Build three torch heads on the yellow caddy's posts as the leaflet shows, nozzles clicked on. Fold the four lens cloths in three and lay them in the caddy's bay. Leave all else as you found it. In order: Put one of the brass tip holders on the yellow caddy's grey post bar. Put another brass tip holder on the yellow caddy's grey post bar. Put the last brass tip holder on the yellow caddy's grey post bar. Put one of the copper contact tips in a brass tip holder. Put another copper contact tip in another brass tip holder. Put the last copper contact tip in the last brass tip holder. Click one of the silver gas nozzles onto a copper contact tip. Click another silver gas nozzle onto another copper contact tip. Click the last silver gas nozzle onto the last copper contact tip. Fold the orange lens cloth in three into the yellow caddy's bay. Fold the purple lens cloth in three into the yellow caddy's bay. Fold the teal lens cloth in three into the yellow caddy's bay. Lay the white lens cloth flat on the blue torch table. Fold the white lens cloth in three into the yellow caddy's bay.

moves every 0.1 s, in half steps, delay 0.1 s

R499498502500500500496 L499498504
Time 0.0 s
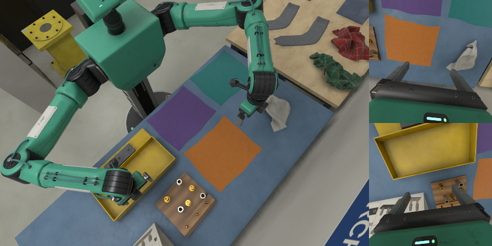C565 R436711274499600500572501569110e345668293 L548697345500600500572500570110e551654437

R503500503
R508506503500500500490
R515516501 L501498503
R522528497500500500486
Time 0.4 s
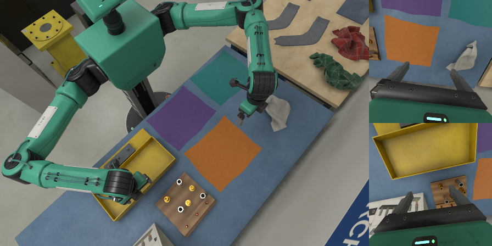C565 R437713274499600500572500569096e345668292 L548697345500600500572500570110e551654437

R530538494
R534544493498500499486
R538546494
R539548493500500500486
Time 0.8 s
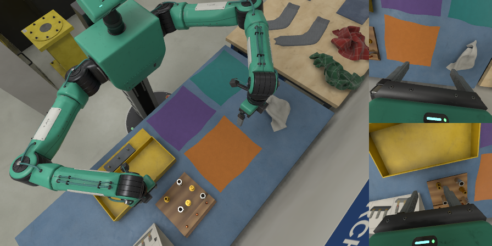C565 R443721273499600500572501569068e351671291 L548697345500600500572500570110e551654437

R539548493
R539548493499500497490e541512493
R534546495
R529538496498500499496 L499498504
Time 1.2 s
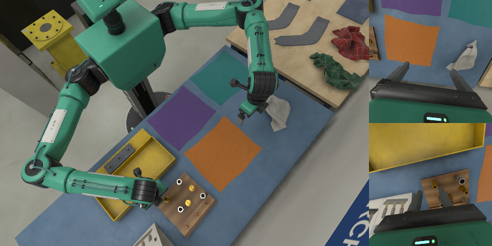C565 R452732270500600500572500569044e359674289 L548697345500600500572500570110e551654437

R523530495
R518518498
R508508501
hold
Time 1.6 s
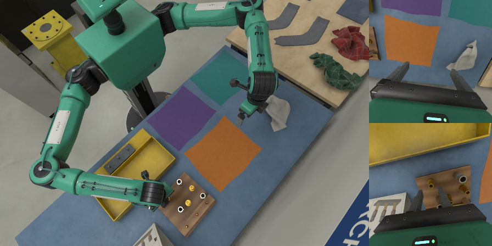C565 R456738269500600500572501569040e364676288 L548697345500600500572500569110e551654437

hold
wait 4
R499496504
hold
hold
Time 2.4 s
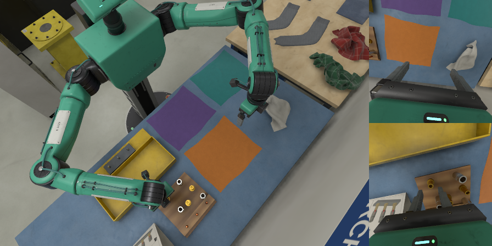C565 R456739269500600500572500569040e365676288 L548697345500600500572500570110e551654437

hold
R499500502
R501504504500500500497
R501512504
R499518502500500500497
R499524502
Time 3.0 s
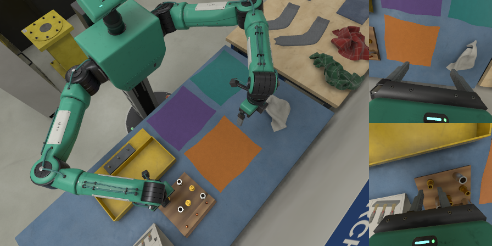C565 R456739270500600500572500569037e365677288 L548697345500600500572500570110e551654437

R499526502501502498500
R501528503
R499528502500500500497
R501526504
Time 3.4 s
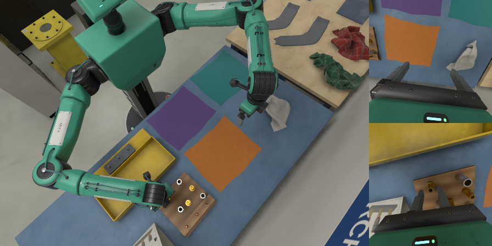C565 R456746270500600500573500569036e365680288 L548697345500600500572500570110e551654437

R501522504e511506500
R499514502e509504499
R499506502e506504500
R499504502e506504500
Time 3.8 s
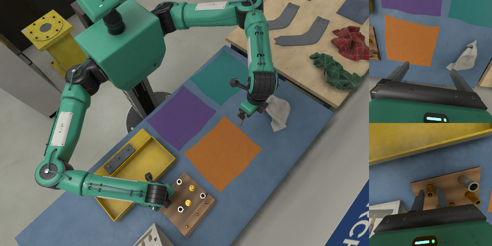C565 R457751270500600500573500569033e365681288 L548697345500600500572500569110e551654437

R499500502e506498500
Re504502499
R499496504500500500467
hold
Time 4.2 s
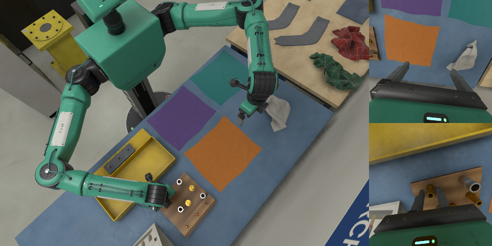C565 R457752270500600500573500569033e365681288 L548697345500600500572500570110e551654437

hold
hold
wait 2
R499488502
R499474502
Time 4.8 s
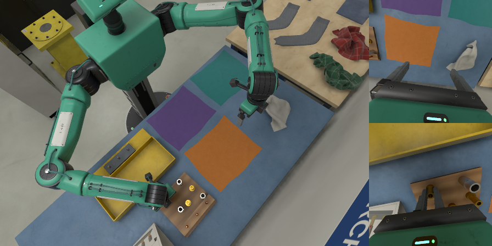C565 R456752270500600500573500569017e365682288 L548697345500600500572500570110e551654437

R499454502
R496436505
R485424512e489468502
R470422519
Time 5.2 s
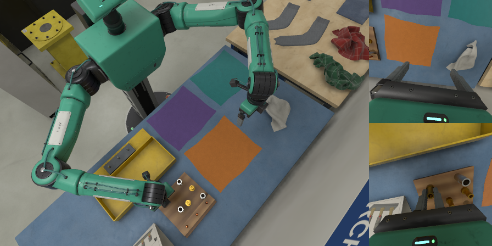C565 R456743270500600500573500569017e364679288 L548697345500600500572500570110e551654437

R449436529
R432458537
R421480542
R419492543
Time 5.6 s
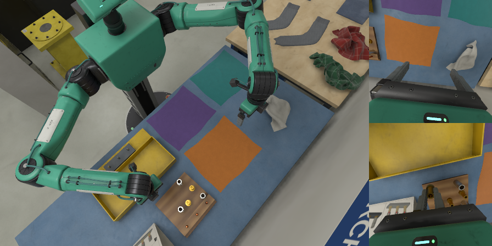C565 R446730275500600500573500569017e353674290 L548697345500600500572500570110e551654437

R418498545e422506521
R418498545e423502526
R418500545
R417500547
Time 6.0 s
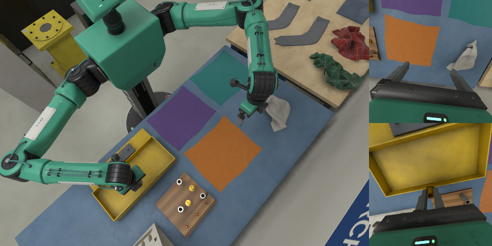C565 R429729284501600500573500569017e336675295 L548697345500600500572500570110e551654437

R417498547
R418498545
R418500545
R418500545
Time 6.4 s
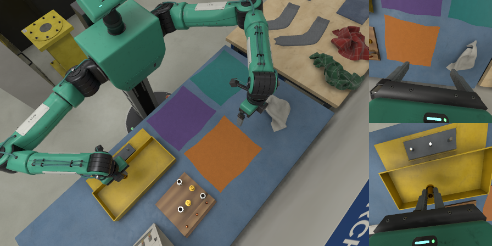C565 R411729293501600500573500569017e318678303 L548697345500600500572500570110e551654437

R418502545
R421506544
R428512540
R441516534
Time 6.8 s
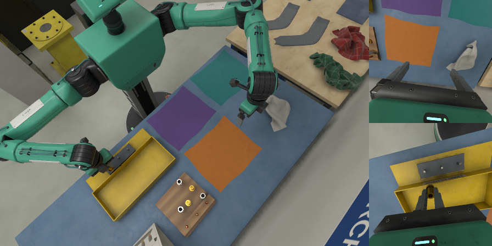C565 R392731303501600500573499569017e302682317 L548697345500600500572500570110e551654437

R460516524
R478514515499500502500
R491506507
hold
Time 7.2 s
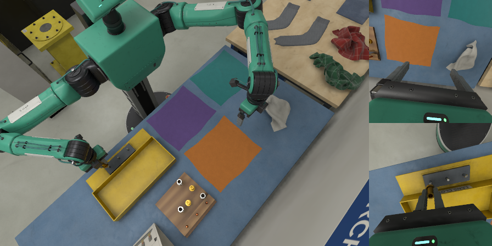C565 R385734307500600500573500569017e293684326 L548697345500600500572500570110e551654437

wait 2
R501498504
R501500504
R499504502
R499506502
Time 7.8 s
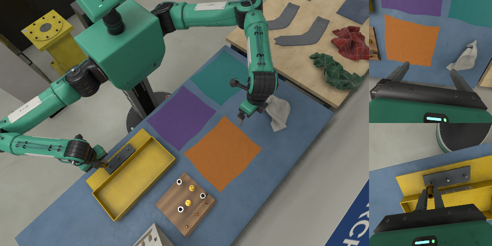C565 R384735308500600500573500569017e293684326 L548697345500600500572500569110e551654437

R501508503
R501510504
R501510504
R499508504
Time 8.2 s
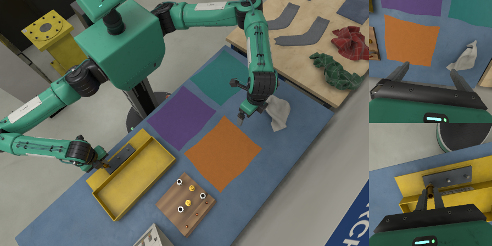C565 R385737308500600500573500569017e293684326 L548697345500600500572500570110e551654437

R499508504498500499500
R501510503
R501510503
R501508503
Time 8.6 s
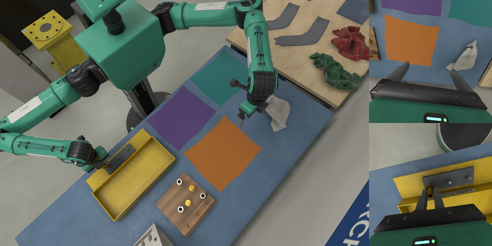C565 R384740308500600499573500569017e293684326 L548697345500600500572500570110e551654437

R499508504
R499508504e503506499
R499508502
R501508503
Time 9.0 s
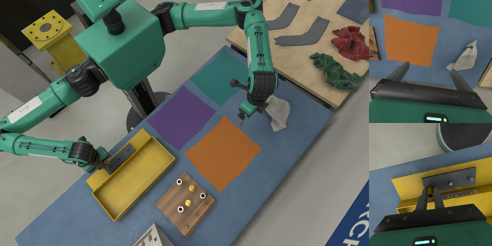C565 R384742308500600500573500569017e293684327 L548697345500600500572500570110e551655437

R501510503
R499510502
R499508502
R499508502
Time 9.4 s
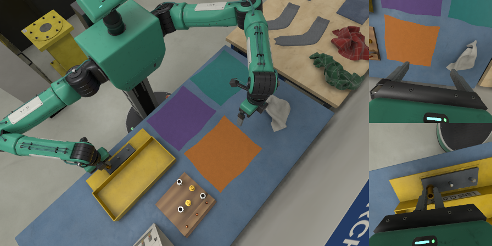C565 R385744308500600500573500569017e293684326 L548697345500600500572500570110e551655437

R499510502
R499510502
R499508502
R499508502
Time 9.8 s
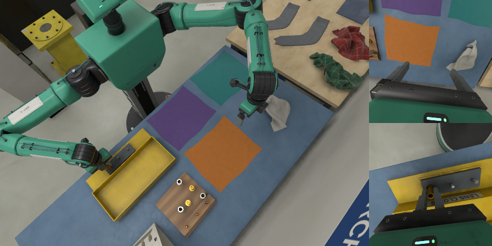C565 R385747308500600500573500569017e293684326 L548697345500600500572500570110e551655437

R499506502
R499498502
hold
hold
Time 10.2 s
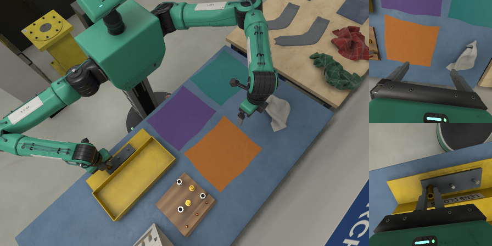C565 R385748308500600500573500569017e293684326 L548697345500600500572500570110e551655437

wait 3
R499500502
R499504502
R499506502
R499508502
R499510502
hold
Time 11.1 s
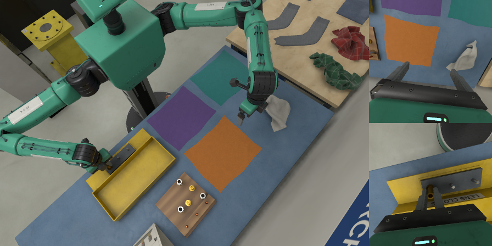C565 R385748308500600499573500569017e293684326 L548697345500600500572500570110e551655437

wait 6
R499498502500500500517
hold
hold
hold
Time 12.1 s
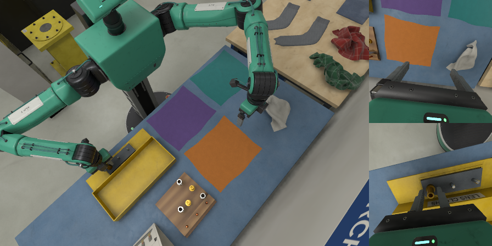C565 R385748308500600500573500569034e293684326 L548697345500600500572500570110e551655437

hold
R501492503
R501476503
R506450502
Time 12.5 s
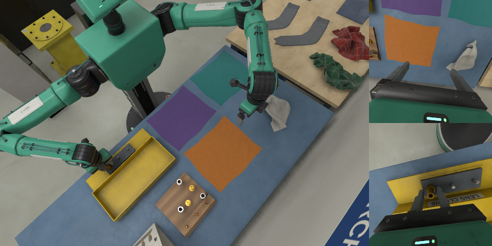C565 R385747308500600500573500569034e293684326 L548697345500600500572500570110e551655437

R522434497
R548434490
R572448483
R588472480
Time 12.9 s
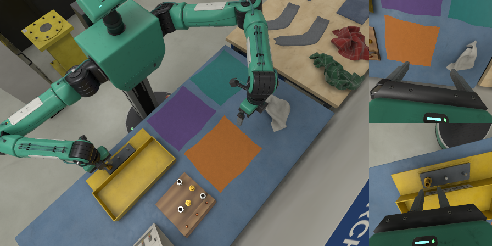C565 R390735306500600499573500569034e297683321 L548697345500600500572500570110e551655437

R595490478
R597498477
R595500477e594486438
R597500479e596482445
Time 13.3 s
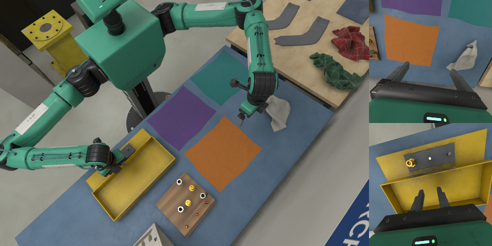C565 R409732301500600500573500569034e316681305 L548697345500600500572500569110e551655437

R597500479
R597500477
R595500477
R595500478
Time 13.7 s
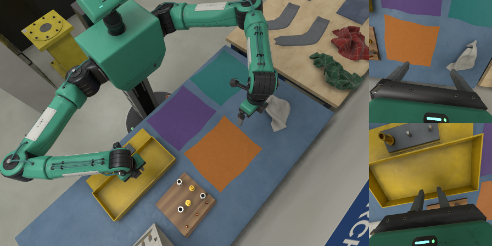C565 R430733296500600500573501569034e337678294 L548697345500600500572500570110e551655437

R595500478
R597500477e598492482
R597500477
R595500477
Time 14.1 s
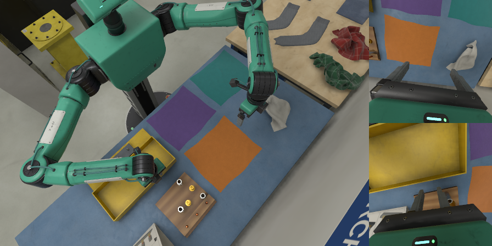C565 R451733290500600500573500569034e357677289 L548697345500600500572500570110e551655437

R593504478501500498503
R593508478
R588514478e594506506
R577522481e584510509
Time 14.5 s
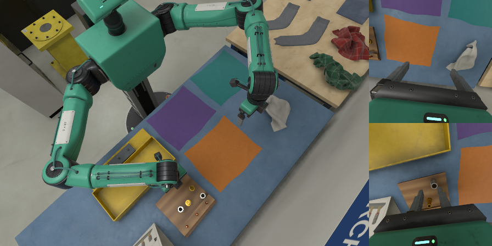C565 R469734286500600501573500569037e378678288 L548697345500600500572500570110e551655437

R556528486e567512509
R532526492
R514514496
R504504499
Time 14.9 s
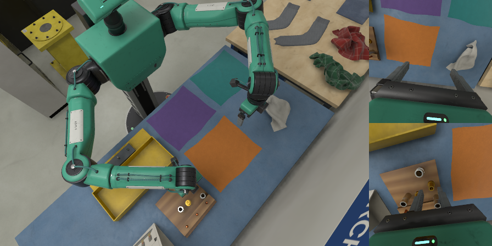C565 R484740282500600500573500569037e391679290 L548697345500600500572500570110e551655437

R500500500500498500500
hold
hold
R499500502
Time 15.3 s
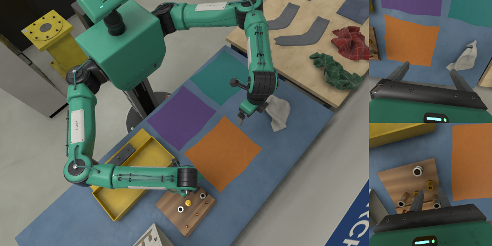C565 R485741282500600500572500569037e392680290 L548697345500600500572500570110e551655437

R497506501498500499497
R497514501
R497520501500502500500
R499526502
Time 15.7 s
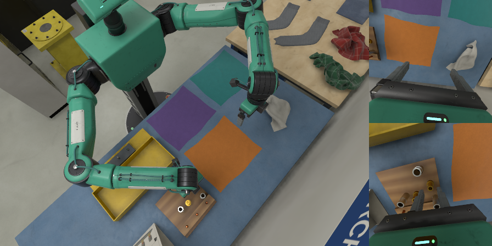C565 R485742282500600500572500569034e392680290 L548697345500600500572500570110e551655437

R500530500
R500530500
R499524502
R497516501
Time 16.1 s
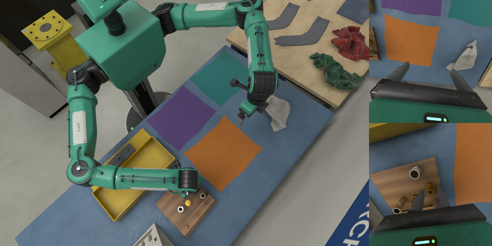C565 R485749281500600500573500569034e392684290 L548697345500600500572500570110e551655437

R497508501
R499504502
hold
R499498502
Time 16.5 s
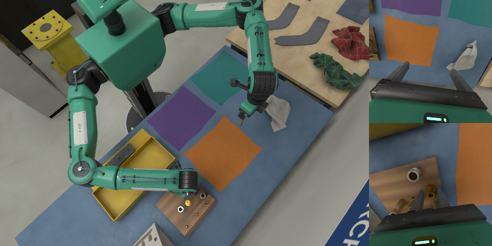C565 R485752281500600500573500569034e392685290 L548697345500600500572500570110e551655437

R499498502498500499466
hold
R497498501500500500500
hold
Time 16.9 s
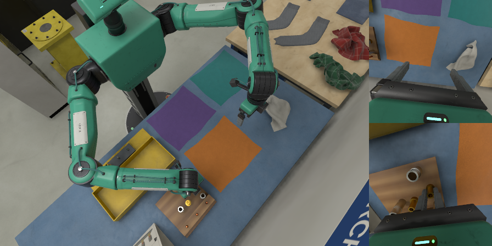C565 R485752281500600499573500569017e392685290 L548697345500600500572500570110e551655437

hold
hold
R499488502
R499474502
R499454502
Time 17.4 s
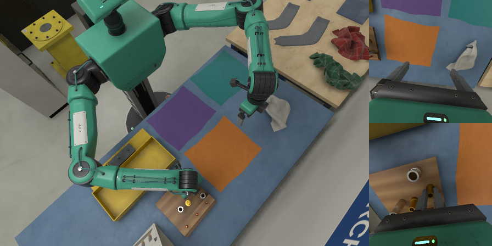C565 R485751281500600500573500569017e392685290 L548697345500600500572500570110e551655437

R499434504e504468501
R494420506e496460501
R484414509e487462500
R460428518e465470496
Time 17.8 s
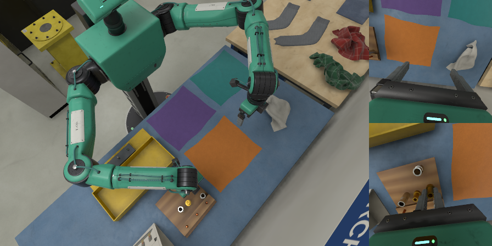C565 R485739282500600500573500569017e391679290 L548697345500600500572500569110e551654437

R437450527
R422472534
R415490536
R413500537
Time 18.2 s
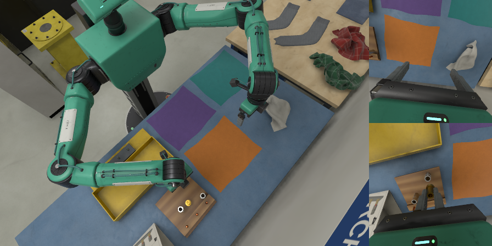C565 R473728286500600499573500569017e379674289 L548697345500600500572500570110e551655437

R415502538e425502501
R415502538e422504504
R415502538e421502508
R413502537
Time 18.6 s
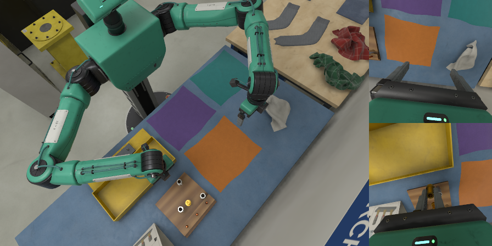C565 R455728294501600499573500569017e361675289 L548697345500600500572500570110e551654437

R415502538
R415502538
R415502538
R415500538
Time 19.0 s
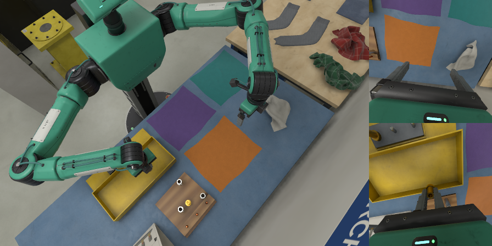C565 R437729301501600499573500569017e343676292 L548697345500600500572500570110e551655437

R415502538
R415502538
R414502539
R415504538
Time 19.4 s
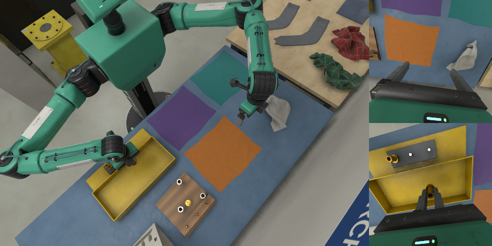C565 R419729309501600500573500569017e325679299 L548697345500600500572500570110e551655437

R417506536
R427512533
R439518529
R459518519
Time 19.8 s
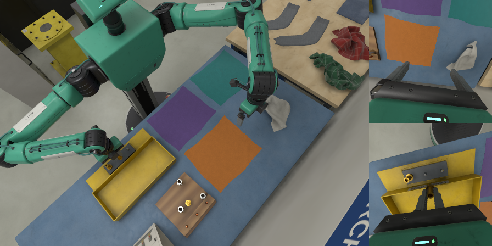C565 R401731316501600500573500569017e308681311 L548697345500600500572500570110e551655437

R476514513
hold
R499500504
hold
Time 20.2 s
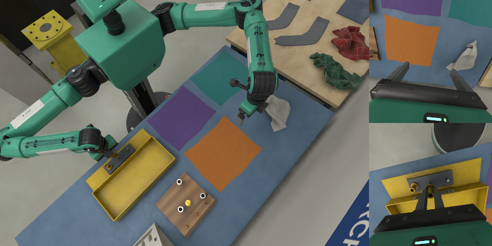C565 R395734319500600500573500569017e302683316 L548697345500600500572500570110e551655437

hold
R499498502
R499500502
R499504502
R501506503
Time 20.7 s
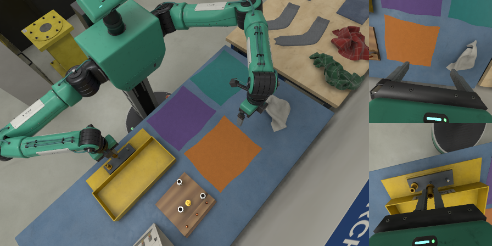C565 R395735318500600500573500569017e302683317 L548697345500600500572500569110e551655437

R501508503
R501510503
R499510502
R499508502
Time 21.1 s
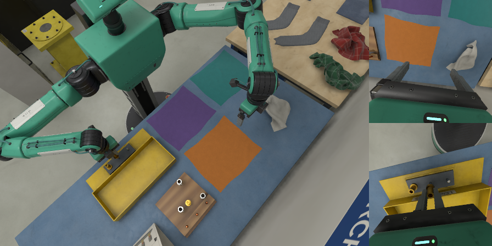C565 R395737318500600500573500569017e302683316 L548697345500600500572500570110e551655437

R501508503
R501508503
R501510503
R499510502
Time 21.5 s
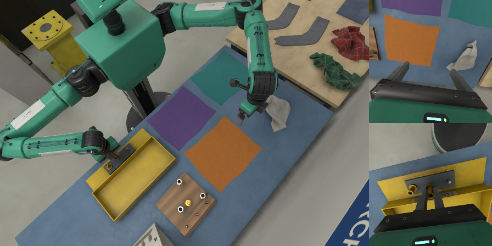C565 R395740318500600500573500569017e302683316 L548697345500600500572500570110e551655437

R499508502
R501508503
R501508503
R499510502
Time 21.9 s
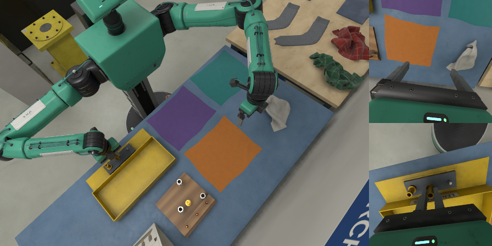C565 R395742318500600500573500569017e302683316 L548697345500600500572500570110e551655437

R499510504
R499510502
R499508502
R501508503
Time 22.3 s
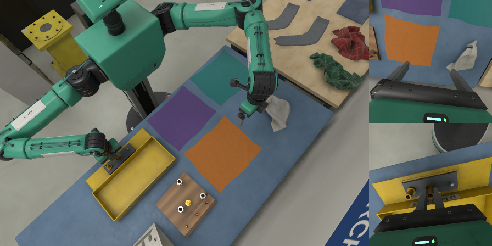C565 R395745318500600500573500569017e302683316 L548697345500600500572500570110e551655437

R499510502
R499510502
R499508502
R499508502
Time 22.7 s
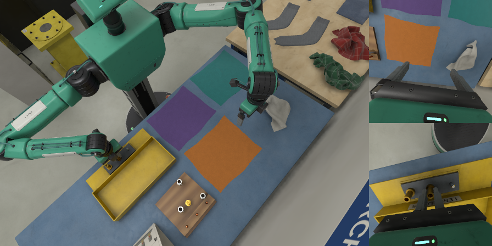C565 R395747318500600500573500569017e302683316 L548697345500600500572500570110e551655437

R499506502
R499508502
R499510502
R499498502
hold
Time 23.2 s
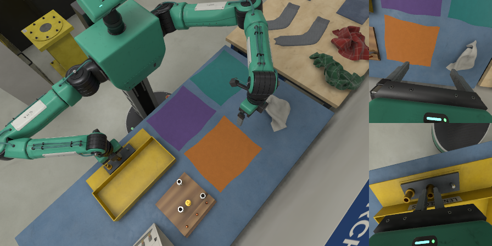C565 R395748318500600500573500569017e302683316 L548697345500600500572500570110e551655437

hold
hold
hold
hold
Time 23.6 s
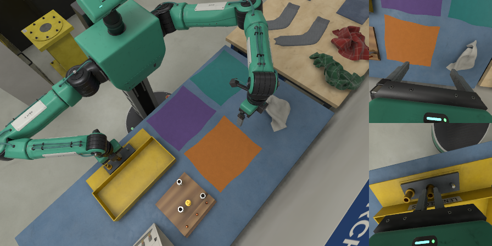C565 R395748318500600500573500569017e302683316 L548697345500600500572500570110e551655437

R499500502500500500517
hold
hold
hold
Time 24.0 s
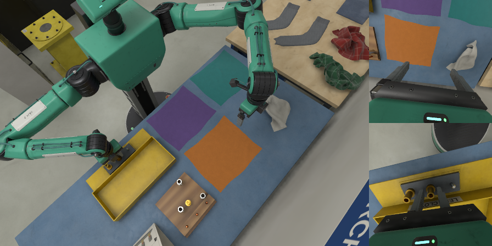C565 R395748318500600500573499569034e302683316 L548697345500600500572500570110e551655437

R501494504
R501486504
R501474503
R504452499
R512436496499498502500
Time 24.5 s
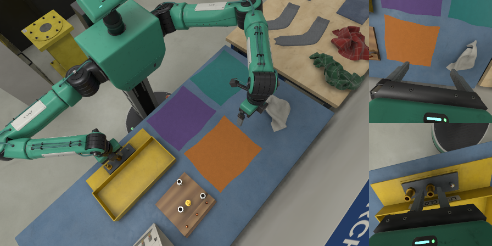C565 R395745318500600500573500569034e302683316 L548697345500600500572500570110e551655437

R531432484500496500500
R547442474500492500500
R551462471500484500500
R551482471500476500500
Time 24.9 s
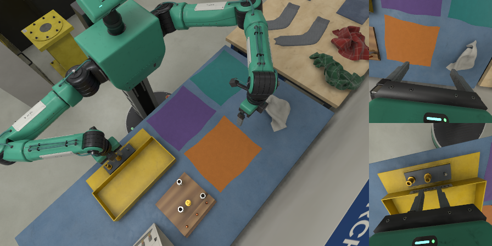C565 R400733315501600500571500570034e308682311 L548697345500600500572500570110e551655437

R561494465500472500500
R575498457498472499500e579494452
R583500453498472499500e587492452
R583498451498472499500e585492458
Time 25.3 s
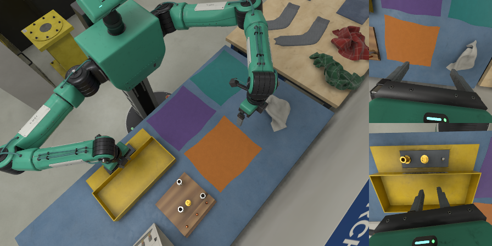C565 R414730306500600500556500583034e321681301 L548697345500600500572500570110e551655437

R581498452498474499500
R581500452498474499500
R581500452498472499500
R583500451498472499500
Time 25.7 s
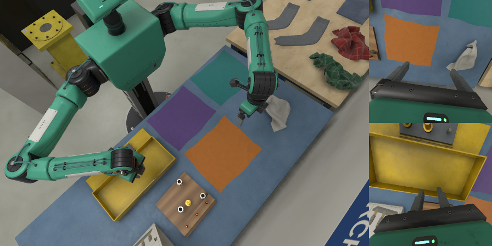C565 R432731295500600500538500593034e339680293 L548697345500600500572500569110e551655437

R583500451498474499500e586498480
R583500451498474499500e586492484
R581498450498472499500
R579498452498472499500
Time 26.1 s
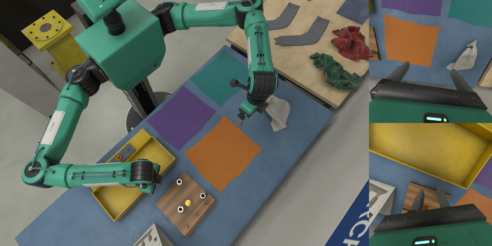C565 R450731284500600500519500598034e357679289 L548697345500600500572500570110e551654437

R573500456498472499500
R565502461498474499500
R560506464499476497500
R557512465499480497500
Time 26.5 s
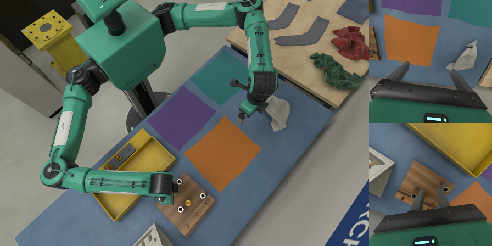C565 R466731275499600500498500600034e374680288 L548697345500600500572500570110e551655437

R554522466498486499500e570508506
R549528469498492499500e565506508
R535526479498494499500
R517518489498496499500
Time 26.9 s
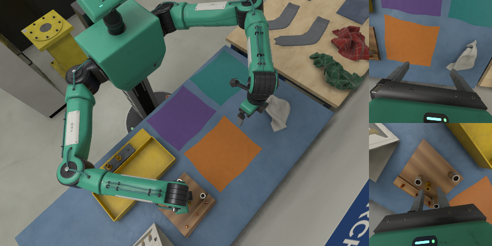C565 R478736267500600500487500599034e387681289 L548697345500600500572500570110e551654437

R505508498
hold
hold
hold
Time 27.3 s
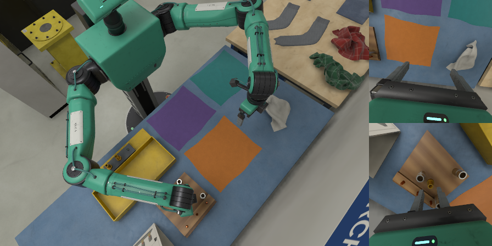C565 R481739266500600500485500599034e390682290 L548697345500600500572500569110e551654438

R499502502
R499504502
R497510501
R497518501500500500497
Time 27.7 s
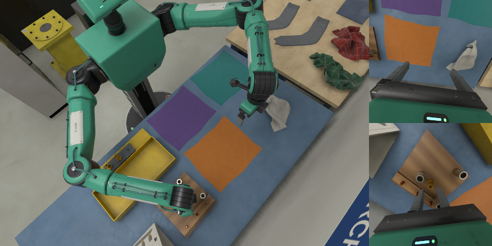C565 R481740266500600500485500599034e390683290 L548697345500600500572500570110e551655437

R499524502
R501526503
R499528504
R497528503
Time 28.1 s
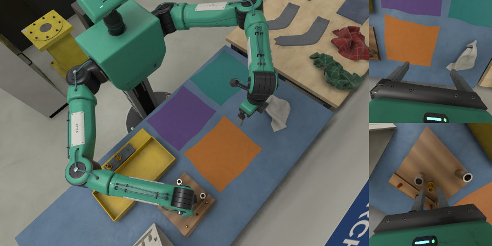C565 R481745265500600500485500599031e390685290 L548697345500600500572500570110e551655437

R497524501
R499520502
R501514504
R499508504
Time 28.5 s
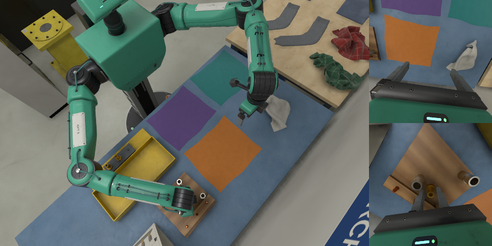C565 R481750265500600500485500599031e390688290 L548697345500600500572500570110e551655437

hold
hold
R499498502500500500469
hold
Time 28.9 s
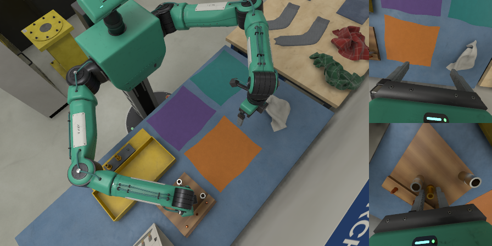C565 R480752266500600500485500599031e390689290 L548697345500600500572500570110e551655437

hold
hold
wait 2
R499488502
R499474502
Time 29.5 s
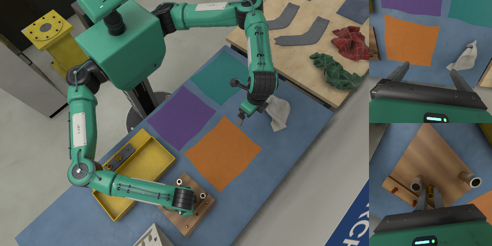C565 R480752266500600500485500599017e390689290 L548697345500600500572500570110e551655437

R499454502
R499436504e506472500
R495420507e501464498
R487414512500502500500e492464499
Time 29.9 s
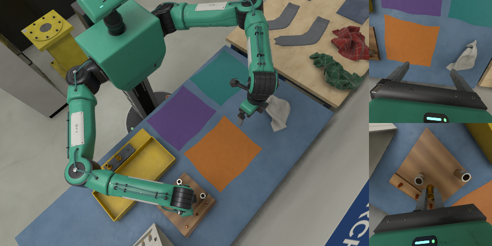C565 R481741266500600500485500599017e390685289 L548697345500600500572500569110e551654438

R475428523500506500500e480470497
R461450533500512500500e463480495
R451472542502518501500e451494495
R443486548502524501500e446496496
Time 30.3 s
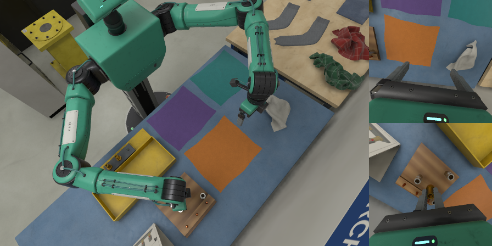C565 R476729270500600499490501599017e383678289 L548697345500600500572500570110e551654438

R436498556502528501500
R432500559502528501500
R429500562500526500500
R429502562500526500500
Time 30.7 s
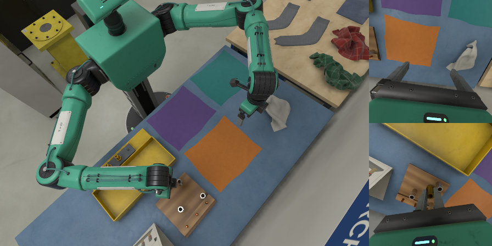C565 R461728282500600500511500599017e369678288 L548697345500600500572500570110e551655437

R429502562502526501500
R429502562502526501500e435500509
R431502563502526501500e441498511
R431502563502526501500e440502513
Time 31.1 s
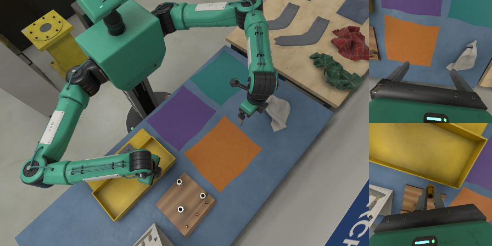C565 R446728295501600499529500596017e354679290 L548697345500600500572500570110e551655437

R429502562502528501500e442506515
R430502560502528501500e443502518
R429502562502526501500
R429502562502526501500
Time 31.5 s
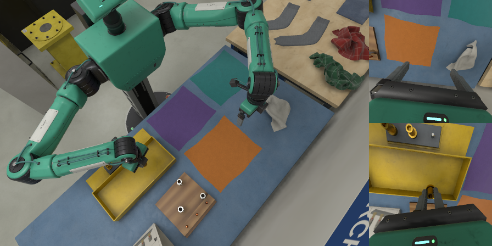C565 R431729307501600500548500588017e340679293 L548697345500600500572500570110e551654437

R432502561499526502500
R435502558499526502500
R447502549502526501500
R453504543502524501500
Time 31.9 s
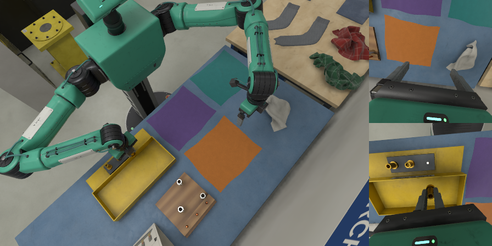C565 R417730319501600499564500577017e327680298 L548697345500600500572500570110e551654437

R456510542502516501500
R456514540500508500500
R472510526500504500500
R488504511
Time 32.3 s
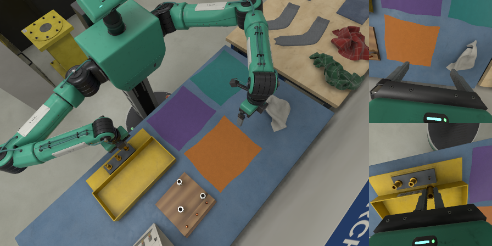C565 R407732327501600500572500570017e318681304 L548697345500600500572500570110e551655437

R499500504
hold
hold
hold
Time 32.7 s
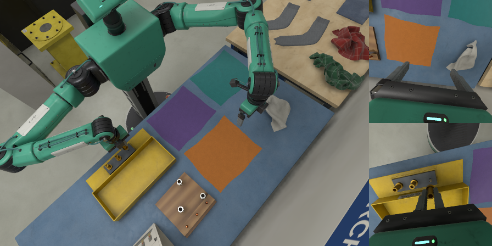C565 R407733328501600500572500569017e317681304 L548697345500600500572500570110e551655437

hold
R498498499 B500501500
R495498496 B500503500
R491496495 B500506500
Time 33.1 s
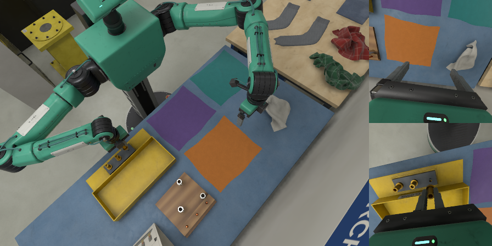C565 R407733327501600500572499569017e316681305 L548697345500600500572500569110e551654437

R489496494 B500509500
R486496491 B500511500
R484498486 B500512500
R481498483 B500513500
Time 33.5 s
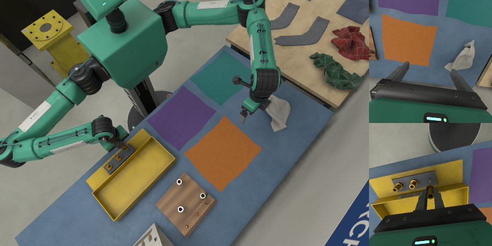C565 R407732328501600500572499570017e315682309 L551697348500600500572500570110e554655440

R477498481 B500515500
R476498483 B500515500
R478498484 B500515501
R479496482 B500515501
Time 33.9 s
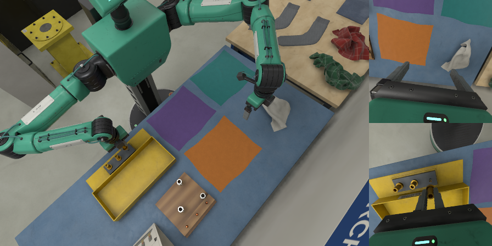C565 R407733328501600500572499570017e314682318 L556697352500600500572500570110e558655444

R479496482 B500515500
R480498484 B500514500
R484498486 B500513500
R485498488 B500511500
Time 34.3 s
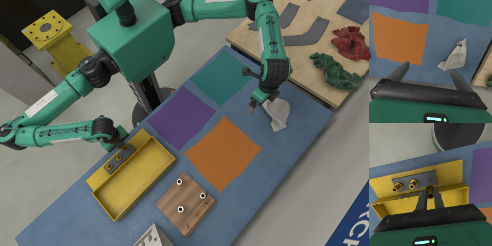C565 R407732328501600500572499570017e313682327 L560697356500600500572500570110e563655448

R488498492 B500509500
R489498494 B500507500
R493498495
B500501500
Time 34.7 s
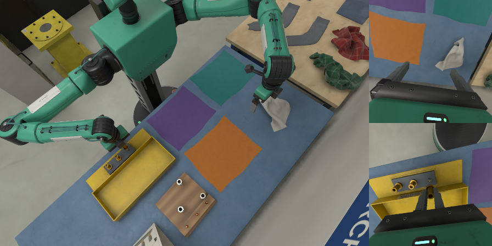C565 R407732328501600500572500570017e314682332 L563697359500600500572500570110e566655451

hold
hold
hold
R501496504
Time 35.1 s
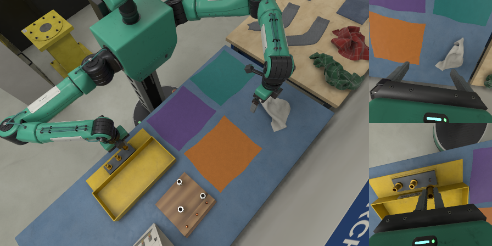C565 R407733328501600500572499570017e314682333 L563697359500600500572500570110e566655451

hold
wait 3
R499500504
R499504504
R498506506
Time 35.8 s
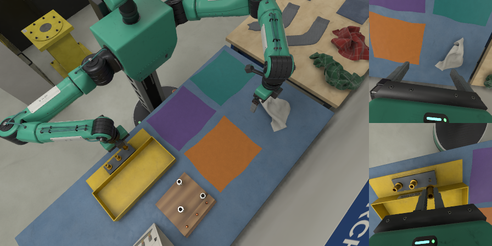C565 R407732328501600500572499570017e314682333 L563697359500600500572500570110e566655451

R498508506
R498508506
R498508506
R496508505
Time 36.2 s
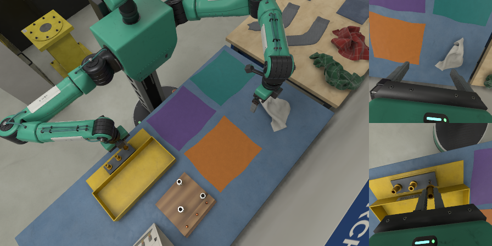C565 R407735328501600500572499570017e313682334 L563697359500600500572500570110e566655451

R496508505
R498508506499502502500
R499508504
R499510504
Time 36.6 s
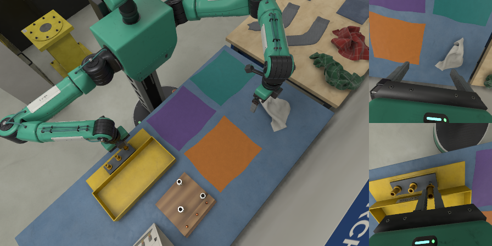C565 R406737329500600500572500569017e313682334 L563697359500600500572500570110e566655451

R499510504
R499508504
R499508504
R499508504
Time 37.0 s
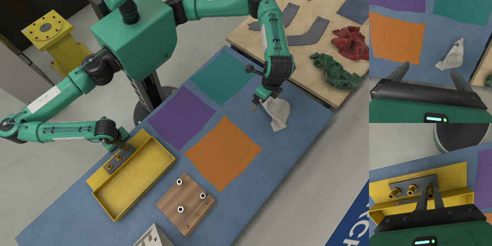C565 R406740329500600500572500569017e313682334 L563697359500600500572500570110e566655451

R499510504
R501510503
R501508503
R499508502
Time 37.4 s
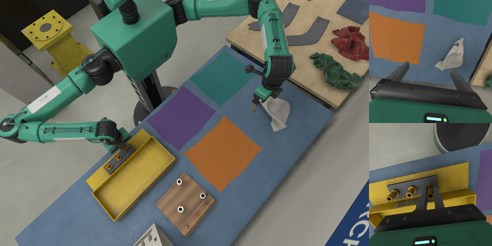C565 R406742329500600500572500569017e313682334 L563697359500600500572500570110e566655451

R499508502
R501510503
R501510503
R499510502
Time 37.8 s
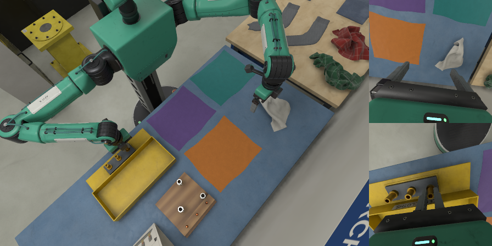C565 R406745329500600500572500569017e313682334 L563697359500600500572500570110e566655451

R499508502
R501508503
R501510503
R499510502
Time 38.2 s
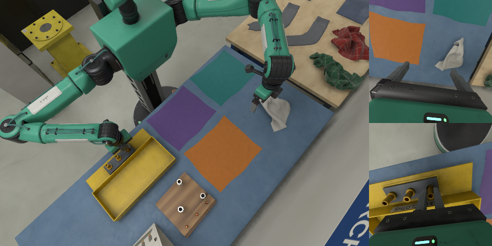C565 R406747329500600500572500569017e313682334 L563697359500600500572500570110e566655451

R499506502
R499508502
hold
R499498502
hold
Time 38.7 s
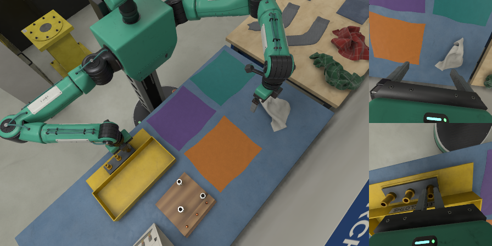C565 R406748329500600500572500569017e313682334 L563697359500600500572500570110e566655451

hold
hold
hold
hold
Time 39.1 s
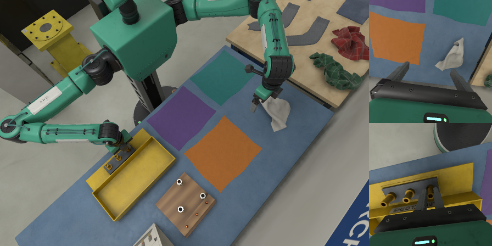C565 R406748329500600500572500569017e313683334 L563697359500600500572500570110e566655451

R501498503500500500515
hold
hold
hold
R499494502
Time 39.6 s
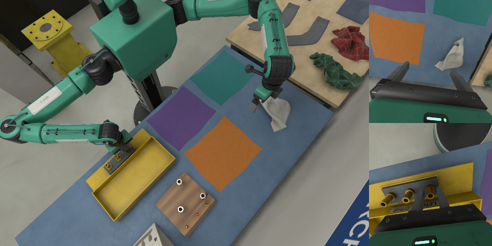C565 R406748329500600500572500569032e313682334 L563697359500600500572500570110e566655451

R499486502
R501468503
R504446499
R514432486
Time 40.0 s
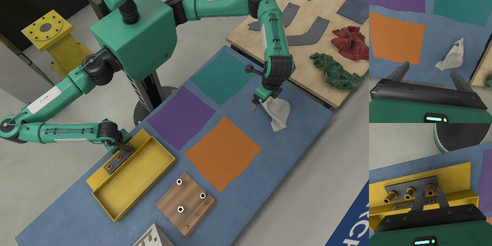C565 R406743329500600500572500569032e313682334 L563697359500600500572500570110e566655451

R531432466
R548446447
R559470434
R564490427
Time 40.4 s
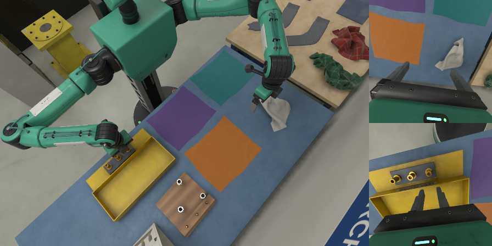C565 R414731320500600500572500569032e319682328 L563697359500600500572500570110e566655451

R565498425
R563500425498500499497e568500452
R563502425e571498455
R565502423e572498458
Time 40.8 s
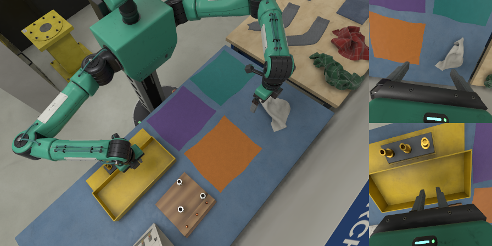C565 R427731303500600501572500569029e333683317 L563697359500600500572500570110e566654451

R565500423
R565500425
R565500425
R565502423
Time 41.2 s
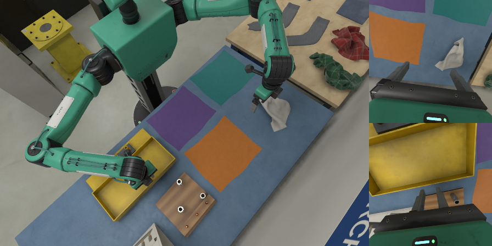C565 R440731289500600501572500569029e349683309 L563697359500600500572500570110e566654451

R565502425e583498474
R563502425e586494478
R563500423498500499500
R565500423498500499497
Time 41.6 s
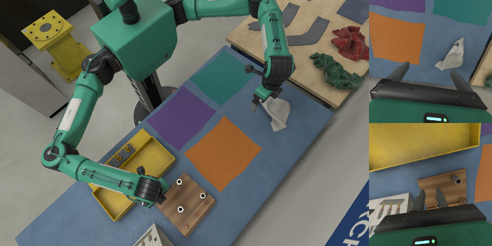C565 R454732272500600501572500569029e366683304 L563697359500600500572500570110e566654452

R565502423
R563504423
R562510427
R558522432
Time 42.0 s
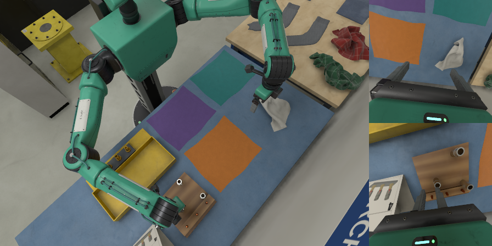C565 R470733253500600501572499569026e387683302 L563697359500600500572500570110e566654452

R547536445
R531542460
R516536478e553512512
R506522489e531506509
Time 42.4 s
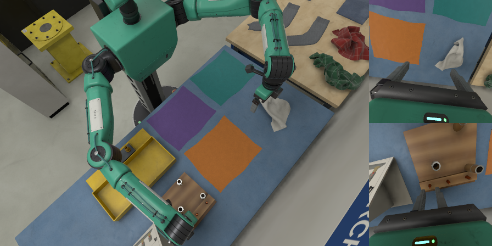C565 R479740243500600501572500569026e407685304 L563697359500600500572500570110e566654452

R499508497
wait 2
R499498504
hold
R499500504
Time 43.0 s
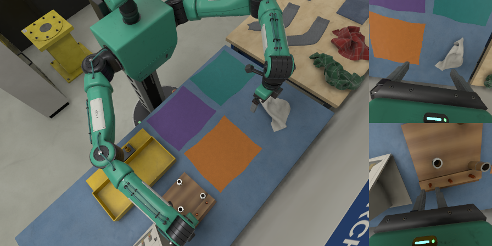C565 R480743242500600500572500569026e409686304 L563697359500600500572500570110e566654452

R499504502
R499510502
R497516501500500500497
R497520503500500500497
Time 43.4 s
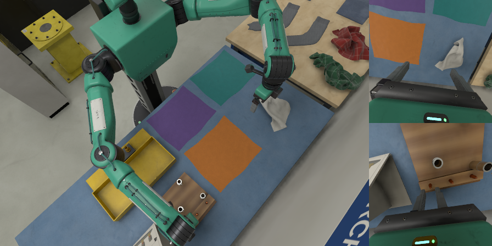C565 R480744241500600500572500569026e410687305 L563697359500600500572500570110e566654452

R497522503
R499522502
R499520502
R499518504
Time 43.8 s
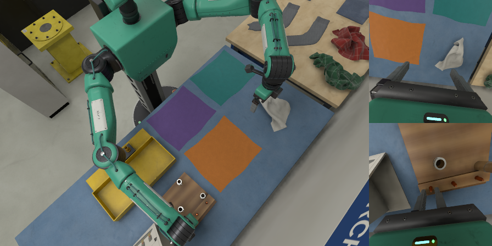C565 R479750241500600500572500569023e410689305 L563697359500600500572500570110e566654452

R499516504
R499510504
hold
R499498504
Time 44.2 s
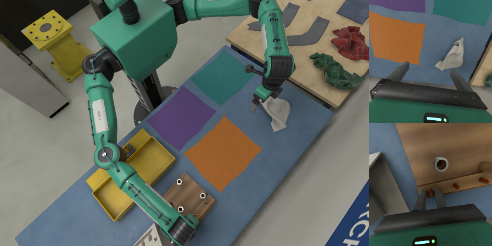C565 R479753241500600500572500569023e410691305 L563697359500600500572500570110e566654452

R499498504498500499477
hold
hold
hold
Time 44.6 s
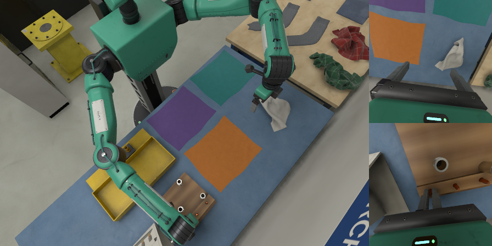C565 R479753241500600499572500569009e410691305 L563697359500600500572500570110e566654452

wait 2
R499488502
R499474504
R499454504
R497436503
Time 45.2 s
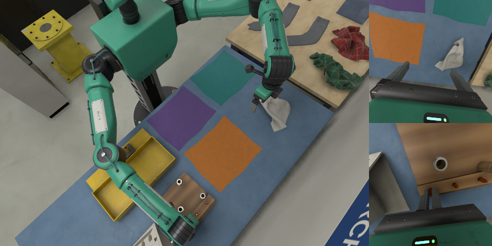C565 R479751241500600499572500569008e410690305 L563697359500600500572500570110e566654452

R494420506e505462498
R487414512e489460496
R469426527e457470491
R447444541e426482487
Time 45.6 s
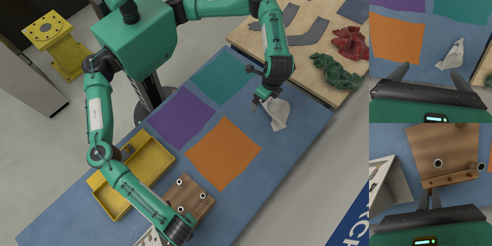C565 R478736242500600499572501569009e406683304 L563697359500600500572500570110e566654452

R432468548503500499500e408494491
R426488552e404504496
R425498556e406504501
R425498556
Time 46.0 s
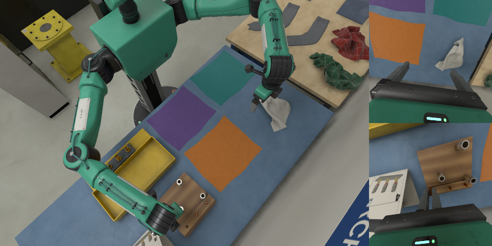C565 R465728251501600499572500569009e385681302 L563697359500600500572500570110e566654452

R425498556
R425498556
R425498556
R425498556
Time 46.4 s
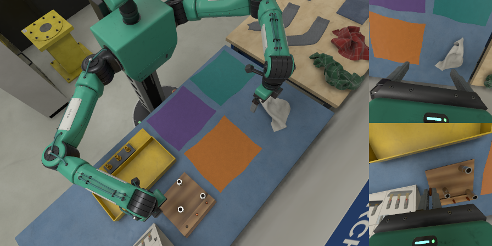C565 R449728262501600499572500569009e365682304 L563697359500600500572500570110e566654452

R425500556
R425500556
R425498556
R425498556e428496534
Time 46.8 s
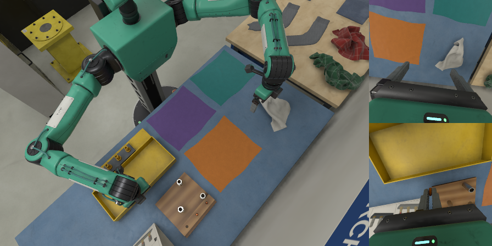C565 R433728274501600499572500569009e347683310 L563697359500600500572500570110e566655452

R427498557e429496538
R425498556e430498543
R426500554
R426498554
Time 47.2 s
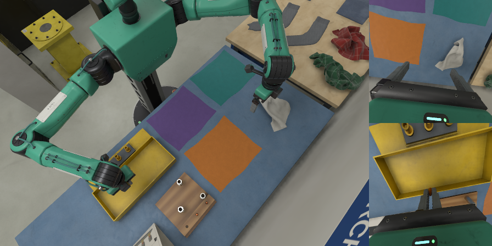C565 R417728285501600500572500569009e330682319 L563697359500600500572500570110e566654452

R426498554
R425498556
R425502556
R428506553e441502566
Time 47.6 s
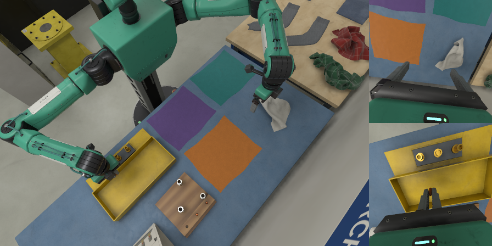C565 R401728296501600500572499569009e315682332 L563697359500600500572500570110e566654451

R436512547e449506560
R447518541
R465518528
R479514516
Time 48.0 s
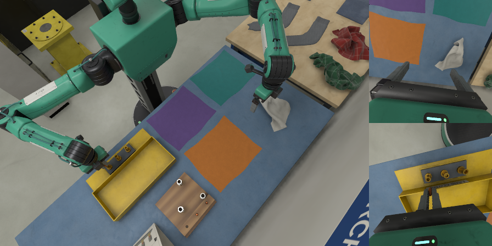C565 R387731306501600500572499569009e303682347 L563697359500600500572500570110e566655451

R491506507
hold
hold
hold
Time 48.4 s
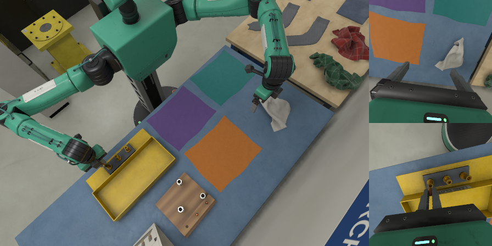C565 R385733308501600500572499569009e301682350 L563697359500600500572500570110e566655451

hold
R501500503
R501502503
R499504504498500499500
R499506504496500499500
R501508504
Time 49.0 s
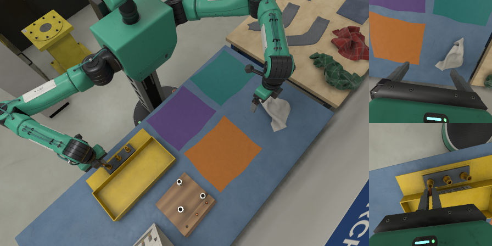C565 R385734308501600500572499569009e301681350 L563697359500600500572500570110e566655451

R501508503496500499500
R502508501497500497500
R501508503
R501508503498500499500
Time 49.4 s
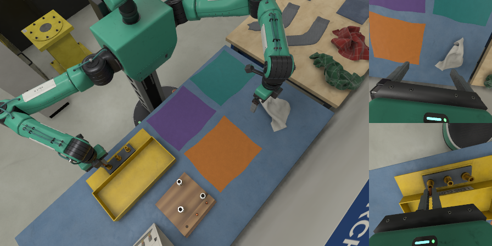C565 R385737308502600498572500569009e300681351 L563697359500600500572500570110e566655451

R499508502
R499508502
R499508504
R499510504
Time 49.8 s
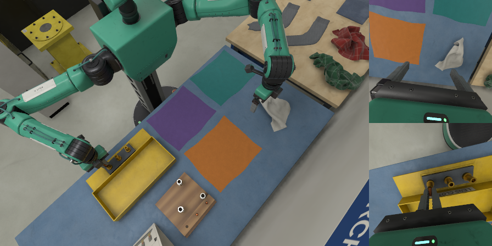C565 R385739308502600497572500569009e300681352 L563697359500600500572500570110e566655451

R501510503
R501508503
R501508503
R499506502
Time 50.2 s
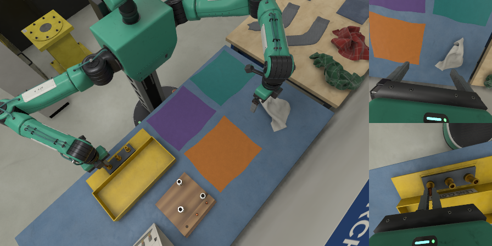C565 R385741308502600497572500569009e300681351 L563697359500600500572500570110e566655451

R499504502
R499502504
hold
R499498502
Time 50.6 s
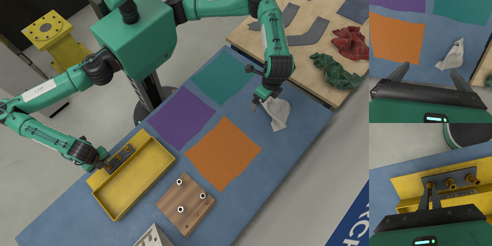C565 R385742308503600497572500569009e300681352 L563697359500600500572500570110e566655451

hold
hold
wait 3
R501498504500500500517
hold
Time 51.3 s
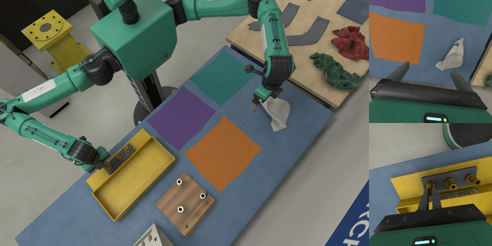C565 R385742308503600497572500569009e300681351 L563697359500600500572500570110e566655451

hold
R499498502
R499496502
R499486502
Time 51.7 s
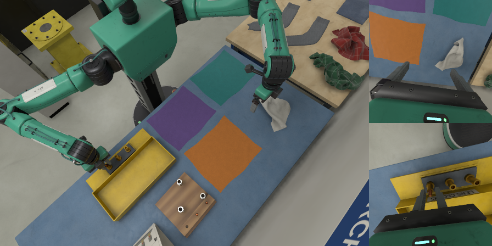C565 R385742308503600497572500569026e300681351 L563697359500600500572500570110e566655451

R501472503
R506454500
R517438495
R540438482
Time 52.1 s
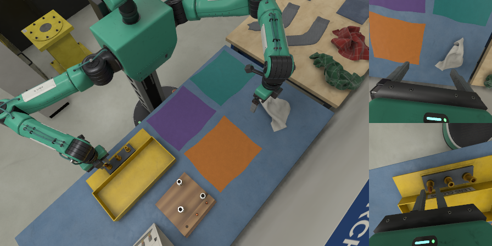C565 R385739308503600497572500569026e300681351 L563697359500600500572500570110e566655451

R561452471
R577474464
R582490459502500501500
R584500460
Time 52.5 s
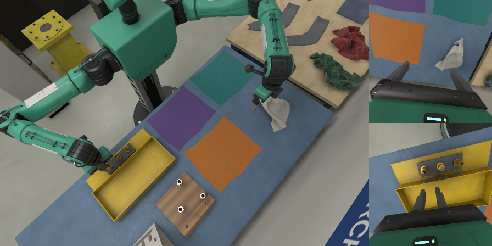C565 R397727302502600497572500569026e309681338 L563697359500600500572500570110e566655451

R586502461
R584502460
R584502460e582502436
R584504460500500500500e587500442
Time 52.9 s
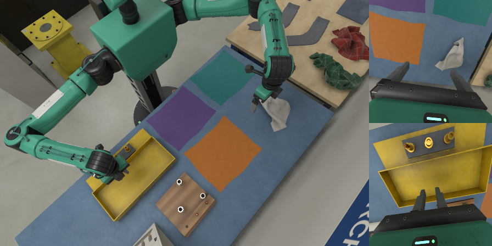C565 R415728292502600498572500569026e326683322 L563697359500600500572500570110e566655451

R584502460e586502448
R584502460e589502453
R585502458
R584502460500500500500
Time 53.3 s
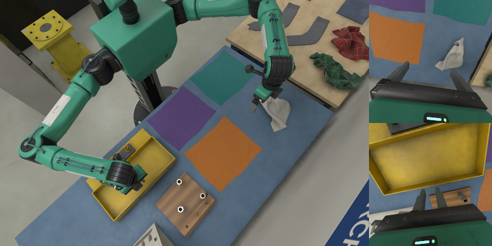C565 R433729283502600499572500569026e344683311 L563697359500600500572500570110e566654451

R584504460
R585502458
R582502459
R584502460499500502500e600496482
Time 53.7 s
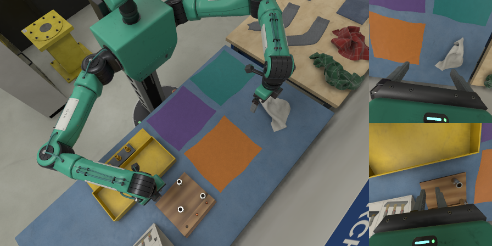C565 R449730275501600500573499569026e363684305 L563697359500600500572500570110e566654452

R584502460e607492487
R585502458
R583506457
R581514459
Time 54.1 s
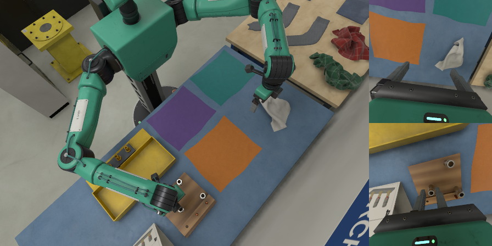C565 R468731265500600500573500569026e384683302 L563697359500600500572500570110e566654452

R577522462
R562534469
R545542476
R524536485
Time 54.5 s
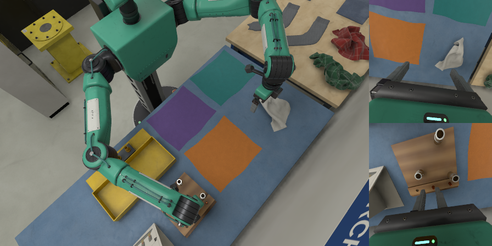C565 R485735256500600500573500569026e405685304 L563697359500600500572500570110e566654452

R511522493
R501510498
R499502502500500500500
hold
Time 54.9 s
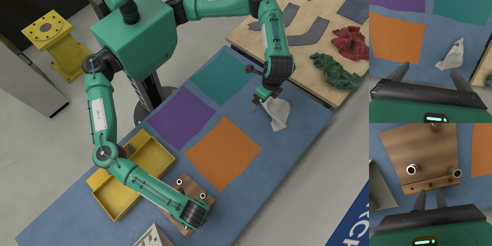C565 R490742253500600500573500569026e411688305 L563697359500600500572500570110e566654452

hold
R499500502
R499504502
R499510502
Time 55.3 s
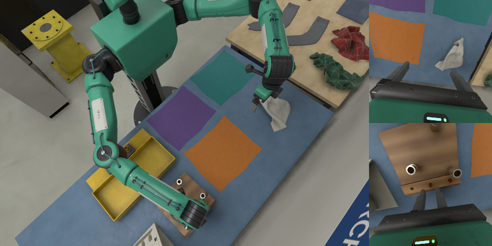C565 R490742253500600500573500569026e412688305 L563697359500600500572500570110e566654452

R499514502500500500497
R499518502
R499522502e509504505
R499522502e511506506
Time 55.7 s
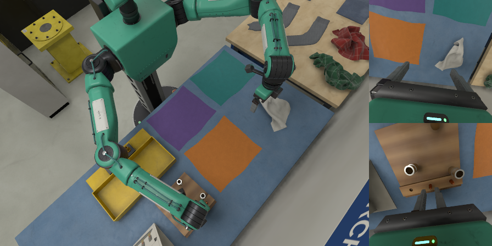C565 R491746253500600500573500569023e412689305 L563697359500600500572500570110e566654452

R497520501
R499520504
R499520504
R499510502
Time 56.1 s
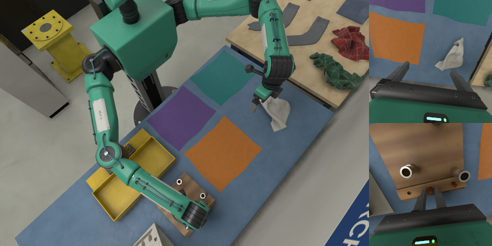C565 R490751253500600500573500569023e413691306 L563697359500600500572500570110e566654452

R499504502
R499500504
hold
hold
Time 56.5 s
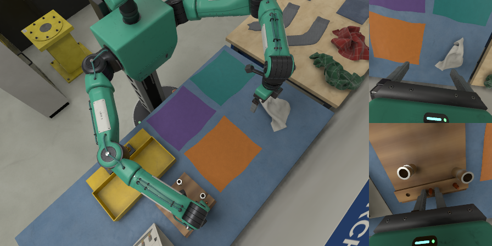C565 R491753253500600500572500569023e413692306 L563697359500600500572500570110e566654452

R499498502498500499477
hold
R497498503500500500500
hold
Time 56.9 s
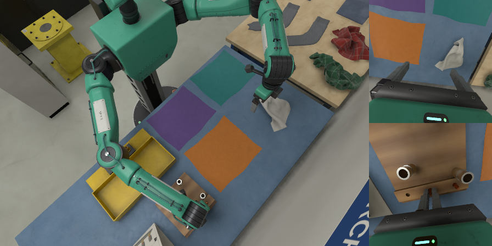C565 R491753253500600500572500569009e412692306 L563697359500600500572500570110e566654452

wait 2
R499488504
R499476504
R499454502
R499436504
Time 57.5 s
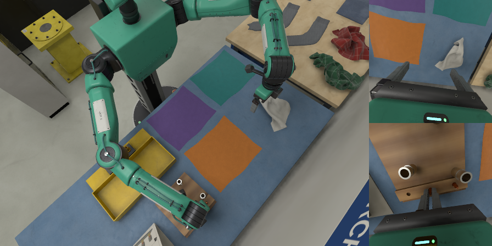C565 R490751253500600500572500569008e412691305 L563697359500600500572500570110e566654452

R495420507
R485416512e489462496
R466426524e459466490
R446444538
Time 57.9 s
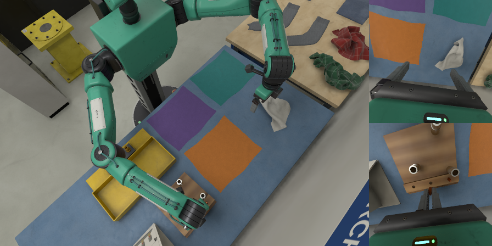C565 R489736254500600500573500569008e409684304 L563697359500600500572500570110e566654452

R432466548
R426486552
R426498554
R426500554e413504499
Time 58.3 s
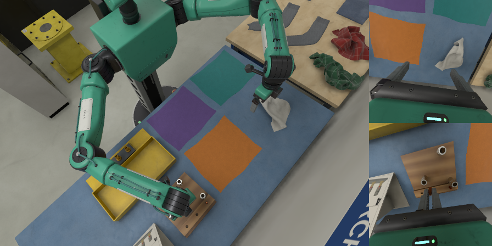C565 R476728263500600499573501569008e391682302 L563697359500600500572500570110e566654452

R424500554e416500504
R424498554
R425498556
R425500556
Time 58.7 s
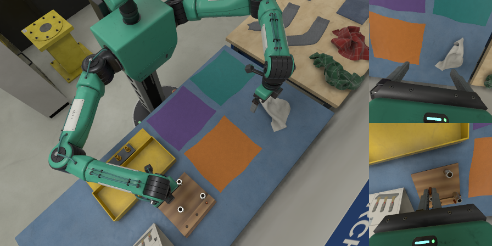C565 R460728274500600499573500569008e371683303 L563697359500600500572500570110e566654452

R424500554
R424498554
R426498554
R426500554
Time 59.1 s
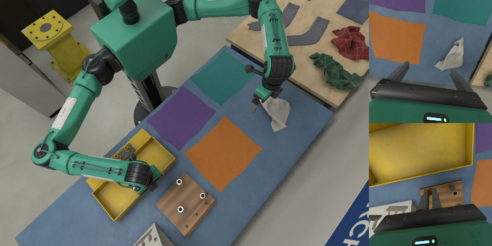C565 R444728285500600499573500569008e353683307 L563697359500600500572500570110e566654452

R426500554e425496533
R425498556e427494538
R426496554e428496540
R426498554e431496545
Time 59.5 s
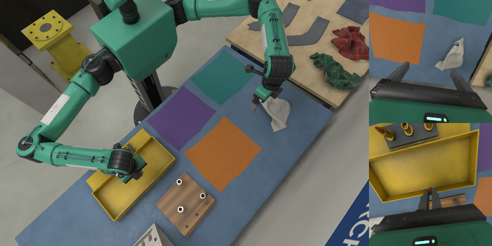C565 R428728296500600499573500569008e336683315 L563697359500600500572500570110e566654451

R424498554
R426500554
R426502554
R428506553
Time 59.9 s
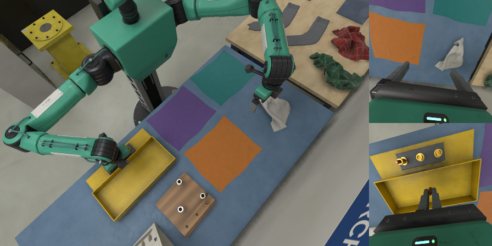C565 R412729307500600500573500569008e320682327 L563697359500600500572500570110e566654451

R436512547
R447518541
R463518527e468504535
R479514516
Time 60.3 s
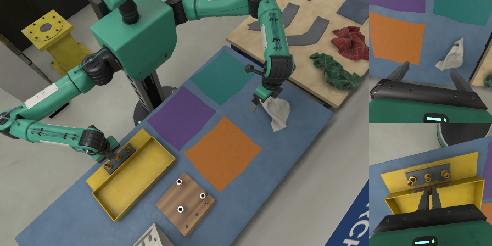C565 R398731317500600500572500569009e308681340 L563697359500600500572500570110e566654451

R491506507
hold
hold
hold
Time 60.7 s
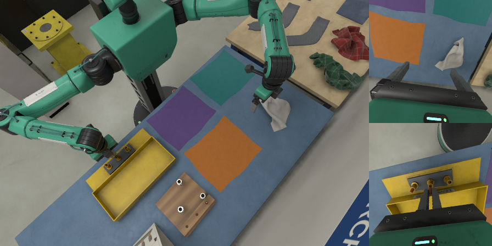C565 R395734318500600500573500569009e305681344 L563697359500600500572500570110e566655451

hold
R501500503
R501502503498500499500
R501504503
R499506502498500499500
R499508502497498497500
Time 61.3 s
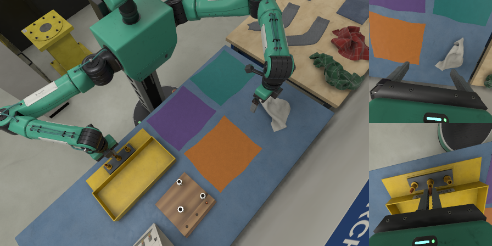C565 R395734318500600499573500569009e305681344 L563697359500600500572500570110e566655451

R499508504
R499508504496500499500
R501508503
R501508503
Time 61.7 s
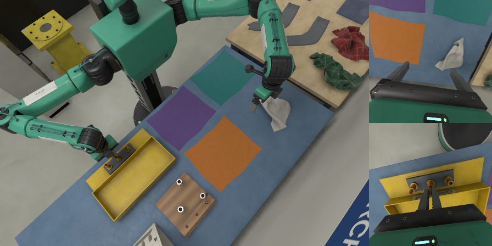C565 R395737318502600498572500569009e304681345 L563697359500600500572500570110e566655451

R501508503
R499508502
R499508502
R499508502
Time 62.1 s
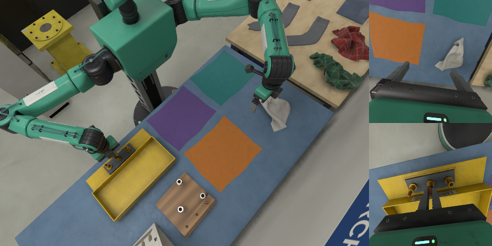C565 R395739318502600497572501569009e304681345 L563697359500600500572500570110e566655451

R499510504
R499510504
R499508502
R499506502
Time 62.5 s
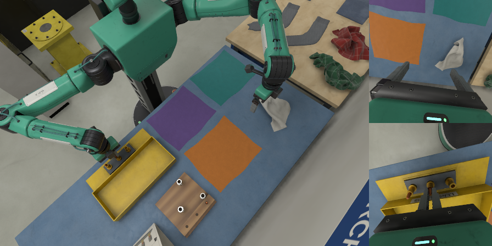C565 R395741318502600497572500569009e304681345 L563697359500600500572500570110e566655451

R501506503
R499498502
hold
hold
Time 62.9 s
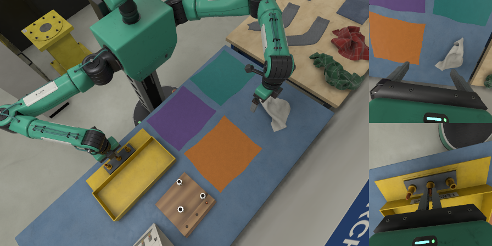C565 R395742318502600497572501569009e304681345 L563697359500600500572500570110e566655451

hold
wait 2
R501498504500500500517
hold
hold
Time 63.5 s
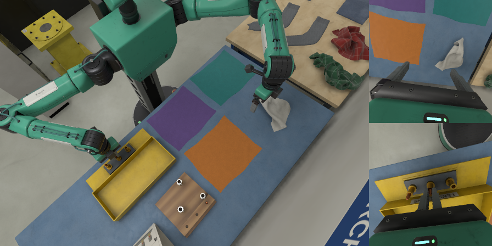C565 R395742318502600497572500569019e304681345 L563697359500600500572500570110e566655451

R499498502
R499496502
R499488502
R501478503
R506458500
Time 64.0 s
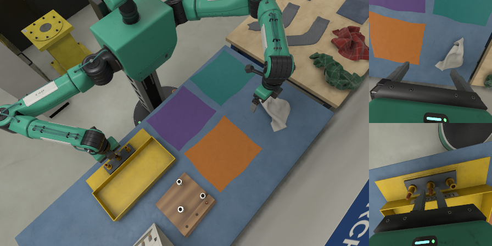C565 R395741318502600497572500569026e304681345 L563697359500600500572500570110e566655451

R514440496
R535438485
R558448474
R576470465
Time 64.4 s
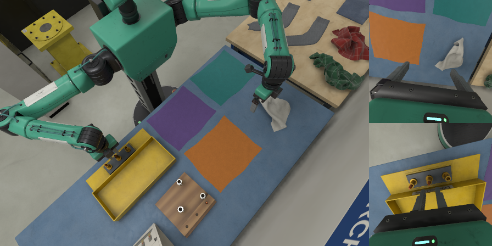C565 R399731316502600497572500569026e307681341 L563697359500600500572500570110e566655451

R584488462502500501500
R584498460
R584502460
R586502461e585502439 Le499504496
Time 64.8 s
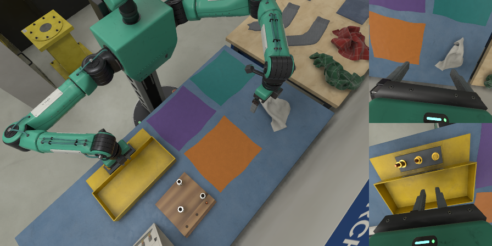C565 R414727309502600498572500569026e323682324 L563697359500600500572500570110e566655451

R586502461
R586500461
R584502460500500500500
R584502460
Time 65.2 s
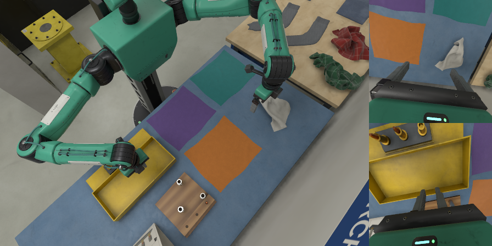C565 R434728299501600498572500569026e341683312 L563697359500600500572500570110e566655451

R584502460
R586502461e591498471
R586502461500500500500
R584500460
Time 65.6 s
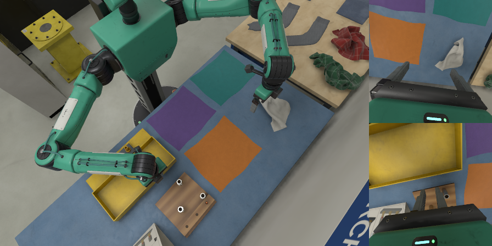C565 R453729289501600499572500569026e360684305 L563697359500600500572500570110e566655451

R585500458
R585502458
R584502460
R584502460500500500500e602498500
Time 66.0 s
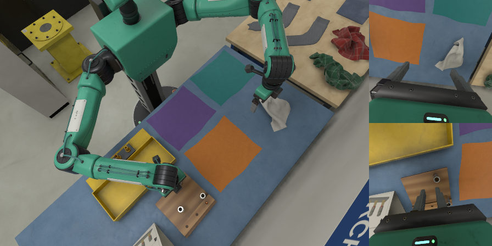C565 R471730280501600500572500569026e380684302 L563697359500600500572500570110e566655451

R585504458e606496506
R584508460e609496511
R582516461
R567528467
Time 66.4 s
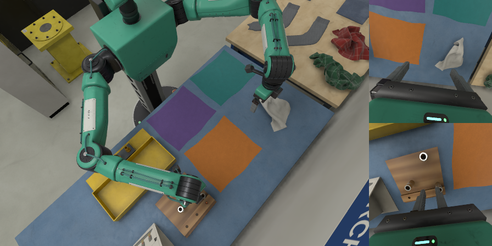C565 R490731271500600501572499569026e402683303 L563697359500600500572500570110e566655452

R549540477
R526540486
R509528493
R501512498
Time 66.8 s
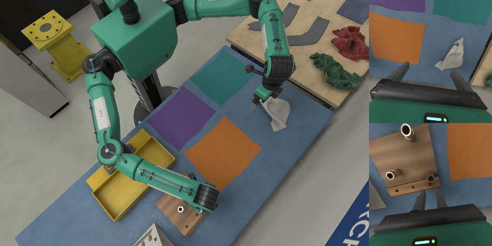C565 R502739266500600500572500569026e417686306 L563697359500600500572500570110e566655452

R499504502
hold
hold
R497500501
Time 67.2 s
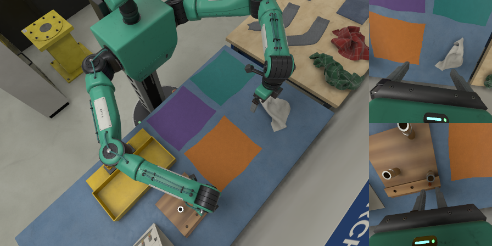C565 R502741265500600500572500569026e417687307 L563697359500600500572500570110e566655452

R497502501
R497508503
R499514504502502501500
R499518504
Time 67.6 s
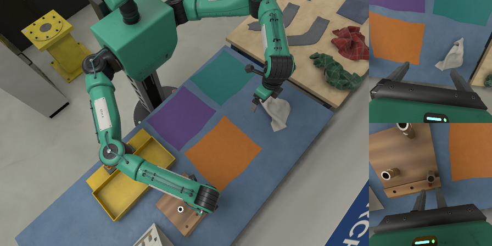C565 R502742265500600500572500569026e417688307 L563697359500600500572500570110e566655452

R499518502
R497520501
R497520501500500500497
R497520503
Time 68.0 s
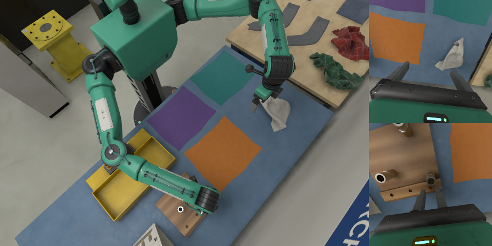C565 R502746265500600501573499569026e417690307 L563697359500600500572500570110e566655452

R497520503
R499518502
R499516502
R499510502
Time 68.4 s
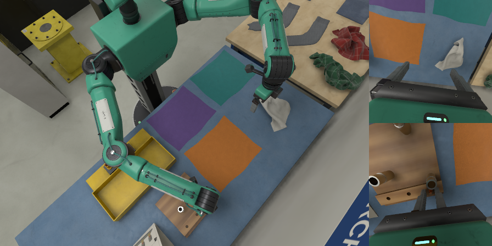C565 R502752265500600501573499569023e418692307 L563697359500600500572500570110e566655452

R497506501
hold
hold
R499496504498500499477
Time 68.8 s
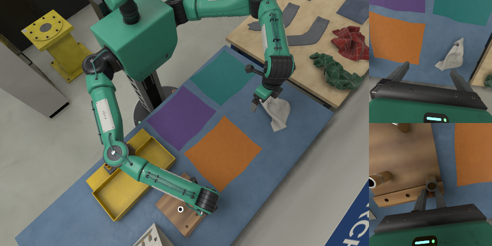C565 R502753265500600501573499569023e418693307 L563697359500600500572500570110e566655452

hold
hold
hold
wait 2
R499488502e512488502
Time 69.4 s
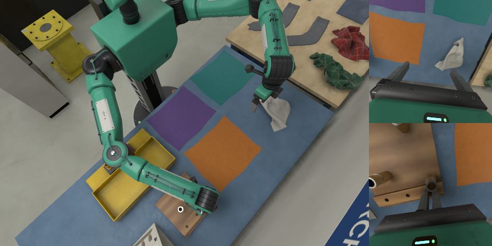C565 R502753265500600500573500569008e417693307 L563697359500600500572500570110e566655452

R499476502
R497454501
R497436503
R496418505
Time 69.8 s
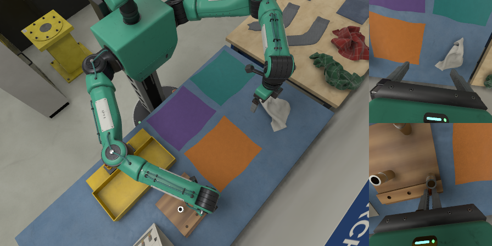C565 R502748265500600500573500569008e417690307 L563697359500600500572500570110e566655452

R492412510
R474420520
R453434532
R436460543e429486483
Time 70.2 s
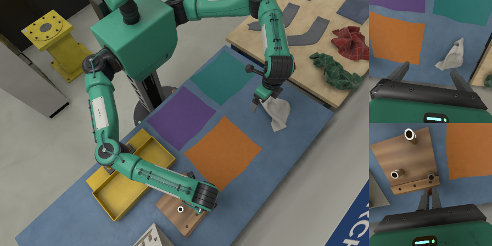C565 R500733266500600500573500569008e413683305 L563697359500600500572500570110e566655452

R427482550502500501500e418492486
R422498553
R422502553
R421502555
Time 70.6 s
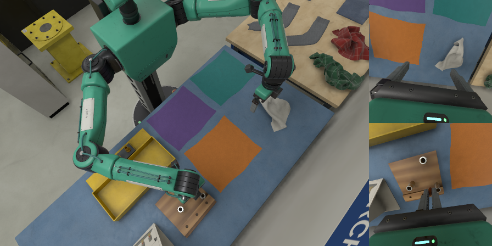C565 R485726276500600499573500569008e395681302 L563697359500600500572500570110e566655452

R421502555
R421502555
R421502555
R424502554e424498511
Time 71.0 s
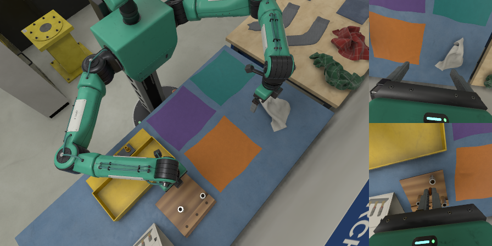C565 R468727287500600500573500569008e376683302 L563697359500600500572500570110e566655452

R424502554
R423500555
R423502555
R421502555
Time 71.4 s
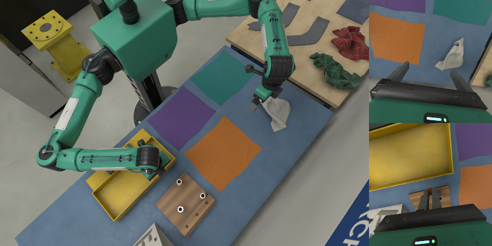C565 R454727297500600500573500569008e359683306 L563697359500600500572500570110e566655451

R421502555
R423500555
R424502554
R424502554
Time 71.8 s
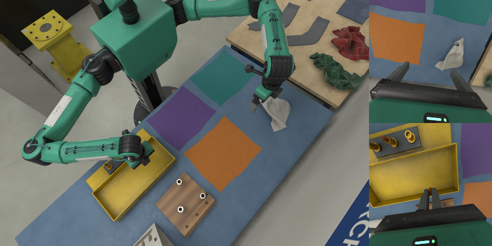C565 R435728309501600500573500569008e342683312 L563697359500600500572500570110e566655451

R423502555
R423504555
R426508554
R435514547499500502500
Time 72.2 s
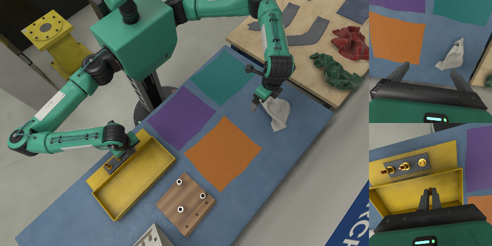C565 R419729320500600500573500568008e325683322 L563697359500600500572500570110e566655451

R446520538
R463518527
R477514517
R490506509
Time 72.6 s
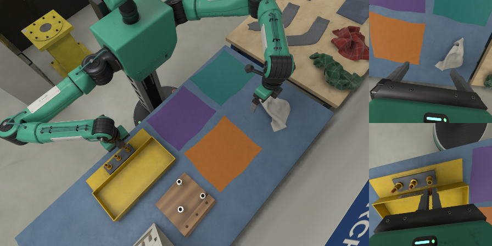C565 R408732328500600500573500568008e314681333 L563697359500600500572500570110e566655451

hold
R501498503500498500500
hold
hold
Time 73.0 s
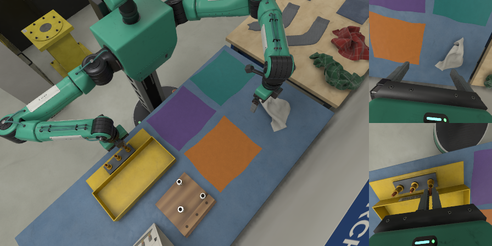C565 R406734329500600500572500569008e313681334 L563697359500600500572500570110e566655451

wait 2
R499500502
R499504502498500499500
R501506503
R501506504499502497500
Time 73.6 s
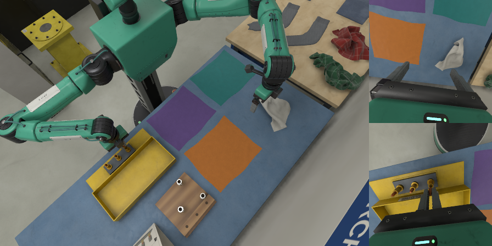C565 R406734329500600500572500569008e313681334 L563697359500600500572500570110e566655451

R501508504499500497500
R501508503496500499500
R501508503496500499500
R501508503
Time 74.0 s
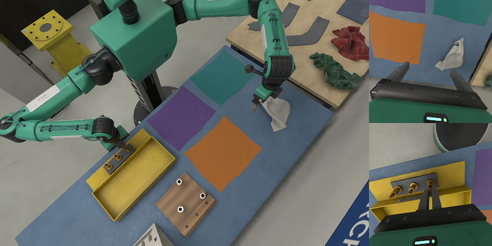C565 R406736329501600498573500569008e312681335 L563697359500600500572500570110e566655451

R499510502
R499510502
R499508502
R501508504
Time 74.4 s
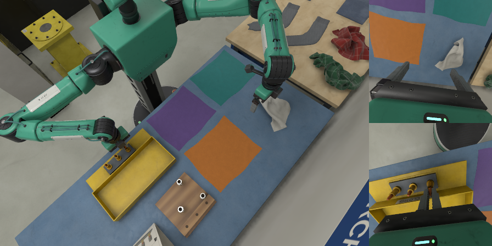C565 R406739329502600498572500569008e312681335 L563697359500600500572500570110e566655451

R501508504
R501508503
R499508502
R499508502
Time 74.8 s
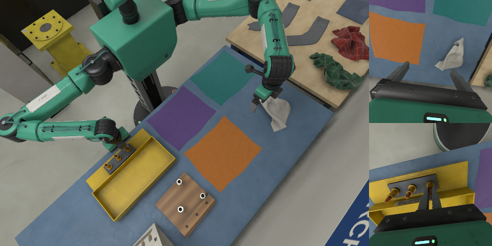C565 R406741329502600498572500569008e312681335 L563697359500600500572500570110e566655451

R499506502
R499498502
hold
hold
hold
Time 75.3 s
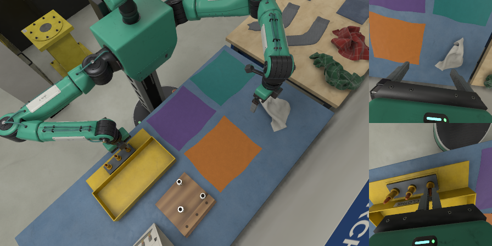C565 R406742329502600498572500569008e312681335 L563697359500600500572500570110e566655451

hold
hold
R501498503500500500517
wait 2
R499498504
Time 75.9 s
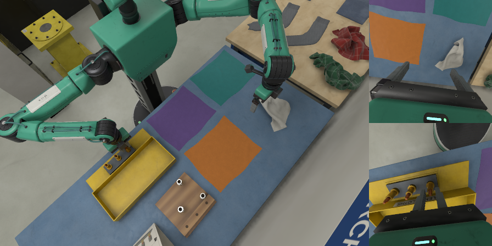C565 R406742329502600498573500569025e312681335 L563697359500600500572500570110e566655451

hold
R499492504
R501482503
R504464499
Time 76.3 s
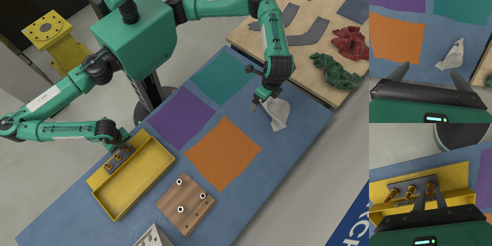C565 R406741329502600498573500569025e312681335 L563697359500600500572500570110e566655451

R510444497500500500503
R526438488
R548444472
R567462460
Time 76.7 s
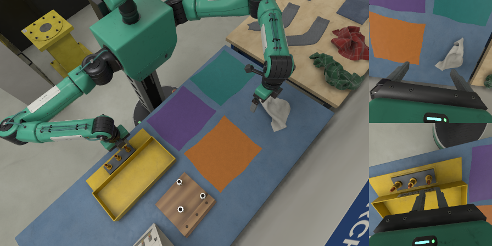C565 R409732327502600498573500569028e315681332 L563697359500600500572500570110e566655451

R576484455502500501504
R579498452
R579502452
R578502453e583504451
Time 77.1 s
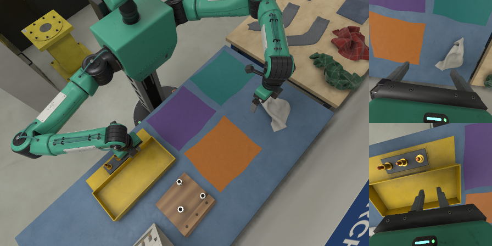C565 R424727317501600500572499569032e331684319 L563697359500600500572500570110e566655451

R580502454500500500505e586504456
R581502452
R579504452
R578504453
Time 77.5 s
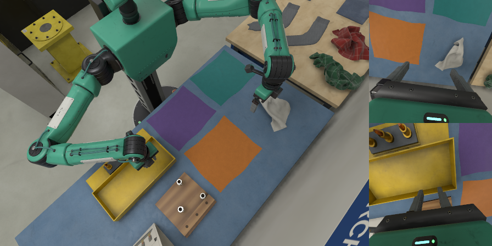C565 R443728305501600500572499569037e348686309 L563697359500600500572500570110e566655451

R578502453499500502505
R579506452
R579512452e584504483
R569524456e572508489
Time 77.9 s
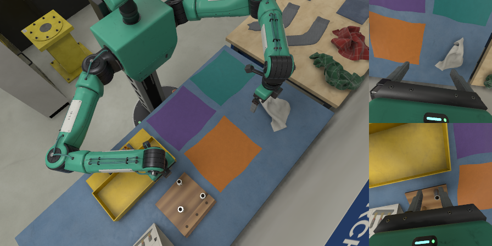C565 R460730295499600501572500569042e366688304 L563697359500600500572500570110e566655451

R554532466e560512494
R536534477e539514497
R519528488e526514499
R508516494e511506500
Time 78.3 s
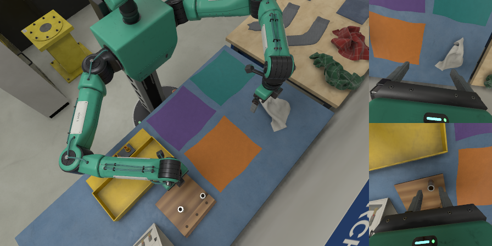C565 R471736288499600501572500569042e378689302 L563697359500600500572500570110e566655452

Re506504500
hold
hold
hold
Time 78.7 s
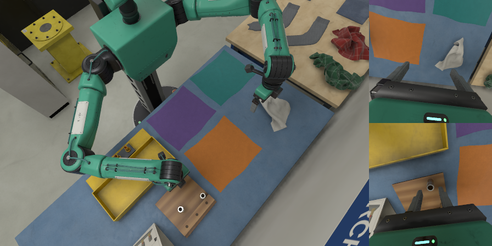C565 R472738287500600500572500569042e379690302 L563697359500600500572500570110e566654452

R499500502
R499504502
R499510502
R499516502
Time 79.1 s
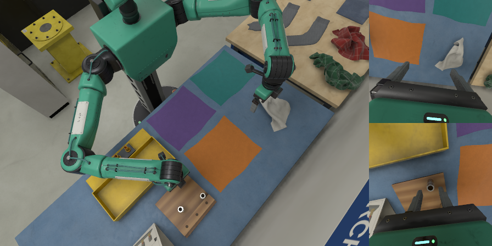C565 R472739287500600500572500569042e379691302 L563697359500600500572500570110e566655452

R499520504
R499524504501500498497
R499526502
R499524502
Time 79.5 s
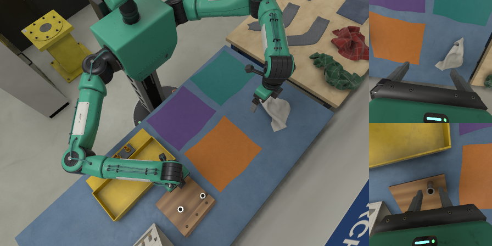C565 R472743287500600500572500569042e379693303 L563697359500600500572500570110e566655452

R499524502
R499526502
R499522502
R501518504
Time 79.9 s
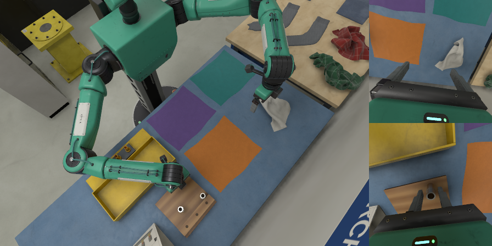C565 R472750287501600500572499569039e379695303 L563697359500600500572500570110e566655452

R501512504
R499508502
hold
hold
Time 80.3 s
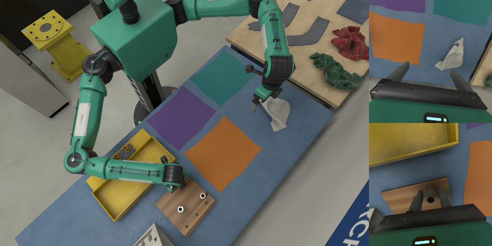C565 R472753287501600500572499569039e379696303 L563697359500600500572500570110e566655452

R499496502500500500461
hold
hold
hold
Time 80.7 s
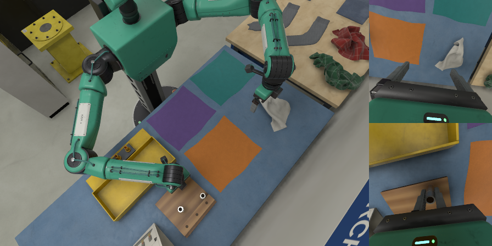C565 R472753287501600501572499569022e379697303 L563697359500600500572500570110e566655452

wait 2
R501490504
R501476504
R499456502e508478496
R497438501
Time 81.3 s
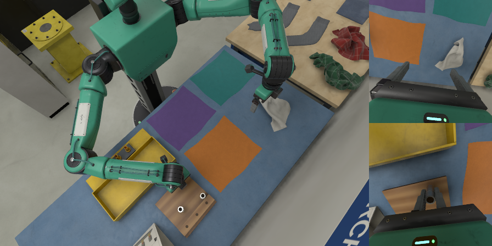C565 R472751287501600500572499569022e379696303 L563697359500600500572500570110e566655452

R497422503
R494416506
R476420508
R455430512
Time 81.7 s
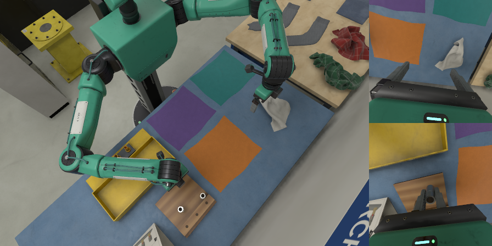C565 R471734288501600500572499569022e378690302 L563697359500600500572500570110e566655452

R435456517
R421476521
R415490523
R415496523e423492519
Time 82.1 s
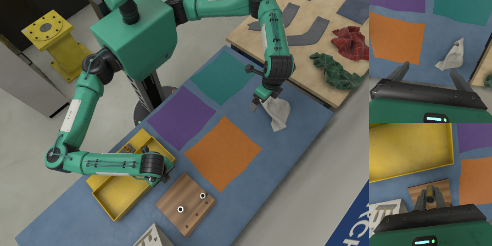C565 R456726291501600500573499569022e366686304 L563697359500600500572500570110e566655452

R415498523
R415496523
R415496523
R416496521499500502500
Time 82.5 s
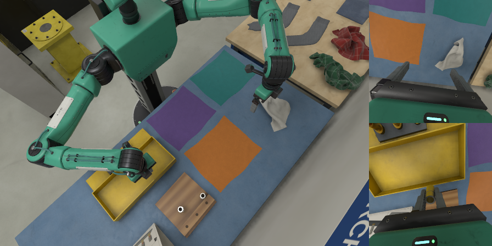C565 R438726295501600500572499569022e348685309 L563697359500600500572500570110e566655451

R415496523
R415496523
R414496522
R414496522
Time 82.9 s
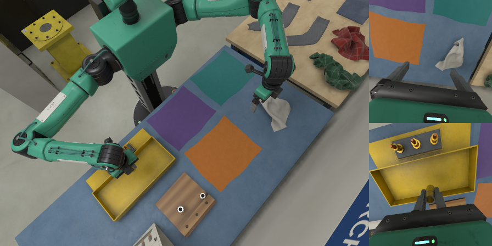C565 R422725299500600500572500569022e331684318 L563697359500600500572500570110e566655451

R415496523
R417496524
R415500523
R417504524
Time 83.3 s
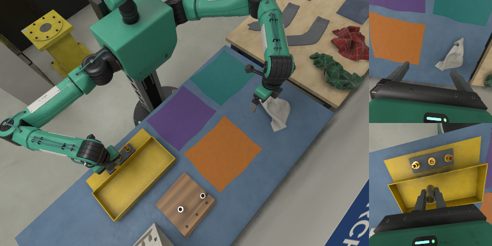C565 R404725303500600500572500569022e315681332 L563697359500600500572500570110e566655451

R427510521e450492563
R439516517e462500552
R457516512499500502500
R476510508
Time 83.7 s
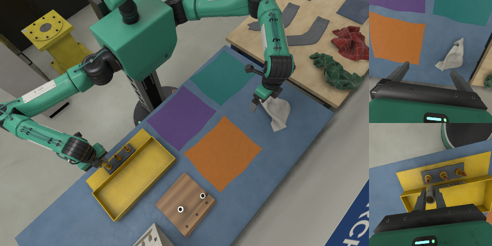C565 R387728307500600500572500569022e303679346 L563697359500600500572500570110e566655451

R489504507
hold
hold
R501498503
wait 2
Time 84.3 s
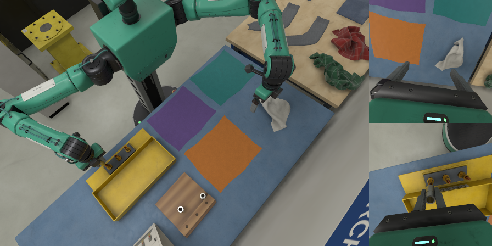C565 R385730308500600500572500569022e301679350 L563697359500600500572500570110e566655451

hold
R499500502
R499502502
R501506503
R501508503
R501508503498500499500
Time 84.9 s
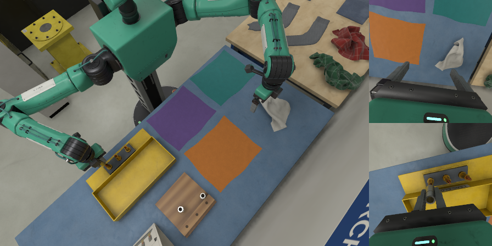C565 R385731308499600500572500569022e301679350 L563697359500600500572500570110e566655451

R501508503
R501508503
R502508501
R502508501
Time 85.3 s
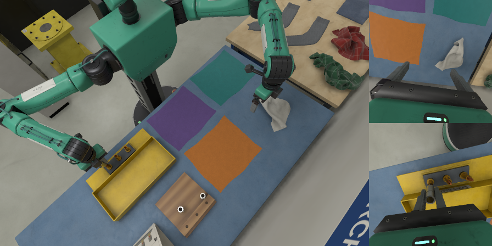C565 R385733308500600499572501569022e301678350 L563697359500600500572500570110e566655451

R499510502
R499510504
R501508504
R501508503
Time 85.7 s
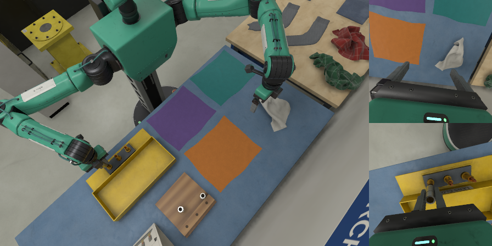C565 R385736307500600499572501569022e301678350 L563697359500600500572500570110e566655451

R499508502
R499508502
R499508502
R501508503
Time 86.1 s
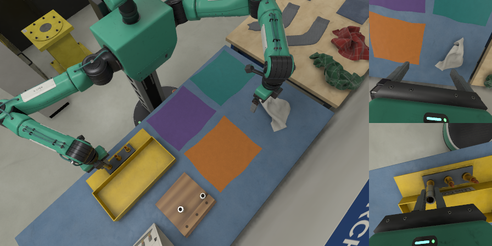C565 R385738307500600499572501569022e301678349 L563697359500600500572500570110e566655451

R501510503
R499498502
hold
R501498503
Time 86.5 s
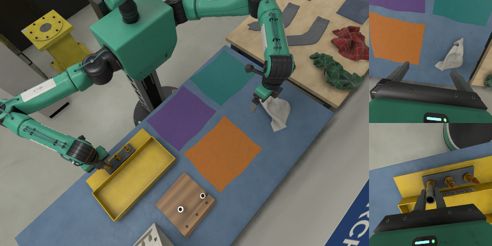C565 R385739307499600499572501569022e301678349 L563697359500600500572500570110e566655451

hold
hold
hold
hold
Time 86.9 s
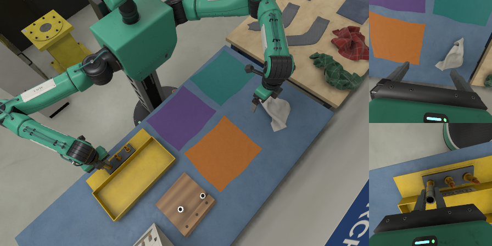C565 R385739307500600499572501569022e301678349 L563697359500600500572500570110e566655451

R501498504501500498500
R501500504
hold
hold
R501502504502500501500
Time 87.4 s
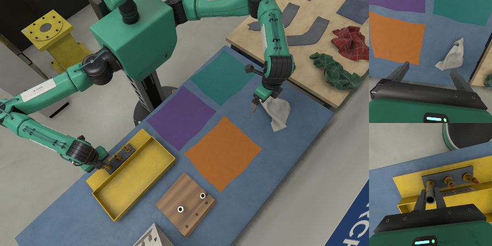C565 R385739308501600500572500569022e301678350 L563697359500600500572500570110e566655451

hold
R501500504
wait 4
R501502504
hold
hold
hold
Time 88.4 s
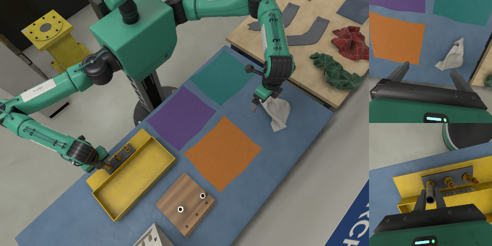C565 R385739308500600500572500569022e301678349 L563697359500600500572500570110e566655451

hold
R501504504
R501504503
hold
R499502504501500498500
hold
R499504504
R500504506
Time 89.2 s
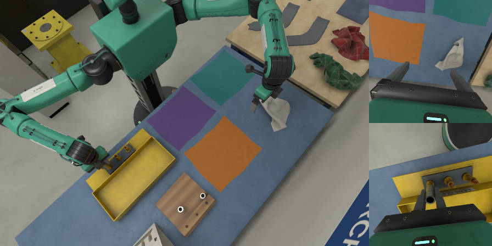C565 R385739308501600500572499569022e301678350 L563697359500600500572500570110e566655451

R502504507
R502502505
hold
R503504503
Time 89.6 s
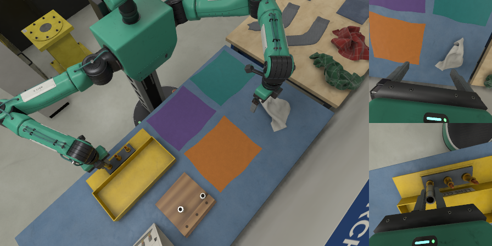C565 R385739308500600500572500569022e301678349 L563697359500600500572500570110e566655451

R504504501
R503502499
R501502498
R499504497
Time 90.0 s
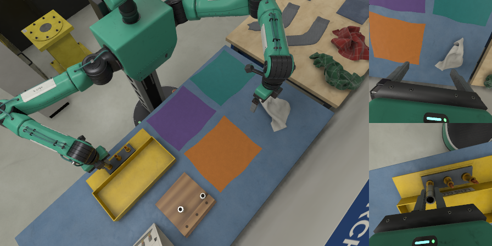C565 R385739308500600501572499569022e302678349 L563697359500600500572500570110e566655451

hold
R496504499
R494502500
R494504500
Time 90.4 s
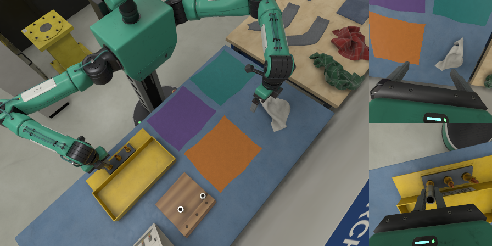C565 R385739307501600501572499569022e302678349 L563697359500600500572500570110e566655451

R495504502
R497502503
hold
hold
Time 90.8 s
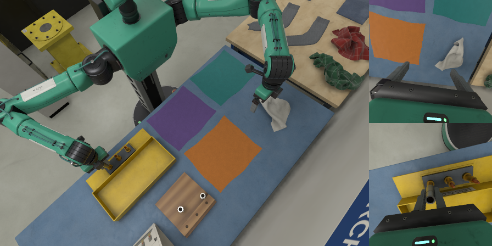C565 R385739307501600500572499569022e301677350 L563697359500600500572500570110e566655451

R499504504499502502500
hold
hold
R498502506
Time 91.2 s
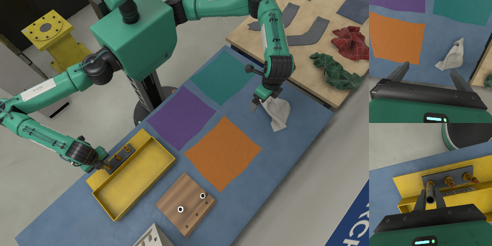C565 R385739307501600500573499568022e301677350 L563697359500600500572500570110e566655451

R497502508
R499504510
R501500504
R501498503
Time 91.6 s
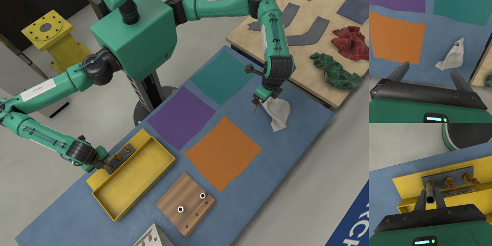C565 R385740308501600500573500568022e301677350 L563697359500600500572500570110e566655451

R500500500
R499502502501502498500
R501506503
R501508503501500498500
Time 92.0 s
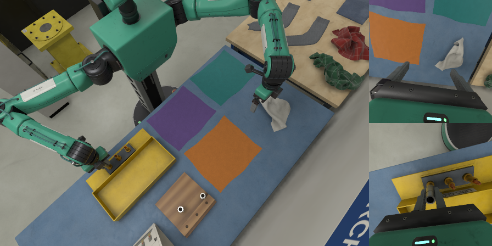C565 R385740308501600501574499568022e301677350 L563697359500600500572500570110e566655451

R501508503
R501510504501500498500
R501512504
R501510504503500499500
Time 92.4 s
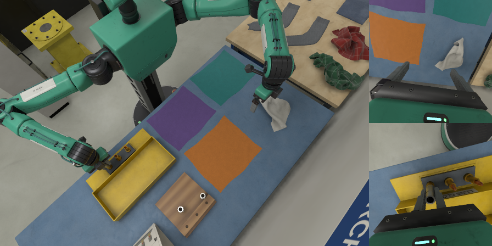C565 R385743308502600501573498568022e301677350 L563697359500600500572500570110e566655451

R501506504
R501508504
R501510504
R501510503
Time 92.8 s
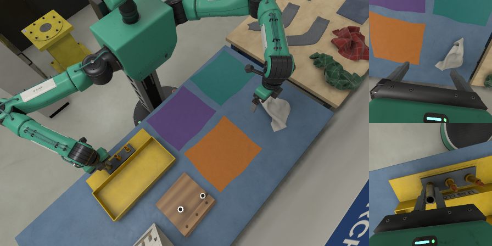C565 R385744308502600501573497568022e301677350 L563697359500600500572500570110e566655451

R501510503
R501512503
hold
R499508504
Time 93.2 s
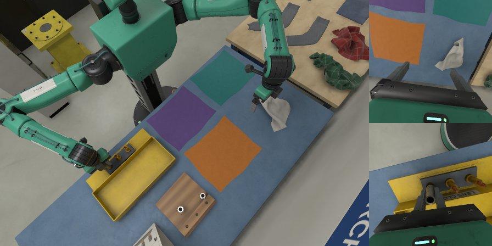C565 R385745308502600502573497568022e301677349 L563697359500600500572500570110e566655451

R499508504503502499500
R499508504
R501508504
R501510504
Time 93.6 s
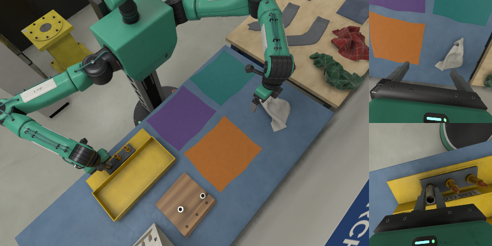C565 R385746308503600503574496567022e301677349 L563697359500600500572500570110e566655451

R501510504
R501510504
R499510504
R499512504
hold
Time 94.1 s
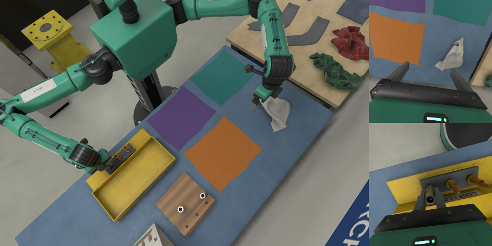C565 R385746308502600502574497567022e302677349 L563697359500600500572500570110e566655451

R499514504
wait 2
R500498500500500500500
hold
R499500502
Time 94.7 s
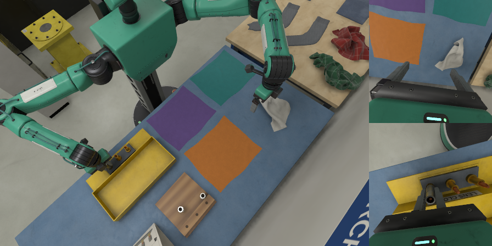C565 R385746308502600502574497567022e302677349 L563697359500600500572500570110e566655451

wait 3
R499498504
R499496504
R499494502499500502500
R499492502497500503500
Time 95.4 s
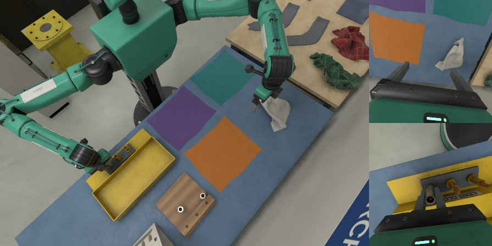C565 R385746308502600502574497567022e301677349 L563697359500600500572500570110e566655451

R499492502
R499492502
hold
hold
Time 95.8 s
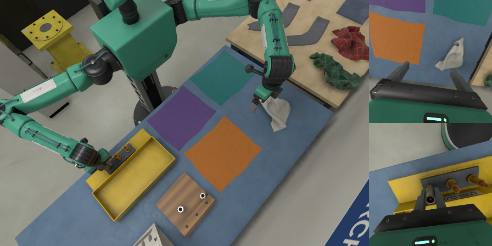C565 R385745308501600501574498567022e302677349 L563697359500600500572500570110e566655451

R499496502499500502500
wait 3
R499498502
R499500502
R499504502
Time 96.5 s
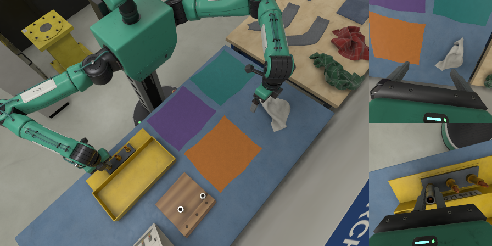C565 R385745308501600501574499567022e302677349 L563697359500600500572500570110e566655451

R499506504
R499504504
R501504503
hold
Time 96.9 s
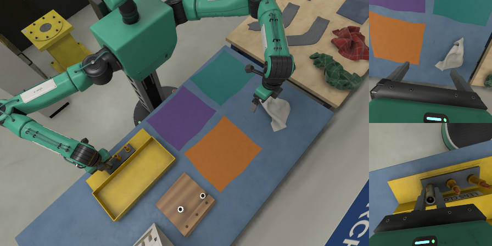C565 R385746308501600501574499567022e302677349 L563697359500600500572500570110e566655451

R499506502
R499498502
hold
hold
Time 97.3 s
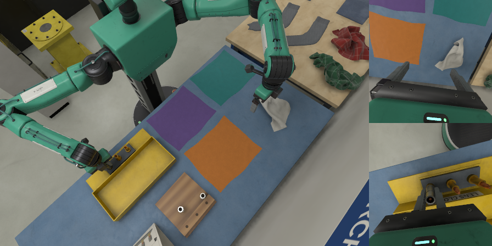C565 R385746308500600501574499567022e302677349 L563697359500600500572500570110e566655451

hold
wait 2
R501498503500500500516
hold
hold
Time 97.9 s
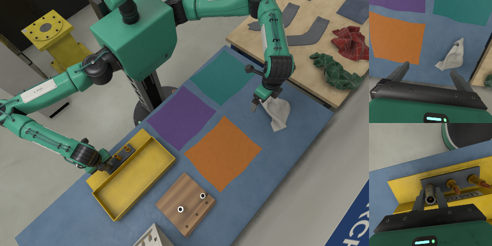C565 R385746308501600501574499567038e302677349 L563697359500600500572500570110e566655451

hold
R499494504
R499484504
R499466502
R501446503
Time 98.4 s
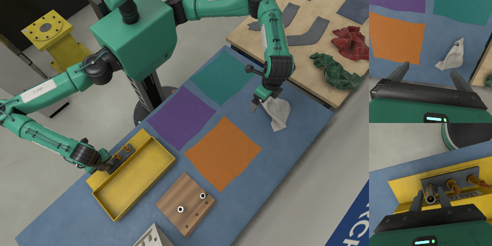C565 R385745308501600501574499567038e302677349 L563697359500600500572500570110e566655451

R506428500
R517418495
R533426484
R558450469
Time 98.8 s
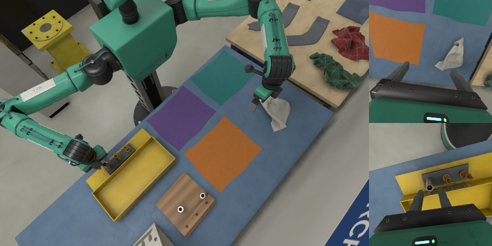C565 R386731307501600501574499567038e302677348 L563697359500600500572500570110e566655451

R576474459500498500500
R583492457
R583500457
R583502457
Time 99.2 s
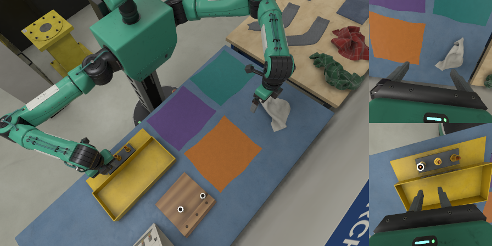C565 R401725299500600501573499568038e314681333 L563697359500600500572500570110e566655451

R583502457
R583504457e583512438
R583504457498500499503e583510447
R584502455e583510451
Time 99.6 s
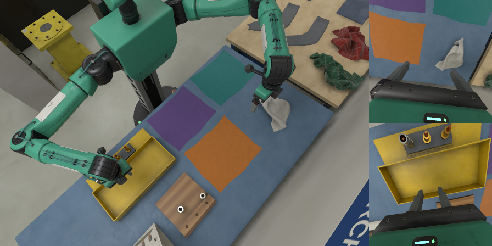C565 R419726289500600502573499568038e331685319 L563697359500600500572500570110e566655451

R583502457498498499500
R584502455
R584502455
R583504457
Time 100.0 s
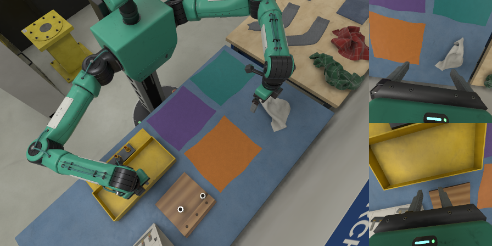C565 R437727279500600501573499569041e349687309 L563697359500600500572500570110e566655451

R581502457
R581502457
R581506457e597498484
R583512457e600498489
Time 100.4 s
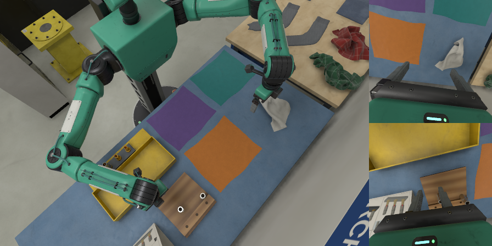C565 R452728270500600501573499569041e369688303 L563697359500600500572500570110e566655451

R574522460e591504494
R558538469e573510498
R537542479e551514501
R521532488496498499500e531518503
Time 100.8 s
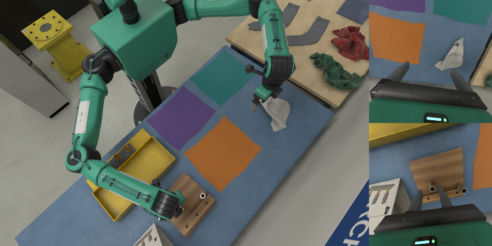C565 R470733260500600501573499569041e387688302 L563697359500600500572500570110e566655452

R508518496e519512500
R502506501498500499500
R499500502
hold
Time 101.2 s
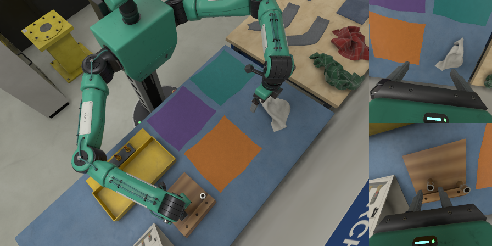C565 R473738258500600500572500569041e390691302 L563697359500600500572500570110e566655452

hold
R499500504
R499504504
R497510501
R497516501
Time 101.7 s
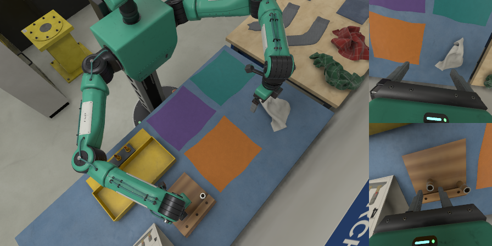C565 R473739259500600500572500569041e390691302 L563697359500600500572500570110e566655452

R499520502
R499524504
R499524504
R499524504502500501497
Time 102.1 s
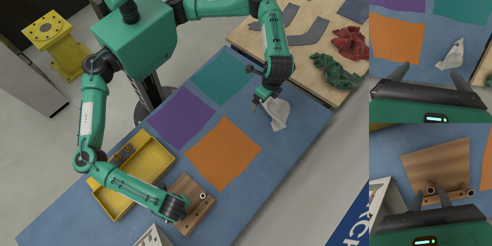C565 R473743258500600500572500569041e390693302 L563697359500600500572500570110e566655452

R501524503500500500497
R501524503
R499522502
R499520502
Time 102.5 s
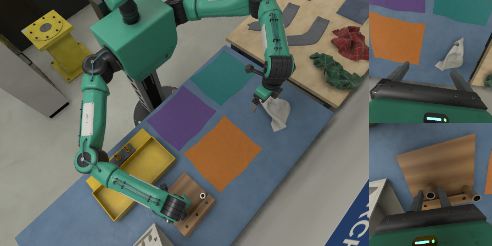C565 R473749258500600500572500569038e390696303 L563697359500600500572500570110e566655452

R499512502
R499506502
hold
hold
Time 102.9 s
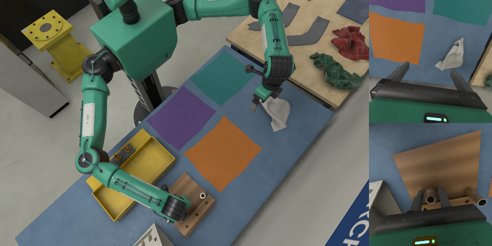C565 R473753258500600500572500569038e390697303 L563697359500600500572500570110e566655452

R499498504500500500462
hold
hold
hold
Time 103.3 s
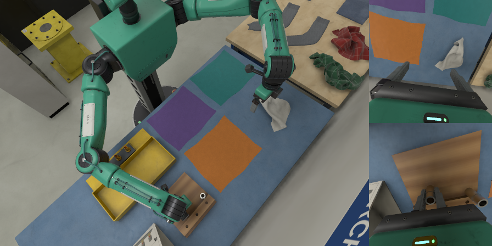C565 R473753258500600500572500569022e390697303 L563697359500600500572500570110e566655452

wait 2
R499488502
R499476502
R501456503
R499438504e508470496
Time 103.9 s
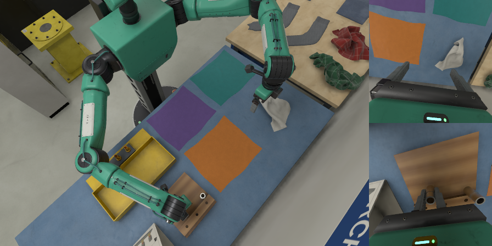C565 R473750258500600500572500569022e390696303 L563697359500600500572500570110e566655452

R498422506
R495414509
R481418517
R465430528
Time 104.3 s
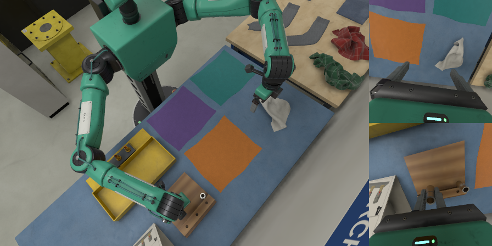C565 R473736259500600500572500569022e389690302 L563697359500600500572500570110e566654452

R449454541
R437474552
R431490556e425500507
R429496556e426496510
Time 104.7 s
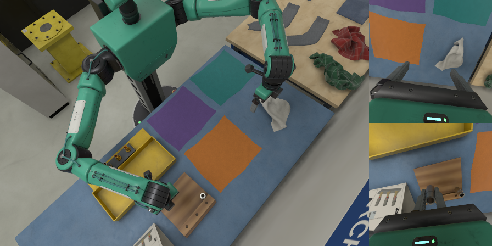C565 R461726268501600499572500569022e377687302 L563697359500600500572500570110e566655452

R431498556
R431498556
R431496556
R429496556
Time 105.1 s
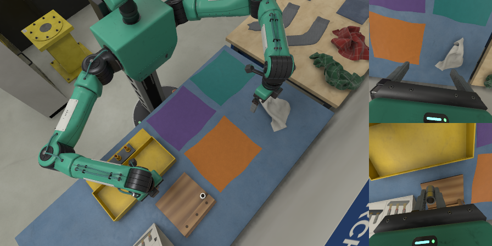C565 R446725279501600499572500569022e359687306 L563697359500600500572500570110e566655452

R431498558
R431498558
R431498556
R431498556
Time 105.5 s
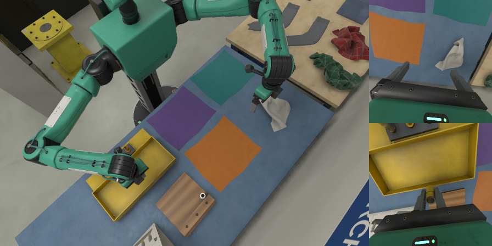C565 R431725291501600499572500569022e343686312 L563697359500600500572500570110e566655451

R431498556
R431496556
R431496556
R431498556
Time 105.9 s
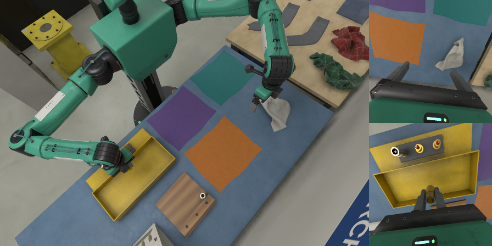C565 R416725302501600499572500569022e327684321 L563697359500600500572500570110e566655451

R431500556
R432504554
R438510548501500503500
R450516540e460490547
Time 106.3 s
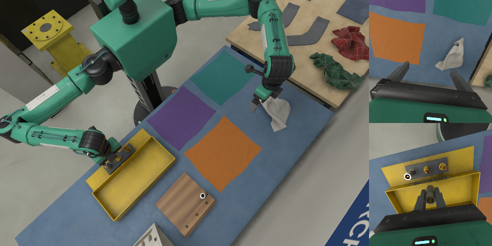C565 R402726313501600500572500569022e313680334 L563697359500600500572500570110e566655451

R467516528e473498533
R481512517
R492506510
hold
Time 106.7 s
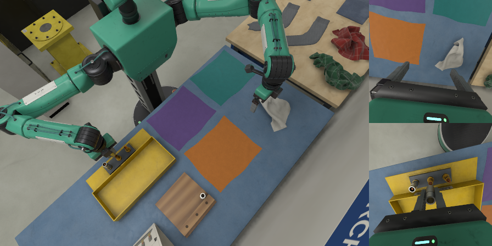C565 R395729318500600500572500569022e306679343 L563697359500600500572500570110e566655451

hold
R499496502
hold
R499498502
R501502503
R501506504
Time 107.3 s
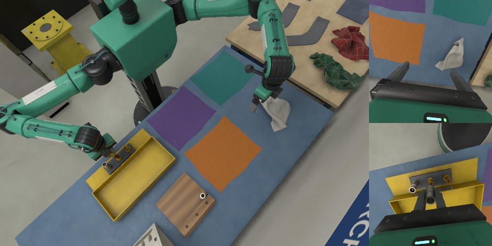C565 R395730318500600500572500569022e305678343 L563697359500600500572500570110e566655451

R501506504
R501508504
R501508504
R499510504498500499500
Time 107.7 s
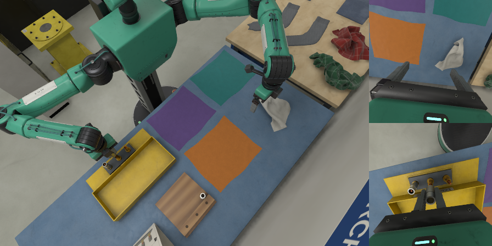C565 R395732318500600500572500569022e305678343 L563697359500600500572500570110e566655451

R499510504
R501508504
R501508504
R501510503
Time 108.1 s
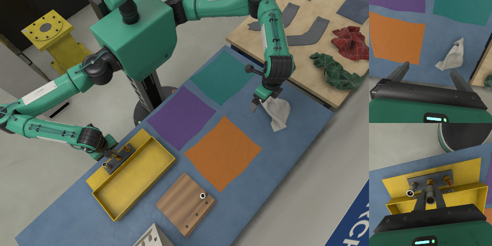C565 R395734319500600500572500569022e305678344 L563697359500600500572500570110e566655451

R499508502
R499508502
R499510504
R501510504
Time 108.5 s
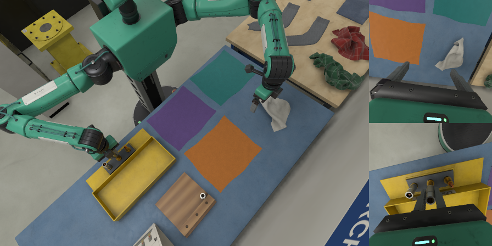C565 R395737319500600500572500569022e305678344 L563697359500600500572500570110e566655451

R501508503
R499508502
R499508502
R499508504
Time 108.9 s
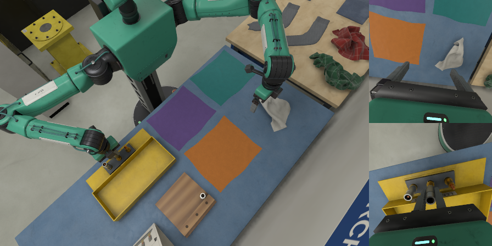C565 R395739319500600500572500569022e305678344 L563697359500600500572500570110e566655451

R501508504
R501510503
R501510503
R499510502
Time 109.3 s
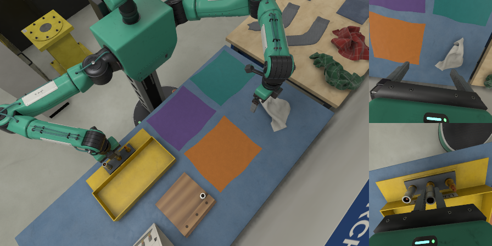C565 R395742319500600500572500569022e305677343 L563697359500600500572500570110e566655451

R499510504
R499496502
hold
hold
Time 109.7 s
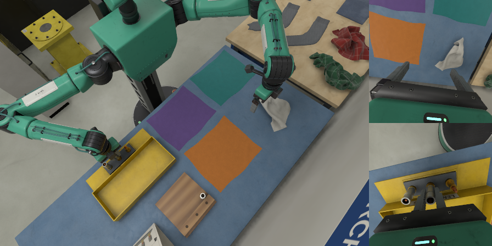C565 R395742318500600500572500569022e305677343 L563697359500600500572500570110e566655451

hold
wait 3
R501502504
R501508504
R499512502
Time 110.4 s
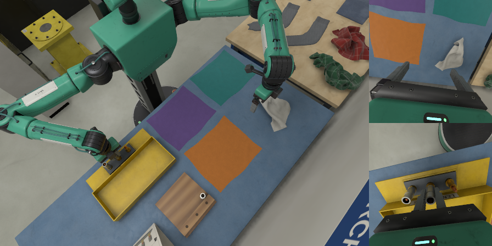C565 R395743319500600500572500569022e305677343 L563697359500600500572500570110e566655451

R499512502
R499512502
R499512502
R499512502
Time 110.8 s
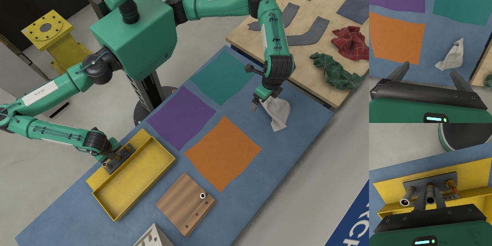C565 R395744319500600499572500569022e306677343 L563697359500600500572500570110e566655451

R499510502
R499508502
R499510502
R499510502
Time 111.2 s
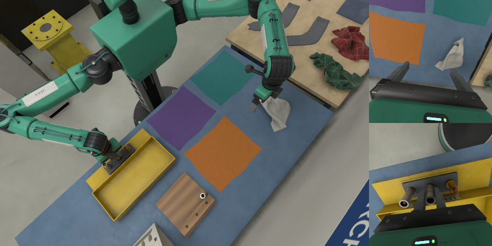C565 R395745319500600500572500569022e306677343 L563697359500600500572500570110e566655451

R499510502
R499508502
R499508502
R499510502
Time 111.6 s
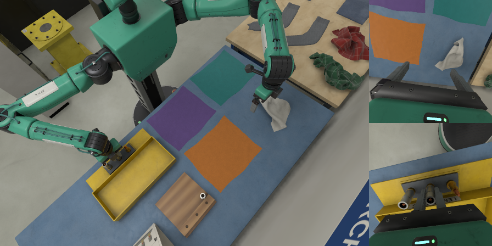C565 R395746319500600500572500569022e306677343 L563697359500600500572500570110e566655451

R499512502
hold
R499514502
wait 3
R499502502
R499504502
R499502502
R499498504
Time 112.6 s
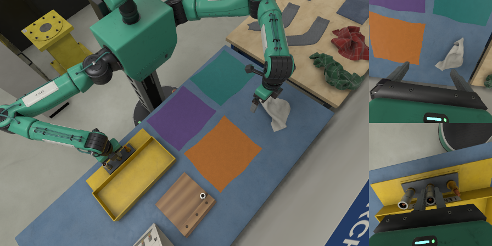C565 R395746319500600500572500569022e306677343 L563697359500600500572500570110e566655451

R499494504
R499490502
hold
hold
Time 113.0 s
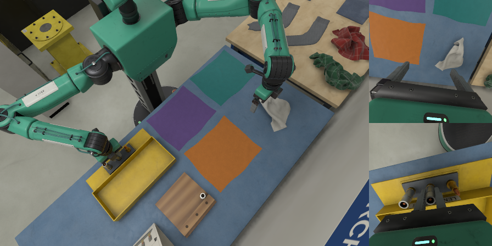C565 R395746319500600500572500569022e306677343 L563697359500600500572500570110e566655451

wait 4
R501500504
R499502504
R499504502
R499504502
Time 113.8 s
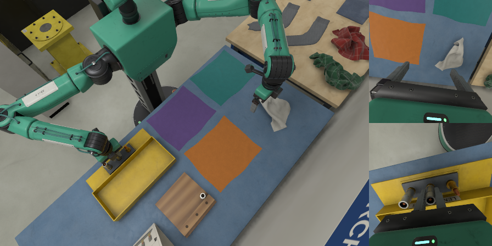C565 R395746319500600500572500569022e306677343 L563697359500600500572500570110e566655451

R499504504
hold
hold
hold
R499498502
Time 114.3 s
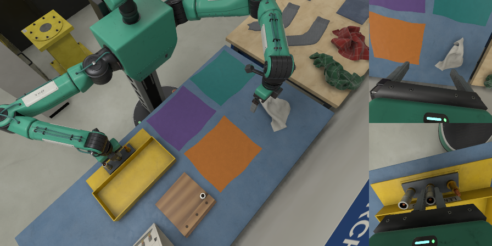C565 R395746319500600500572500569022e306677343 L563697359500600500572500570110e566655451

hold
hold
hold
R499498502498500499513
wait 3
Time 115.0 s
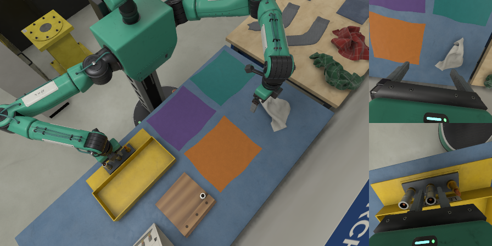C565 R395746318501600499572500569035e306677343 L563697359500600500572500570110e566655451

R501496504
R501490504
R501474504502500501500
R501450504
R504428501
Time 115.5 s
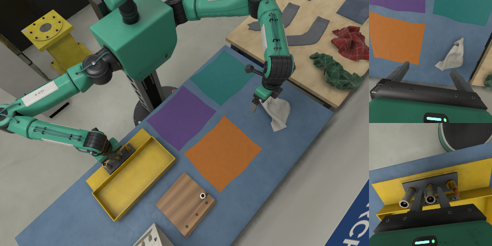C565 R395744319500600500572500569035e305677343 L563697359500600500572500570110e566655451

R511416498
R529420489
R555442477
R575468467
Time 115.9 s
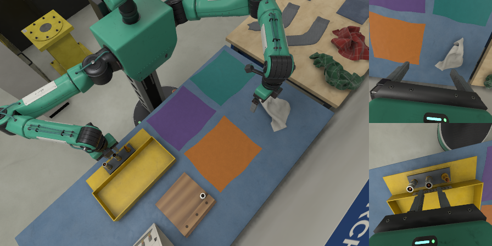C565 R398728318500600500572500569035e308678340 L563697359500600500572500570110e566655451

R587488463
R588500461500500500503
R587504463
R587504465e590518438
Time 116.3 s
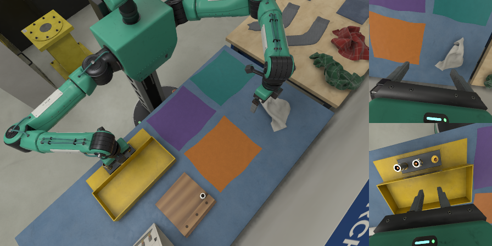C565 R413724310500600500572500569036e324684324 L563697359500600500572500570110e566655451

R587504463e592516445
R590502462e594514451
R589504464e594514457
R587502463
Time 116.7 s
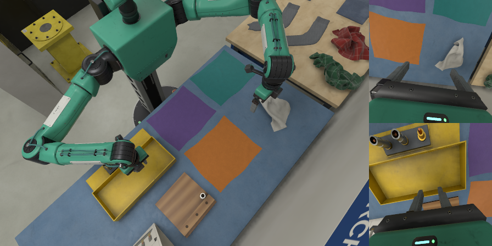C565 R434726301500600501572500569038e343688312 L563697359500600500572500570110e566655451

R588502461
R587502463
R587504463
R588504461498500499503
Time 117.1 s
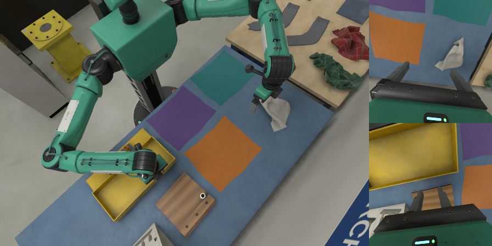C565 R453727292500600501572500569038e363690305 L563697359500600500572500570110e566655451

R588504461e596498487
R587502463
R588502461
R586506461500500500500
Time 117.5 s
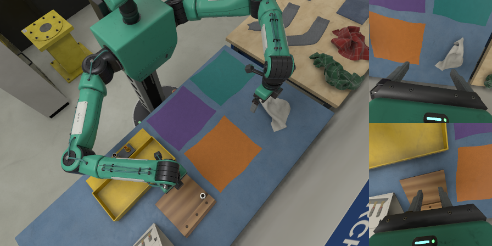C565 R472728284500600501572500569041e382690302 L563697359500600500572500570110e566655451

R585514462
R578524466
R563536472
R543540479
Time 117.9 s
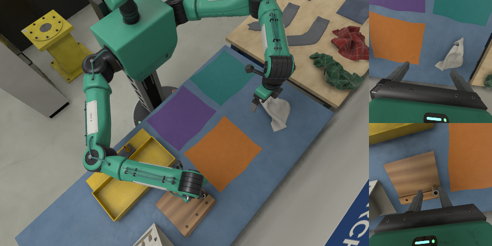C565 R491731276499600501572500569041e403691303 L563697359500600500572500570110e566655452

R524534487
R509520493
R503508499
R499500502
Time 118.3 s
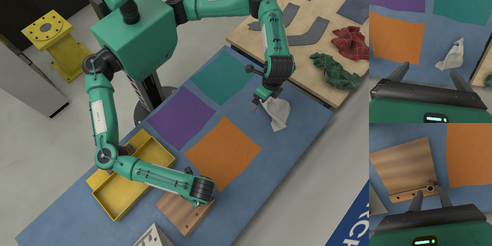C565 R498739272499600501572500569041e411693305 L563697359500600500572500570110e566655452

hold
hold
R499500502
R499506502
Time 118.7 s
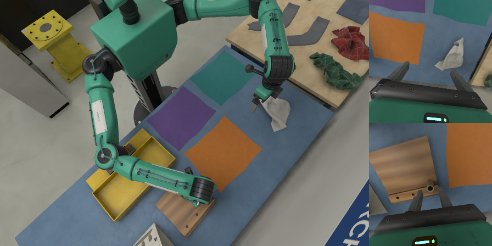C565 R498739272499600501572500569041e411693305 L563697359500600500572500570110e566655452

R497514501498500499500e504504501
R497520501e499504502
R497524501
R499526504501500498497
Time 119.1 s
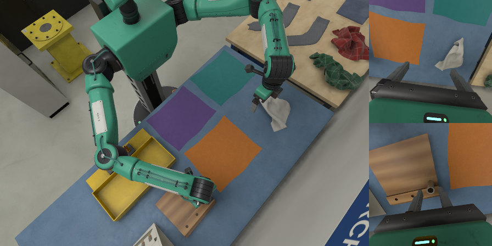C565 R498743272500600500572500569041e410694305 L563697359500600500572500570110e566655452

R499530504501500498497
R499530502
R499526502
R499522502
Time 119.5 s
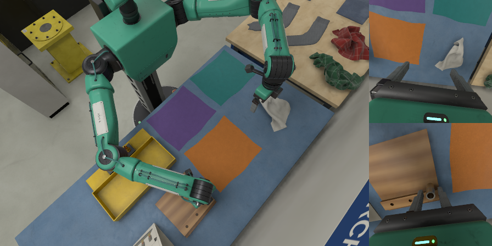C565 R498749272501600500572499569038e409697305 L563697359500600500572500570110e566655452

R499516502
R499508502
hold
hold
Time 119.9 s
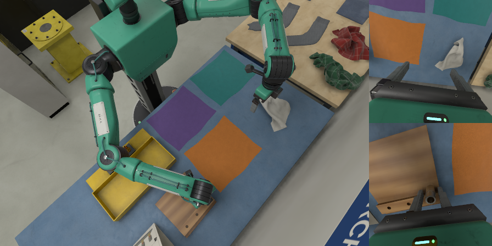C565 R498753272501600500572499569038e410699306 L563697359500600500572500570110e566655452

R499496504498500499462
hold
R497498501
hold
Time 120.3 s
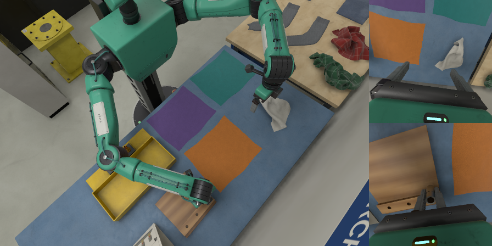C565 R498753272501600499572500569022e409699306 L563697359500600500572500570110e566655452

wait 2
R499490502
R499478502
R499456504
R499438504500500500500
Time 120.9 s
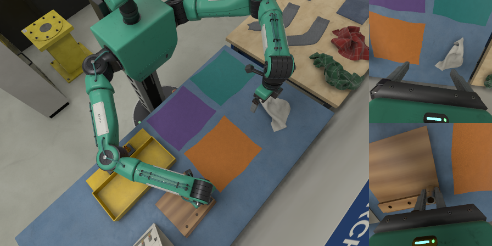C565 R498751272501600500572500569022e409698306 L563697359500600500572500570110e566655452

R497422503
R494414506e508460496
R478420515e490462492
R461432526e467474491
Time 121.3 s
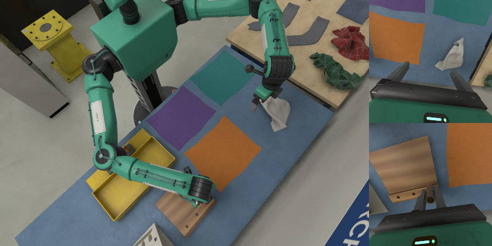C565 R497736272501600499572500569022e409692305 L563697359500600500572500570110e566655452

R442454537e446492489
R429476545e431504490
R424492547e426506493
R426496548
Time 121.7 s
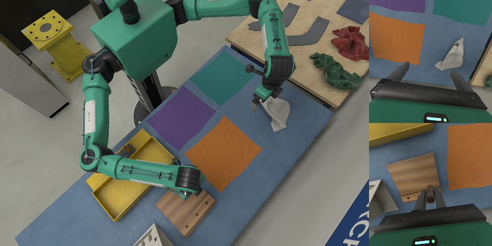C565 R488726278501600499573500569022e396689302 L563697359500600500572500570110e566654452

R426498548
R425498550
R425498550
R425498550
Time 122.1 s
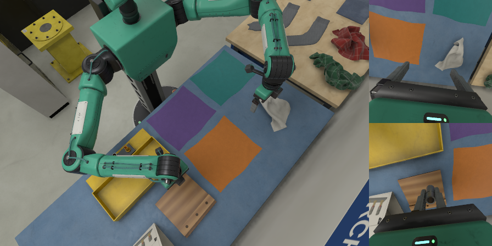C565 R470726289501600499573500569022e379690302 L563697359500600500572500570110e566655452

R426498548
R426498548e431494514
R426498548e428490517
R425498550
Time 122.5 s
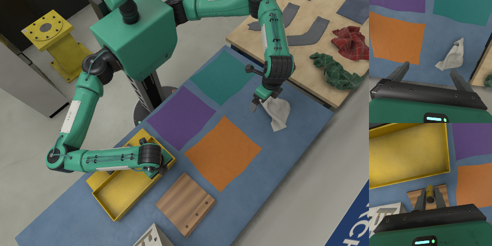C565 R454725299501600499572500569022e362690305 L563697359500600500572500570110e566655452

R425496550
R427496550
R428496549
R428498549
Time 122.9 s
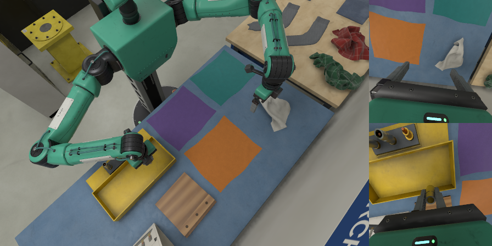C565 R438725309501600499573500569022e346688310 L563697359500600500572500570110e566655451

R426498548
R425498550
R427500550
R428504549501500503500
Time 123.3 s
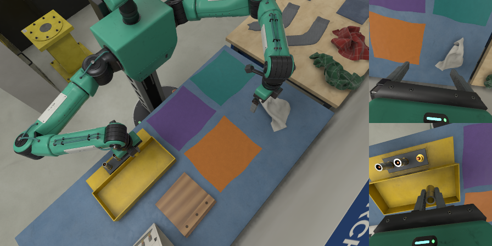C565 R424725317501600499572500569022e330685319 L563697359500600500572500570110e566655451

R436512543
R447516536
R463516525
R479512516
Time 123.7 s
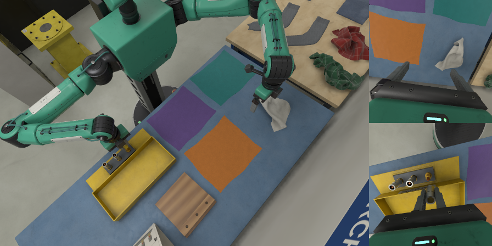C565 R409728327500600500572500569022e316681331 L563697359500600500572500570110e566655451

hold
R499500504
hold
hold
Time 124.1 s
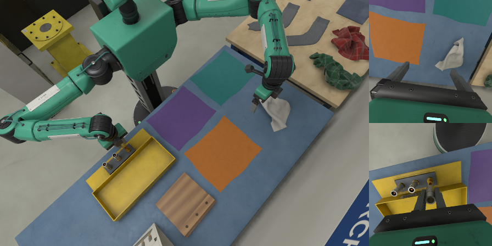C565 R406730329500600500572500569022e313680334 L563697359500600500572500570110e566655451

hold
R499500504
hold
R499504502
R499508502
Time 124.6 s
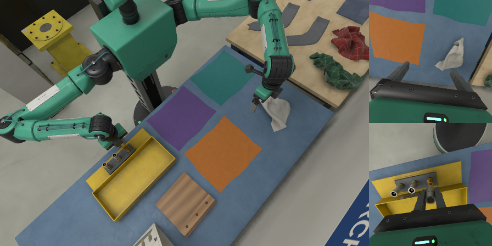C565 R406730329500600500572500569022e313680334 L563697359500600500572500570110e566655451

R501510504
R501508504
R501508503
R499508502
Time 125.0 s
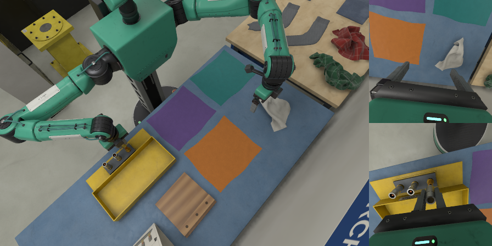C565 R406732329500600500572500569022e313680334 L563697359500600500572500570110e566655451

R499508502
R499510504
R499510504
R499508502
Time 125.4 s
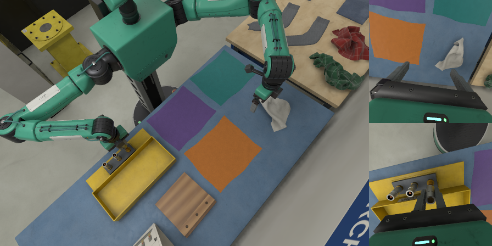C565 R406735329500600500572500569022e313680334 L563697359500600500572500570110e566655451

R501508503
R501510503
R499510504
R499508502
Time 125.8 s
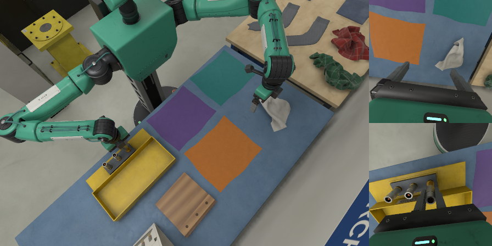C565 R406738329500600500572500569022e313680334 L563697359500600500572500570110e566655451

R501508503
R501508503
R499498502
hold
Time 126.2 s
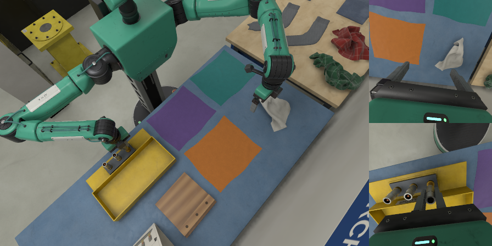C565 R406739329500600500573500569022e313680334 L563697359500600500572500570110e566655451

R501498503
hold
hold
hold
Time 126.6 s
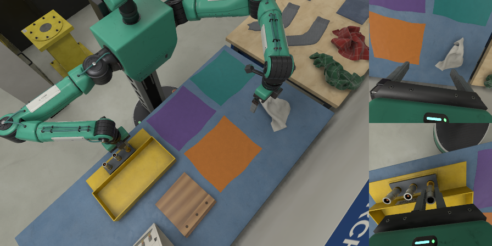C565 R406739329500600500572500569022e313680334 L563697359500600500572500570110e566655451

hold
hold
R501496504
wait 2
R501500503
R501502503
R499498502
hold
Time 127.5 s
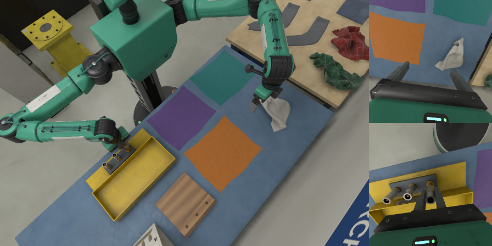C565 R406739329500600500572500569022e313680334 L563697359500600500572500570110e566655451

hold
hold
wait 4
R501500503
R501504503
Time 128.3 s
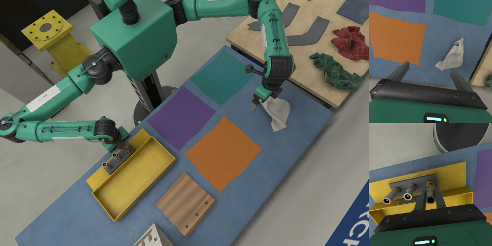C565 R406739329500600500572500569022e313680334 L563697359500600500572500570110e566655451

R499504504
R499504504
hold
R501504503499500502500
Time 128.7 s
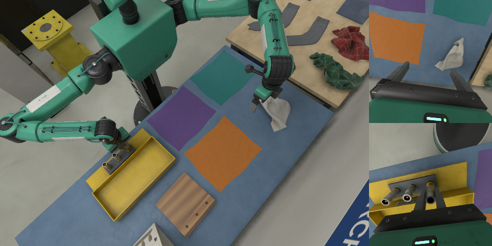C565 R406740329500600500572500569022e313680334 L563697359500600500572500570110e566655451

R501504503
R499504502
R499502502
R499504502
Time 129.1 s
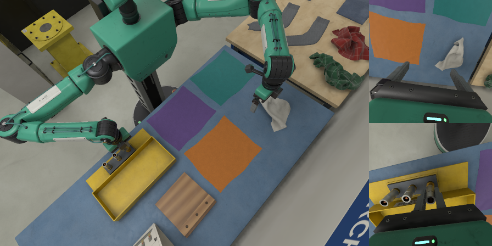C565 R406741329499600500572500569022e313681334 L563697359500600500572500570110e566655451

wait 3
R499502502
R501502503
R499502502
hold
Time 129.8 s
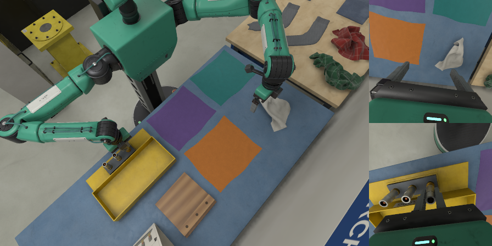C565 R406742329499600500573500569022e313681333 L563697359500600500572500570110e566655451

R499502502
R499502502
hold
R499502502
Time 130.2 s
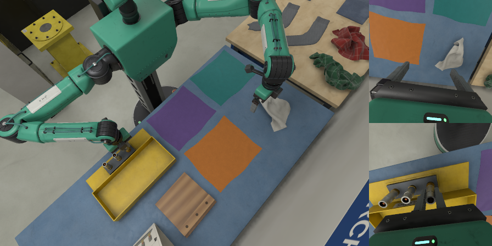C565 R406742329499600500572500569022e313681334 L563697359500600500572500570110e566655451

R499502502
R499504502
R501504503
R501504503
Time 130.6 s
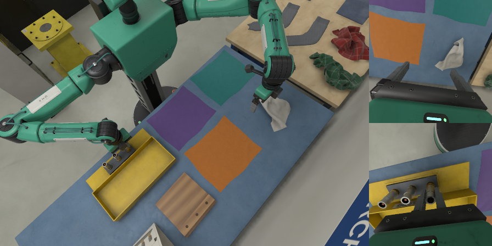C565 R406743329499600500572500569022e313681334 L563697359500600500572500570110e566655451

R501506503
R499508502501500498500
R499510502
R499510502500500500500
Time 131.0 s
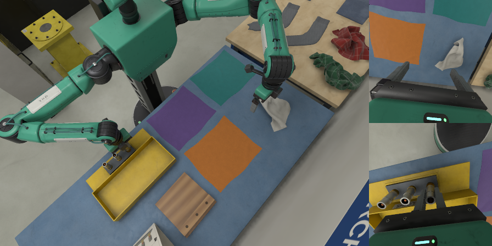C565 R406743329500600500573500569022e313681334 L563697359500600500572500570110e566655451

R499512502
hold
R499510502
R499508502
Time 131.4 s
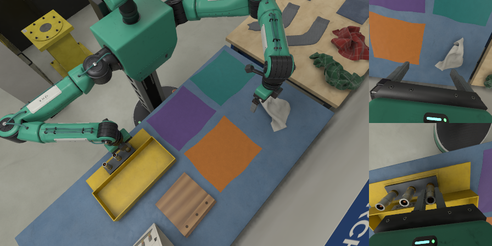C565 R406745329500600500572500569022e313681334 L563697359500600500572500570110e566655451

R499508504
R499508504502500501500
R499510504
hold
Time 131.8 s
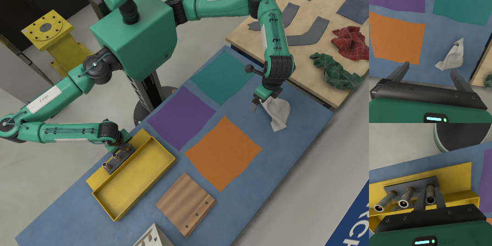C565 R406746329500600501572500569022e313681334 L563697359500600500572500570110e566655451

R499508504
R499510504
R499512502500500500500
hold
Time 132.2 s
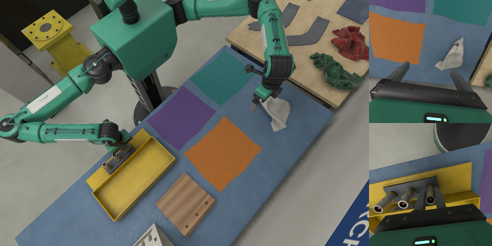C565 R406746329500600500572500569022e313681334 L563697359500600500572500570110e566655451

R499514502500500500500
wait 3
R500498500500500500500
hold
hold
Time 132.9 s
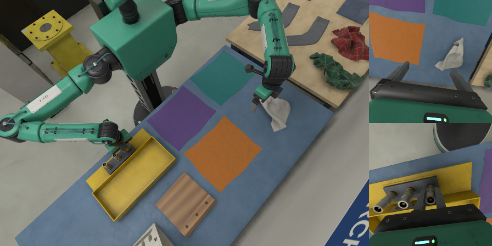C565 R406746329500600500572500569022e313681334 L563697359500600500572500570110e566655451

hold
hold
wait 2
R499496502
R499494502
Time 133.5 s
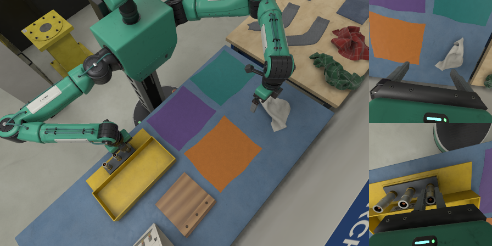C565 R406746329500600500572500569022e313681334 L563697359500600500572500570110e566655451

R499492502
hold
hold
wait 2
R501502503
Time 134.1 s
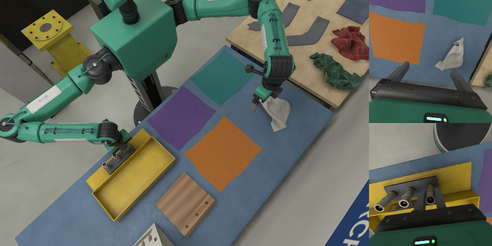C565 R406745329500600500572500569022e313680334 L563697359500600500572500570110e566655451

R501504503
R499504502
R499502502
hold
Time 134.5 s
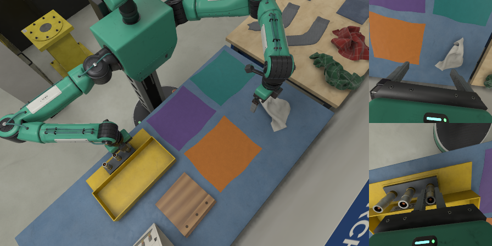C565 R406746329500600500572500569022e313681334 L563697359500600500572500570110e566655451

hold
R499498502
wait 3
R499498502500500500513
hold
hold
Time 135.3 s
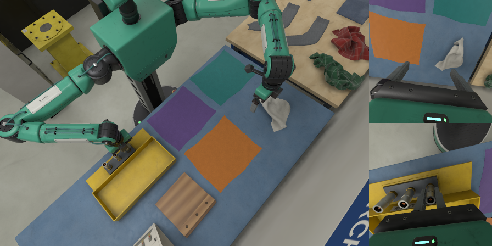C565 R406746329500600500572499569030e313680334 L563697359500600500572500570110e566655451

hold
hold
R501492503 L499502504500502500500
R501482504 L496504505500506500496
R499462504 L490510505500512500500
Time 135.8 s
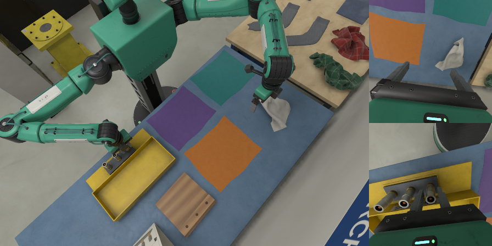C565 R406745329500600500572500569035e313680334 L563698359500600500573499569109e566655451

R501440503 L485516505500518500495
R512424502 L483522505500522500500
R523422502 L483526507500524500496
R532442501500490500500 L481528506500526500500
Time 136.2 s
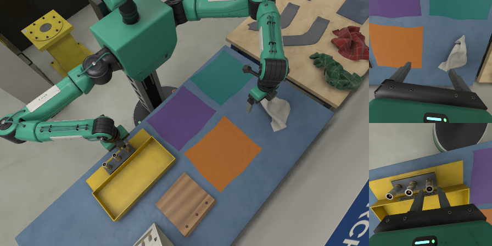C565 R407732329501600500572500569035e313680334 L559701360500600501581499558097e566657451

R536468500500480500500 L479526505499526502495
R535486502500474500500 L479524505499526502500
R534494501500470500500 L479526505500526500496
R540500501499468502500 L479526505498526499500e503512499
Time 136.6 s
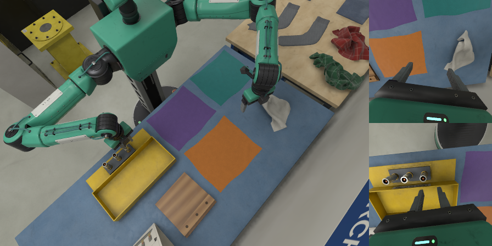C565 R414726328501600500564499577035e321683326 L556707360500600501590500543092e568661452

R549506500500468500500 L479524505498526499496e502508501
R553508500500468500500 L480526508500528500500
R553506500498470499500 L480526508500528500495
R555506500498470499500 L479526505500526500500
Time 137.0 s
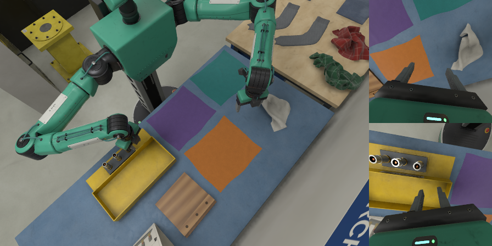C565 R425727328500600500541500591035e332688318 L551714361501600500598499522079e568663452

R555506500500468500503e563514467 L479524505500526500496
R553508500500468500500 L479526505499526502500
R553508500498468499500 L479526505499526502495
R555508500498468499500 L478526507500526500500
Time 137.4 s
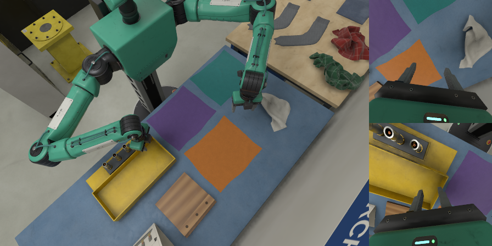C565 R437729327500600500518500598038e345691311 L546720361500600500600500502070e569666452

R555506500500468500500 L479524505500526500496
R553506500500470500500 L479526505500526500500
R553506500500470500500 L479526505500526500496
R553506500498468499500 L479526505500526500500
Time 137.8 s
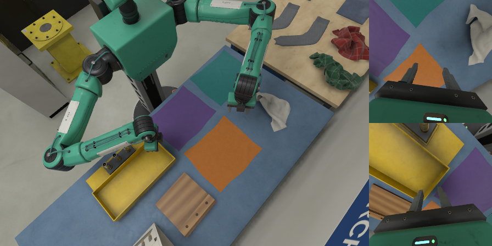C565 R448731327500600500495500600038e358694307 L542725362500600500598500483062e569669451

R555506500498468499500 L479526505500526500495e498512493
R555508500500468500500 L480526508500528500500e498512493
R553508500500468500500 L481524506500528500496e499514496
R553506500499470497500 L479524505499526502500e498512493
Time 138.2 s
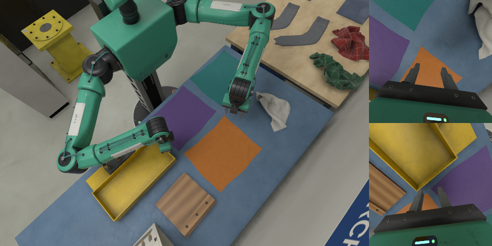C565 R460733326499600500471499596038e371697304 L538731363500600501593500463053e569672450

R553506500499470497500 L479522505499526502495e499514496
R551506499498468499500 L483520505500526500500
R547506500500468500500 L486518504498526499496
R538506501500468500500 L486516504498526499500
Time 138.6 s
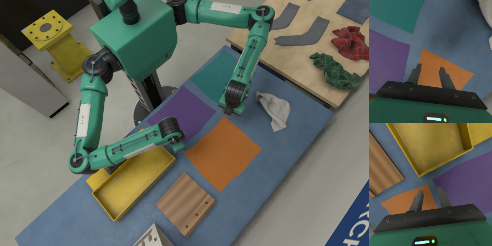C565 R471735326500600500450500586038e382699303 L534736363500600500584500446044e569674449

R532508501498470499503e528500499 L488514504500526500496
R536518500498476499500e532504501 L488516504500526500500
R545530499500482500500e544510503 L485520505500522500500
R545544499500490500500 L483532505500514500500
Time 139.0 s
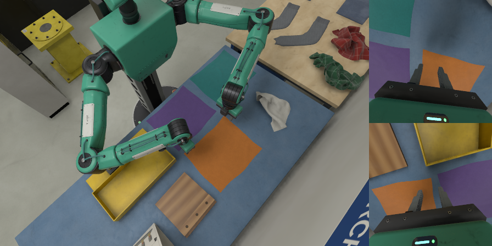C565 R479739325500600500433500575041e389699303 L531740363500600500572500431040e569677448

R536552500 L480542503
R522544499 L484536503
R508528501 L492524504
R501512503
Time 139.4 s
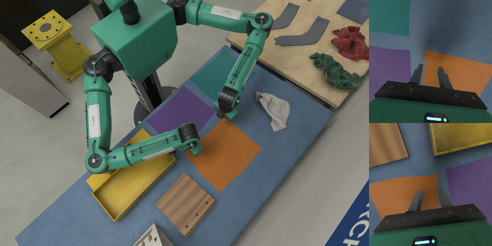C565 R486748324499600500431500573041e396703304 L528748364500600500569500428040e568681447

L499502504
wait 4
R499498502
L499496504
hold
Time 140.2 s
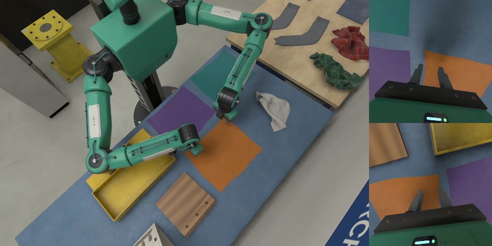C565 R486749325500600500431500573041e396704304 L528749364500600500569500428040e568682447

hold
hold
R499500502 L500502500
R499504502 L500506500e498498495
R499510502 L500512500
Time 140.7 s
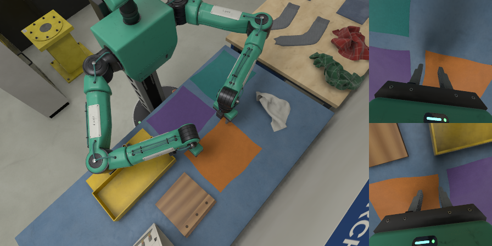C565 R486749325500600500431500573041e396704304 L528749364500600500569500428040e568682447

R499514502 L502514501
R499520502 L503520499
R499522502 L503522497
R499520504 L501524498
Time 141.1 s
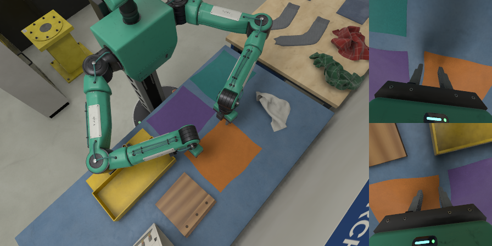C565 R487753325500600500431500573041e396706305 L528752363500600500569500428040e568683446

R499516504501498498500 L501520498
R499510502 L502512501
R497506501500500500500 L502506501
R499502502 L499502502
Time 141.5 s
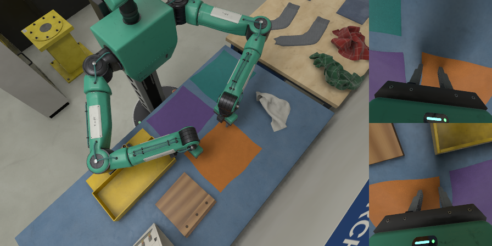C565 R487757325501600500431500572041e395708305 L529757363500600500569500428040e568686446

hold
hold
hold
R499500502 L499500502
R499502502 L499502502
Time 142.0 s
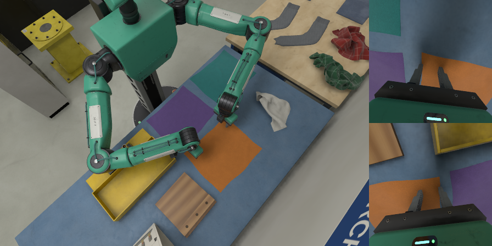C565 R487757325500600500431500572041e395708305 L529757363500600500569500428040e568686445

R499504502 L499504502
R499504502 L499504502
R499506502 L499504502
R499506504 L499504502
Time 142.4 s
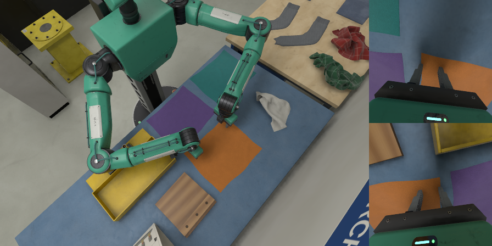C565 R487759325500600500431500572041e395708305 L529758363500600500569500428040e567686445

R499506502500500500494 L501506503500500500495
R500506500 L502504501
R503506497500500500494 L503504499500500500490
L503504497
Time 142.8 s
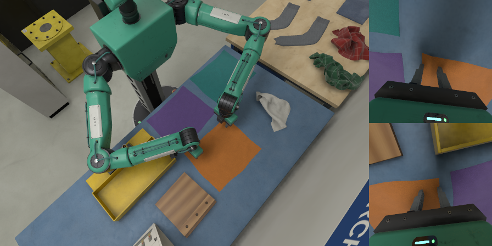C565 R487759325500600500431500572030e395708306 L529758363500600500569500428029e567687445

R503506497500500500496 L505504498500500500497
R503504497 L505504498
R503504497500500500495 L505504498500500500496
R503504497 L503504497
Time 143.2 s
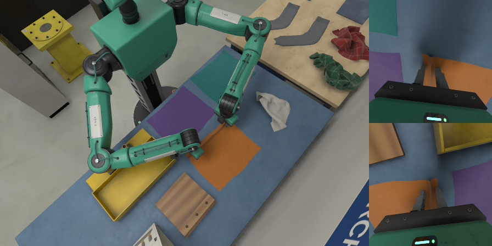C565 R487759324500600500431500572021e396708306 L530758362500600500569500428022e567687445

R503504497498500499496 L503504497500500500495
R503504497 L505504498
R503504497500500500495 L505504498500500500496
R504506495 L503504497
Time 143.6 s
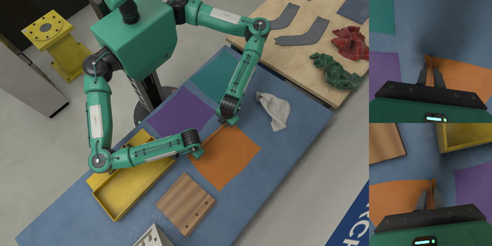C565 R488759323500600500431500572013e396708306 L531758361500600500569500428013e567687445

R504504495500500500494 L503504497500500500493
R506504496500500500494 L506504496500500500493
R506504496500500500495 L506504496500500500495
hold
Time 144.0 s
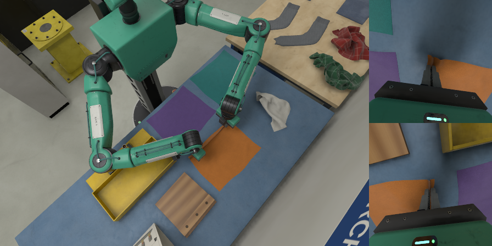C565 R489759322500600500431500572004e397708306 L531758360500600500569500427002e567687444

hold
L502506501
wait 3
R500502500 L502502501
R501498498502502501500 L502498501502500501500
R501492498503502503500 L503492499503500503500
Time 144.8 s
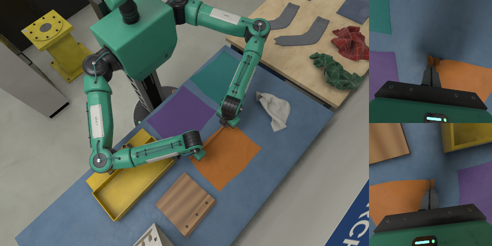C565 R490759322500600500431500572002e398708306 L532758359500600500569500427002e567687444

R503484499505500504500 L503484499504500506500
R503474497504500506500 L505476498506500506500
R506472496506500506500 L506472496506500506500
R506474494508500507500 L506474494508500507500
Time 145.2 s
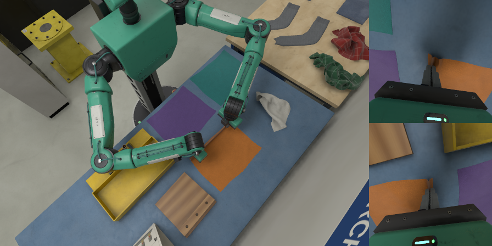C565 R490757321497600503431496572002e400707306 L533757359497600503569505428002e566686443

R507476492510500508500 L509476493510500508500
R510478491509500510500 L510478491510500508500
R512480489507500509500 L510480489510500508500
R513482488507500509500 L513484488509500510500
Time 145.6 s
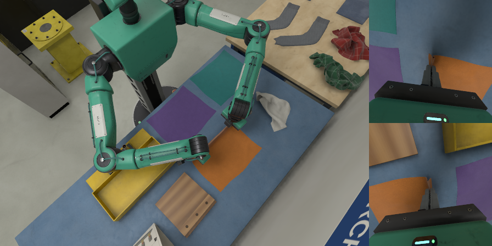C565 R492752319492599510432487572002e404705306 L534751357491599510568513428002e565685440

R513486488509500510500 L514488486509500510500
R515492486511500510500e536486506 L515492486509500510500
R515496486511500510500e542482507 L515496486509500510500
R514502486509500510500e540486508 L515502486511500510500
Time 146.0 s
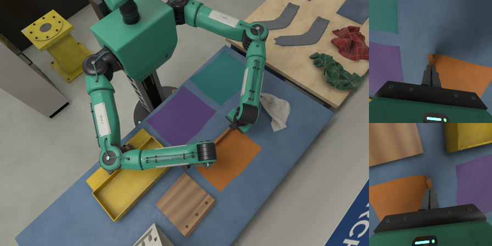C565 R495749316484597518433476570002e411702307 L538748353483597518567524430002e562686435

R514506486509500510500e539488510 L514508486511500510500
R513510488509500510500e543488511 L513512488510500508500
R512514489509500510500e542492513 L510516491510500508500
R510516491509500510500e540494514 L509518493510500508500
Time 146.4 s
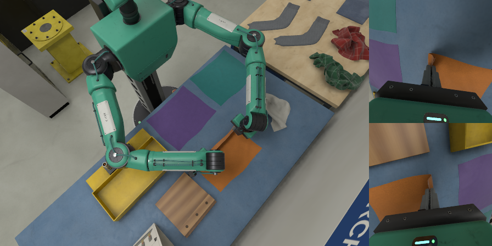C565 R499750312476594525435465568002e418699308 L541750350476594525565535432002e557688429

R506518494510500508500e538498513 L507518492508500507500
R506518496508500507500e535504515 L506518494508500507500
R503516497506500506500e529508514 L503516497506500506500
R502512501 L502512501504500506500
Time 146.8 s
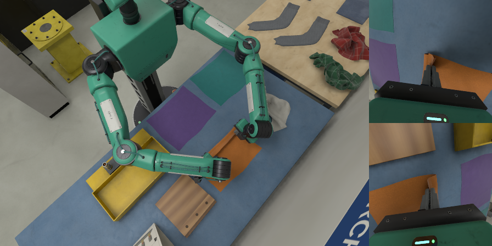C565 R500754310470590532438457565002e425699311 L543754348470590532562543435002e552692423

R502506501501500503500 L501506503
hold
L499498502500500500500
hold
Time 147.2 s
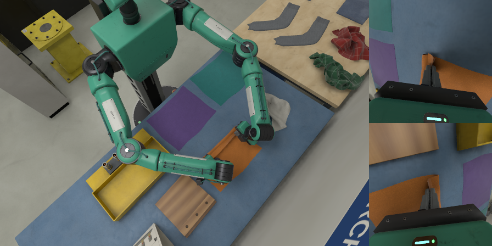C565 R501756309468589533439454564002e427700312 L543756347468589534561546436002e551694421

hold
R497498501502500501500
hold
R499496504500500500500 L499496504
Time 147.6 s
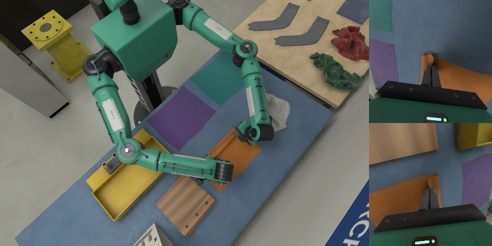C565 R501756309468589534439454564002e427700312 L543756347468588534561547436002e550694421

R498492506497500497500 L496492505499500497500
R495484507495500496500 L495484507495500496500
R493478508496500494500e488480492 L495480509494500494500
R492476510494500494500e481468489 L492476510492500493500
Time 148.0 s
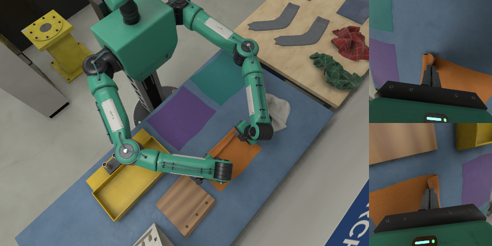C565 R501755310469590532438456565002e426699311 L543755348469589532562545435002e552693422

R490476511493500491500e475474487 L489476513492500493500
R486478514491500490500 L488478515490500492500e520480522
R486480514489500490500 L486480516489500490500
R485484518489500490500 L485484518489500490500
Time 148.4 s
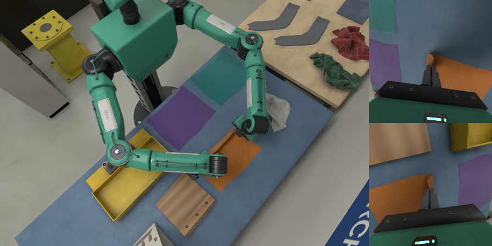C565 R499750312475593527436463567002e419693308 L541750350475593527564537433002e557688428

R483488519491500490500 L483490519489500490500
R483494519489500490500 L483492519489498490500
R482498521489500490500 L482498521489498490500
R482504521489500490500 L482504521489500490500
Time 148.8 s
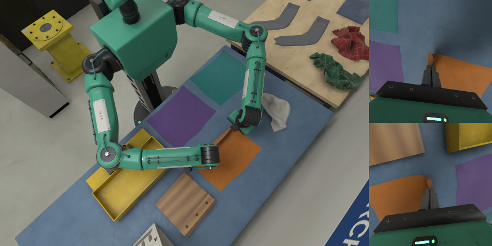C565 R495748315483597519433474570002e411692305 L538748353483597518567525430002e562685435

R483508519489500490500 L483508519489500490500
R483514517491500490500 L485514518489500490500
R486516516491500490500 L485518518491500490500
R489520513489500490500 L488520515491500490500
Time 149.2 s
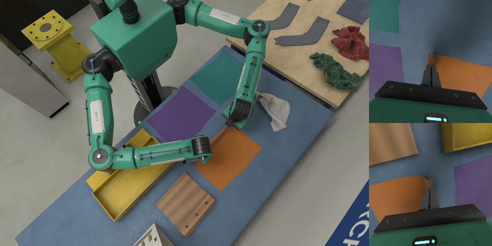C565 R492750319490599511432485571002e404693304 L534750357490599510569514429002e565685440

R490520511489500490500e479520499 L489520513490500492500e507500511
R490520511491500490500e481522500 L490520511490500492500
R492518510492500493500 L493518508492500493500
R496512505495500496500 L496512505494500494500
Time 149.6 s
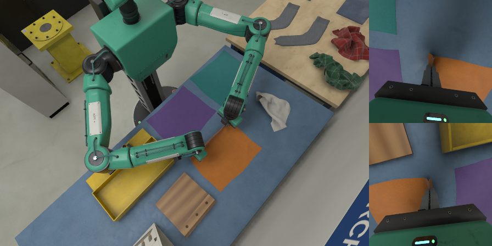C565 R490755322498600504431496572002e399696303 L532755359497600503569504428002e566685443

R499508504497500497500 L498508506
hold
hold
hold
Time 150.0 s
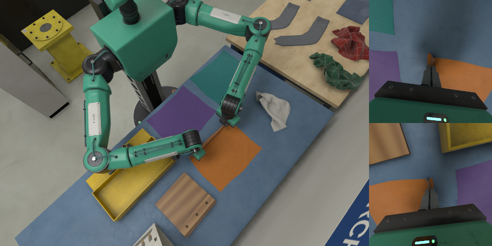C565 R489757322500600501431499572002e397697303 L531757360500600501569501428002e567685444

R499498502500500500538 L499498502498500499538
hold
hold
hold
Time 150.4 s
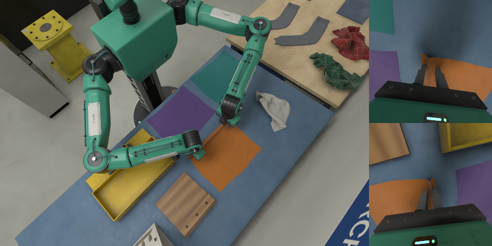C565 R489757322500600501431499572023e397697303 L531757360500600500569500428036e567685444

hold
hold
R499494502 L499496502
R499488502 L499490502
R499478502 L499476502
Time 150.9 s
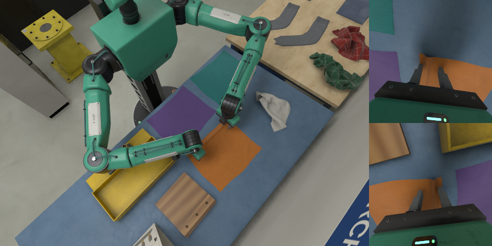C565 R489757322500600501431499572040e397697303 L531757360500600500569500428040e567685444

R500464500498502499500 L500462500
R507456492 L508456490
R520456480497500501500 L519458477
R530468468 L528470468
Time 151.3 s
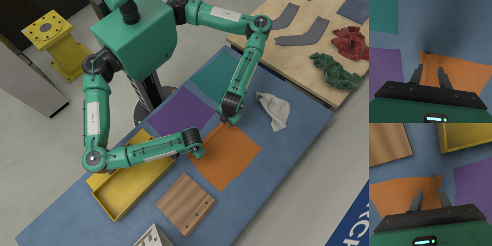C565 R490750321500600500432500573040e398694303 L532750359500600500569500428040e567682444

R537484460 L537486460
R539494455 L541494457e484500469
R539498455 L539496456e483500471
R539498456 L541498457e480504465
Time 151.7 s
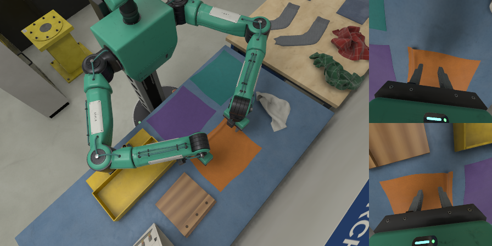C565 R497746313499600500431500573040e404692304 L540747351500600500569500428040e565681440

R539500456 L541500457e479506465
R536504460 L537504460
R529510466 L532510465
R521514476 L521514476
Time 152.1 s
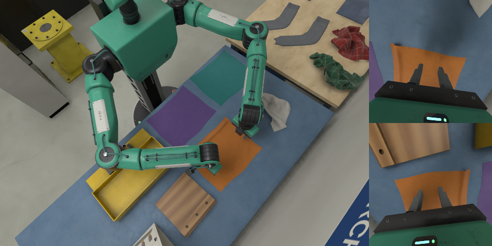C565 R505747304499600500431499573040e412692306 L547747342500600500569500428040e561682433

R513514488 L513514488
R506508496 L505508498
L502502501
R499498502
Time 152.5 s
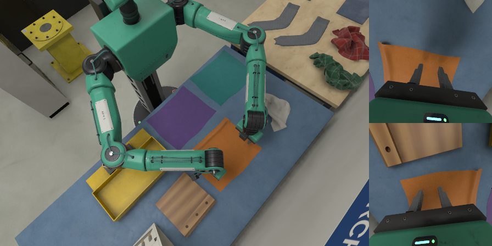C565 R509750299499600500431500573040e416693307 L552750337500600500569500428040e558684430

hold
hold
R499502502 L499502502
R499506502 L499506502
R500514500501500498500 L499514502
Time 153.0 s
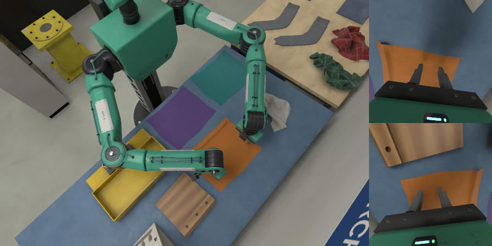C565 R509751299499600500431500573040e416694307 L552751337500600500569500428040e558684430

R500520500 L500520500500502500500
R500524500e509510503 L502524501
R500522500e509506503 L502522501
R500516500 L502516501
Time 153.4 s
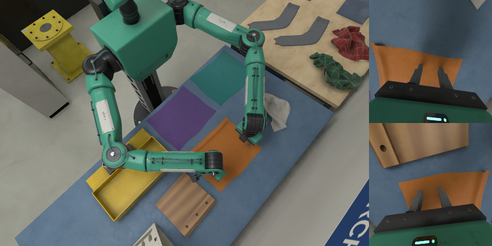C565 R509756298500600500431500573040e416695307 L552755337500600500569500427040e558687429

R500508500 L500508500
hold
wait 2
R499500502 L499500504
R499502502 L499502504
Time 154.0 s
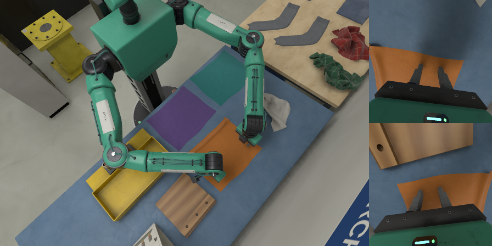C565 R510757298500600500431500573040e416696307 L552757336500600500569500427040e557688429

R499504502 L499504502
R499506504 L499506502
R499506504 L499506502
R499504502 L499504502
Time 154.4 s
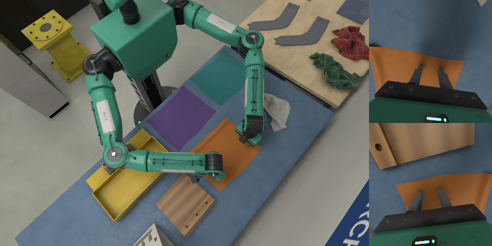C565 R510759298500600500431500573040e416697307 L552758336500600500569500427040e557689429

R499506502500500500495 L499506502500500500495
hold
hold
hold
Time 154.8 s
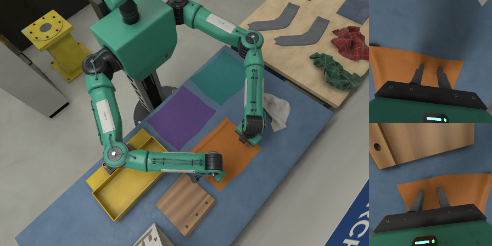C565 R509759298500600500431500573035e416697307 L552758336500600500569500427035e557689428

R500506500500500500496 L499506502500500500495
hold
R499504502
hold
R499504502500500500495 L499504502500500500496
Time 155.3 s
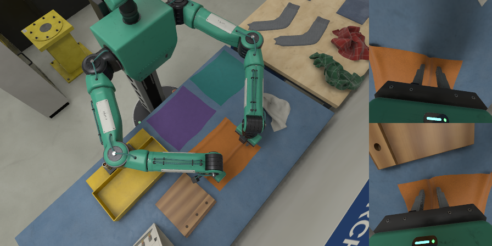C565 R509759298500600500431500573031e416697307 L552758336500600500569500427030e557689428

hold
hold
hold
R499506502500500500495 L499506504500500500495
hold
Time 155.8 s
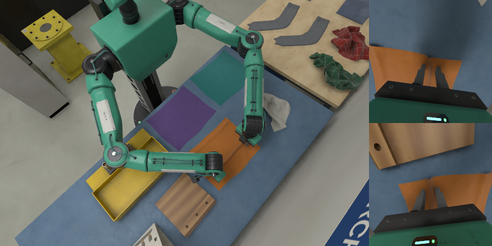C565 R510759298500600500431500573026e416697307 L552758336501600500569500427027e557689428

R499504502
L499504502
R499504502500500500496 L499506502500500500496
hold
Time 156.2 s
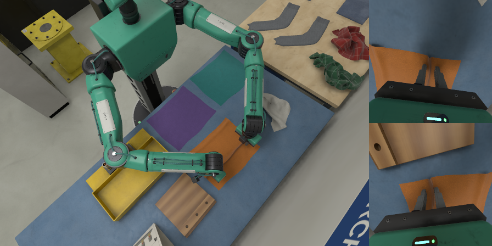C565 R510759298500600500431500573021e416697307 L552758336501600500569500427022e557689428

hold
R499506502 L499504502
R499506502500500500495 L499504502500500500495
hold
R499504502 L499506502
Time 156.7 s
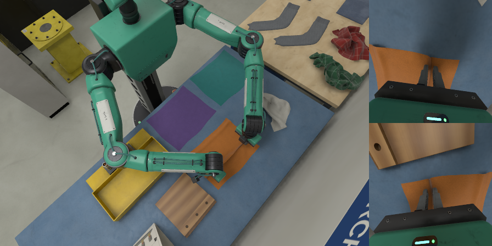C565 R510759298500600500431500573013e416697307 L552758336501600500568499427013e557689428

hold
R499504502501500498494 L499506502499500502493
R499506502501500498494 L499506502499500502493
R499506502500500500495 L501504503
L501504503500500500495
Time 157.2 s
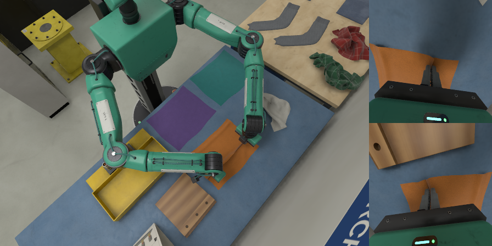C565 R510759298501600500431501573004e416697307 L552758337500600500568500427003e557689429

hold
R498504499 L499506502
hold
hold
R499506502 L501504503
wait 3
R497498503 L499498504
R496490505 L495490507
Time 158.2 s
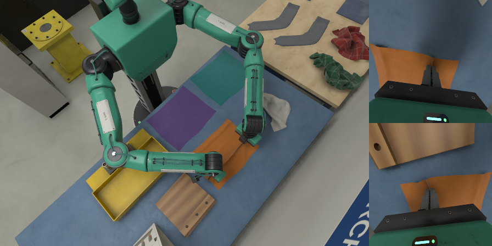C565 R510759298501600500431500573002e416697307 L552758337500600500568500427002e557689429

R493474508 L492474510
R489456513 L488456515
R484444515 L485444518
R483442517 L483442519
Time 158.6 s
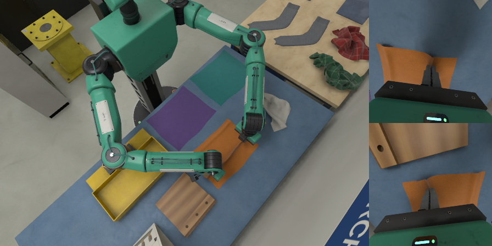C565 R509754300501600500431501573002e414695306 L551754338500600500568500427002e559687431

R483440519 L482442521
R483442519501502503500e494490498 L482442521e505468510
R480442520e489472496 L479442522
R477444524 L477444524
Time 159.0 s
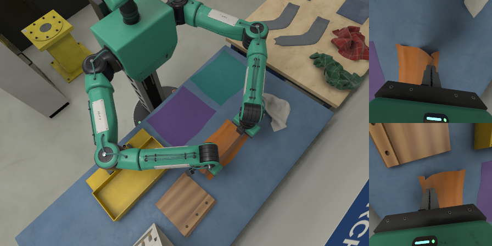C565 R505742303500600500432500573002e411691305 L547742342500600499568499427002e561680434

R477442524 L476444525
R474446525500498500500 L474446527
R474446527 L471448528
R474448527 L471448528
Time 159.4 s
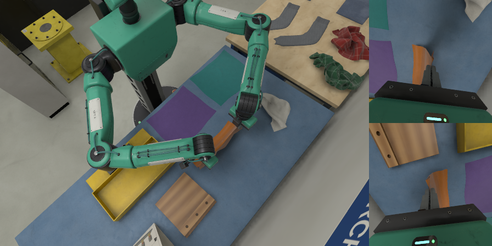C565 R500730308500600500432500573002e407685304 L542730347500600499569500427002e563674438

R473448529 L471448528
R471448528 L470450530
R469450527e482476498 L470450530
R467450527502498501500 L468450529503498499500e497470508
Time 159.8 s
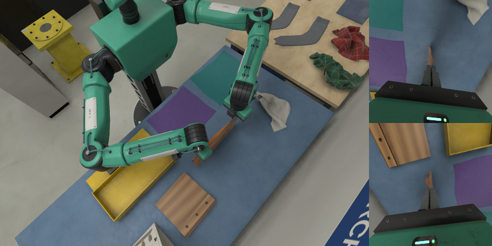C565 R494719313500600500431500573002e402681303 L536719352500600499568499427002e564669441

R465452528 L465452528e496468505
R461456526 L461456526
R457460525e470464500 L457460525
R453466524e460460500 L453464526
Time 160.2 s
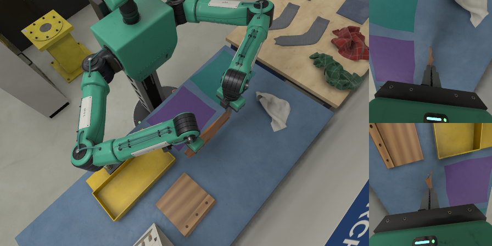C565 R487709318501600500431500572002e397676302 L529709358501600500569500428002e564662443

R448468522 L447470524
R445474519 L444476520
R448480515 L448482515
R455486514499500502500 L455486514
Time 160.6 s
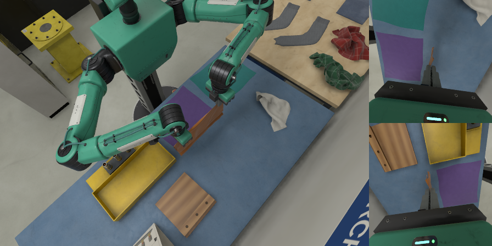C565 R476703323501600500431500572002e387670303 L518703362501600500569500428002e563659442

R469492510 L468492512
R480494508 L480494508
hold
L499498504
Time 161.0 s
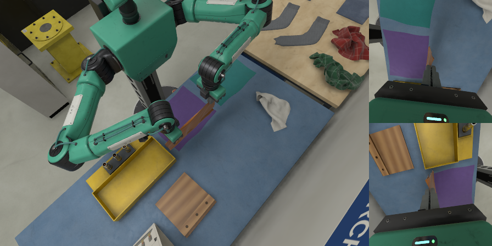C565 R469701324500600500431500572002e381670303 L510701364501600500569500428002e561657440

hold
hold
hold
hold
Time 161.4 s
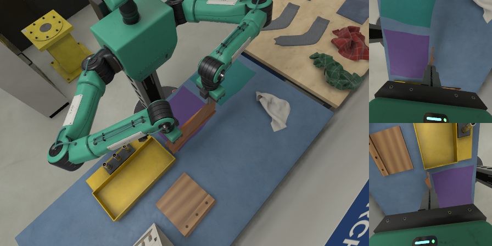C565 R468701324500600500431500572002e381670303 L510701364500600500569500428002e561657440

B500498500
B500490500
B500475500
B500460500
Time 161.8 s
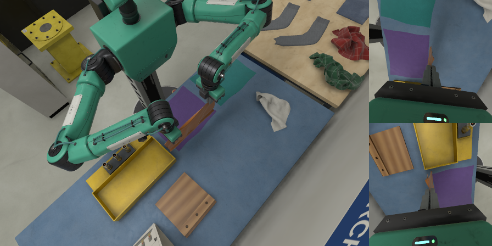C565 R468701324499600500431500572002e380670302 L509701363500600500569500428002e560657439

B500450499
B500448499
B500454499
B500466499
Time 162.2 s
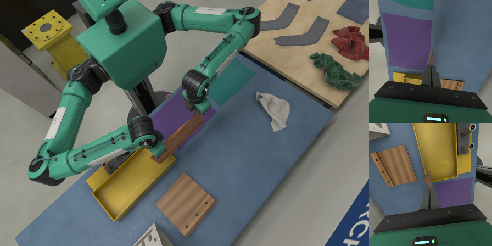C565 R455701311500600500431500572002e365670288 L496701351500600500569500428002e546657425

B500482500
hold
hold
hold
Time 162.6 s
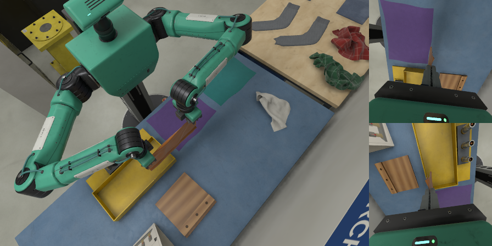C565 R446701303500600500431500572002e359670282 L488701343501600500569500428002e539657420

hold
hold
hold
hold
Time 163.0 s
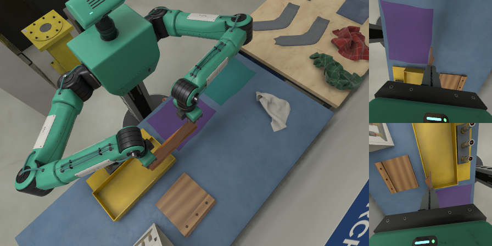C565 R446701303500600500431500573002e359670282 L488701343501600500569500428002e539657419

hold
hold
hold
R494498500 L494498500
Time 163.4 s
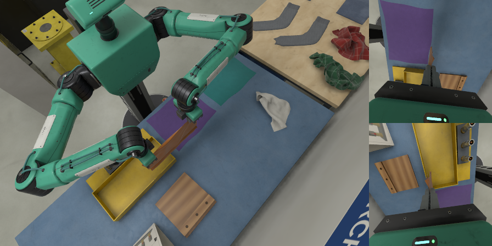C565 R446701303500600500431500572002e359670282 L488701343500600500569500428002e539657419

R486498497 L485498499
R473498493 L472498494
R462496488 L461496490
R452496485500498500500 L452496487500498500500
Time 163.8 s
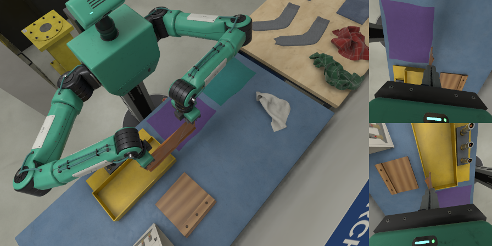C565 R444701303500600500431500572002e356671282 L486701342500600500569500428002e538657417

R447496483 L446496485
R445496482 L445496482
R445496482 L445496482
R445496482499498502500 L444498484e467490463
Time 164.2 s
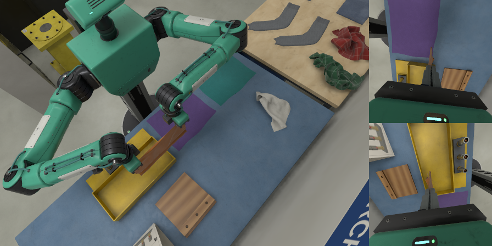C565 R432701298500600500431500572002e344672284 L474700338501600500570500428002e532656409

R445496482 L444498484500498500500
R445496482 L442496484
R445496481 L442496484
R445494481500498500500 L444496484497498501500
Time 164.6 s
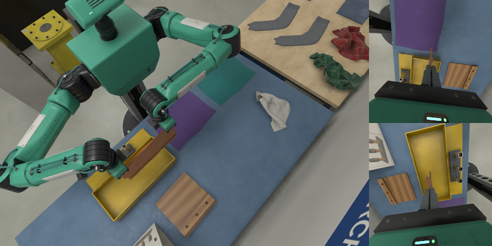C565 R421700294500600500430499571002e333674287 L462700334501600501570500429002e524654401

R447494483 L446498485
R447496483 L446498485
R445496482 L444496484e454492467
R445498482e451504525 L444498484500498500500
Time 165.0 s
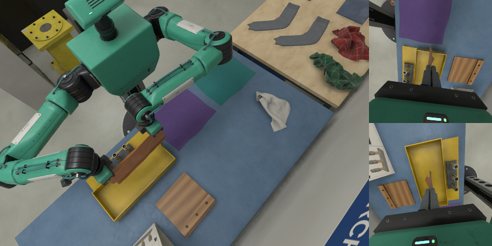C565 R409700289500600501429499571002e321676291 L450700330500600500571500429002e516653394

R447500483498498499500 L444502484
R448510486 L445510487
R452522487 L451520489
R463534491 L462534493
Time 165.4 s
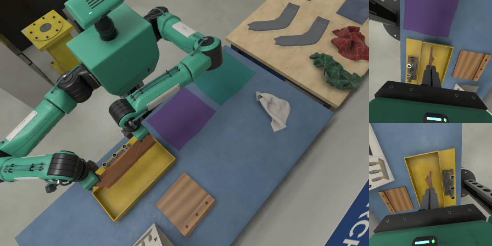C565 R397701285500600500429500570002e311677297 L437701326500600500571500430002e507652387

R473542497 L472546496
R485546501 L482548502
R492540504 L492542506
R496528505 L498528506
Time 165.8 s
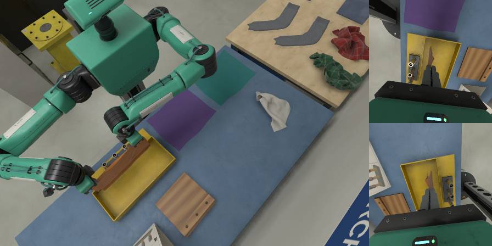C565 R391708283500600500429500570002e303680302 L431708324500600500571500430002e503657383

R499516504 L498518506
R499508504 Le498500499
hold
L501498503
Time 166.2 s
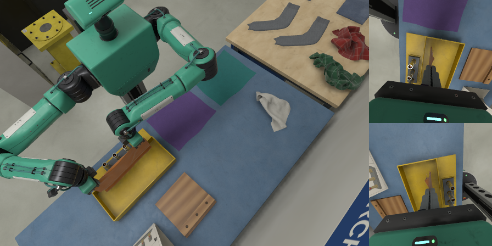C565 R390715283500600500429500570002e302681303 L430714324500600500571500430002e503659382

hold
hold
hold
hold
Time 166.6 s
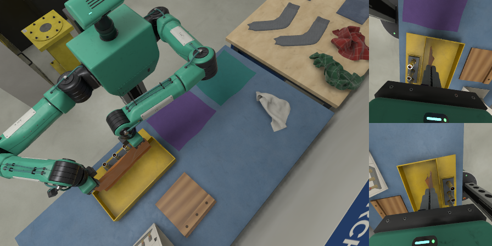C565 R390715283500600500429500570002e302681303 L430714324500600500571500430002e503659382

hold
hold
hold
hold
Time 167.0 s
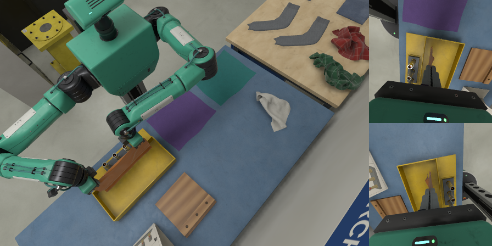C565 R390715283500600500429500570002e302681303 L430714324500600500571500430002e503659382

hold
R501500503 L501500503
R501504503 L499504502
R500510500 L499510502500498500500
R500514500 L502516501
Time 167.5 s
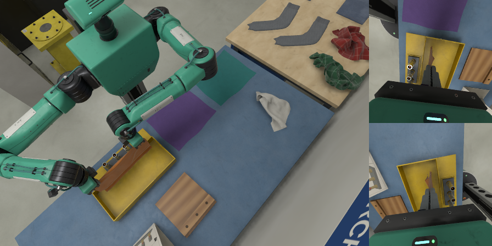C565 R391715283500600500429500570002e302681303 L430715324500600500571500430002e503659382

R503518497 L505520498
R509518493500498500500 L509520493
R514516490 L512516489
R517512487 L515512488
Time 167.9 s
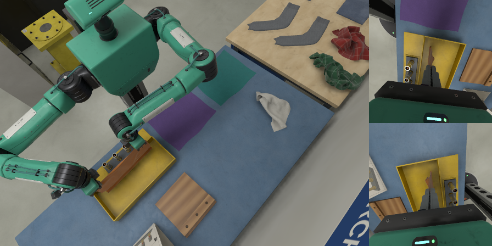C565 R391719282500600500428500570002e302681303 L431719323500600500572500431002e503661382

R515510486 L517512487
R515512486 L517512487
R515514488 L515514488
R514516490 L514516490
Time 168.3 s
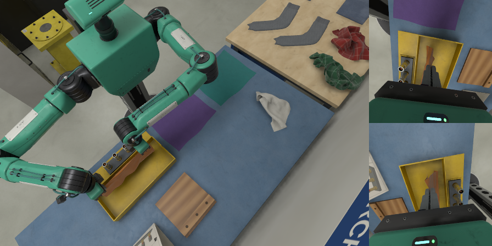C565 R395722279500600500428500569002e305682300 L435722320500600500572500431002e504664382

R512516489 L514518490
R512516489 L514516490
R514516490 L512516489
R514516490 L512518489e497508497
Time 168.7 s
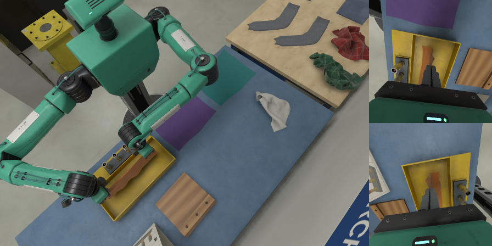C565 R398726276500600500428500569002e308683299 L438726317500600500572500431002e504667381

R514516490 L514518490
R512516489 L514516490
R514516490 L514516490
R514516490 L514516490
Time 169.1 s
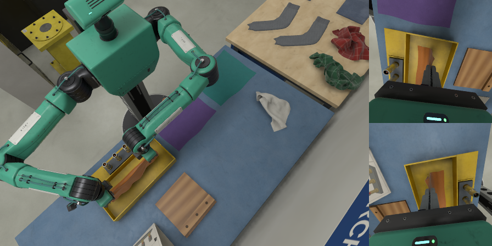C565 R400730273500600500428500569002e311683297 L440730314500600500572500430002e504668381

R513516488e517498489 L512516489
R513516488 L512518489
R514516490 L514518490
R513518492 L514516490
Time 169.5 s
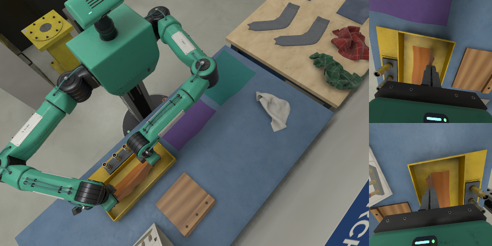C565 R404734270500600500428500569002e314683295 L444735311500600500572500430002e504671381

R512514491 L512514491
R511510493 L509512493
R508506494 L508508496
R505504498 L504504499
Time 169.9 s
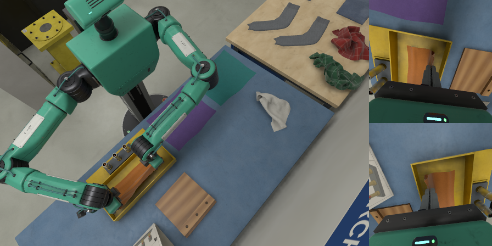C565 R406738268500600500428500569002e316684293 L446738308500600500572500431002e504674380

hold
hold
hold
hold
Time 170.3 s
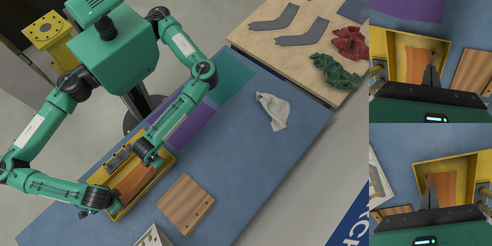C565 R407739267500600500428500569002e317685293 L447739308500600500572500430002e504674380

R499496504 L501496503499500502500
R496492505 L499494504
R495488507 L495488507
R492486510500502500500 L492484512
R489488513498502499500 L488488515498500499500
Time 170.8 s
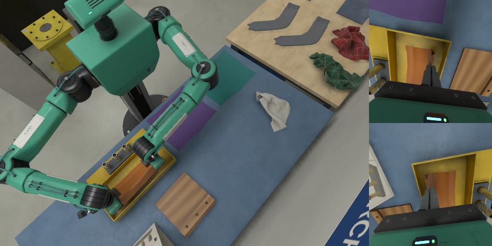C565 R406738267500600500428500569002e316684293 L446738308500600500572500431002e505674381

R486492516 L488494517
R486498516496500499500 L488500517497500497500
R486504516495500496500 L486506516495500496500
R486510516495500496500 L486510516495500496500e494492498
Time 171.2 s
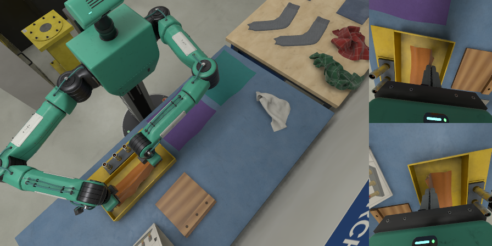C565 R404737270501600499429502570002e313684295 L444737311501600498572498430002e505673381

R486512514497500497500 L488510517497500497500e494494498
R488512515495500496500 L488510515496500494500
R489512513494500494500 L489514513494500494500
R489512513494500494500 L489514513494500494500
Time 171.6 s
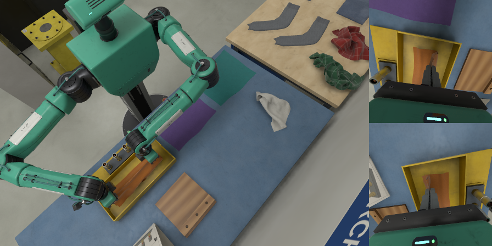C565 R401740273504600495429506570002e308685298 L441739314504600495572494431002e505671381

R489514513494500494500 L488514515493500495500
R489514513493500495500 L491514514493500495500
R489514513493500495500 L491514514496500494500
R490514511494500494500 L489514513496500494500
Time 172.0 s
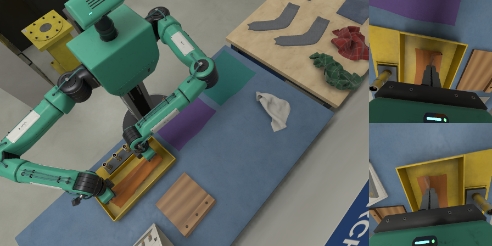C565 R399743275508599491429512570002e303685302 L439742316508599491571488431002e504671380

R490514511494500494500 L490516511494500494500
R490514511494500494500 L492516512491500495500
R492516512494500494500 L493516513493500495500
R492516510493500495500 L493516513494500494500
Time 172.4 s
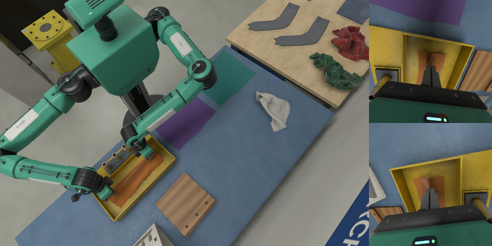C565 R397746277512598487430518569002e299684306 L437746318512598487571482432002e502671380

R492516510493500495500 L492518512494500494500
R490516509492500493500 L492518510494500494500
R490516509492500493500 L492516510494500494500
R492514510494500494500 L494514511494500494500
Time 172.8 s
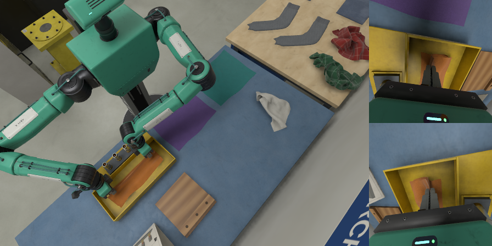C565 R395751279517597482431525568002e295684309 L435751320517597482570475433002e500672379

R495512509495500496500 L495512509496500494500
R495508507497500497500 L495508507497500497500
R499504504 L498504506
R499500504498500499500 L501502504498500499500
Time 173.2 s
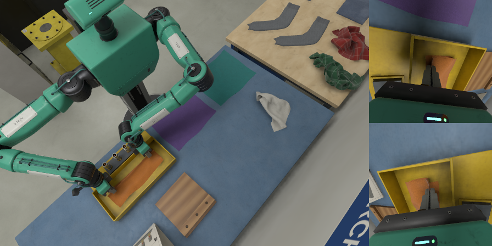C565 R393754280521595478432530567002e292683312 L433754321520595478569470434002e498672377

hold
hold
R499498502
hold
R497498503 L498498506
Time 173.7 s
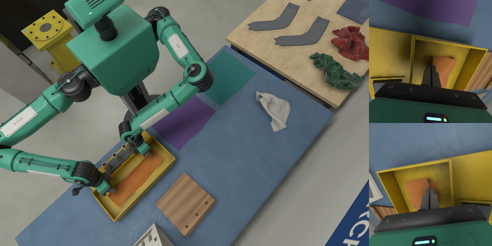C565 R393754280521595478432531566002e292683312 L433754321521595478568470434002e498672377

R495498507 L495496507
R495498507 L493496508499500497500e491490497
R495498507 L495498509
R496498505
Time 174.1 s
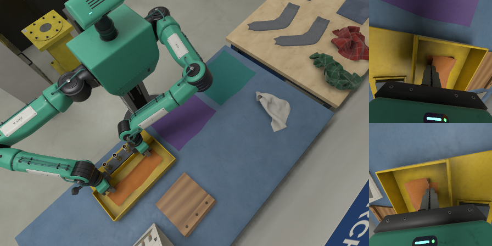C565 R392754281521595478432531567002e292683313 L432754322521595477568469434002e497671377

L499498504
hold
hold
R499496504499500502514 L501498504502500501514
R499494504503500503517 L499496504503500503517
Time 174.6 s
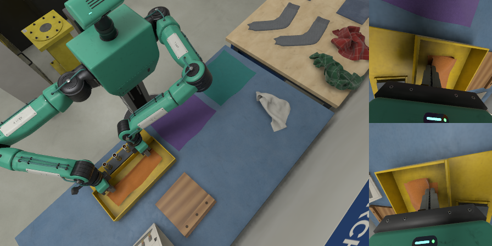C565 R392754281521595478432531567003e291682313 L432754322521595477568469434003e497671377

R498492506506500506500 L498494506506500506500
R495492507509500510503 L495494507509500510503
R495490509511498510500 L495492507513500511500
R495486509513498511500 L495488509515500512500
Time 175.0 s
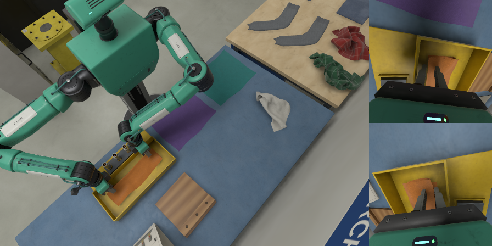C565 R391753282516597483430523568022e293683312 L431753323516597483570476432022e498672378

R494482511512500513500 L492482510512500513500
R494478511512500513503 L492478510512500513503
R495474509509500510500 L495476509509500510500
R496472505508500507500 L498474506508500507500
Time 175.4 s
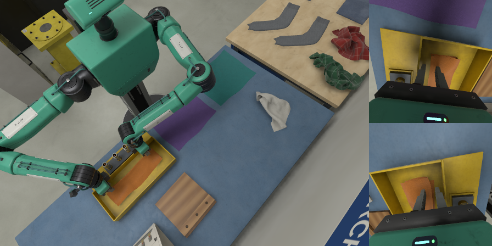C565 R390749283507599492428511569025e295683309 L430750324507599493571490431025e501674379

R499472504 L499472504505500504500
R501474503503500503503 L499474502503500503503
R501474503503500503500 L501474503503500503500
R502472501505500504500 L502474501503500503500
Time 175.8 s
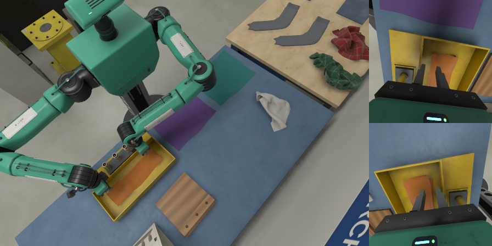C565 R390744284504600496428506569028e297683308 L430744325504600496571494430028e502673379

R502472501505500504500 L502472501503500503500
R501474503503500503500 L501474503503500503500e501486503
R501476503501500503500 L501476503503500503500
R502478501501500503503 L501478503503500503503
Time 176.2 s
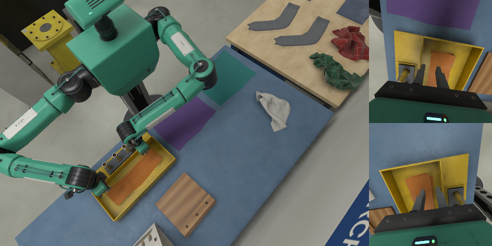C565 R390739283502600499428502569028e298683306 L430739324502600499571498430028e503671380

R500484500501500503500 L502486501
R499490502 L502490501
hold
hold
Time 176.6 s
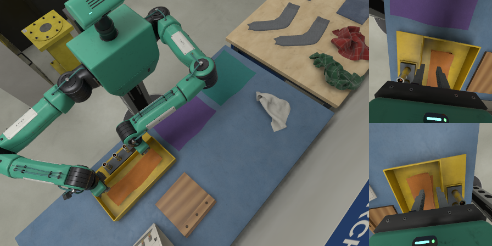C565 R390736283500600499428501569031e299683305 L430736324500600500571500430031e503670380

hold
R501498503
hold
hold
hold
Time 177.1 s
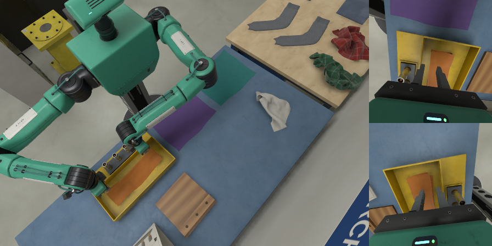C565 R390736283500600499428501569031e299683305 L430736324500600500571500430031e503670380

R507498509 L506498508
R515498518 L515498518
R530496530502500501500 L532498530
R545496541e536500470 L545498541
R558496552e547500464 L556496552
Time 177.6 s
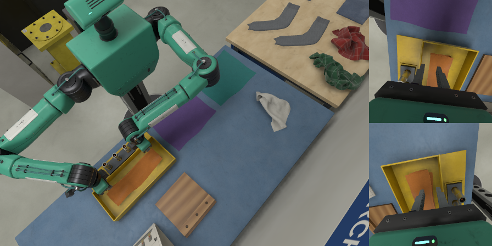C565 R393736286500600500428500569031e302684303 L433736327501600500571500430031e507670383

R564498559500500500503e557502459 L562496558502500501503
R565498561e568504458 L565498561
R565496561 L565496561500500500500
R565496561 L563496561
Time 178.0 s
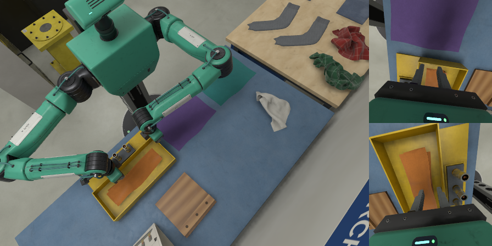C565 R406736297500600500428500570034e313684295 L446736339500600500572500430034e521669393

R565496561 L563498561e558496563
R565496561 L565498561e555496566
R565498561500500500503 L565496561502500501503e552496569
R565498561 L565496561e549498572
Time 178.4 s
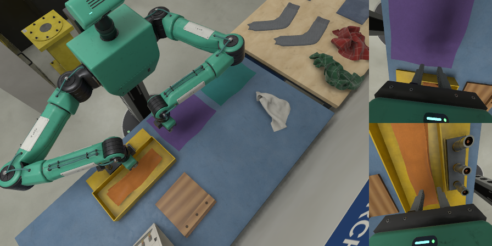C565 R418736309500600500428500570034e330685287 L458736350500600500572500430034e534668407

R565498561 L565498561
R563496561 L565498561
R563496561500502500505e598496486 L566498559
R565498561 L564498559e536500585
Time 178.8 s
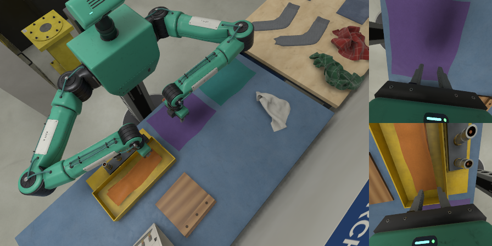C565 R432736321500600500428500570036e351686282 L473736362499600500572501430037e544668424

R565498561 L565498561500500500503
R565498561 L563498561
R561508560 L561508560
R557524554 L557522554
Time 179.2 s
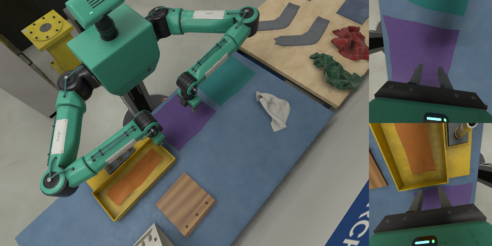C565 R448735335499600500429500570039e373684281 L488736377499600500572501430040e552669444

R549542547503500499500 L549542547
R537552534 L534554535e507524547
R523554525 L524552523e503524529
R512542515 L512540513e503522516
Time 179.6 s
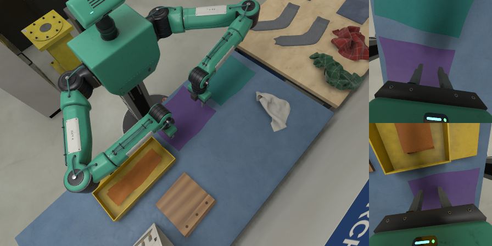C565 R459743345499600501429499570039e389690284 L499744387499600500572501430040e555674459

R504526508 L506524508
R501510504 L501510504
hold
L498498499
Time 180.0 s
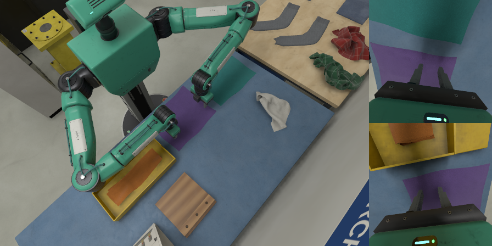C565 R461750348500600501429499570039e392694285 L501750389499600500572501430040e555677462

R498498499
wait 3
R496498499 L496498499
hold
hold
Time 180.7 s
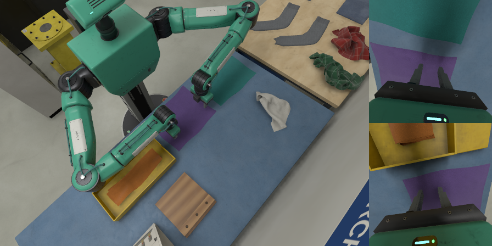C565 R461750347500600501429499570039e391694285 L501750388499600500572501430040e555677461

hold
R497502501 L497502501
R496508499 L497506501
R494516498 L497514503
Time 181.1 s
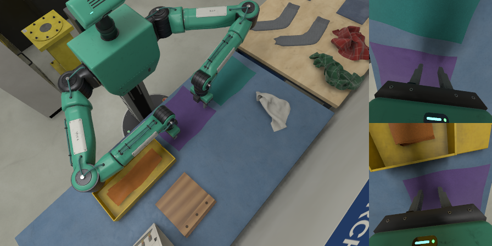C565 R461751347500600501429499570039e391694285 L501751388499600500572501430040e555677461

R491522497498500499500 L497522503
R491524495 L497524503499500497500
R491522495 L497522501
R492516497 L497516501
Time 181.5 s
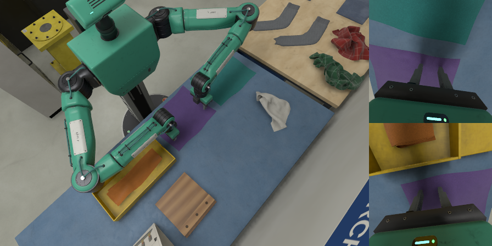C565 R460755346500600500429500570039e389696285 L501755389500600500572500430040e555680461

R494510498 L497510501
hold
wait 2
R497500501 L497500501
R497502501 L497502501
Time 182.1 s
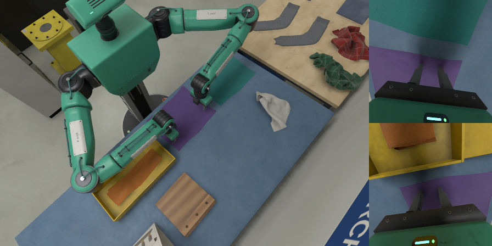C565 R459757346500600500429500570039e388698285 L501757389500600500572500430040e555681460

R499504502 L497504501
R499504502 L499504502
R497504501 L499504502
R498504499 L498502499
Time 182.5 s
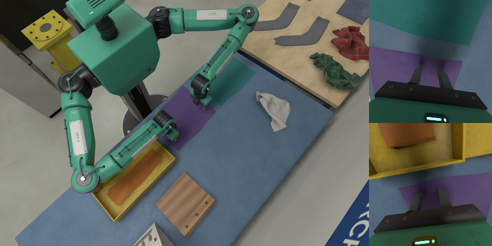C565 R459758346500600500429500570039e388698285 L501758389500600500572500430040e555682460

R498506499500498500494 L498504499500500500493
hold
hold
hold
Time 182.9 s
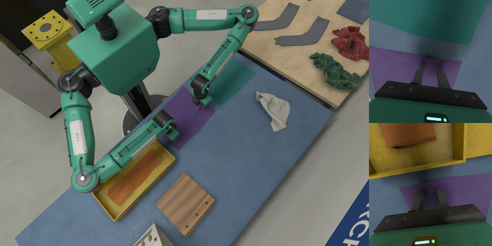C565 R459759346500600500428500570033e388698285 L501758389500600500571500430033e555682460

R498504499499502502493 L499502502500500500493
hold
R497504501500500500500
R497504501
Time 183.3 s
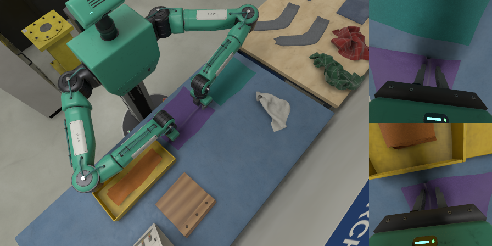C565 R459759346500600500429500570026e389698285 L501758389500600500571500430026e555682460

R498504499500500500494 L500504500500500500494
hold
hold
L499502502
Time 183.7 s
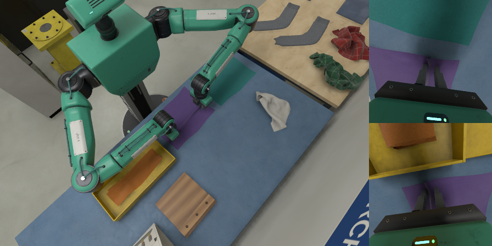C565 R459759346500600500428500570020e388698285 L501758389500600500571500430020e555682460

R497504501500500500493 L499502502500498500493
hold
L497504501
hold
R498504499500500500493 L499504502500500500493
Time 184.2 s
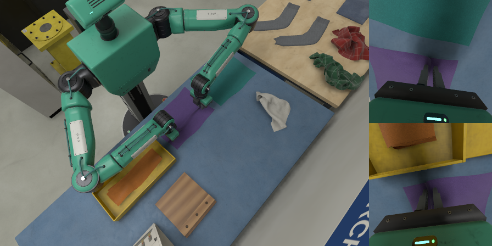C565 R459759346500600500428500570013e388698285 L501758389500600500572500431014e555682460

R498504499500500500493 L499504502500500500493
L500502500
R497504501500500500495 L500504500
L500504500500500500495
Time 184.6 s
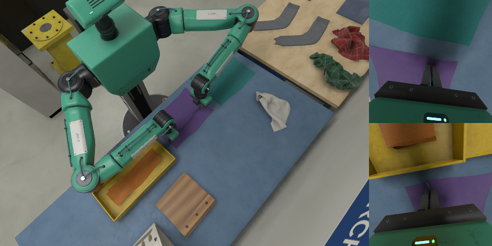C565 R459759346500600500428500570004e388698285 L500758389500600500572500431004e555682460

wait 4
L500502500
hold
R497506501
hold
hold
R497498501 L499494502
R497488501 L499484502
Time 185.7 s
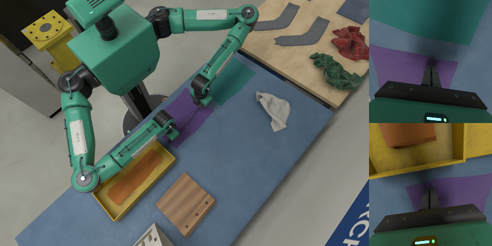C565 R459759346500600499428501570002e388698285 L501758389500600500572500431002e555682460

R497468501 L497466501
R497450501 L497450501
R497436503 L497438503
R497428503 L497430503
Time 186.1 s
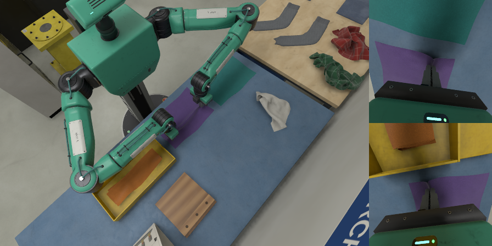C565 R459754346500600500428500570002e388695285 L501754389500600500572500431002e555679461

R497426501 L499428502e496460505
R497426501 L497426501
R497428501 L497426501
R497428501e504458499 L497428501501502498500
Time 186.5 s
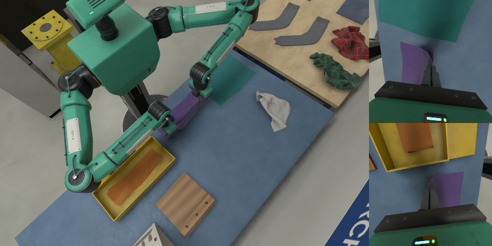C565 R459737346500600500428501570002e389687284 L500737389500600500572500431002e555671463

R497428501 L499428502
R497426501 L497428501
R497428503502500501500 L497428501
R497426501 L497428501
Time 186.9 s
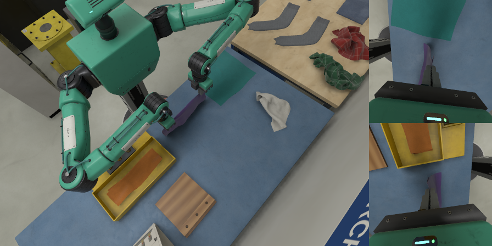C565 R458722346500600500428500570002e390678284 L500721389501600499571499430002e554663465

R496428501 L496428501
R494428498e496454505 L492428497e490462499
R484432490e475436504 L484432490
R471440479e458446500 L473440480
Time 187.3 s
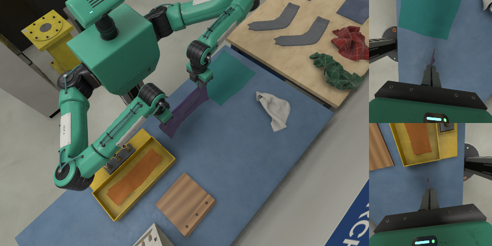C565 R458707346500600500428500570002e390670285 L500706389501600500571499430002e552656465

R457458466e441476492 L459460466
R450478455e434498489 L450478455
R446492449e427508489 L446492449
R445498451 L445496451
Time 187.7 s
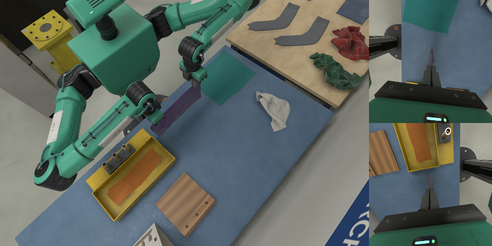C565 R452698340500600500428500570002e378662284 L494697384501600500571499430002e549649455

R445498453 L445500453
R447498453 L447498453
R447500453 L447498453
R447500453 L447500453e469488432
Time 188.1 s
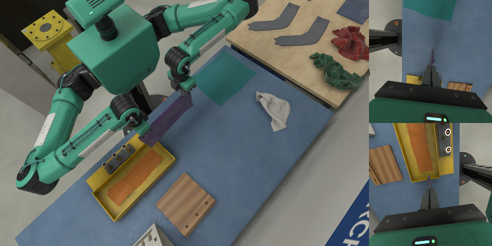C565 R441697329500600500428500570002e361666283 L482697372501600500571500430002e544645439

R447498453 L447500453e466488435
R447498453 L447498453e463490436
R447498453 L447498453e463492438
R447498453 L447500453e463496438
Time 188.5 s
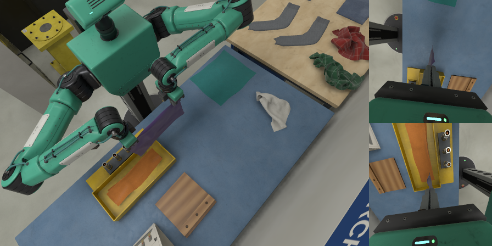C565 R428697317500600501428500570002e345670284 L470697360501600500571499430002e536642424

R447498452 L448500456e460498439
R447498453 L448498456e459500443
R448498454 L448498454e454496445
R448498454497500501500 L448498454
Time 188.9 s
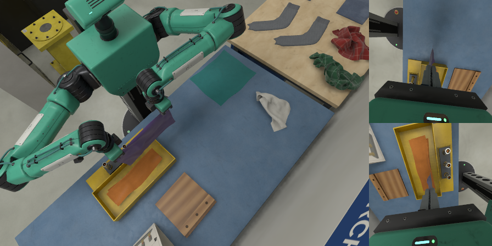C565 R416697307500600501428499570002e330673288 L458697350501600500571500430002e527641411

R447498453 L448498454
R447498453 L448500454499500502500
R448498454 L448500454
R448498454 L448500454e445502453
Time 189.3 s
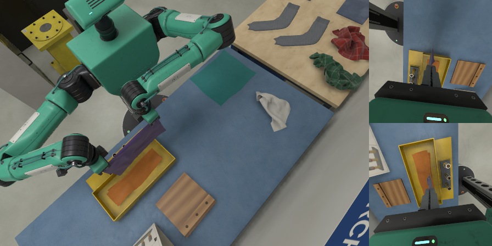C565 R405697296500600500428500570002e318676293 L447697339500600500571500430002e517641400

R448504454 L448504456e443500457
R449512459 L449514459
R457530466 L459532466
R469548474 L471548475
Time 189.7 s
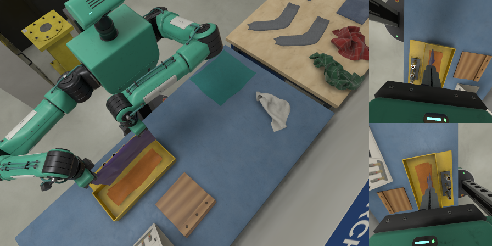C565 R394699286499600500428499570002e309678298 L436698329500600500571500430002e505642390

R483554488 L483554488
R492550497 L492552497
R497536503 L499538504e498514493
R499520504 L501522504e498508495
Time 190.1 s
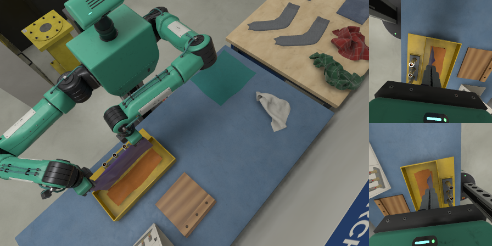C565 R389710282499600500428499570002e303680302 L431709325500600500572500430002e501648385

R499508504 L499508504
hold
R501498503
hold
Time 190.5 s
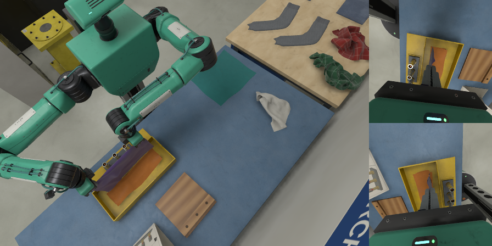C565 R389713282499600500428500570002e302681303 L431713325500600500571500430002e501649385

hold
L501498504
L502498505
R502496505 L504498508
hold
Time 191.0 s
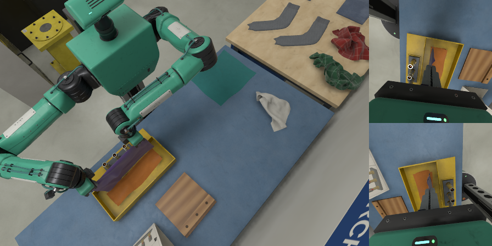C565 R389713282499600500428500570002e302681303 L431713325500600500571500430002e501649385

hold
hold
hold
hold
hold
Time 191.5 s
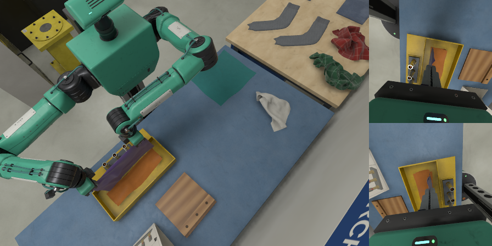C565 R389713282499600500428500570002e302681303 L431713325500600500571500430002e502649385

R499500502 L501502503
R499504502 L499504502
R498510499 L497510501
R496514499501500498500 L498516499
R499516496 L501520496
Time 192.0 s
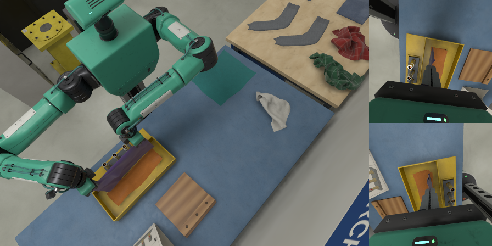C565 R389714282499600500428499570002e302681303 L431714325500600500571500430002e502649385

R505518491 L505518491
R511516487 L510516489
R515514486 L515514488
R517512489498500499500 L517514489
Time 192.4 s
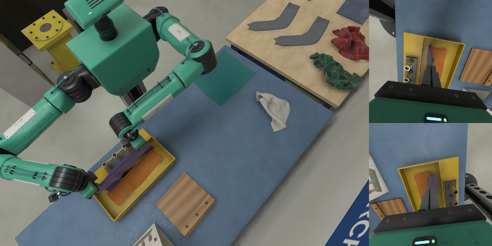C565 R390718280500600501428500570002e302681303 L432718323500600500571500430002e501652384

R515512488 L517514489
R515512488 L517514489
R514514490 L514514490
R514516490 L514516490e499508497
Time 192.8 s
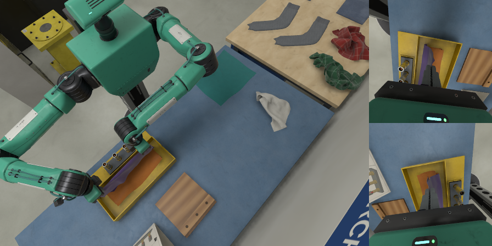C565 R394722276500600500428500570002e305682301 L436722320500600500572500430002e502655383

R514516490 L514516490
R514514490e515498488 L516514491
R514514490e515498488 L516514491
R514516490e517502487 L514516490
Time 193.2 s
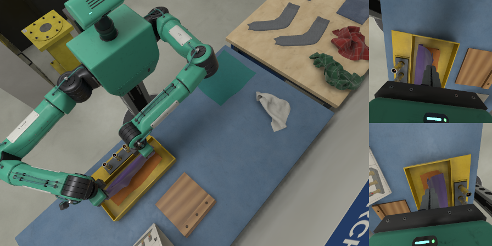C565 R397726274500600500428500570002e307682299 L439725317500600500571500430002e503657383

R515516488e517504487 L514518490
R515514488e517504489 L514516490
R514514490e515502488 L516514491
R514516490 L516516491
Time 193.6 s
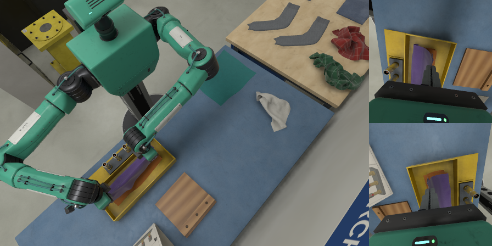C565 R400729271500600500428500570002e310683297 L442729314500600500571500430002e503659382

R514514490 L514516490
R514516490 L514516490
R512516491 L512516491
R502514501496500499500 L504516499499500497500
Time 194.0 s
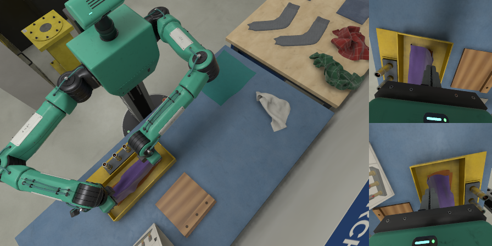C565 R403733268500600500428500570002e313683295 L445733311500600500571500430002e504662382

R492512510495500496500 L494512511497500497500
R485508518495500496500 L487508519495500496500
R484504520495500496500 L484506520495500496500
R485506518495500496500 L484508520495500496500
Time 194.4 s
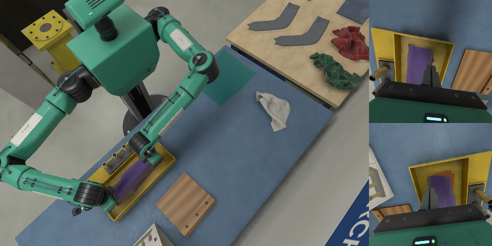C565 R402737269502600498428503570002e311684296 L444736312502600498571497430002e504663382

R486510516496500494500 L485510518496500494500
R486514516494500494500 L488512517494500494500e491492497
R488514517494500494500 L490514518494500494500e491492497
R490514516494500494500 L490516518494500494500e492494497
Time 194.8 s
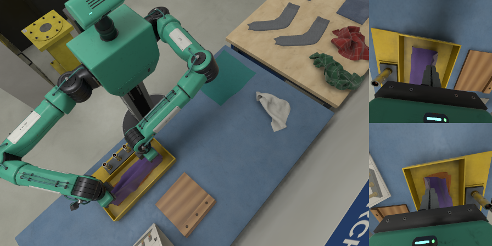C565 R399739272506600494429509569002e306684300 L441739315506600494571492430002e503662381

R490516516493500495500 L490516516494500494500e491496497
R488516515493500495500 L490516516494500494500
R488516515492500493500 L490516518494500494500
R488516515492500493500 L490516516494500494500
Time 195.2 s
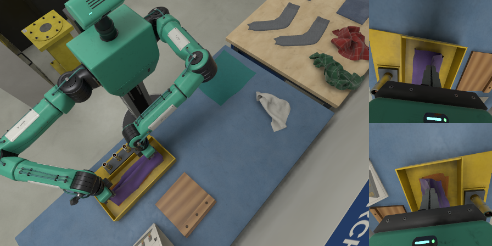C565 R397743275510599490429515569002e301684304 L439743318511599490571485431002e501660381

R489516513494500494500 L490518516494500494500
R490516511494500494500 L489518513492500493500
R489516513492500493500 L489518513492500493500
R487516512492502493500 L490518516494500494500
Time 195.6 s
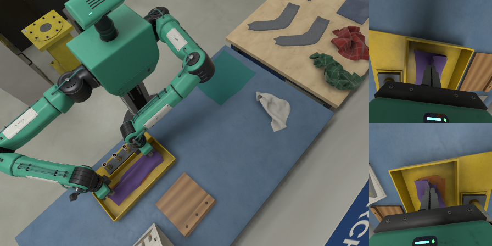C565 R395747278515598485430522568002e296684308 L436747321515598485570478432002e498660380

R489516513494500494500 L490516516494500494500
R490514511493500495500 L492514512493500495500
R492512510493500495500 L492512510495500496500
R495508509 L495510509497500497500
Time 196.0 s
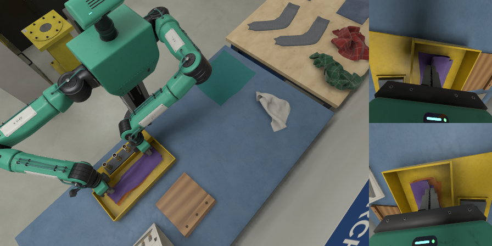C565 R392750280520596481431528567002e292683312 L434750323519596480569472433002e496660379

R495504507 L497506508497500497500
R497500503498500499500
hold
hold
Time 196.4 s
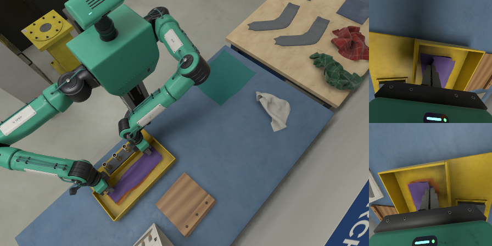C565 R391752281521595478432530566002e290682314 L433753324521595478568469433002e494660378

L499498504502500501500
R499498502501500503500
R501498503503500503500 L498498506505500504500
R501498503503500503500 L495498507506500506500
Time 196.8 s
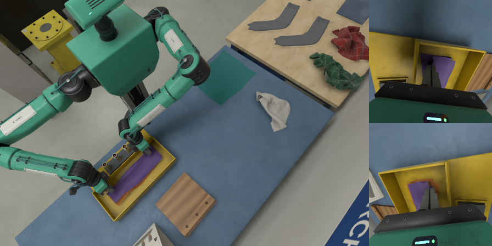C565 R391752281521595478432530566002e290682314 L433753324521595479568470433002e494660378

R501498504504500506500 L495498509507498509500e504508499
R501498504506500506500 L492498510509498510500
R499498502506500506500 L493496508510500508500
R499498502504500506500 L495498507508500507500
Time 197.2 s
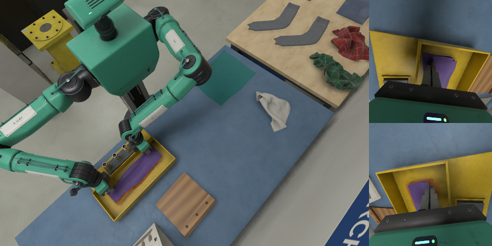C565 R391752281517597482430525567002e292683312 L432752325515598484570478432002e496662378

L496498505504500506500
R501496504501500503500 L498498506503500503500
hold
hold
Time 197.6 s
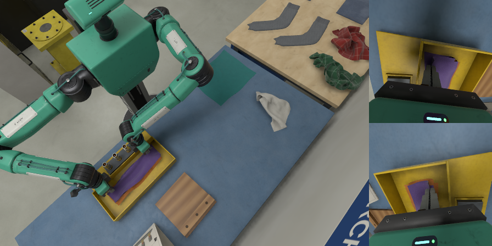C565 R391752281515598484430521568002e294683310 L431752326511599489571484431002e497663378

hold
R499498502502500501514 L501498503501500503514
R499496504503500503518 L499496502503500503515
R498492506506500506500 L499492504506500506500
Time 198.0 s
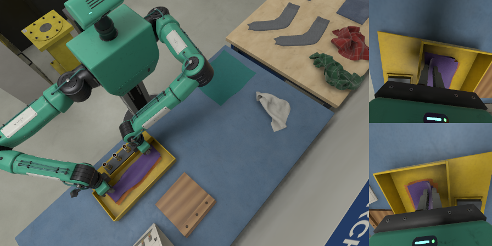C565 R391752281514598486430520568019e294683310 L431752326510599490571486431017e498664379

R495490507510500508500 L499490504507502509500
R494486511511500510500 L499484504511502510500
R493480513511500510500 L498480506511500510500
R495474509509500510500 L498476506507500509500
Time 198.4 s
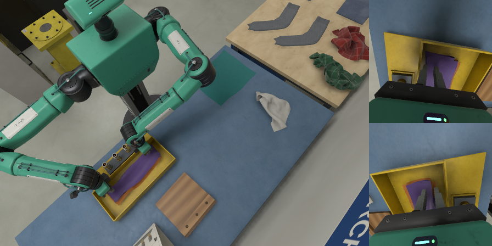C565 R390750282507599492429511569020e296683308 L431750326504600497571495430017e500666379

R495472507506500506503 L499472504504500506503
R498472506505500504500 L499472504
R499472504 L499472502e497486501
R502472501501500503500 L502472501e496484501
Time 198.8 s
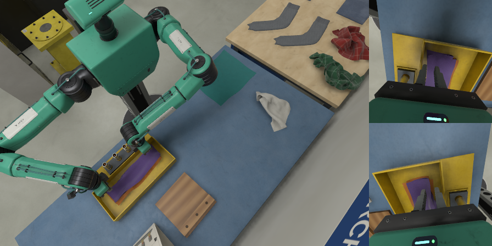C565 R389745283503600497428504570023e297683307 L430745326500600500571500430020e502666380

R502472501501500503500 L502474501e497488501
R502472501503500503500 L502474501e499490502
R502472501 L502472501e499490502
R501476503501500503500 L501474503500500500503e497490501
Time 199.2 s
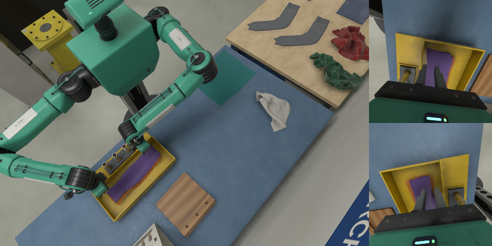C565 R390739283501600499428502570023e298683306 L431739326500600500571500430020e502662381

R501478503501500503500 L501478503
R501484503 L501484503
R501490503 L501490503
R499494502
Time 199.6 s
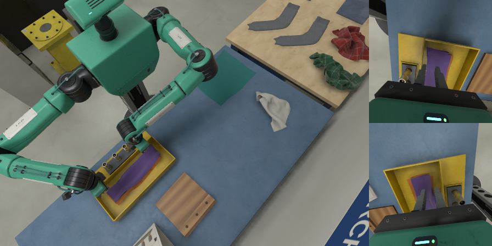C565 R390736283500600500428500570023e299683305 L431735326500600500571500430023e502660382

hold
L501498503
R501498503
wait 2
R507498511 L507498509
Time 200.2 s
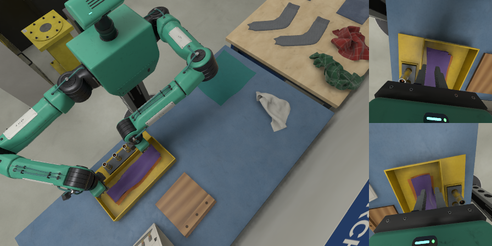C565 R390735282500600500428500570023e299683305 L431735326500600500571500430023e502660382

R518498521 L517498519
R534496535 L534498535
R550496550500502500500 L550498550
R563498563e552500461 L565498563e564488548
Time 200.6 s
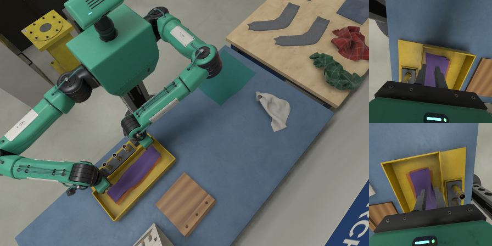C565 R395735287500600500428500570023e302684303 L436735331500600500571500430023e507659385

R570498572502500501503 L571498570502500501503e570484559
R573496575500500500500 L574496573
R573498575 L574496573
R572496572 L574498573500502500500
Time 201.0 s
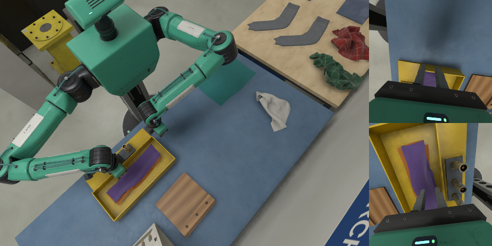C565 R410735302500600500429500570026e315684294 L451735345500600500571500430026e522657397

R571496574502502501500 L575498571e562494577
R571498574 L574498573e556492581
R573498575500500500503 L574498573501500498503e553496585
R573496575 L572498572e555504592
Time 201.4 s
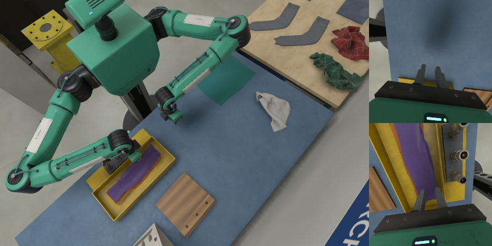C565 R424735315500600500430500571026e336685285 L465735358500600500571500429026e536655414

R573496575 L575496571e549504596
R572498572501502498500 L574498573502502501500e544506603
R572498572 L574498573e538508607
R571496574 L574498573e533512611
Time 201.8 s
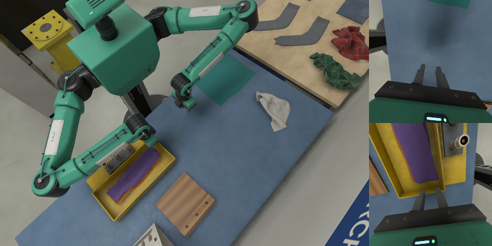C565 R439735331500600500430500571029e361686281 L481735373500600500570500429029e546656435

R571496574500500500504 L573498570501500498504e526512611
R572498572 L573498570e519516613
R572498572 L573498570500500500504e513518619
R572498572 L573498570
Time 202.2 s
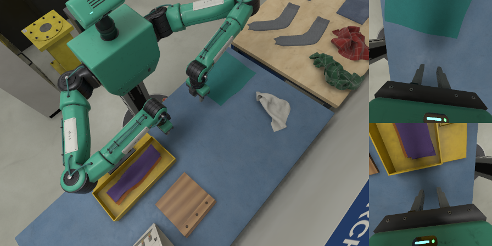C565 R457734348500600500430500572033e387686284 L499734390500600500570500429034e552658460

R571498574500502500500 L572498572
R570498572e599498544 L573496570501502498500
R570496572501500498503e593494548 L573496570
R568496571501500498500e586496550 L571498570
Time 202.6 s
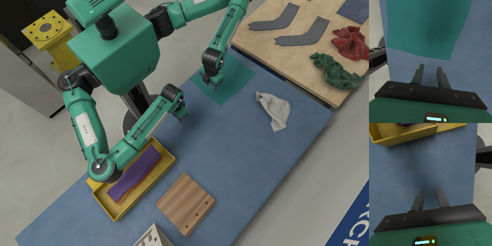C565 R473734364499600500431500572033e410685292 L515734405500600500569500428034e552664487

R568498571e584500555 L571498570500500500503e468532601
R571496570501502498500e580496560 L571494568
R570498572501502498503 L571496568501500498504
R568498571 L571498568e462532576
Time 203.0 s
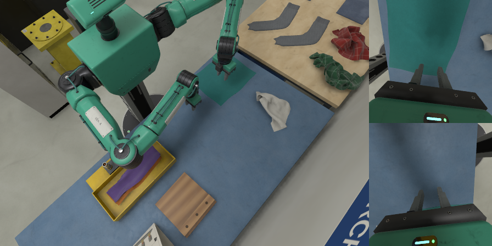C565 R488734379499600500431500573039e429684304 L531734421499600499569500428038e545671510

R569496569 L571498568503502499500
R569504569 L569504569
R569514569 L570512567
R564530565 L566528564501500498503
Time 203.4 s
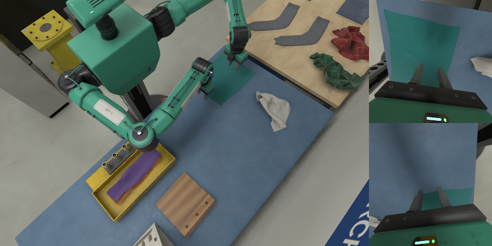C565 R502734392499600500432500573039e444684320 L545735434499600500568501427038e536679526

R556546558501502498500 L558544557
R545556548 L545554546
R532556535 L535554534
R520544522 L522542523
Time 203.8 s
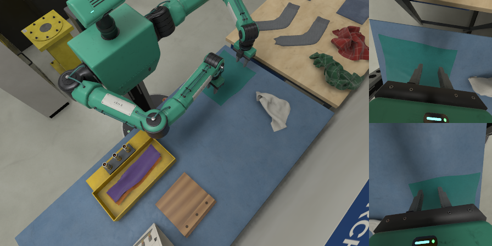C565 R515745406499600500432500574039e453689335 L559745447499600500568501427041e530684534

R511528512 L512524513
R502512505 L502508505
L499500502
hold
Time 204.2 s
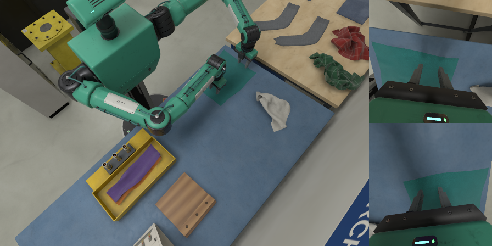C565 R518750409500600500432500574039e455692339 L562750450500600501568501427041e529684535

R498498499
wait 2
R496498499 L496498499
R495498496 L493498495
hold
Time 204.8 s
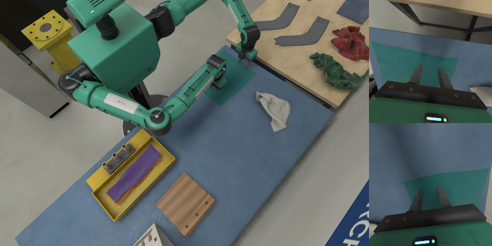C565 R518750409500600500432500574039e455692339 L562750450500600501568501427041e529685535

hold
hold
R497502501 L498500499
R496508501 L498506499
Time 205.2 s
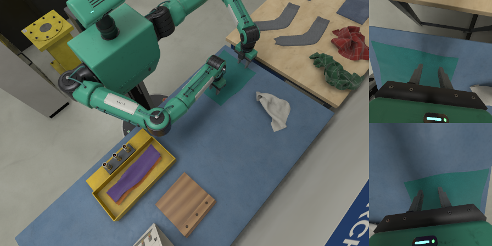C565 R518750408500600500432500574039e455693339 L561750449500600501568501427041e529684535

R496514499 L498514499
R496520499 L496518499498502499500
R496524499e502506505 L497520497
R496524501 L499522497
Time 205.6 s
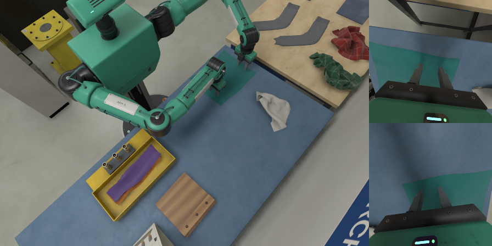C565 R518754408500600500432500574039e454694339 L561754449500600500568500426041e529684535

R496516499500498500500 L499516497
R496510499 L496508499
L496502501
hold
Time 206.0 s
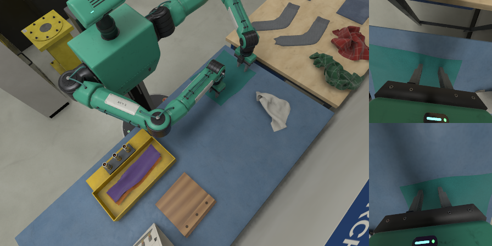C565 R517758408500600500432500573039e454695339 L561757448500600500568500426041e530684534

hold
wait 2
R497500501 L498500499
R497504501 L498502499
R498504499 L498502499
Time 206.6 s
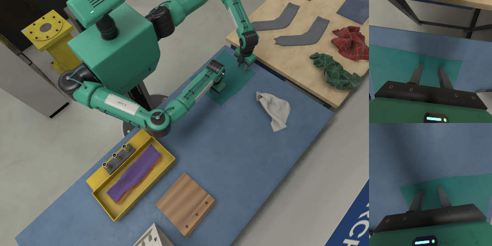C565 R517758408500600500432500573039e454696339 L561758448500600500568500426041e530684534

R496504499 L497502501
R496504499 L497502501
R496504501500500500495 L496502501500500500493
hold
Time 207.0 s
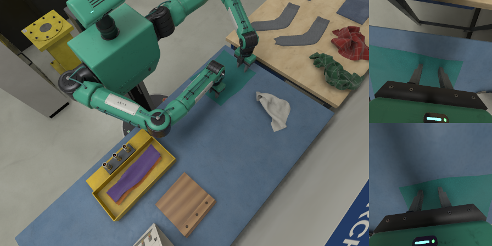C565 R517759408500600500432500573039e454696339 L562758448500600500568500426041e530684534

L498502499
L498504499500500500497
hold
L497502501
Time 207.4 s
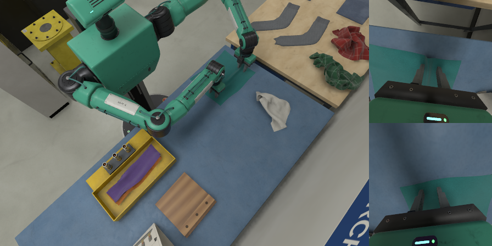C565 R517759408500600500432500573034e454696339 L561758448500600500568500426031e530684534

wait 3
L497504501500500500503
hold
L497502501
hold
L497502501500500500497
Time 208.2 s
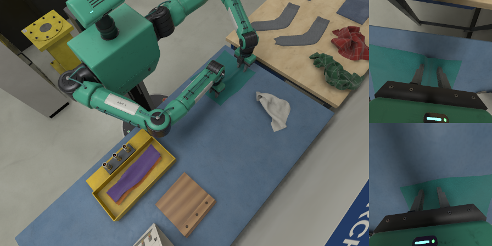C565 R517759408500600500432500573034e454696339 L561758448500600500568500426034e530684534

L497504501
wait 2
L497502501
hold
L497502501500500500503
L497504501
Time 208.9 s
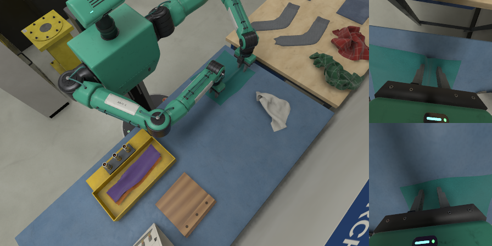C565 R517759408500600500432500573034e454696339 L561758448500600500568500426031e530684534

hold
hold
L497502501
hold
hold
L497504501
hold
hold
hold
L497502501
hold
L497504501
hold
hold
hold
L497502501
hold
L497504501
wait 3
L497502501
hold
L497504501500500500497
L497504501500500500490
L497504501500500500505
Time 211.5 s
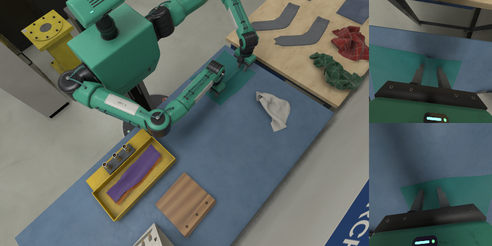C565 R517759408500600500432500573034e454696339 L561759448500600500568500426031e530684534

L497502501500500500509
hold
hold
R497504501500500500492 L498504499500500500493
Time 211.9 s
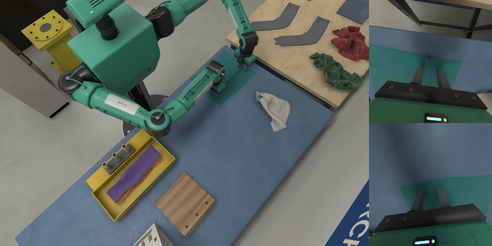C565 R517759408500600500432500573034e454696339 L561758448500600500568500426034e530684534

hold
hold
L497502501
R498504499502500501494 L497502501500500500493
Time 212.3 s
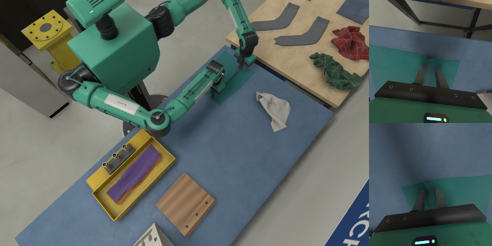C565 R517759408500600500432500573026e454696339 L561758448500600500568500426027e530684533

hold
R496504499500500500493 L498504499500500500494
hold
R497504501500500500493 L497502501500500500493
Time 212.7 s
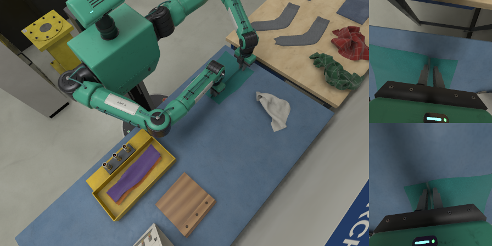C565 R517759408500600500432500573013e454696339 L561759448500600500568500426014e530684533

R497504501500500500493 L497502501500500500493
R496504501500500500495 L497504501500500500495
hold
L498502499
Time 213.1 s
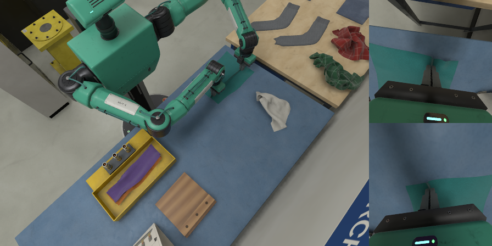C565 R517759408500600500432500573002e454696339 L561758448500600500568500426002e530684534

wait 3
R497496501 L497494501
R497484501 L497484501
R497462501 L498462499
R496442501 L496442499
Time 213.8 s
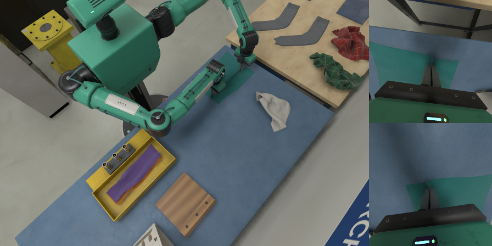C565 R517758408500600500432500573002e454696339 L562757448500600500568500426002e530684534

R496428499 L496426501
R496420499502502501500 L497418501
R496418501 L497418501
R497418501e505452504 L498418499
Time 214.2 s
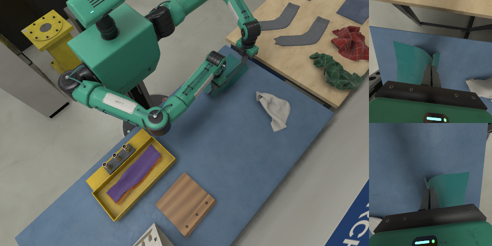C565 R517741408500600501432500574002e455689338 L561741449500600500568500426002e529684535

R497418501 L498418499
R496416501 L497416501
R496416501 L496416501
R496418499e499442508 L494418498
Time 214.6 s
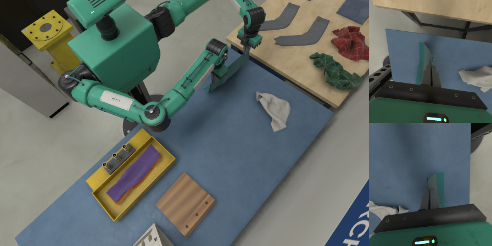C565 R517724408500600501432499574002e455679338 L561723449500600500568500426002e529683535

R491418495e494426504 L491418495
R484420486e487434493 L483420488
R471430475e478438479 L469430474
R458442462e468442465 L458442464500498500500
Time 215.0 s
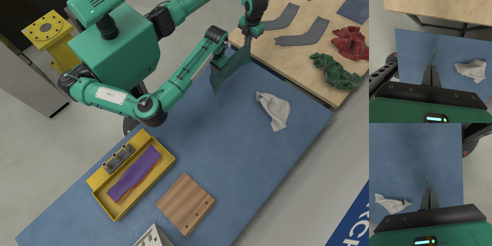C565 R516709407500600500432500574002e453666338 L560708447500600500568500426002e532680531

R449458452e462464451 L448460454
R442474448e463488444 L442476450
R439488444e460500439 L438486446e522468463
R437496444499498502500e456502440 L437494446
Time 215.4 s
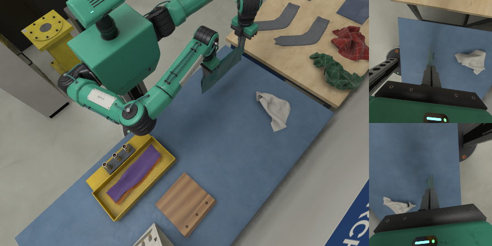C565 R505699396500600500432500574002e445657327 L548699437500600500568500427002e537675524

R437496444 L437496444499498502500
R439496444 L437496446
R440496443 L437496446
R438496442500498500500 L437496446e520462443
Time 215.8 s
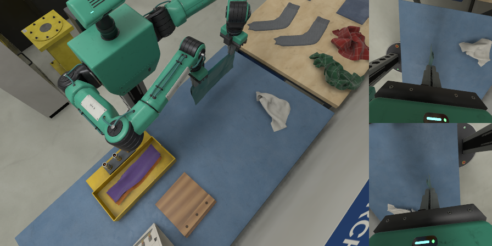C565 R494699385500600500432500573002e434658314 L537698426500600500569500428002e542668515

R437496444 L437496444
R437496444 L437494444500498500500
R437496444 L437496446
R437496444e433506455 L437496446
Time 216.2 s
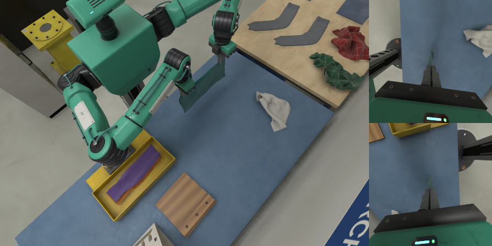C565 R479698371500600501431500573002e422660302 L523698412500600500570500428002e546660502

R439496444e432504459 L437496446
R439496444499498502500e424490462 L438496446
R437496444e415478465 L439496444
R438494442e414490467 L437496444500498500500
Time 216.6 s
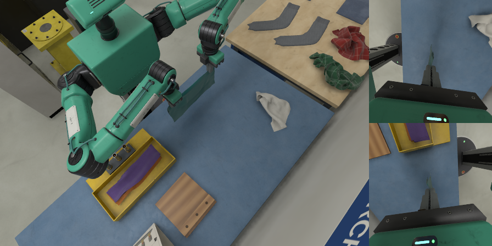C565 R467698359499600501431499572002e406660293 L510697401500600500570500428002e549653486

R438496442e417504471 L437496446
R439498444500498500500 L437496446
R439496444 L438496446e487468417
R439496444 L438496446497498501500e482470419
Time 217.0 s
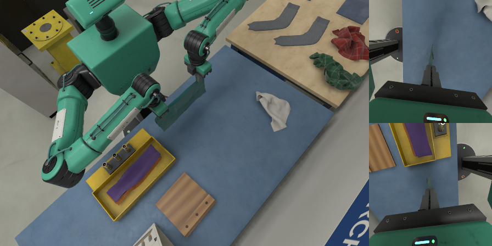C565 R456697348499600501430499572002e388659287 L498697390500600500570500429002e548646468

R439496444 L438496446e480474419
R439496444 L438496446e477478415
R439496444 L439496444e473480416
R439496444500498500500 L438496446500500500500e469482419
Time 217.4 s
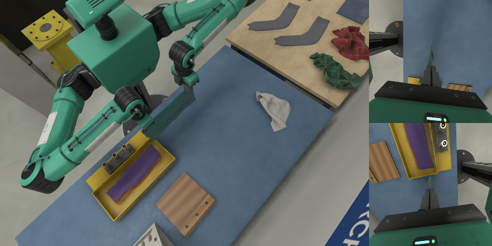C565 R441697334499600501430499571002e369663283 L484696376500600500571500429002e544639450

R441494445 L438496446e467484420
R439494444 L440496449e464486423
R440496447 L440496449500498500500e462490427
R440496447 L440496447e458490428
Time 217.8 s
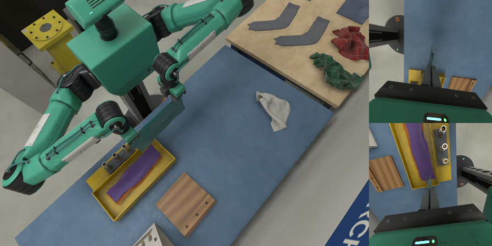C565 R429696322500600501429499571002e350667283 L471696364500600500571500430002e536635433

R441496445497498501500 L440496447e456492431
R441496445 L440496447e454494433
R440496447 L440496449e453498435
R442496448 L442498450497498501500e450498438
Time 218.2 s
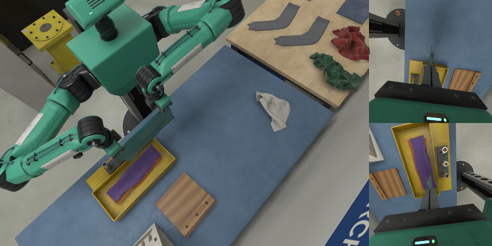C565 R417695311500600501429499570002e333671287 L459695353500600500572500430002e526632417

R440498447 L442500450e447500441
R440500447497498501500 L442502450e445504440
R440506449 L439506451e444508442
R438512453 L438514453e442510443
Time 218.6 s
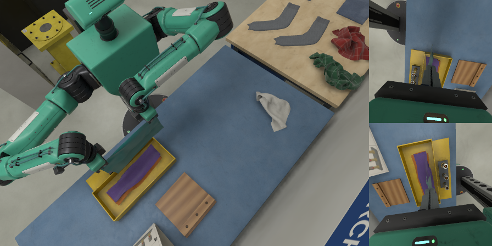C565 R403696297499600500428499569002e319674293 L445695340500600500572500431002e515632405

R439522457 L441522458500498500500
R440526460 L441528462
R446530466 L447530469
R454528475 L456530476
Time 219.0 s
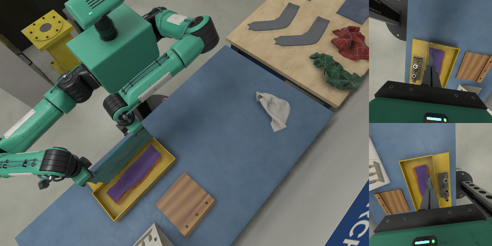C565 R390701288499600500428499569002e306678300 L431701331500600500573500431002e502635393

R469522487 L471524486
R481512493 L484514492e479506486
R492504499
L499500502
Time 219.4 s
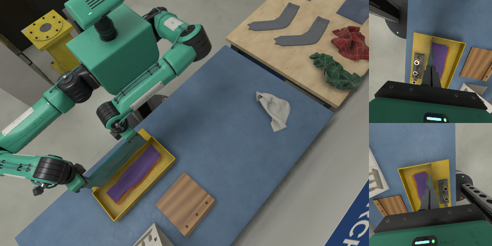C565 R384705284499600500428499569002e299680305 L426705327500600500573500431002e496638388

hold
hold
hold
hold
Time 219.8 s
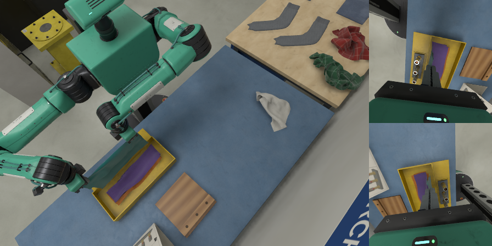C565 R384706284499600500428499569002e299680306 L425705327500600500573500431002e495638387

L502498507
R502496505 L504498508
hold
R501498504500500500500 L502498505
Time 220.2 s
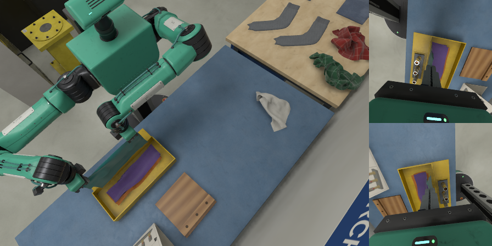C565 R384706284499600500428499569002e299680306 L426705327500600500573500431002e496638388

hold
hold
hold
hold
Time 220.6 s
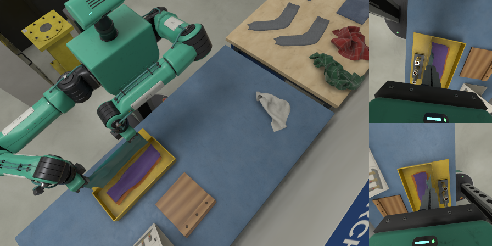C565 R384706284499600500428499569002e299680306 L426705327500600500573500431002e496638388

hold
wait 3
R501500503 L501500504
R502504501 L501504503
R503510499498500499500 L502512501500502500500
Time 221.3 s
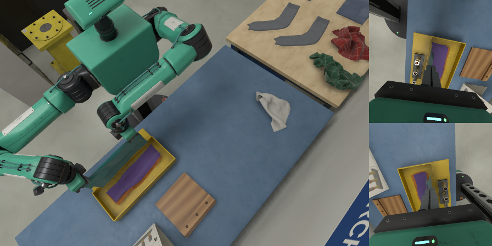C565 R384706284499600500428499569002e299680306 L426706328500600500573500431002e496638388

R505514498 L503516499
R510516495 L508518496
R514516490 L512518491
R515516488 L514516490
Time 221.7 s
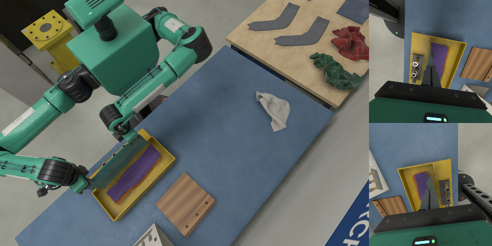C565 R386710283499600500428500569002e299681305 L427709326500600500572500431002e496640387

R515514488 L515516488
R515514488 L515516488
R515516488 L515516488
R515516488 L514514490
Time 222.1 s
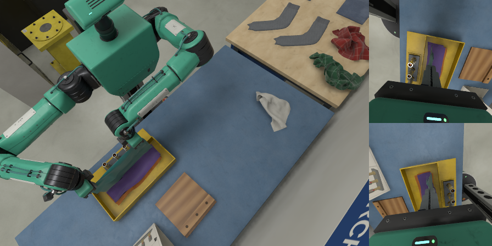C565 R389713280499600500428500569002e302681303 L430713323500600500572500431002e497643386

R515514488 L514514490e498508495
R514514490 L515516488
R514516490 L517516489
R515516488 L516516491
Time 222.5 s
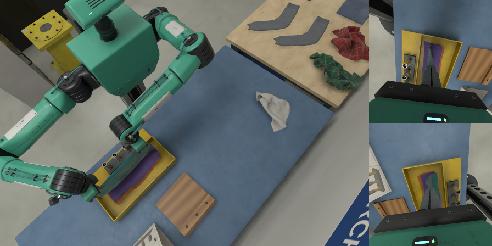C565 R392717277499600500428500569002e304681301 L433717320500600500572500431002e498645385

R515514488 L516516491
R514514490 L515516488
R514516490 L514516490
R516518491 L516518491
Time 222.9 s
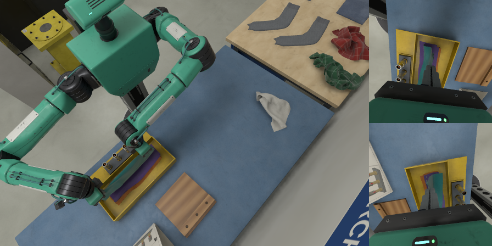C565 R395721274499600500428500569002e307682299 L437721317500600500572500431002e499648384

R516516491 L516516491
R514514490 L516516491
R514516490e512498489 L514516490
R515516488e514498490 L514516490
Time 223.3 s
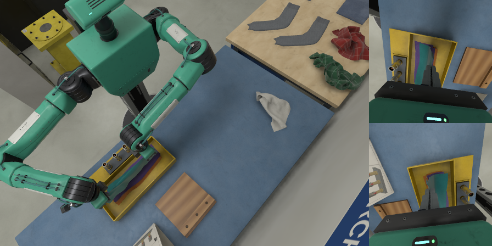C565 R398725271500600500428500569002e310683297 L440725314500600500572500431002e500651383

R517516489e515502488 L516516491
R516516491e512506489 L516518491
R514514490e514504490 L516516491
R513514492e513502492 L513514492
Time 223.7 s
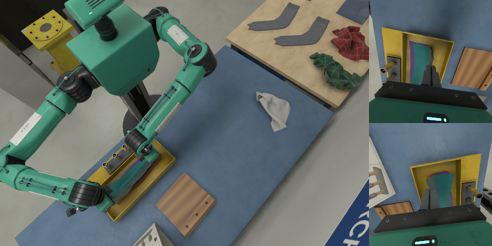C565 R401729269500600500428500569002e313683296 L443729312500600500572500431002e501654383

R511512493 L511512493
R508508496 L508508496
R505502498 L504504499
hold
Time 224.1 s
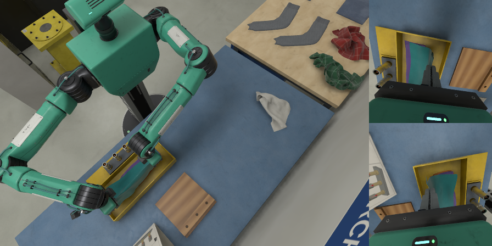C565 R404732267500600500428500569002e315683294 L445732310500600500572500431002e501656382

R501498503501500498500
hold
hold
hold
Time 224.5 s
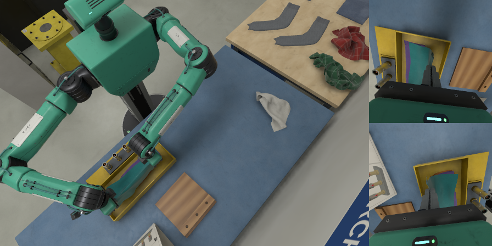C565 R404732266500600500428500569002e315683294 L445732310500600500572500431002e501656382

L501498503
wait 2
R499498504 L498500506
R495498507498500499500 L497500508499500497500
R492498510 L494500511
R490500516496500499500 L491500514497500497500
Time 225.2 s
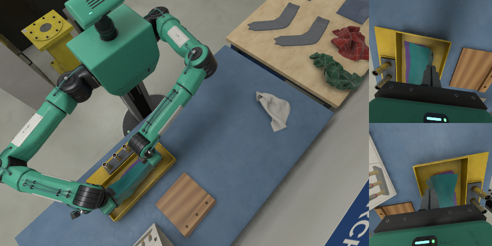C565 R404732267501600500428501569002e314683294 L445732310501600500572499431002e501656382

R489502519497500497500 L490502518497500497500e495488502
R486502521495500496500 L489504519497502497500
R486504521 L487506519497502497500
R487506519497502497500 L487508519495500496500
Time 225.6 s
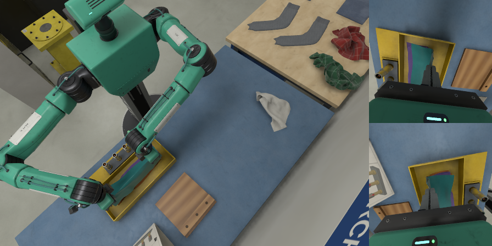C565 R401733270503600497428504569002e310683297 L443733313503600497571496430002e500654383

R488510517495502496500 L490510518493500495500
R488512517493500495500 L491512518494502494500
R490512518494500494500 L492514516494502494500
R490512516494502494500 L493514514494500494500
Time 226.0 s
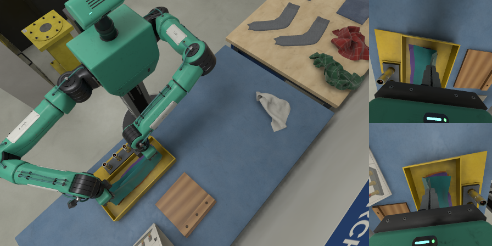C565 R399736274506600493429509570002e306684300 L440736316507600493571490430002e499652383

R490514516494502494500 L491514514496500494500
R490514516494500494500 L493514514496500494500
R490514516494500494500 L493516514493502495500
R490514516493502495500 L493514514493502495500
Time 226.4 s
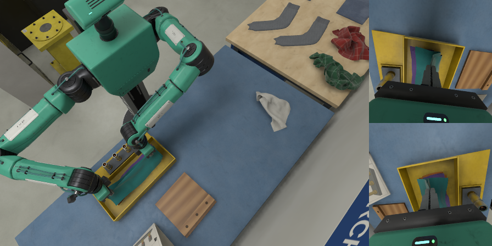C565 R396739276511599489430515570002e301683304 L439740319511599489570484430002e497651382

R491516514493502495500 L493514514494500494500
R491516514494500494500 L493516513494500494500
R492516512494500494500 L492518512494500494500e481494493
R491516514494500494500 L492516512494500494500
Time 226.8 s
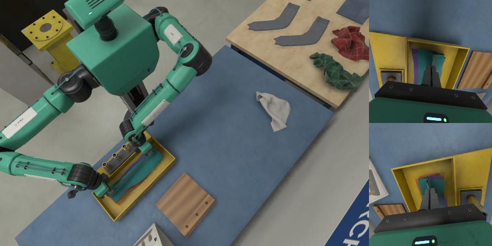C565 R395743279515598484431521569002e296683308 L437743321515598484569478431002e496650381

R491516514494500494500 L493514513494502494500
R491514514492500493500 L493516513494502494500e493516491
R492514512493502495500 L493514513493500495500e499522491
R494512511495502496500 L494512511495500496500e501524492
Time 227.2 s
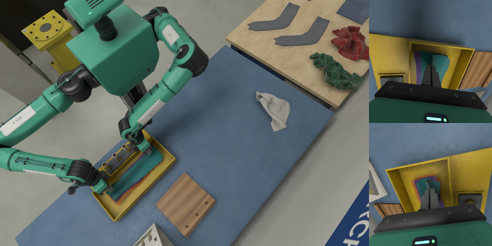C565 R393747281519596480433528568002e292682312 L435747323519596480567472431002e493650380

R495508507497500497500 L497508508497500497500
R496504505497500497500 L497506508497500497500
hold
R499498504
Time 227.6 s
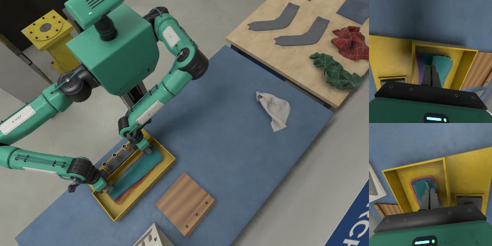C565 R392749282521595477434531568002e290682314 L434749324522595477566469432002e492653379

L501498503
hold
hold
R498498506 L499498504
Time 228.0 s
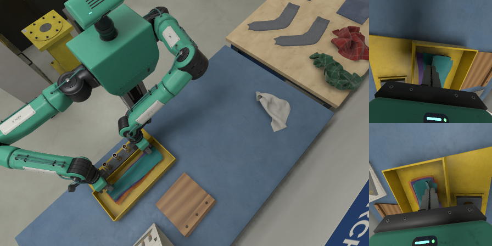C565 R392749282521595477434531568002e290682314 L434749324522595477566469432002e492652379

R495500507 L497498508502500501500
hold
hold
hold
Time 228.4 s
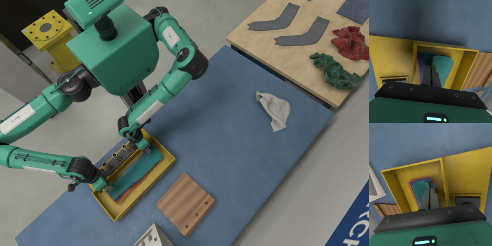C565 R391749283521595477434531568002e289682315 L434749325521595478566469432002e492653379

R499496502501500503514 L499498502501500503514
R499496504503500503516 L499496504503500503516
R498494506506500506500 L496494505506500506500
R495492507511500510500 L495494509509500510500
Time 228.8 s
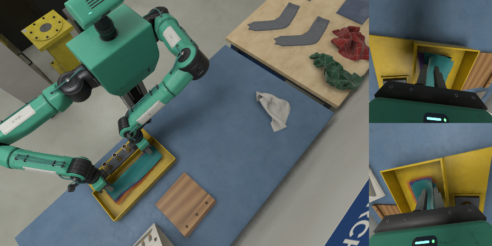C565 R391749283520596479433529569018e290682314 L434749325519596480567472431018e493653379

R495490509514500514500 L492490510512498513500
R494486511514500514500 L492486510514500514500
R492480512514500514500 L492480510514500514500
R492474510512500513503 L492474510512500513503
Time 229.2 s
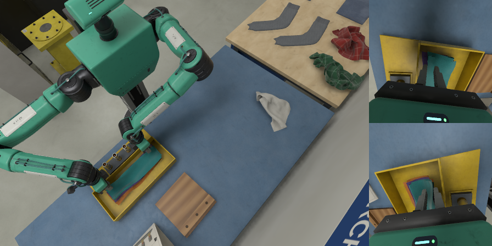C565 R390747285510599489431515571018e293683311 L432747326511599489569485429018e497656380

R495472507509500510500 L495472507509500510500
R501470504506498506500 L499472504506500506503
R501470503505500504500 L499472502505500504500
R502472501505500504500 L502472501503500503500e501488504
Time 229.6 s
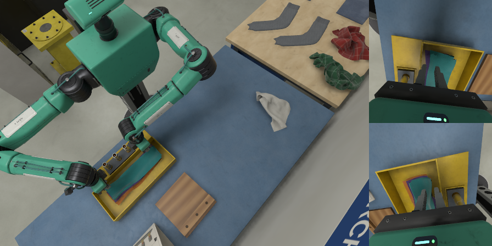C565 R389742285504600495430507571021e295683309 L431742327504600495570494429022e500657381

R502472501505500504500 L502472501503500503500
R501470503503500503503 L502472501503500503500
R502472501503500503500 L502474501503500503500
R502476501503500503500 L502476501503500503500
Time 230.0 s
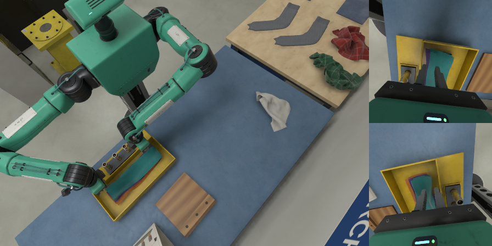C565 R389736285502600498430502571021e297683307 L432736326502600498570497429022e501655383

R502484501 L501484503
R501490503501500503500 L501490503
L499494502500500500500
hold
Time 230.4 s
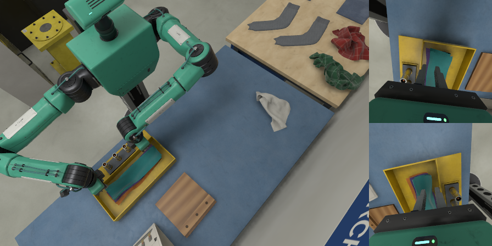C565 R389733285500600500430500571024e299683306 L432733326500600500570499429022e502654383

hold
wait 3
L510496508500500500504
L523492512500500500509
L545486522
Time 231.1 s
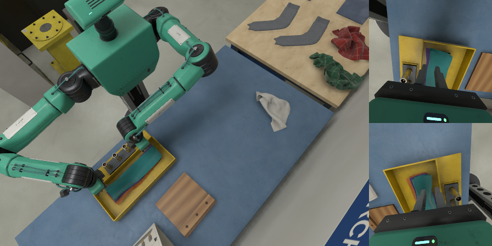C565 R389733285500600500430500572024e299683305 L433733326500600500570500429022e502654384

L563482531500500500514e552488538
L583478536500502500500e563486550
L594478535500502500504e568490558
L599484533e571496563
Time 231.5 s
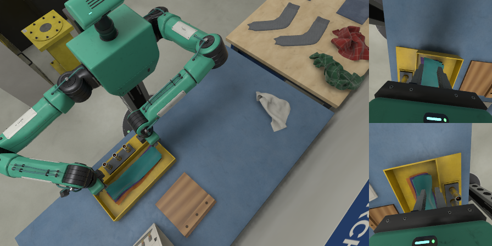C565 R389733285500600500430500572024e299683305 L443730331500600500570500428036e513652392

L602488530502500501500e563500561
L601492525e559504561
L603496522e553508559
L604498518e551510560
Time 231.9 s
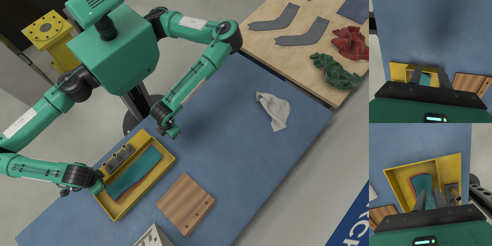C565 R389733285500600500430500572024e299683306 L464727337500600500569500428040e528651406

L604500518e545510558
L604500518e540514555
L607500517e537514556
L605500516e533514552
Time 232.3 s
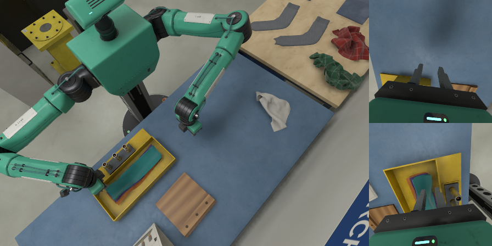C565 R389733285500600500430500572024e299683306 L490727341500600500569501428040e538653419

L605500516e529514551
L604500518e526514547
L605500516498500499500e523514544
L605500516e518512538
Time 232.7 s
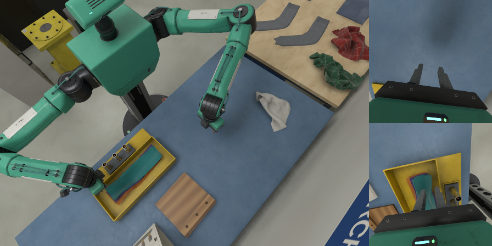C565 R389733285500600500430499572024e299683306 L512727344500600501569501428040e544656430

L605502516
L604500518
L604500518
L603500515e509512518
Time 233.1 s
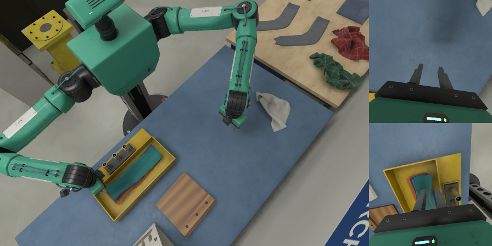C565 R389733285500600500430500572024e299683306 L535728348499600500569500428040e548659439

L605500516e506510513
L605500516e505512510
L604502518e504514501
L605504516
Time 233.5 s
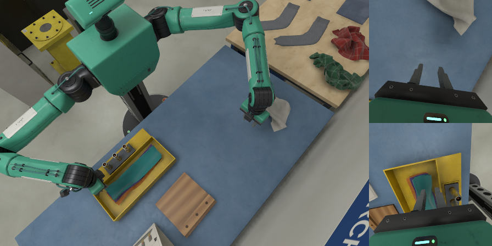C565 R389733285500600500430500572024e299683306 L557728351499600500569501428040e550662443

L603506515
L601518515
L593532514501500498497
L574548512
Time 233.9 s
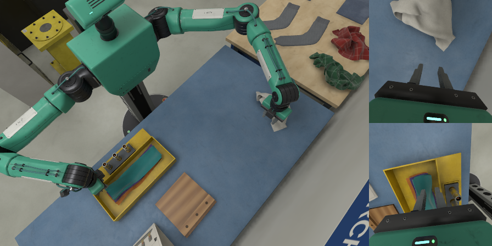C565 R389733285500600500430500572024e299683306 L577729353499600500569501428040e551666442

L554554509e496534475
L532544505e495522479
L516528502
L506512502498500499500
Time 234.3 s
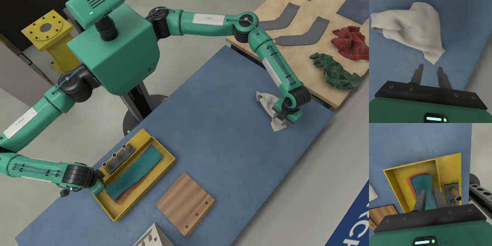C565 R390733285499600500430499572024e299683306 L592741355499600501569501428037e550673437

hold
hold
hold
hold
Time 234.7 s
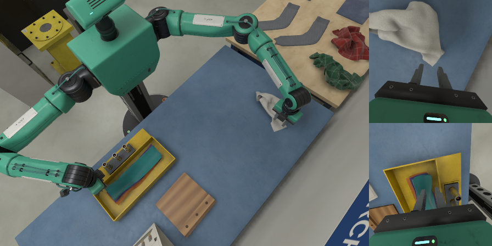C565 R389733285500600500430500572024e299683306 L593742355500600500569500428037e550674437

hold
hold
L497498501
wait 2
L499500502
hold
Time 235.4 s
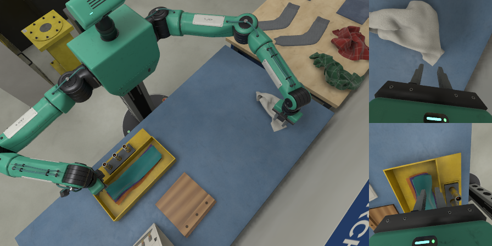C565 R389733285500600500430499572024e299683306 L593742355500600500569500428037e550674437

L499500502
L499502502
L499510504
L499518504
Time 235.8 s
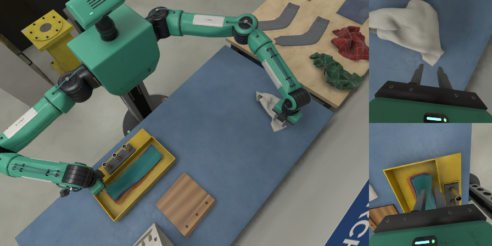C565 R389733285500600500430500572024e299683306 L593743355500600500569500428037e550674437

L501524504
L500530506
L500532506
L501532504
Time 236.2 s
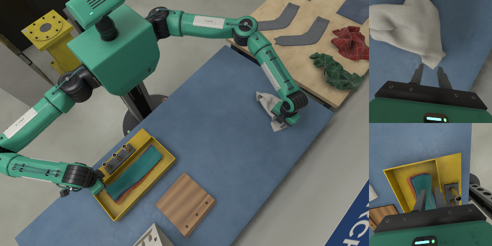C565 R389733285500600500430500572024e299683306 L593749356500600500569500428037e550677437

L501530504
L498528506
L501520504
L499512504
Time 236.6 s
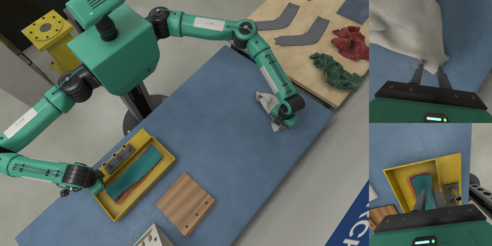C565 R389733285500600500430499572024e299683306 L593756356500600500569500428037e551681437

L499506504
hold
L499500502
hold
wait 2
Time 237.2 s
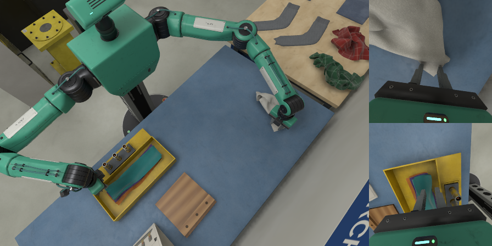C565 R389733285500600500430500572024e299683306 L593757356500600500569500428037e551682437

L499502504
L499504502
L499506502
L499504502498500499497
L499504504498500499508
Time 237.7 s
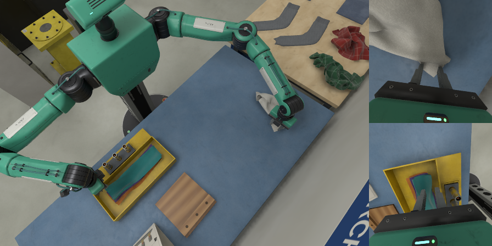C565 R389733285500600500430500572024e299683306 L593758356500600500569500428037e550682436

L501506504500500500496
hold
hold
hold
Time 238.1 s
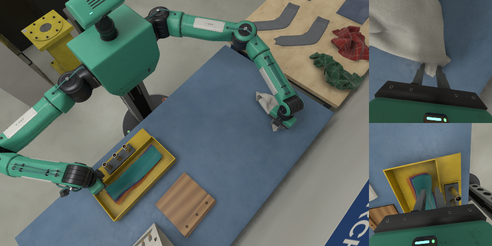C565 R389733285500600500430500572024e299683306 L593758356500600500569500428031e550683436

L499504502500500500494
hold
hold
hold
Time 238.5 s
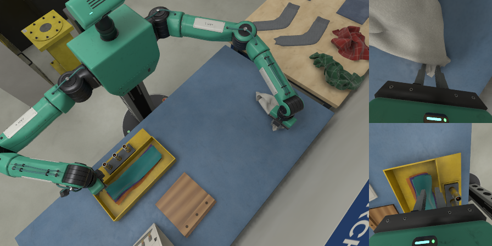C565 R389733285500600500430500572024e299683306 L593758356500600500569500428025e550683436

L501506503498500499494
hold
L501504504
hold
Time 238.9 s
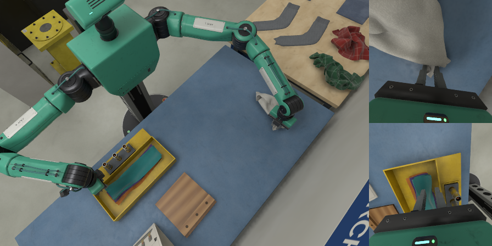C565 R389733285500600500430500572024e299683306 L593758356500600500569500428019e550683436

L501506503500500500495
hold
L499504504
hold
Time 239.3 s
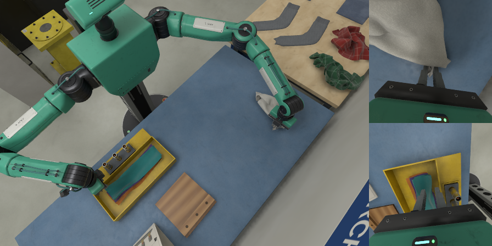C565 R389733285500600500430500572024e299683306 L593758356500600500569500428014e550683436

L501506503500502500493
L499506502500502500493
L499504502498500499495
hold
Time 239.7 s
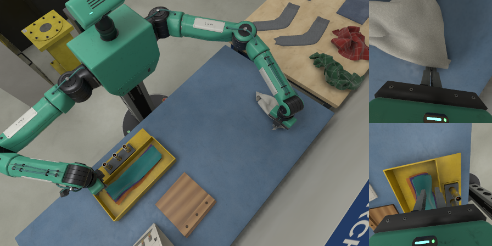C565 R389733285500600500430500572024e299683306 L593758356500600500569500427004e550683436

L501506504500500500500
hold
hold
hold
hold
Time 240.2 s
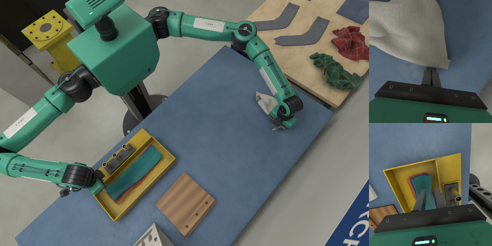C565 R389733285500600500430500572024e299683306 L593758356500600500569500428002e551683437

hold
L499494504
L499488504498500499500
L496470505497500497500
L493452508495500496500
L490438509495500496500
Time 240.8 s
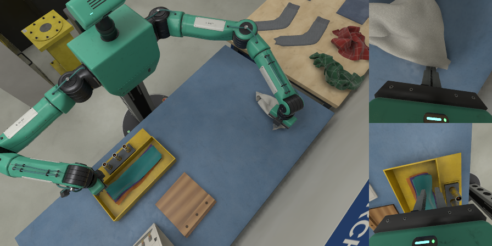C565 R390733284499600500430499572024e299683306 L593756356501600499569498428002e551681439

L492432510495500496500
L491430507494500494500e503460520
L491430507494500494500
L487430508495500496500
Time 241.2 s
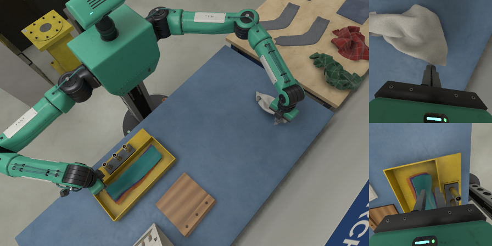C565 R389733285499600500430499572024e299683306 L591742358505600495569493428002e552673446

L486430510495500496500
L484432509495500496500
L481432510493500495500e500470523
L480434510494500494500e498466525
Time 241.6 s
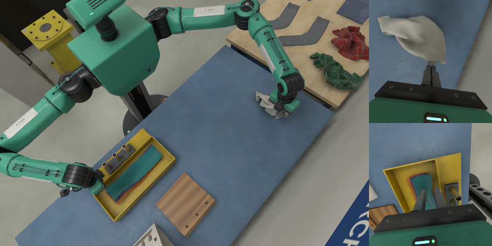C565 R389733285500600500430499572024e299684306 L589729359508599492568488428002e553667452

L479432512492500493500e497468527
L477434511492500493500
L475434510492500493500
L473436511494500494500
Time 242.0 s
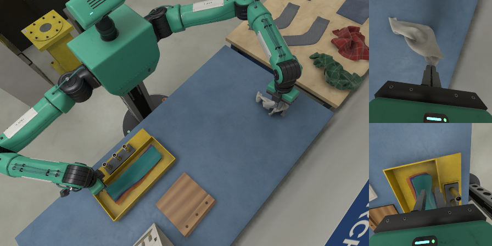C565 R389733285499600500430499572024e299683306 L584713361514598485568480429002e552660459

L471436511494500494500
L471436511492500493500e495474521
L470436513492500493500e492470523
L470436513492500493500
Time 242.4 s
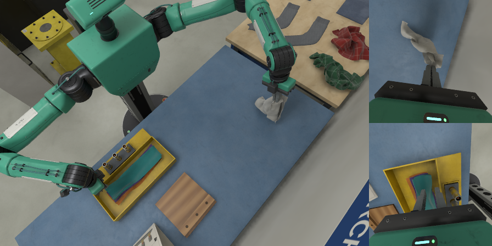C565 R390733285499600500430499572024e299683306 L578700363519596480566472430002e551655465

L468438512494500494500
L465440509492500493500
L461442507492500493500
L457442508493500495500
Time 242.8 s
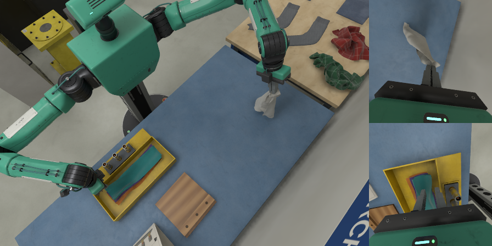C565 R389733285499600500430499572024e299683306 L571687364524594475565465432002e550650470

L455444507495500496500
L453446507497500497500e488472504
L451450506497500497500e489472502
L449452505497500497500e489474500
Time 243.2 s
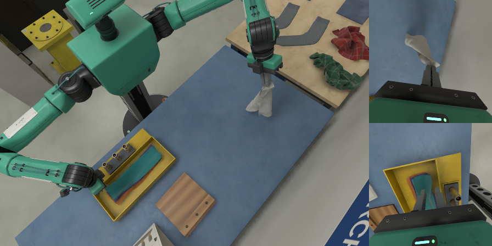C565 R389733285499600500430499572024e299683306 L562675365528592471563460434002e547645472

L447454505495500496500
L447454505495500496500
L447456505497500497500
L452460504497500497500
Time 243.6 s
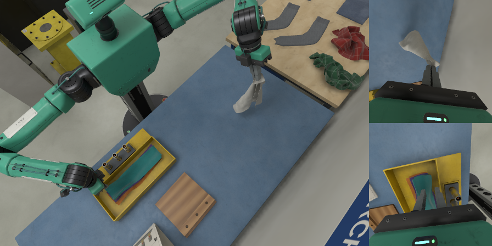C565 R389733285499600500430499572024e299683306 L552666366530590469563457435002e545639473

L456468504497502497500
L469476504
L482484504498500499500
hold
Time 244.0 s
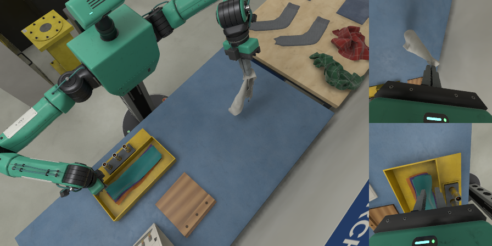C565 R389733285500600500430500572024e299683306 L542658366532589467561454436002e543636472

hold
hold
hold
hold
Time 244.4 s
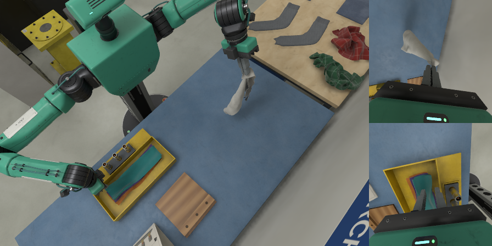C565 R389733285499600500430499572024e299683306 L541657366532588466561453436002e543635472

hold
L501498504
hold
hold
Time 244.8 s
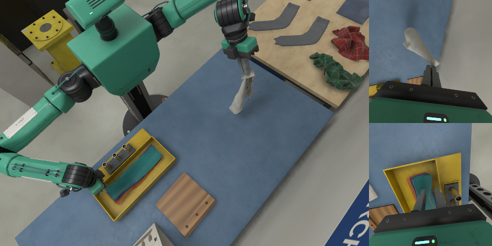C565 R389733285500600500430500572024e299683306 L541657366532588466561453436002e543635472

hold
hold
hold
hold
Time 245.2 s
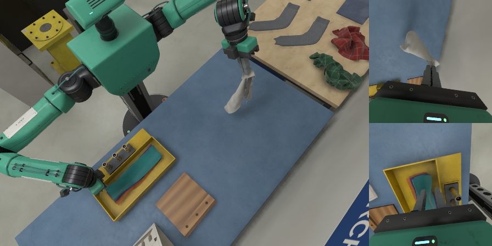C565 R389733285500600500430500572024e299683306 L541657366532588466561453436002e543635472

hold
hold
hold
hold
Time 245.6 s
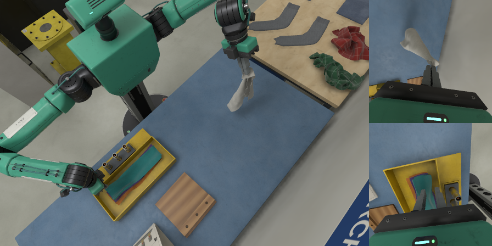C565 R389733285500600500430500572024e299683306 L541657366532588466561453436002e543635472

hold
hold
hold
hold
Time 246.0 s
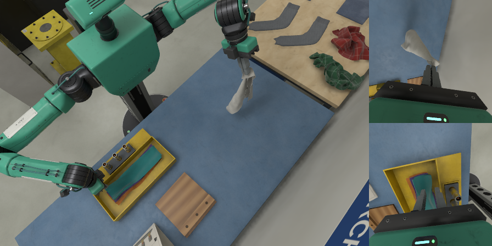C565 R389733285500600500430500572024e299683306 L541657366532588466561453436002e543635472

hold
hold
hold
hold
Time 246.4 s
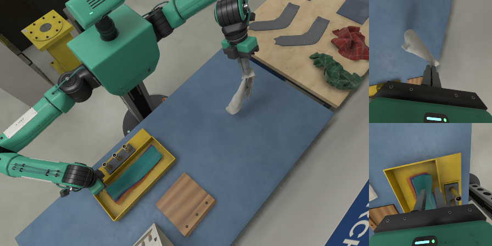C565 R389733285500600500430500572024e299683306 L541657366532588466561453436002e543635472

hold
hold
hold
hold
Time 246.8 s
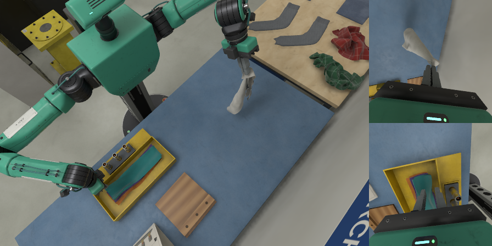C565 R389733285500600500430500572024e299683306 L541657366532588466561453436002e543635472

hold
hold
hold
hold
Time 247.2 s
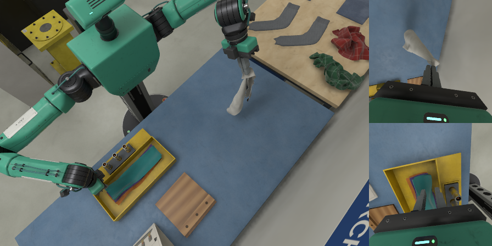C565 R389733285500600500430500572024e299683306 L541657366532588466561453436002e543635472

hold
hold
hold
hold
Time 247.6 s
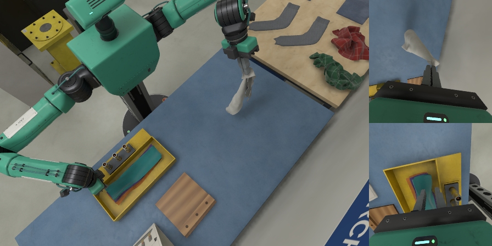C565 R389733285500600500430500572024e299683306 L541657366532588466561453436002e543635472

hold
hold
hold
hold
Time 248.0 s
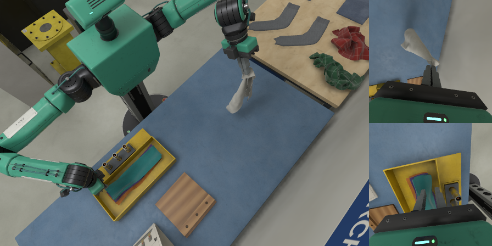C565 R389733285500600500430500572024e299683306 L541657366532588466561453436002e543635472

hold
hold
hold
hold
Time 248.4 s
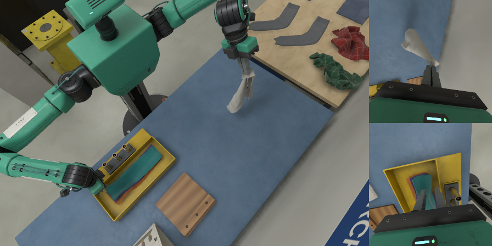C565 R389733285500600500430500572024e299683306 L541657366532588466561453436002e543635472

hold
hold
hold
hold
R505494504501500498500 L499498504500502500500
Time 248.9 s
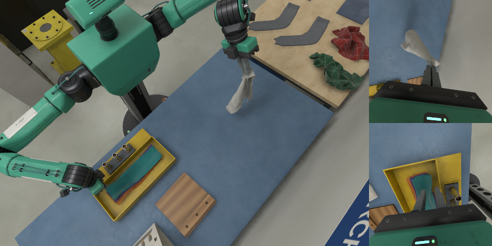C565 R389733285500600500430500572024e299683306 L541657366532588466561453436002e543635472

R509488505501500496505 L497498503501506498500
R518482510504500495500 L495498502502510501500
R525474513506500494506 L493498502502516501500e500500500
R533468516507500492500 L491498501504520501500
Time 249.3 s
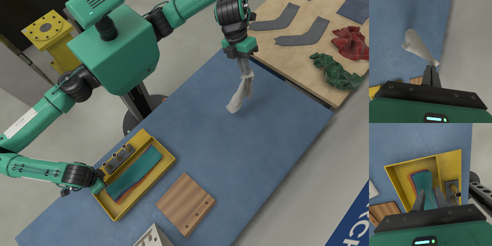C565 R392730286502600503430500572035e300683305 L540657366530589465558454432002e543636472

R538466518508500490505 L489498500504522501500
R538464520510502489500 L489498500504522501500
R539464520510500489504 L489498500504522501500
R541466521510500491500 L489498500504524501500
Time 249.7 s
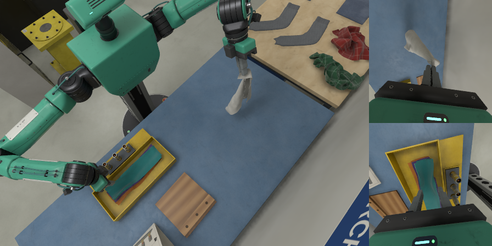C565 R399724289509599508430500572040e304683302 L539657366524590464548456424002e544636472

R544470520508500490505 L489496500504524501500
R544474520508502490500 L489498502506524502500
R545478522508500490500 L489498502506522502500
R545482522510500491500 L489498502504522501500e500500494
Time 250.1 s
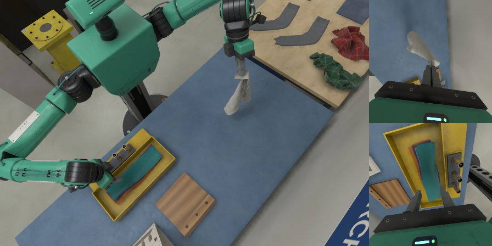C565 R408718292516598514431500572049e309683298 L536657365517592464534460415002e544638471

R544484524510500489503 L487498500504524501500
R546488525511500487500 L487498502504524501500
R548492526514500486500 L487498502504524501500
R549496524513500488500 L489498502506522502500
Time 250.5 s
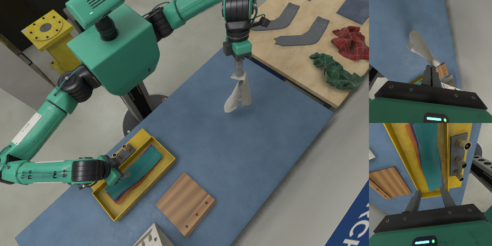C565 R418715297523595522431501572052e315683294 L534657365510593464519463409002e545638470

R549498524510500489500e527502484 L489498502506522502500
R549500524510500489500e529500485 L489498500504524501500
R548500526510500489503 L489498502500524500500
R548500526508500488500 L489498502500524500500
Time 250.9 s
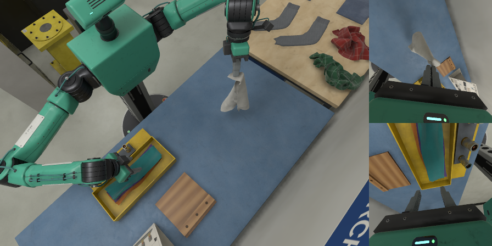C565 R430715302532590531431500572052e320684291 L531657365502594467501467406002e545639468

R548498526508500488500 L487498502499522502500
R549498524510500489500 L487498500499522502500e502504494
R549500524510500489500 L489498500497524501500
R548500526510502489500 L487496500497524501500
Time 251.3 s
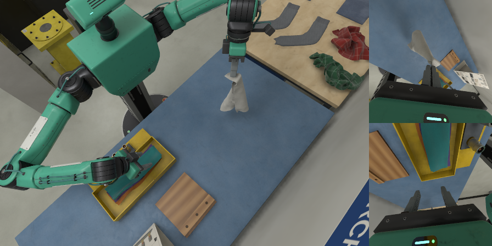C565 R441715307539584537431500572055e327686288 L529657364495594467486466407002e546641467

R548500526508502488500 L489498502497524501500
R548500526508500490500 L487498502498524499500
R549500524510500491503 L489498502500524500500
R549500524510500489500 L487498500499524502500
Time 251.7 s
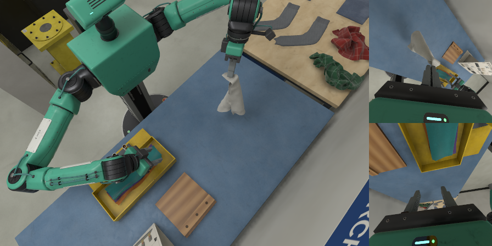C565 R451715312545579542431500572055e334688286 L526656364489594467469465412002e547643466

R547500523510500489500e535510491 L487498500497524501500
R546498525510500489500e535508491 L487500502497524501500e503506492
R548498526508500488500 L486498504497522501500e501502490
R549500524508500488500 L487498502499522502500e501502485
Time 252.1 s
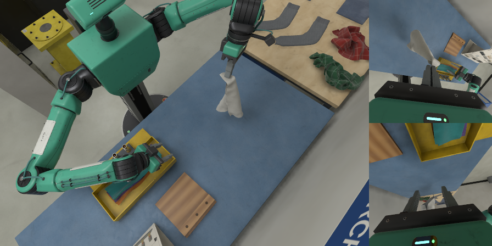C565 R461716317550572548431500572058e341691284 L524657364483593468456464418002e547644464

R549500524510500489500 L487498502500524500500
R547498523510500489500 L487498500498524499500
R545498522510502491503 L487498502497524501500
R541500523508502490500 L487498502499522502500
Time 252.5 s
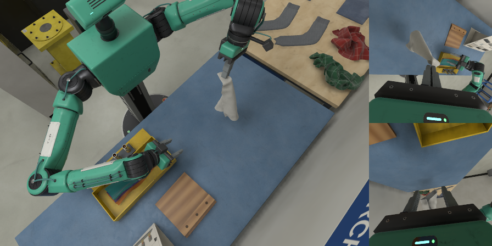C565 R473716322556563553431500572059e349695283 L522656363477593471441463428002e548645462

R538500520507500492500 L489498502500518500500
R525498513505500493500 L491498501498512499500
R514498509 L495498502498508499500
R504498506501500498500
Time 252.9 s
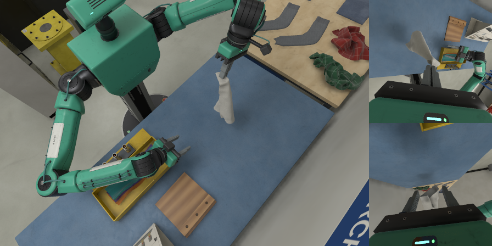C565 R480716325559558556431500573061e355698283 L520656363473593473433462436002e548646460

R501496503 L497498503
hold
R499498502
hold
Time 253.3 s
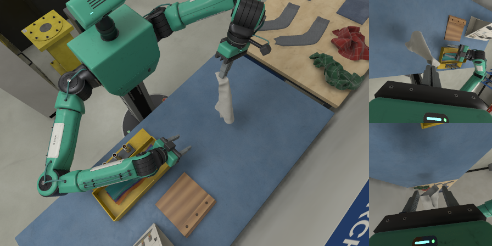C565 R480716325559558556431500572061e356699283 L520656363473593473433462436002e548647460

hold
hold
R497500501
hold
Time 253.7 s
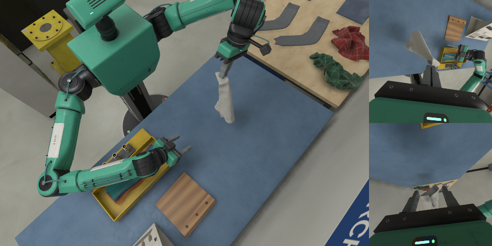C565 R480716326559558556431500572061e356699283 L520656363473593473433462436002e548647460

hold
hold
hold
hold
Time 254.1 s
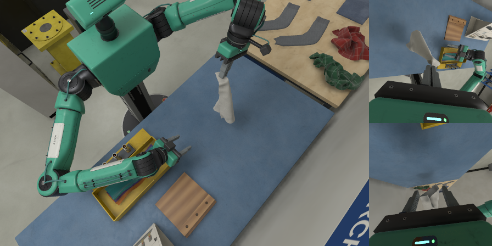C565 R480716325559558556431500572061e356699283 L520656363473593473433462436002e548647460

hold
hold
hold
hold
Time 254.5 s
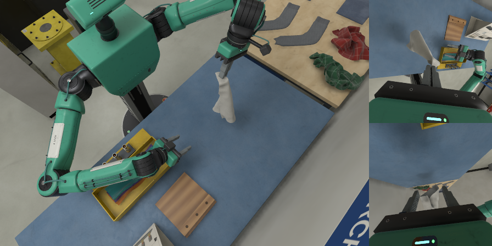C565 R480716325559558556431500572061e356699283 L520656363473593473433462436002e548647460

hold
hold
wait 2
R501498504501502498500
R504496508501506496497
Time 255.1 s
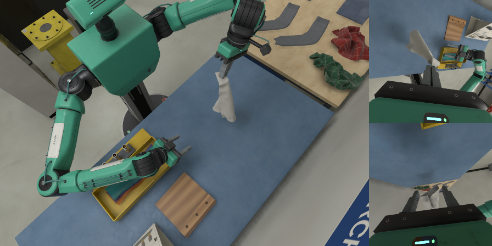C565 R480716325559558556431500572061e356699283 L520656363473593473433462436002e548647460

R510494514502512494500
R514494520502516494497
R517494525503520492500e503490499
R518492526503522491497
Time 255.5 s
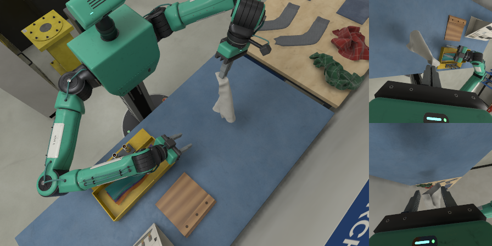C565 R482716327564555553436501577055e355699283 L520656363473593474433462436002e548647460

R520492526502524488500
R520490528502524488500
R519490530503524491500
R518492528503522491495
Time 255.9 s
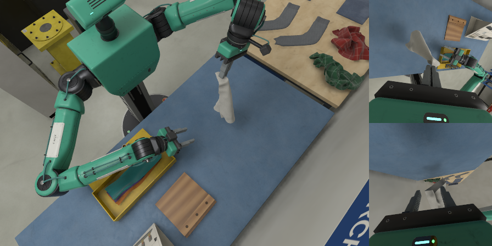C565 R487714333578548541451504587052e356696282 L520656363473593474433462436002e548647460

R518492528503522491500
R518492528504524489497
R518492528504524489500
R520492528504524489500
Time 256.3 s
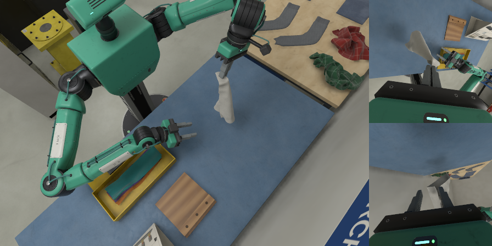C565 R491713339587541528467505594044e360700282 L520656363473593473433462436002e548647460

R520492526501524490500
R518492526501524490495
R517492525502524488500
R517492525504524489497
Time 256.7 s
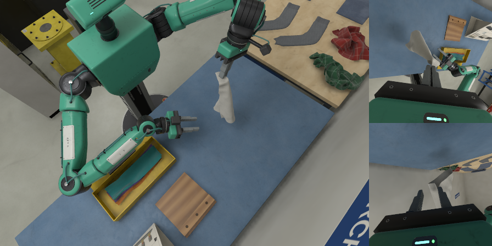C565 R495711344592535515482505598039e369713286 L520656363473593474433462436002e548647460

R517492523504524489500
R515492522501524490497
R513492517501524490500e551544531
R512494513503524491500e547538529
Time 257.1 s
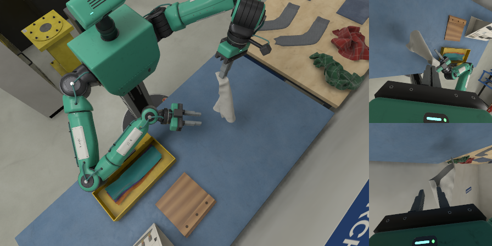C565 R499710349596526497502503600033e381725292 L520656363473593473433462436002e548647460

R522496514503518491500
R498502495500500500500
hold
hold
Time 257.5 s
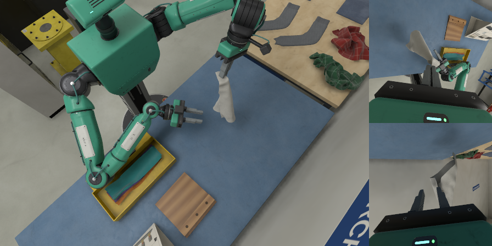C565 R501708350597523490510502599033e385728294 L520656364473593473433462436002e548647460

hold
hold
R496498499
Re500486494
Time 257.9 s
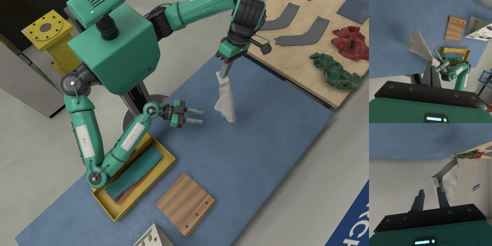C565 R501708350597523490510502599033e385728294 L520656364473593473433462436002e548647460

Re500476487
Re499470485
hold
hold
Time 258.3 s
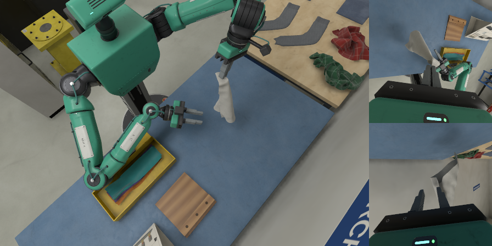C565 R500709349597523490510502599033e385724292 L520656363473593474433462436002e548647460

hold
hold
hold
L497498501
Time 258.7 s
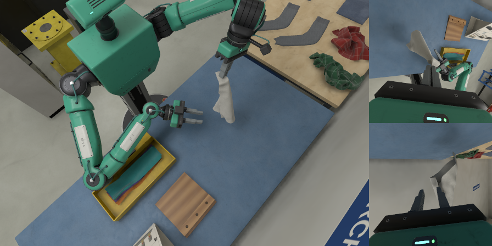C565 R500708349597523490510502599033e385723292 L520656364473593473433462436002e548647460

R497498501
hold
Re499480491
Re501450479
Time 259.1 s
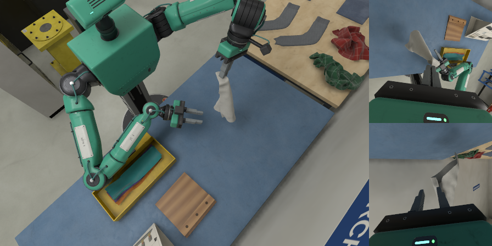C565 R500708349597523490510502599033e385723292 L520656364473593473433462436002e548647460

Re501428473
Re501418473
R497496501e504420478
Re506422483
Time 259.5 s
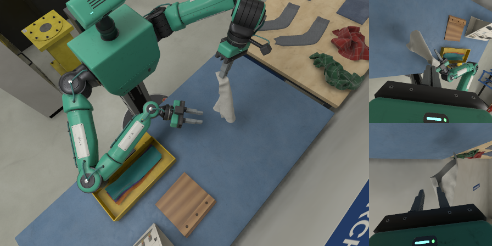C565 R500708349597523490510502599033e385710287 L520656363473593473433462436002e548646460

Re505420485
Re508418490
Re510418495
R499498502500500500500e511422498
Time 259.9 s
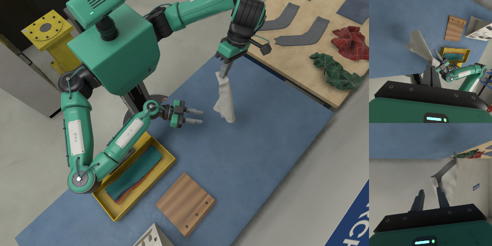C565 R500708349597523490510502599033e387693284 L520656363473593473433462436002e548647460

Re514420503
Re511426504
R497496501e507452505
Re500482500
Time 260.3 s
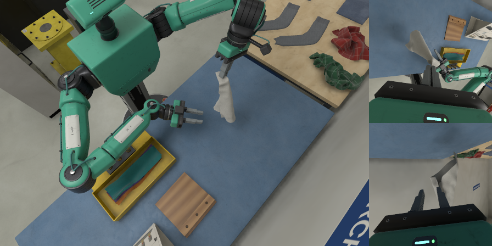C565 R501708349597523490510502599033e390677284 L520656364473593473433462436002e548647460

hold
hold
hold
R502500501
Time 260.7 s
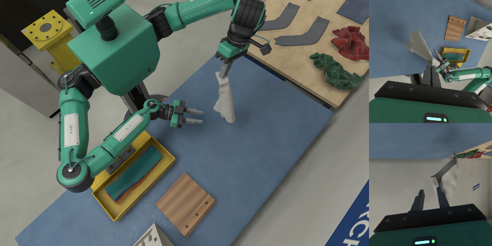C565 R500708349597523490510502599033e390674285 L520656363473593473433462436002e548647460

R508500503
R514502503501502498500
R521504505501504498500
R527506507501504498500
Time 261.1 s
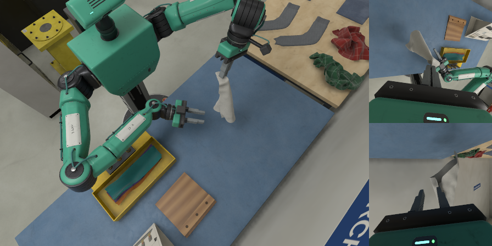C565 R503709349597523489511502599033e392675285 L520656364473593473433462436002e548647460

R532504505501504498500e533508509
R532504505501504498500e536504513
R532504505501504498500
R530506506501504498500
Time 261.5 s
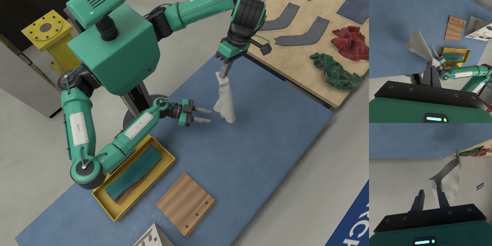C565 R510710351597522486514501599033e399677287 L520656363473593473433462436002e548647460

R523506506
R516502503501502498500
R508498503
R502498501
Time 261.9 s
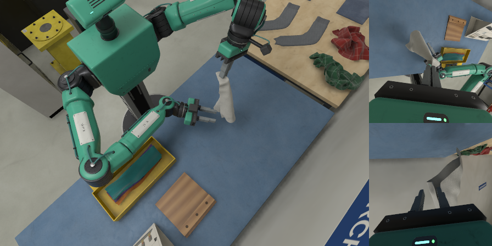C565 R515711352597521484516500599033e405679290 L520656364473593473433462436002e548646460

hold
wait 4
R496498499
hold
hold
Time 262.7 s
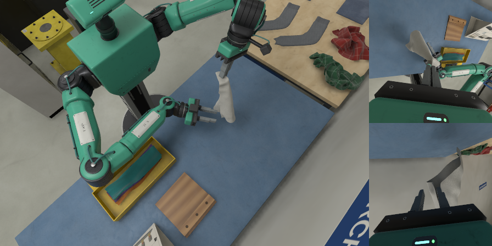C565 R516711351597521484516500599033e405680290 L520656364473593473433462436002e548646460

hold
R500498500
R504498499
R509500499
R513502498
R518504498e513502507
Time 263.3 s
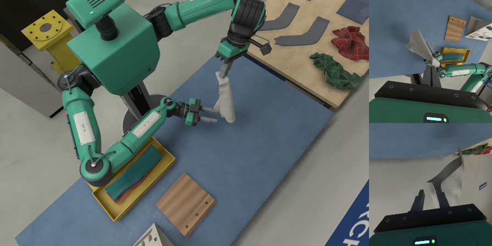C565 R516711351597521484516500599033e405680290 L520656364473593473433462436002e548646460

R522504499e516498508
R522504499502500501500
R520502497
R520506497
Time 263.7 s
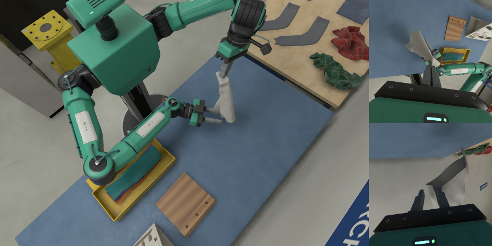C565 R522713350597521484516500599033e408680291 L520656364473593473433462436002e548646460

R522504497
R520504497
R516502497
R509500499
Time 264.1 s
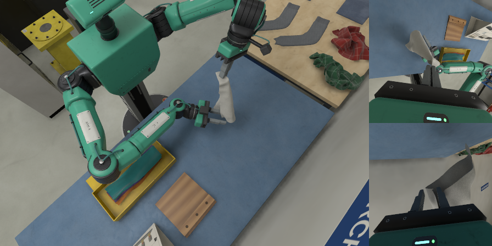C565 R527714350596521484516500599033e411681293 L520656364473593473433462436002e548646460

R504498499
hold
hold
R497498501500502500467
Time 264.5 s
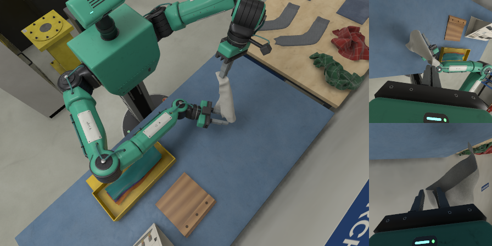C565 R529714349596521484516500599033e412682293 L520656364473593473433462436002e548646460

hold
hold
hold
hold
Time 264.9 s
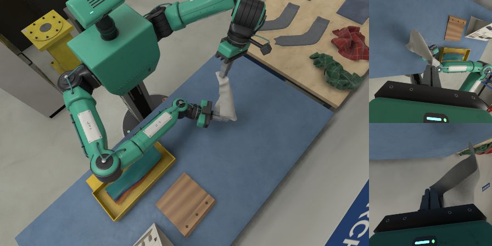C565 R529714350596521484517500599002e412682293 L520656364473593473433462436002e548646460

hold
hold
hold
hold
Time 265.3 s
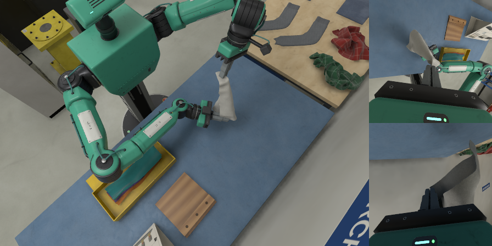C565 R529714349596521484517500599002e412682293 L520656364473593473433462436002e548646460

hold
hold
Re495516496
Re491554497
Re486580497
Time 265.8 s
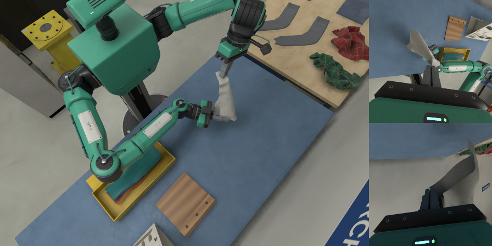C565 R529715350596521484517500599002e412683293 L520656364473593473433462436002e548647460

R496500499e483590500
Re485596507
Re483594511
Re486590516
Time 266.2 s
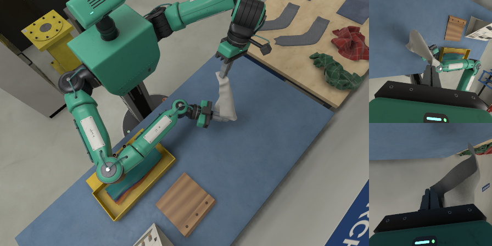C565 R529715350596522484517500599002e409701293 L520656364473593473433462436002e548647460

Re488590523
Re490588528
Re490588535
R497500501e492590542
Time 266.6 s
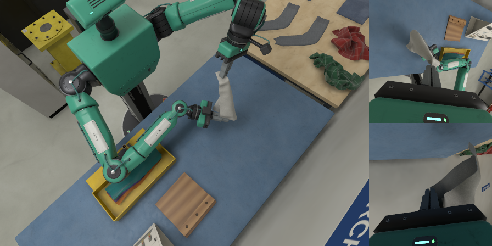C565 R529714349596521484517500599002e407719298 L520656364473593473433462436002e548646460

Re493584544
Re494576547
R497502503500500500500
R496500499500500500500
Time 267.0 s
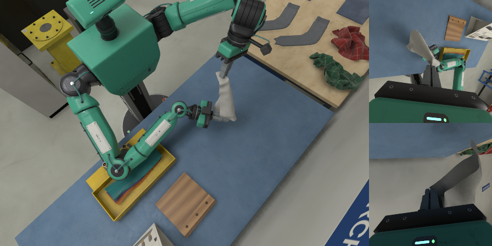C565 R529714349596521483517500599002e406730303 L520656364473593473433462436002e548646460

hold
hold
hold
R496498499
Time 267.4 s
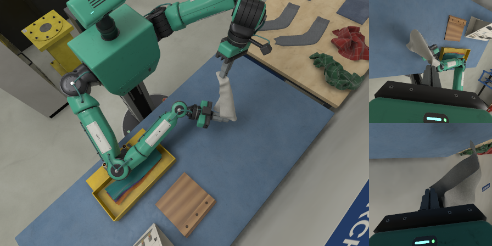C565 R529714349596521483517501599002e406730303 L520656364473593473433462436002e548647460

Re501486492
Re502476488
Re503472486
hold
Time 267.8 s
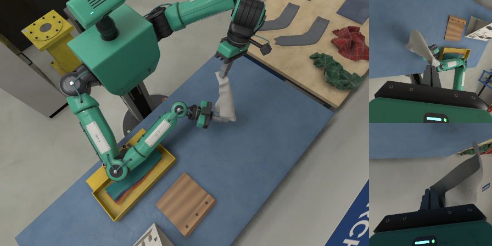C565 R529714349596521483517500599002e406728302 L520656363473593473433462436002e548647460

R497498501
hold
hold
hold
hold
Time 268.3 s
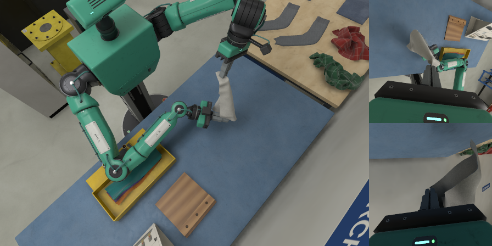C565 R529714349596521483517500599002e406726301 L520656364473593473433462436002e548647460

hold
hold
hold
hold
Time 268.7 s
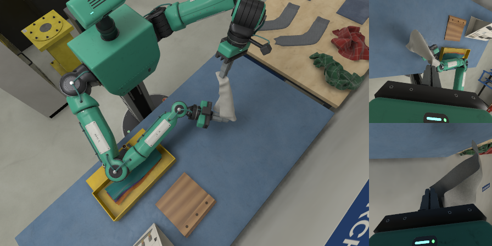C565 R529714349596521483517500599002e406726301 L520656364473593473433462436002e548647460

hold
R497496501 L496496501
R497488501e500490500 L496490501e499492496
R497478501e500480500 L497480501e499482496
R496470501e498470499 L497468501e501472496
R496462501e498464499 L496460501e501464496
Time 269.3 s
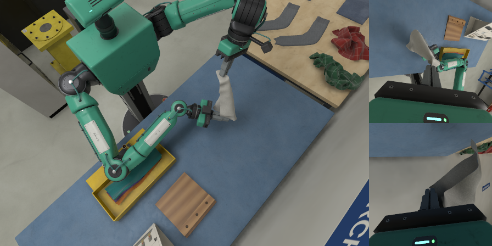C565 R529711349596521483517500599002e406724301 L520654364473593473433462436002e548644460

R498452499e500458500 L496454501e500458494
R498446499e503452499 L496446501e498456493
R497448501e503452499 L498446499e498456493
R496454501e500456500 L496454499e500458494
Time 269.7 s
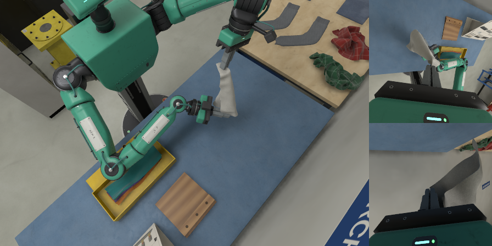C565 R529701349596521483517500599002e406715301 L520643364473593473433462436002e548636460

R497454501e500458500 L496456501e499458496
R498456499e500460500 L496458501e501460496
R498456499e500458500 L497456501e501460496
R496454501e498458499 L497454501e501458496
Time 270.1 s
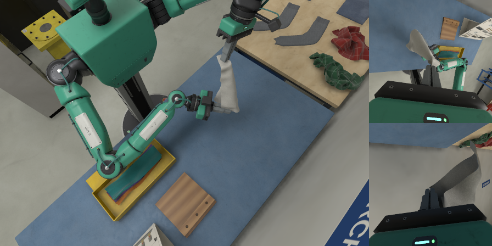C565 R529692349596521483517500599002e407705301 L520635364473593473433462436002e548626459

R496452501e500456500 L497452501e499456496
R496458501e500458500 L496456501e499460496
R497460501e500460500 L496460501e501462496
R498458499e500458500 L496458501e501460496
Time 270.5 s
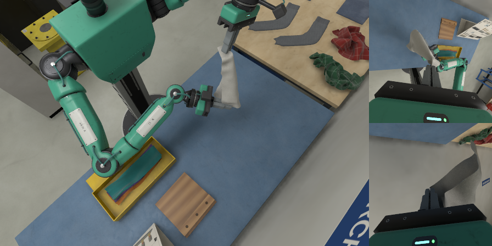C565 R529683349596521483517500599002e407696301 L520625364473593473433462436002e548617460

R498454499e500456500 L496456501e499458496
R496454501e500458500 L496454501e500460494
R496454501e500458500 L496456501e500460494
R497456501e500458500 L496458501e499460496
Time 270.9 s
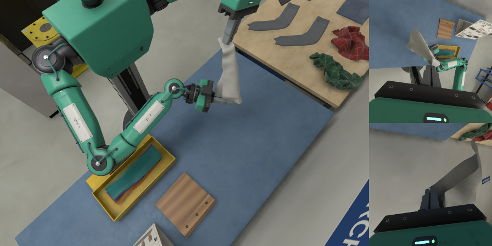C565 R529673349596521483517500599002e407687301 L520615364473593473433462436002e548608460

R497458501e500460500 L497458501e499460496
R497462501e500462500 L497460501e501462496
R496458501e498460499 L496458501e500462494
R496458501e498460499 L496458501e500462494
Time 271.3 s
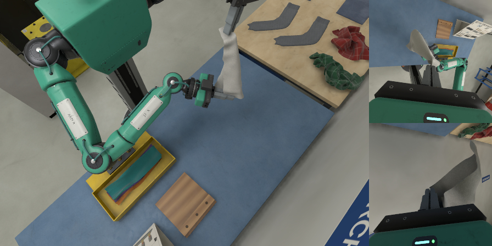C565 R529664349596521483517500599002e407678301 L520607364473593473433462436002e548599460

R496458501e500460500 L496458501e500462494
R498462499e500462500 L496462501e501462496
R498466499e497464501 L496466499e501464496
R496476501e496472501 L496476501e503472497
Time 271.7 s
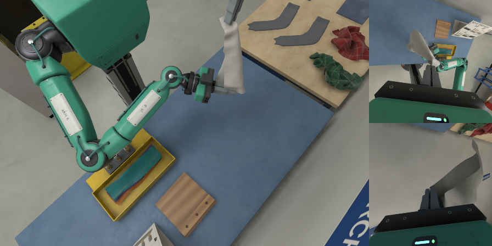C565 R529657349596521483517500599002e407670301 L520599364473593473433462436002e548591460

R496486501e497484501 L497486501e501484496
hold
R497496501
L496496501
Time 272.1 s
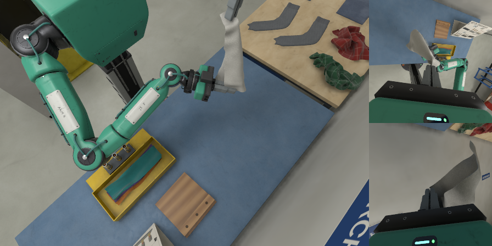C565 R529654349596521483517500599002e406666301 L520597364473593473433462436002e548587460

hold
hold
hold
hold
hold
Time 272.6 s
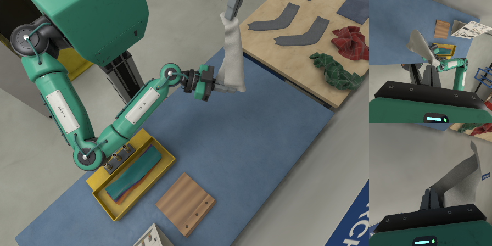C565 R529654349596521483517500599002e406666301 L520596364473593473433462436002e548587460

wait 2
R495500496499498502500 L500502500
R494502494497498503500 L504506501499502497500
R492506487495494509500 L513516505499504497500
R490510481492492512500 L521524505499504496500
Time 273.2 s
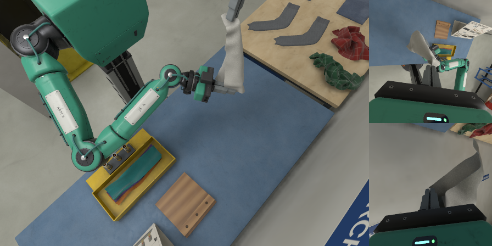C565 R528654348596522484516501599002e405665300 L521597364473593473432462437002e548587460

R486512474490490516500 L530530506498504493500
R485512471490488518500 L531534507498506493500
R485512471489488519500 L531538507498506493500
R486514474487488519500 L532538505498506493500
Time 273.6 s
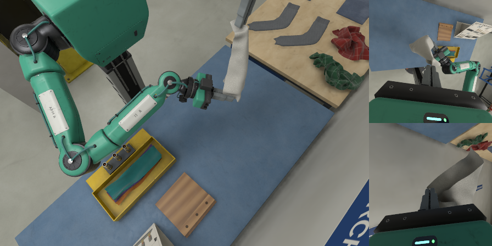C565 R526658342594533490507511599002e401658295 L528605365476593473428465440002e550592463

R487512472487488519500 L532538505498506493500e506518513
R486510474489486519500 L530538504498506495500e505516510
R486508474489486519500e486440480 L529540502498506493500e506520508
R486508474489488519500e489442483 L527542501498506493500e506522506
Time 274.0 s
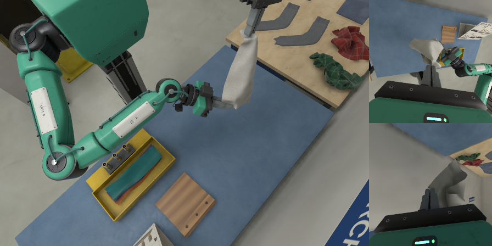C565 R524660337590543494497519598002e397647290 L535613366479594473425467443002e552596467

R485506476490488518500e490444486 L527540501498506493500
R487506478487488519500e493448489 L527542501498506495500
R487506476487488519500 L528542499498504495500
R488504479489488519500 L526542499498504493500
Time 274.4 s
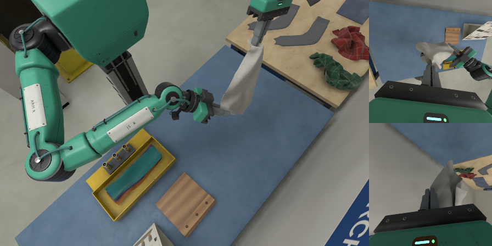C565 R522663331583556497484528595002e395635286 L542623366482595473420470448002e553600469

R488504481489488519500 L524544498498506493500
R490502481489486519500 L524542498498506495500
R490502481487486519500 L525544496498506495500
R490500481488488517500 L523544495498504493500
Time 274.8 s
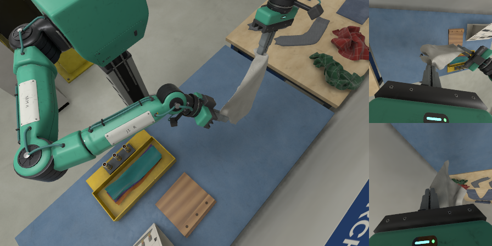C565 R520664326574567500471532590002e395626286 L548633365485595472417472451002e554605470

R490500481489488519500 L521544495498504493500e503516499
R491500484489488519500 L519544494498506495500e502512494
R493498485487488519500 L520544492498506495500
R493498485488488517500 L520544492498504493500
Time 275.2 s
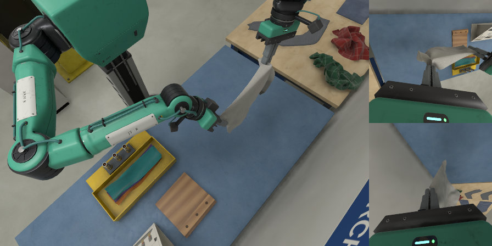C565 R519664322564577500458535584002e397620286 L554643364487595472414475455002e554609471

R493496485490488518500 L520546492498504493500
R494498487489488519500 L518546491498506495500
R493496489487488519500 L516546491498506495500
R495496490487488519500e525474513 L516544491498504495500
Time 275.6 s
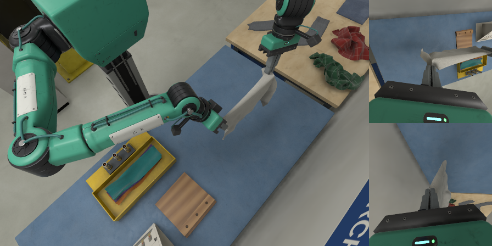C565 R518664319553585498446536576002e400615288 L558654362490595471412478459002e555613470

R495496490490488518500 L514540490498504495500
R495494490491490514500 L513534492e501506485
R496496494493494508500 L506524494499502496500e501506485
R495496496496496505500 L501512496e501508492
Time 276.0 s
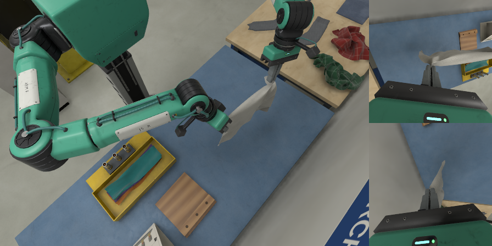C565 R518664317543590495436534569002e404610290 L562662360492595470410480461002e555617469

Le500502494
R494498500499500502500 L499498502
hold
hold
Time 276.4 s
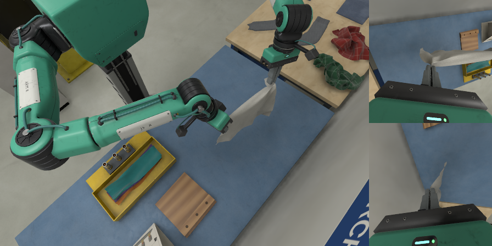C565 R518664317541591494435534568002e406610291 L563664360493595470410481462002e555617469

hold
hold
hold
hold
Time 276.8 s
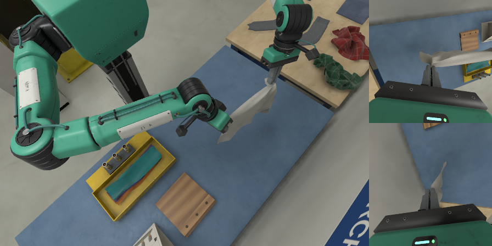C565 R518664317541591494435534568002e406609291 L563664360493595470410481462002e555617469

hold
hold
hold
hold
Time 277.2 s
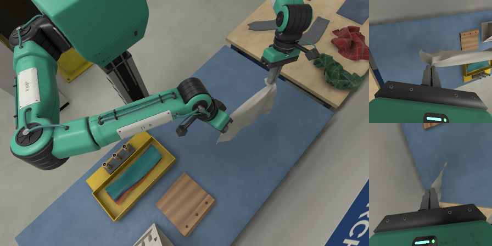C565 R518664317541591494435534568002e406609291 L563664360493595470410481462002e555617469

hold
hold
hold
hold
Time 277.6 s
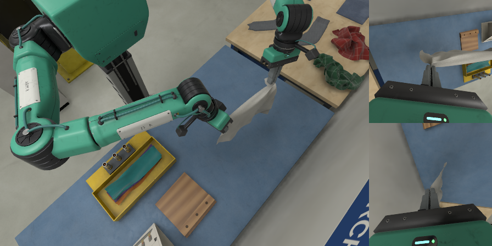C565 R518664317541591494435534568002e406609291 L563664360493595470410481462002e555617469

hold
hold
hold
hold
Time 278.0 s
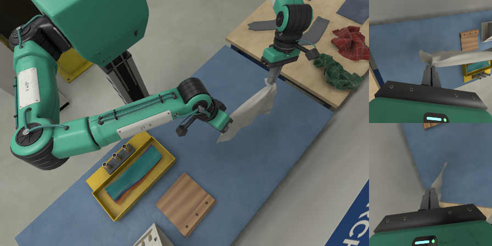C565 R518664317541591494435534568002e406609291 L563664360493595470410481462002e555617469

hold
hold
hold
hold
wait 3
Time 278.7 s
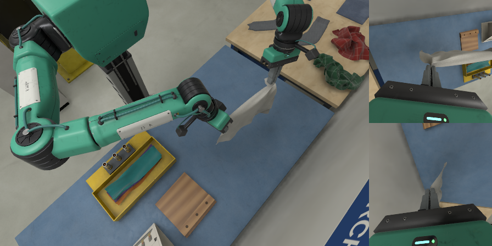C565 R518664317541591494435534568002e406609291 L563664360493595470410481462002e555617469

hold
hold
R498502499 L498502499
R499508497 L499508497
R500520494 L501520496
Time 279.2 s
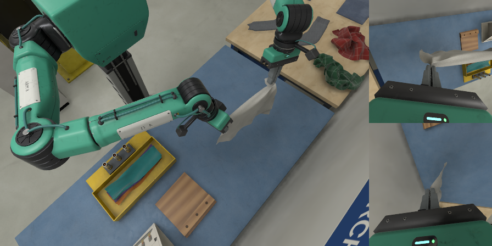C565 R518664317541591494435534568002e406610291 L563664360493595470410481462002e555617469

R503530492 L504530495
R505540491 L505538491
R506544489 L507542492
R506546489 L507544492
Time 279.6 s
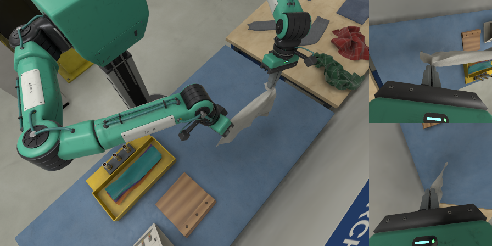C565 R519670315541591494435534568002e407613291 L564670358493595470410481462002e555620467

R506546489499500497500 L505546491
R506546489 L506544489
R503546491e511526504 L506544489e500514477
R503546491e509526503 L505544491
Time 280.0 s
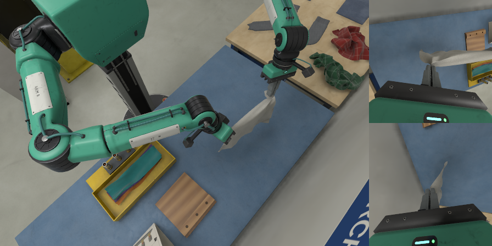C565 R521679313542591494435534568002e409619291 L566679356493595470410481462002e555625465

R503548492e509528505 L504544495
R498548499e505528504 L500546500
R492548504e505528504 L497546503e499526491
R488546509499500497500 L491544507
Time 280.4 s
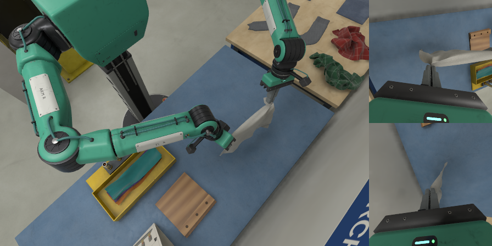C565 R523691312542591494435534568002e410624292 L567691355493595470410481462002e555627463

R483544513497500497500 L485544514
R479538516497500497500 L481536517
R476540521497500497500 L477538522
R475538523 L477538524
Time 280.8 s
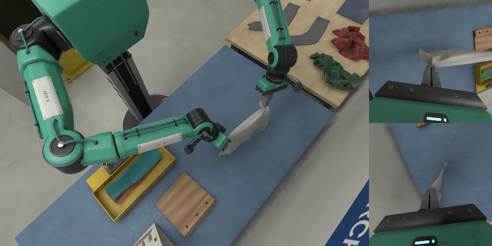C565 R520701314543590492436537567002e409629292 L565700357493595470410481462002e555632464

R475538523499500497500 L477538522
R476536521497498497500 L477536522
R476538521 L477536522
R476538521497500497500e497518501 L477536524e499508510
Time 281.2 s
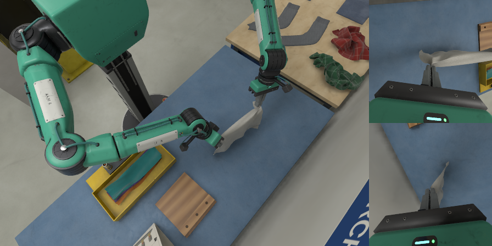C565 R516708318545589491437539567002e407634291 L561708361493595470410481462002e555636468

R476536521 L477536524
R475534523497500497500 L477534524
R474534525 L474534525
R472534524497500497500 L474534525
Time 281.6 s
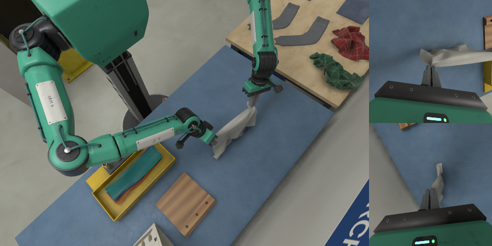C565 R512717323546588489437541566002e406638291 L557716366493595470410481462002e554638472

R472534524497500497500 L474532525
R472532526495500496500 L474530527
R472530526495500496500 L474530527
R472528526495500496500 L473530529
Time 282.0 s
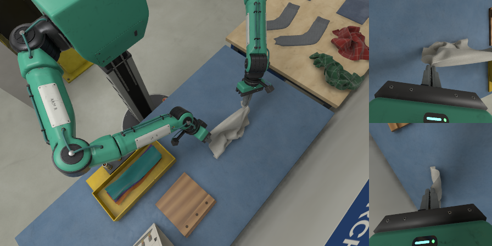C565 R506725329549586487438545565002e404644292 L551725371493595470410481462002e553640476

R472530526495500496500 L471530528
R471530528496500494500 L471530528
R469530527496500494500 L473530529
R470528525495500496500e492526506 L473528529
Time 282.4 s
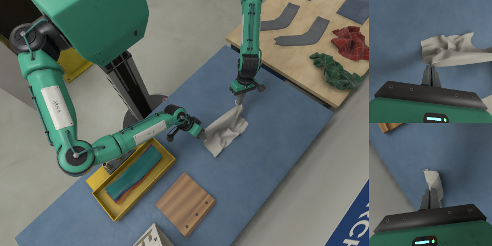C565 R501732335551584484440549563002e402651293 L546731377493595470410481462002e553643480

R472528526495498496500e494524506 L471526528
R471526528495498496500e493528508 L471526528
R468526529496500494500e490534509 L470526530
R468524529496500494500e490534509 L470526532
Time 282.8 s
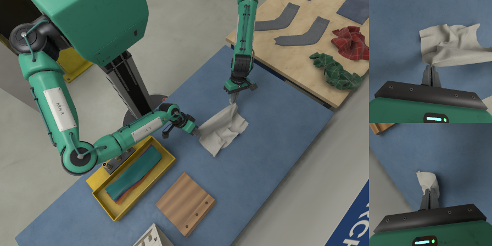C565 R495738341554582481441553561002e400657294 L540738383493595470409481462002e551645483

R467524528494500494500e490534511 L468524531e497506509
R468522529494500494500e492532512 L468522531
R468522531494500494500 L468520531
R469518527493500495500 L472518530
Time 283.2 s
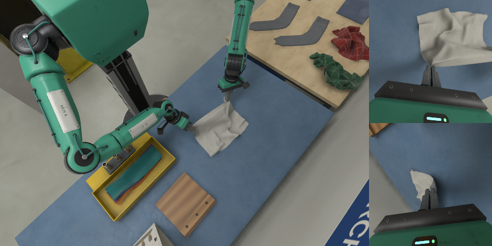C565 R489743347557579478443558559002e398664296 L534743390493595470409481462002e551646487

R474514525495500496500 L476514525
R481510517497500497500 L481510517
R486506510 L488506511
hold
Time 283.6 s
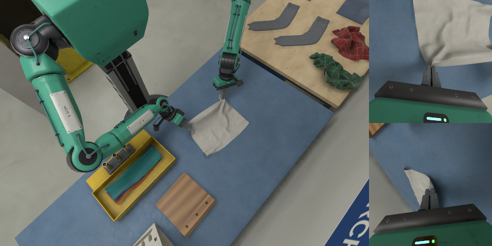C565 R484747352559576475445561557002e397670299 L529747395493595470409481462002e549648490

R496500501
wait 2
L497498501
hold
R496500501499500497500 L497500503
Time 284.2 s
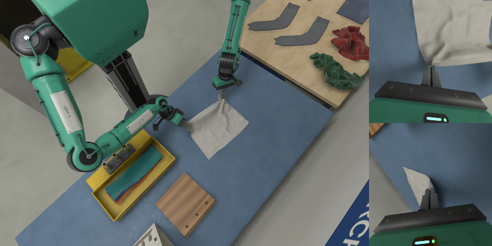C565 R484747353560576475445561557002e396671299 L528748396493595470409481462002e549648490

R493502502 L494502504
R489506507 L491506507
R488508511499500497500 L490508509
R485512512497500497500 L487512512
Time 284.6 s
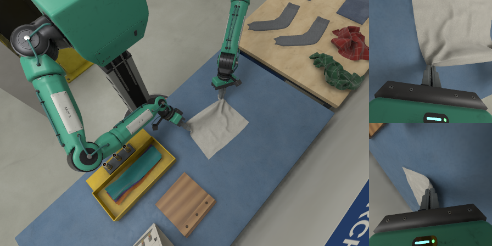C565 R483748354560576474446562557002e396672300 L527749397493595470410481462002e549649491

R485516514495500496500 L485514514
R484516515 L484516515
R484516515e499512508 L484516515
R485514514e500508506 L486514514
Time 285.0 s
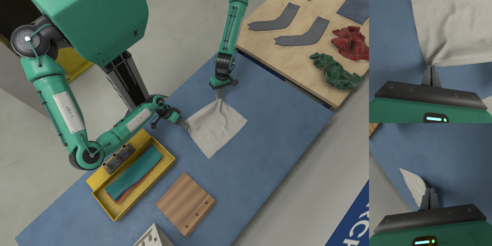C565 R480752356562574473447564555002e395676302 L525752399493595470409481462002e548650492

R485514512e498508506 L487512512
R487510508 L490508509
R490504503 L494504506
R495500502
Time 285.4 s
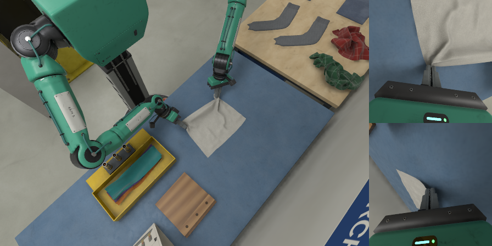C565 R478755359562574473447565555002e395678303 L522755402493595470409481462002e548651493

hold
L497498501
R496498499
R496498499501500498513 L498498499502500501514
L498498499
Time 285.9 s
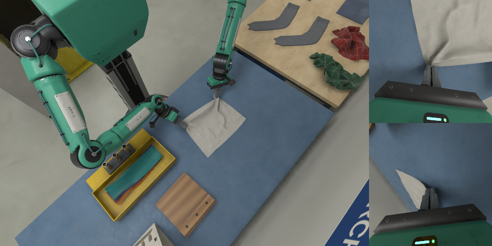C565 R478755359562574473447564555002e395678303 L522755402493595470409481462002e548652493

hold
hold
L497498501499500497505
R495498502 L497494501
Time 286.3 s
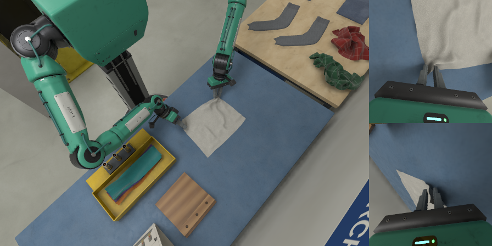C565 R477755359562574473448565556015e394678303 L522755402492595471410481462016e548652492

R492496504 L497488503500500500506
R487494506500500500503 L496478505502496501500
R482492509500500500504 L497470508504492499503
R476488513 L499464504505488498500
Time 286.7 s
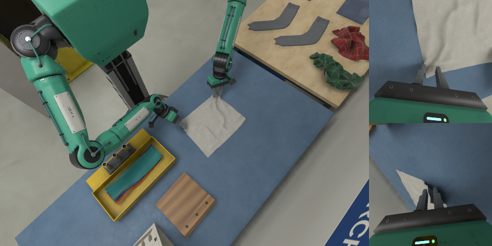C565 R476754360562574473448565556018e394678303 L522753403493595471410482461027e548651494

R474484514501500503500 L501462498507484498500
R476482513501500504500 L502472494506478500500
R481480510502502505504 L503482492507474505503
R488478504504504508500e510484491 L504490495506472506500
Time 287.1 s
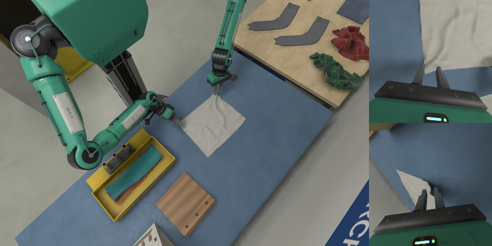C565 R472752362561575473447564556019e392679303 L523747403497596474414484452030e548649495

R494474500507504511504 L505490493507470505500
R501474498507502515500 L503490491507470505500
R505476493509502516503 L504488489505470504503
R507476492509504516500 L504490489505470504500
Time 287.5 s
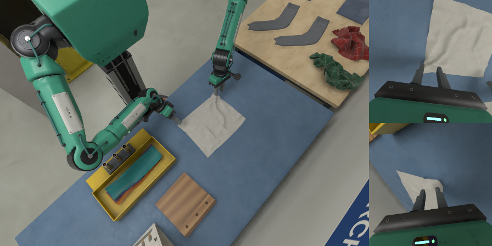C565 R470747363555579475444558559027e394675301 L524744401498598478427484434033e548649493

R508476490509504516503 L504490489506472506500
R510478489509502516500 L506490489506472506500
R513480488507502515500 L507490487505470504503
R514486486508504513500 L505492485507470505500
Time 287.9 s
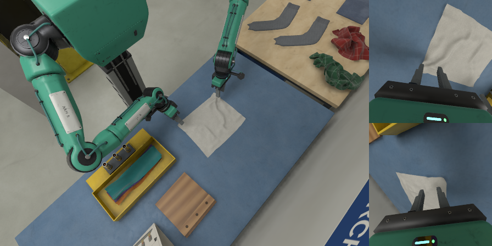C565 R473742360543588480438545564033e397669298 L526742398498598482446484417036e549650490

R514490484508504513503 L505494485507472505500e505502474
R517496483508502513500 L508494484505472504500e504502476
R519500481507500511500 L507498486505470504500e502508477
R519504481505500510500 L507500486505470504500e501510479
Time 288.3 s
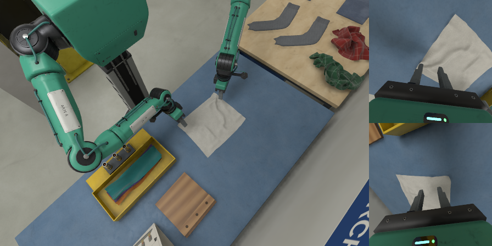C565 R477740357533593484435535568036e400665297 L528741395499599486466486407039e549651486

R517506483505500510500 L505500487503470503500e501508479
R517508483506500508500 L507502486504470501500
R517508481504502508500 L507502486504470501500
R517506481504502508500 L508504484504470501500
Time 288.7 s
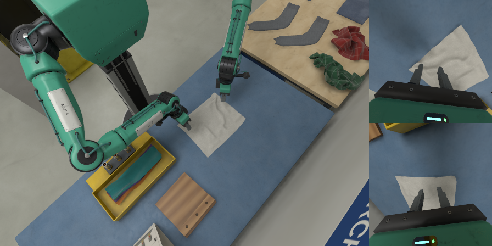C565 R481742353526596488433527569036e403663297 L530742392499599489489489401039e550653482

R517506483506500508500 L509506482504470501500
R517508483506500508500 L509508482504470501500
R517508483504500508503e520490505 L508508484504470501500
R517506483503500510500 L508506484504470501500
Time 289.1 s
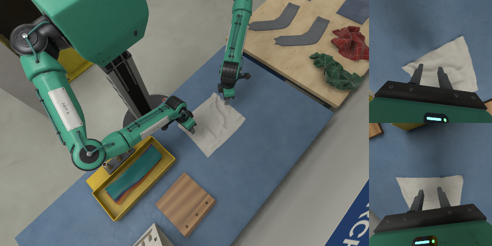C565 R485744349520598491432520570036e405662298 L532744388500600491511492401039e549655478

R517506483505502510500 L510506482504470501500
R517506483506502508500 L510508482504470501500
R517508481504500508500 L509508482504470499500
R517506481504500508500 L508506484504470499500
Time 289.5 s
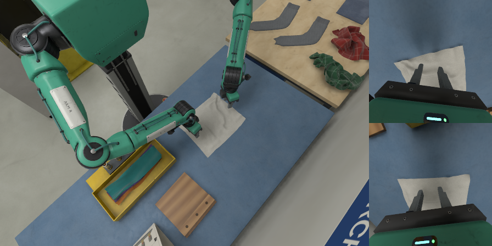C565 R490746345513599494431513571039e409660300 L535746385500600494533495406039e549658474

R517506483506500508500 L509506482504470501500
R517506483506502508500 L508508484504470501500
R517506483504502508500 L508508484504470501500
R516506485504500508500 L508506484504472501500
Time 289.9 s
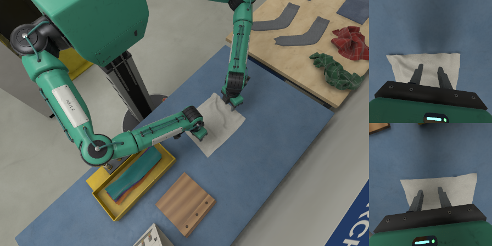C565 R493747342507600497431507572039e412661302 L537747381500600497551497414039e548661469

R512504485504500506500 L505504485504476501500
R508502490502500505500 L503502491502484501500
R505500493 L502500494500490500500
hold
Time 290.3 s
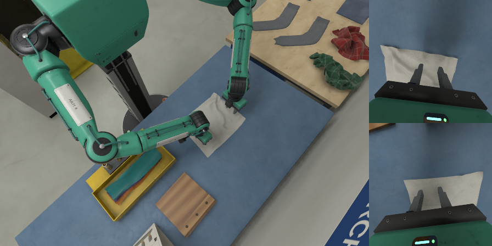C565 R497749338501600500431501572039e416662304 L539749378499600500568501426039e547663465

hold
hold
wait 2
L496498499
L494496498
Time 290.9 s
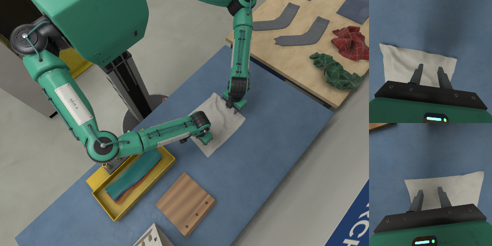C565 R498749338501600500431501572039e416662304 L539749378499600500569500428039e547663465

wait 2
L498498499
hold
R498500499
R497502501 L497502501
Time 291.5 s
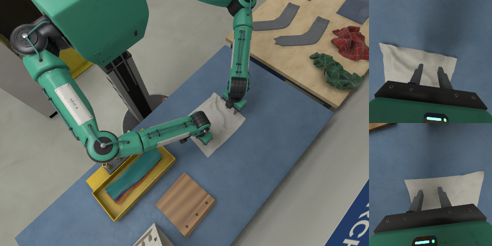C565 R498749338501600500431501572039e416662304 L539749377499600500569500428039e547663465

R497506501 L497506501e500498489
R497512503 L497512501
R497518503 L498516499501500498500
R497522503 L497520501
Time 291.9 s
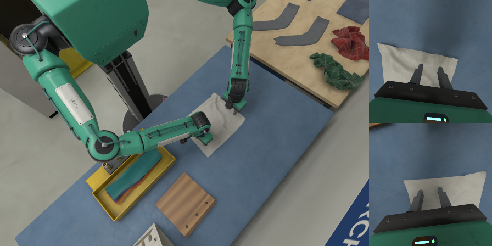C565 R498751338501600500431501572039e416662305 L539751377499600500569500427039e547663464

R499522504499502502500 L499520502
R499520504 L499520502
R499516504500500500500 L497516501
R498510499 L497510501
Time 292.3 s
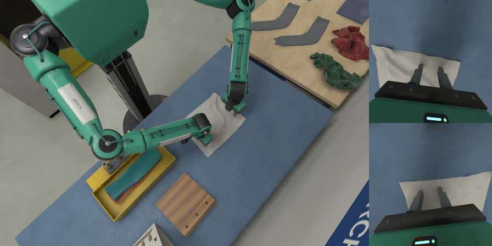C565 R498756339500600500431500573039e417665307 L540756378500600500569500428039e546665463

R496504501
R496500501 L498500499
hold
hold
hold
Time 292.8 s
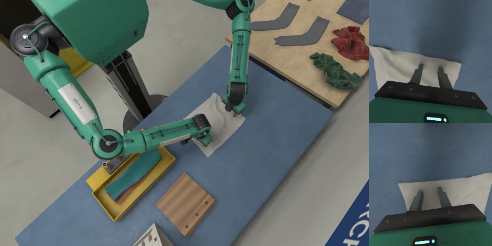C565 R498758339500600500431500572039e417666308 L540758378500600500569500427039e546666463

R498500499 L496500501
R498504499 L496502501
R497506501 L497504501
R497504501 L498504499
R496504501 L498504499
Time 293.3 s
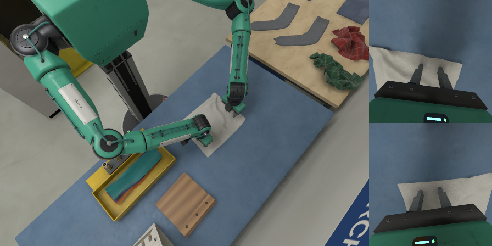C565 R498758339500600500431500572039e417667308 L540758378500600500569500427039e545666463

R497506501500500500494 L497504501501498498494
R498504499
hold
hold
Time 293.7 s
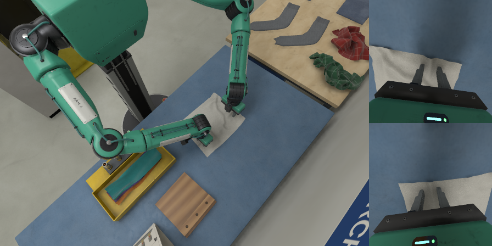C565 R498758339500600500431500572033e418667309 L539759377501600500569500428033e545666462

R496504499500500500493 L497504501500500500493
hold
R496504501500500500494 L499504502500500500494
hold
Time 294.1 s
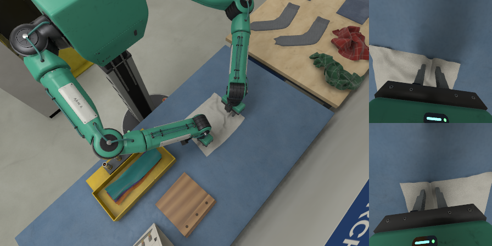C565 R498758339500600500431500572020e418667309 L539759377500600500569500428020e545666462

R498504499500500500493 L499504502500500500493
hold
R496504499500500500493 L497504501500500500493
R496504499500500500493 L497504501500500500493
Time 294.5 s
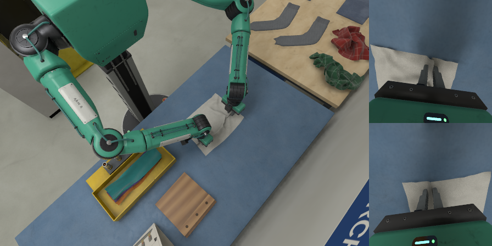C565 R498758339500600500431500573005e418667309 L539759377500600500569500428005e545666462

L497504501500500500495
R498504499500500500495
hold
hold
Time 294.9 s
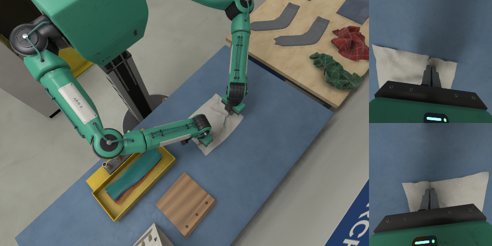C565 R498758339500600500431500573002e418667309 L539759377500600500569500428002e545666462

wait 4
R496498501 L497498501
R496490501 L497490503
R495472502 L496472505
R492456506 L491454507
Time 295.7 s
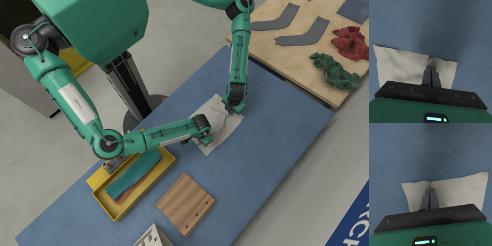C565 R498758339500600500431500573002e417667308 L539758378500600500569500428002e545666463

R487444508 L488442509502502501500
R487438508 L488438511
R489438507 L487438508
R487440506503500499500 L487438508
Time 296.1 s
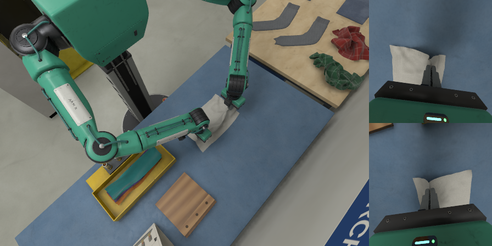C565 R496745340500600500431500573002e415662304 L537745380500600501569500427002e548661466

R487438508e494466481 L487438508
R485438507 L484438509
R485436507 L482438509
R481438506 L481438506
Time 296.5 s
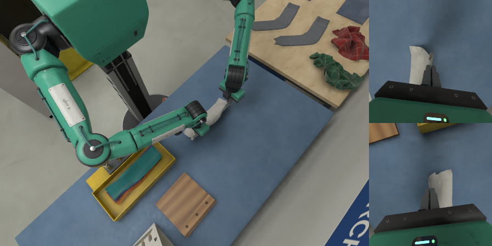C565 R494732342501600500431500573002e413655300 L535732381500600501569500427002e550656470

R478440503 L480438503e509474499
R475442500 L474440501
R470444496 L469444497
R469444493500498500500 L466446494
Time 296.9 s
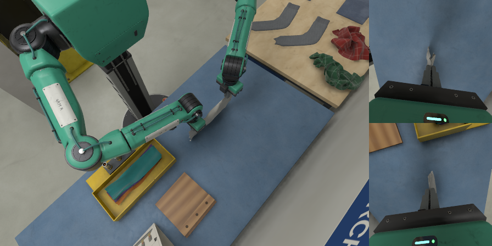C565 R489720342501600500431500573002e410649296 L531720382500600501569500427002e551651471

R464448489 L462448488500498500500
R460452488 L459450485
R457454483e465472479 L457454483
R456456480e461468478 L455456482
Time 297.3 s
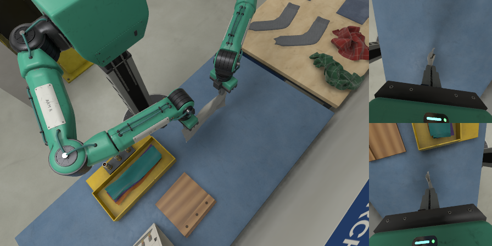C565 R482709340501600500431500572002e403643291 L523709379500600500569500428002e552648467

R454458479 L452458481
R452460481 L454460481
R450462478 L452462479
R450468478 L449466477
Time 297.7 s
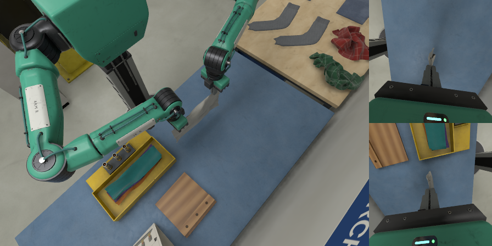C565 R472700335501600500431500572002e394637287 L513700375500600500569500428002e552647460

R449472476 L447470477e495490447
R445474474499498502500 L445476476
R444480474 L443482475
R444486474 L443486475500498500500
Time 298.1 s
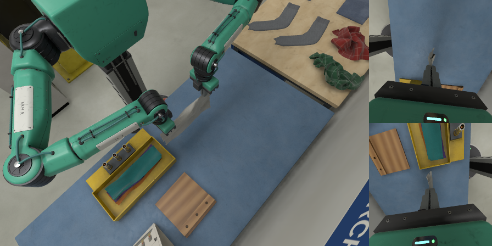C565 R463695330501600500430500572002e382634283 L504695370500600500569500428002e551645449

R444492474 L443490475
R444496472 L441494475
R444498474500498500500 L442498473
R444498474e432492499 L444500474
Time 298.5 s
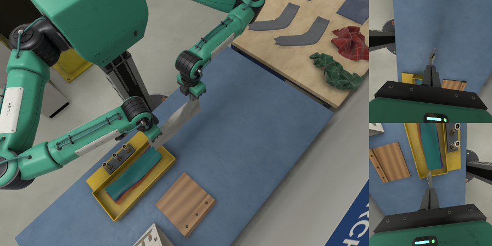C565 R450693323500600500430500571002e368632282 L490693363500600501570500429002e548647437

R444498474e432490501 L443500475
R444498474e435490504 L443498475499498502500
R444500474 L443498475
R444498472 L443498475
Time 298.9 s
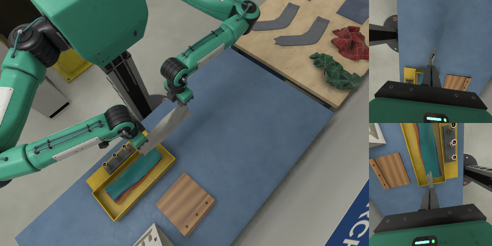C565 R438693317500600500429500571002e353630282 L478693357499600501571501429002e542648425

R445498474500498500500 L443500475
R445498474 L443498475
R445500474 L444500474500498500500
R446502472 L445502474
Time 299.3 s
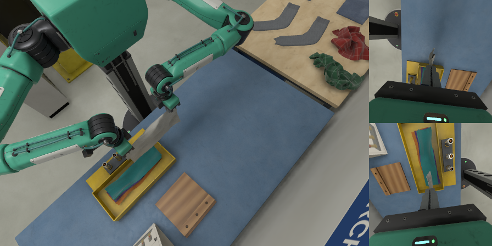C565 R426693310501600501429500570002e338629285 L466693351499600501571501429002e535650414

R446504472499498502500 L445504474
R446504472 L445504474
R446506472 L448506473
R447508470 L448508473
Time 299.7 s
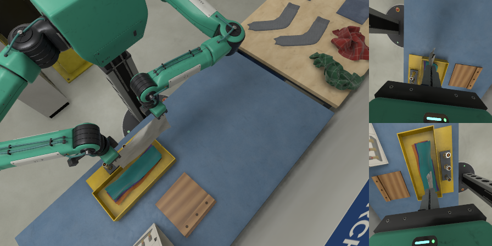C565 R416695305500600501428500570002e324629290 L455694346499600501571501430002e527651403

R449510469 L448510473498498499500
R449512469 L449514471
R449514471 L449516469
R451516472 L449514471e454500462
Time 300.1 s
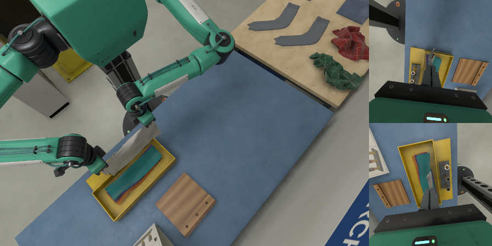C565 R403698297500600501428500570002e312628296 L443698338500600501572500430002e517652394

R451516470498498499500 L449514471
R451514470 L451514470
R454512473 L456514474
R461510478 L463512478
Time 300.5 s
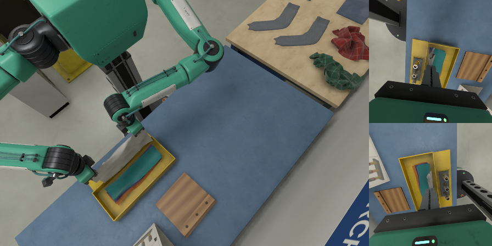C565 R392701290500600500428500569002e303627302 L432701331500600501572500430002e507653387

R474508484 L473508486
R486504493 L483504494
R494500498 L494500500
L499498502
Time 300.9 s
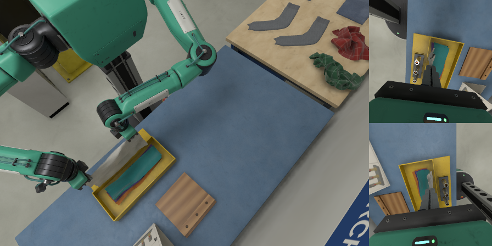C565 R387703286500600500428500569002e299626306 L427703328500600500572500430002e501654384

L501498503500498500500
hold
hold
hold
hold
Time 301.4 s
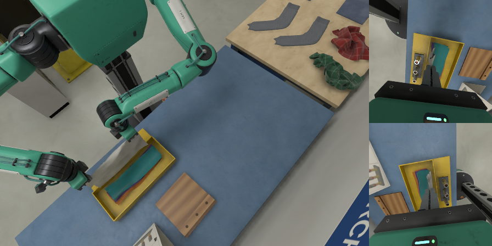C565 R387703286500600500428500569002e299626306 L427703327500600500572500431002e501654383

R501496504 L502498505
R502496505 L504498508
hold
R502498505
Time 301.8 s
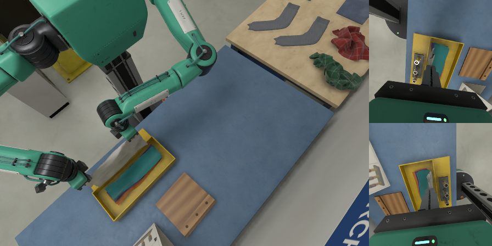C565 R387703286500600500428500569002e299626306 L427703328500600500572500431002e501654384

hold
hold
hold
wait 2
R499500502 L501502503
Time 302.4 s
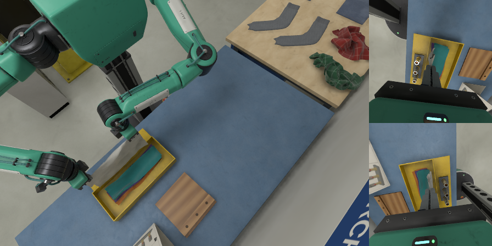C565 R388703286500600500428500569002e299626306 L427703328500600500572500431002e501654384

R501504503 L501506503
R501510503 L499512502
R501516503 L500516500
R503522503 L503520499
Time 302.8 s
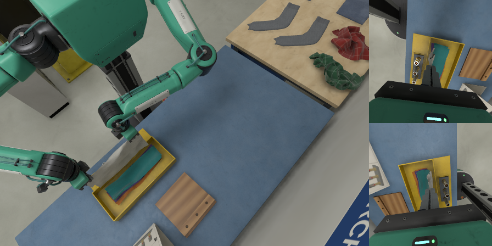C565 R388705286500600500428500569002e299626305 L427705328500600501572500431002e501655384

R506524502 L505522498
R510522497 L508522494
R512518491 L512520491
R514518490 L514518490
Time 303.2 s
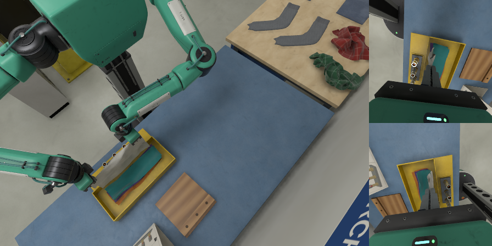C565 R389710285500600500428500569002e301627304 L428710326500600501572500431002e501657385

R515516488e521502482 L514516490
R515516488 L515516488
R515514488 L515516488
R514516490 L515516488
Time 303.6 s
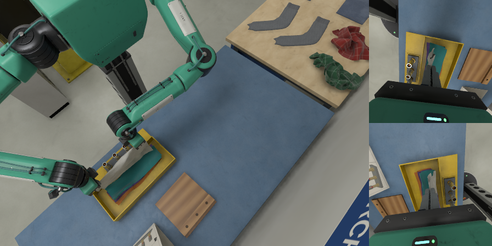C565 R392714282500600500428500569002e305628301 L432714323500600501572500431002e501658385

R515514488 L515516488
R515514488 L515516488
R515516488 L515516488
R515516488 L515516488
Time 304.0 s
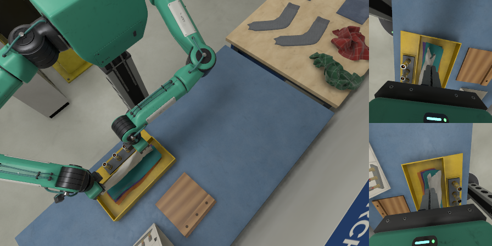C565 R395718279500600500428500569002e309630298 L435718320500600501572501431002e500659386

R515516488 L515516488
R515516488 L514516490
R517516489 L514516490
R515514488 L515516488
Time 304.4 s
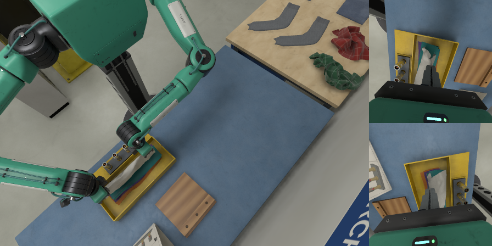C565 R399722276500600500428500569002e314632295 L438722317500600501572501431002e500661386

R515514488 L515516488
R515516488 L515516488
R514516490 L515516488
R515516488 L515516488
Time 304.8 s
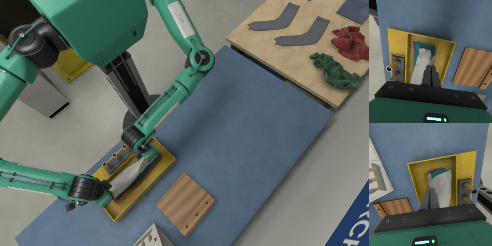C565 R402726273500600500428500569002e318633293 L441726314500600501572501431002e499662386

R515514488 L515516488
R514514490 L514514490e493496495
R512512491 L513510492
R508508494 L508506494
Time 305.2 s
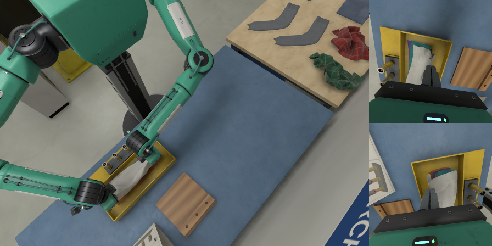C565 R405730270500600500428500569002e322635291 L444730311500600501572500431002e498662386

R504502499 L504504499
R502498501 L502500501
R499498502
hold
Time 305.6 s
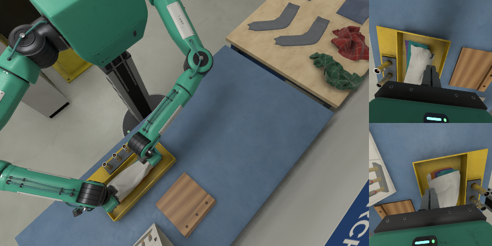C565 R406731269500600500428500569002e324636291 L445731310500600501572500431002e498662385

hold
hold
hold
hold
hold
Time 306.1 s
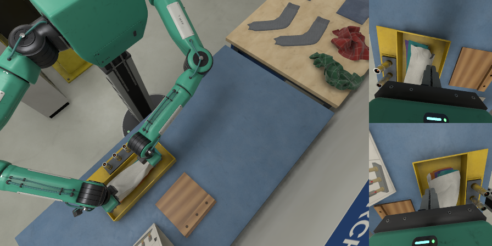C565 R406731269500600500428500569002e324636291 L445731310500600501572500431002e498662385

R498498506 L498500506498502499500
R497498508500502500500 L497502508
R493502513498504499500 L497504509497504497500
R490504516497504497500 L494506511495506496500
R485506518497504497500 L491508514495508496500
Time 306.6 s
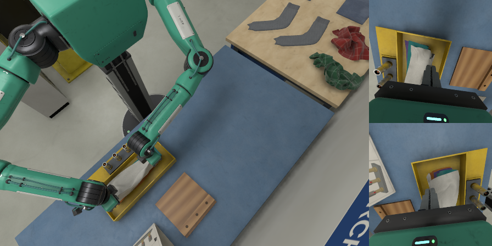C565 R406731270500600500428500570002e323636291 L445731310501600500572499430002e498662386

R484506520497506497500 L490510516495508496500
R484508520495506496500 L490512516493506495500
R485510518496506494500 L491514514494504494500
R486512516494504494500 L489514513494504494500
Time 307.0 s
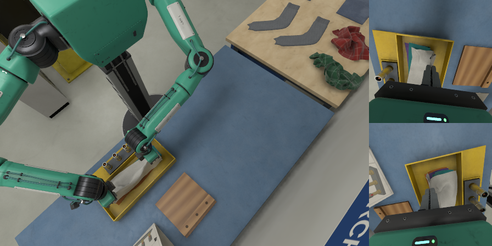C565 R402733273503600497432504573002e319636293 L443734313504600495567493426002e499664387

R486512516494504494500 L489512513494502494500
R485512518494502494500 L491514514494502494500
R488512517494502494500 L491512514494502494500
R488514517492502493500 L491514514494502494500
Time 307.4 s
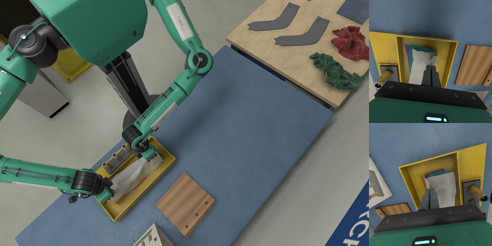C565 R399736277508599493434511574002e314636295 L441738315509599490565487425002e498665387

R488514517492502493500 L490514511494502494500
R486514514494502494500 L492512512494502494500
R486516516494502494500 L491512514494502494500
R488516515492502493500 L492514512493500495500
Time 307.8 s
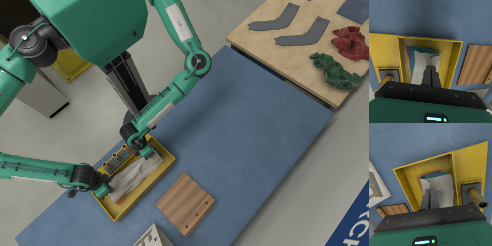C565 R396740279513598488436518575002e311636298 L439741317514598486563481425002e497666387

R488516515492500493500 L491514514493500495500
R488514515492500493500 L491514514494500494500
R488514515494500494500 L492514512494500494500
R489512513493502495500 L492512512494502494500
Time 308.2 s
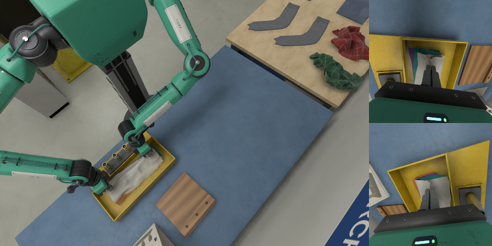C565 R394744282518597482437525574002e308636299 L437744319518597481562474426002e496668388

R492512512493502495500 L492510510495502496500
R494508511495500496500 L495506507497500497500
R497504509 L498504506
L498500506498500499500
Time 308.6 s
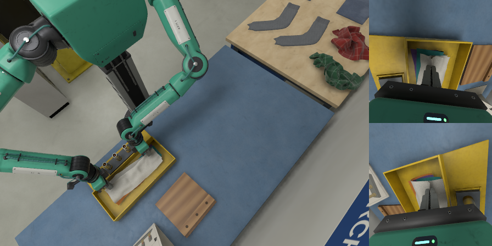C565 R392746284520595478439530573002e307637300 L435747321520595478561470426002e495670388

L499498504
hold
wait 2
R499498504 L499498504
R495498507502500501500 L498498506502500501500
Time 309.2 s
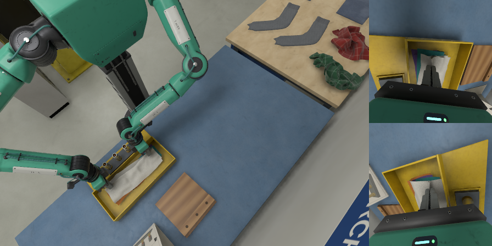C565 R392747284521595478439530573002e307637300 L435747321521595478561469427002e495670388

R492498510505502504500 L495498509505502504500
R492498512507502505500 L493496508506502506500
R494498511505502504500 L495498509506500506500
R495498507 L498498506
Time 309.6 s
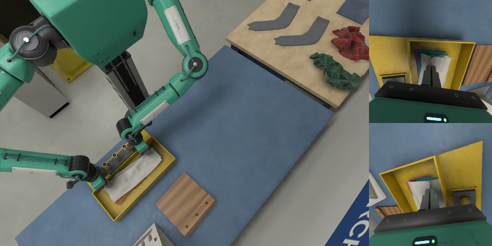C565 R390747286519596481439527575002e307636301 L434747322518596480561473425002e495670388

R496498505501500503500 L499498504502500501500
hold
hold
hold
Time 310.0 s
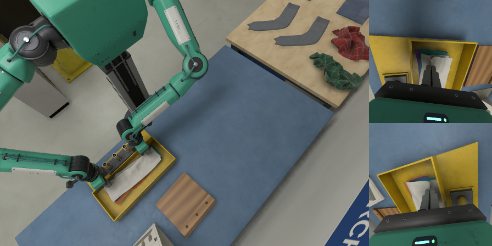C565 R389747286517597482439524575002e307636301 L434747322517597482561476425002e495670388

R501496503500500500513 L499498504500500500513
hold
hold
hold
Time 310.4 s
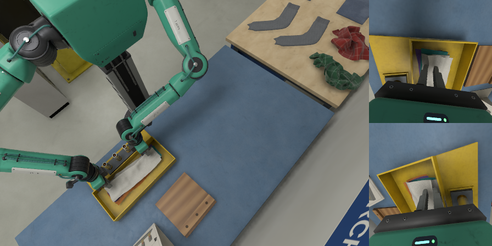C565 R390747286517597483439524575015e307636301 L433747323517597483561476425015e494670388

L501496503
R498494506501500503500 L499494504501500503500e501492496
R498490506504500506503 L498490506506500506503
R497484508509500510500 L495484509509500510500
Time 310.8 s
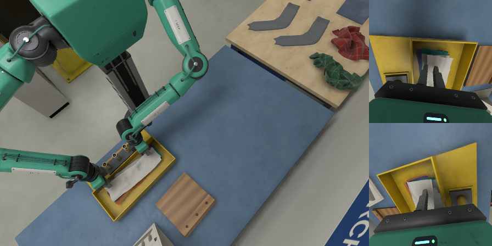C565 R389746287516597483438523575015e307636301 L433746323516597483562477425015e495670388

R497480508511498512503 L495480509511498512504
R497476508511498510500 L494478511511498512500
R497474508509498510500 L495476509509498510505
R498472506508498507500e504488495 L495474507506500506500
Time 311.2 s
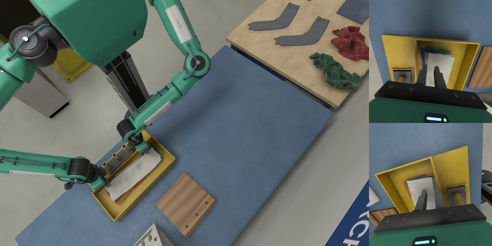C565 R389742288508599491436512576019e307635300 L432743324508599491564488424020e496669388

R501474503507498505500 L499474504505500504500
R503474499503498503500 L501474503505498504500
R502474501502500505503 L501474503
R502474501503500503500 L501474503503498503503
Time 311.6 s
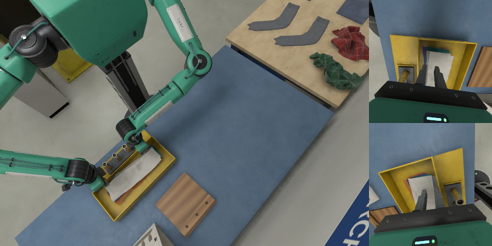C565 R389737287505600495435507576020e307633300 L432737324504600495565494424020e498668388

R503474499503498503500 L502474501503498503504
R503474499 L502474501503500503500
R504474499503500503503 L502474501503500503500
R504474499503500503500 L501474503
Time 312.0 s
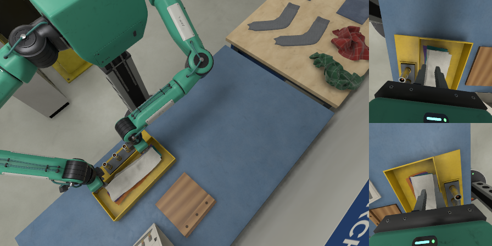C565 R389732287503600497434504575025e307632300 L432732324502600498565497424024e499666388

R504474499503498503500 L502474501501498503500
R502476501 L502478501503498503503
R502482501 L501482503
R502488501502500501500 L501488503
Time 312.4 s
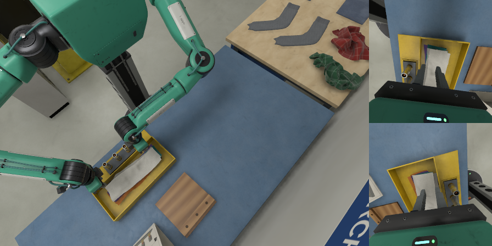C565 R390728286501600499434501575025e307631300 L432728324500600499566499425027e500664388

L499492502
R501496503
hold
hold
R499492504499500502503 L502490505
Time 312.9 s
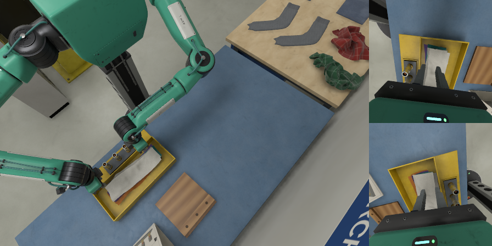C565 R390726286501600500434500575025e307631300 L432726323500600500566500425027e500664387

R499486504499500502504 L506480508500500500504
R497474501 L511466512e513480498
R498462499500500500504 L515452516500500500505e522472499
R496452501 L520438520
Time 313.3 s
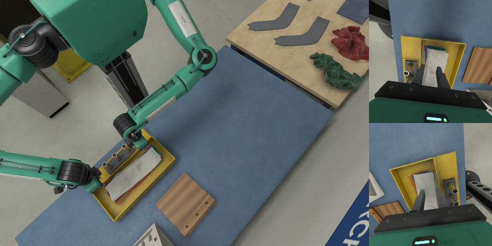C565 R390724286500600500434500575029e306630300 L433722324500600500566500425031e502662387

R493450502500500500503 L523432525500500500503
R492446499 L529432532
R491446497500500500503 L536438536503500499504
R491446497 L542448543
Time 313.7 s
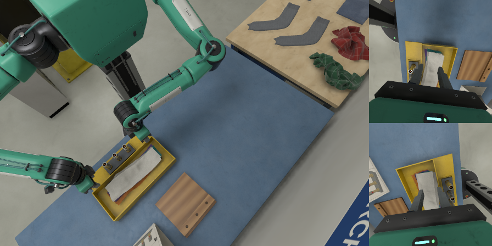C565 R388712285500600500434500575039e302628303 L439707330500600500566500425043e509655389

R488448498500498500503 L545454546500498500503
R486450497 L548462551
R484448497499500502504 L549466553
R482448496 L551470554
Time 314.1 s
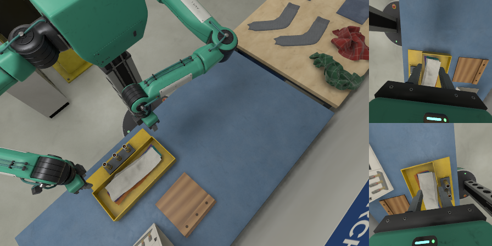C565 R386701283500600500433500574046e298625306 L449698340500600500567500426046e520652396

R482452496 L551472552502498501504
R481452493 L551472552
R479452493500500500505 L551472554501500498503e548480551
R477450494 L553470555501500498500e545476552
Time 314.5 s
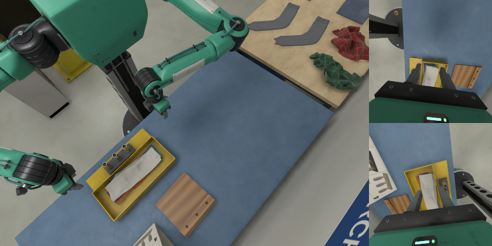C565 R382692282500600500433500574046e294624310 L459693349500600500568500426050e531649407

R477452494500500500503 L551470554
R477452494 L551472554500498500500
R477452492500500500503 L551472554500498500505
R479452493 L551470552
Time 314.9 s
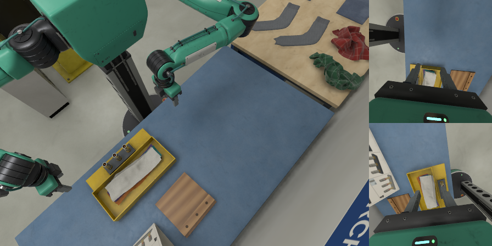C565 R377682280500600500433500574054e290622314 L470687360500600500568500427053e540645419

R479454495 L551472552
R479456495 L546474548
R482462496500500500503 L538478541502498501500
R488474498 L527484531
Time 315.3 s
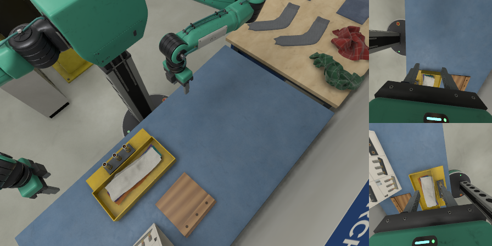C565 R373672278500600500433500574057e288622317 L480681370500600500568500427058e547642433

R492484499e499506497 L517490519500500500503
R496492501e501506496 L507494509
Re504504495 L502498505
hold
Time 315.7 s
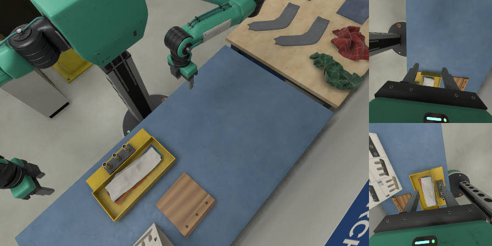C565 R371669277500600500433500574060e287622318 L485679375500600500569500427061e550641439

hold
hold
hold
hold
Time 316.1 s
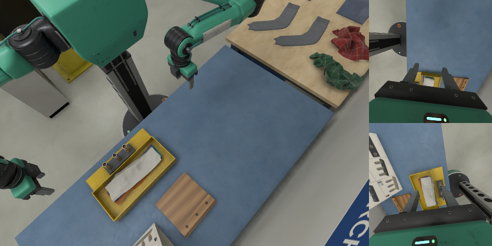C565 R371669277500600500433500574060e287622318 L485679375500600500569500427061e550641439

hold
hold
hold
hold
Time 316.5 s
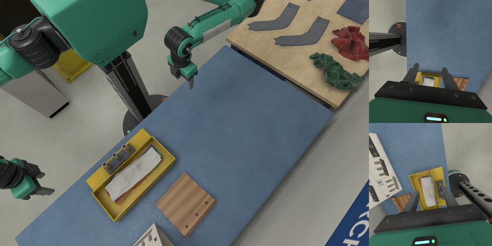C565 R371669277500600500433500574060e287622318 L485679375500600500569500427061e550641439

done
